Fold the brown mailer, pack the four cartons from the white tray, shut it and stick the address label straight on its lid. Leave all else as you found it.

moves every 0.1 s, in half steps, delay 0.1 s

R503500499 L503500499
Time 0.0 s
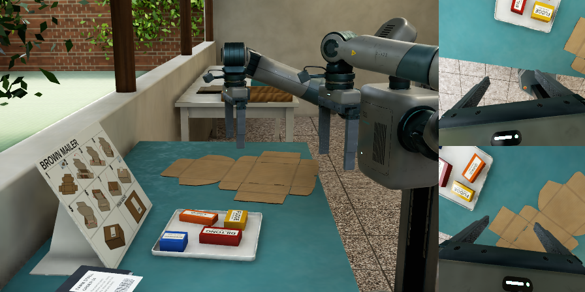C514 R510593628500600500478500598128e522539710 L568583540500600500478500598128e630531483

R503496499 L503496499
R503486499e500488504 L503486499e495482502
R503470499e500472504 L503472499e495468502
R503452499e500456504 L503456499e495452502
R503440499e501448503 L503442497e496442505
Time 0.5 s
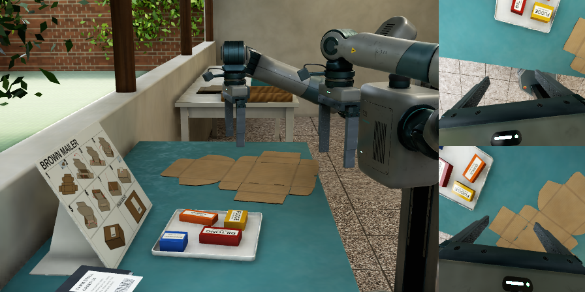C514 R510591628500600500478500598128e522537710 L568581540500600500478500598128e630529483

R503438499e501446503 L503438497e496440505
R503442497e499448502 L503442499e496440505
R503446497e499450502 L503448499e494444504
R501448498e499452502 L501448498e494444504
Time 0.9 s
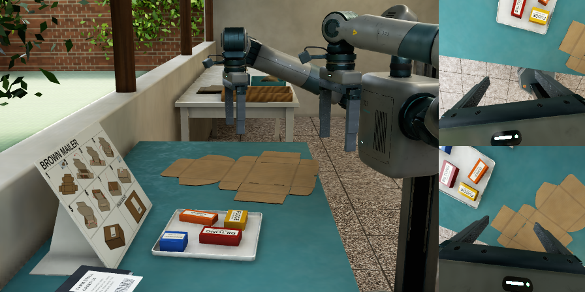C514 R510581628500600500478500598128e523527710 L568571540500600500478500598128e630520484

R501450498e499454504 L501452498e495446502
R503450499e499452504 L503450499e495446502
R503450499e499452504 L503452499e495446502
R503448499e500450504 L503450497e495446502
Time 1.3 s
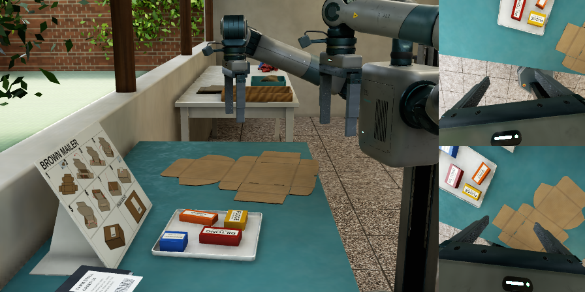C514 R510574628500600500478500598128e523519710 L568563540500600500478500598128e630511484

R503448499e500452504 L503450497e495444502
R503448499e499452504 L503450497e495444502
R503450497e499452504 L503450499e495444502
R503456497e498454506 L503456499e495446502
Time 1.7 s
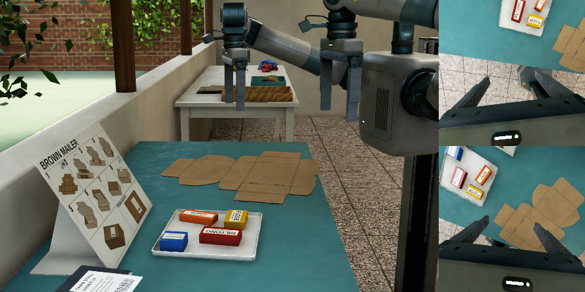C514 R510564628500600500478500598128e523510710 L568554540500600500478500598128e630503484

R503468497e498462506 L503468499e496456500
R503482499
hold
hold
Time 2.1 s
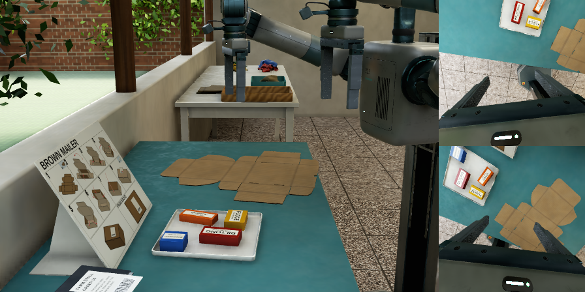C514 R510558628500600500478500598128e522503710 L568548540500600500478500598128e630495483

hold
hold
hold
hold
B497497496
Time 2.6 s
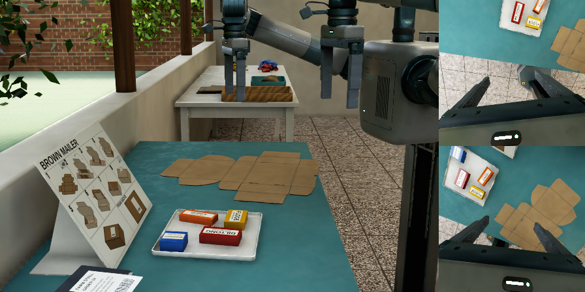C514 R510558628500600500478500598128e522503710 L568547540500600500478500598128e630495483

B490490486
B480481473
B470472460
B462465449
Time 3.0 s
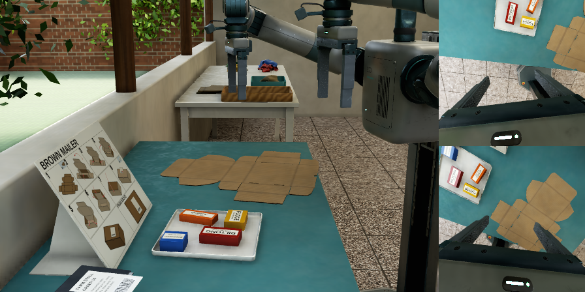C514 R513558641500600500483500599128e528503720 L566548550500600501483499599128e627495489

B456460441
B452458436
B450456433
B450457433
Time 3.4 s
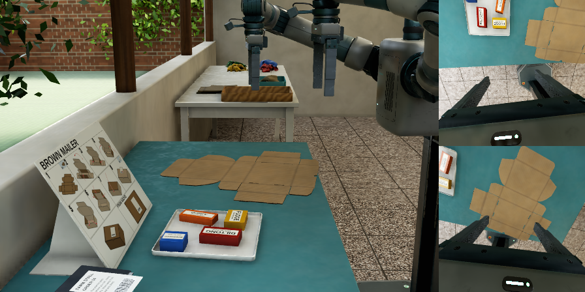C514 R531558685500600500501500600128e556503757 L568547586500600500501500600128e617495513

B453458437
B458462443
B464468452
B472475462
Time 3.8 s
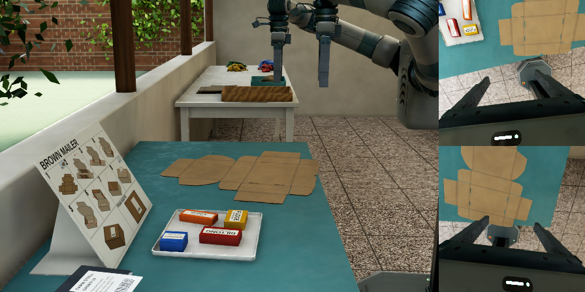C514 R553558721500600499516501599128e595503792 L574547618500600500516500599128e611495542

B482483475
B493492488
hold
hold
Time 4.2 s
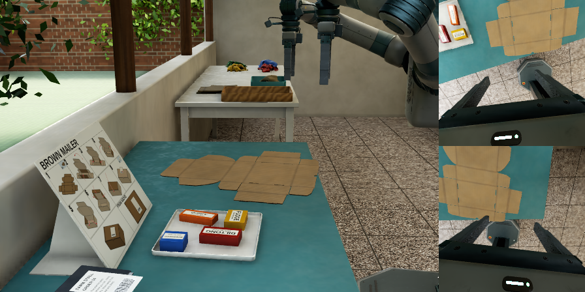C514 R566558738500600500524500597128e614503806 L579548633500600500524500597128e610495554

hold
hold
hold
hold
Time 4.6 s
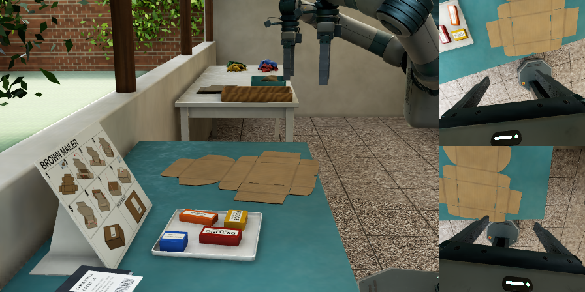C514 R566558738500600500524500597128e614503806 L579547633500600500524500597128e609495554

hold
hold
hold
hold
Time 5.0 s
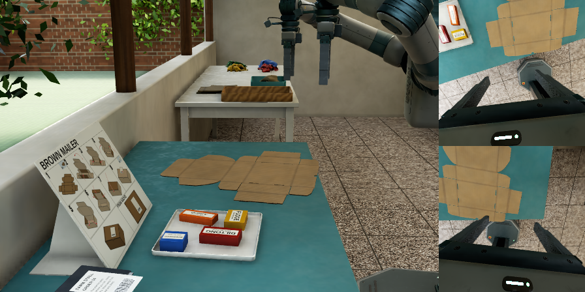C514 R566558738500600500524500597128e614503806 L578548633500600500524500597128e610495554

hold
hold
R503502493498500499500
R507504483494500498500
R514508471491502494500e493508495
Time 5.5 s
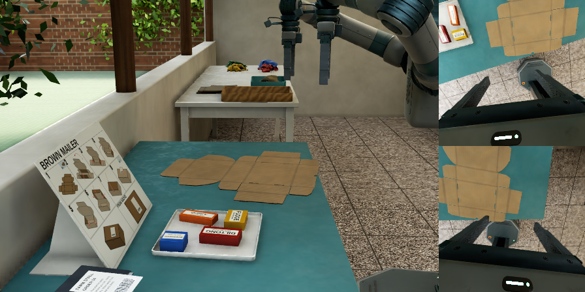C514 R566558738500600500524500597128e614503806 L579548633500600500524500597128e610495554

R521512459488504493500e493506495
R529516445483506489500e492506493
R536518433478506485500e491510494
R545520421473508481500e490514494
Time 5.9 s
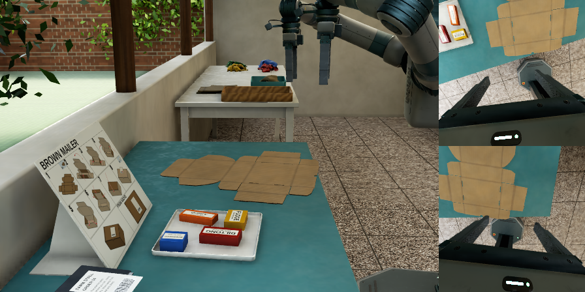C514 R569560732504600493526506596128e613503806 L579547633500600500524500597128e610495554

R552518409470512477500e488516493
R558514398466516473500e487518495
R564510390463520470500e486520492
R567504382460524465500e487522495
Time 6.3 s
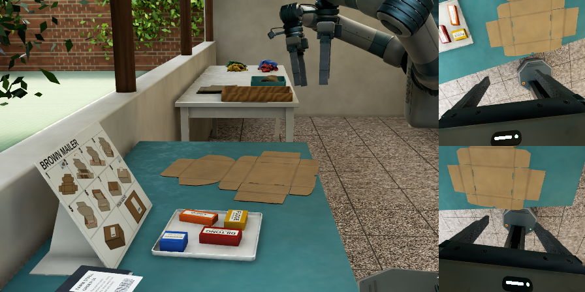C514 R575563720513597479532516594128e612505805 L579548633500600500524500597128e610495554

R571496378461528458500e484524491
R568484374459534451500e484526491
R566474374460540445500e484526491
R557466374461546441500e484528491
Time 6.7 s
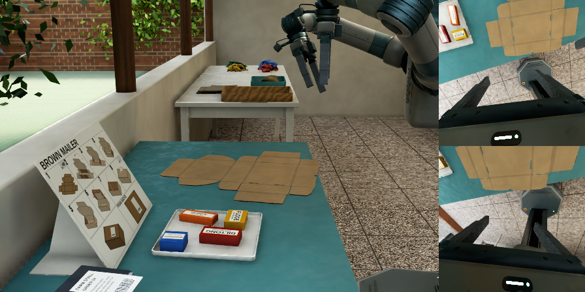C514 R588563698530583453552528581128e610507803 L579547633500600500524500597128e610495554

R546458376463550436500e482530491
R532454379466554428500e480534490
R513456387471560423500e482534491
R494460396475564417500e482536491
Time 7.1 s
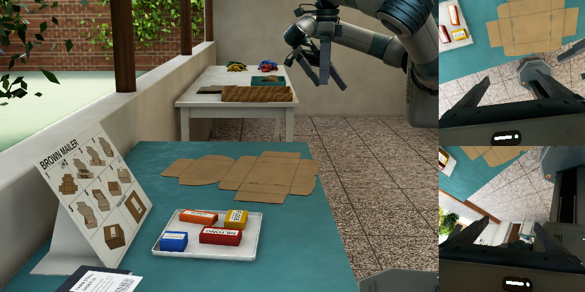C514 R596557677538557428580518557128e608510802 L579547633500600500524500597128e610495554

R475472408481568413500e484534491
R458488418487572409500e483536489
R441512433495574405500e483538489
R428538447500576403500e483540489
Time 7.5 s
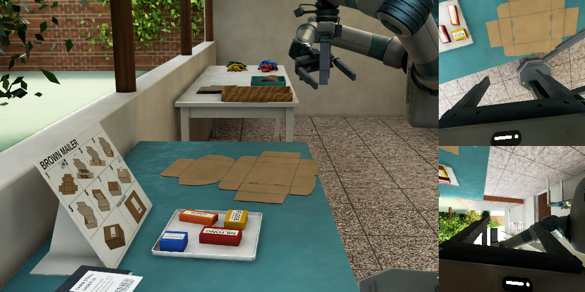C514 R593552661528531409595478522128e605514800 L579548633500600500524500597128e610495554

R424568465507576402500e483540489
R423594482514578400500e484536487
R420590485518580402500
R414570483517580403500
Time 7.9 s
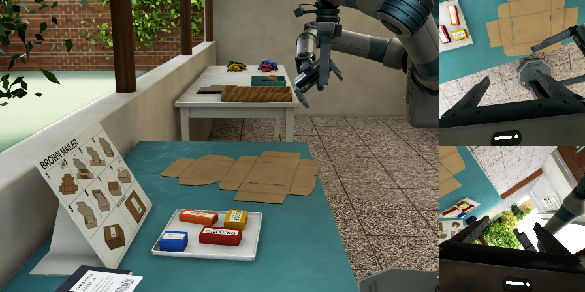C514 R581561654502525403568429483128e602520798 L579547633500600500524500597128e610495554

R412550482516582407500
R423548488514582411500e479490446
R440556499515582414500e480494449
R461564510517580416500e480494447
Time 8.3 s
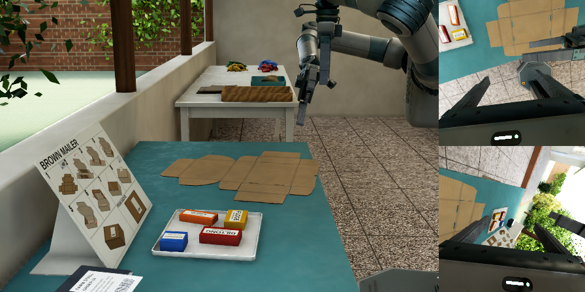C514 R566572652475540412506410457128e599519790 L579548633500600500524500597128e610495554

R483568521520578419500e483488446
R501568529522574425500e485484446
R520568536524572430500e487486447
R535564542526568435500e488486450
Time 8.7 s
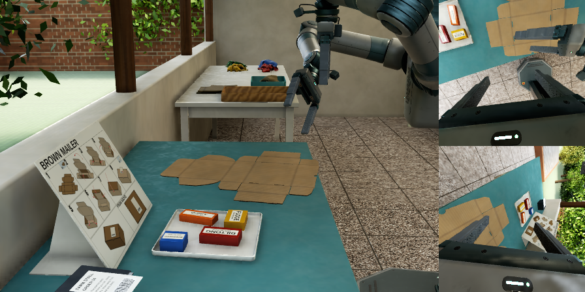C514 R561583655464564432445427460128e596518782 L579548633500600500524500597128e610495554

R549558545527566440500e490488451
R559548547528562447500e491490453
R565540548530556452500e492492456
R569532549531550456500e492494460
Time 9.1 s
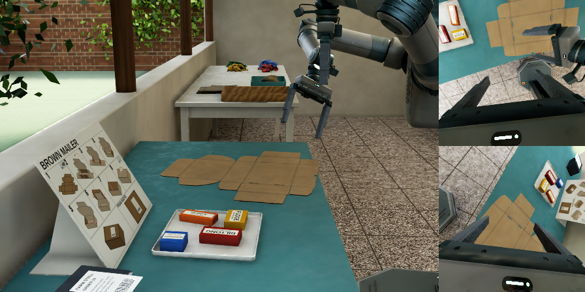C514 R568593662470585456411458481128e594515773 L579548633500600500524500597128e610495554

R569524547530546463500e493496463
R567516547529542466500e494498467
R563510541528536473500e495500470
R558504538525532476500e496498477
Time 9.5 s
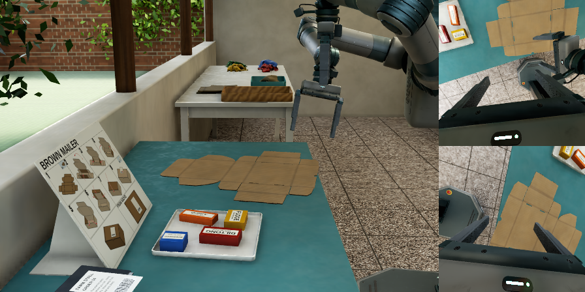C514 R579598670482596479402482503128e593514767 L579548633500600500524500597128e610495554

R552502532523526479500e496500477
R544500529520522482500e497500481
R538498524516516487500e497502486
R529496518513512490500e497504490
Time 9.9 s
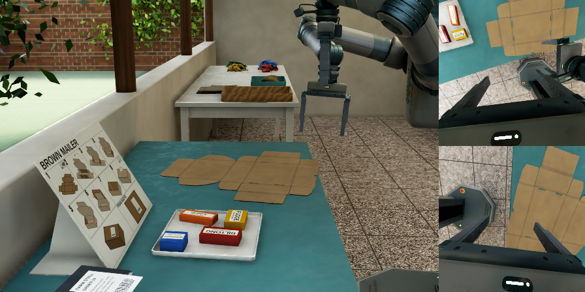C514 R588598676492600494402493518128e593513763 L579548633500600500524500597128e610495554

R519496512509508495500
R511498504
hold
hold
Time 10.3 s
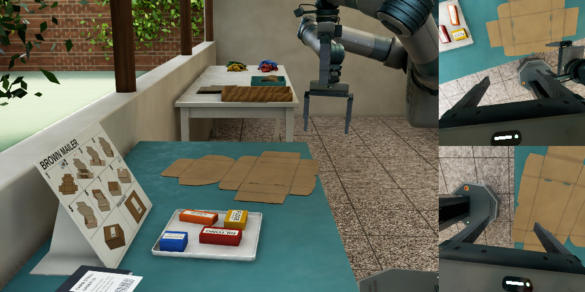C514 R591598679496600500403496524128e593513761 L579548633500600500524500597128e610495554

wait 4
R503498499
hold
hold
R504524500501500498460 L488508514501500498472
R504554500503500499460 L468520532500500496500
R504600500503500499460 L439538561499500493500
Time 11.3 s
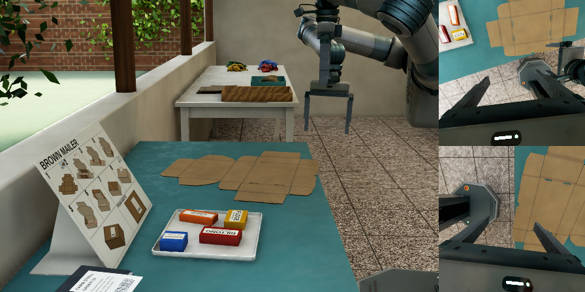C514 R591598679496600500403496524127e593513761 L579548633500600500524500597128e609495555

R500630500500500500460 L414552586497500490500
R502636501500500500460 L399560601497500490500e397482620
R503620499499500502460 L392562607497500490500e395492632
R504578500499500502466 L391564609497500490500e398504640
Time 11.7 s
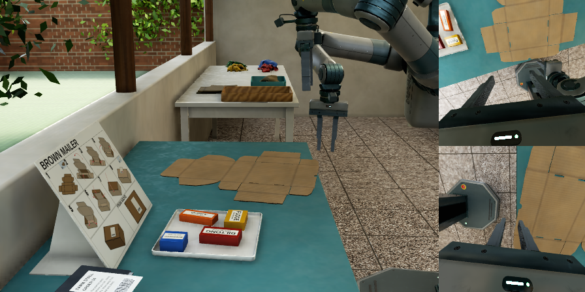C514 R592615679497600501403497524035e590526759 L568554643505600499524500597100e596492568

R504542500 L392564607497500490500e400518645
L391564609498500488500e404532651
L391566609497500490500e410544653
L398576603499500491500e420556649
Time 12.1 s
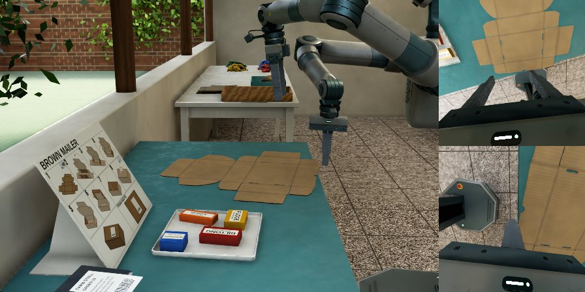C514 R592628679497600501403497524000e589532757 L549565661512599497524500597100e580493592

L409590593499500493500
L425612573500500496500
L443634557500500496500
L454650544e454604581
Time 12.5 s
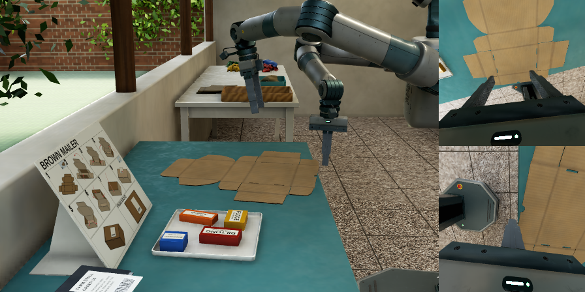C514 R592628679497600501403497524000e589532757 L532578678519598495524500597100e568503615

L461660538501498498500e461604579
L462660536499498497500
L464654535
L471630529
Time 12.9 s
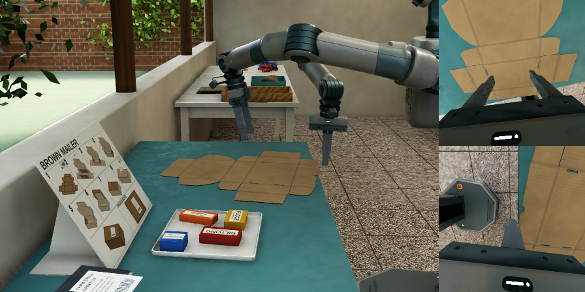C514 R592628679497600501403497524000e589532757 L523606687523597494523500597100e562520627

L479598520500500500500
L487556510
hold
hold
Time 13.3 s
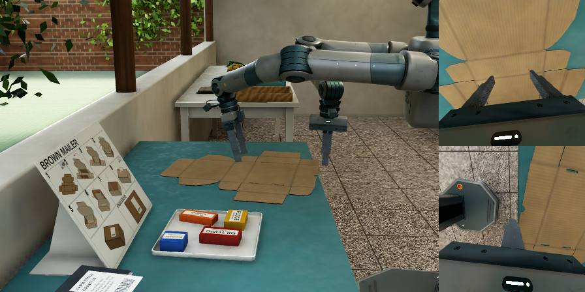C514 R592628679497600501403497524000e589532757 L518625692524597494523500597100e559534636

hold
hold
hold
hold
hold
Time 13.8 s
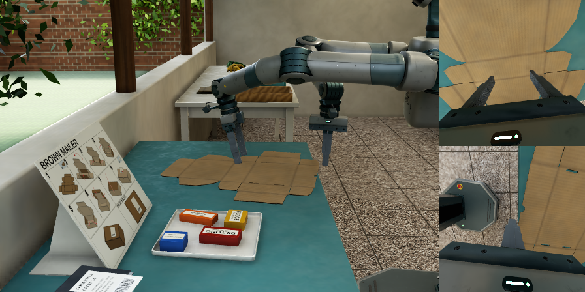C514 R592628679497600501403497524000e589532757 L518626692523597494523500597100e559535637

L504496495
hold
hold
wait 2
R497512497 L503516497
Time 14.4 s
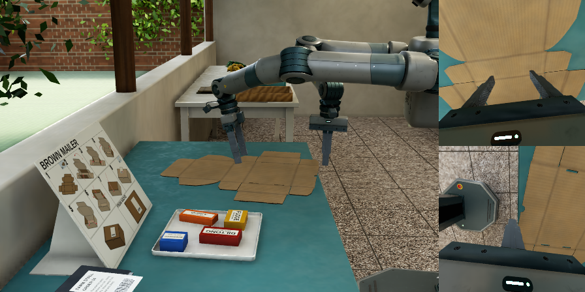C514 R592628679497600501403497524000e589532757 L518626692523597494523500597100e559534636

R491524494 L501532496500502500500e501524520
R487538495e498524495 L501552498
R486542497e498528495 L501556498
R492534499 L503548499
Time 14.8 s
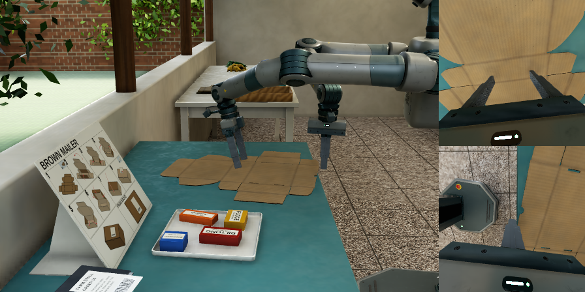C514 R590632679497600501403497524000e588535757 L518631691523597494524500597100e559536637

R497522497 L503532499
L503516499502500501500
hold
hold
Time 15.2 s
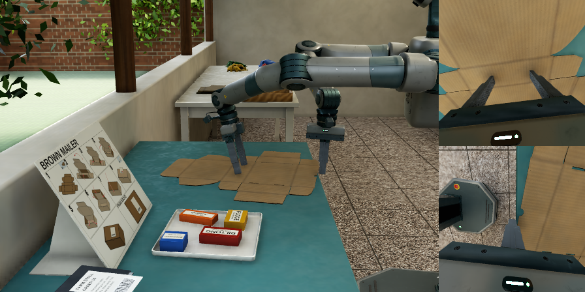C514 R590636679497600501403497524000e588537756 L518635692523597494524500597100e559540639

hold
hold
hold
R498500499
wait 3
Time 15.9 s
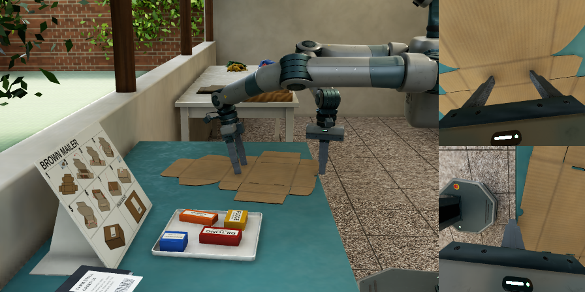C514 R589636679497600501403497524000e588537756 L518635692523597494524500597100e559540639

R499500497 L503514499
R498502499 L502516501
R494504500 L502518501500502500500
R489506500500502500500
R487506501 L501520503
R486502503501502503500
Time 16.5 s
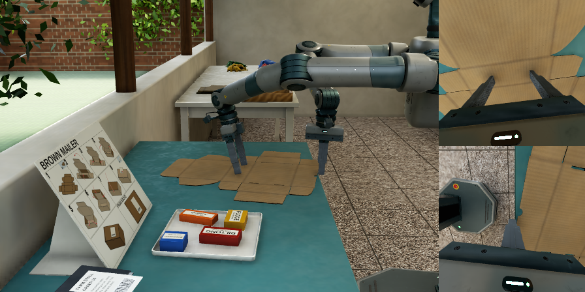C514 R588636679497600501403496524000e588538756 L518635692523597494525500597100e559540639

R487494501503500510500
R488484502503500520500
R489468500503500536500
R488456502504500549500
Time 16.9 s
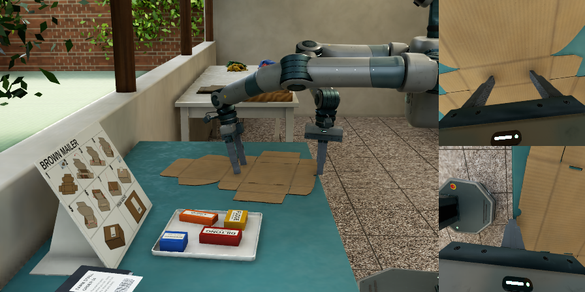C514 R587636679493600502403493524000e588537756 L517635692523597494525500597100e559541640

R484448502503500562500
R481442503499500566500
R475436503494498569500
R473432504491498565500
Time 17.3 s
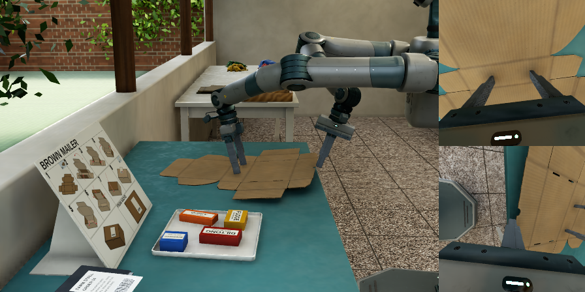C514 R586630679467594503408467524000e589528749 L517635692523597494525500597100e559541640

R473440504489498554500
R477452504490498541500
R484470502495500524500
hold
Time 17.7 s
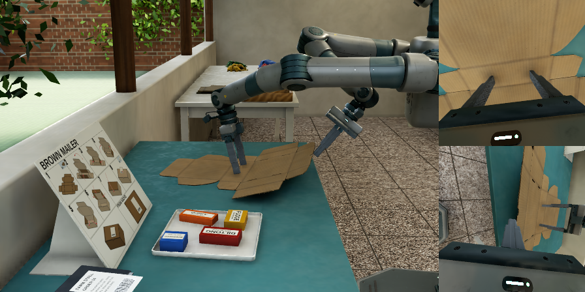C514 R582618680435576496426437525000e589524744 L517635692522597494525500597100e559541640

R496496500500502504500
Re500494500
hold
hold
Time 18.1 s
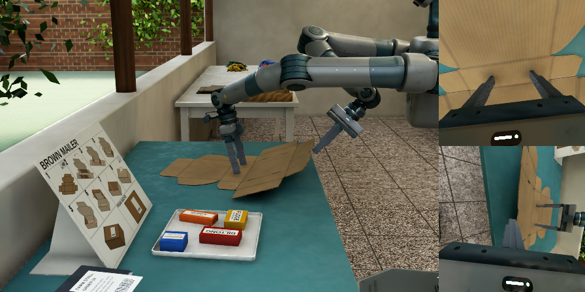C514 R582617680431572496429434526000e589523743 L517635692523597494525500597100e559540640

hold
R484484502500500504500
R469464507500500511500
R441434513500500517500
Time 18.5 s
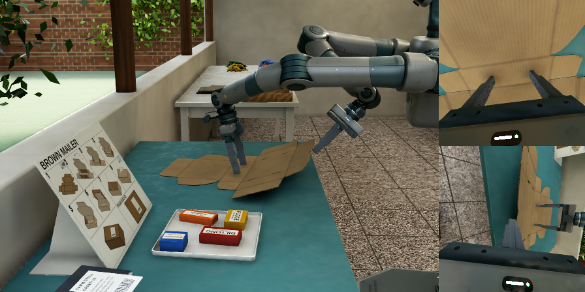C514 R582617680431572496429434526000e590522742 L517635692523597494525500597100e559540640

R421412520498500521500
R400402524499502519500e520428568
R390402527498502514500e525426577
R381410527e528432580
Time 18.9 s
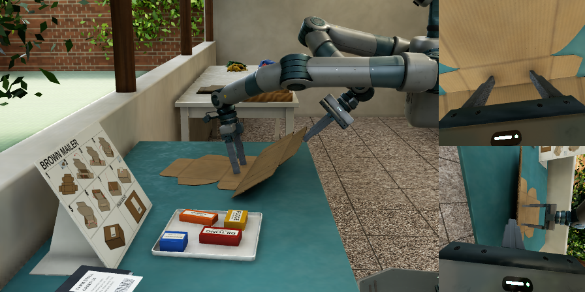C514 R570604683424565495436427526000e592513750 L517635692522597494525500597100e559540640

R377420528e527446578
R378434529499500502500e523462572
R393450526e516478556
R440474515
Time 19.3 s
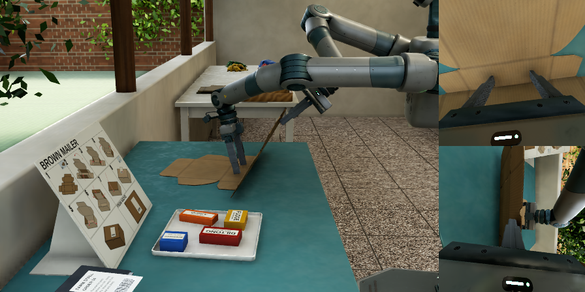C514 R550590688422562495439425527000e596503762 L517635692522597494525500597100e559540640

R496496500499500502500
R559522483491506501500
R600540471479512498500e479546477
R619558466459524494500e469580481
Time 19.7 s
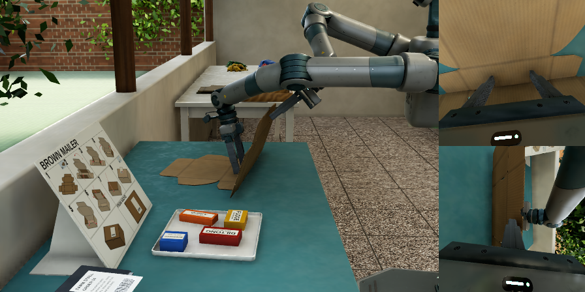C514 R545588690422562495439426528000e597502765 L517635692523597494525500597100e559540639

R619568468441534491500e464612492
R606576472425544487500e464644509
R592578475419548487500e469668518
R577582479415550485500e481682525 Le500520511
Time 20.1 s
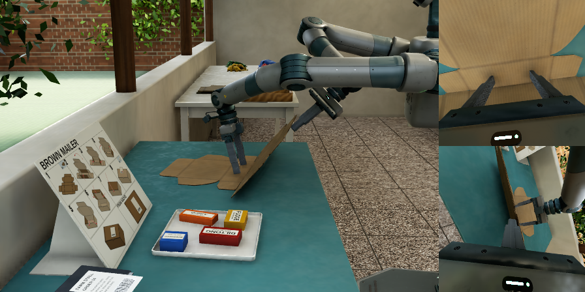C514 R563596685423563491443437553000e591518762 L517635692522597494525500597100e559540640

R565584483415550485500e495694533 L508518497
R553586487415550485500e511696543 L508510497
R543584489415550485500e528696548 L510496497
R535582495415550485500e546690557 L517470494502500501500
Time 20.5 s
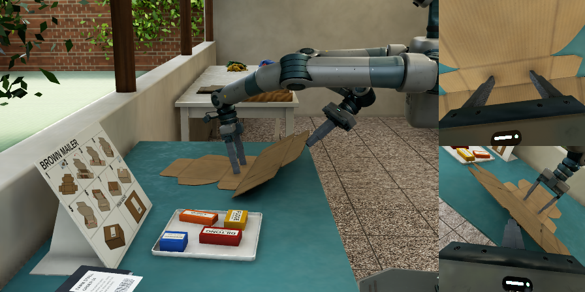C514 R576610682424563482460478589000e589549766 L517635692523597494525500597100e559540640

R526574500416548488500e559674563 L529442488502500505500
R518564503431540489500 L547428480503500514500
R514558503447532494500 L565434472504500521500
R507548503465522495500 L583450466507500526500
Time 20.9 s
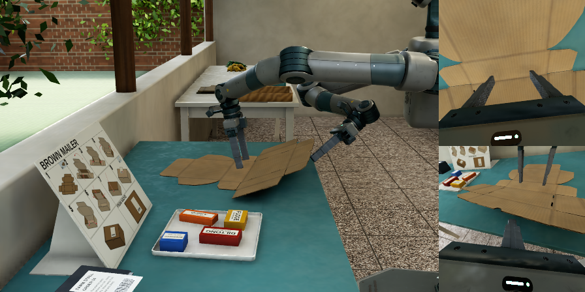C514 R581625682423557473491531594000e598580774 L521629691520598495525500597100e559532633

R504542501479512498500e533548526 L593458462508500529500
R501530498 L592474464508500527500
L582498468507500525500
R501508498 L563528478507500520500e507510451
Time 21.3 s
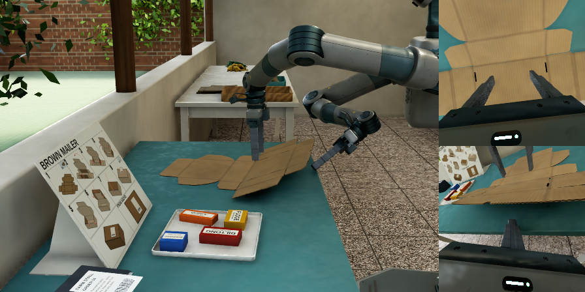C514 R582632682421555472501547588000e604591778 L535621686503600499525501597100e563517615

L542558487507500516500e496546468
L525572493504500510500e489558489
L516576493503500508500
L510564496
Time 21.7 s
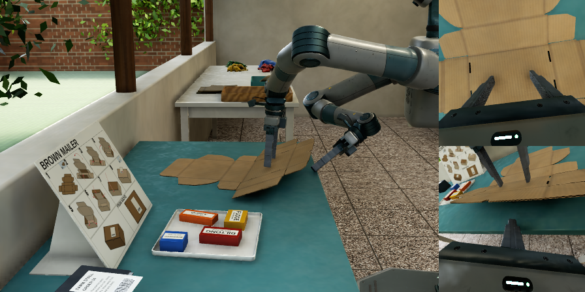C514 R582633682421555472500547588000e604591779 L543628683492600502525500597100e564520608

L508546497e491544505
L505532498e493540501
L505526498
hold
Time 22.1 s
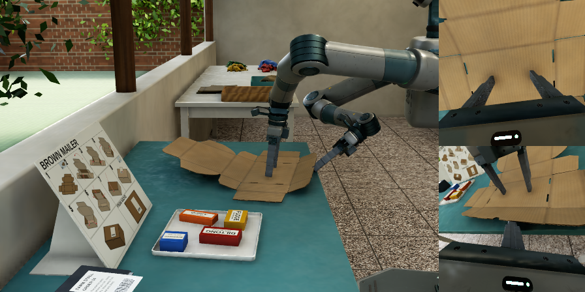C514 R582633682421554472500547589000e604591779 L544636683490599503525500597100e563526608

hold
R497492507501502503500
R491484518504504506500
R474466528507506509500
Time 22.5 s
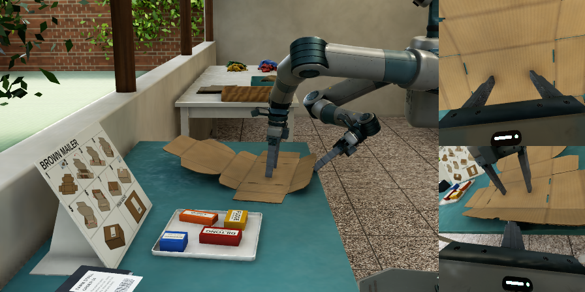C514 R582633682421554472500546589000e604591779 L544636683490599503525500597100e563526608

R454452533510508513500e482456517 L504518495500502500500
R433448533510508513500e482446519
R416456533512510513500e481444520
R407470538510510513500e488448530
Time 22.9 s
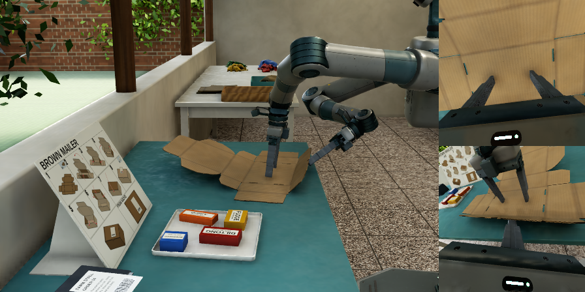C514 R576627687417551476500543591000e602586780 L544636683489599503524500597100e563526608

R406482540510508513500
R419488541509506510500
R437490537508506507500
R473494519
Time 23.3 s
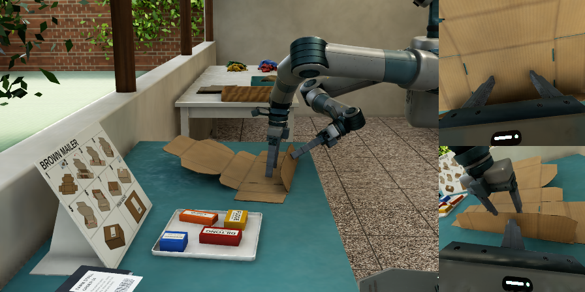C514 R562624693414547482502538593000e601579785 L544636683489599503524500597100e563526608

R507500503502504501500e499500497
R550506488502502494500e497514480
R585514482503500488500e498524473
R600522488502498473500e502522484
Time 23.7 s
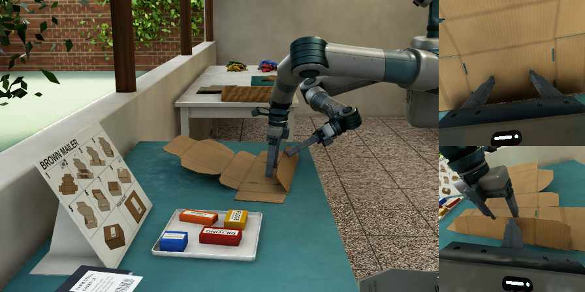C514 R561623695413546485503536593000e601578785 L544636683489599503524500597100e563526608

R595526504501496460500e507508514
R579528528496494445500e518484561
R567530547491490438500e535466607
R553526567481484436500e565448660
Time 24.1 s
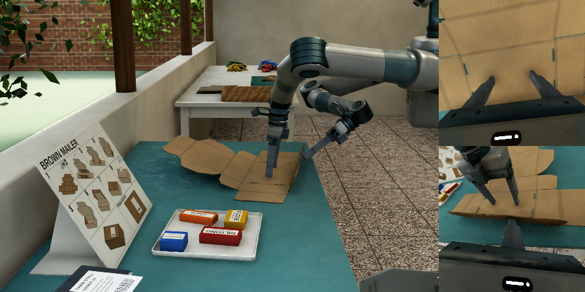C514 R577627695424563483508535593000e602580785 L544636683489599503524500597100e563526608

R542520582473482439500e595440692
R526510590462480446500e628432707
R512498589454480453500
R481486574454482464500
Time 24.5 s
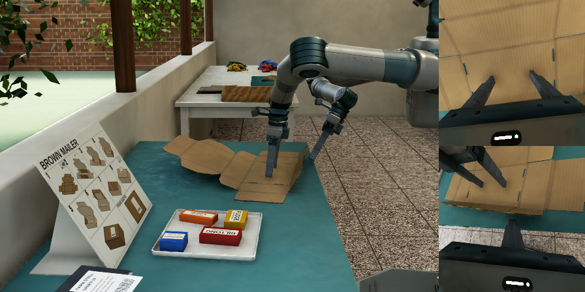C514 R585631707452582467513543589000e614572813 L544636683489599503524500597100e563526608

R454478555459486473500
R428474525470490479500
R412480499479492483500
R409488474485492483500
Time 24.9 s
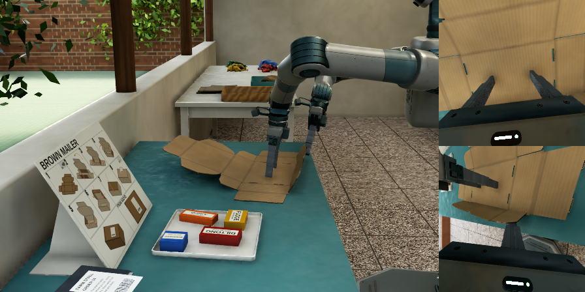C514 R580629718471578445515561578000e630561832 L544636683489599503524500597100e563527608

R413496454490494483500
R431500436490494481500e431502436
R452502420489492480500e433514430
R484504412488492482500e447526438
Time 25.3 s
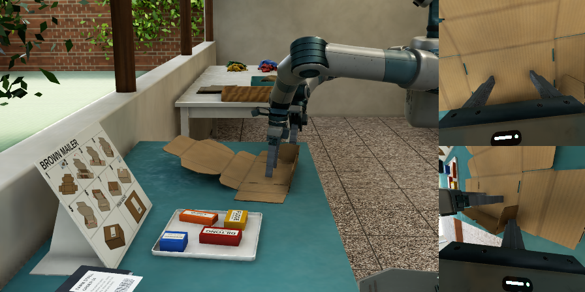C514 R566627714481576438517565574000e621558824 L544636683489599503524500597100e563527608

R510506407488492482500e457534442
R531508418489494485500
R538510431491496490500
R528508464498498495500
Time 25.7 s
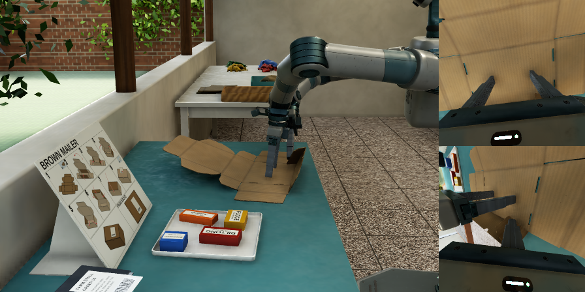C514 R564628698493573432522568570000e612562814 L544636683489599503524500597100e563526608

R509500493503500497500
R484490528511502500500
R469482556516502502500
R469480572516502504500
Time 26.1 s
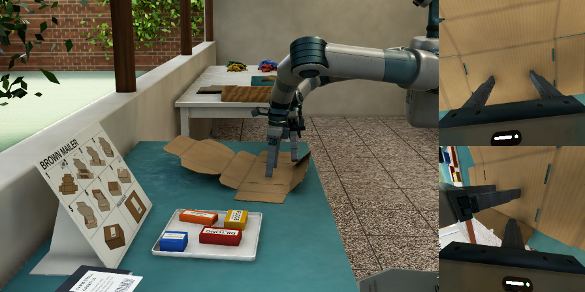C514 R567628695496573432523567571000e611562813 L544636683489599503524500597100e563526608

R480480572511502504500
R500486558509502506500e526478536
R515492549507502505500e527482535
R524494548505502504500e534486539
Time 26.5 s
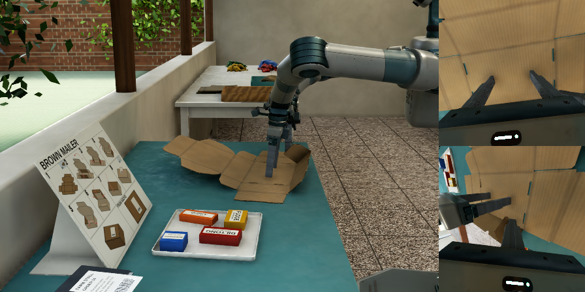C514 R563625707493578438522562575000e614557818 L544636683489599503524500597100e563526608

R529494557503500503500e542492545
R528494559e546494547
R524496553
R515498532
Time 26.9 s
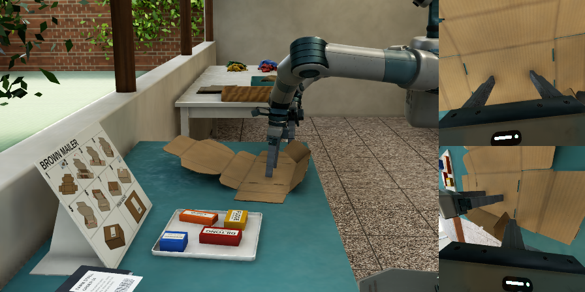C514 R566624715490579439521561576000e621554825 L544636683489599503524500597100e563526608

R507500516
hold
hold
hold
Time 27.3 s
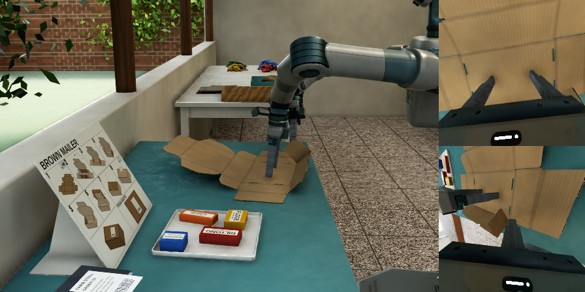C514 R569624721491579439521561576000e624554828 L544636683489599503524500597100e563526608

R481500510499502504500 L503518493500502504500
R458500524499502508500 L502516494504502512500
R422500548497504514500 L504516495505500524500e500522483
R394500565494504519500 L504516495508500533500e501540477
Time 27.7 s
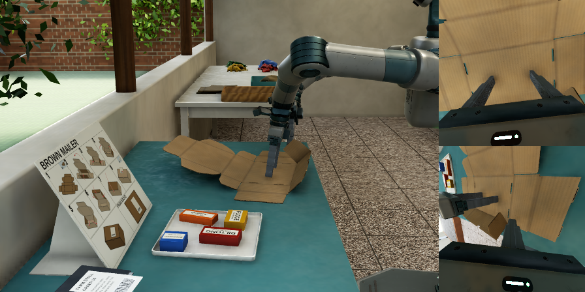C514 R565624724488578439520562576000e625554829 L544636683485599504524500597100e563526607

R373500578493506523500 L502516494510500541500e500552478
R364500581490506524500 L504516495511500543500
R361508578490508526500 L503516497511500543500
R357516572490508526500e485558472 L503516497510500541500
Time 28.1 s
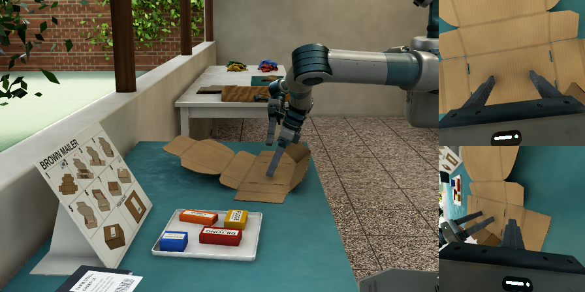C514 R544624736477573436514568572000e627559830 L544635683461591510524500597100e564531603

R354524562487508527500e474566457 L503516497510500541500
R357530550486508524500e462574439 L503516499510500539500
R371536526487508523500e456572428 L503516499508500533500
R391536497489506517500 L503516499505500524500
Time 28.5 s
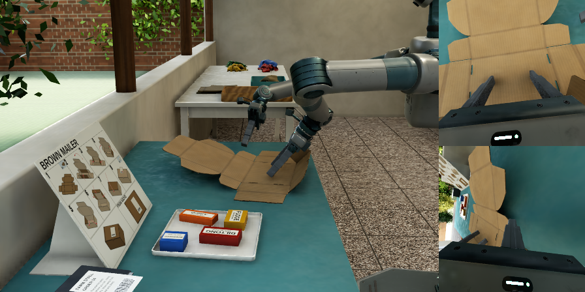C514 R523627746466565432507574567000e623569824 L544634683441579514523500597100e563540602

R422532458491504511500
R449526428493502506500 L500518500501500503500
R471516406494500500500
R487504400493498497500
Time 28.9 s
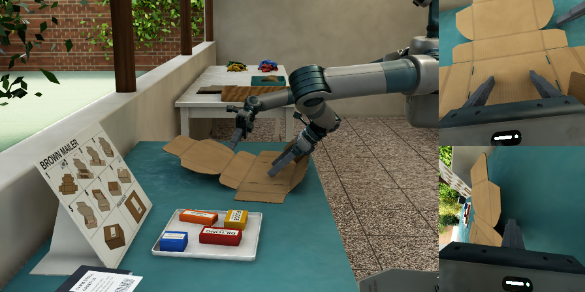C514 R507633741460557428503579562000e616578811 L545634683431571516523500597100e563546603

R502490404490494494500e470510451
R520482413484492491500e479508466
R537470424477490488500e491514479
R550464434471486486500
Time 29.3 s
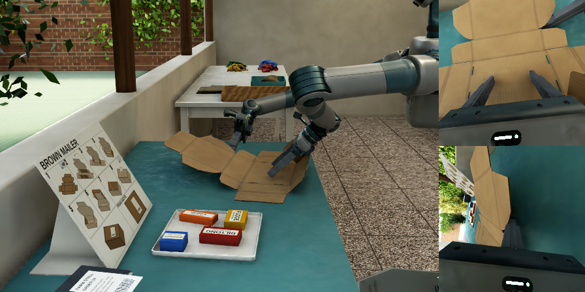C514 R508632726465554423504583556000e611580804 L545634683431571516523500597100e563546603

R563460446469482481500
R572460449469480477500
R580462450474478472500
R586466448481478473500
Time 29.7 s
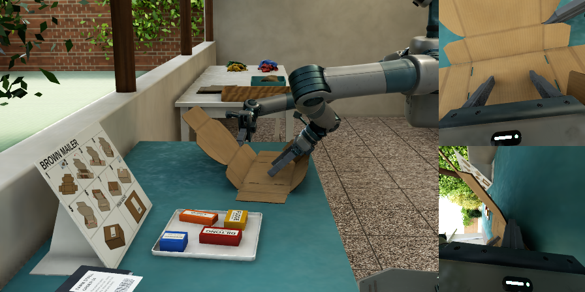C514 R516624719476542412509591541000e612583804 L545634684431571516523500597100e563546603

R587476449495480476500e503496508
R584484456505486483500e507480525
R578498467515492489500
R573508469518494492500
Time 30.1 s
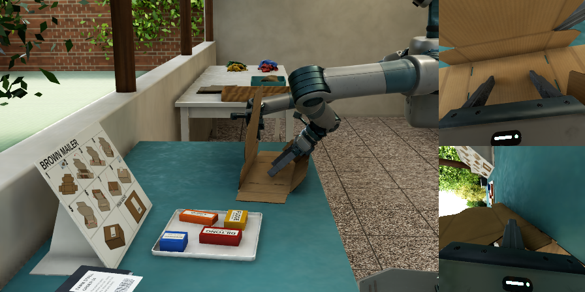C514 R530621713490542410517590540000e614583806 L545634684431571516523500597100e563546603

R551516482517498496500
hold
R498498499498498499500
R477486504489498500500
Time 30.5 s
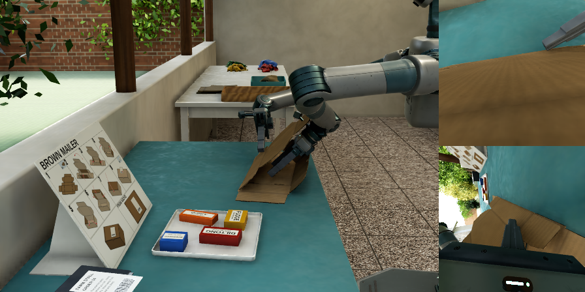C514 R537623710491549413518587547000e616579811 L545634684431571516523500597100e563546603

R458480509483498500500
R447484513482500501500
R448498518485502505500
R452508517491504507500
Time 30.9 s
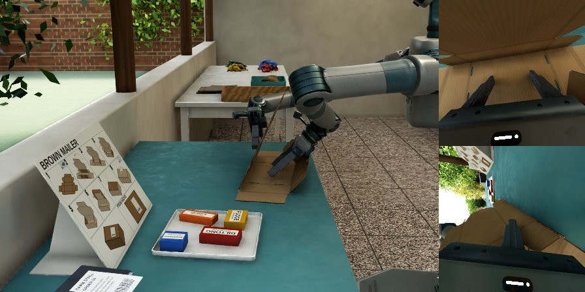C514 R530620711492541409517590539000e614582807 L545634684431571516523500597100e563546603

R461518517496506509500
R468522515502508512500e494508487
R471522514504510512500
R472518510506508511500
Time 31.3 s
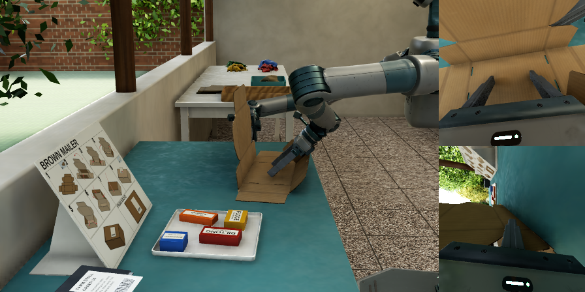C514 R524622714487538408513592536000e613585803 L545634684431571516523500597100e563546603

R473514508507508509500
R476512505507508509500
R481510505505506509500
R486508503504504506500
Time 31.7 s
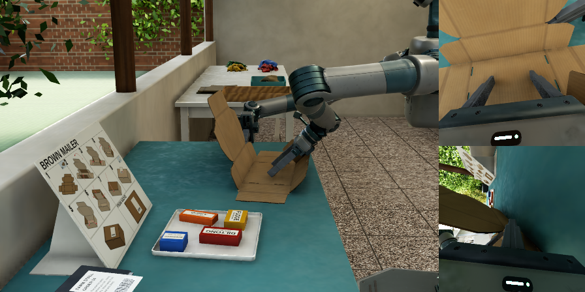C514 R520624716481540410510592539000e613585803 L545634684431571516523500597100e563546603

hold
hold
R501502498
hold
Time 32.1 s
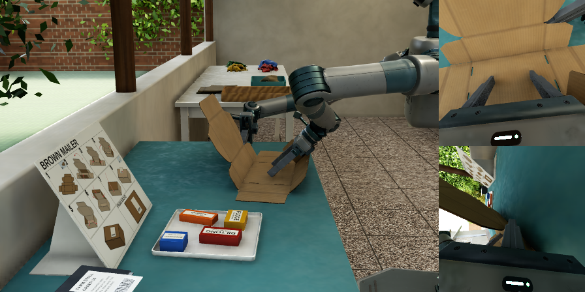C514 R518625717478541411508591540000e612585802 L545634684431571516523500597100e563546603

hold
R504504512506502502500
R508508529510502502500
R518514557517504505500
R528518574522506509500e536474566
R543516569528510511500e549466582
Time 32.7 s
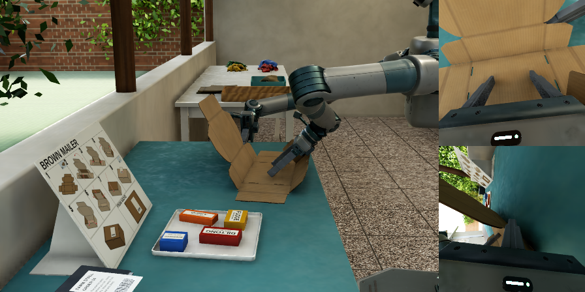C514 R518626719477543413508590543000e614583806 L545634684431571516523500597100e563546603

R561512553526510510500e552460584
R571494511523504501500
R577488475520496489500
R571490442521492480500
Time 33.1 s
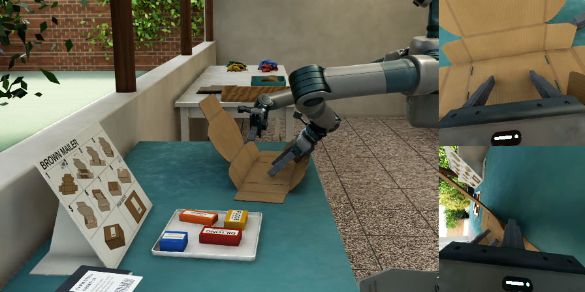C514 R527628730470555422506582556000e622576820 L545634684431571517523500597100e563546603

R561498423522492479500
R540502411525494480500
R518504408526496483500e427440434
R485504414527498487500e419446413
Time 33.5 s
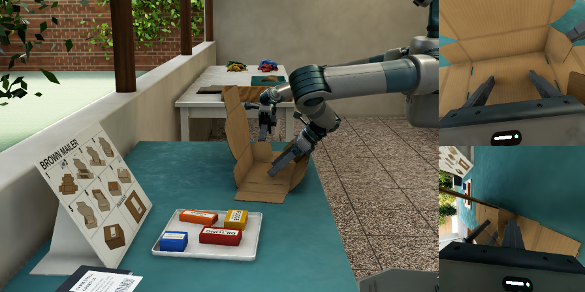C514 R537627720479568429512574567000e617566819 L545634684431571517523500597100e563546603

R460506423523498492500e419460401
R439512439517498494500
R437516453512500496500
R455512473
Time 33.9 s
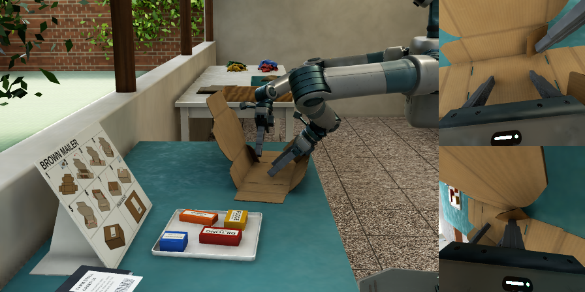C514 R533628707485578439516563576000e604558804 L545634684431571517523500597100e563546603

R481500493
R519484516497500503500
R546474536494500504500
R557472551495500502500
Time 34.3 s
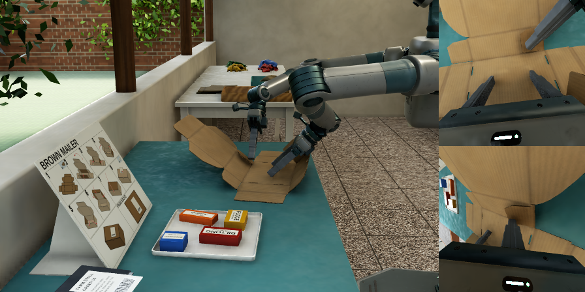C514 R528628704485579441516561578000e601558798 L545634684431571517523500597100e563546603

R551474555
R531482551501500498500
R513490548e518488529
R504494555503500497500e516492524
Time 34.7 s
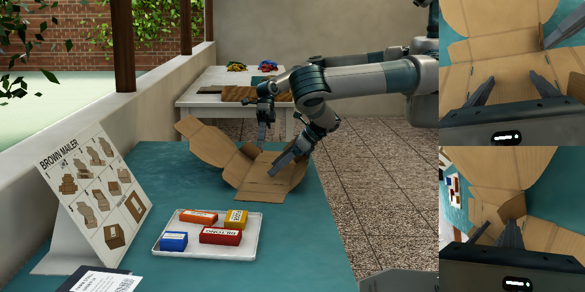C514 R536624712484578439516563576000e609556811 L545634684431571517523500597100e563546603

R505496567505500498500
R523494583516500498500
R545496592527500496500
R571500598545500490500e520426530 Le500508500
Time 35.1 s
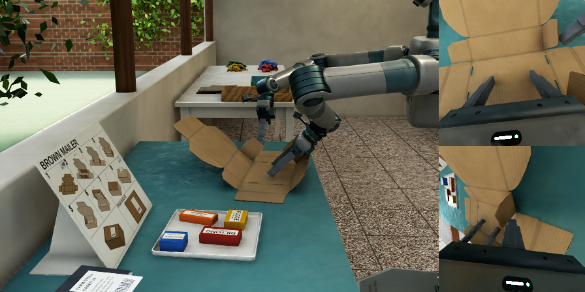C514 R538623724485580442517560578000e613554816 L545634684431571517523500597100e563546603

R585512604560500485500e509414515
R588522613568500482500e500412500
R581532621568500480500e495430491
R564532608557500482500e491450485
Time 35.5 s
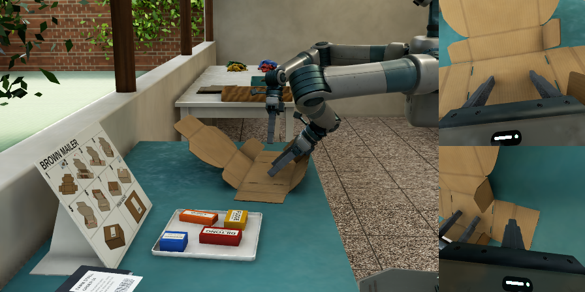C514 R550624742490594468519534592000e616540821 L545634684431571517523500597100e563546603

R548524584545500486500e489472485
R528514548528500490500e490486487
R513506520
hold
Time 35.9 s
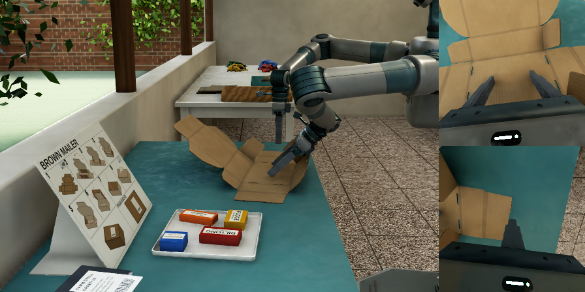C514 R559628756498600493521507597000e615533819 L545634684431571517523500597100e563546603

hold
hold
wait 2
R500502496
hold
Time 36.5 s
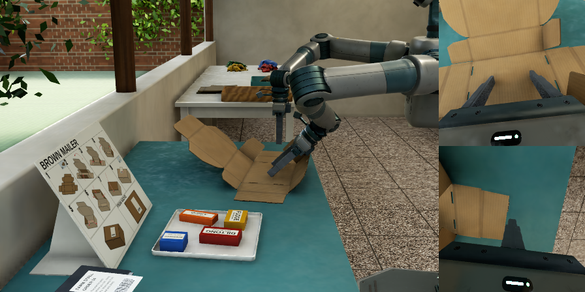C514 R560629758500600497521503598000e614533819 L545634684431571517523500597100e563546603

hold
hold
R504512495
R505524493500502500500
R506538491
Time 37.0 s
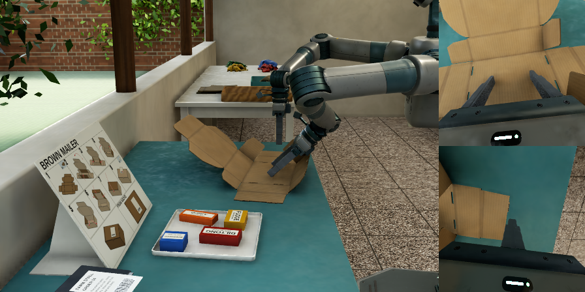C514 R560629758500600497521503598000e614533819 L545634684431571517523500597100e563546603

R504540491
R501532487
R500520485
R497510481
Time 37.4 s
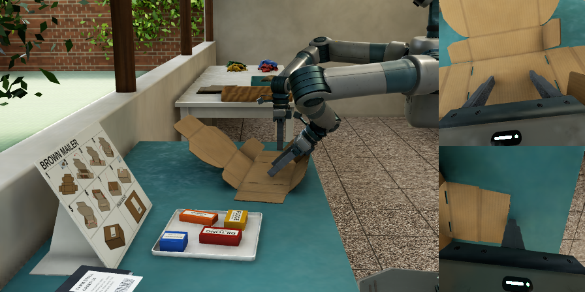C514 R561636756500600497522503597000e613537818 L545634684431571517523500597100e563546603

R496502479
R496492479495500502500
R495478476488500502500
R494458467476500505500e524492527
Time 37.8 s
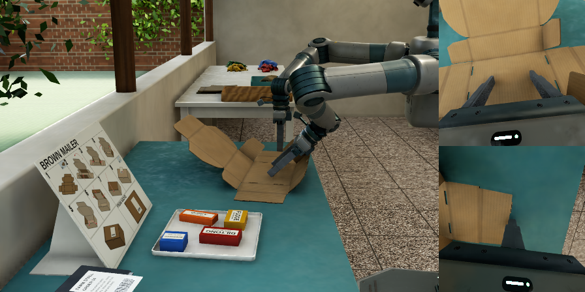C514 R561636755500600498523502597000e612538816 L545634684431571517523500597100e563546603

R492440462465500507500e536500540
R489436452454500512500e549512554
R488438444447500513500e553526556
R488450435447500513500 Le498502506
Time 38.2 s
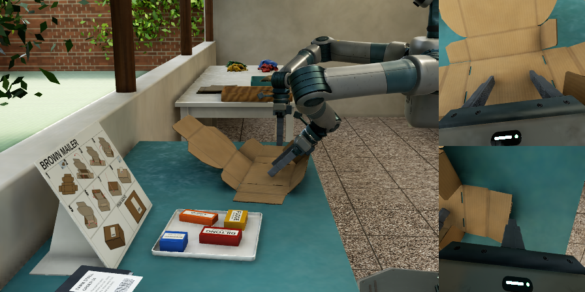C514 R560628751496598483523518596000e617537822 L545634683431571516523500597099e563546603

R485458429450500512500
R486472434458498509500
R490486451467500508500
R499500487472500506500
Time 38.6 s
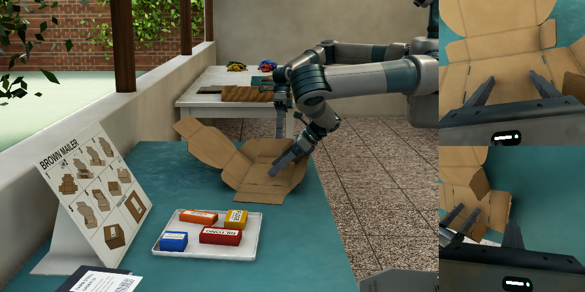C514 R557620741490589456520545587000e623541828 L545634683431571516523500597100e563546603

R507508525474500507500
R515514558469500507500
R518518574465500507500
R517516570469500507500
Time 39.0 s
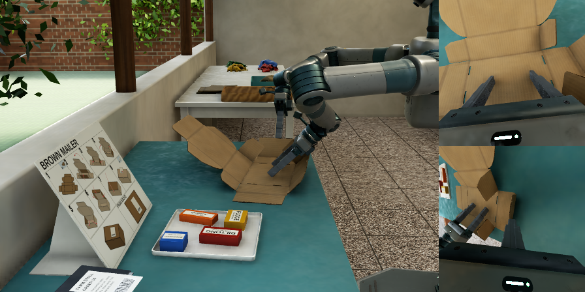C514 R558620743487581442518559578000e631549835 L545634683431571516523500597100e563546604

R512514555476500505500
R507508531
hold
hold
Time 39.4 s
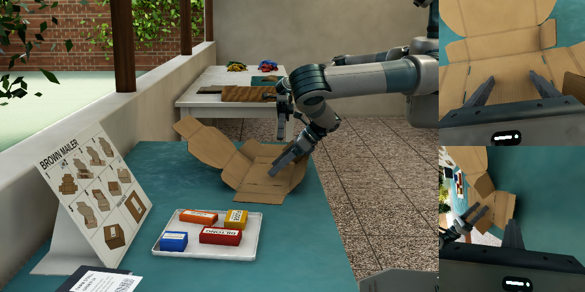C514 R560623753484570431516571568000e643559841 L545634683431571516523500597100e563546603

R501502498500500500500
hold
R501500498
R500502496500500500538
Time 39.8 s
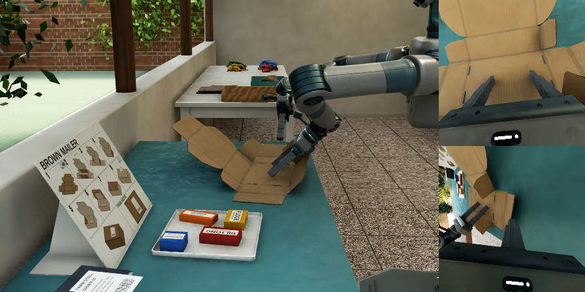C514 R560623754484570430516572568000e644559841 L545634683431571516523500597100e563546603

R499506491
R497512481
R495518470
R490520455e468512478
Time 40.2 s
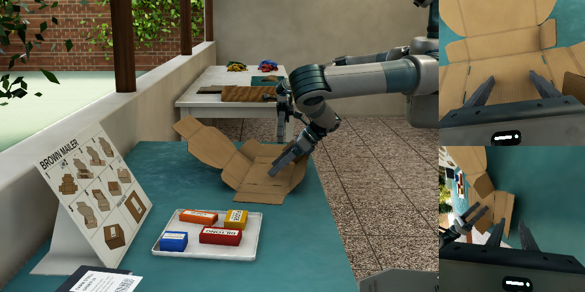C514 R560624753484570430516572568038e644560841 L545634683431571516523500597100e563546603

R487520441e459510473
R486514438e459506473
R488508445e466502478
R491504464
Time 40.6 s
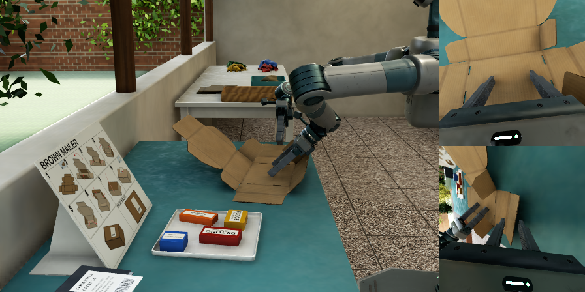C514 R559627746484570430516572568038e638561838 L545634683431571516523500597100e563546603

R496500479
hold
hold
R499500497
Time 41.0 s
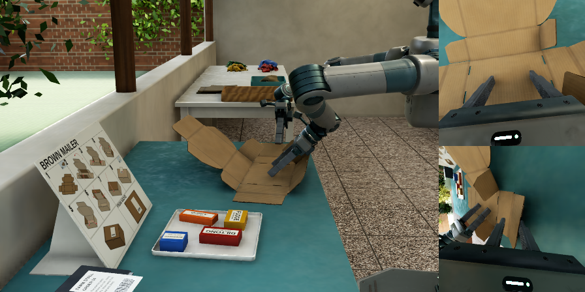C514 R557628740484570430516572568038e635561836 L545634683431571516523500597100e563546604

hold
R499500497500500500462
hold
hold
hold
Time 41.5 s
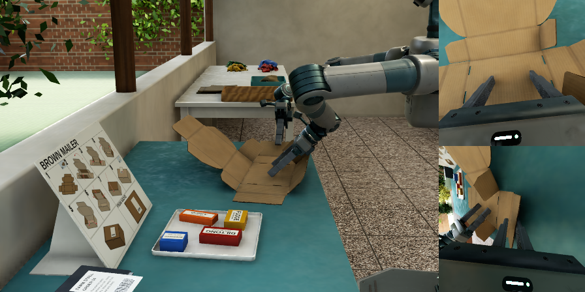C514 R557627740484570430516572568006e635561836 L545634683431571516523500597100e563546604

hold
R500498500503500499500
R500492496510500497500
R498478488524500495500
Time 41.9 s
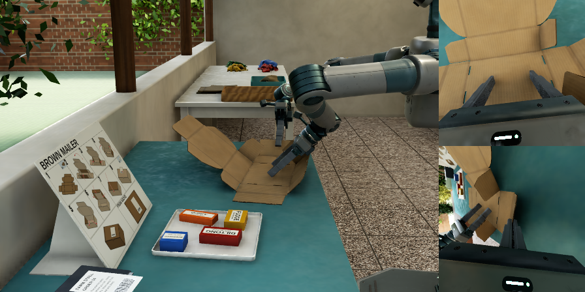C514 R557627740484570430516572568002e635561835 L545634684431571516523500597100e563546604

R496460479541500490500
R494446467555500486500
R491436458564498485500
R489434448567498484500e384364376
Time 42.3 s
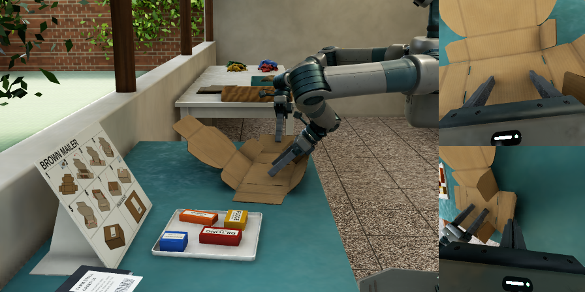C514 R556621737488585449520552583002e626548831 L545634684431571516523500597100e563546603

R486434438565498483500e388372351
R484438429562500484500
R481442419560500485500
R479452412559500487500
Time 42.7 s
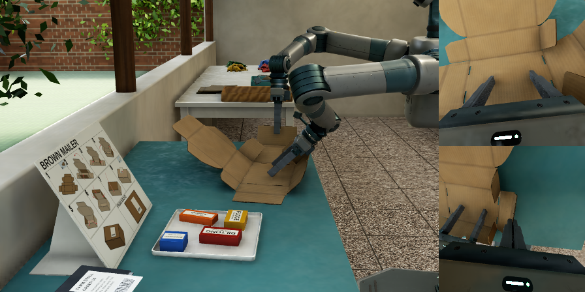C514 R555611729496598482523519596002e607525807 L545634684431571516523500597100e563546604

R480464410554500489500
R484476422544498492500
R488486444532498496500
R498500488511498500500e492496460
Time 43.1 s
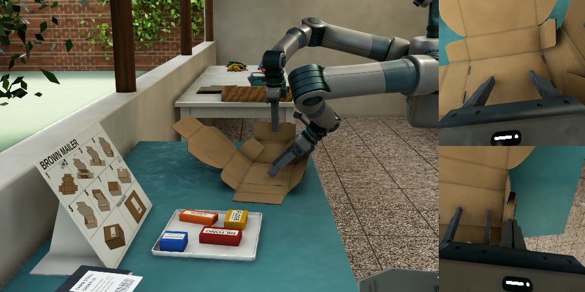C514 R551605716505599515523484596002e594516773 L545634684431571516523500597100e563546604

R508510529493500506500
R516524562475500509500
R519536575466500510500
R517540565466500510500
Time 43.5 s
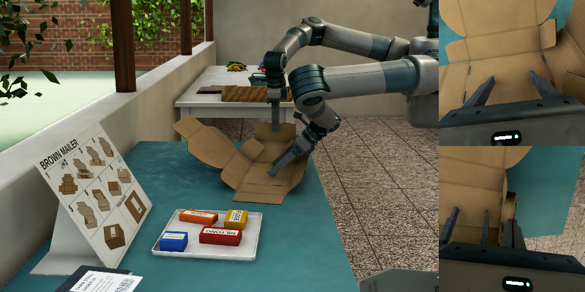C514 R552605718504599515523484596002e595515775 L545634684431571516523500597100e563546604

R512536546472500506500
R508522523483500504500
hold
R501504498
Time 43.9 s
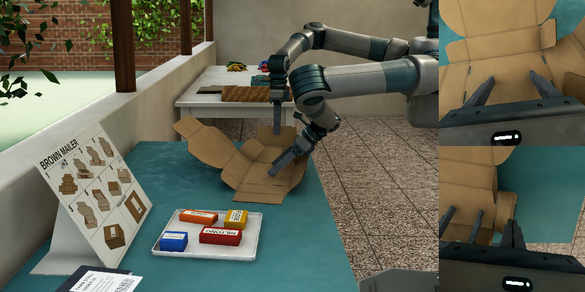C514 R554611728499600497523503597002e601520796 L545634684431571516523500597100e563546604

hold
hold
R501502496500500500528
hold
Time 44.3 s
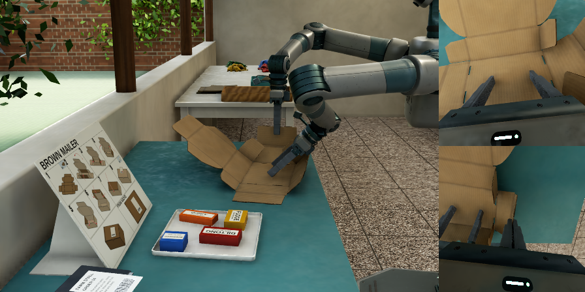C514 R554611728499600497523503597002e602521796 L545634684431571516523500597100e563546604

hold
hold
R498492499498500499500
R499480504496500500500
R500462506491500501500
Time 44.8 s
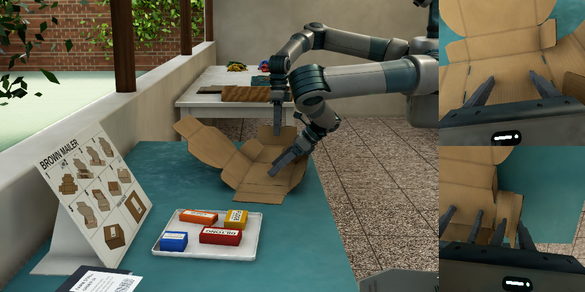C514 R554612728499600497523503597030e602521797 L545634684431571516523500597100e563546604

R503442510488500504500e524480536
R499434493486500507500e523474529 L498512495
R493438465487500510500e512470507 L498504495
R485456429493500512500e489480470 L498494495
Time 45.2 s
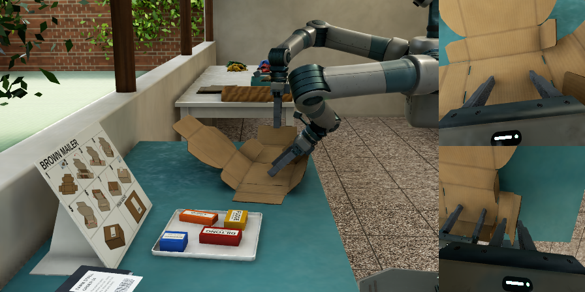C514 R554603729497600491523510597030e605517802 L545634684431571516523500597100e563545604

R479474403497500512500e469490438 L498480495
R478492399500500511500e462496424 L498472495
R481502413 L501474496
R490506440500500504500
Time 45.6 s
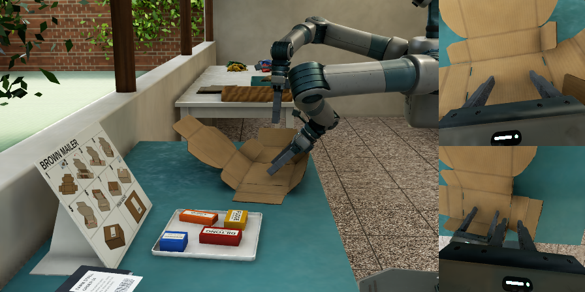C514 R551598716491599488522514596030e602514794 L544632683432572516523500597100e563543603

hold
hold
hold
R501500496
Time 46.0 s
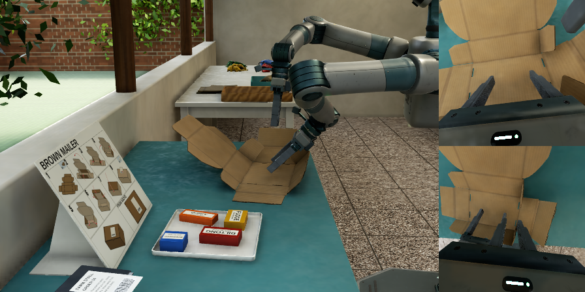C514 R549599709489599488522515596030e600514788 L544630683432572516523500597100e563542603

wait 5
L501500498
hold
hold
R503500499500500500484 L498494484504502491460
R501500496 L495486465507506481460
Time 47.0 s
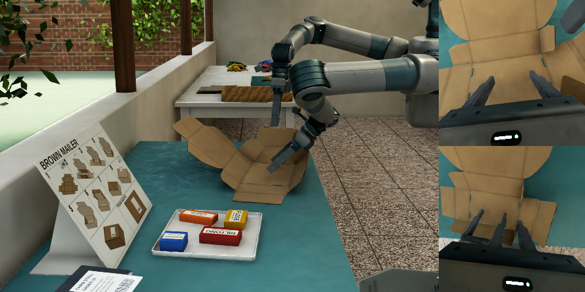C514 R549599708489599488522515596030e599514788 L544630683433572516523500597099e563542603

R499504491 L489474437512510466460
R498512478501500503500 L487466415517512453460e582436335
R492532456500500504500 L485466399521512448460e603458319
R488550435501502507500 L485472393523512449480e609482337
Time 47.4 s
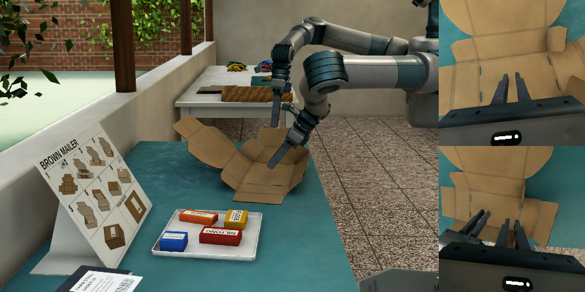C514 R549600707488599488522515596014e599514787 L542627673449583524527489596006e570534585

R484570422 L485484386522512455500
R485584420501500507500e464552423 L484492384521512459500e590508394
R486598432e467562433 L484498379520510461500e583534413
R491612447e473572444 L486502374518510460500e570550427
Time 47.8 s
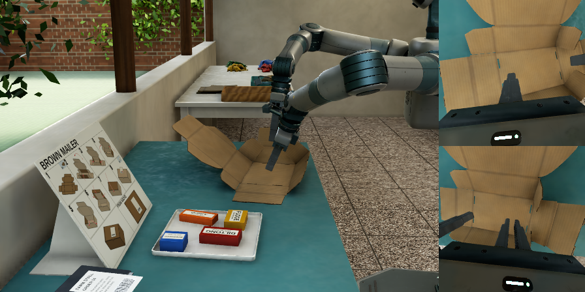C514 R546610696486598488522515596014e594521777 L540624656472589536528472592000e589532559

R495618465e479578457 L496506371518512462500e560548447
R496606477 L506506373519512464500e550538457
R498584488 L529508385521510470500e551532460
R501558496 L561512397522506479500e569528452
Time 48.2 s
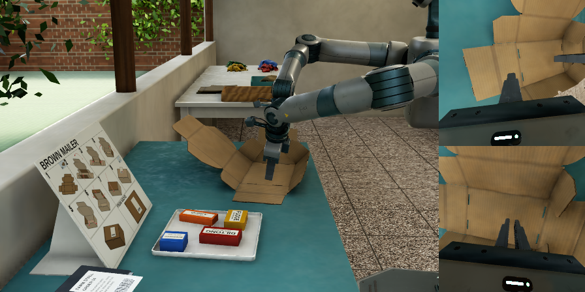C514 R544631688484598488521515597014e590532768 L538625632496588548524455586000e601539547

R503536499 L593518419522504489500e592526442
R504518500499500502500 L616522443522502500500e608524440
L616522469520500504500
L596518491517498505500
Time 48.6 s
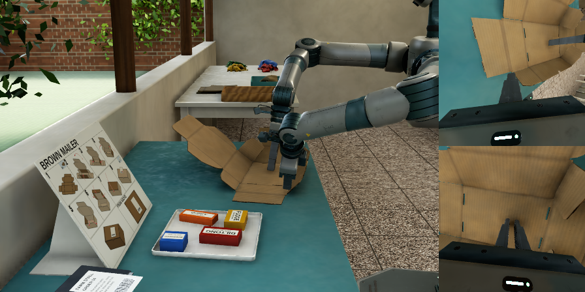C514 R544635688484598488521515597014e589536766 L550627619503582557523444579000e617544537

L566512503514498503500
L536506506
L514502503504500501500
hold
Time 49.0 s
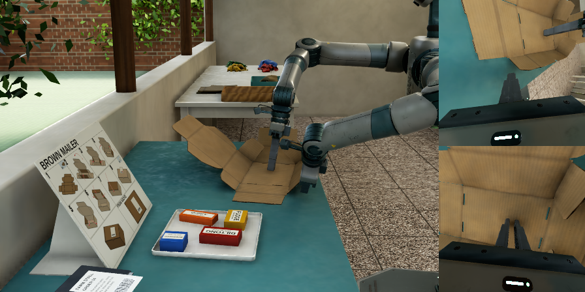C514 R544635688483598488521515596014e589536766 L563630618500577564524438575000e629546531

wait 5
L500500500
hold
hold
L498502514
L494502530
L485498552499500497500
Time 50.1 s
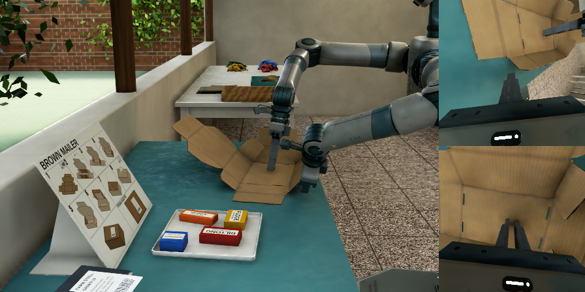C514 R544635688483598488521515597014e589536766 L564630619499576565524437574000e629546531

L473492567500502496500
L456482571499504491500
L445474566500504489500e400490550
L442474569500506485500e394484559
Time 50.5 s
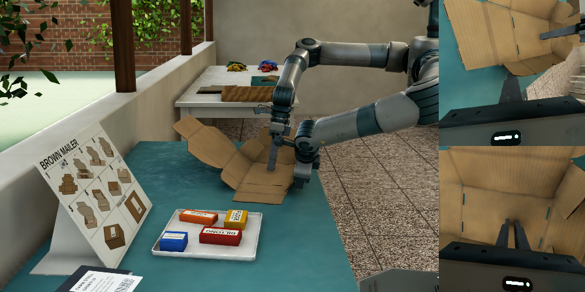C514 R544635688483598488521515597014e589536766 L561630627501577564523437574000e620546535

L447480573500506483500
L462488584501508481500
L479496589500508478500
L505504590503508477500
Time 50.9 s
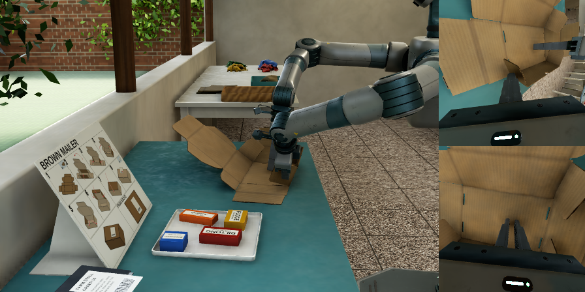C514 R544635688483598488521515597014e589536766 L552626639510576564520435574000e603544545

L528510585503508477500
L547518571504506480500e451516547
L554520552502504484500e468512532
L541518527
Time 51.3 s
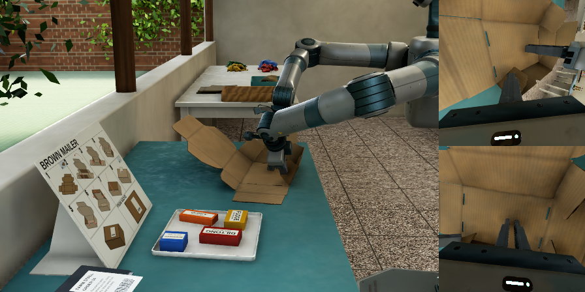C514 R544635688484598488521515597014e589536766 L553627655525573564514432572000e591545555

L516508509499502497500
L478494485494500504500
L451484467488500508500
L440478452487498510500
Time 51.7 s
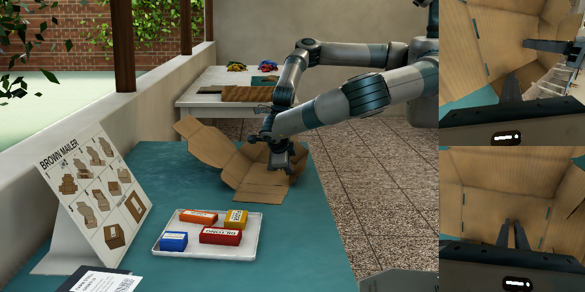C514 R544635688483598488521515597014e589536766 L558629659528572564512432572000e590545557

L445478443490498509500
L466484445494498509500
L484490448497498507500e518490481
L496494447497498507500e525492476
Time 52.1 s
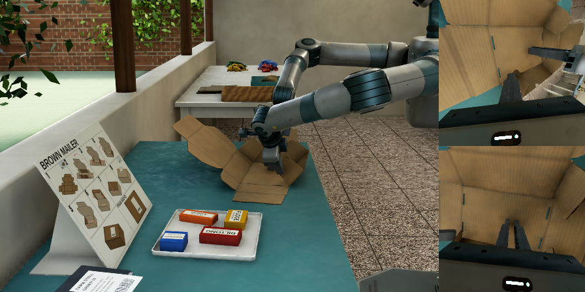C514 R544635688483598488521515596014e589536766 L549625651524577559515437576000e591543556

L494494439500498506500e528496473
L478498431503498508500e528506474
L454502427506496511500e520510482
L415508438512492518500e503518499
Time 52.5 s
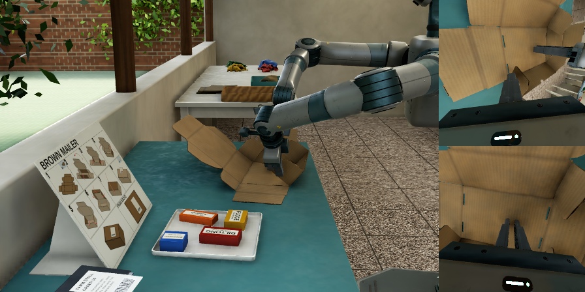C514 R544635688483598488521515596013e589535766 L547624642520579559517438577000e596542551

L383512453516490526500e489526511
L359518469520486532500e470534527
L349520480522486537500e465544533
L345524494520482541500e460546540
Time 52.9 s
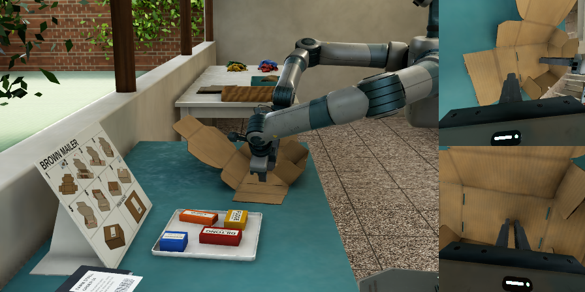C514 R544635688483598488521515597014e589536766 L530626632507575566521434572000e596545551

L351526507515482543500e461558543
L377524517510482539500e467558539
L409520517507486531500e479554530
L447512513503490520500
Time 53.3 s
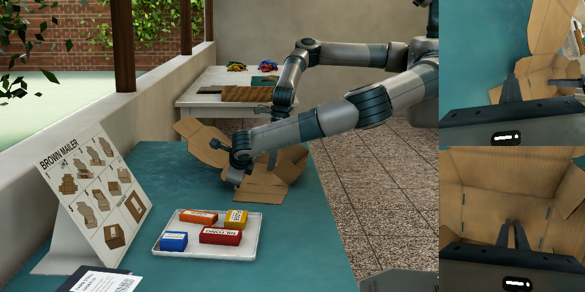C514 R544635688483598488521515597014e589536767 L507629631487568572529433568000e591554557

hold
hold
hold
hold
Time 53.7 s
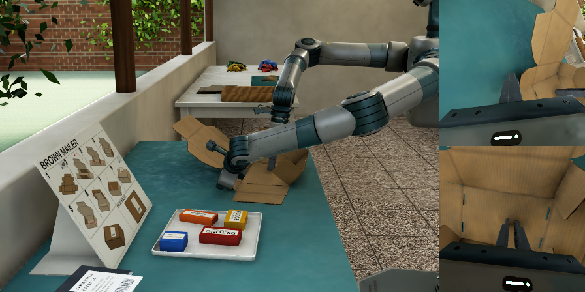C514 R544635688483598488521515597014e589535766 L498631633476565573533435569000e590557558

hold
L501502513508500501500
L503504529514502502500e495540513
L510502549522504498500e494556519
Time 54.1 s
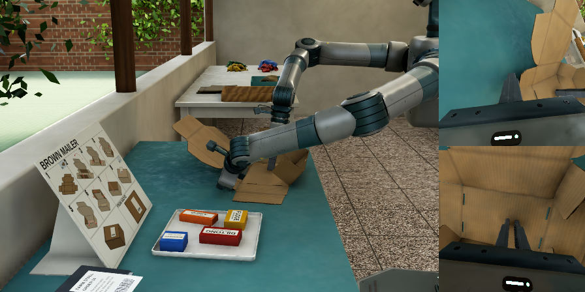C514 R544635688483598488521515597014e589535766 L498632634476563574533434567000e590558558

L518494557523506492500e493560523
L538478550515510484500e497532514
L560466544503514475500e495502507
L574460536490514472500
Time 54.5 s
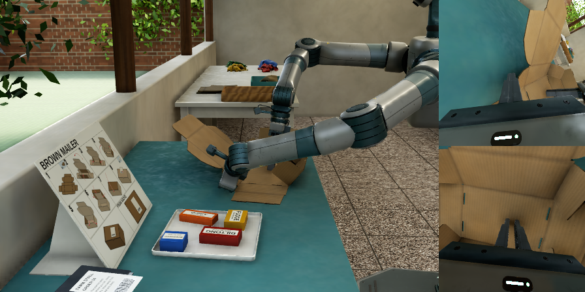C514 R544635688484598489521515597014e589535767 L500631641480556581532426559000e590565560

L579466534481514473500
L578478547476512475500
L571492559473510476500
L557504573471508480500
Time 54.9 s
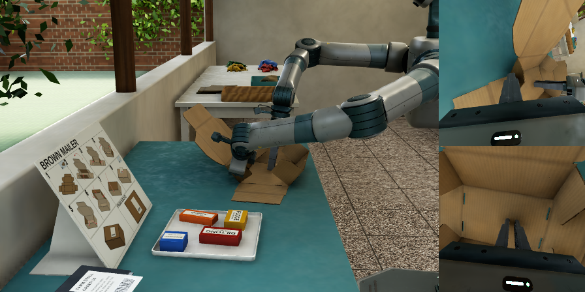C514 R544635688483598489521515597014e589536766 L514625649497566575525428564000e590559559

L539512580471508482500
L514520583475506488500
L494524579480504492500e435492586
L483524562486502497500e449494572
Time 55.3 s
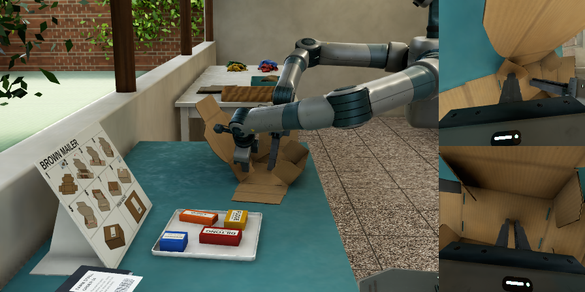C514 R544635688483598488521515597014e589536766 L520627662507577564521436574000e582555566

L484518539
L500502504500500500500
L516486472506500500500
L527474444
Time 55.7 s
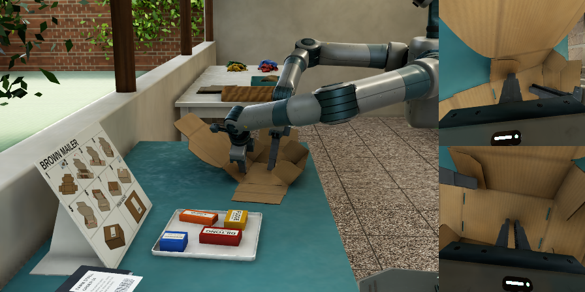C514 R544635688484598488521515597014e589536766 L519629668508579560521439577000e576554575

L528472425
L517476427
L503482439500500500500
L488488450499500502500
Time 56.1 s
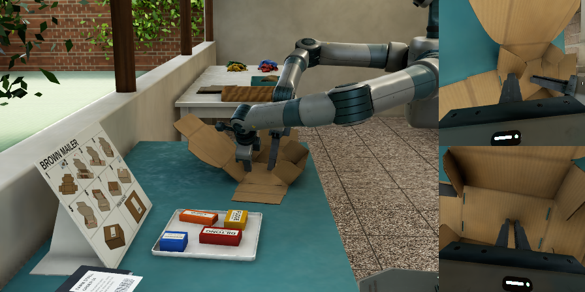C514 R544635688483598488521515597014e589536767 L522625657508578562521438575000e583552565

L480492453
L476492443499498502500e501492496
L477488435501496496500e504496495
L487476436507490483500e501496498
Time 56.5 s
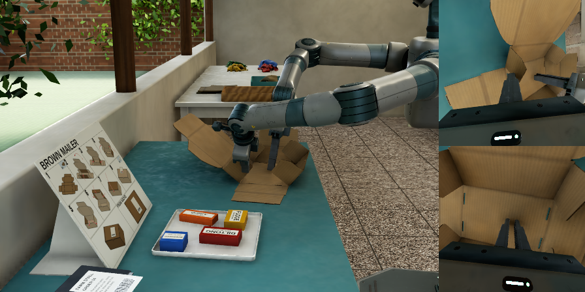C514 R544635688483598488521515597014e589536767 L520623650507578562521438576000e585552562

L503466450512484470500
L520456467518478455500
L530446480521472448500
L536442486525470443500
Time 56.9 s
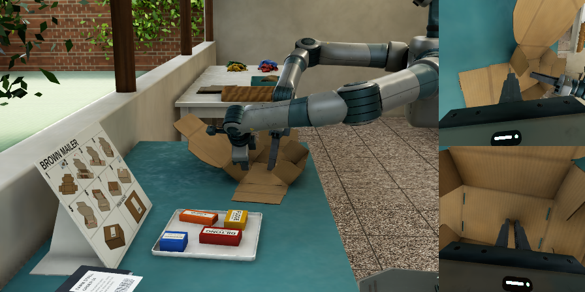C514 R544635688483598488521515597014e589535766 L519618641512573567506432573000e587551560

L536444486524470445500
L530454489521476453500
L523464492517482464500
L514478497509490478500
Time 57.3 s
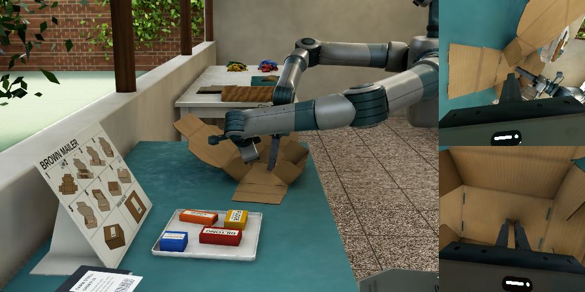C514 R544635688483598489521515597014e589535766 L525608639521556580469426560000e590552557

hold
hold
hold
L499502502501496492540
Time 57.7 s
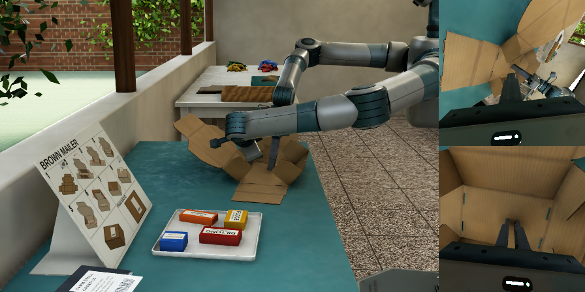C514 R544635688483598488521515597014e589535766 L526606638522553582462427557000e591553556

L499500508502492479540e484520519
L498500516502486462540e477538530
L495498522502482447540e474546537
L494498526503478439540e475560542
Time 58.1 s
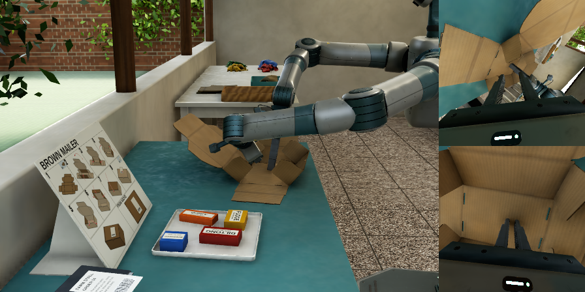C514 R544635688483598488521515597014e589536766 L526606640525549584449433554054e590555558

L493498527503476434540e476564542
L494498530504474432540e482568540
L495500528504474432520e487570538
L495498528504474432500e492572536
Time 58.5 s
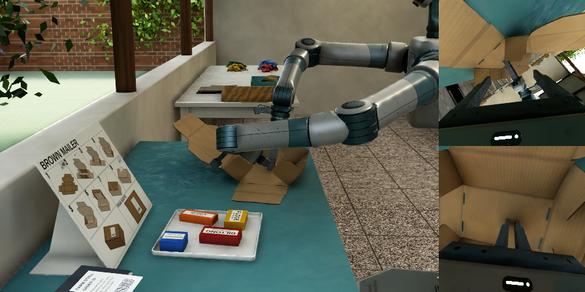C514 R544635688484598488521515597014e589536766 L525606645529537588421457544128e587564563

L495498528504474432500e497572533
L494500530504476432500e502568533
L497504535504476437500e503566529
L503518546503480445500e505566530
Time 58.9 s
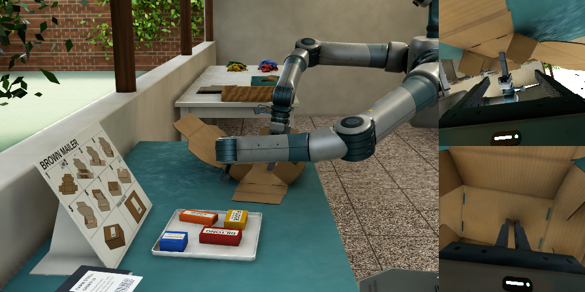C514 R544635688484598488521515597014e589535766 L523606650528524593405492531128e587576568

L511530554501484455500e510568530
L523536546498490467500e515560521
L533534526496494477500e522544505
L546520503497496486500
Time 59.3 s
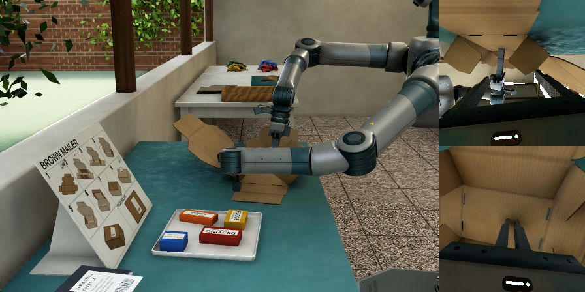C514 R544635688484598488521515597014e589536766 L525610658525517595404517522128e590586571

L558514489
L568516482497500497500
L570520481498502499500
L564522481499504504500
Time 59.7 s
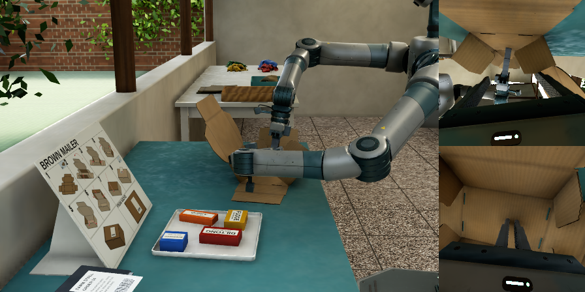C514 R544635688483598488521515597014e589536766 L534610657524517596404517521127e597589565

L556522484501504507500
L539522488504504517500
L522520494506506522500
L496514499505506524500
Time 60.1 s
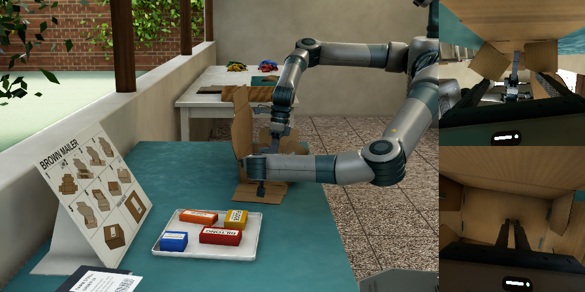C514 R544635688484598488521515597014e589536766 L543614655524517596403510522128e604589558

R503514499 L479508504505506519500
R503506497 L470506505503502514500
R503496497 L471508508500502511500
R503488497 L479510504
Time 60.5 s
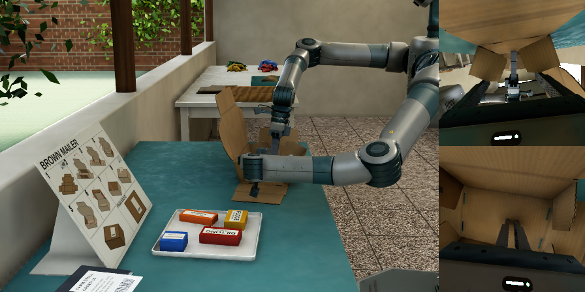C514 R544635688483598488521515597014e589536766 L540613656525516596403500525128e602591561

R503480497
R503480499
L503512499500500500500
hold
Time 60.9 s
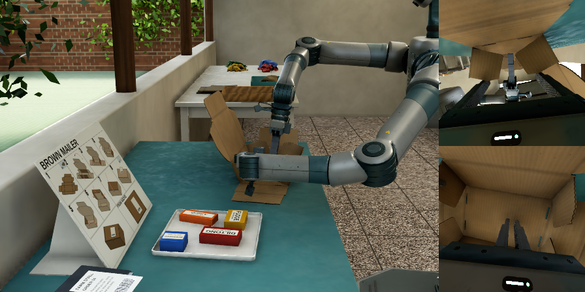C514 R545633688484598488521515596014e590534767 L538613656525517595403497526128e601591562

hold
hold
R501500498
R501496498500500500540 L502512501498500499460
R502478501498502499540 L502514501498500499460
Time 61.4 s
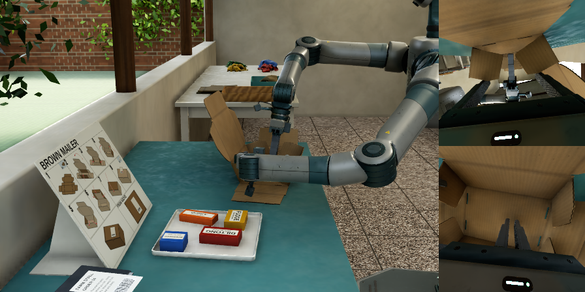C514 R545632688484598488521515596014e590534767 L538613656525516595403497526128e601592563

R505454504497502501527 L502516501497500497466
R509414510496502500500 L502508501
R514386519493502501500 L504508501
R513378538488502502500e529434572
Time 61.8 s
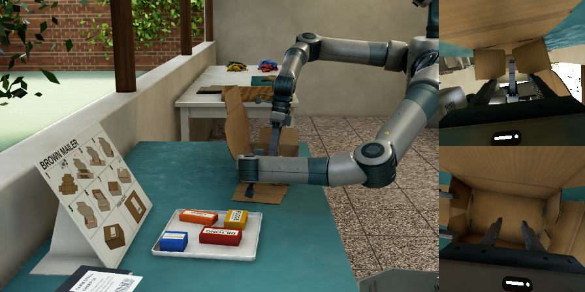C514 R545623689483598486522517596055e591530770 L538615656525517595403499526086e600592563

R508388561485502505500 L503508503
R504410592480502507500
R500430617477504510500
R500450634472506515500
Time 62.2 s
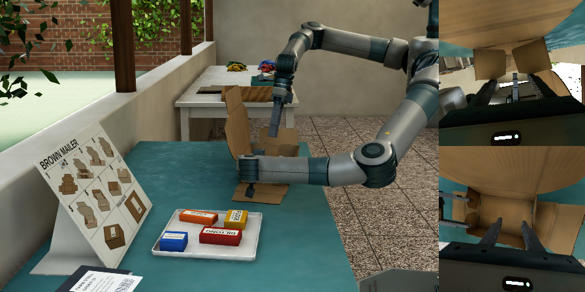C514 R547605700480595478523527594055e597520785 L538615657525517595403499526086e600592563

R500464638471508518500e597526671
R504480640469508524500e613540669 L502508501
R506492640467510528500
R507506639465510527500
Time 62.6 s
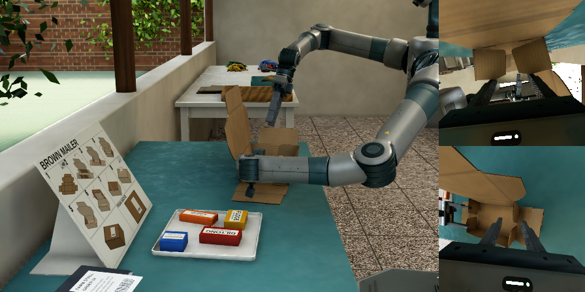C514 R546599721470588465523543588055e612522814 L538615657525517595403499526086e600592563

R504518633464510524500
R499540616464506520500e618592597
R493564592466504514500e590592566
R488580556470504511500 Le493498506
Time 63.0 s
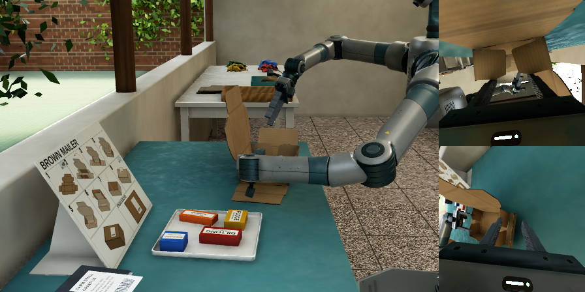C514 R547603746454572448518565574055e635536837 L538615657525517595403499526086e600592563

R487584523472504510500
R488580493476506512500
R488572476478508511500
R489546459485508511500
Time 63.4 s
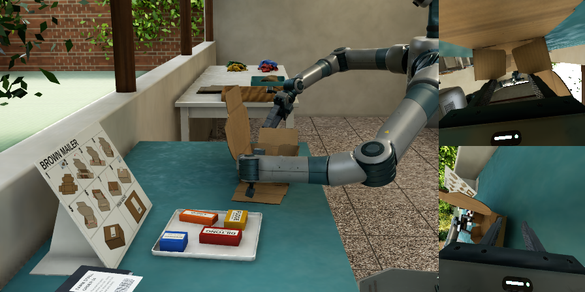C514 R545617750449560438516577562055e643550842 L538615657525517595403499526086e600592563

R486520445487508510500
R485492429494508509500
R484478422497508507500 L501510496
R484472418500510506500
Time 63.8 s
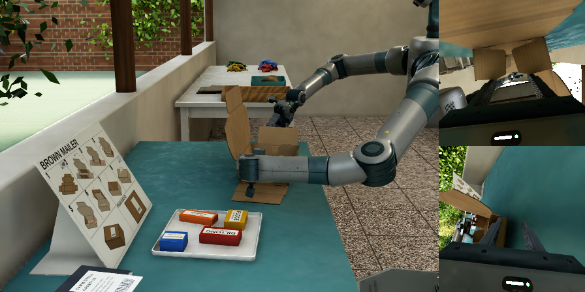C514 R542620741443552437514582555055e641558840 L538615657525517595403499526086e600592563

R480474421501510507500
R484480433504510506500 L501512498
R485486451
R492492471503504503500
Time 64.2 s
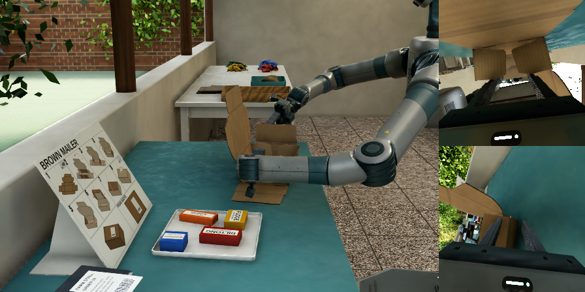C514 R539616729438551440514582556055e636570834 L538615657525517595403499526085e600592563

hold
hold
hold
hold
R497498486500502500500 L500516496497498497468
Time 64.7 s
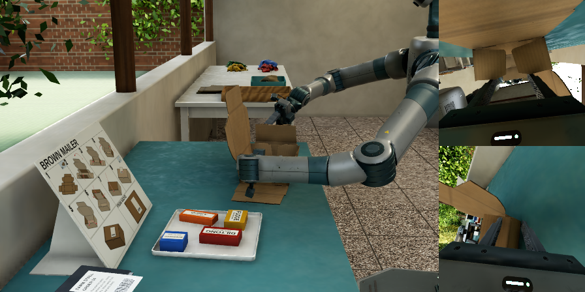C514 R538616727437551442514582556055e635573832 L538615657525517595403498526085e600592563

R493496474501504503500 L497522497498498495500
R488492454503506503500 L497524497
R486490445507508505500e462530456 L497514497500498496500
R488492445517510505500e448520447
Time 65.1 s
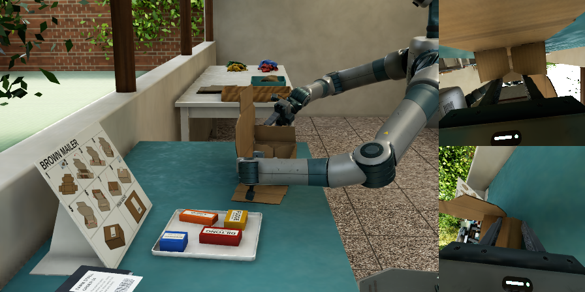C514 R537615723435550443514581556055e633576829 L537617657525517595403500525052e600592564

R488498454530512506500e439506443
R490506466544512503500
R492512473551512501500
R494518478556512501500
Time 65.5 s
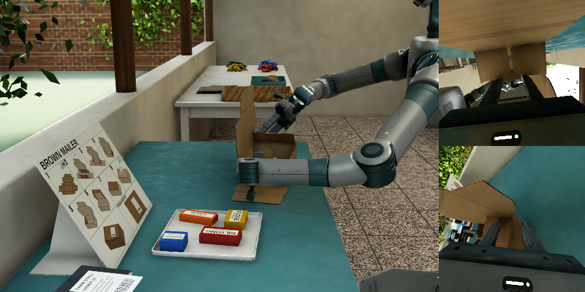C514 R535615716430557457516571569055e624578820 L537617657524516596403501525052e600593564

R496522479558512502500
R496526479559510502500e422472406
R496532479559510504500e425474398
R495534481558510506500
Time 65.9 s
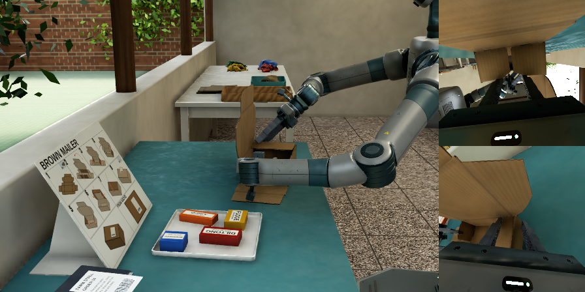C514 R534618712427566482520546587055e610574807 L537617657524516596403501525052e600593564

R496536483559510509500
R498532488558508512500
R500530496555504514500
R501526507544504514500e476500436
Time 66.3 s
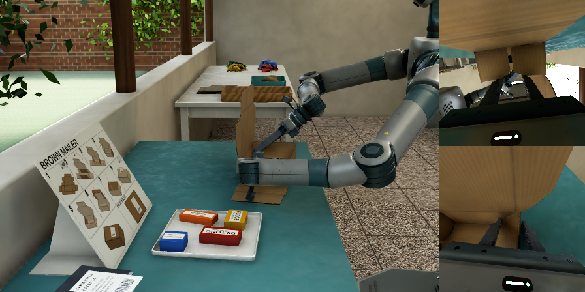C514 R534623710424564505523520595055e600572789 L537617657525516596403501525052e600593564

R503522519532502511500
R505516524520502508500
R505510526
R504506517
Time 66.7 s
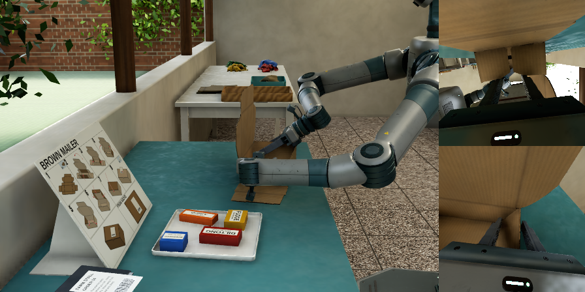C514 R534627713419555520524500597055e597572781 L537617657525516596403501525052e600593564

hold
R501500503500500500500
hold
hold
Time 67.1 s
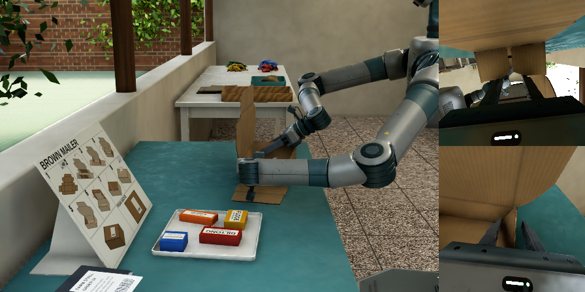C514 R534627714419555520524500597056e598572783 L537617657525516596403501525052e600593564

R500500500500500500460
R497500501500500500460
R496500500500500500460
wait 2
R497500501
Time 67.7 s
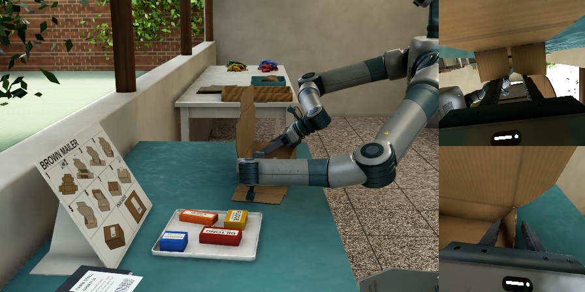C514 R534627714419555520523500597055e598572783 L537617657524516596403501525052e600592564

R499500504502502501470
hold
hold
hold
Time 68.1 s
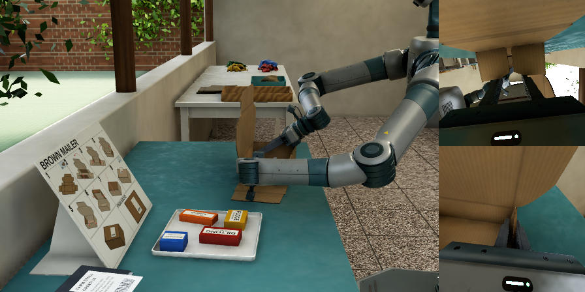C514 R534627716419555520524500597014e598572784 L537617657524516596403501524053e600592564

hold
hold
hold
hold
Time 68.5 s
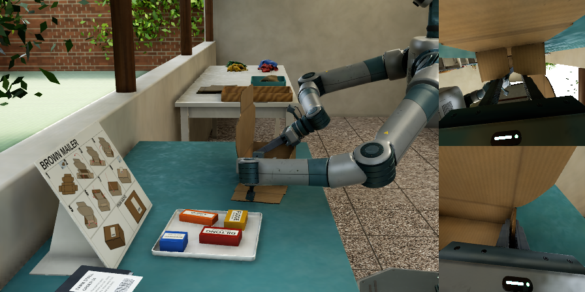C514 R534627716419555520524500597011e598572784 L537617657524516596403501524053e600592564

hold
hold
hold
R499504491500500500507
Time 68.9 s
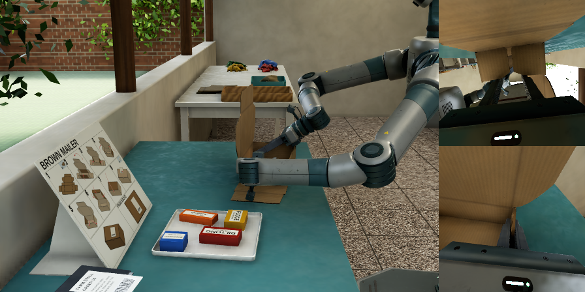C514 R534627716419555520524500597009e598572784 L537617657524516596403501524053e600592564

R501510492501500503500
R500518494502500505500
R497528497503500510500
R494534498504500512507e503526486
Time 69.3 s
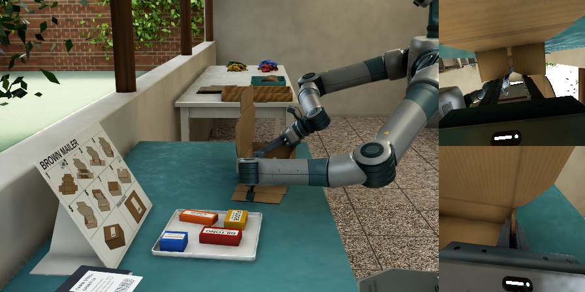C514 R534627716418553520524500597010e598573784 L537617657524516596403501524053e600592564

R494540498504500517500
R493540497504500521500
R492538499507500525500
hold
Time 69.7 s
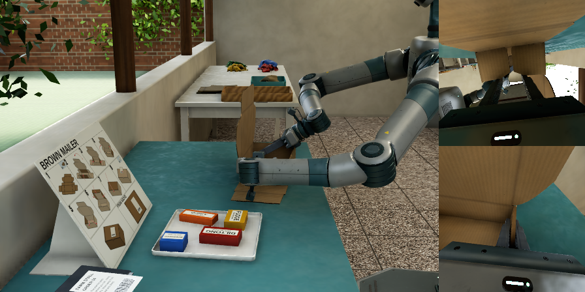C514 R534629716418553520524500597011e598573783 L537617657524517596403501524052e600593564

hold
hold
hold
R494530500506500517500
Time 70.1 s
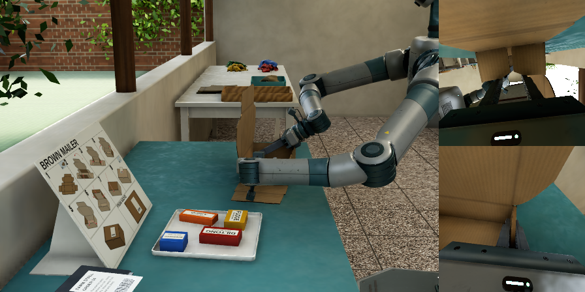C514 R534629716418553520524500597011e598574783 L537617657524517596403502524052e600593564

R496526499504500510500
R499520497503500503500
R500512496502500501500 L501512498498500499500
R500510496502500501500
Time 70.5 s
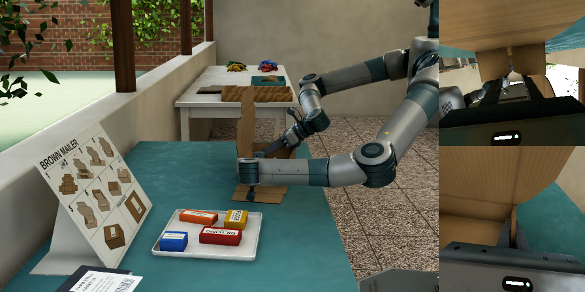C514 R534630716419555520524500597010e598574783 L537617657524516596403502524052e600593564

hold
R498506495
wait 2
R498502495504498506500
R497500497509496506500e496492494
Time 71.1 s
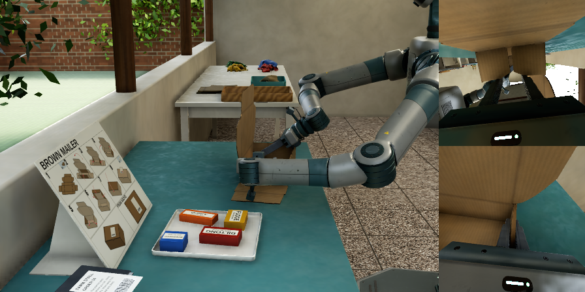C514 R534630716420557520524500597010e598574784 L537617657524517596403502524052e600593564

R495498496512494507500
R495500496513492510500
R493508495513492516500
R493518497511494520500
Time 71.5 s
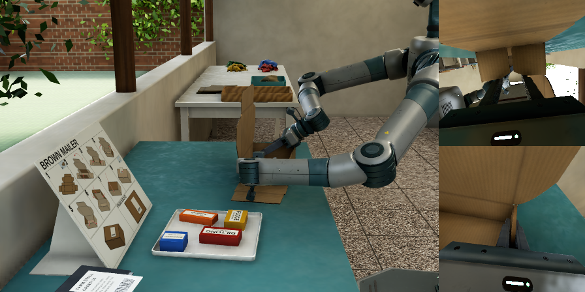C514 R534629716420556521522496597011e598572783 L537617657524517596403502524052e600592564

R491526496510496523500
R490534498510496528500
R492536499
R492538499
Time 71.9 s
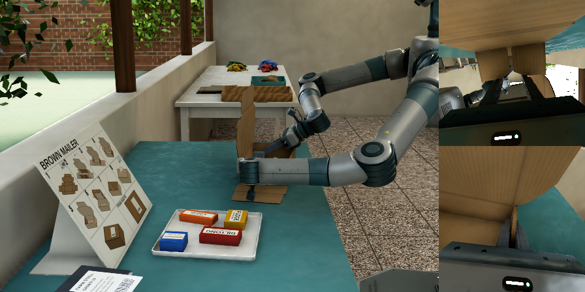C514 R533629716418553521522495597011e598572783 L537617657524517596403502524052e600592564

R492538499509496525500
R494538500510496523507
hold
R494540500510498523500
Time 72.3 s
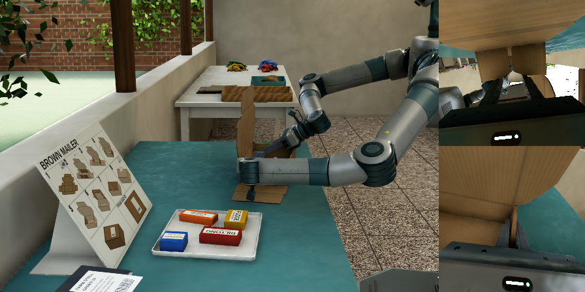C514 R533629716417552521521495598012e598573783 L537617657524517596403502524052e600592564

hold
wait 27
R497534501505500515500
R500528500501502509500e501514492
R503520499495504502500
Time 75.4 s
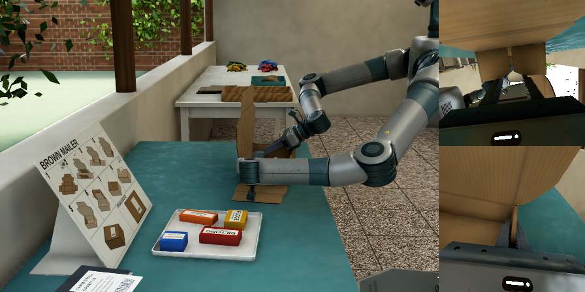C514 R533629716417552520521496598012e598573783 L537617657524517596403502524052e600592564

R501510496493504501500
R501508496495504502507
R500506496499502504507
hold
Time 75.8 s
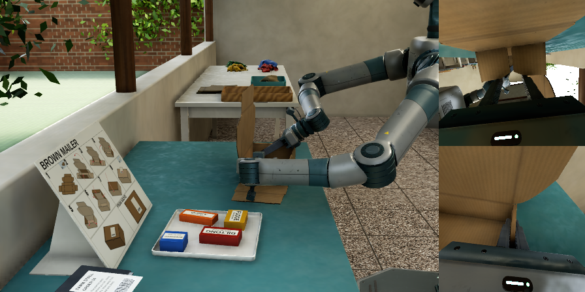C514 R534630716420556520523499597010e598573784 L537617657524517596403502524052e600593564

hold
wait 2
R500506496500502504490 L497502492499500502460
L493492486499502504460
L490480472496508509467
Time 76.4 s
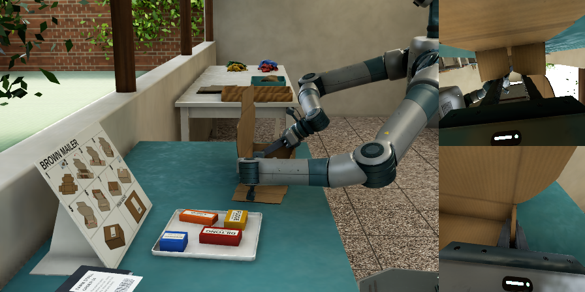C514 R534630715420556519523500597009e598573784 L537617657524517596403502524033e600592564

L483466456493514517500
L481472436486524529500
L479482423481534537500
L479490414476540542500
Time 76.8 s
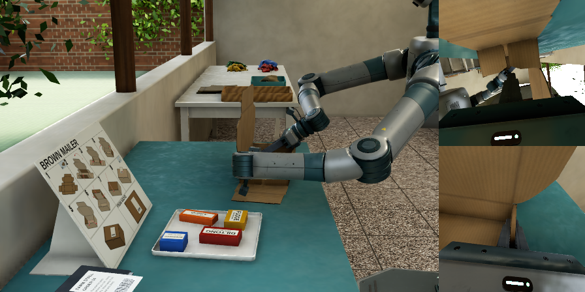C514 R534630715420556520523499597009e598573784 L534613651529523593405495531000e597588564

L479494412473544545500
L481496413473544545500
L482500417472544547500
L484510427472544547500
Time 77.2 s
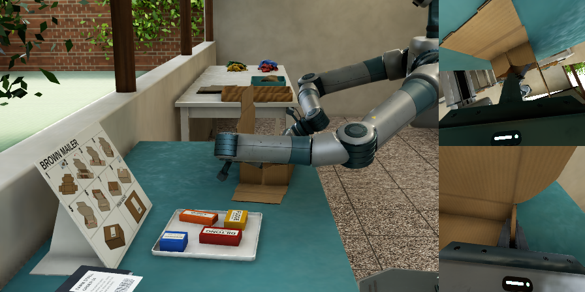C514 R534630715420557520524499597009e598573784 L530612636541544580419478554000e587579569

L486518438472544547500
L489528448472546547500e477462514
L490532455472546547500e485466505
L491534458472544547500
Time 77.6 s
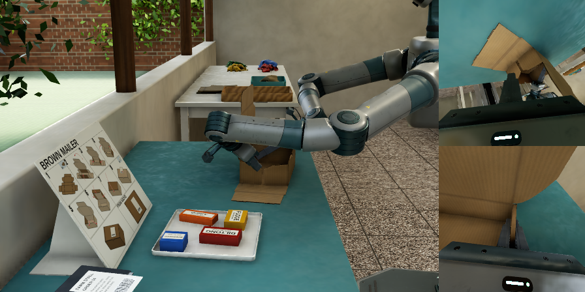C514 R534630715420557520524499597009e598573784 L528614625544567560443469576000e583572571

L491534458473544545500
L491534458473544545500
L491536458473544545500
L491534458474544548500
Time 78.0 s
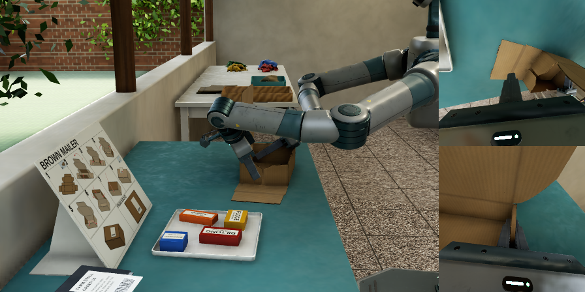C514 R534630715420557520524499597009e598573784 L526620618537585537474471592000e583567568

L491534458475542546500
L492534460475542546500
L492532462476542544500
L494526467481536537500
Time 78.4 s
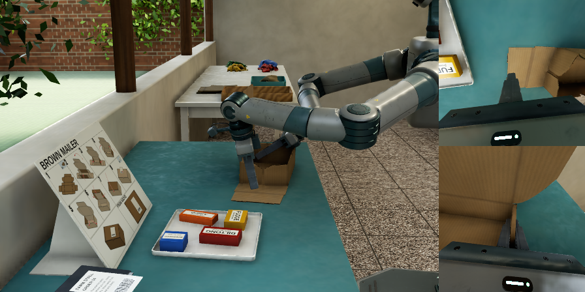C514 R534630715420557520524500597009e598573784 L524626611518597516504483598000e588566562

L495520474484526528500
L497512486491514516500
L499506493
hold
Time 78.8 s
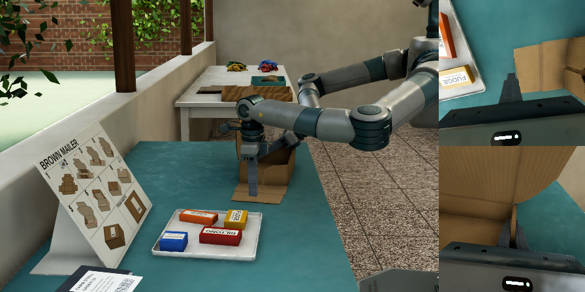C514 R534630715420557520524500597009e598573784 L523629607502600504524496597000e593566557

hold
hold
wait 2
L504512500
L504524500
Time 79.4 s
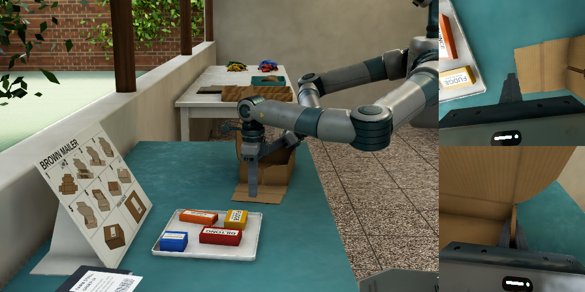C514 R534630715420557520524500597009e598573784 L523630606501600504524496597000e594566557

L506538500
L506542502
L505534509
L506520513
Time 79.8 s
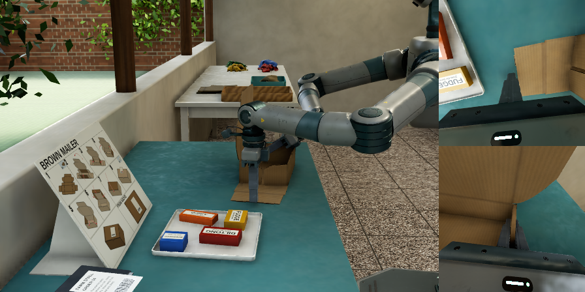C514 R534630715420557520524500597009e598573784 L524635607501600504524496597000e594568557

L506508517
L509504521
L508494523505500498500
L507480520512500498500
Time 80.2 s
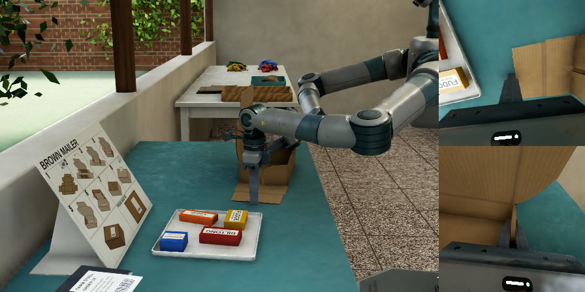C514 R534630715420557520524499597009e598573784 L524637608501600503524497597000e594569557

L508460527524500495500
L510442534536500491500
L513436548548500489500
L515440558553502487500
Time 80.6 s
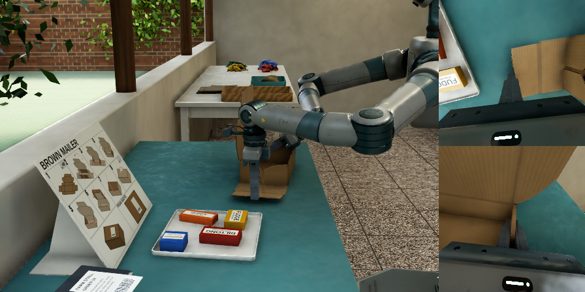C514 R534630716420557520524499597009e598573784 L525632610503599511523489597000e595568556

L518452568555502488500
R499504491 L520464573551502486500e501510503
L517478565543502489500
L513492548533502492500
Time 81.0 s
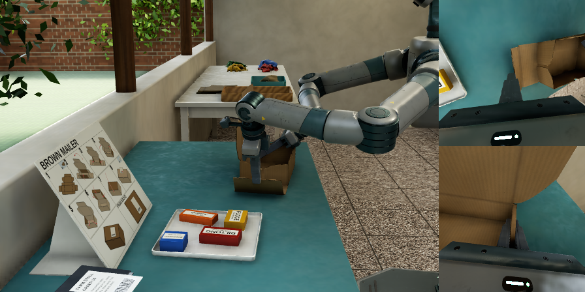C514 R534630716420557520524499597009e598573784 L527621619509592539522460589000e597567554

L504504512528500494500
L495510474526500493500
L487516441531500493500
L482520426534500490500
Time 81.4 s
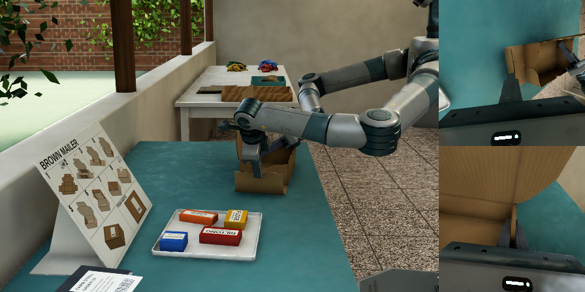C514 R534630716420557520524499597009e598573784 L528620623513583555520444580000e598569554

L484520429531500493500
L488514444524500495500
L494510467
L500504485
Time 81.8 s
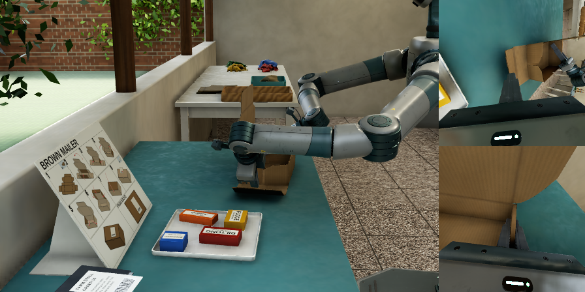C514 R534630715420557520523499597009e598573784 L525623612517572567517431570000e598572554

hold
hold
hold
L503502499500500500538
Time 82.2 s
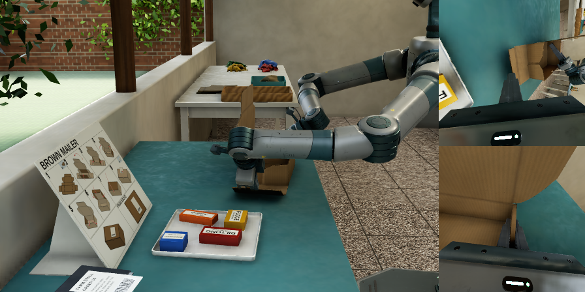C514 R534630715420557520523499597009e598573784 L525624609517569570517428567000e598573555

L504504501
L508508512500498500500
L512514524
L514518540
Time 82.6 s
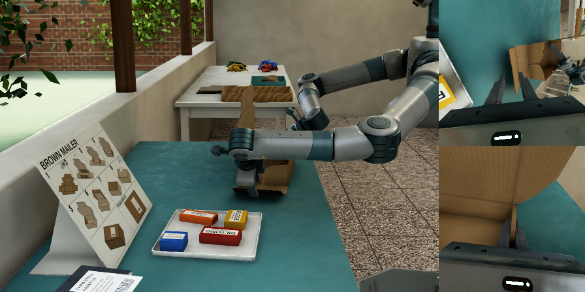C514 R534630715420557520523499597009e598573784 L525625610517569570516428567038e598573555

L516520552
L514516551
L513510542
L509506525
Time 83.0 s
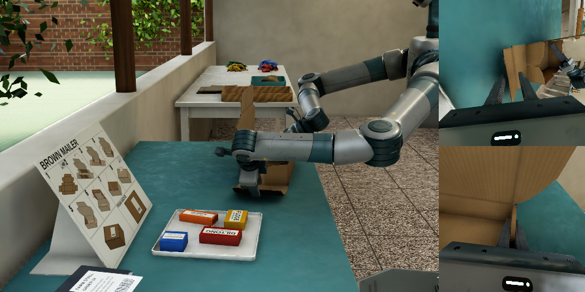C514 R534630715420557520524500597009e598573784 L527628618517570570516428568038e600575554

hold
hold
hold
L503498499500500500462
hold
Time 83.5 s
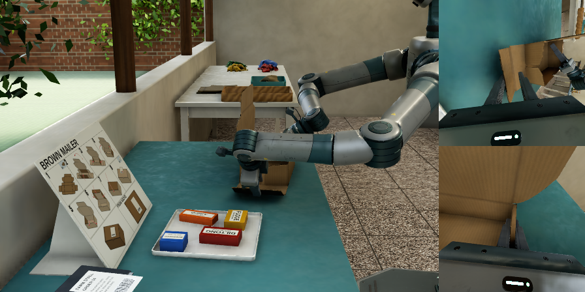C514 R534630715420557520524500597009e598573784 L528628621517569570516428568038e600576554

hold
hold
hold
L501498498497500501500
L502492501492500503500
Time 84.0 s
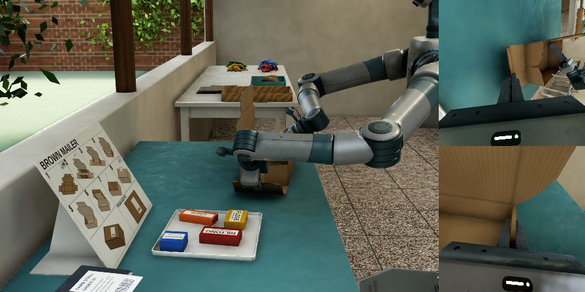C514 R534630715420557520524500597009e598573784 L528628621517569570516428567002e600576554

L503476508476500505500
L505460515459500510500
L508444527445500514500
L511438537438500516500
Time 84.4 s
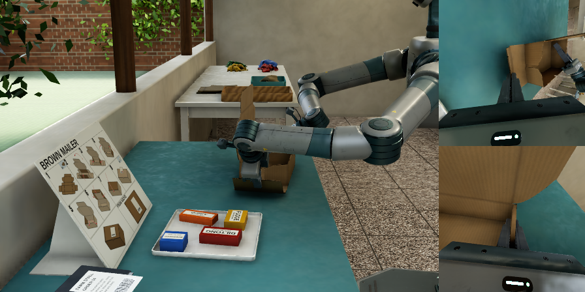C514 R534630715420557520524500597009e598573784 L528625622515577562518437575002e599573554

L515434549436500515500e440456543
L515434558438500516500e426458561
L518436568440500515500
L521442577440500515500e406458600
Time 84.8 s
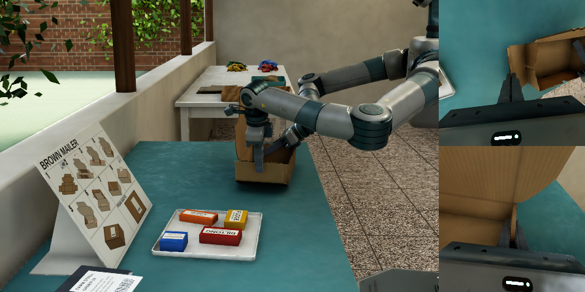C514 R534630715420557520524500597009e598573784 L530615629507596527522472593002e592564558

L521450586443500514500e402440614
L523460587445502512500e406420622
L519474575457502511500e424420607
L515486549469500507500e451434579
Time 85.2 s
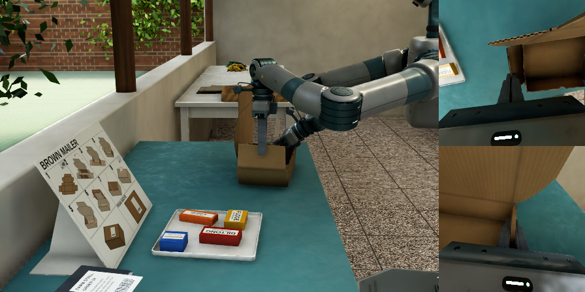C514 R534630715420557520524500597009e598573783 L533606642498600492523508597002e576555575

Re501504496 L504500506490500503500e487448521
L495512465509500499500e519460464
L488530435526500493500e545486421
L484538422536500491500
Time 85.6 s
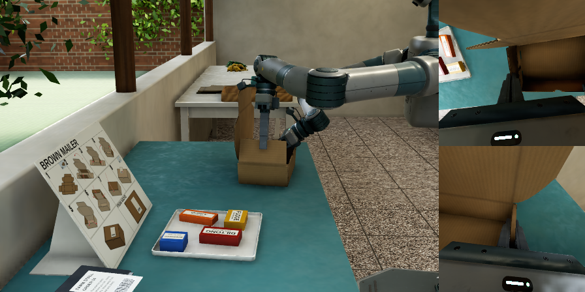C514 R534630715420557520524500597009e598573783 L534605646495598480523520595002e572544581

R501504498502500505500 L487540430536500491500
L491534449529500492500
L496522473519500497500
R500504500
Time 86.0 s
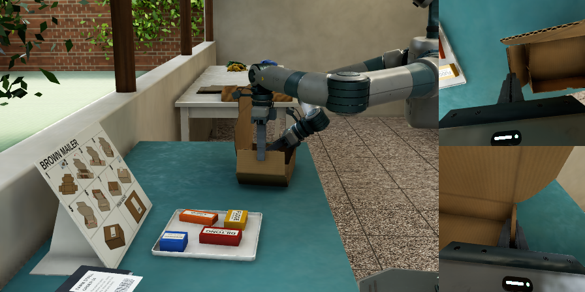C514 R534630715420557520524500597009e598573784 L531611634500600500524500597002e582546566

hold
L500500500500500500500
hold
hold
hold
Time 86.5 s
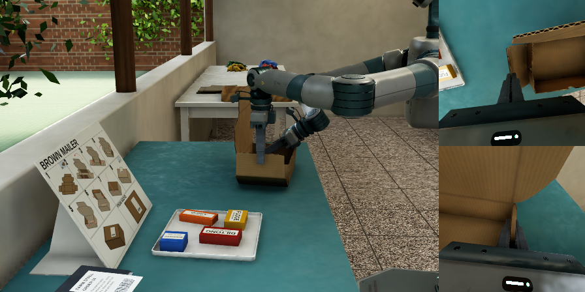C514 R534630715420557520524500597009e598573784 L531612633501600503524497597002e584547564

L503500499500500500540
L503500499500500500540
L503500499500500500540
L501500498500500500513
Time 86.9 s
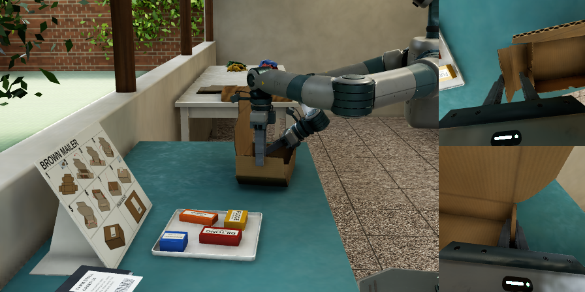C514 R534630715420557520524500597009e598573783 L531612633501600503524497597042e584547564

hold
hold
L501490498503500499500
L500476494505500498500
L494458487512498498500
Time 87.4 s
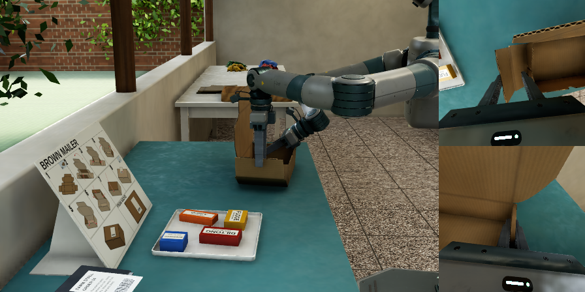C514 R534630715420557520524500597009e598573783 L531612633501600504524496597055e584547564

L489442478522498500500
L478448469534496501500
L465470464548494504500
L454500460560490507500
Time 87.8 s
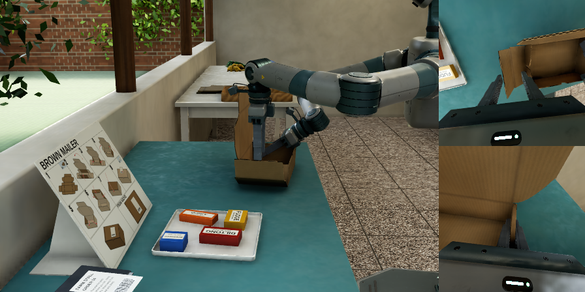C514 R534630715420557520524500597009e598573783 L529604630501599514523486596055e587545559

L444518458565488509500
L440524456569486511500
L439526458568486512500e546538467
L445524460562486512500
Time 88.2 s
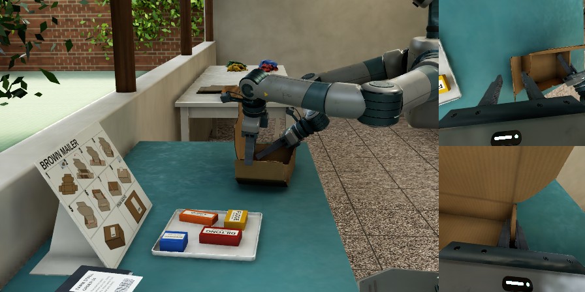C514 R534630715420557520524500597009e598573784 L520605624496588548518453587055e598551550

L455520467549488511500
L470514477534490507500
L485508490
hold
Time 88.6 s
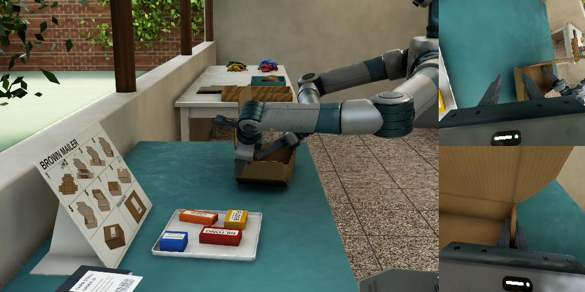C514 R534630715420557520524500597009e598573784 L512609618487568572516430569055e603556546

hold
hold
hold
hold
hold
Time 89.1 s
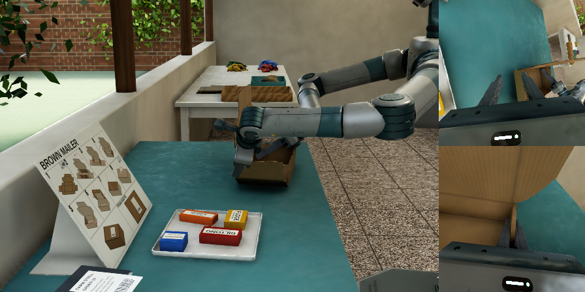C514 R534630715420557520524500597009e598573784 L511609617486566574516428567055e603557546

L504498500
hold
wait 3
L501512503504500501500
L500526504508498501500
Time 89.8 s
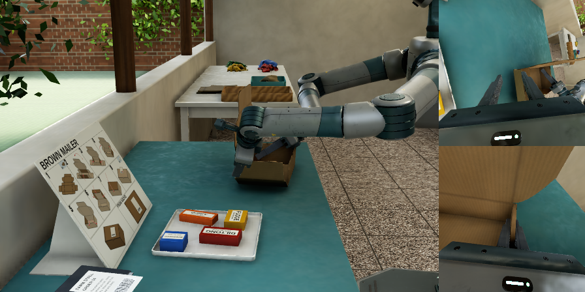C514 R534630715420557520524500597009e598573784 L511609617486566574516428568055e604557546

L498550510514496502500
L498562514521494502500
L499562523523492501500
L504548534521490502500
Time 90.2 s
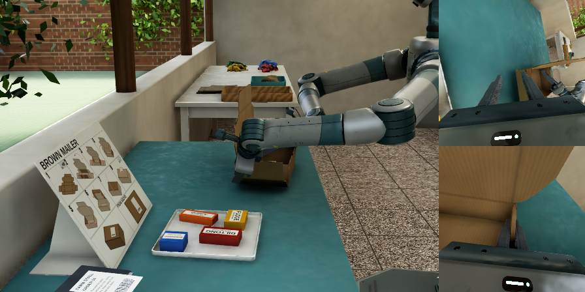C514 R534630715420557520524500597009e598573784 L511614619485562577515425564055e604561547

L510520549516490504500
L515494564511492504500
L519476575507492505500
L522470580502492505500e501488496
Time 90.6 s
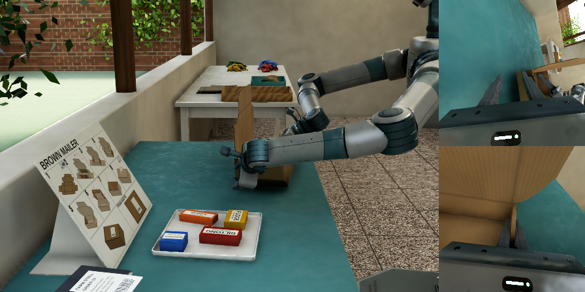C514 R534630715420557520524500597009e598573784 L512621626479552583514418555055e606566546

L523472583500490506500
L523476583499490508500
L522480580501488509500
L519484575498488510500
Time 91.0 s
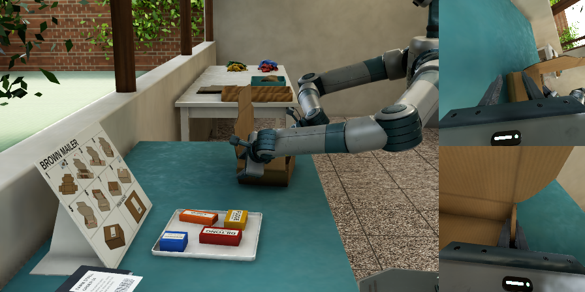C514 R534630715420557520524500597009e598573783 L515617640473551582513418555055e607563545

L516490562488488513500
L513496548479490515500e475458509
L511502532474490517500
L509506521471492518500
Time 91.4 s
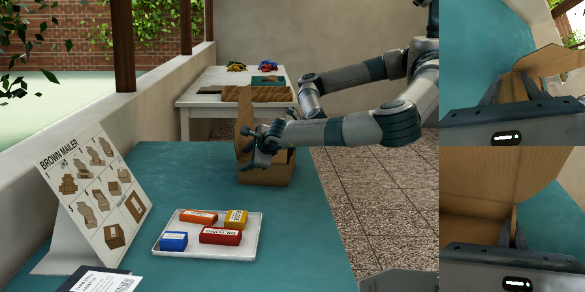C514 R534630715420557520524500597009e598573783 L518615651464553577515422561055e606560545

L506508513469492518500
L506512511465494518500
L504514512462492519500
L503518514459490522500
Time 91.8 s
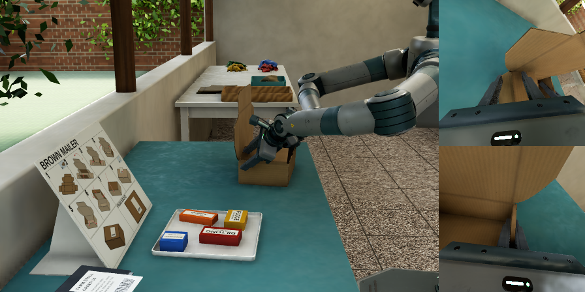C514 R534630715420557520524500597009e598573783 L519616654454561565519435574055e603554546

L502524516456488528500
L502530516455488531500
L503534514453490535500
L502534512453490537500
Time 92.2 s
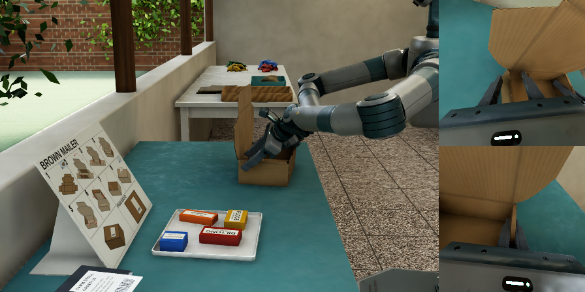C514 R534630715420557520524500597009e598573783 L520619657442567547523458588055e598558551

L500534506455492538500
L498532499459492537500
L496526488468494532500
L494522478477496525500
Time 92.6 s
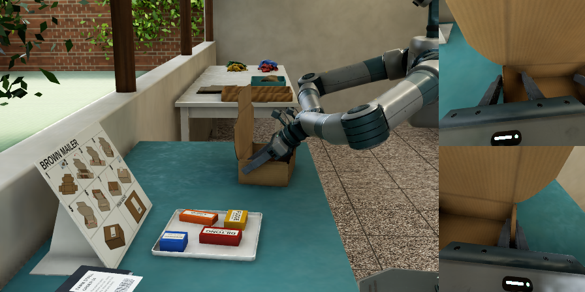C514 R534630715420557520524500597009e598573783 L520624660426562527525487596055e591567560

L492516471487498516500
L493510474
L496504479
L498502488499500502500
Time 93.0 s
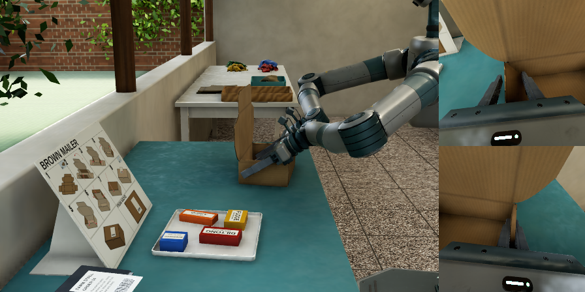C514 R534630715420557520524500597009e598573783 L519627656419555520524499597055e591572561

hold
L500500496
L500500496500498500500
hold
hold
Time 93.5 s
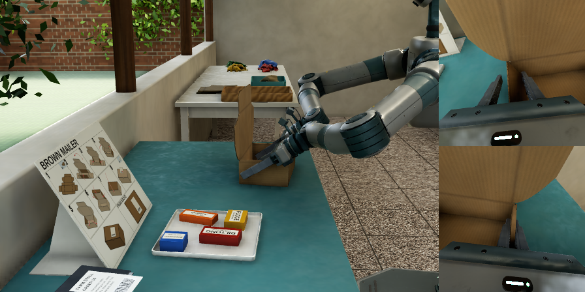C514 R534630715420557519524500597009e598573784 L519628655419554521524500597055e592572560

L500500496500500500460
L500500496500500500460
L500500494500498500460
L499500491500498500490e494496504
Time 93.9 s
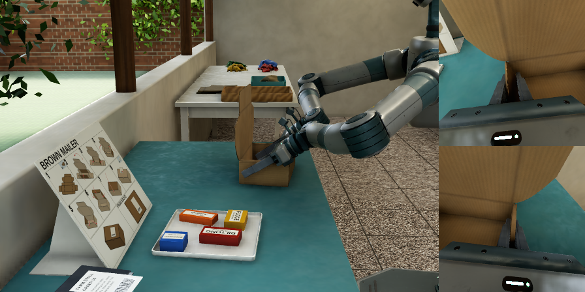C514 R534630715420557519523500597009e598573783 L519628656419554521525499597024e592572560

L501500496500498500492
L501498498499500502491
L503498499500500500493
L503498499500500500494
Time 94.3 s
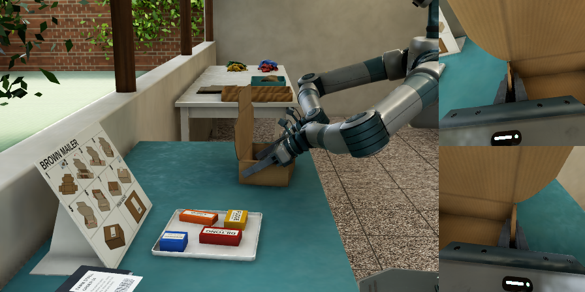C514 R534630715420557519524500597009e598573783 L518628655419554520524500597012e592571560

L504498500500500500494
L504500500500500500494
hold
L504500501500500500500
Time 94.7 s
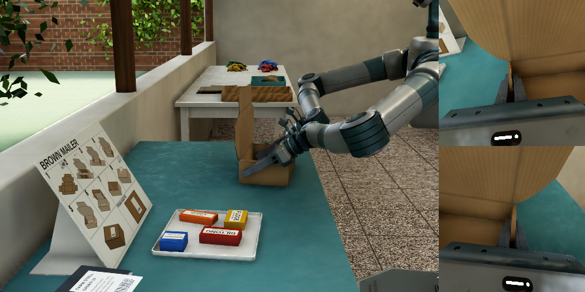C514 R534630715420557519523500597009e598573783 L518628654419554520524500597010e592571560

hold
hold
hold
hold
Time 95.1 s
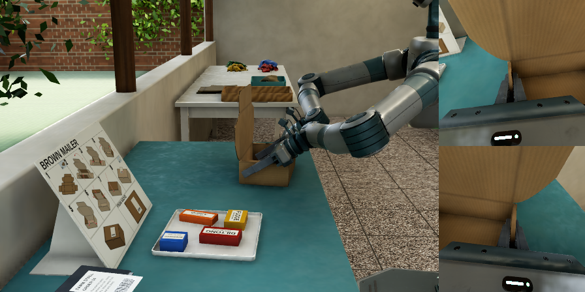C514 R534630715420557519524500597009e598573784 L518628654418554520524500597009e592571560

hold
hold
hold
hold
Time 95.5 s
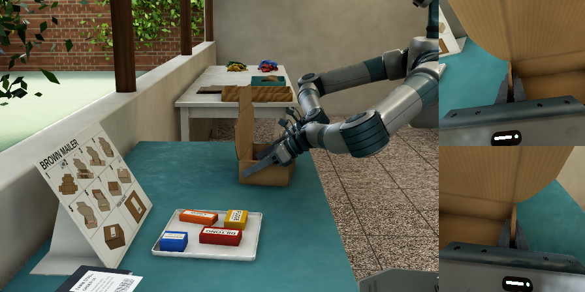C514 R534630715420557519524500597009e598573784 L518628654418554520524500597009e592571560

L504500501498502499507
L504504501495504502500
L502508501492506503500
L502516501490508509500
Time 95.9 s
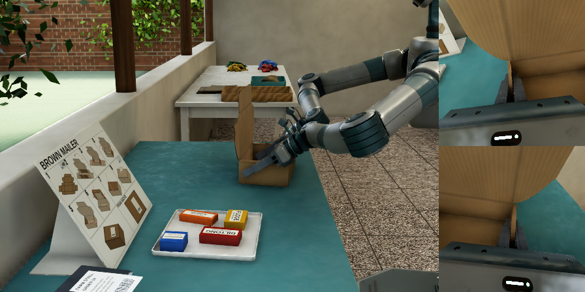C514 R534630715420557520524500597009e598573784 L518628654418554520525502597009e592571560

L499522502493506512500
L497530501498504516507
L495538502501502520500
L495542502504502523500
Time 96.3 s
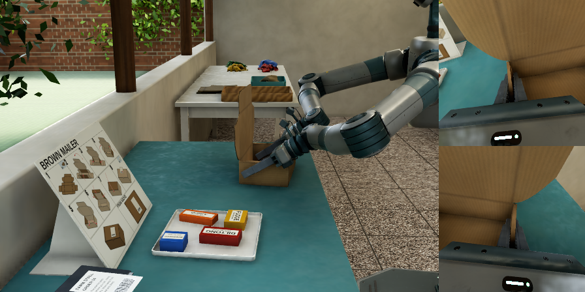C514 R534630715420557520524500597009e598573783 L518629655417552520527506596011e592572561

L493540501504502523507
L494542500506502522500
hold
hold
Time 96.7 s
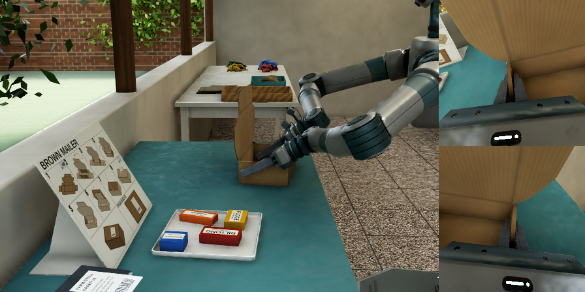C514 R535630716420557521525500597009e598573783 L517628655415548521528508596012e592573561

L502552494506498511507
L502552494507496509500
L505548493510494502500
L507542492511492494500
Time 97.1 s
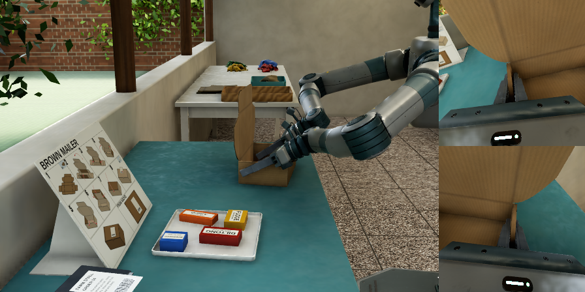C514 R535630716420557521525500597009e598573783 L517627656414547521528509595012e592574561

L509534493511492489500
L509522493508492490507e496500505
L506512496505494498500e498506506
L504508495504496501507e498504506
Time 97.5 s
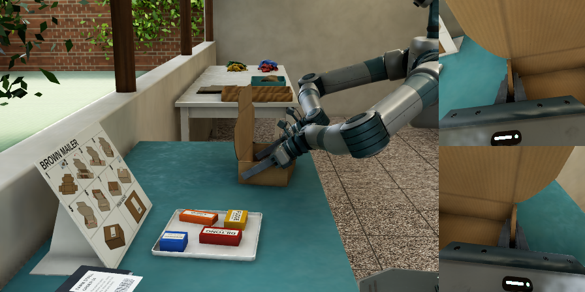C514 R534630716420557520524500597009e598573783 L518630655420556521525501597010e592572561

Le500510504
L503506497
hold
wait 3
R499504497501500507540 L503506499502498505540
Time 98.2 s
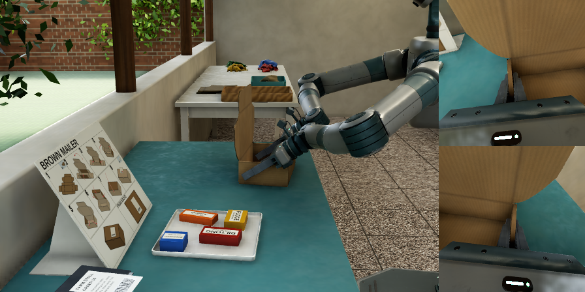C514 R534630715420557520524500597009e598573783 L518630655420556520524500597010e591571561

R499504497501500507540
R499506497502500505524
hold
R499504497 L501504496
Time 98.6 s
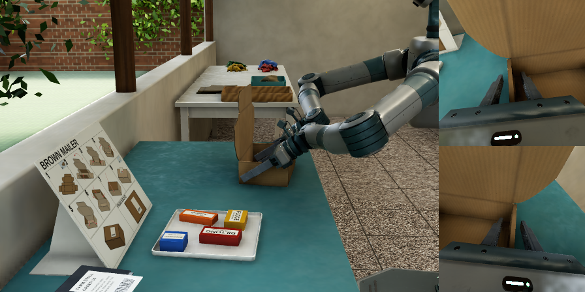C514 R534630715420556520524500597049e598573783 L519630655420556520524500597050e591571561

R497500497 L501500496
R500488496499500502500 L506488496500500500500
R505470493499498493500 L513468494499500493500
R515450491495500481500 L523446492494500478500
R529430488491500464500e488436513 L534428490490500461500
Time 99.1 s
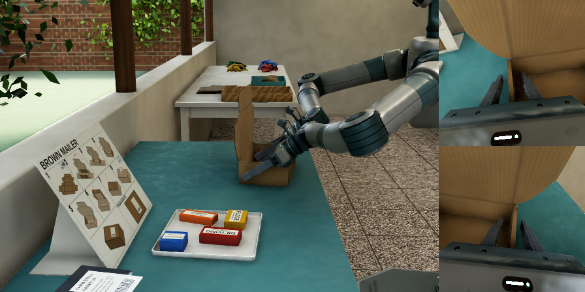C514 R534629715421558519523500597050e598572784 L519629654421558520524500597050e591570560

R539422488488500450500 L541420490487500447500
R539418490485500440500 L541420490485500440500
R540422492485500436500 L538422485485500436500
R542428498485500436500 L535428477484500433500e464418531
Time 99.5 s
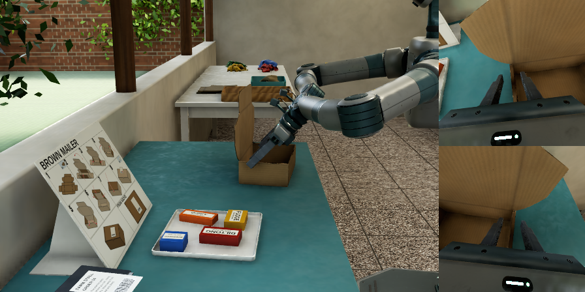C514 R539617714437576515523499597050e596561786 L525617653438577515523500597050e588557560

R556438512484500438500 L533438455486500434500e473428524
R577452533486500443500 L531452422485500436500
R598468557487500447500e526484564 L529468395487500441500
R611476573488500450500e536466581 L527474384487502447500
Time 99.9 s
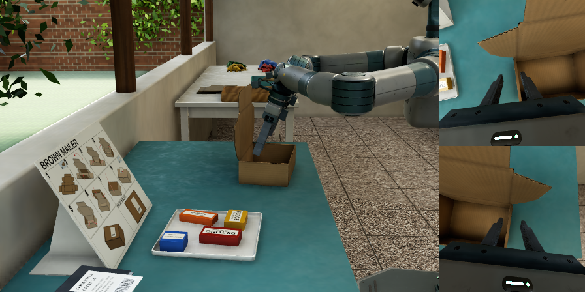C514 R547606715469595508523500597050e596552789 L530606646471595507523500597050e584545563

R608482574489500457500e543468586 L522482397489502457500
R591490563493500465500 L517490427492500471500
R564494543495500474500 L508496460
R536500523 L503500482498500495500
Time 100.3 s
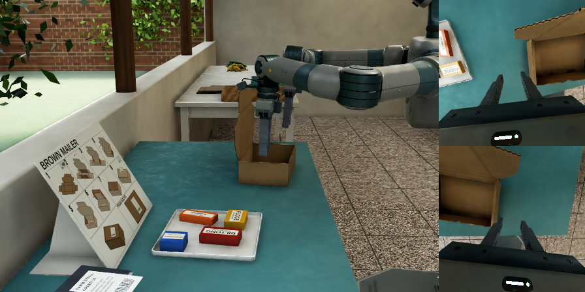C514 R564602727493600501523500597050e603547803 L533603629497600501524499597050e587541560

L503502493
L501500496
hold
hold
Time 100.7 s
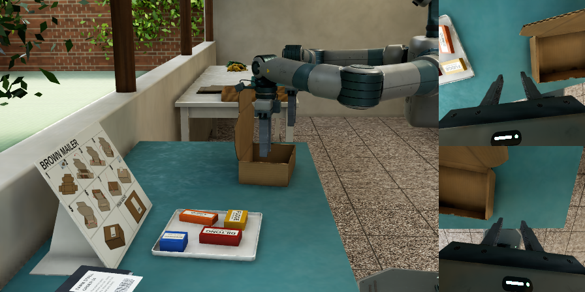C514 R569602730500600500523500597050e604548805 L534603627500600500524500597050e587540560

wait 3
R502498501
hold
hold
R503500499
hold
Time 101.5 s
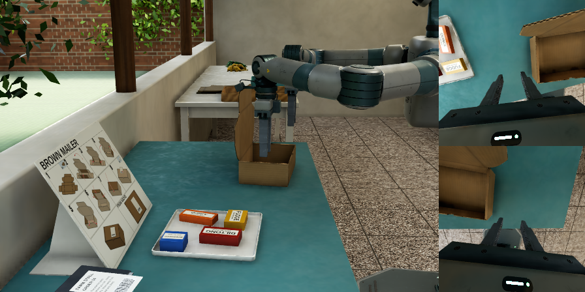C514 R568602730500600500523500597050e604548806 L534603627500600500524500597050e587540560

hold
R503496497 L503496499
R503484499e500488500 L503486499e493494508
R503468499e500470500 L503468499e493476508
R501448498e500452500 L503450499e493456508
R503436497e499442497 L503436499e493442508
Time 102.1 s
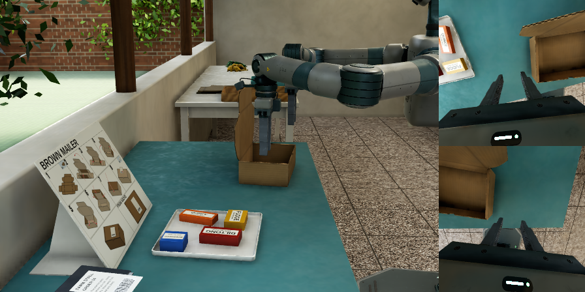C514 R569601731500600500523500597050e604546806 L534602627500600500524500597050e587539560

R503426497e499436497 L503426497e493436508
R503430499e499438497 L501430496e493438508
R501436498e501442498 L501436498e493440508
R501442498e499446497 L501442498e493444508
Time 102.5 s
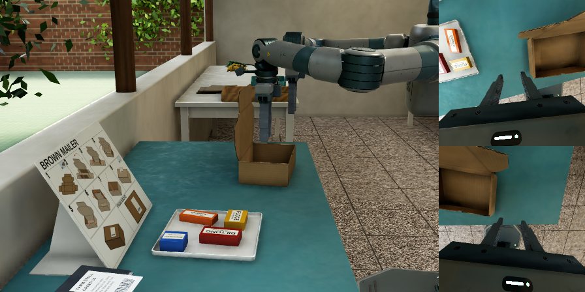C514 R569589730500600500523500597050e604535806 L534589627500600500524500597050e587529560

R501448498e500448500 L503448499e493446508
R503460497e500458500 L503460499e493454508
hold
hold
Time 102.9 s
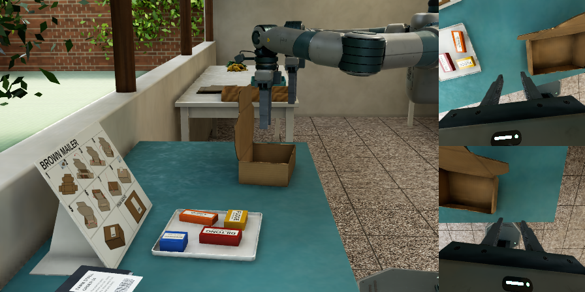C514 R568580731500600500523500597050e604525806 L534580627500600500524500597050e587519560

R501496498 L501498498
hold
R501496498
hold
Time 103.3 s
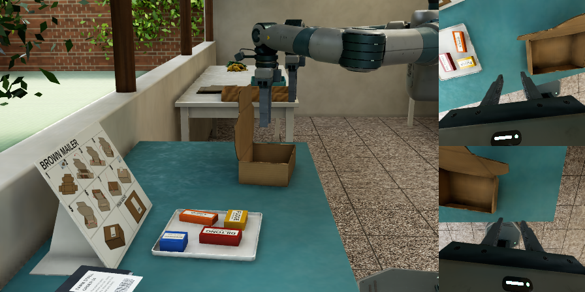C514 R569579731500600500523500597050e604524806 L533579627500600500524500597050e587518560

hold
B501504499
B504513497
B508527494
B512541492
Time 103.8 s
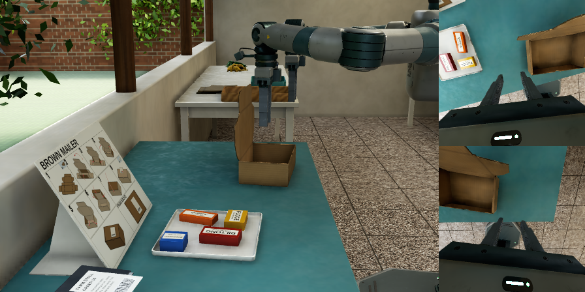C514 R569579730500600500523500597050e604524804 L533579627500600500524500597050e586518558

B515552491
B518558489
B520561488
B520561487
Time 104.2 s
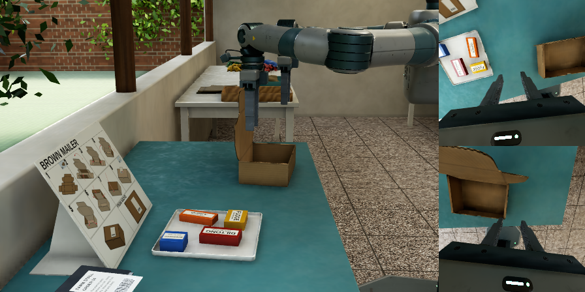C514 R558579715500600501526499597050e596524788 L520580612500600500527500596050e572518544

B518558487
B516551489
B513542491
B509530494
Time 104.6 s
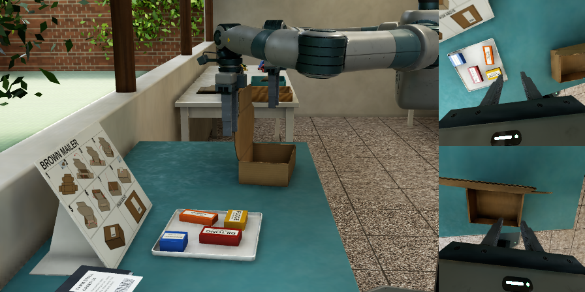C514 R546579699500600501529499596050e587524771 L504579598500600500530500595050e553518527

B505517496
hold
hold
hold
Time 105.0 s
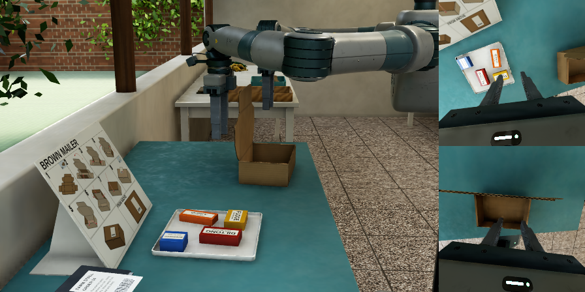C514 R542579693500600501531499595050e583524765 L499579592500600500532500595050e547518522

hold
hold
hold
hold
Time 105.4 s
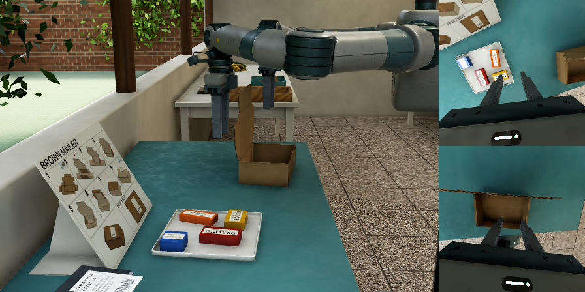C514 R542579693500600500530500595050e583524765 L499579593500600500532500595050e547518522

hold
R506500517 L503512482500498500523
R510500539 L501528460
R520500573 L504550426500494500500
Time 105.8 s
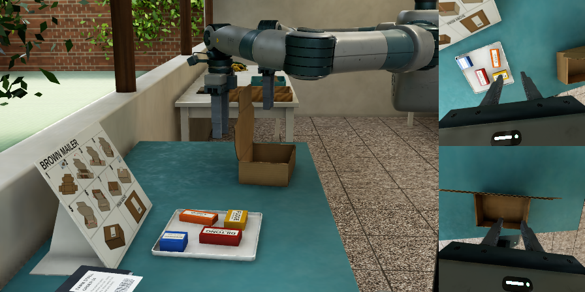C514 R542579694500600500530500595050e583524765 L499579592500600500531500595060e547518521

R529498600 L505566403500494500500
R533498621 L506578384500492500500
R534498630 L506584377500492500500
R533500632 L505586375500490500500
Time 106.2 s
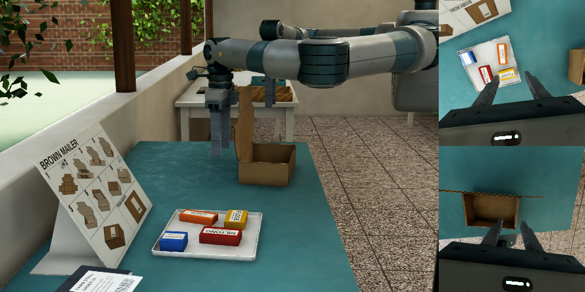C514 R545579706500600500531500595050e593525776 L499587581500600500529500596073e555522513

R534500630 L506586377500490500500
R535500628e599496570 L506584377500490500500
R534498624e597492563 L507580382499492502500
R527498599 L506568401499494502500
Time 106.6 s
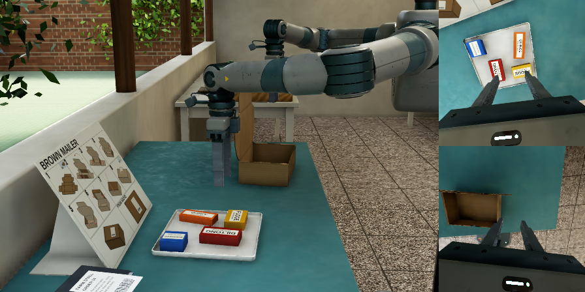C514 R551579731500600500530500595050e610525790 L500604558500600500523500597073e565526503

R521500571 L505552424499496502500
R511500537 L501530455
R504500517 L498514478500498500500
hold
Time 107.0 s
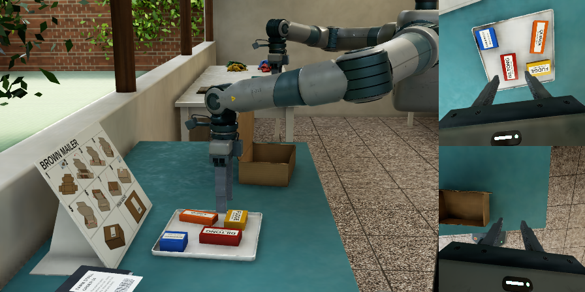C514 R555579746500600500530500595050e621524797 L501613544500600500520500598073e571527499

L501502498
hold
hold
hold
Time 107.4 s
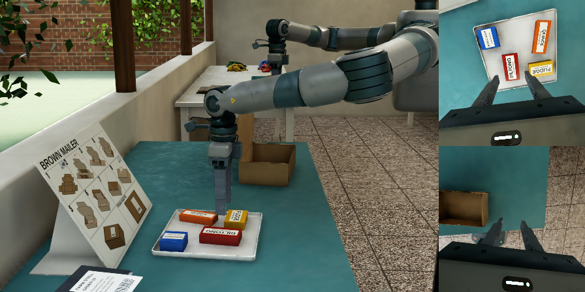C514 R555579747500600500530500595050e621524797 L501614543500600500519500598073e571527499

hold
R500498494 L500502496
hold
hold
hold
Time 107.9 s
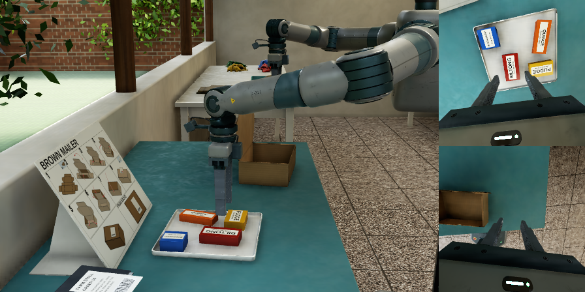C514 R555579746500600500530500595050e620524797 L501614543500600500519500598073e571527499

hold
L499518497
L496536500500502500500
L491564501e478512517
L488580502500504500500
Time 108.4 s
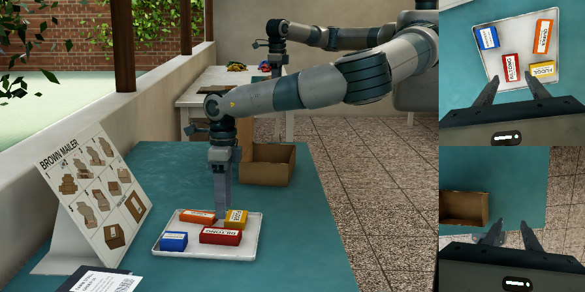C514 R555579746500600500530500595050e620524797 L501616543500600500520500598073e570528500

L490584498
L494578498
L499562497
L501544498
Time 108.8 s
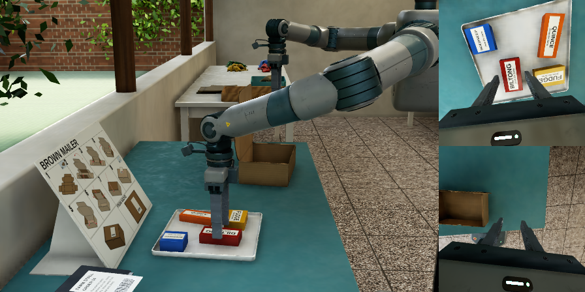C514 R555579746500600500530500595050e620524797 L499629544501600500521500598073e566531503

L501524498
hold
hold
hold
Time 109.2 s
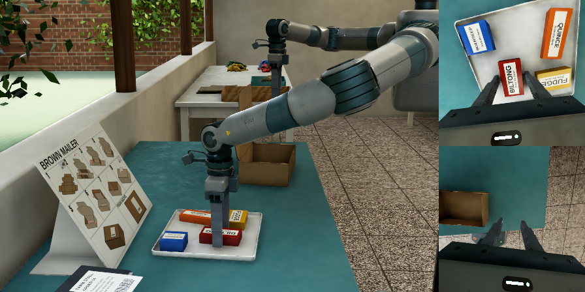C514 R555579746500600500530500595050e620524797 L499635544500600500521500598073e565533504

L501500498499500502497
hold
L501502498500500500497
L501502498500500500497
L501502498500500500497
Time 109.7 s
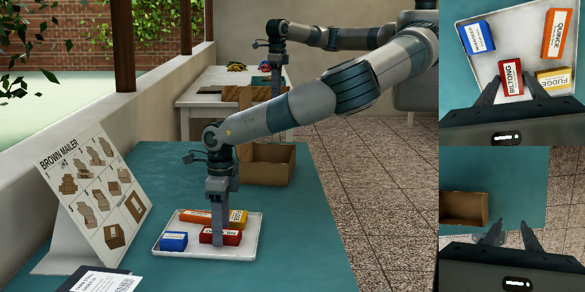C514 R555579746500600500531500595050e620524797 L499635544500600500521500598067e566533504

L501500498502500501497
L501500498502500501497
L501500496500500500497
L501500496500500500497
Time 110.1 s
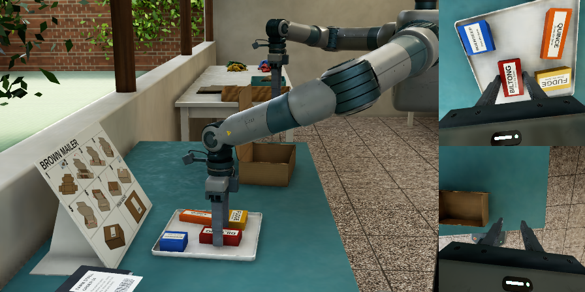C514 R555579746500600500530500595050e620524797 L499635544500600500521500598063e566533504

L501500498500500500497
L501500498500500500497
L501502498500500500497
L501502498500500500497
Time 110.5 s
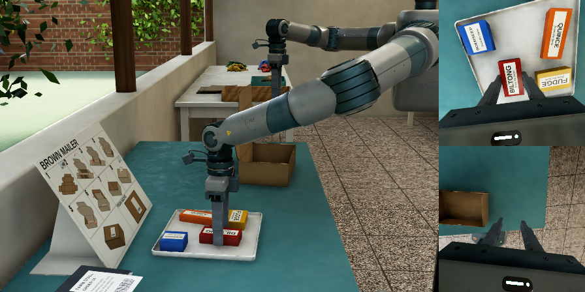C514 R555579746500600500530500595050e620524797 L499635544500600500521500598057e566533504

L501502498500500500497
hold
L501502498500500500497
L501498498
L501482498
L503462499
L505432509
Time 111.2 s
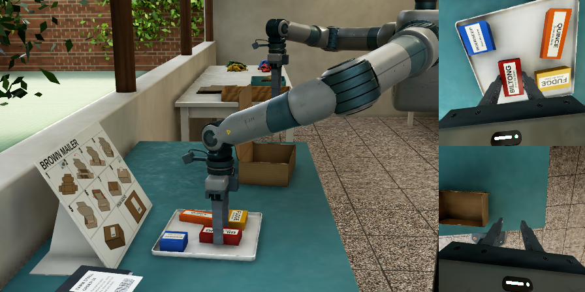C514 R555579746500600500531500595050e620524797 L499634544500600500521500598054e566533504

L513416522
L524420557
L539438591
L552456622e472494521
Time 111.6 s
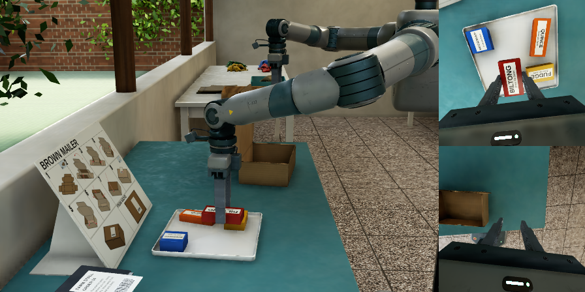C514 R555579746500600500530499595050e620524797 L500622547500600500521500598054e568529502

L558468640501502498500e459494531
L562472646
L564474647
L563474648
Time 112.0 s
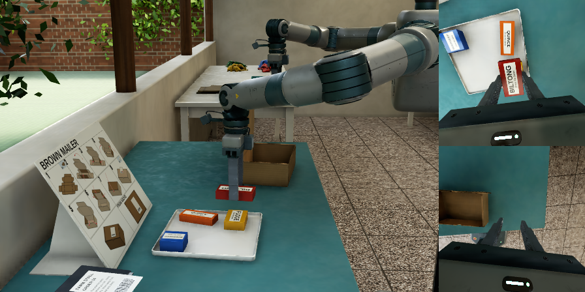C514 R555579746500600500531499595050e620524797 L510615573500600499522501598054e562529506

L563474648
L563474648502502501500e425510584
L563474648e420504597
L561476648
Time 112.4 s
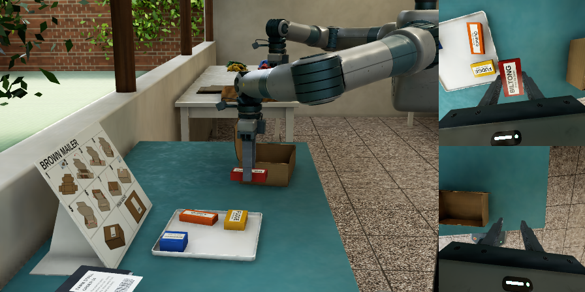C514 R555579746500600500530499595050e620524796 L521610598499600499522501597054e551531517

L559478649
L552482650
L544488654501502498500
L538496658e434512659
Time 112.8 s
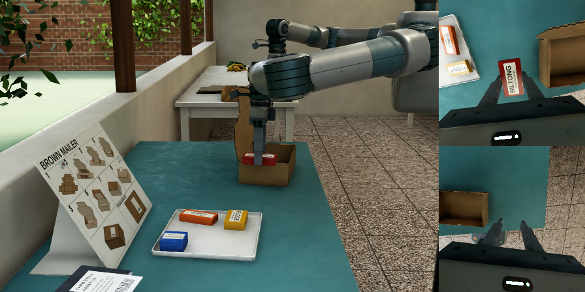C514 R555579746500600500530499595050e620525796 L529607621499600500523501597054e538532536

L533498660e443510667
L530500661e455512670
L528500660e467512672
L528500660e479510670
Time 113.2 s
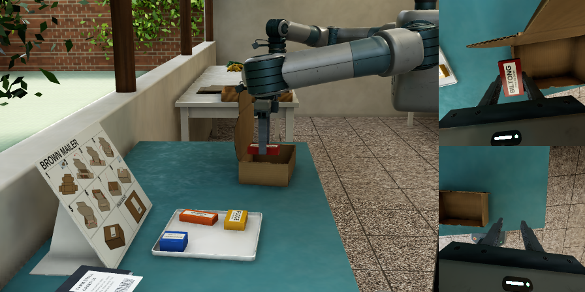C514 R555579746500600501530499595050e620524796 L535607651500600499523501597054e528534563

L529502658e491508673
L530508655
L531516646
L527522621
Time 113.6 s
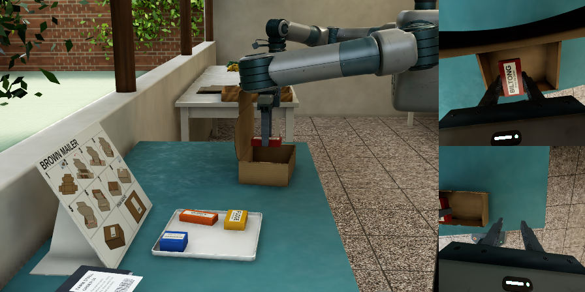C514 R555579746500600501530499595050e620524796 L540608678500600499524501597054e526536591

L521524588
L511518548
hold
hold
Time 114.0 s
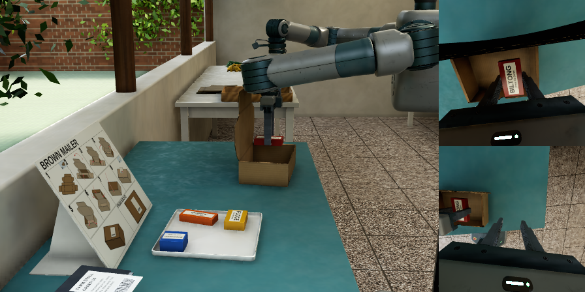C514 R555579746500600500530500595050e620524796 L543611693500600499523501597054e528539609

hold
hold
hold
hold
hold
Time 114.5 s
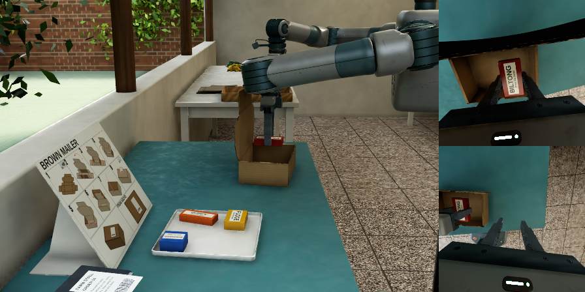C514 R555579746500600500530500595050e620524796 L543611693500600500524500597054e528539609

hold
L501498498
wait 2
L501510498
L501528498
L501554498
L502572501e512538513
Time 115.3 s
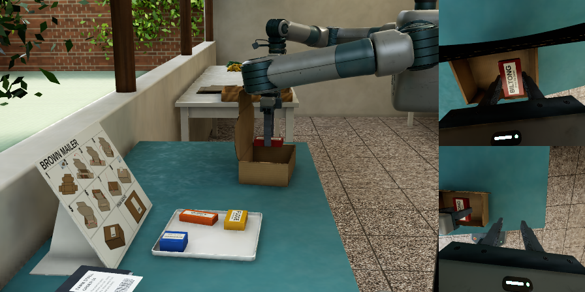C514 R555579746500600500531500595050e620524796 L543613693500600500524500597054e529540609

L502582501e514544514
L502582501e516546515
L500572500e514540512
L501558498
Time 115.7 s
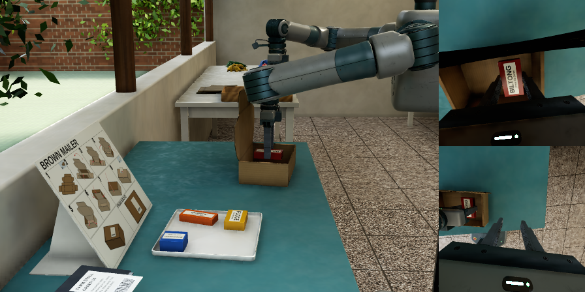C514 R555579746500600500530500595050e620524796 L543626694500600499524500597054e530547610

L501540498
L503526497
L501512498
hold
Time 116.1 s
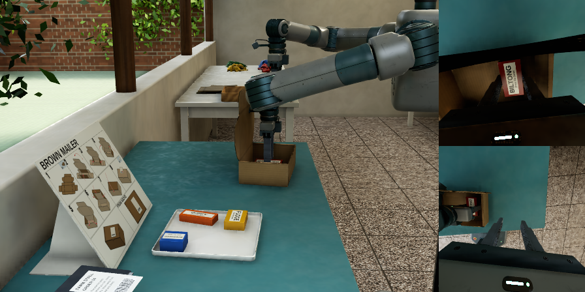C514 R555579746500600500530500595050e620524796 L543634694500600500524500597054e532552610

hold
hold
L501498498500500500520
hold
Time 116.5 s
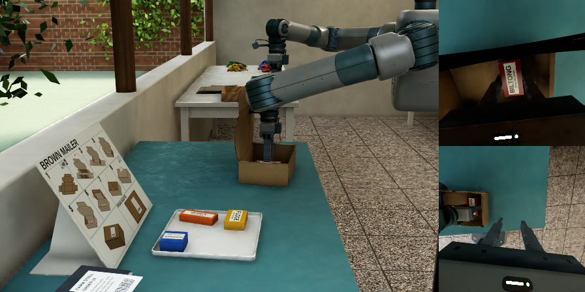C514 R555579746500600500530500595050e620524796 L543635694500600500524500597054e532552610

hold
hold
L501496496
L503480497
L501458496
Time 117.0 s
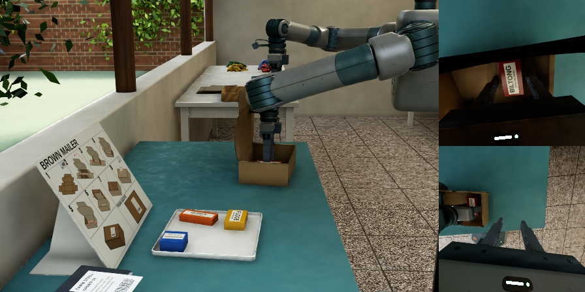C514 R555579746500600500530500595050e620524796 L543635694500600500524500597074e532552610

L501422496
L499396491
L497384469e477430476
L496390440500502500500
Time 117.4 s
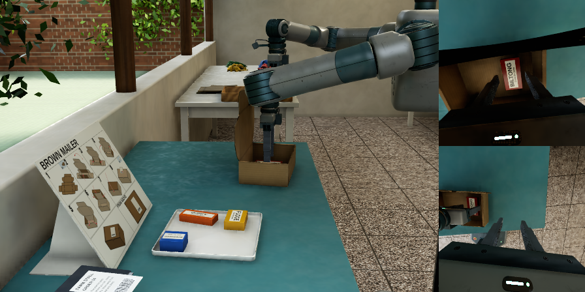C514 R555579746500600500530500595050e620524796 L543624694500600500524500597074e530547609

L490412403500506500500
R501498496 L484436373500512500500
L478464351500522500500
L474484341498530499500e497478352
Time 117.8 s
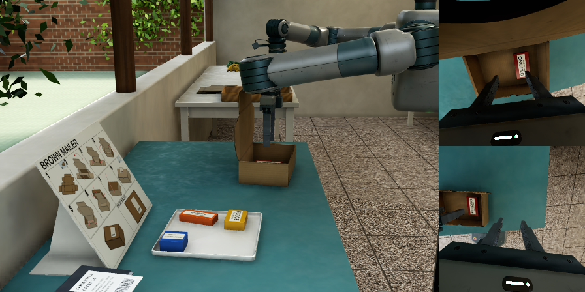C514 R555579746500600500530500595050e620524796 L541608681499600500526500596074e526537596

L472496335498534499500e508482346
L470500335498536499500e519484346
L470500333498536499500e530484340
L468502334498536499500e541484346
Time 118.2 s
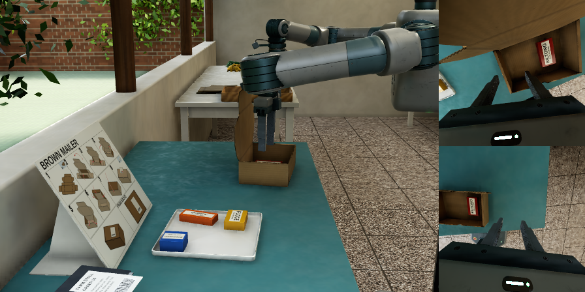C514 R555579746500600500530500595050e620524796 L537606654499600500544500590074e527533569

L465502335498540499500e551480348
L464506339498546499500e559482353
L459510341498556499500e565480367
L453514345498564499500
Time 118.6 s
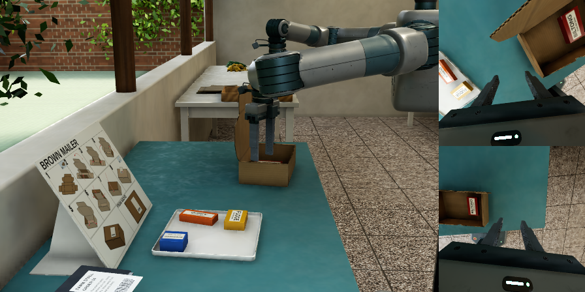C514 R555579746500600500530500595050e620524796 L531606626500600500563500577074e535530541

L447516347498572499500
L447518349500576500500
L447520349500576500500
L447518349499576502500
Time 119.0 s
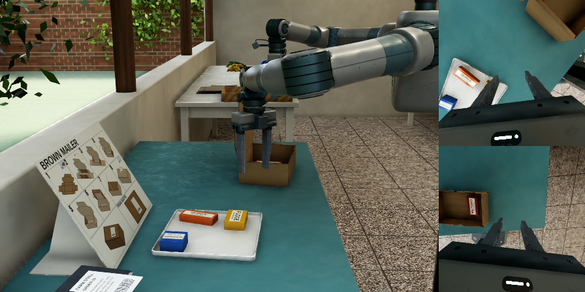C514 R555579746500600500531500595050e620524797 L522609601500600500588500547074e548528520

L446518351499576502500
L448518356499574502500e556486447
L458516380499562502500
L468512407499548502500
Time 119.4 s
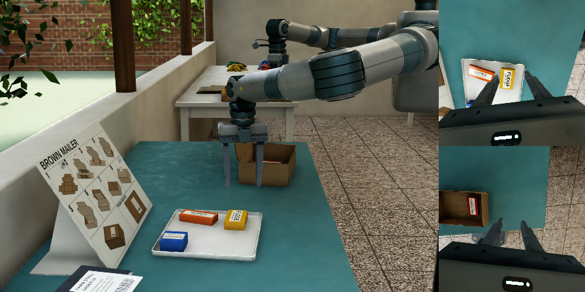C514 R555579746500600500530500595050e620524797 L514612579500600500599500510074e561527507

L483508446499528502500
hold
hold
hold
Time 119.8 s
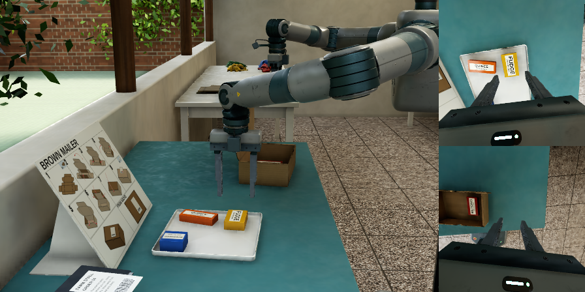C514 R555579746500600500530500595050e620524797 L509614564500600500599500484074e565526503

hold
hold
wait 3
L501518507
L503536514
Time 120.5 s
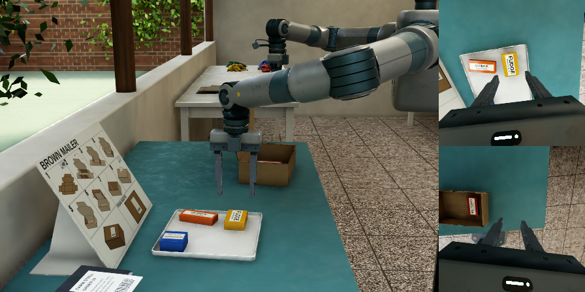C514 R555579746500600500530500595050e620524797 L509614564500600500599500484074e565526503

L506562522
L505578524
L505586519
L502580512
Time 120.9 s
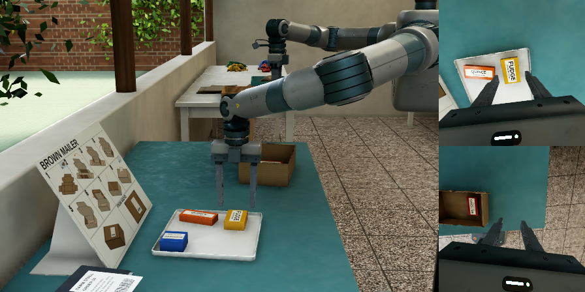C514 R555579746500600500531500595050e620524797 L509624568500600500599500484074e563529506

L501564503
L501546498
L501526498
hold
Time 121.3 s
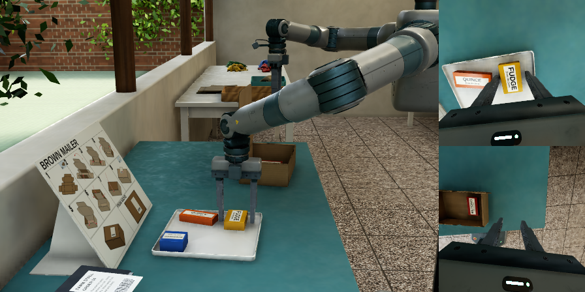C514 R555579746500600500530500595050e620524797 L510634569500600500599500484074e560534509

hold
hold
L503500497500500500497
hold
L501500496500500500497
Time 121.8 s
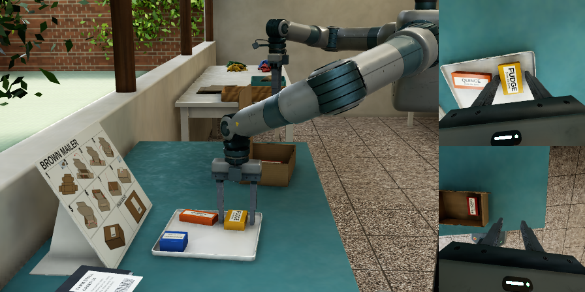C514 R555579746500600500530500595050e620524797 L510635569500600500599500484073e560534509

L501500498500500500497
L501500498500500500497
L501500498500500500497
L501500498500500500497
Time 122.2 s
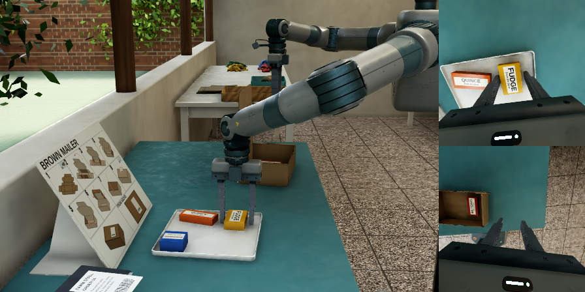C514 R555579746500600500531500595050e620524797 L510635569500600500599500484065e560534509

L501500498500500500497
L501502498500500500497
L501502498500500500497
L501502498500500500497
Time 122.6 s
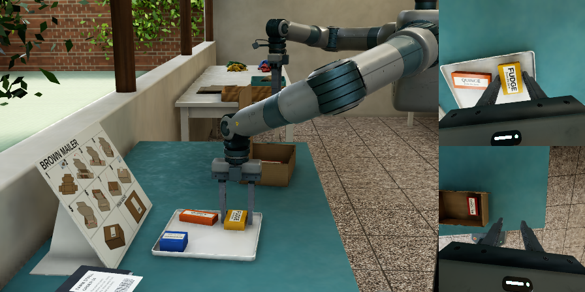C514 R555579746500600500531500595050e620524797 L510635569500600500599500484061e560534509

L501500498500500500497
L501500498500500500497
L501500498502500501497
L501500498502500501497
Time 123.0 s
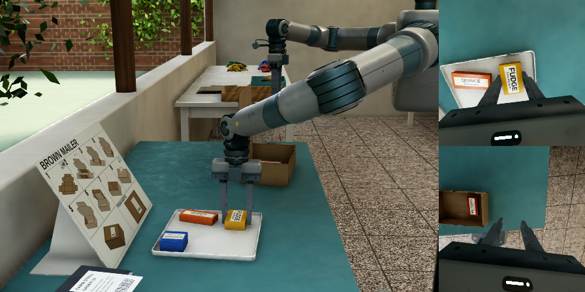C514 R555579746500600500530500595050e620524797 L510635569500600499599500484055e560534509

hold
L501498498500500500497
L501482498
L503460499
L504430506500494500497e503472493
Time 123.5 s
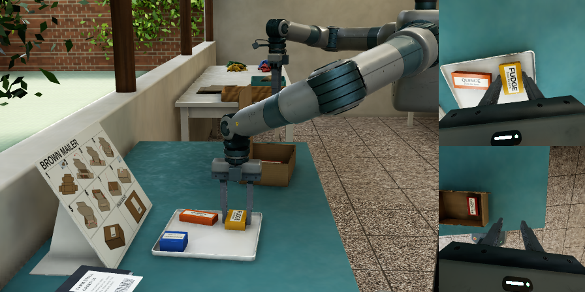C514 R555579746500600500530500595050e620524797 L510635569500600500599500484054e560534509

L510410519500486500500e500464494
L521416549500466500500
L533434578501450498500
L542454603501434498500
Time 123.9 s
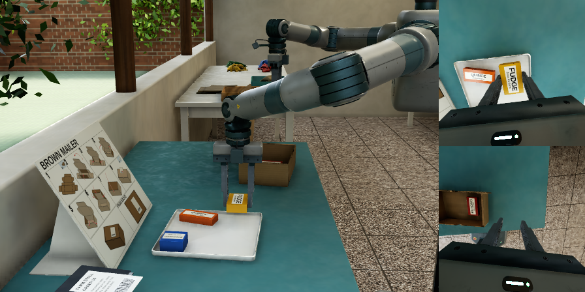C514 R555579746500600500530499595050e620524797 L511622572499600500600501491054e561529508

L547464614501426498500
L549468619500422500500
L550468622500420500500e436506573
L550468622500420500500e432500583
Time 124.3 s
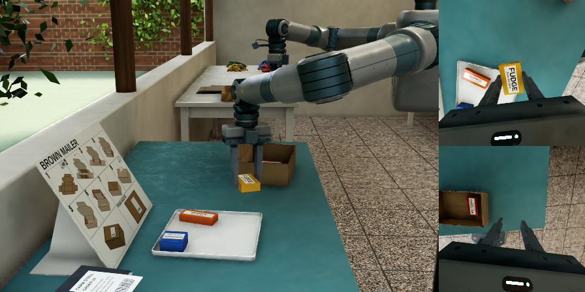C514 R555579746500600500531500595050e620524797 L518614591500600500595500531054e553530515

L550468622502420501500
L549470623503422499500
L546474626503426499500
L540480637501436498500
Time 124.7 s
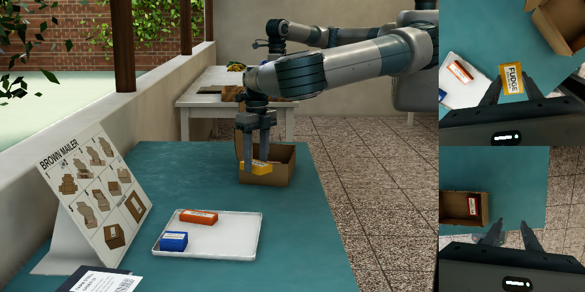C514 R555579746500600500530499595050e620524796 L525610609499600499575501566054e542530529

L533488647500444500500e431510649
L526494659500452500500
L525500663502458501500
L525508663502466501500
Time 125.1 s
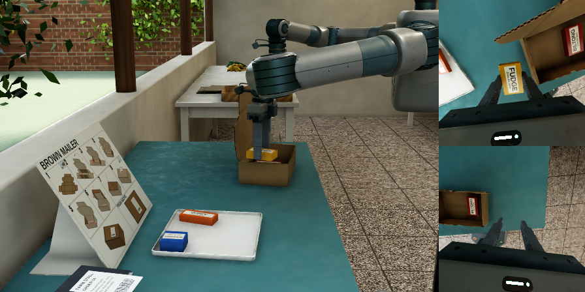C514 R555579746500600501530499595050e620524796 L531607633500600499545501589054e531532552

L526518655502472501500
L523524626502482501500
L519524592502490501500e495518604
L512516550
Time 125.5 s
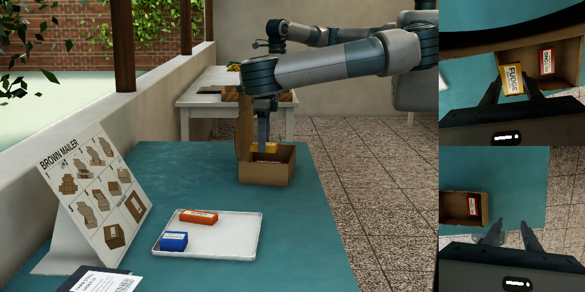C514 R555579746500600500530499595050e620524796 L536609663500600499526501597054e526537579

hold
L501502503
hold
hold
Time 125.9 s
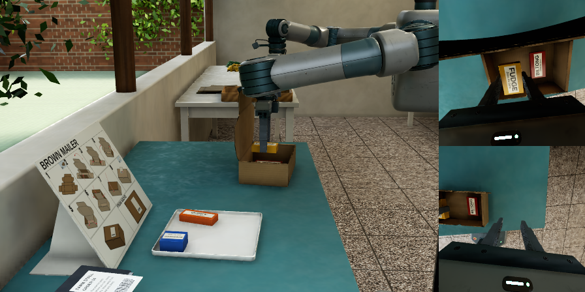C514 R555579746500600500530499595050e620524796 L537611670500600499524501597054e526538585

hold
L501512498
L501528496
L501554496
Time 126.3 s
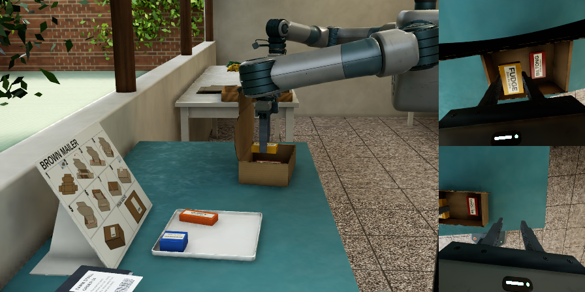C514 R555579746500600500530500595050e620524796 L537612670500600500524500597054e526538585

L501572498
L501582498
L501584498
L501572496
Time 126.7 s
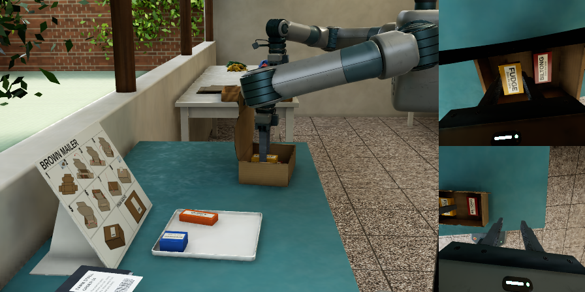C514 R555579746500600500531500595050e620524796 L537624670500600500524501597054e527545585

L501558496
L501538498e505518509
L501524498e503508510
L501512498
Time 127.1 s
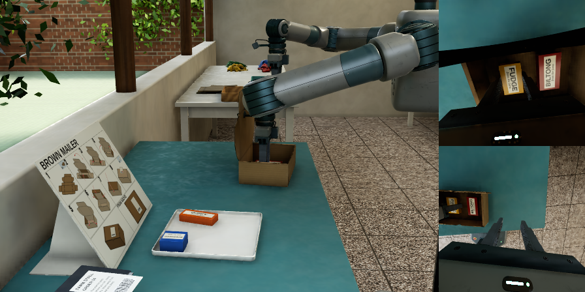C514 R555579746500600500530500595050e620524796 L537633670500600500524500597054e529551586

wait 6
L501498496
hold
hold
L501498498500500500521
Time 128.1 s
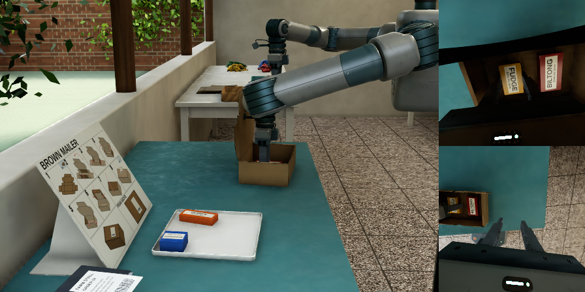C514 R555579746500600500531500595050e620524796 L537635670500600500524500597054e529551586

hold
hold
hold
L501490498
L501470498
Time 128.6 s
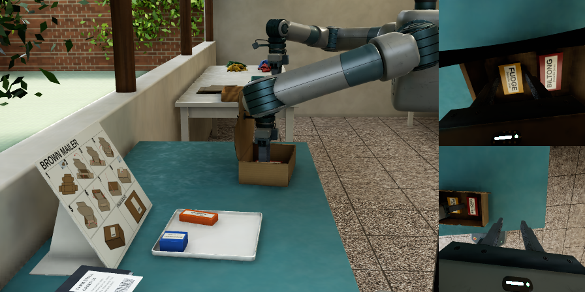C514 R555579746500600500530500595050e620524796 L537635670500600500524500597075e529551586

L501438496
L500404494
L499384476
L497382449e486428460
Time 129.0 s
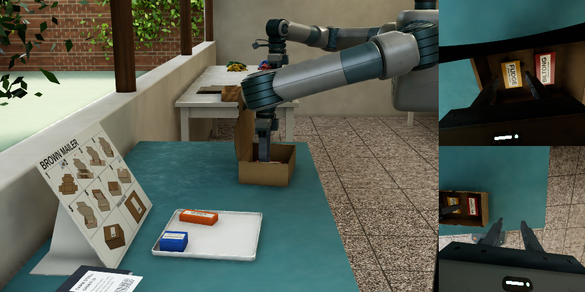C514 R555579746500600500530500595050e620524796 L537624669500600500524500597075e528547585

L494400413e493434422
L486426380501502498500e504444389
L482456353501504498500
L477480338
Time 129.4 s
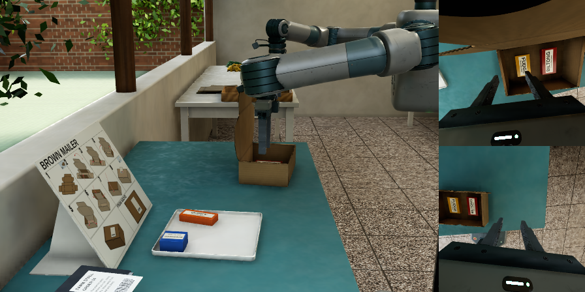C514 R555579746500600500530500595050e620524796 L535608655499600500525500597075e527536573

L470494333498506499500
L461502335498506499500
L442506345498508499500
L419512358500508500500e555484391
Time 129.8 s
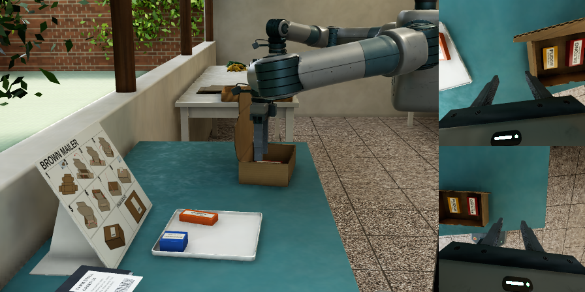C514 R555579746500600500531500595050e620524796 L530606628500600500528500596075e534533545

L399516366500508500500e548482414
L387518373500508500500
L382518375499508502500
L382518375499508502500
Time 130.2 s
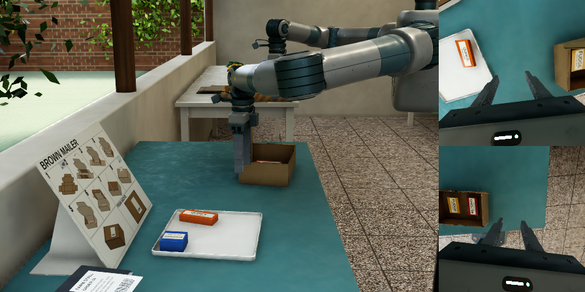C514 R555579746500600500531500595050e620524797 L513609606501600501533499595075e543530527

L382520375499508502500
L383518377499508502500
L395518391499508502500e501496498
L415514412e496498505
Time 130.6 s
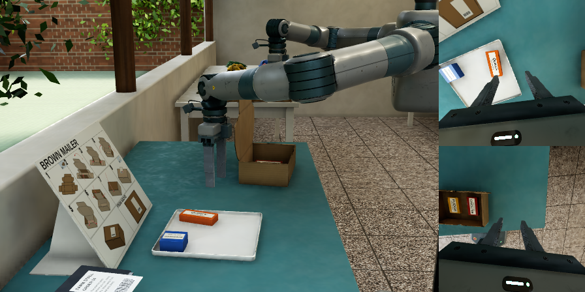C514 R555579746500600500531500595050e620524797 L495611587501600501536499593075e548530521

L444510441497504501500
L471504469
hold
hold
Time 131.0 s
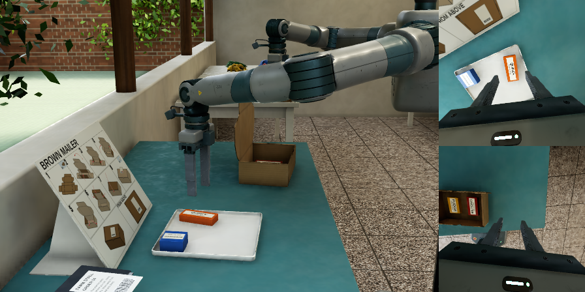C514 R555579746500600500530500595050e620524797 L484613575501600500539499592075e548530521

L501500498
hold
L501504498502500501497
L500518500
L500536500500498500497
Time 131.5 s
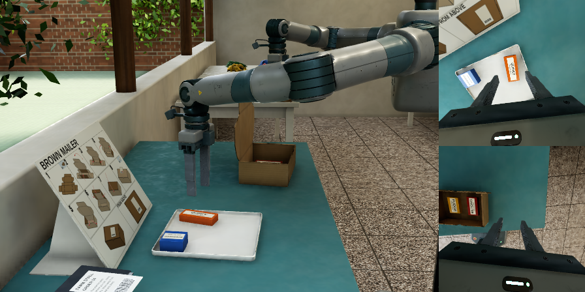C514 R555579746500600500530500595050e620524797 L484613575500600500539500592074e548530521

L500562500500498500497
L500580500500496500497
L501586498500498500497
L503578499499498502497
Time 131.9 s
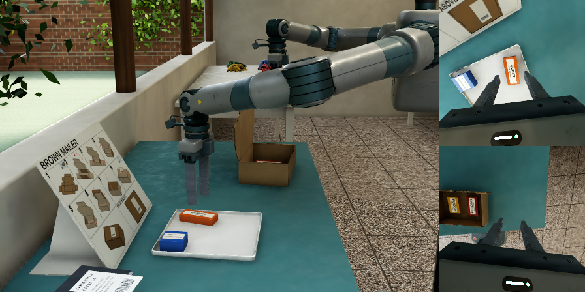C514 R555579746500600500531500595050e620524797 L483620575500600500538500592068e547534523

L501562498499500502497
L501544498
L501524498
hold
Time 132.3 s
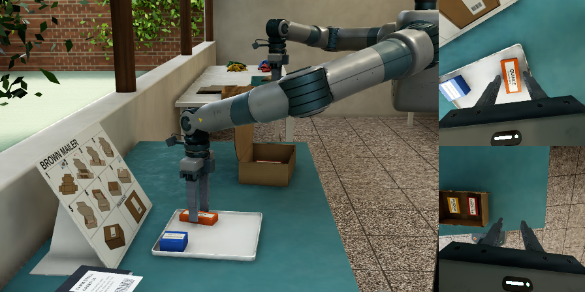C514 R555579746500600500530500595050e620524797 L483633576500600499538500593063e546539525

hold
hold
L501500498502500501497
hold
L501500498500500500497
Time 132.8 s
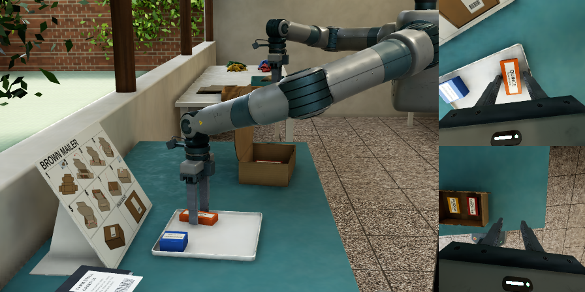C514 R555579746500600500530500595050e620524797 L483635576500600500538500593062e547540525

L501500498500500500497
L501500498500500500497
L501502498500500500497
L501502498500500500497
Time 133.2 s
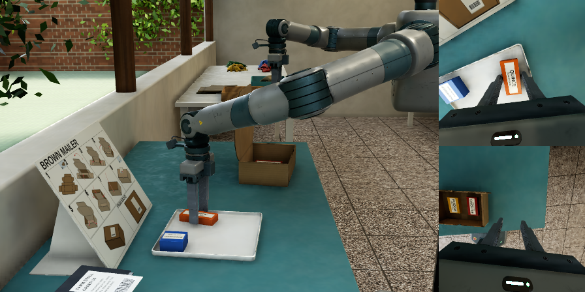C514 R555579746500600500531500595050e620524797 L483635576500600500538500593056e547540525

L501502498500500500497
L501500498500500500497
L503500497500500500497e497492503
L503500497500500500497
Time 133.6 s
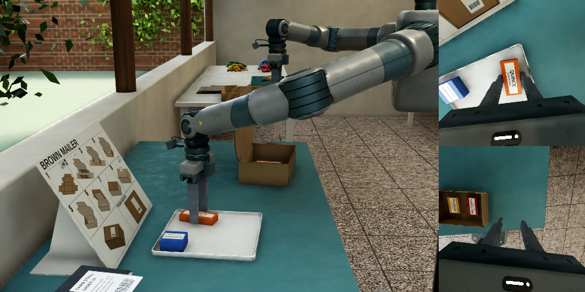C514 R555579746500600500530500595050e620524797 L483635576500600500538500593050e546540525

L501500498500500500497
L501500498500500500497
L501500498500500500497
hold
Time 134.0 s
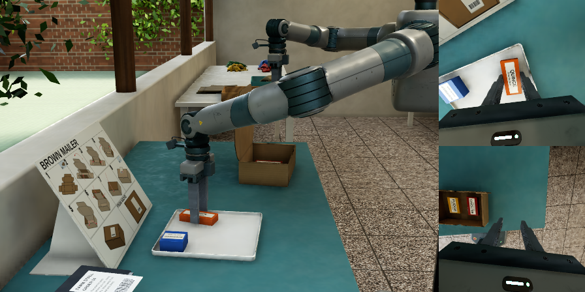C514 R555579746500600500530500595050e620524797 L483635576500600500538500593045e546539525

L501500498502500501497
L501496498
L501480498
L503458499500500500500
L510430508
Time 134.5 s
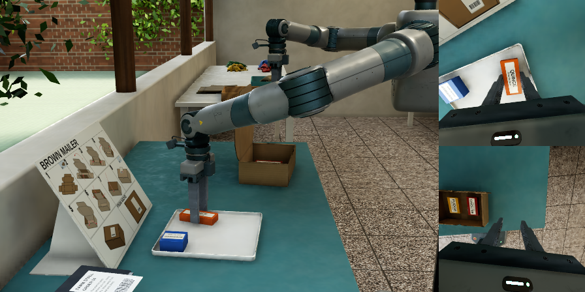C514 R555579746500600500530500595050e620524797 L483634576500600500538500593044e547539525

L523410522500498500500
L553414550500496500500
L581430578500494500500e496470499
L606450601501492498500
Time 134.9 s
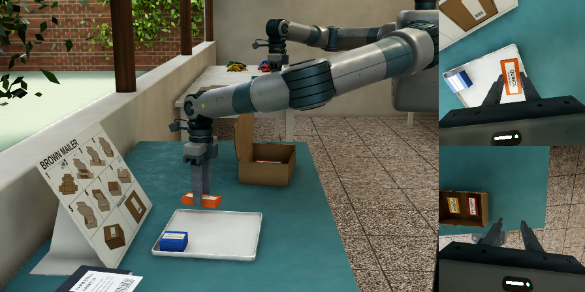C514 R555579746500600500531500595050e620524797 L485623578499600500537500593044e548534522

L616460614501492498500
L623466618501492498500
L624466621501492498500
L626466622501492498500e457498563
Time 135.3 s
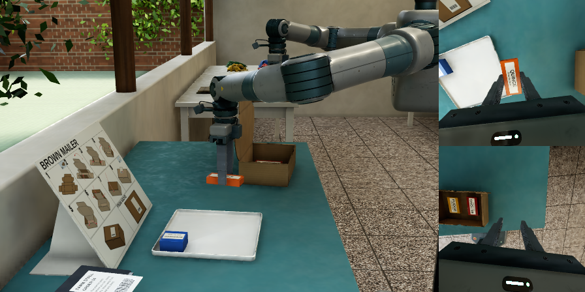C514 R555579746500600500531500595050e620524797 L502614595499600500533500594044e546531524

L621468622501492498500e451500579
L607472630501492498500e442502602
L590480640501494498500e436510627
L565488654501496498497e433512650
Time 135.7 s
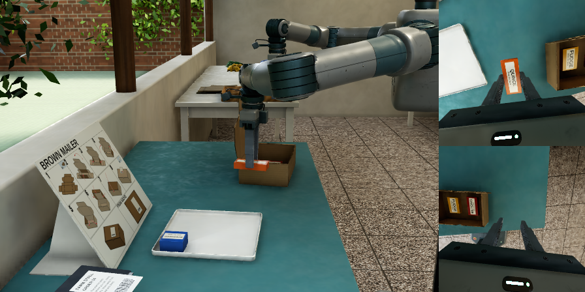C514 R555579746500600500531499595050e620524796 L522608615499600500529501596045e539531534

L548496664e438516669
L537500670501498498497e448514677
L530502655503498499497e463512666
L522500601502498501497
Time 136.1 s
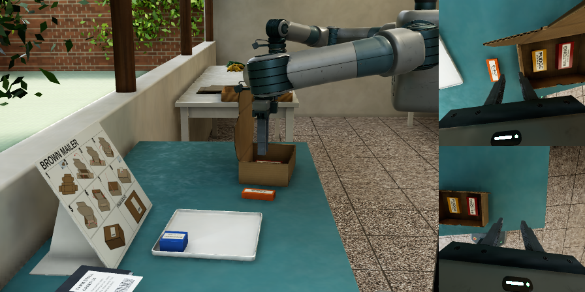C514 R555579746500600500530499595050e620524796 L533606642500600499526501596038e529533560

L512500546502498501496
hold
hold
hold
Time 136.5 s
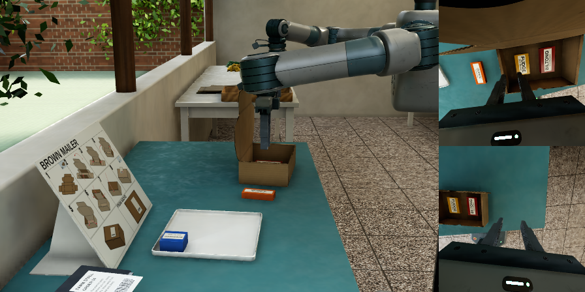C514 R555579746500600500530500595050e620524796 L536606659500600499525501597032e526534574

hold
L499494482500500500530
L492488460
L484478427500502500500
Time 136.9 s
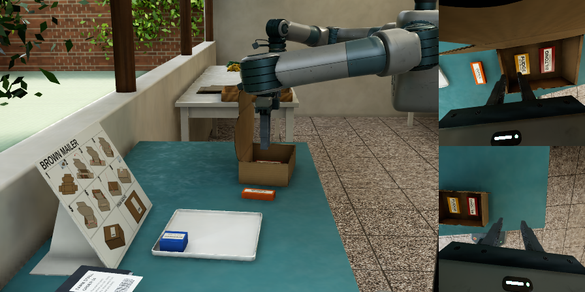C514 R555579746500600500530500595050e620524796 L536606658500600500525500597032e526534573

L479476403
L478490390500504500500
R501498496 L477514387
L479542392500502500500
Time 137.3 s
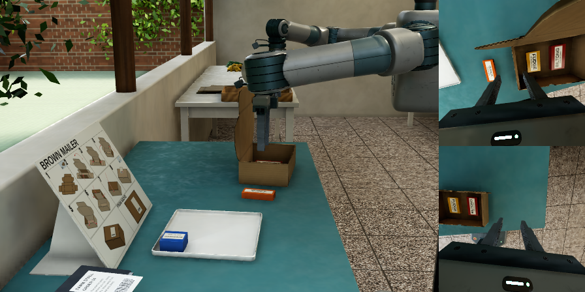C514 R555579746500600500530500595050e620524796 L533603644500600500526500597062e529532559

L480560399500502500500e536518411
L484560416
L487546436500502500500
L493528463
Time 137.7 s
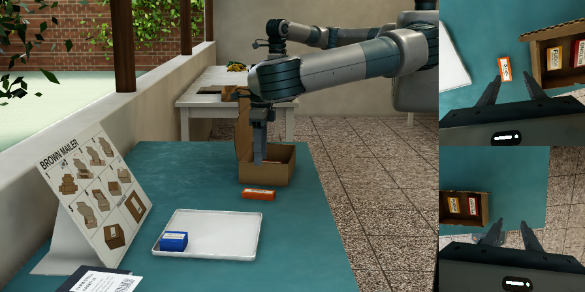C514 R555579746500600500531500595050e620524796 L530610629500600500527500596062e535534542

hold
hold
hold
hold
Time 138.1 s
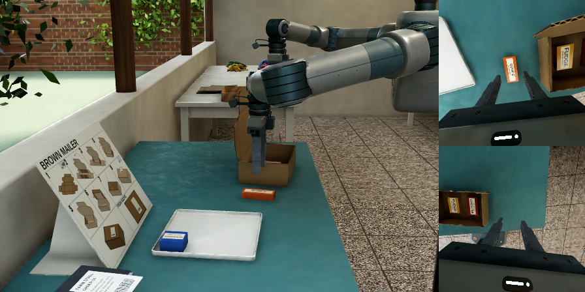C514 R555579746500600500531500595050e620524796 L529615623500600500528500596062e537536539

L501516498
L501536498
L501564496
L501580496
L501586496
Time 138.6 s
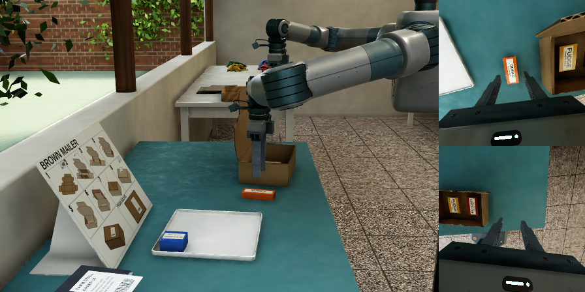C514 R555579746500600500530500595050e620524796 L529619623500600500528500596062e538538539

L501578498
L501560498e501528513
L501542498e499516513
L501524496
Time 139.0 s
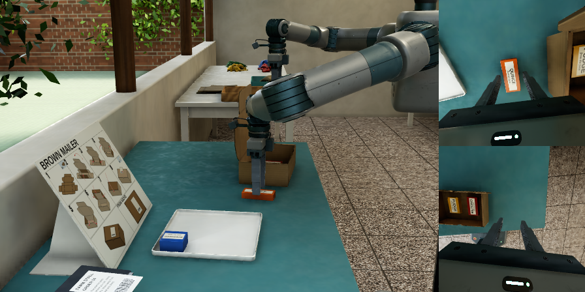C514 R555578746500600500530500595050e620524796 L529633623500600500528500596062e538545540

hold
hold
hold
L501500498500500500497
hold
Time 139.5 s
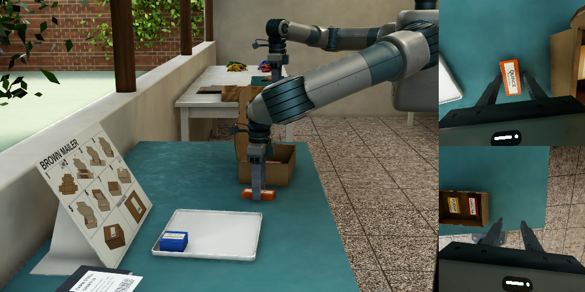C514 R555579746500600500530500595050e620524796 L529636623500600500528500596062e539546541

L501500498500500500497
L501500498502500501497
L501500498502500501497
L501500498500500500497
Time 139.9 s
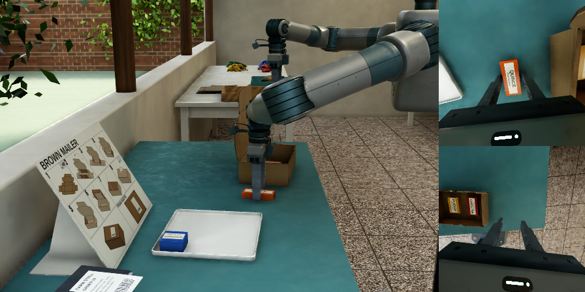C514 R555579746500600500530500595050e620524796 L529636623500600500528500596056e539546541

L501500498500500500497
L501500498500500500497
L501500496500500500497
L501500496500500500497
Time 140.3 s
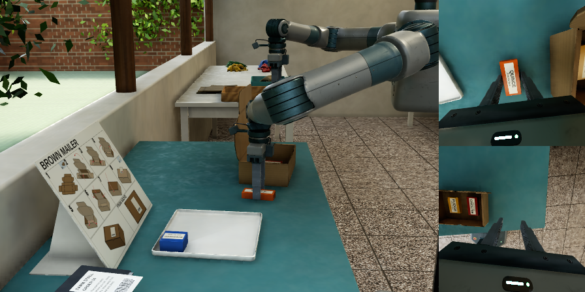C514 R555579746500600500530500595050e620524796 L528636623500600500528500596050e539546541

L501500496500500500497
L501500498500498500497
L501500498500498500497
L501500498500500500497
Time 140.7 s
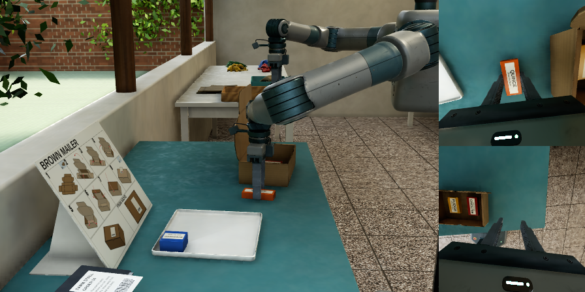C514 R555579746500600500530500595050e620524796 L529636623500600500528500596045e539546541

hold
hold
L501496498
L501482498500500500497
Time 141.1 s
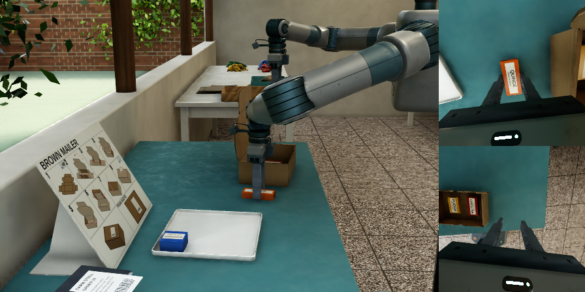C514 R555579746500600500530500595050e620524796 L529636623500600500528500596045e539546541

L501460498
L503424499
L504394500502498501500
L510376506500496500500e485440505
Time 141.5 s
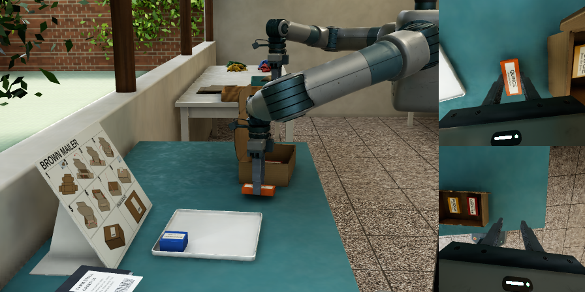C514 R555579746500600500530500595050e620524796 L528632623500600500528500596044e538544540

L515376521500494500500e478440521
L521402556e464452557
L523436593
L526470627500498500500
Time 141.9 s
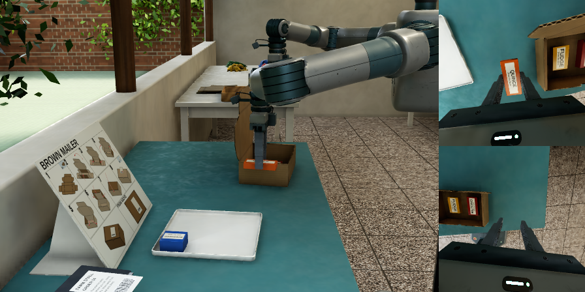C514 R555578746500600500531499595050e620524796 L530612625500600500525500597044e536534541

L528488645
L528498654
L530500656e470510671
L530500656e481504671
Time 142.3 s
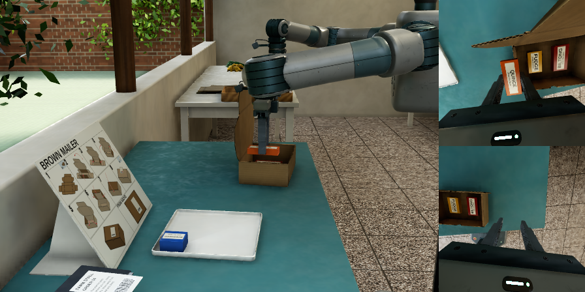C514 R555579746500600500531499595050e620524796 L535606649500600500524500597044e528534564

L530502656
L530508655
L530516646
L526522618
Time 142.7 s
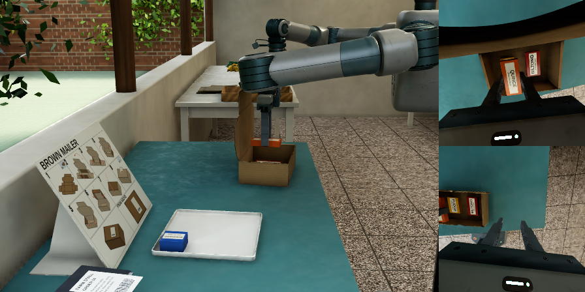C514 R555578746500600501530499595050e620524796 L539607673500600499524501597044e526535592

L519524585
L511518548
hold
L503502503
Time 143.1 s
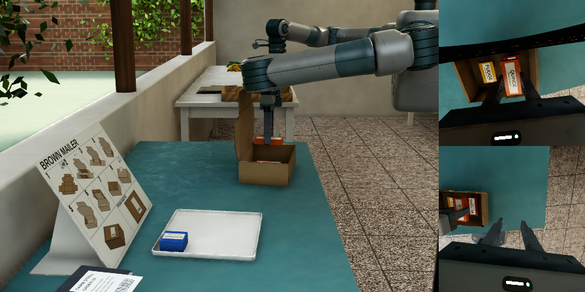C514 R555579746500600500531500595050e620524796 L543611694500600499524501597044e528539609

hold
hold
hold
L501514496
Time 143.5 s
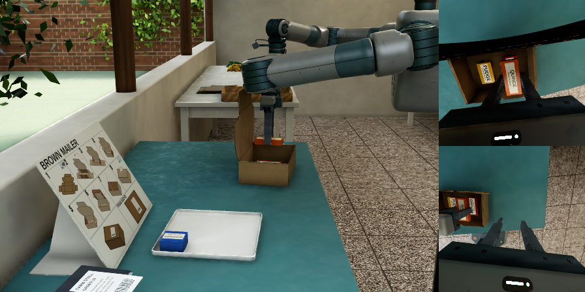C514 R555579746500600500530500595050e620524796 L543611694500600500524500597044e529539610

L501530496
L501556496e508528512
L501572498e511536511
L501574498
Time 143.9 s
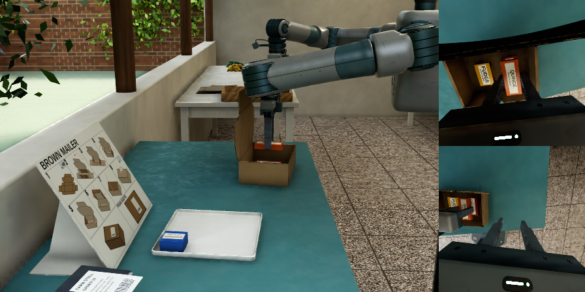C514 R555579746500600500531500595050e620524796 L543615694500600500524500597044e529542610

L501564498
L501544496
L501528496
hold
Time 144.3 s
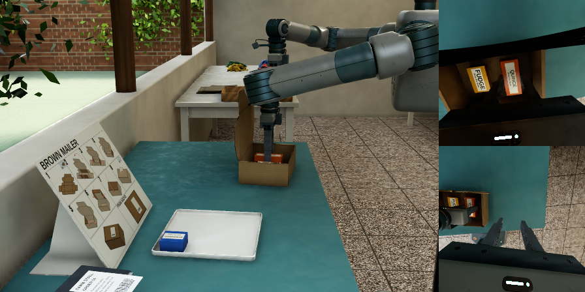C514 R555579746500600500531500595050e620524796 L543628694500600500524500597044e531548610

L501504498
hold
hold
L503500497500500500520
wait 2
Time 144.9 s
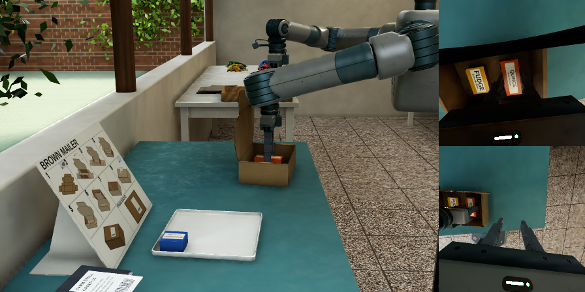C514 R555579746500600500530500595050e620524796 L543629694500600500524500597044e531549610

L501498498
hold
hold
L501488498
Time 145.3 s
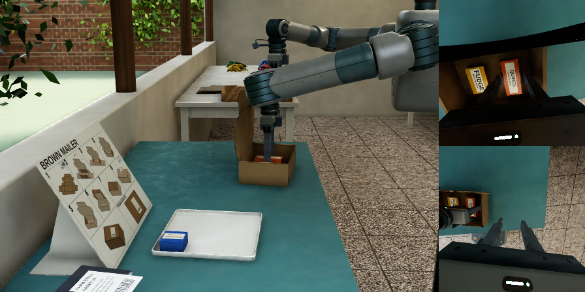C514 R555579746500600500531500595050e620524796 L543629694500600500524500597064e531549610

L501470498
L500440489
L499410476
L495398448e478438459
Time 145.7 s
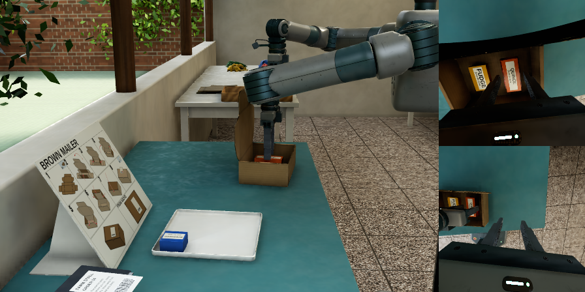C514 R555579746500600500530500595050e620524796 L543625694500600500524500597064e530547610

L494406413e476440430
L486430380e478452394
L479456354500498500500e486470365
L473478338e496482350
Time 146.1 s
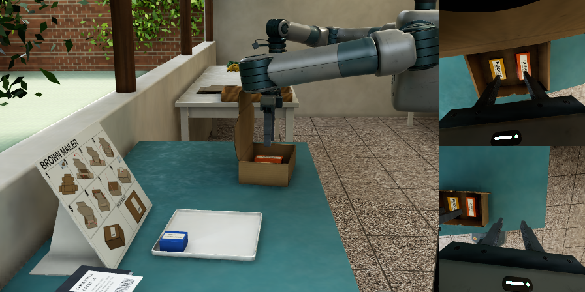C514 R555579746500600500530500595050e620524796 L541608680499600500524500597064e526537598

L469492330499498497500e507486339
L468498328499498497500
L468502328
L467502329498496499500
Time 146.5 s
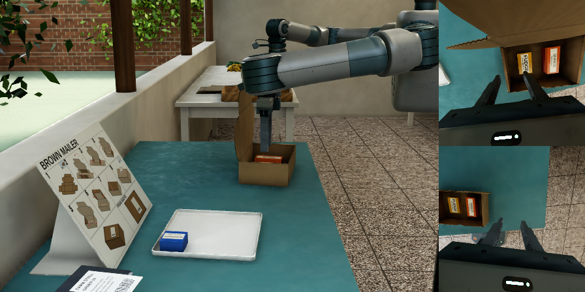C514 R555579746500600500531500595050e620524796 L536606652500600501523499597064e527534570

L464502332
L452502336
L436504343498498499500e561478371
L421506347
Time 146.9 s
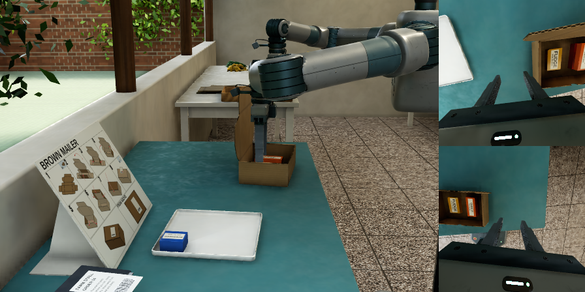C514 R555578746500600500530500595050e620524796 L530606627500600501521499598064e536533541

L413508353500496500500
L407508357
L405510356499496502500
L403510355e543486446
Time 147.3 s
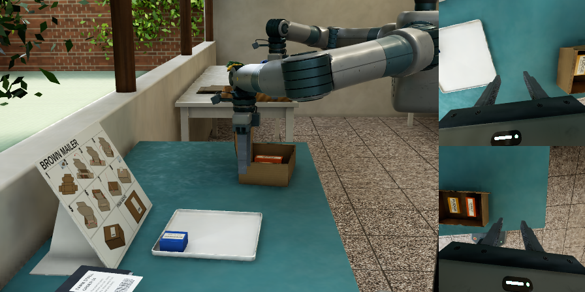C514 R555579746500600500531500595050e620524796 L514608599501600501520499598064e547530523

L402510357
L402508357499498502500
L402508357499496502500
L405508356
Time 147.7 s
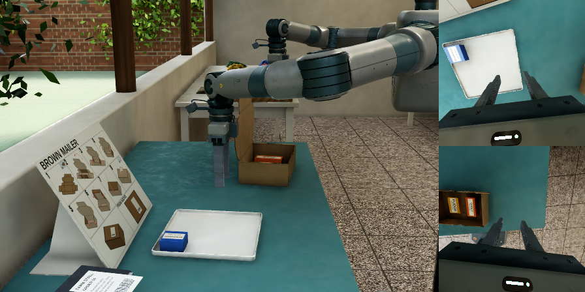C514 R555578746500600500531500595050e620524796 L500609579500600501519499598064e554528514

L402510357499496502500
L404510358e493500508
L404510360e481504520
L415508373497498501500e474504528
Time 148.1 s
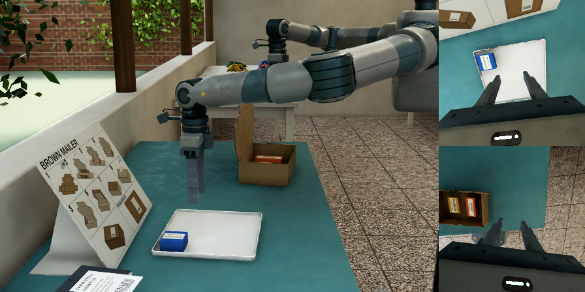C514 R555579746500600500530500595050e620524797 L481611552501600501517499599064e556529512

L433508400e475504529
L456506433497498501500
L477502467
L490500487
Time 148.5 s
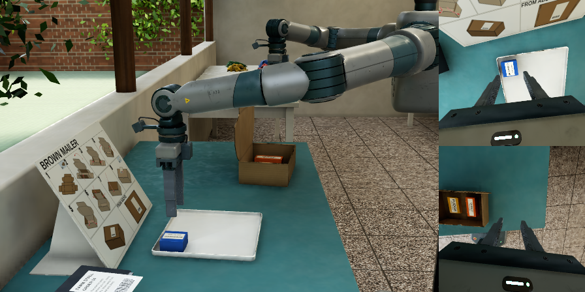C514 R555579746500600500530500595050e620525797 L471612535501600501516499599064e552529516

hold
hold
hold
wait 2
L500502500
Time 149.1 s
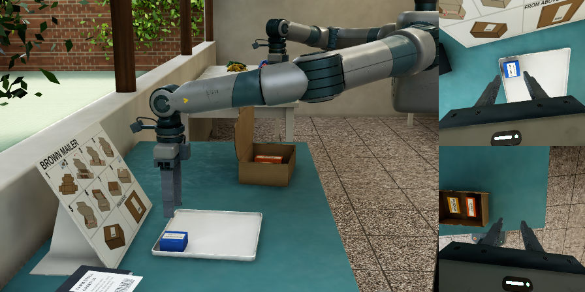C514 R555579746500600500531500595050e620525797 L470612535500600500515500599064e551529517

hold
hold
L501502498
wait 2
L501518498502500501511
L501538498
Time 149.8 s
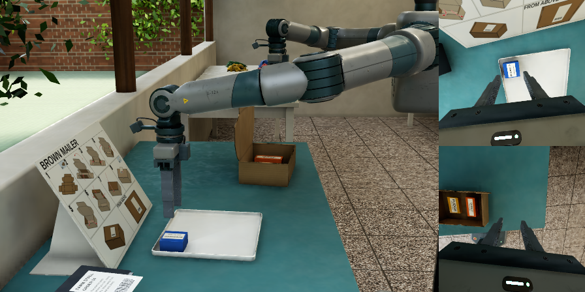C514 R555579746500600500530500595050e620525797 L470612535500600500515500599064e551529517

L501564498500498500500
L501580498
L500584500
L503578499
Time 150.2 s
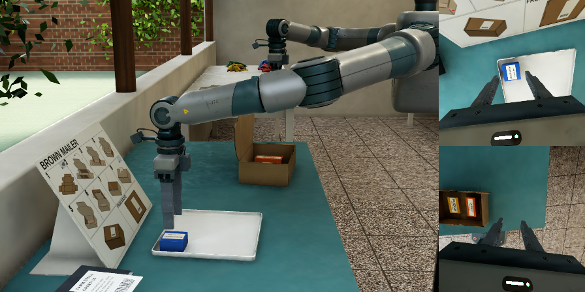C514 R555578746500600500531500595050e620525797 L469620535500600500515500599075e550533519

L503562499
L501546496
L501526496
hold
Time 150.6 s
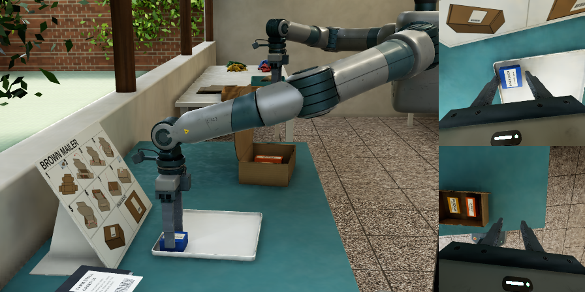C514 R555579746500600500530500595050e620525797 L470632535500600500515500599075e549539521

hold
hold
L501500498500500500497
hold
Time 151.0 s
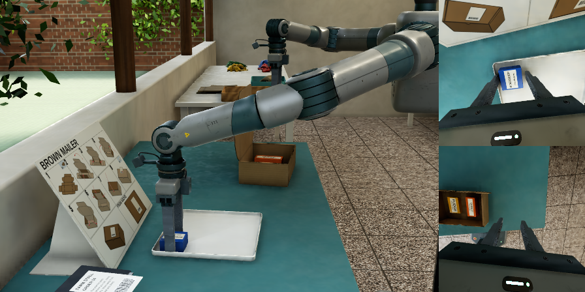C514 R555578746500600500530500595050e620525797 L470633535500600500515500599075e549539521

L501500498502500501497
hold
L501502498500500500497
L501502498500500500500
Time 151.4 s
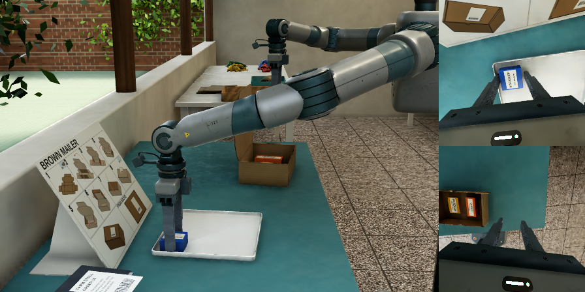C514 R555579746500600500531500595050e620525797 L470633535500600500515500599069e549539521

L501502498500500500497
hold
L501500498500500500497
hold
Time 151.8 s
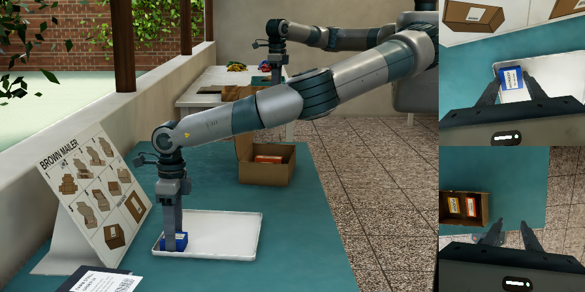C514 R555579746500600500530500595050e620525797 L470633535500600500515500599063e549540521

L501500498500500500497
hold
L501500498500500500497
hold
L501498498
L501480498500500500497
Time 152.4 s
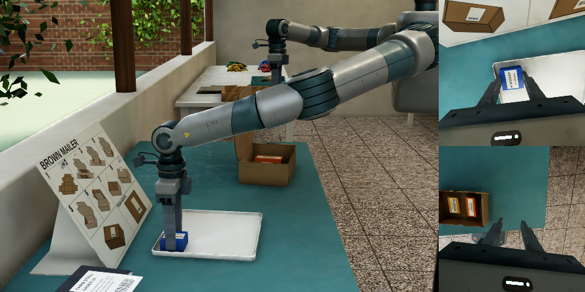C514 R555579746500600500530500595050e620525797 L470633535500600500515500599058e549539522

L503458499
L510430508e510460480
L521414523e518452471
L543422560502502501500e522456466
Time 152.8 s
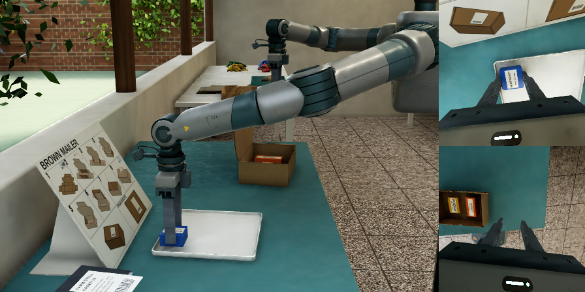C514 R555579746500600500530500595050e620524797 L470629535500600500515500599058e550537520

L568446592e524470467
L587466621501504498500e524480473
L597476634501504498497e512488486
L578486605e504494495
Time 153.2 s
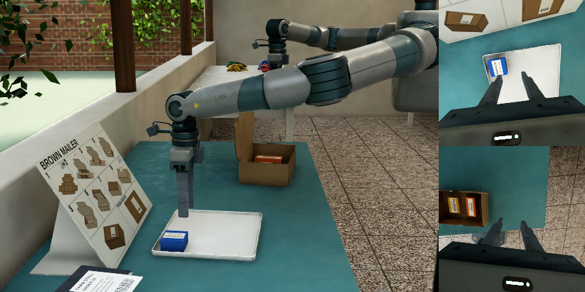C514 R555579746500600500531500595050e620524797 L477617546499600500515501599055e555530514

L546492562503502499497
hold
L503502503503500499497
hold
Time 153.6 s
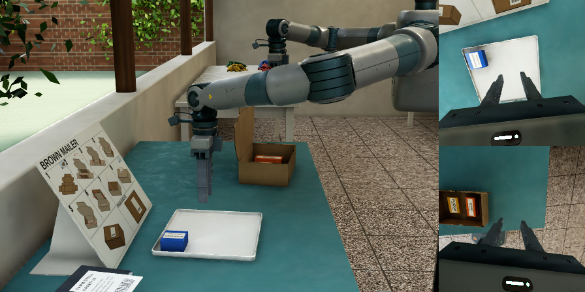C514 R555579746500600500531500595050e620524796 L489614562499600499517501599049e556529512

hold
hold
L489500478500500500530
L473500455500498500500
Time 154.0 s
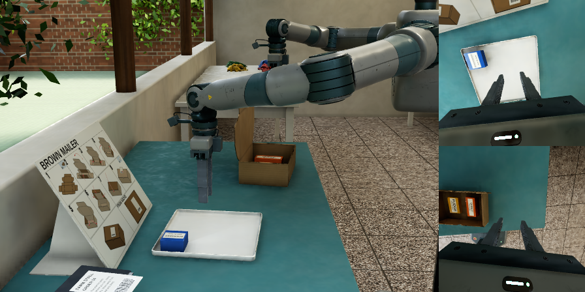C514 R555579746500600500530500595050e620524796 L489615563500600500517500599050e556529512

L447502418
L427504393500496500500
L418510383500496500500
L425520388500496500500
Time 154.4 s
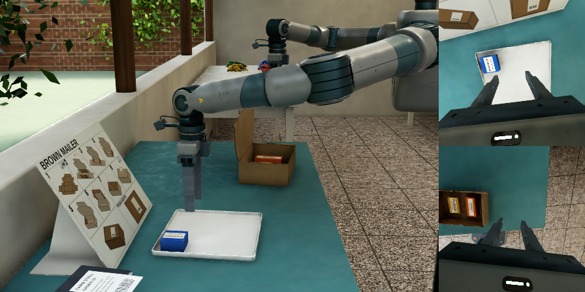C514 R555578746500600500530500595050e620524797 L479615550500600500515500599076e555530513

L444542415
L466566445e477526531
L484580474e480528529
L494580489
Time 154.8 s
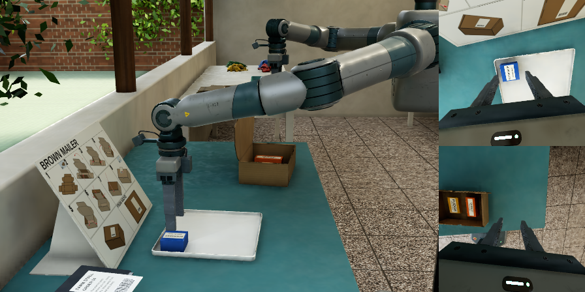C514 R555579746500600500531499595050e620524797 L471620537501600501514499599076e551534518

L498564495
L501548496
L501528498
hold
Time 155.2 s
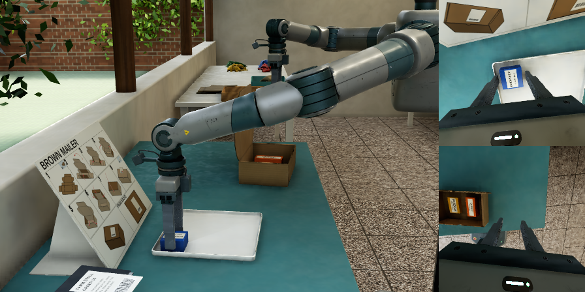C514 R555579746500600500530500595050e620524797 L470633536500600500514500599076e549538521

hold
L501502498
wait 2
L501502498500500500496
hold
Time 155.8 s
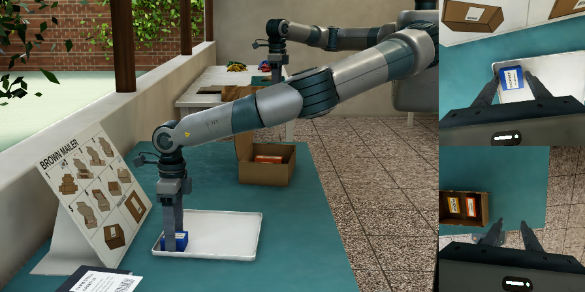C514 R555579746500600500530500595050e620524797 L470633536500600500514500599076e549539522

hold
hold
hold
L501502498502500501496
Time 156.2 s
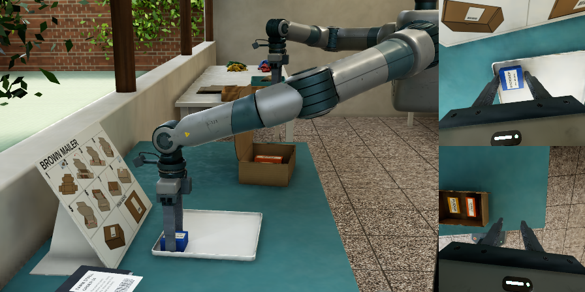C514 R555579746500600500530500595050e620524797 L470633536500600499514501599072e549539522

hold
L501500498502500501496
L501500498
L501500498500500500496
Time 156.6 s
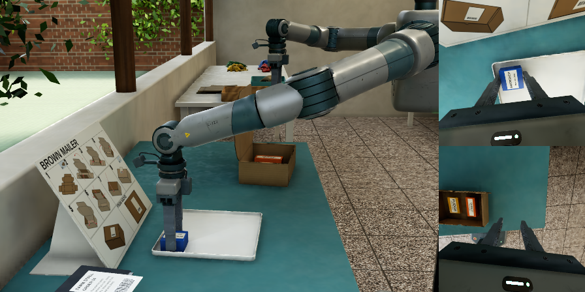C514 R555579746500600500530500595050e620524797 L470633536500600500514500599064e549539521

hold
L501502498500500500496
hold
L501500496500500500496
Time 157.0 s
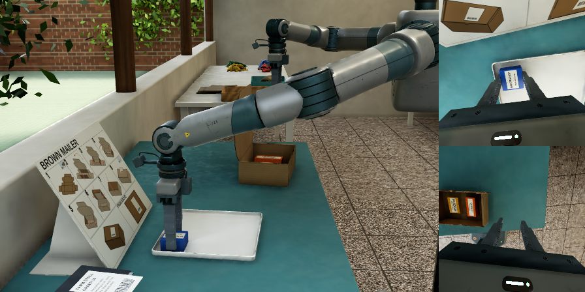C514 R555579746500600500531500595050e620524797 L470633536500600500514500599057e549539522

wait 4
L501492498
L501482498
L501458498
L504436501
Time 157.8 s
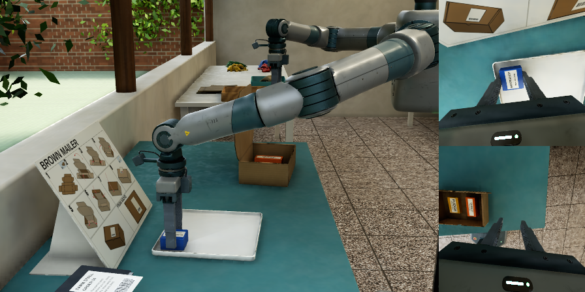C514 R555579746500600500530500595050e620524797 L470632536500600500514500599057e549538521

L516424519
L534424544
L558442580501502498500
L577458609e519474475
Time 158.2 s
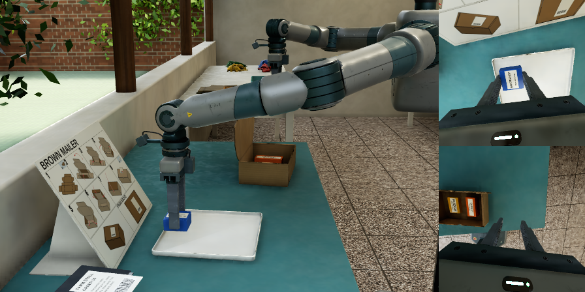C514 R555578746500600500530500595050e620524797 L472621539499600499514501599057e552533517

L593474628501504498500e516480481
L597480634e506484491
L601482636503504499500
L598482637503504499500
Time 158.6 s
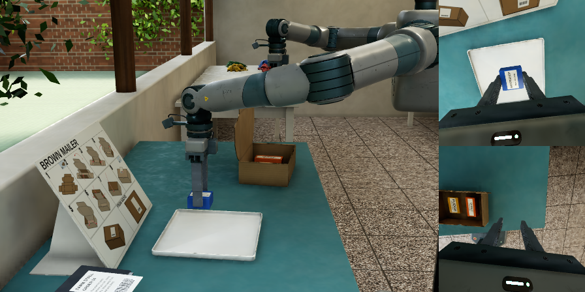C514 R555579746500600500531500595050e620524797 L487615561499600499516501599057e555530513

L600482637
L600482637501504498500
L600482637501504496500e460502544
L600482637501506496500e450500560
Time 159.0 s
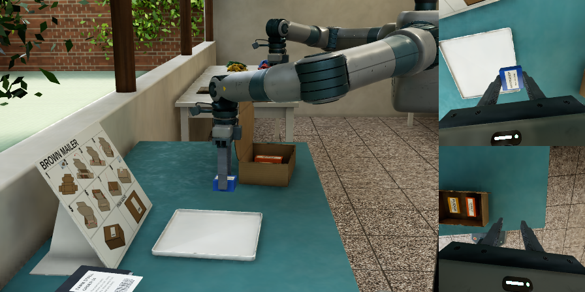C514 R555578746500600500530500595050e620524796 L504611584499600499518501598057e553530515

L600482637
L599482639501504498500
L595482640503504499500
L588482641
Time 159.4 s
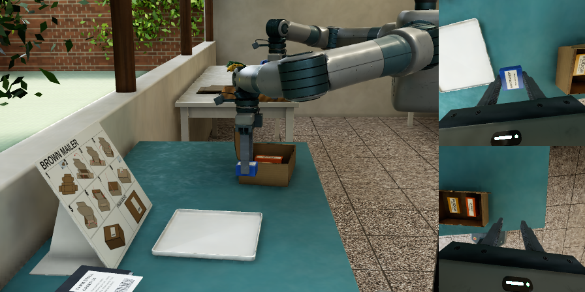C514 R555579746500600500530499595050e620524796 L520608608500600499520501598057e545530525

L570486647503504499500e431508629
L553488653500504500500
L536492661
L528496665
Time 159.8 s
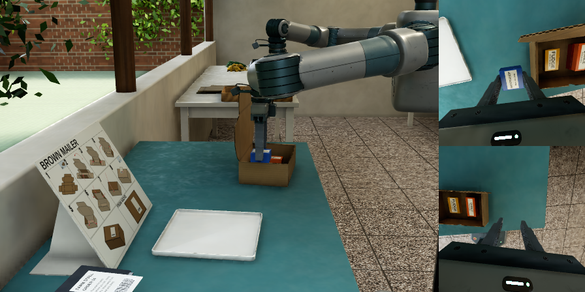C514 R555579746500600501530499595050e620524796 L531606633500600500522501597057e534532545

L525504661502502501500
L525512652
L523520624e487518635
L519522592e495516604
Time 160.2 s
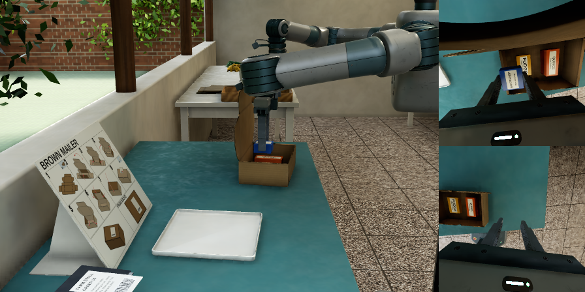C514 R555579746500600500530499595050e620524796 L535606657500600499523501597057e526535573

L512518550e499508562
hold
hold
hold
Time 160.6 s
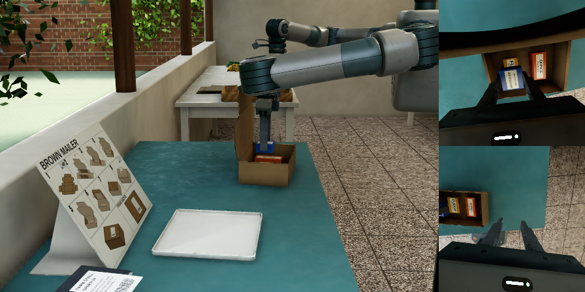C514 R555579746500600500530499595050e620524796 L537610670500600500523500597057e526537585

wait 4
L501498496
hold
hold
L501512498
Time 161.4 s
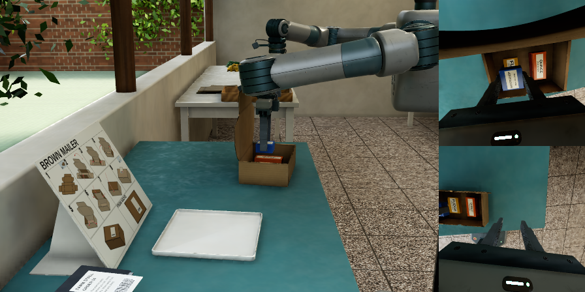C514 R555579746500600500531500595050e620524796 L537610670500600500524500597057e526537585

L499530497
L499556497
L501572498
L501572498
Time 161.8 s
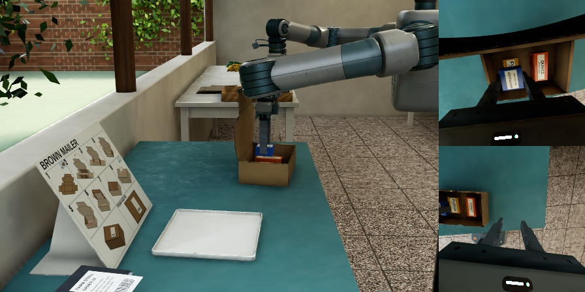C514 R555579746500600500531500595050e620524796 L537614670500600500524500597057e526539585

L501562498
L501544496
L501530496
hold
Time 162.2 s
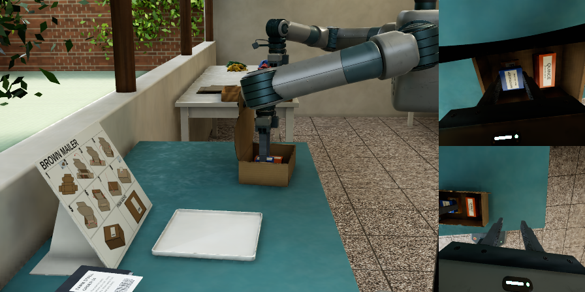C514 R555579746500600500530500595050e620524796 L537625670500600500524500597057e528546585

L501504498
hold
hold
hold
L501500498500502500521
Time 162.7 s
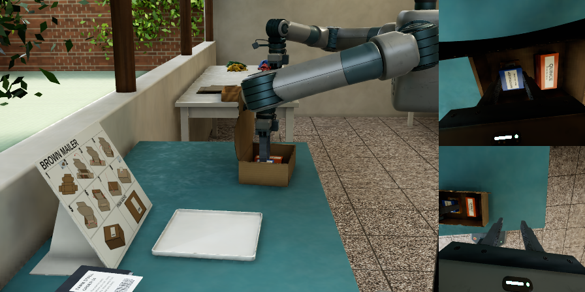C514 R555579746500600500530500595050e620524796 L537627670500600500524500597057e528547585

hold
hold
hold
L501496496
L501484496
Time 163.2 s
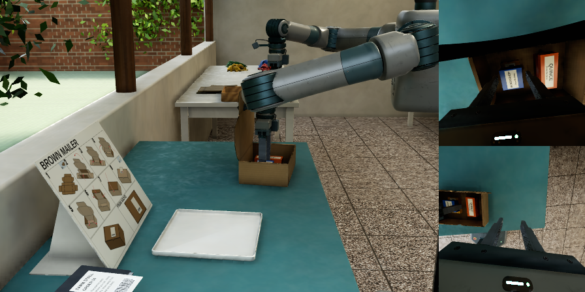C514 R555579746500600500531500595050e620524796 L537627670500600500524500597078e528547585

L501466496
L501440492
L499420482e489448491
L498414458
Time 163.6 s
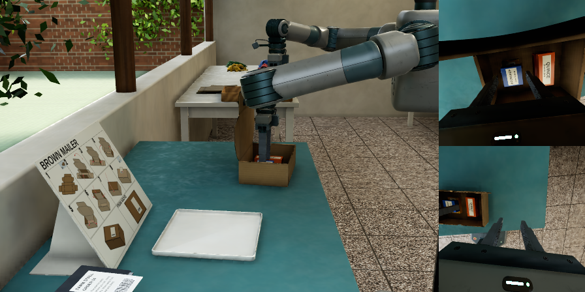C514 R555579746500600500530500595050e620524796 L537621669499600500524500597078e527545585

L495420438
L495440431
L498458441
L500476463
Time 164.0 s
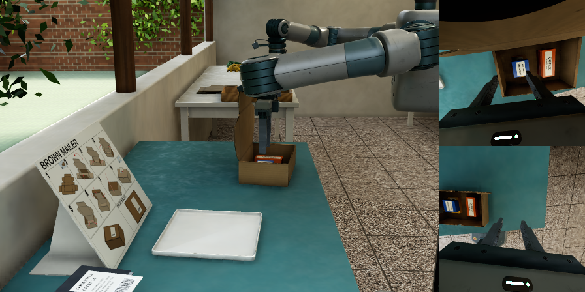C514 R555578746500600500530500595050e620524796 L536608660499600500524500597078e526536576

L500488483
hold
hold
hold
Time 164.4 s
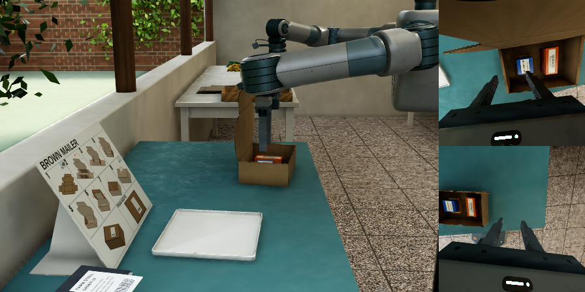C514 R555579746500600500531500595050e620524796 L536606657500600500524500597078e526534572

L501500496
R501496496 L501498496
R501486496e506490502 L501488496e499486508
R501472496e506474502 L501474498e499472508
R501456496e506458502 L501456498e499454508
R501442496e506446502 L501444496e498444510
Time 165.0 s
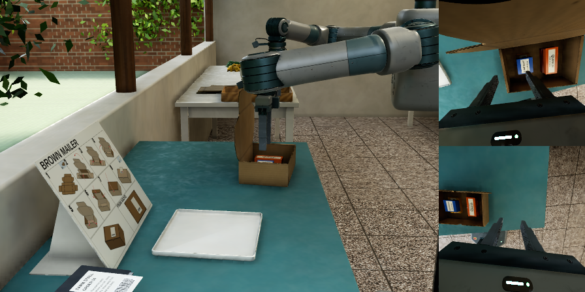C514 R555577746500600500530500595050e620522796 L536604657500600500524500597078e526532572

R501430496e504440501 L501430496e498438510
R501430498e504440501 L501430498e498438510
R501436498e504442501 L501436498e498440510
R501444498e506446502 L503444499e498444510
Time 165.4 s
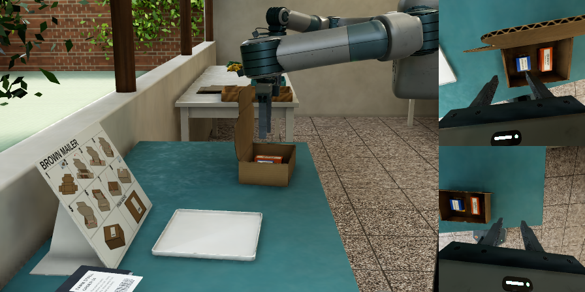C514 R555566746500600500530500595050e620513796 L536593657499600500524500597078e526522572

R501444496e506446502 L503446497e498444510
R501444496e506448502 L501446496e498446510
R501448496e506452502 L501450496e499450508
R501448496e506452502 L501448496e499450508
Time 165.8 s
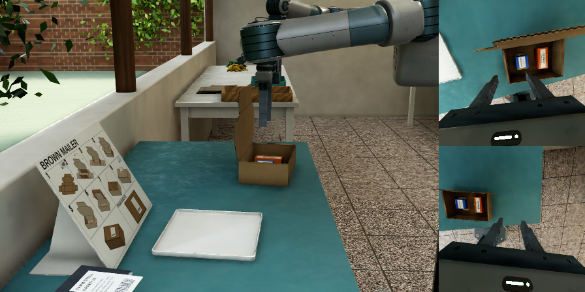C514 R555558746500600500530500595050e620503796 L536585657500600500524500597078e526513572

R501446498e506450502 L501448498e498448510
R501450498e506452502 L501450498e498450510
R503452499e506454502 L501454498e498454510
R503462497e507460503 L501462498e500460511
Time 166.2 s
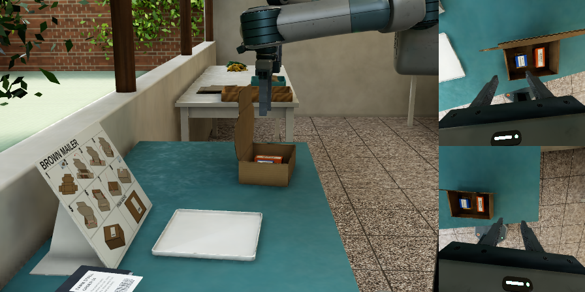C514 R555548746500600500530500595050e620494796 L536575657500600500524500597078e526504572

R501472496e507468503 L501474498e500468511
hold
hold
hold
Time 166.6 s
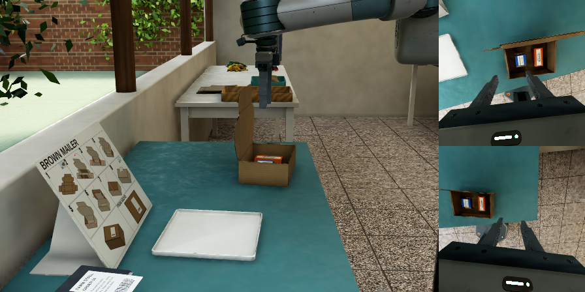C514 R555543746500600500531500595050e620488796 L536570657500600500524500597078e526498572

L501498496
hold
hold
B500499500
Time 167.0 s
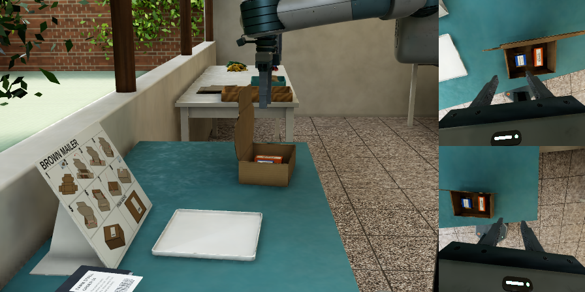C514 R555543746500600500531500595050e620488796 L536570657500600500524500597078e527498572

B499492500
B497479500
B494464501
B492452501
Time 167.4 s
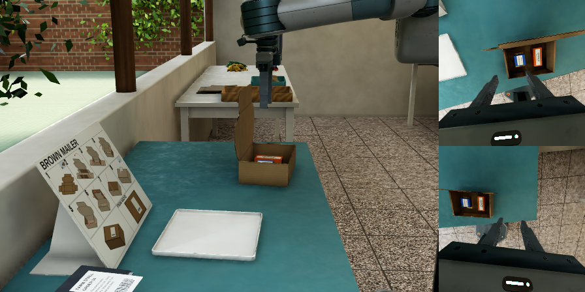C514 R556542748500600501530499595050e622488799 L537570659500600500524500597078e528498575

B490444501
B490440501
B490442501
B492450501
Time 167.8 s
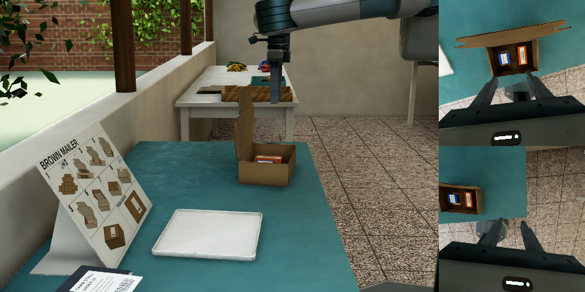C514 R567543769500600500530500595050e632488819 L548570680499600500524500597078e539498595

B494461500
B496474500
B498488500
hold
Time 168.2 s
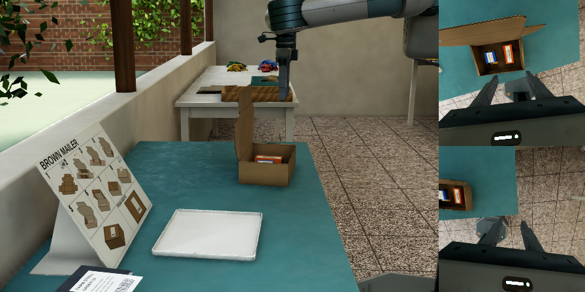C514 R574543784500600500530500595050e639488834 L556570694499600500524501597078e547498609

hold
hold
hold
hold
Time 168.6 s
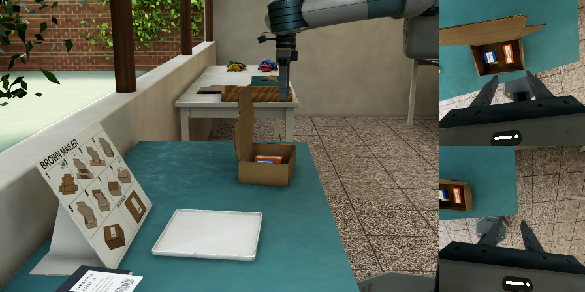C514 R574542783500600501530499595050e639488834 L556570694500600500524500597078e547498609

hold
hold
hold
hold
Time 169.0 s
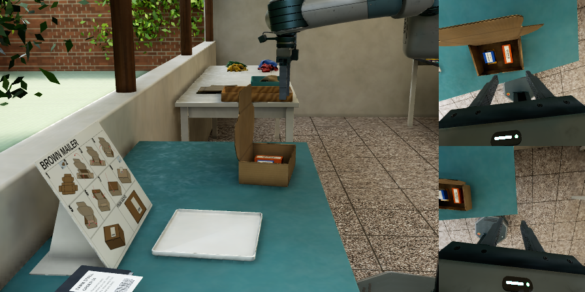C514 R575543785500600500530500595050e640488835 L556570695500600500524500597078e547498610

hold
hold
R494504487493506495500 L496498483504510501472
R483508472482514491500 L489494463507524503500
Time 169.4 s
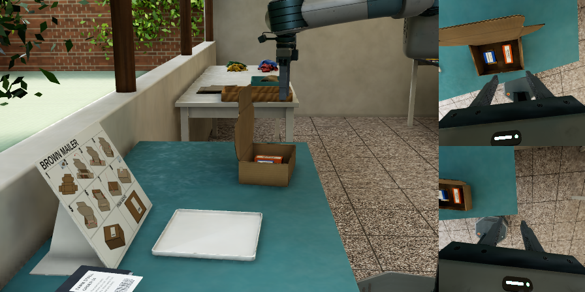C514 R575543784500600500530499595050e640488835 L556570695500600500524500597078e547498610

R466516450469526481500 L476490432515542506500
R453520434457536474500 L467486411520558508500
R445524422447542470500 L462484396523568512500
R442526418444546469500 L460484391525574512500
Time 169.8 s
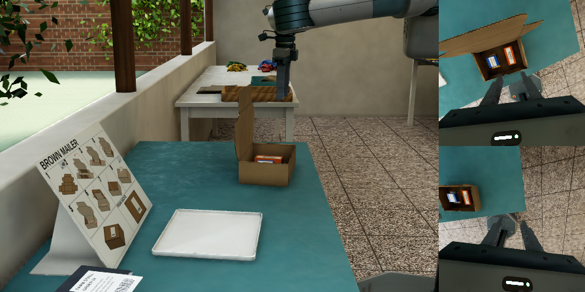C514 R571544780507599489539508592050e634491832 L554569689498600505539496592050e550497596

R442528418444546469500 L460484391525576512500
R442528420444546469500 L455488393525576512500e577484363
R443526421446546469500 L442500399523574512500e572486387
R445526424447544470500 L428514406523570512500
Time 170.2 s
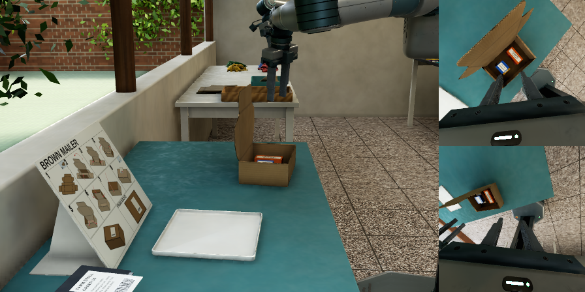C514 R560550765518585451567526569050e627501825 L546566669497597523577487562050e562495569

R446526424449542471500 L414526414522568511500
R447526427449542471500 L404534418523568512500
R447524427450542473500 L398538420522566511500
R449524430450542473500e501574466 L396542421523566512500e500538504
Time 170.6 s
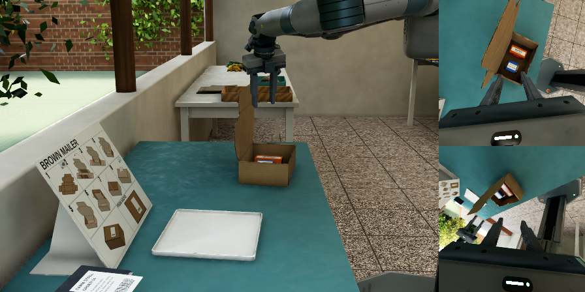C514 R551554752516562423586529541050e623514819 L532569654504593536596487525050e572496556

R449522428450542473500 L399540425521564513500e490558526
R446526424447542470500 L404540427521562513500e482564540
R445526422446544469500 L417536434519556512500
R443528421444546467500 L441526453514540508500
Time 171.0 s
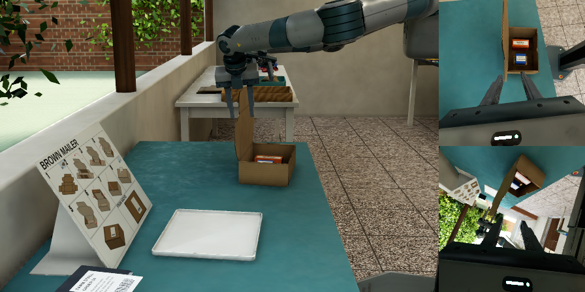C514 R542558741503536407597522511050e624527813 L515576641514589544599492487050e571504558

R446526424447544470500e527606440 L466516471507524505500
R458520438456536476500e527596440
R470514456468526483500e522574451
R484506474482516491500
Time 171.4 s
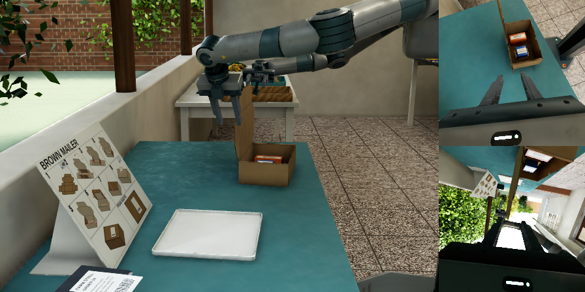C514 R532563728483507402599502483050e627544803 L507580635519586547595496468050e568508564

hold
hold
R501500498
hold
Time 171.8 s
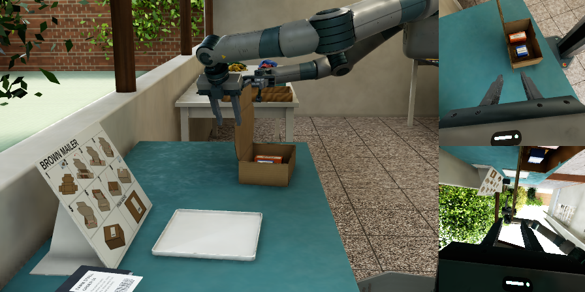C514 R530564725476500403597497476050e629549800 L507580635519586546595496468050e568508564

R501500496
R499498487 L502508501
R497498475 L504516506502498501500
R493498454 L509534515502496501500
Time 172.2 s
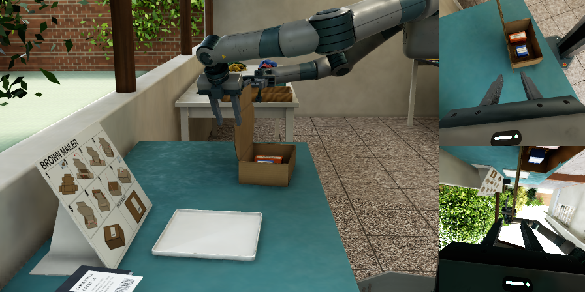C514 R530564725476500403597497476050e629549800 L507580635519587546595496468050e568508564

R488500435 L515550521502494501500
R485500420 L517562526499494502500
R482500415 L519566527499492502500
R485498425 L517558526
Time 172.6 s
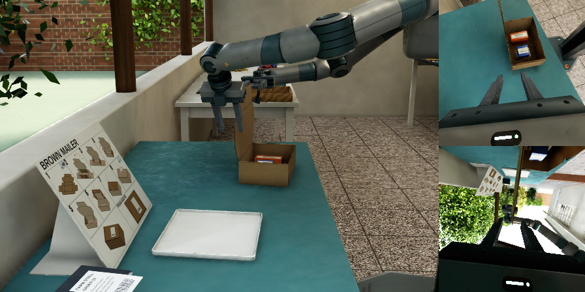C514 R528564716476500403597497476050e627551795 L508587639517586547596497471050e569511564

R488500439 L513546520502494501500
R494498461 L508528512
hold
hold
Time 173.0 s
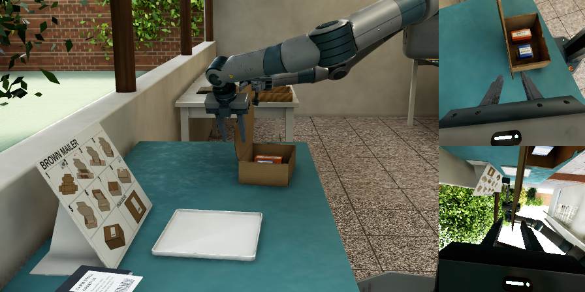C514 R525564706476500403597497476050e623552789 L510595643516586548596497474050e570516565

hold
hold
hold
R501500496500500500460 L501500496500500500460
R501500496500500500460 L501500496500500500460
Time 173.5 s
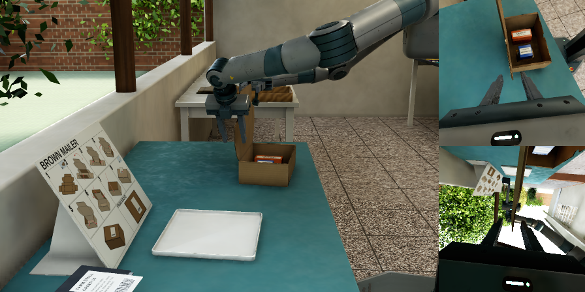C514 R525564705476500403597497476049e623552789 L511596643515586548597497474050e570516565

R501500496500500500464 L501500498500500500460
L501500498500500500479
hold
hold
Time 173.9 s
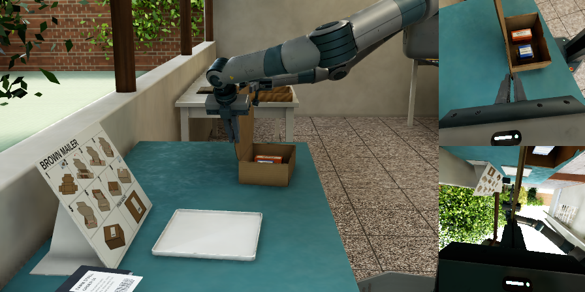C514 R525564705476500403597497476002e623552789 L511596643515586548597497474002e570516565

R503500497501500503500
R510500496505500515500e502498505
R517502494509500532500e510506506
R527504492514500555500e522516505
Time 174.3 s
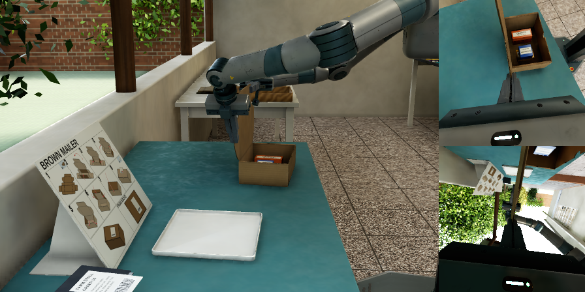C514 R526564705476500403597501476002e624552789 L511596643515586548597498474002e570516565

R534508490519498575500
R539514488521498586500
R539520488523498591500
R537526489523500593500
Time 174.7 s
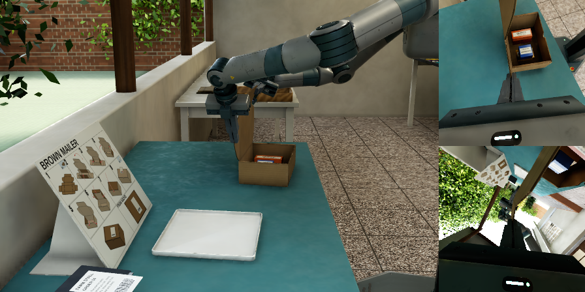C514 R531565703476500403588542478002e628556790 L511596643515586548597498474002e570516565

R534530490523500593500
R530536490523498593500e528534479
R525538493523498593500
R520542493523498591500
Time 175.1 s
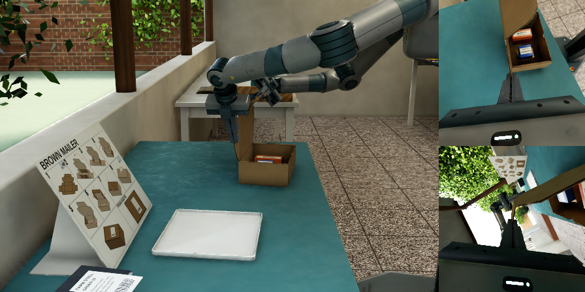C514 R536570702476500403553584487002e635563787 L511596643515586548597498474002e570516565

R513544494523498591500
R508546497523498591500
R503546497523500591500
R496546499523500591500e496512466
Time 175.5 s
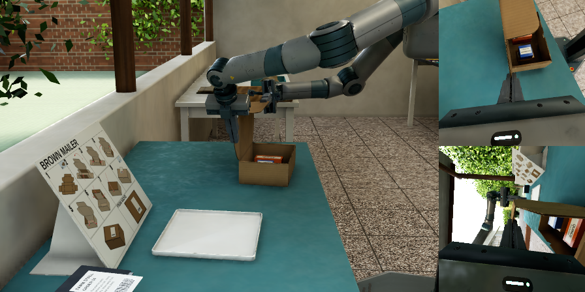C514 R538577702476500403502600499002e638568781 L511596643515586548597498474002e570516565

R491544501523500591500e489508468
R485542500525500592500e480502468
R480540503523500591500e477498465
R475536503523502591500e470494466
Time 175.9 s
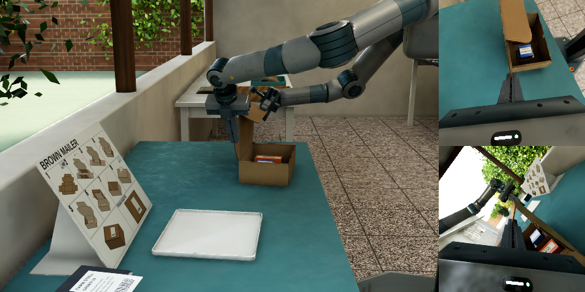C514 R537583702477500403457590510002e636570775 L511596643515586548597498474002e570516565

R474532505522502584500
R477524504519502570500
R484518502514502551500
R491512501508502529500
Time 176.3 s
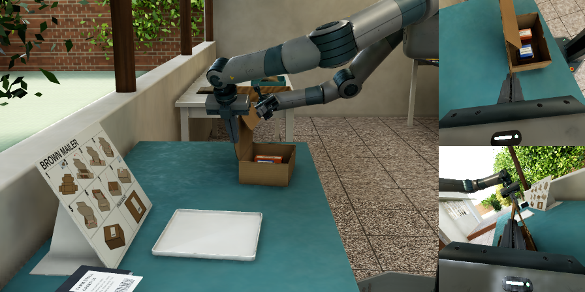C514 R533588703477500403419556519002e631568770 L511596643515586548597498474002e570516565

hold
hold
hold
R501504496500500500514
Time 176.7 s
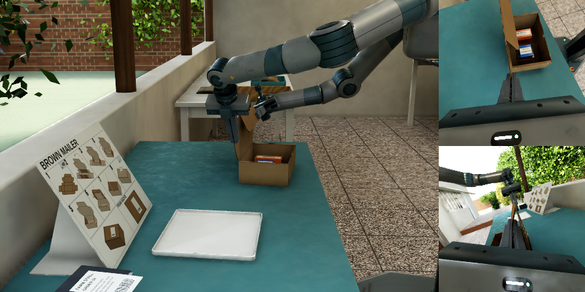C514 R532589703476500403413545521002e630568769 L511596643515586548597498474002e570516565

hold
hold
hold
R501500498
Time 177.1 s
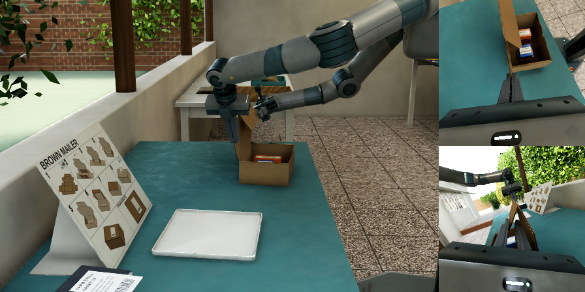C514 R532589703477500403413544521016e630568769 L511596643515586548597497474002e570516566

R504498500499502491500
R509494504497500481500
R519490512493500465500
R527484524490500451500
R531486545489500452500
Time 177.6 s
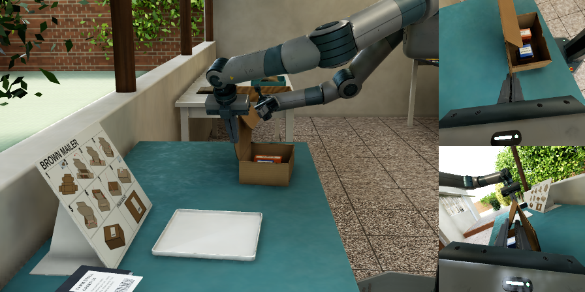C514 R533588704476500403417553520016e631568770 L511596643515586548597497474002e570516566

R532490571493500469500
R527500599499500497500e520488558
R522506621508500523500e508478559
R513506617519494538500e489464560
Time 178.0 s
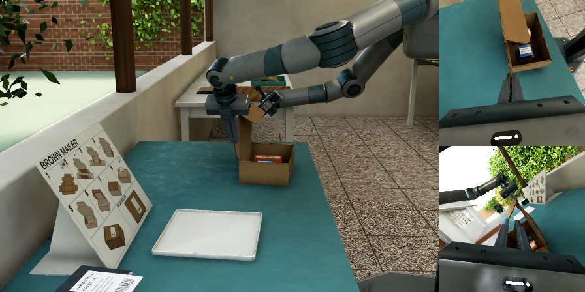C514 R538587715476501403430569518016e637569778 L511596643515586548597497474002e570516566

R505502601533488541500
R495496565548480537500
R486490535562474529500
R481486516570470524500
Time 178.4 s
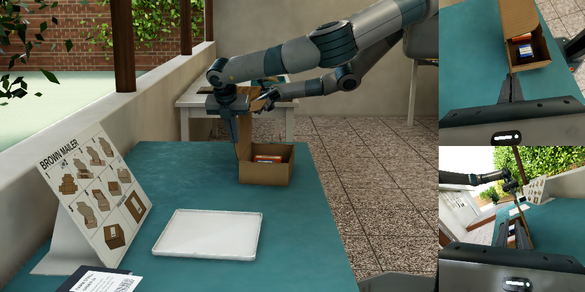C514 R539588733480511403416549523016e635562788 L511596643515586548597497474002e570516565

R479484509573470521500
R480484507574470519500
R480482507573472521500
R479482509573472521500
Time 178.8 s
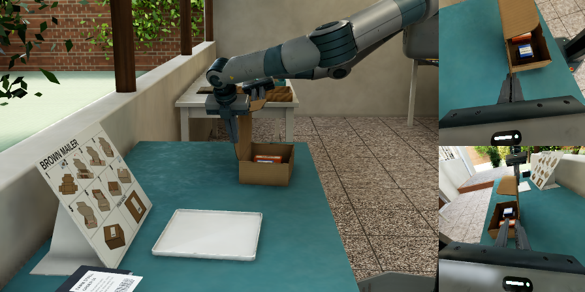C514 R535586735493548412407528523016e625550795 L511596643515586548597497474002e570516565

R481484510573472521500
R484486507564476517500
R488488504550480514500
R493492501531488508500
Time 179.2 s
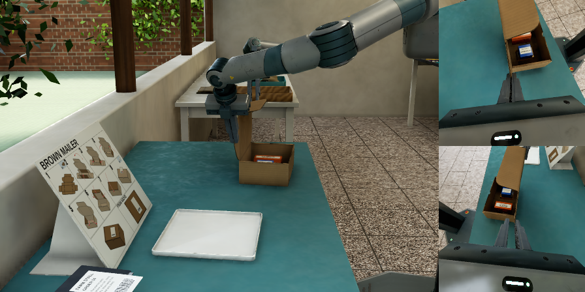C514 R532583737497579439401508515016e616537797 L511596643515586548597497474002e570516565

hold
hold
hold
R500502496500504500524
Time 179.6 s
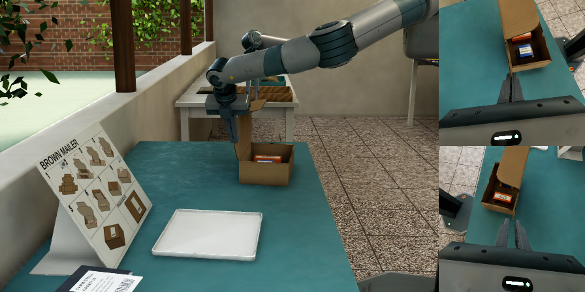C514 R531582738497587450401503510016e613534796 L511596643515586548597497474002e570516565

R497510492501506498500
R495526485501508498500
R496542477499508497500
R497556469
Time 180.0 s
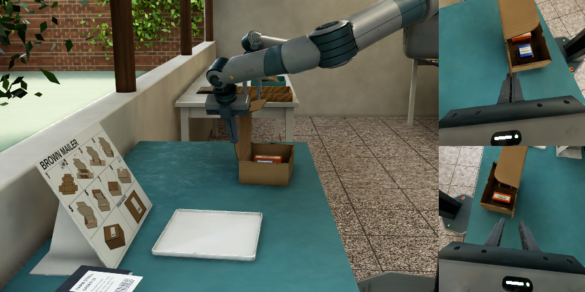C514 R530583737496587450401503513040e613534795 L511596643515586548597497474002e570516565

R499560465
R498552467e496516477
R500540472
R500522483502500501500
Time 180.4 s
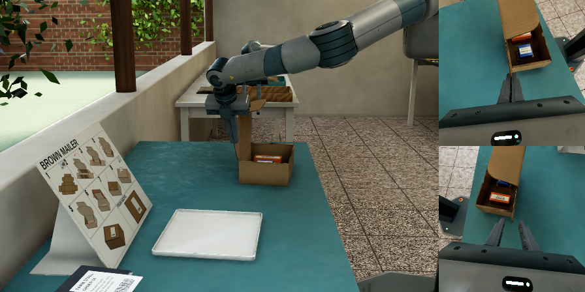C514 R529593732496586449401504515040e613539791 L511596643515586548597497474002e570516565

R501510492
hold
hold
hold
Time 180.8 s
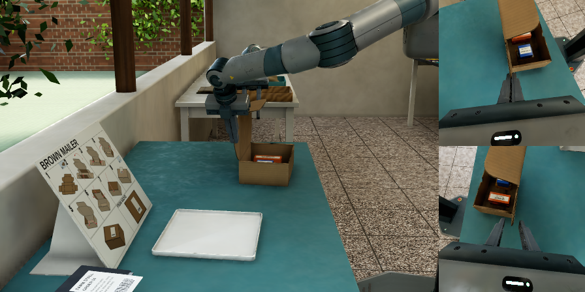C514 R529596730496587450401504515040e613539790 L511596643515586548597497474002e570516565

R501498496500500500460
hold
hold
hold
R505500498500506500500 L505500498500496500500
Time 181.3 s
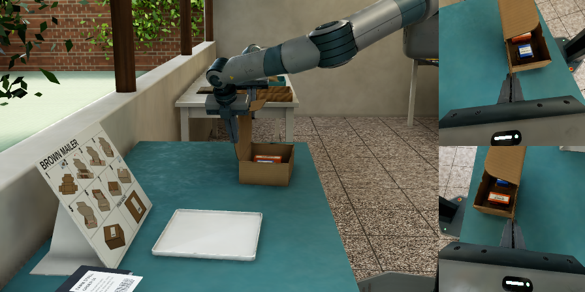C514 R529596730496586450401504515002e613539790 L511596643515586548597497474002e570516566

R510498496501514498500 L510500497500488500500
R516498493501528498500 L516500498498472499500
R525498491501544498500 L525500497498458499500e529484456
R531498487503556499500 L533500498498446499500e537478446
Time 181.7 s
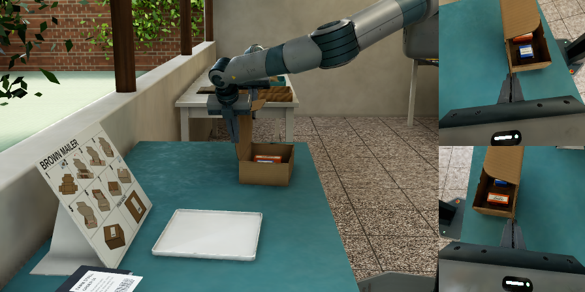C514 R530596730492587451402504522002e615541792 L512596643512587549598497481002e571515563

R533498481502562501500 L537502500497438501500
R531498478503564499500 L537500504498436499500
R525496476502564494500 L532498506496436494500
R519496475501564487500 L526498510494438489500
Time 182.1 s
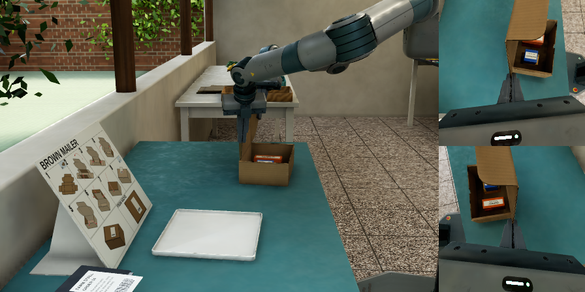C514 R535596729478587456413502550002e625547797 L516596643497587549599498510002e579511553

R510494474501562481500 L518496514492440484500
R509494473500560483500 L517496516492442484500
R510494470503560488500 L521498517493440491500
R515498467505562498500 L527500518494438500500
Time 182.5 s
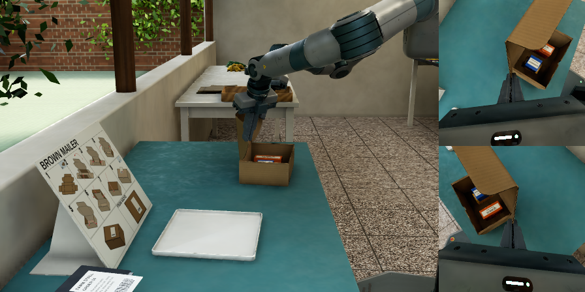C514 R538595725469590469441508581002e626552793 L521595645484590541587492550002e580510551

R519502463507562505500 L533504520495438507500
R522504461507562509500 L535506521497438512500
R520508461507562514500 L534510522500438515500
R520510461506562517500 L531512523503438519500e491562537
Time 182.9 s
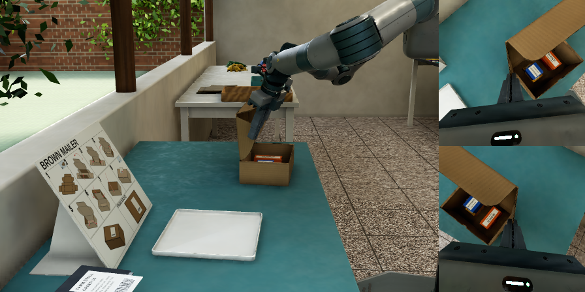C514 R541595720459590486475504597002e627558784 L525595649468590530563497578002e580514552

R520514461504560523500 L530516523506440522500
R520518461504556527500 L530520521509444525500
R521522463502552533500 L531524519511448530500
R523526469502542538500 L531528515514456536500
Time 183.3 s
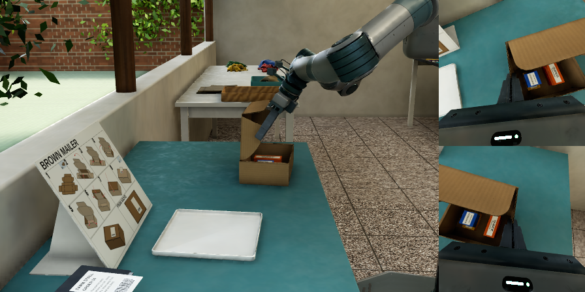C514 R544597714446584506510499599002e630567771 L531596653448584517532501595002e580525558

R525530476504530543500 L529532508517468539500
R525532482505518545500e567540488 L525534502515480543500
R525534486507510546500e568532504 L525536497512490544500
R523536490510504545500 L522538494511496543500
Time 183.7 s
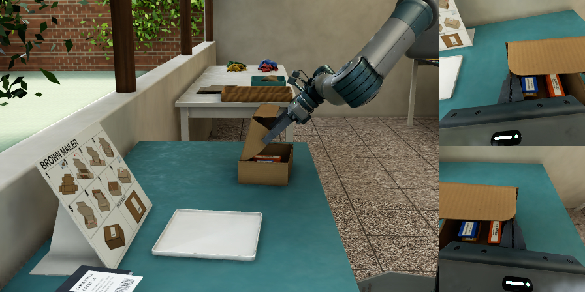C514 R547601710430568520531503595002e640576763 L536601655428568511511497599002e586541564

R520536493511500543500 L519540490508500544500e552554506
R519538495512496544500 L517540490508502544500e548552509
R517538496513496542500 L515540489506502543500e546550514
R514536497513496538500 L515538491506502539500e540548518
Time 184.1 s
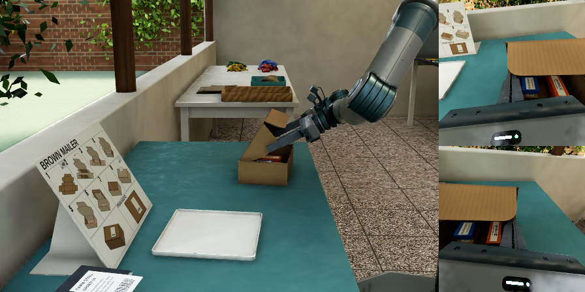C514 R551607709415546524530506595002e651580764 L539607655412546514512494599002e596550564

R510528496510498530500 L509530493503502531500
R508518497505498519500 L507522494503500520500
R505508498503500510500
hold
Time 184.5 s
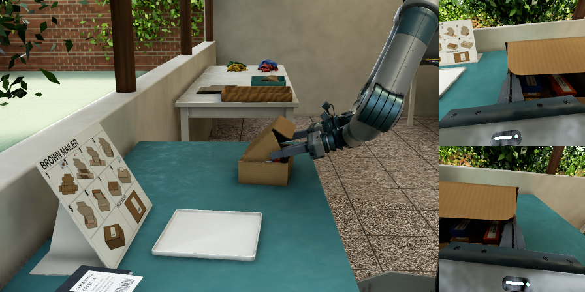C514 R553612708407527525527506596002e656583764 L541612654405527516515494599002e601557566

R501500496
R501500496500500500500 L501502496500500500500
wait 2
R501500496500500500518
hold
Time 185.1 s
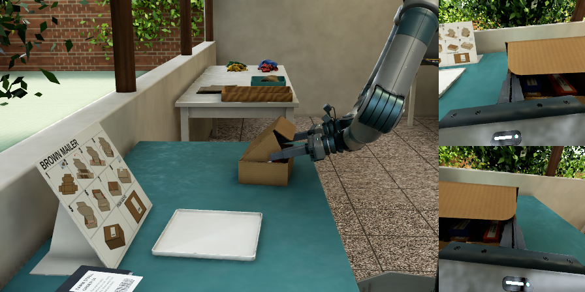C514 R553613708407526525527506596002e656583764 L541613654405526517515493599002e602557566

hold
hold
R503500499
R514498497503498499500
R529496497504494500500
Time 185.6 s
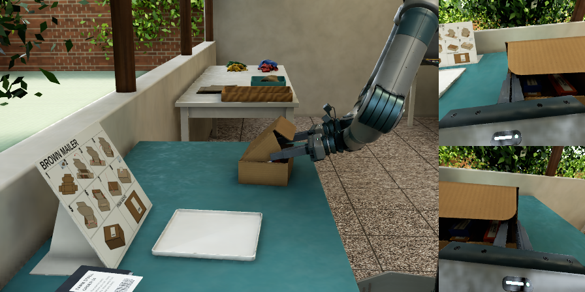C514 R553613708407526525527506596020e656583764 L541613654405525517515494599002e602557566

R552494495507492499500
R565492498510490497500e536498538
R565488520510492497500e538494554
R554482548508492497500e536484577
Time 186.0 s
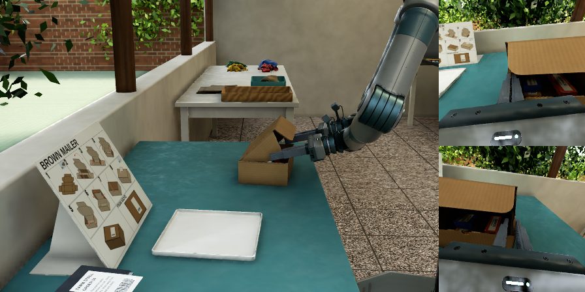C514 R561612708406526521523502597020e661583767 L541613654405525517516494599002e602557566

R538472565508486490500e525470603
R521458565512476481500e507450621
R501440546520464467500e468428627
R485428520526452457500e429408622
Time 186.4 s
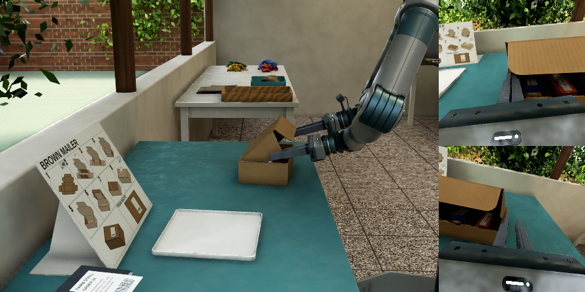C514 R567607718406532514513495599020e665579782 L541613654405525517515494599002e602557567

R478420500528446451500e398392610
R477420493529442449500e379376598
R478420491528444447500
R478422491528444447500
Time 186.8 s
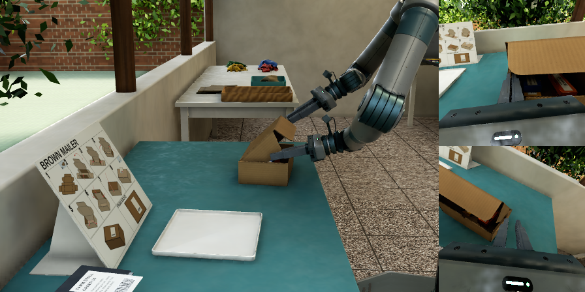C514 R564596720415553496484481597020e651563801 L541613654405525517515494599002e602557566

R477426482528444447500
R474432472531442446500
R470446445531440446500
R467464416531440444500
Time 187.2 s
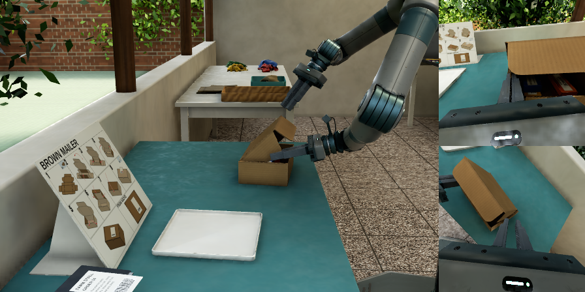C514 R560582717442580483444477579020e628539808 L541613654405525517515494599002e602557566

R467482390530440443500
R468492377530442443500
R468496375529442445500
R470496376527444448500
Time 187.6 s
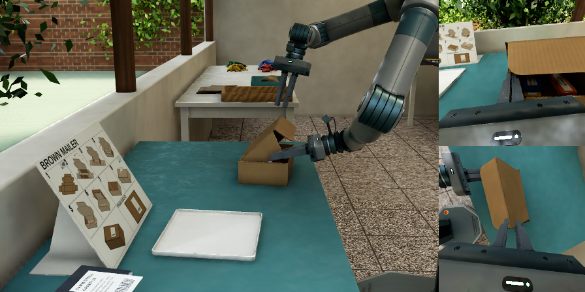C514 R553579700478596484415488551020e603520792 L541613654405525517515494599002e602557566

R475496391525450454500
R481498413519462464500
R487498441513474477500
R493498469507486488500
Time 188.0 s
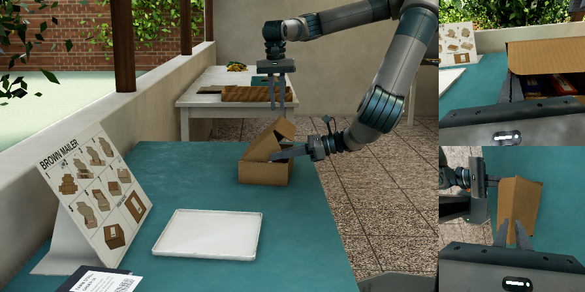C514 R549579683507600496403508525020e588511761 L541613654405525517516494599002e602557567

hold
hold
hold
hold
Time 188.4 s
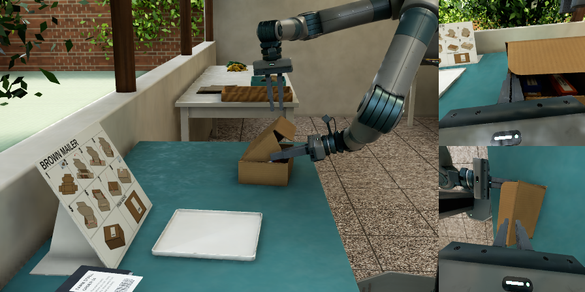C514 R548579681511599498403511521020e586509753 L541613654405525517515493599002e602557567

hold
hold
R501502498
R503502499
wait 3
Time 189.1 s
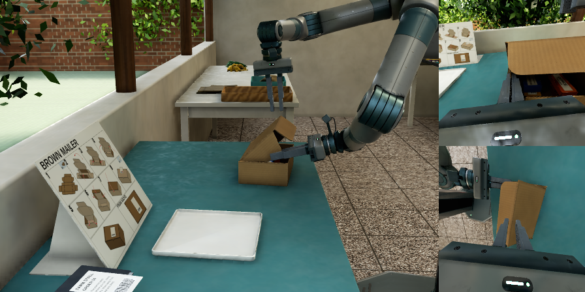C514 R548579681510599498403511521020e586510753 L541613654405525517515494599002e602557566

R496502499500500500540
R494504500499500497540
R492514499499502497533
R494524500500502496500e501506496
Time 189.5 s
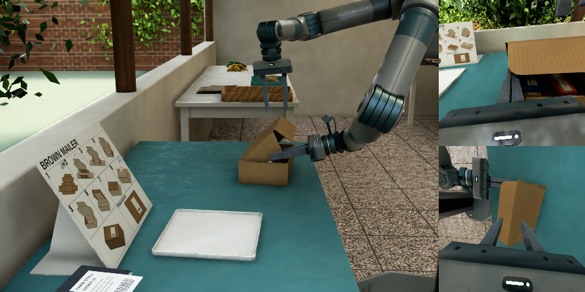C514 R548579681510599498403511521052e586510753 L541613654405525517515494599002e602557566

R498540499
R503550497
R508558497
R509558495
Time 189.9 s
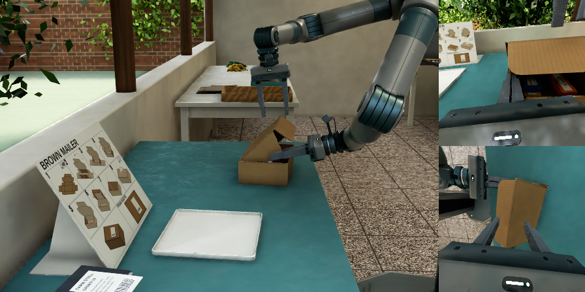C514 R547585681513599498403513522070e586512752 L541613654405525517516494599002e602557566

R508550497
R505538498
R503522497
hold
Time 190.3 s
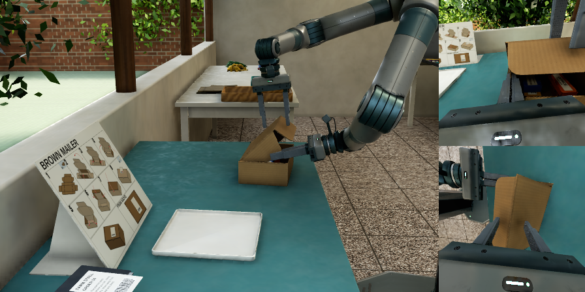C514 R548593681513599498403513522070e588517751 L541613654405525517515494599002e602557566

hold
hold
R499502497503500510474
R496504499505500519500
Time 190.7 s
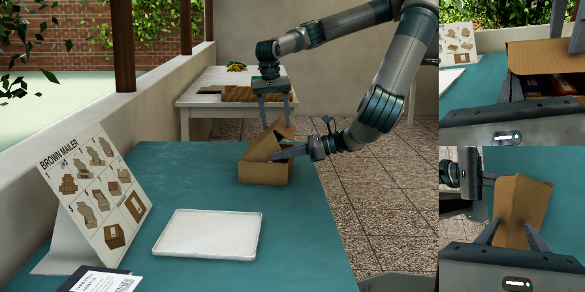C514 R548595681513599498403513522070e588518751 L541613654405525517515494599002e602557566

R491508501509500536500
R489510500509500547500
R488510502509500547500
R489508500507500537500
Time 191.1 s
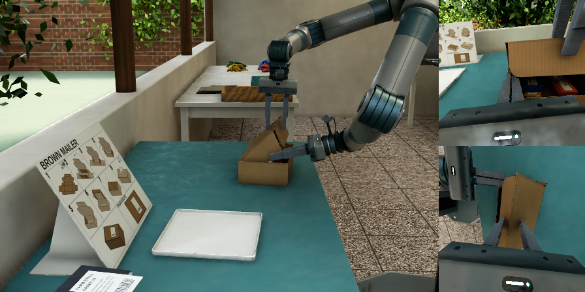C514 R547596681492600502403492522044e588517754 L541613654405526517515494599002e602558567

R494506500505500524500
hold
hold
hold
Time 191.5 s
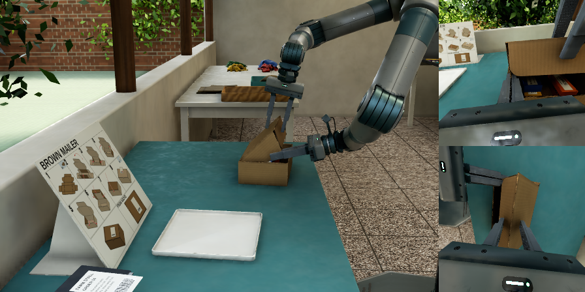C514 R547596681479598504405479521045e589517756 L541613654405526516515494599002e602558567

hold
L503502499500500500512
hold
hold
hold
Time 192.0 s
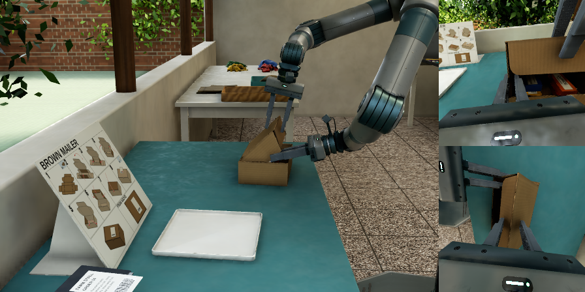C514 R546596681479598505405479521044e589518756 L541613654405526516515494599014e602558567

L509498495500502500500
L521496491497504501500
R501504498501500503500 L537494483495506502500
R503506497502500505500 L551492475493508501500
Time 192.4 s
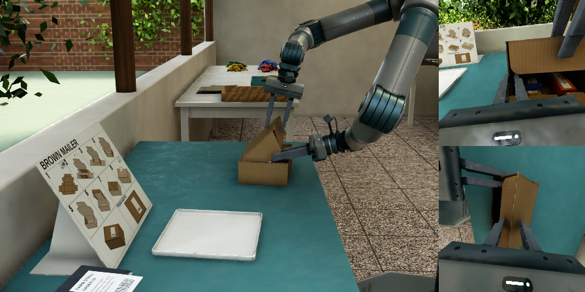C514 R546596681479598505405478521044e589518756 L543613653405526517516495599014e602557566

R508514497503498514500e502502505 L548490457493508501500
R512524496505498524500 L533486429494506500500
R519536495508498533500 L510480411497506490500e500424425
R522542494508500538500 L496476408502508475500e489392409
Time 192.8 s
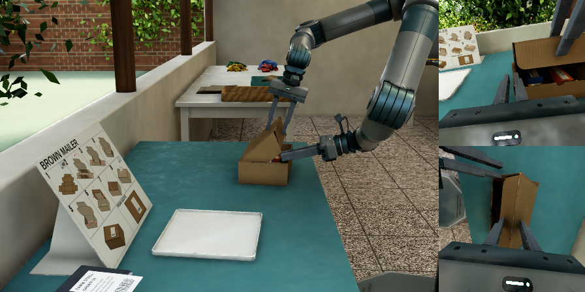C514 R547598681470595506407470520044e589518756 L550611645406526519520499598014e606554559

R522546494510500541500 L485468420504510458500e478362405
R517546494510500541500 L481464436505514444500
R517544494508500533500 L481460451507516436500
R515538495504500523500 L484462459507516436500
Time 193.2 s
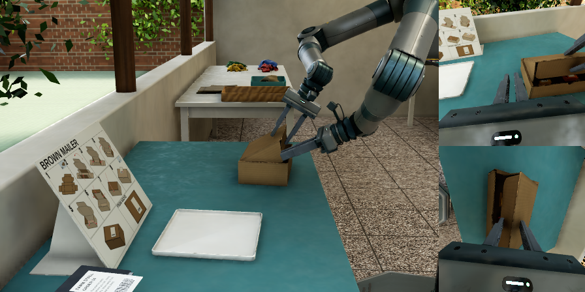C514 R550606681449585511417447517045e591524754 L547605632416548526525492597014e603533544

R513530494 L488464465508514438500
R510520496499498493500 L489468470506512447500
R508512497496500479500 L492472473506512453500
R508506497494500467500 L493474475506510457500
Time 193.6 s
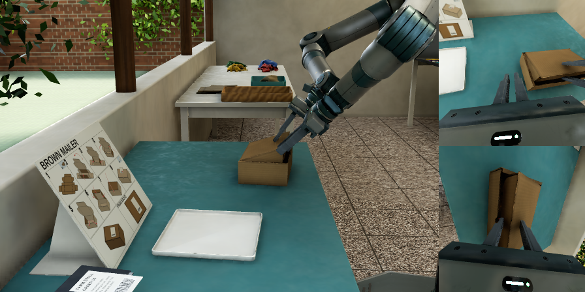C514 R552610680443581512420442517045e593529752 L545600627437570533528481594014e603509534

R508506497491500458500 L493480480505508465500
R508506497491500449500 L495484485503504475500
R508508497488500444500 L499492493503504486500
R508510497487500441500 L500498494
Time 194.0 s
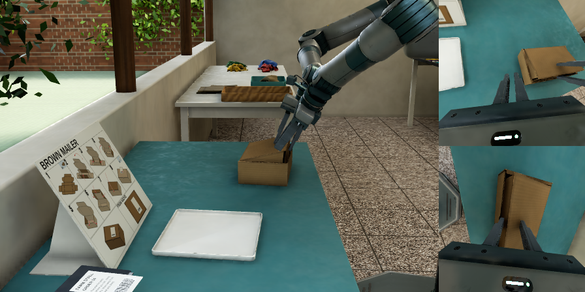C514 R554611680466594508408465519045e592527754 L543596624455581538527472592014e604499531

R506514496487500441500
R506520496488500445500
R507526494491502458500
R506528496492502471500
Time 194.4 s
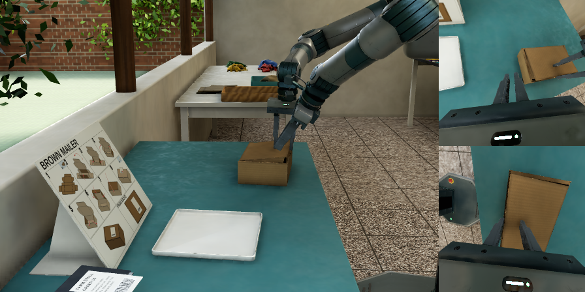C514 R554613680495600501402495520044e592526753 L543596624457581539528471592014e604498531

R504526495498500484500
R503518497e501504492
R503512497
hold
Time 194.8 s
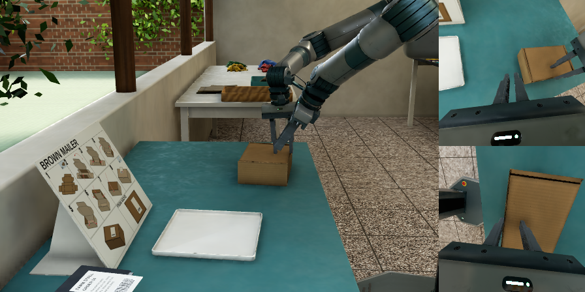C514 R555617680508600499402508520044e593529750 L543596624457582539528471592014e604498531

hold
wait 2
R503500497
R503488497
R503470497
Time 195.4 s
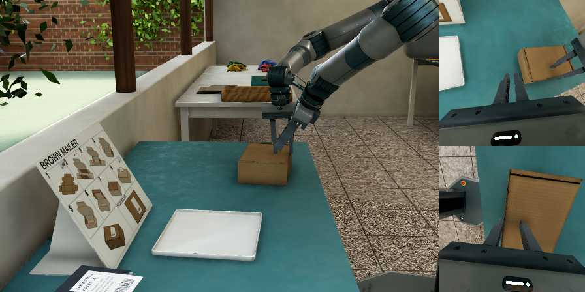C514 R555617680507600499402507520044e592528750 L543596624457582539527471592014e604498531

R501454496
R501450498
R501460498
R503478499
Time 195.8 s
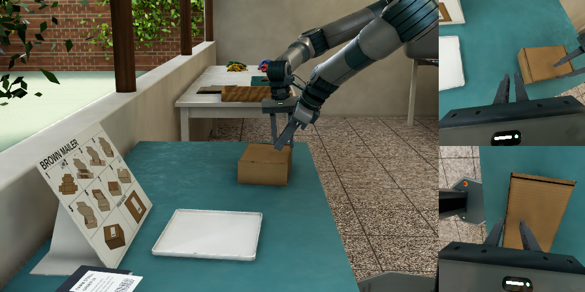C514 R555611679508600499402508520044e591525751 L543596624457582539527471592014e604498531

hold
R501496498
hold
hold
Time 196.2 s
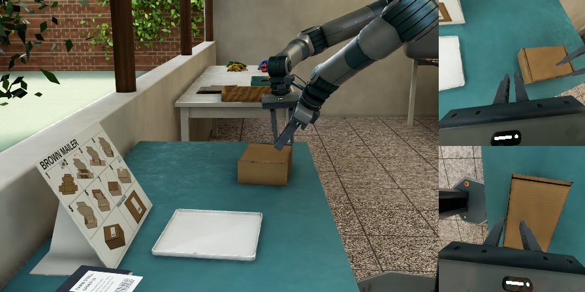C514 R555608680508600499402508520044e591524752 L543596624457582539527471592014e604498531

hold
B500501500
B500505501
B499511501
B498518501
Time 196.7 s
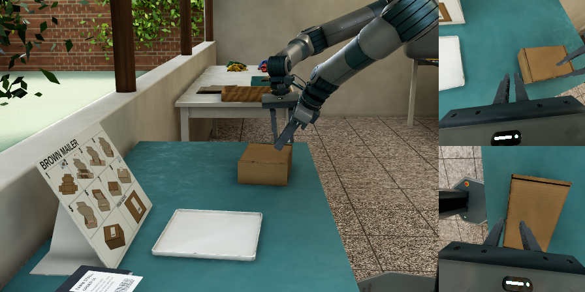C514 R555608679508600499402508520044e590524751 L543596623457582539527471592014e604498530

B497525502
B497531503
B497536503
B496541503
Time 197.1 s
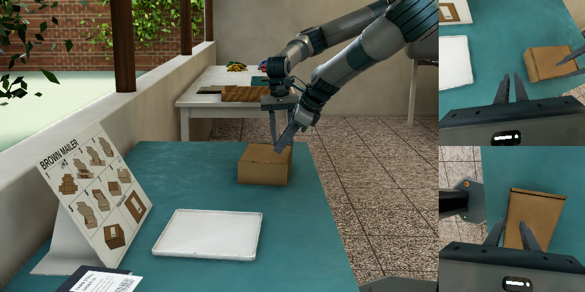C514 R553608671508600499402508519044e588524741 L542596615457582538527471592014e603498521

B496545503
B495550504
B495554504
B494558505
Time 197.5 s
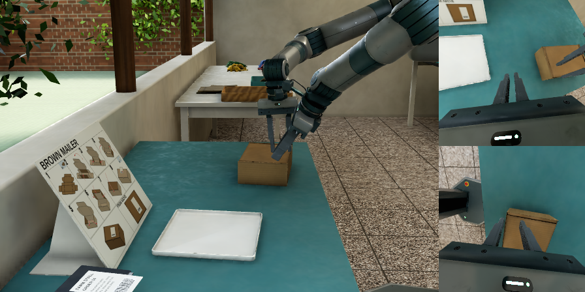C514 R549608650508600499402508518044e583524722 L538596594456582538526471592014e600498502

B494561505
B494563505
B494565505
B493566505
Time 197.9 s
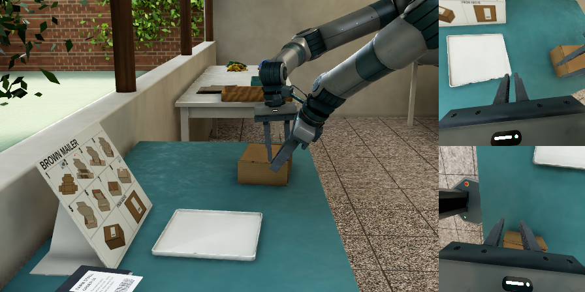C514 R545608627508600499402508517044e577524697 L534596571456582537525471592014e597498476

B493568505
B494568505
B494567506
B493566506
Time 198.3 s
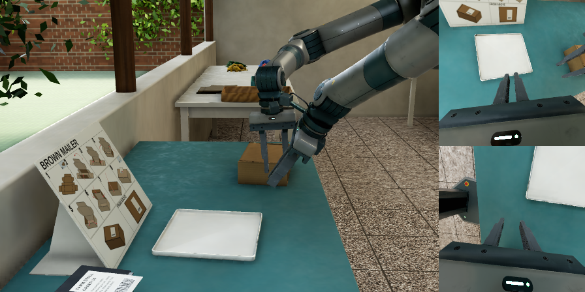C514 R539607594508600499402508516044e571524669 L530596537455581537523471593014e594498448

B493564505
B494562504
B495559504
B495555505
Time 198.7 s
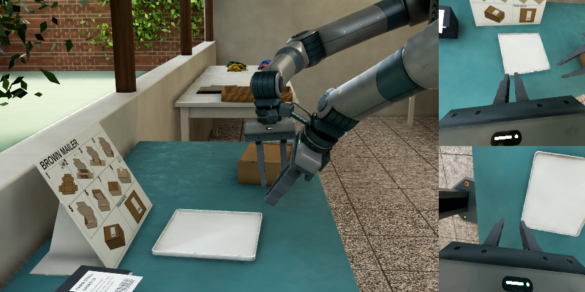C514 R534608565509600499401509514044e566524640 L526596509455581536522471593014e592498421

B495551505
B495547504
B496543503
B496538503
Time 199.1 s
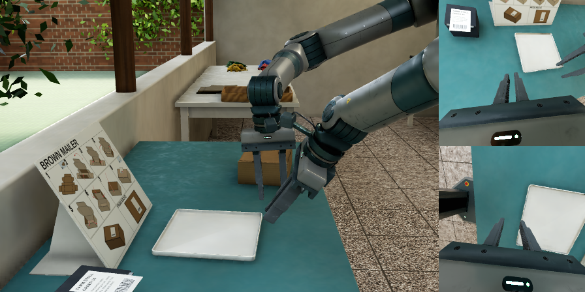C514 R531608542509600500401508513044e561524618 L523596485454581536521471593014e590498398

B497533503
B497527502
B498521501
B499514501
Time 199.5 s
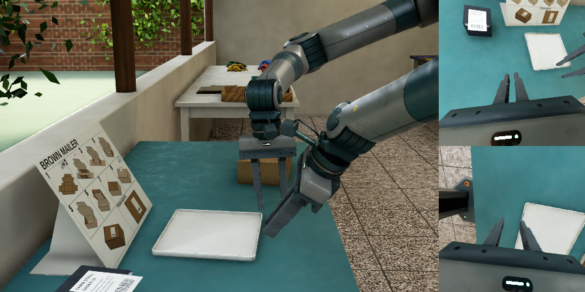C514 R529608527508600500401508512044e559524603 L522596470454581535520471593014e589498384

B500508501
hold
hold
hold
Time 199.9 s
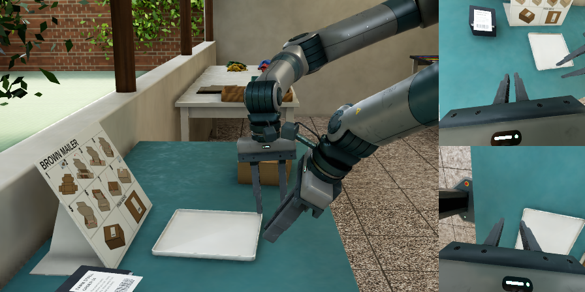C514 R528608523508600500401508512044e558524599 L521596466454581535520471594014e589498380

hold
hold
hold
hold
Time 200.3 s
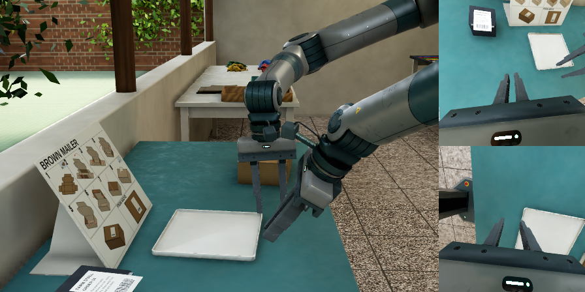C514 R528608523508600500401508512044e558524599 L521596466454581535520471594014e589498380

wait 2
R502498501e497504501 L502498501e503504499
Re497508503 Le506510496
Re493514506 Le509516495
Re493518506 Le509520493
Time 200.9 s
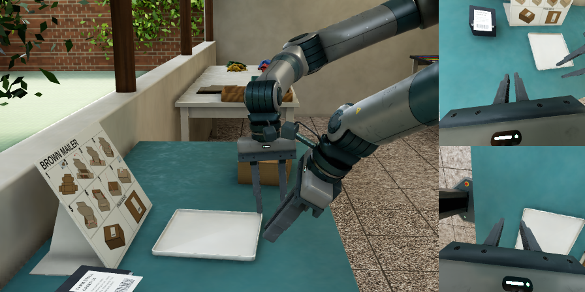C514 R528607523508600500401508512044e558524599 L521596466454582535520471594014e590499379

Re491520507 Le511524494
Re491520505 L504500501e511524494
R504500501e491518505 Le511524494
R504502501e496518505
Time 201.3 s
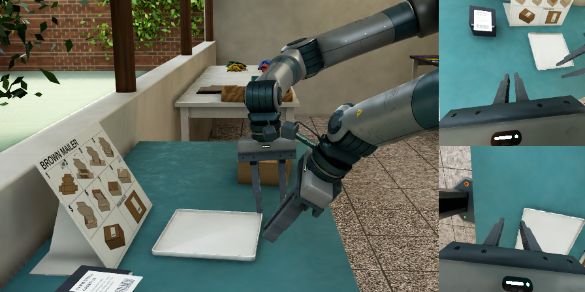C514 R528607523508600500401508512044e556527600 L521596466454582535520471594014e591502378

Re497510503
L502502501
hold
hold
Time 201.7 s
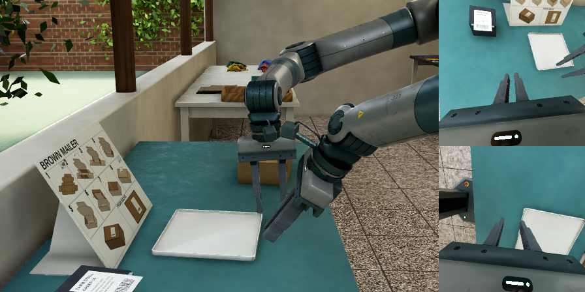C514 R528607523508600500401508512044e556529601 L521596466454582535520471594014e593505377

L494500500493506506526
L483498495485512511500
L465494490472522521500
L450494484461530527500
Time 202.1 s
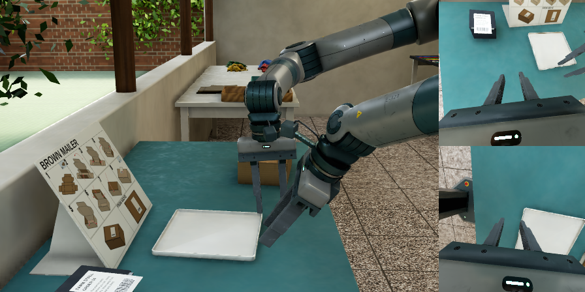C514 R528608523508600500401508512044e556529601 L520596466453581534523474594040e592505378

L441492481454536533500
L438492482450538534500
L437492479449538535500
L438490482449538535500
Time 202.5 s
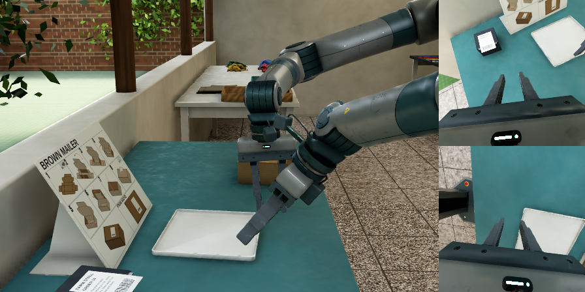C514 R528608523508600500401508512044e556529601 L509594462443579523546507589040e588508380

L437492479451538536500
L437492479451538536500
L439502480451538536500
L437512479449538535500
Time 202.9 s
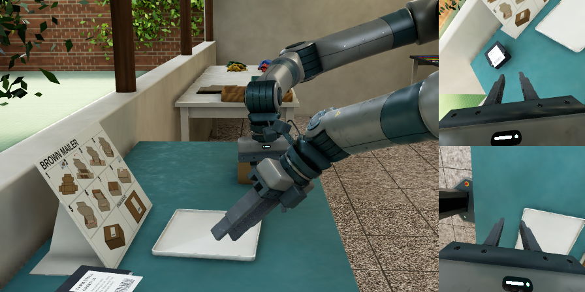C514 R528608523508600500401508512044e556529601 L500593459433573516558537573040e584511382

L438526482451538536500
L437536481451538536500
L439542480451538536500
L439544480451538536500
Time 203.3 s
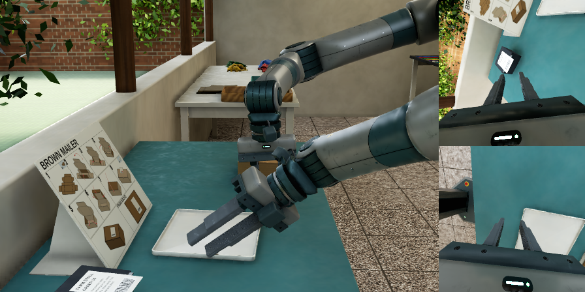C514 R528608523508600500401508512044e556529601 L489596456422562513560567544040e581515384

L439544480451536536500e478538521
L440542482452536534500e478538523
L452536485460530529500e481532520
L464526488469524522500
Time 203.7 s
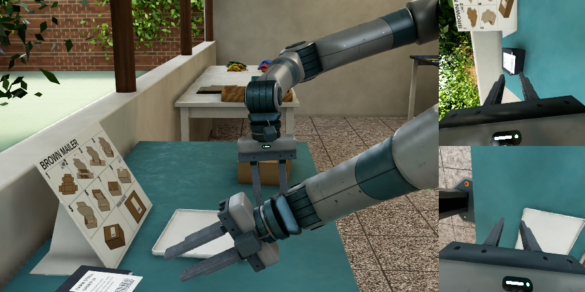C514 R528608523508600500401508512044e556529601 L477605452413547516548587505040e578522388

L481516494482514512500
hold
hold
hold
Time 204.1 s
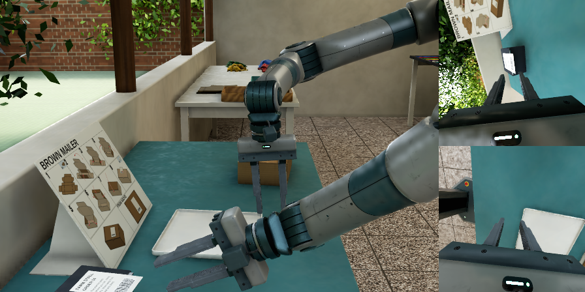C514 R528608523508600500401508512044e556529601 L473608450411543518542590491040e576525389

hold
hold
L503498503
L504498506
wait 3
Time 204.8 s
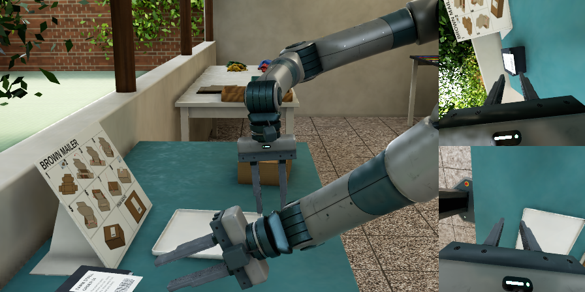C514 R528608523508600500401508512044e556529601 L473607451411543518542590491040e576525390

L493506506
L481514514
L466526525500502500500
L452534533
L445536534499504502500
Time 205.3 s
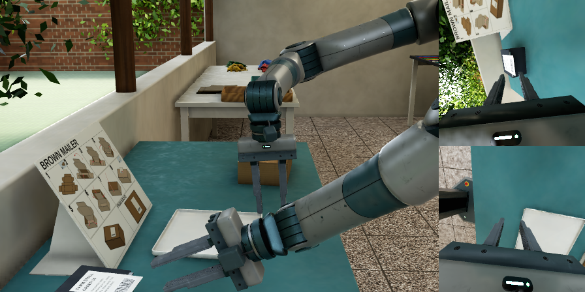C514 R528608523508600500401508512044e556529601 L470609453411543518542590491040e574527392

L443532533
L449522525
L453512520
L464506514500500500500
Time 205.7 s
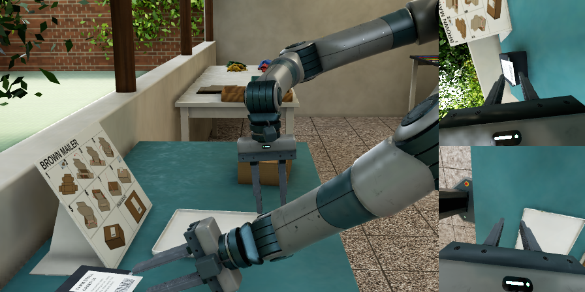C514 R528608523508600500401508512044e556529601 L461615458411542520541591491040e568534399

L473502508
hold
L495498502
hold
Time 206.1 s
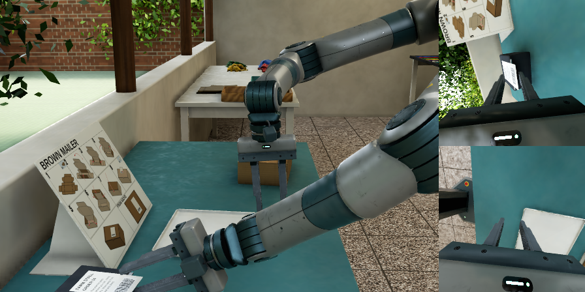C514 R528608523508600500401508512044e556529601 L455616460412542520541591491040e565536402

hold
hold
L502500501500500500460
hold
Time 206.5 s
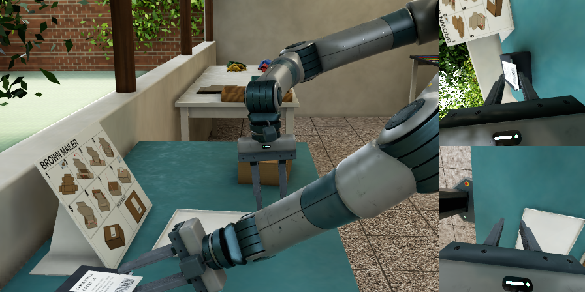C514 R528608523508600500401508512044e556529601 L455616460412542520541591491040e565536402

hold
hold
L504498501
L506496500
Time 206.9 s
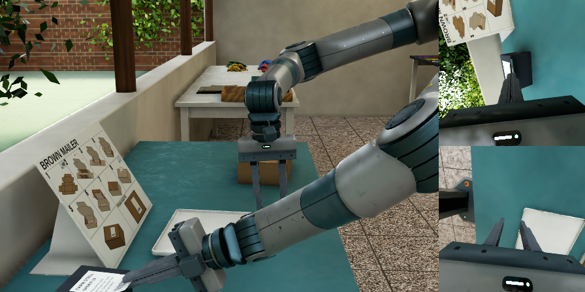C514 R528608523508600500401508512044e556529601 L455616460411542520541591491000e565536402

L512488498
L519482497e503480488
L523472496
L525466497
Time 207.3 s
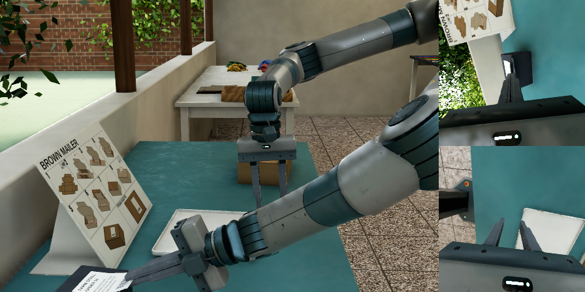C514 R528608523508600500401508512044e556529601 L456614459412542520541591491000e566534401

L525458497
L530452495
L537440493498502495500
L545426490496500488500
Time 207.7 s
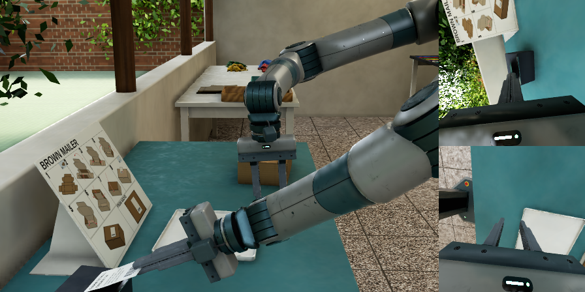C514 R528608523509600500401508512044e556529601 L460608458412542520541591491000e568529397

L547422491496500483500
L546432493497500481500
L534454496497502486500
L520476497
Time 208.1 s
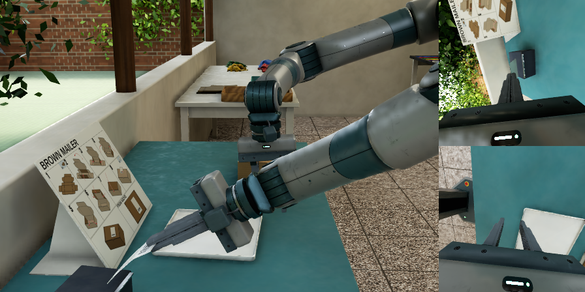C514 R528608523508600500401508512044e556529601 L468595456416551519549586489000e572518390

hold
hold
hold
hold
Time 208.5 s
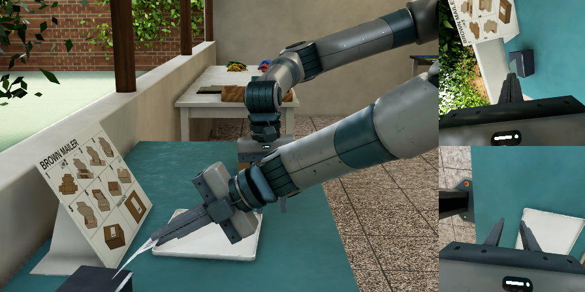C514 R528608523509600500401508512044e556529601 L470593456417553519551585488000e573514388

B499495500
B498486500
B496474500
B494464500
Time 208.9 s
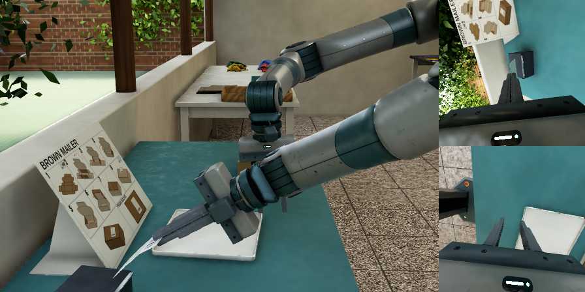C514 R529608526509600500401509512044e557529603 L471593459417553519551585488000e574514390

B492455501
B491448501
B490441501
B489436500
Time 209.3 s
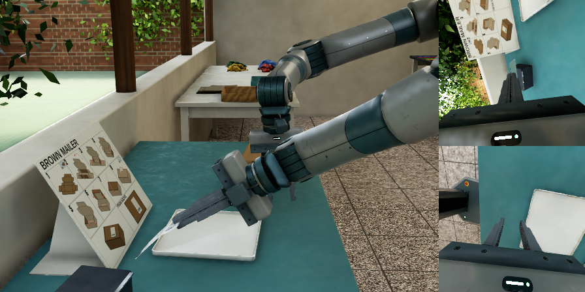C514 R536608541508600500401508512044e563529619 L477593474417553519551585488000e581514406

B488432500
B488430500
B488429501
B488430501
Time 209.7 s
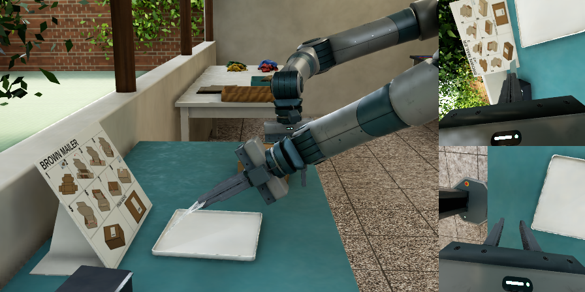C514 R547608567508600500401508512044e574529645 L488593500417553519551585488000e593514432

B488433500
B489438500
B490444500
B492451501
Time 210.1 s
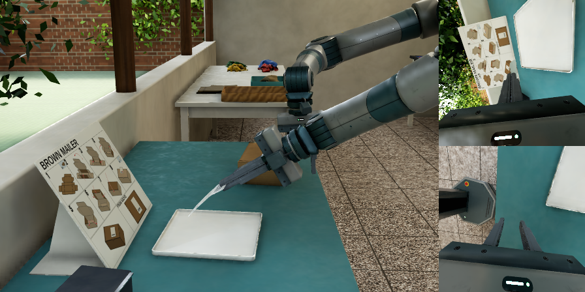C514 R559608596508600499401508512044e585529670 L501593528417553519551585488000e604514458

B493459500
L502500494 B495468500
B496478500
B498489500
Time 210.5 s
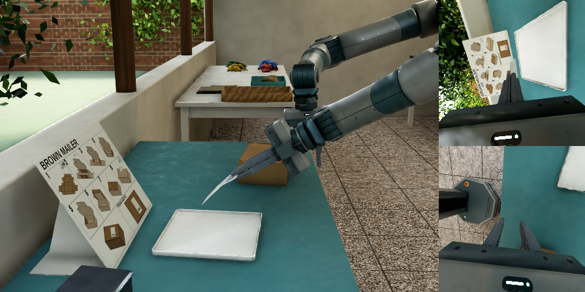C514 R566607611508600499401508512044e592529687 L507592544417552519551585488000e611514474

L497506492501500498500
hold
hold
hold
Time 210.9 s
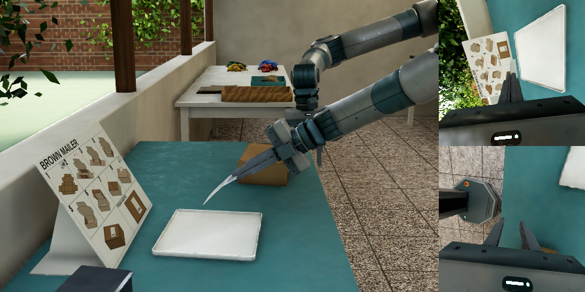C514 R566608612508600500401508511044e593529689 L507593544417553519552585488000e612514477

hold
hold
hold
hold
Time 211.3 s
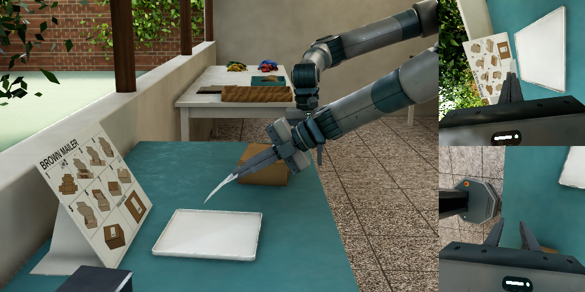C514 R566608612508600499401508512044e593529689 L508593545417553519552585488000e612514477

hold
hold
hold
R494498519497500501483 L509500521
R488496545495502502500 L515498549
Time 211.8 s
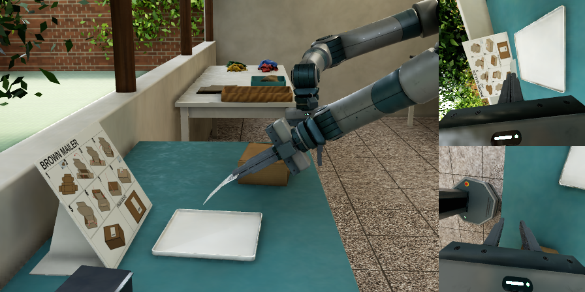C514 R566608612508600499401508512044e593529689 L508593545417553519552585488000e612514477

R476492585490504504500 L526496595
R468488617484504507500 L533494632501498498500
R461486640480504507500 L540494656e422540570
R458484647480504507500 L544494664499498497500e412544585
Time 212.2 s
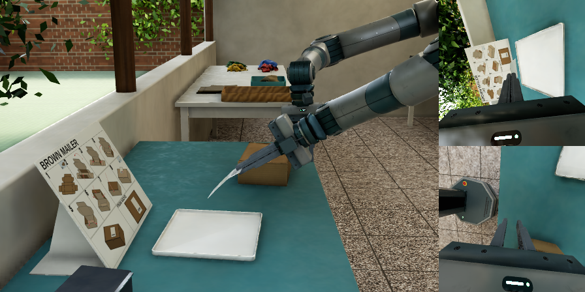C514 R563607623506600494401507513027e595529703 L511592558417553519552585488000e607517481

R459486650480504507500 L546492665e409544597
R458484647480504507500 L546494663
R461484646480504507500 L546492663501500498500
R458484647480506507500e569492618 L546492665e417556637
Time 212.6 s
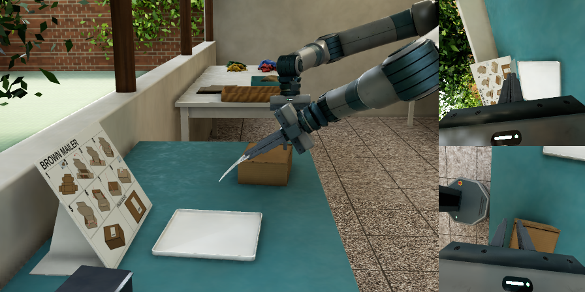C514 R556604649502598482401504514027e603529729 L518591586418554518553584488000e593525496

R460484648480506507500e569492608 L545492667501500498500e420552649
R459484650480506507500e568492594 L545492667501498498500e426548662
R457484649480504507500e566496583 L546496665e438548669
R459486645482504508500 L546500665e450546676
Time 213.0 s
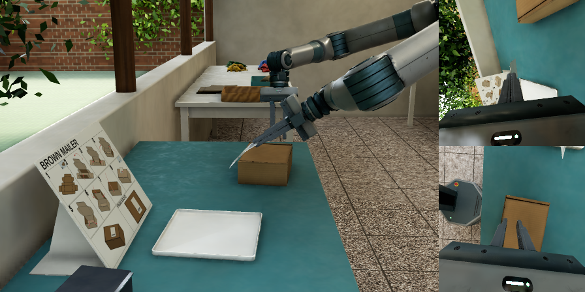C514 R549602671498596472401503516027e615528748 L524590611418555518554584488000e580534519

R465486630484504507500 L546504665499500497500
R469486608486504507500 L546506665
R480490572 L546508665
R489496539495502502500 L546510665501498498500e501532684
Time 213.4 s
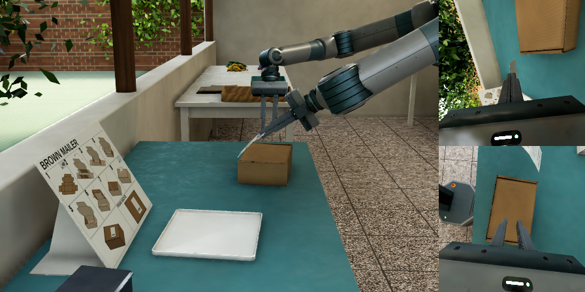C514 R543599695494592461402501518027e624527757 L531590639419556517555583489000e573542548

L544510662e513524682
L545508656e520516674
L538508630
R503498497 L529504598
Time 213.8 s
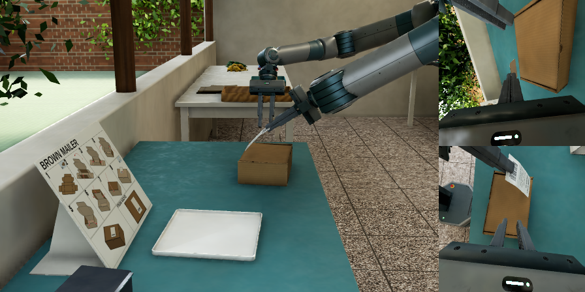C514 R540599703492590458402500519027e625527758 L539592667419557516556582489000e574546577

L517502554
L508500523
hold
hold
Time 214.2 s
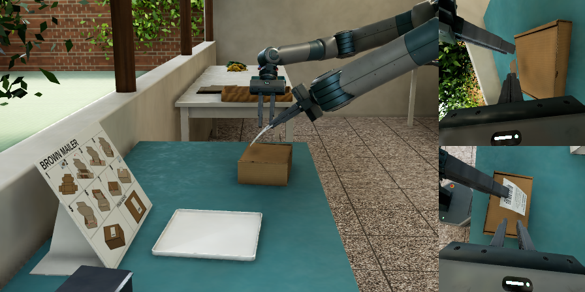C514 R540599703492591458402500519027e625527759 L543593684419557516556582489000e577548590

hold
hold
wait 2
L500498494
hold
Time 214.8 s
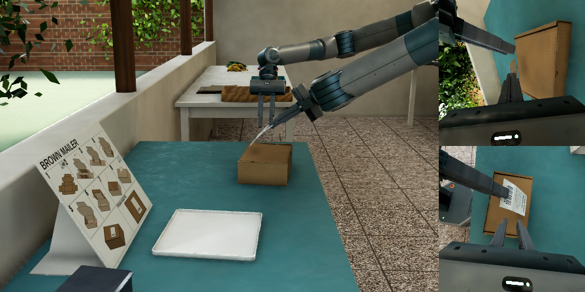C514 R540599703492591458402500519027e625527759 L543593684419557516556582489000e577548590

hold
hold
hold
L502506501
L503514503
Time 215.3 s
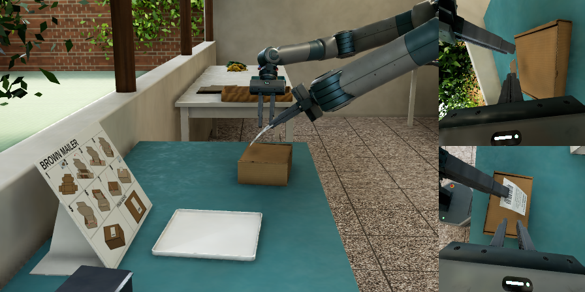C514 R540599703492591458402500519027e625527759 L543593684419557516556582489000e577548590

L503528508
L506536511
L511538509
L520538504
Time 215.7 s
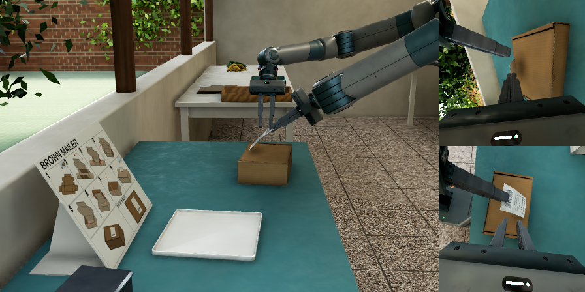C514 R540599703492591458402500519027e625527759 L543598685419557516556582489000e578550591

L527536498
L527536496
L524538495
L522540494e517518511
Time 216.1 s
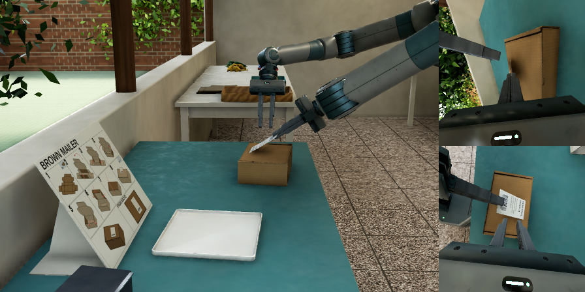C514 R540599703492591458402500519027e625527759 L547604686419557516556582489000e581554592

L517542494e515516510
L515540495
L509536495
L506526496
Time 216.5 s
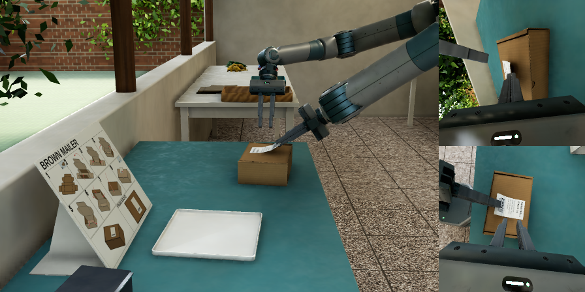C514 R540599703492591458402500519027e625527759 L550611685419557516556582489000e583557593

L503514497
hold
hold
hold
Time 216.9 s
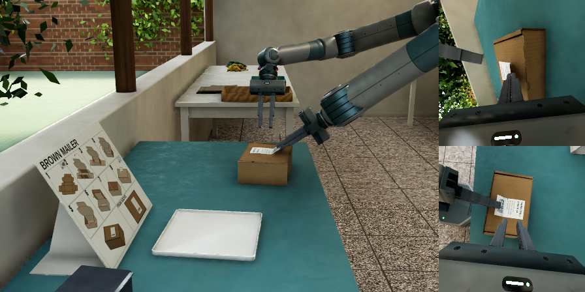C514 R540599703492591458402500519027e625527759 L550614685419557516556582489000e585559593

R499512482
R493532463
R488560435
R483578420
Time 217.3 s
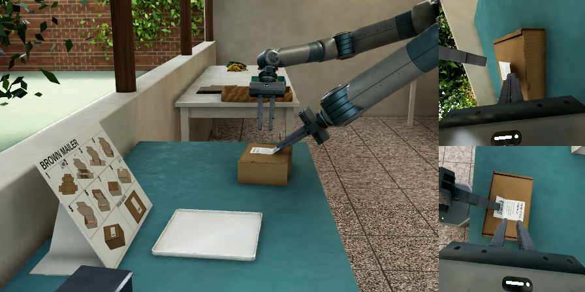C514 R540602699492591458402500519027e624528757 L550614685419557516556582489000e585559593

R486576428
R492566451
R497544475
R500530489
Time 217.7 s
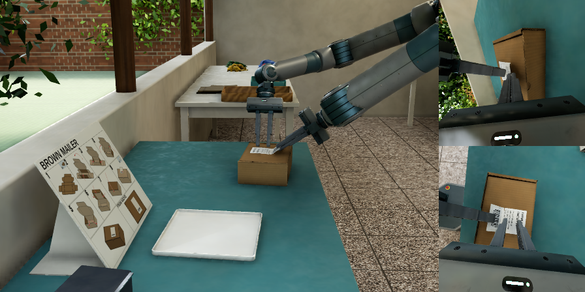C514 R537613689492591458402501519027e619536748 L550614685419557516556582489000e585559593

hold
L501498496501498498500
hold
hold
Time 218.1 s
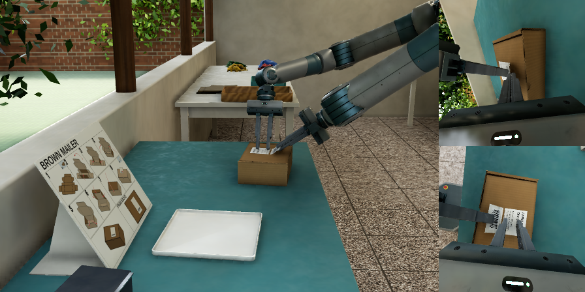C514 R537615688491591458402500520026e619537747 L550614685420557516556582489000e585559593

hold
L503498497500500500510
L503498497500500500509
L503498497
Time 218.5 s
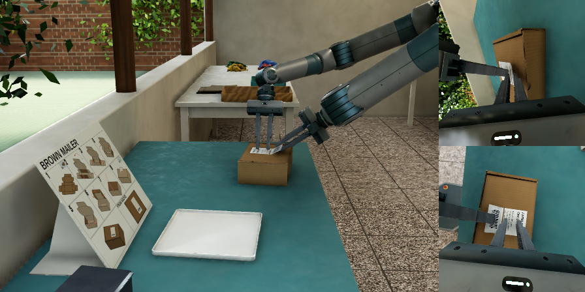C514 R537615688491591458402500520026e619537747 L550614685420557516556582489010e585559593

hold
L503496497
L510492496
L522484489
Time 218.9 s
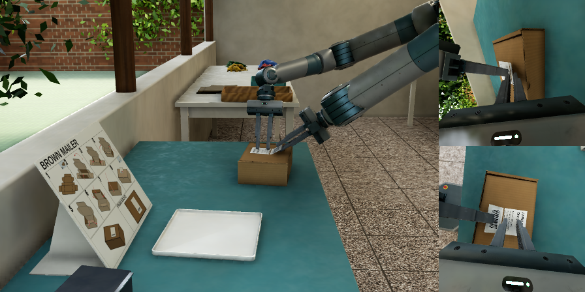C514 R537615688491591459402500520026e619537747 L551613685420557516556582489009e585559593

L532472479
R502506494 L533464455
R502498494e499494504 L524456424e479490446
R509484495 L501462395e471484417
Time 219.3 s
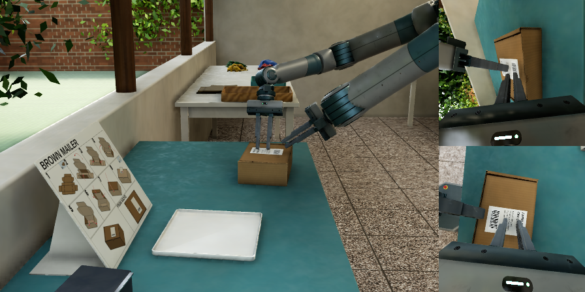C514 R537615688491591459402500520026e619537747 L556609681420558516556582489009e584559590

R518468492 L475470376e465476393
R534458490 L450484368e470472378
R552464489 L435492366e474468371
R556484488 L427498367e482464368
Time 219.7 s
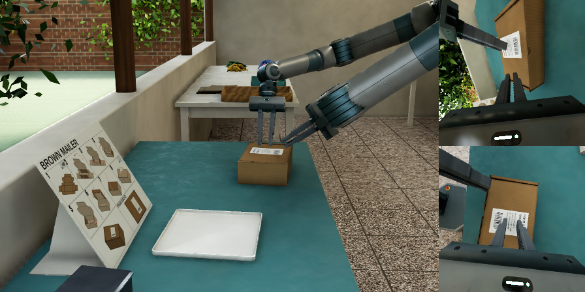C514 R540611687492591459402500520027e620534750 L551604661420558516557582489009e578555573

R547506491 L423498370e488460370
R529524492 L431498384e494462386
R515536495 L448500406e498468413
R506536496 L467500437
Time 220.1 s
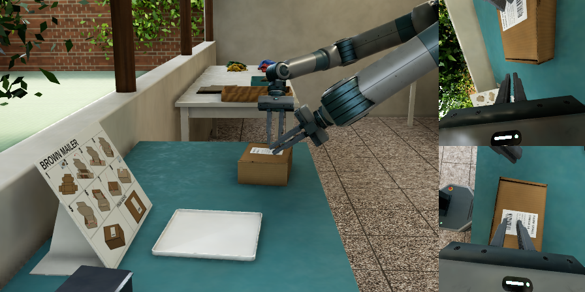C514 R547612686492591459402500520027e625534755 L539604640420558516556582489009e576549549

R503530499 L483500467
R501520498
hold
hold
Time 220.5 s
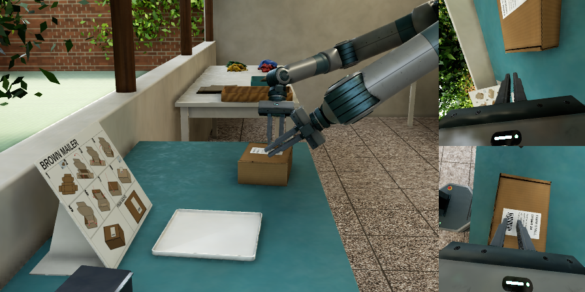C514 R547616686492590458402500519026e625537754 L536604634420558516556582489009e576546541

hold
hold
hold
L500502500
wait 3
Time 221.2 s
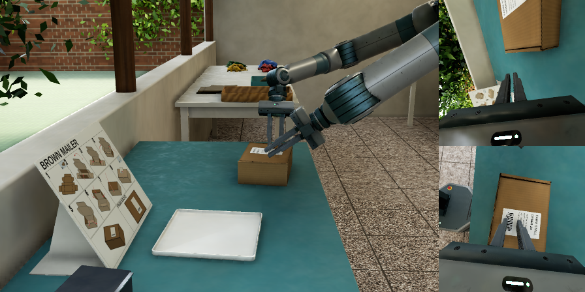C514 R547616686492590458402500520026e625537754 L536604635420558516556582489009e576546542

R503500499 L499500497502500501531
R503488499
R503470503
R504450512
R508442538 L503498497
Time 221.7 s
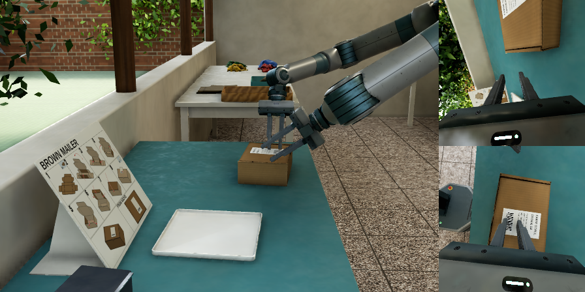C514 R547615686492591458402500519027e625536754 L535605635420557516556582489040e576546541

R514444566
R518448596
R520454610e548462556
R522454617
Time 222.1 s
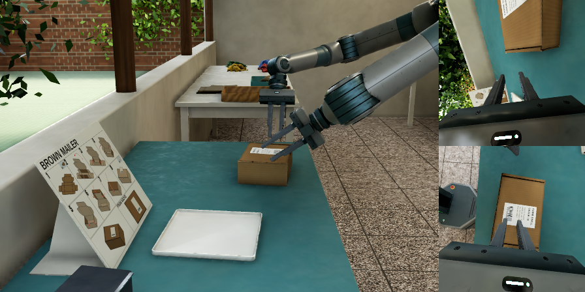C514 R549605696492591459402500520027e629531761 L535604634420557516556582489040e576546541

R521456614
R518462596
R515472571
R510484541
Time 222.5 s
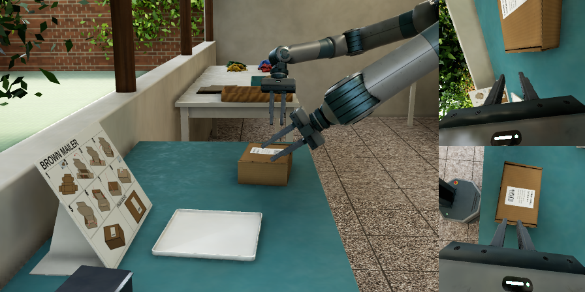C514 R552599713492591458402500520027e638525769 L535604635420557516556582489040e576546541

hold
hold
hold
hold
hold
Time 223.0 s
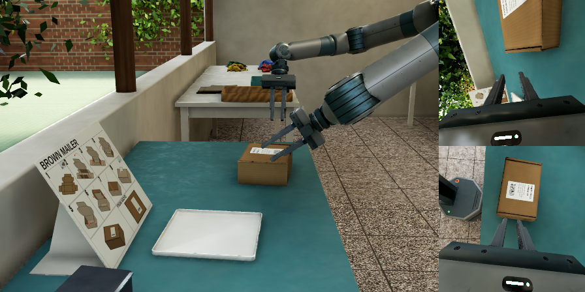C514 R553596721492591458402500520027e640524771 L535604635420557516556582489040e576546541

hold
L503498497
hold
hold
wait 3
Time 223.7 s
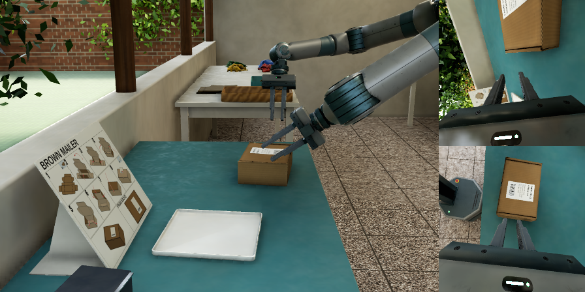C514 R553596721492591458402500519027e640524771 L536604634420557516556582489040e576546541

hold
hold
hold
hold
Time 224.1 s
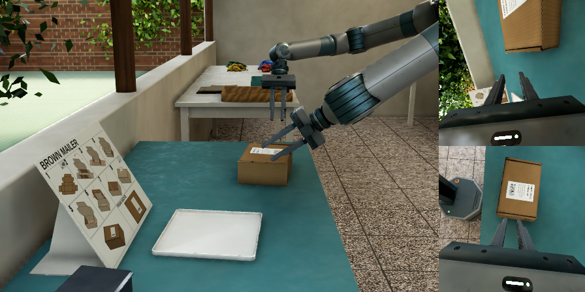C514 R553596721492591458402500519027e640524771 L536604634420557516556582489040e576546541

done
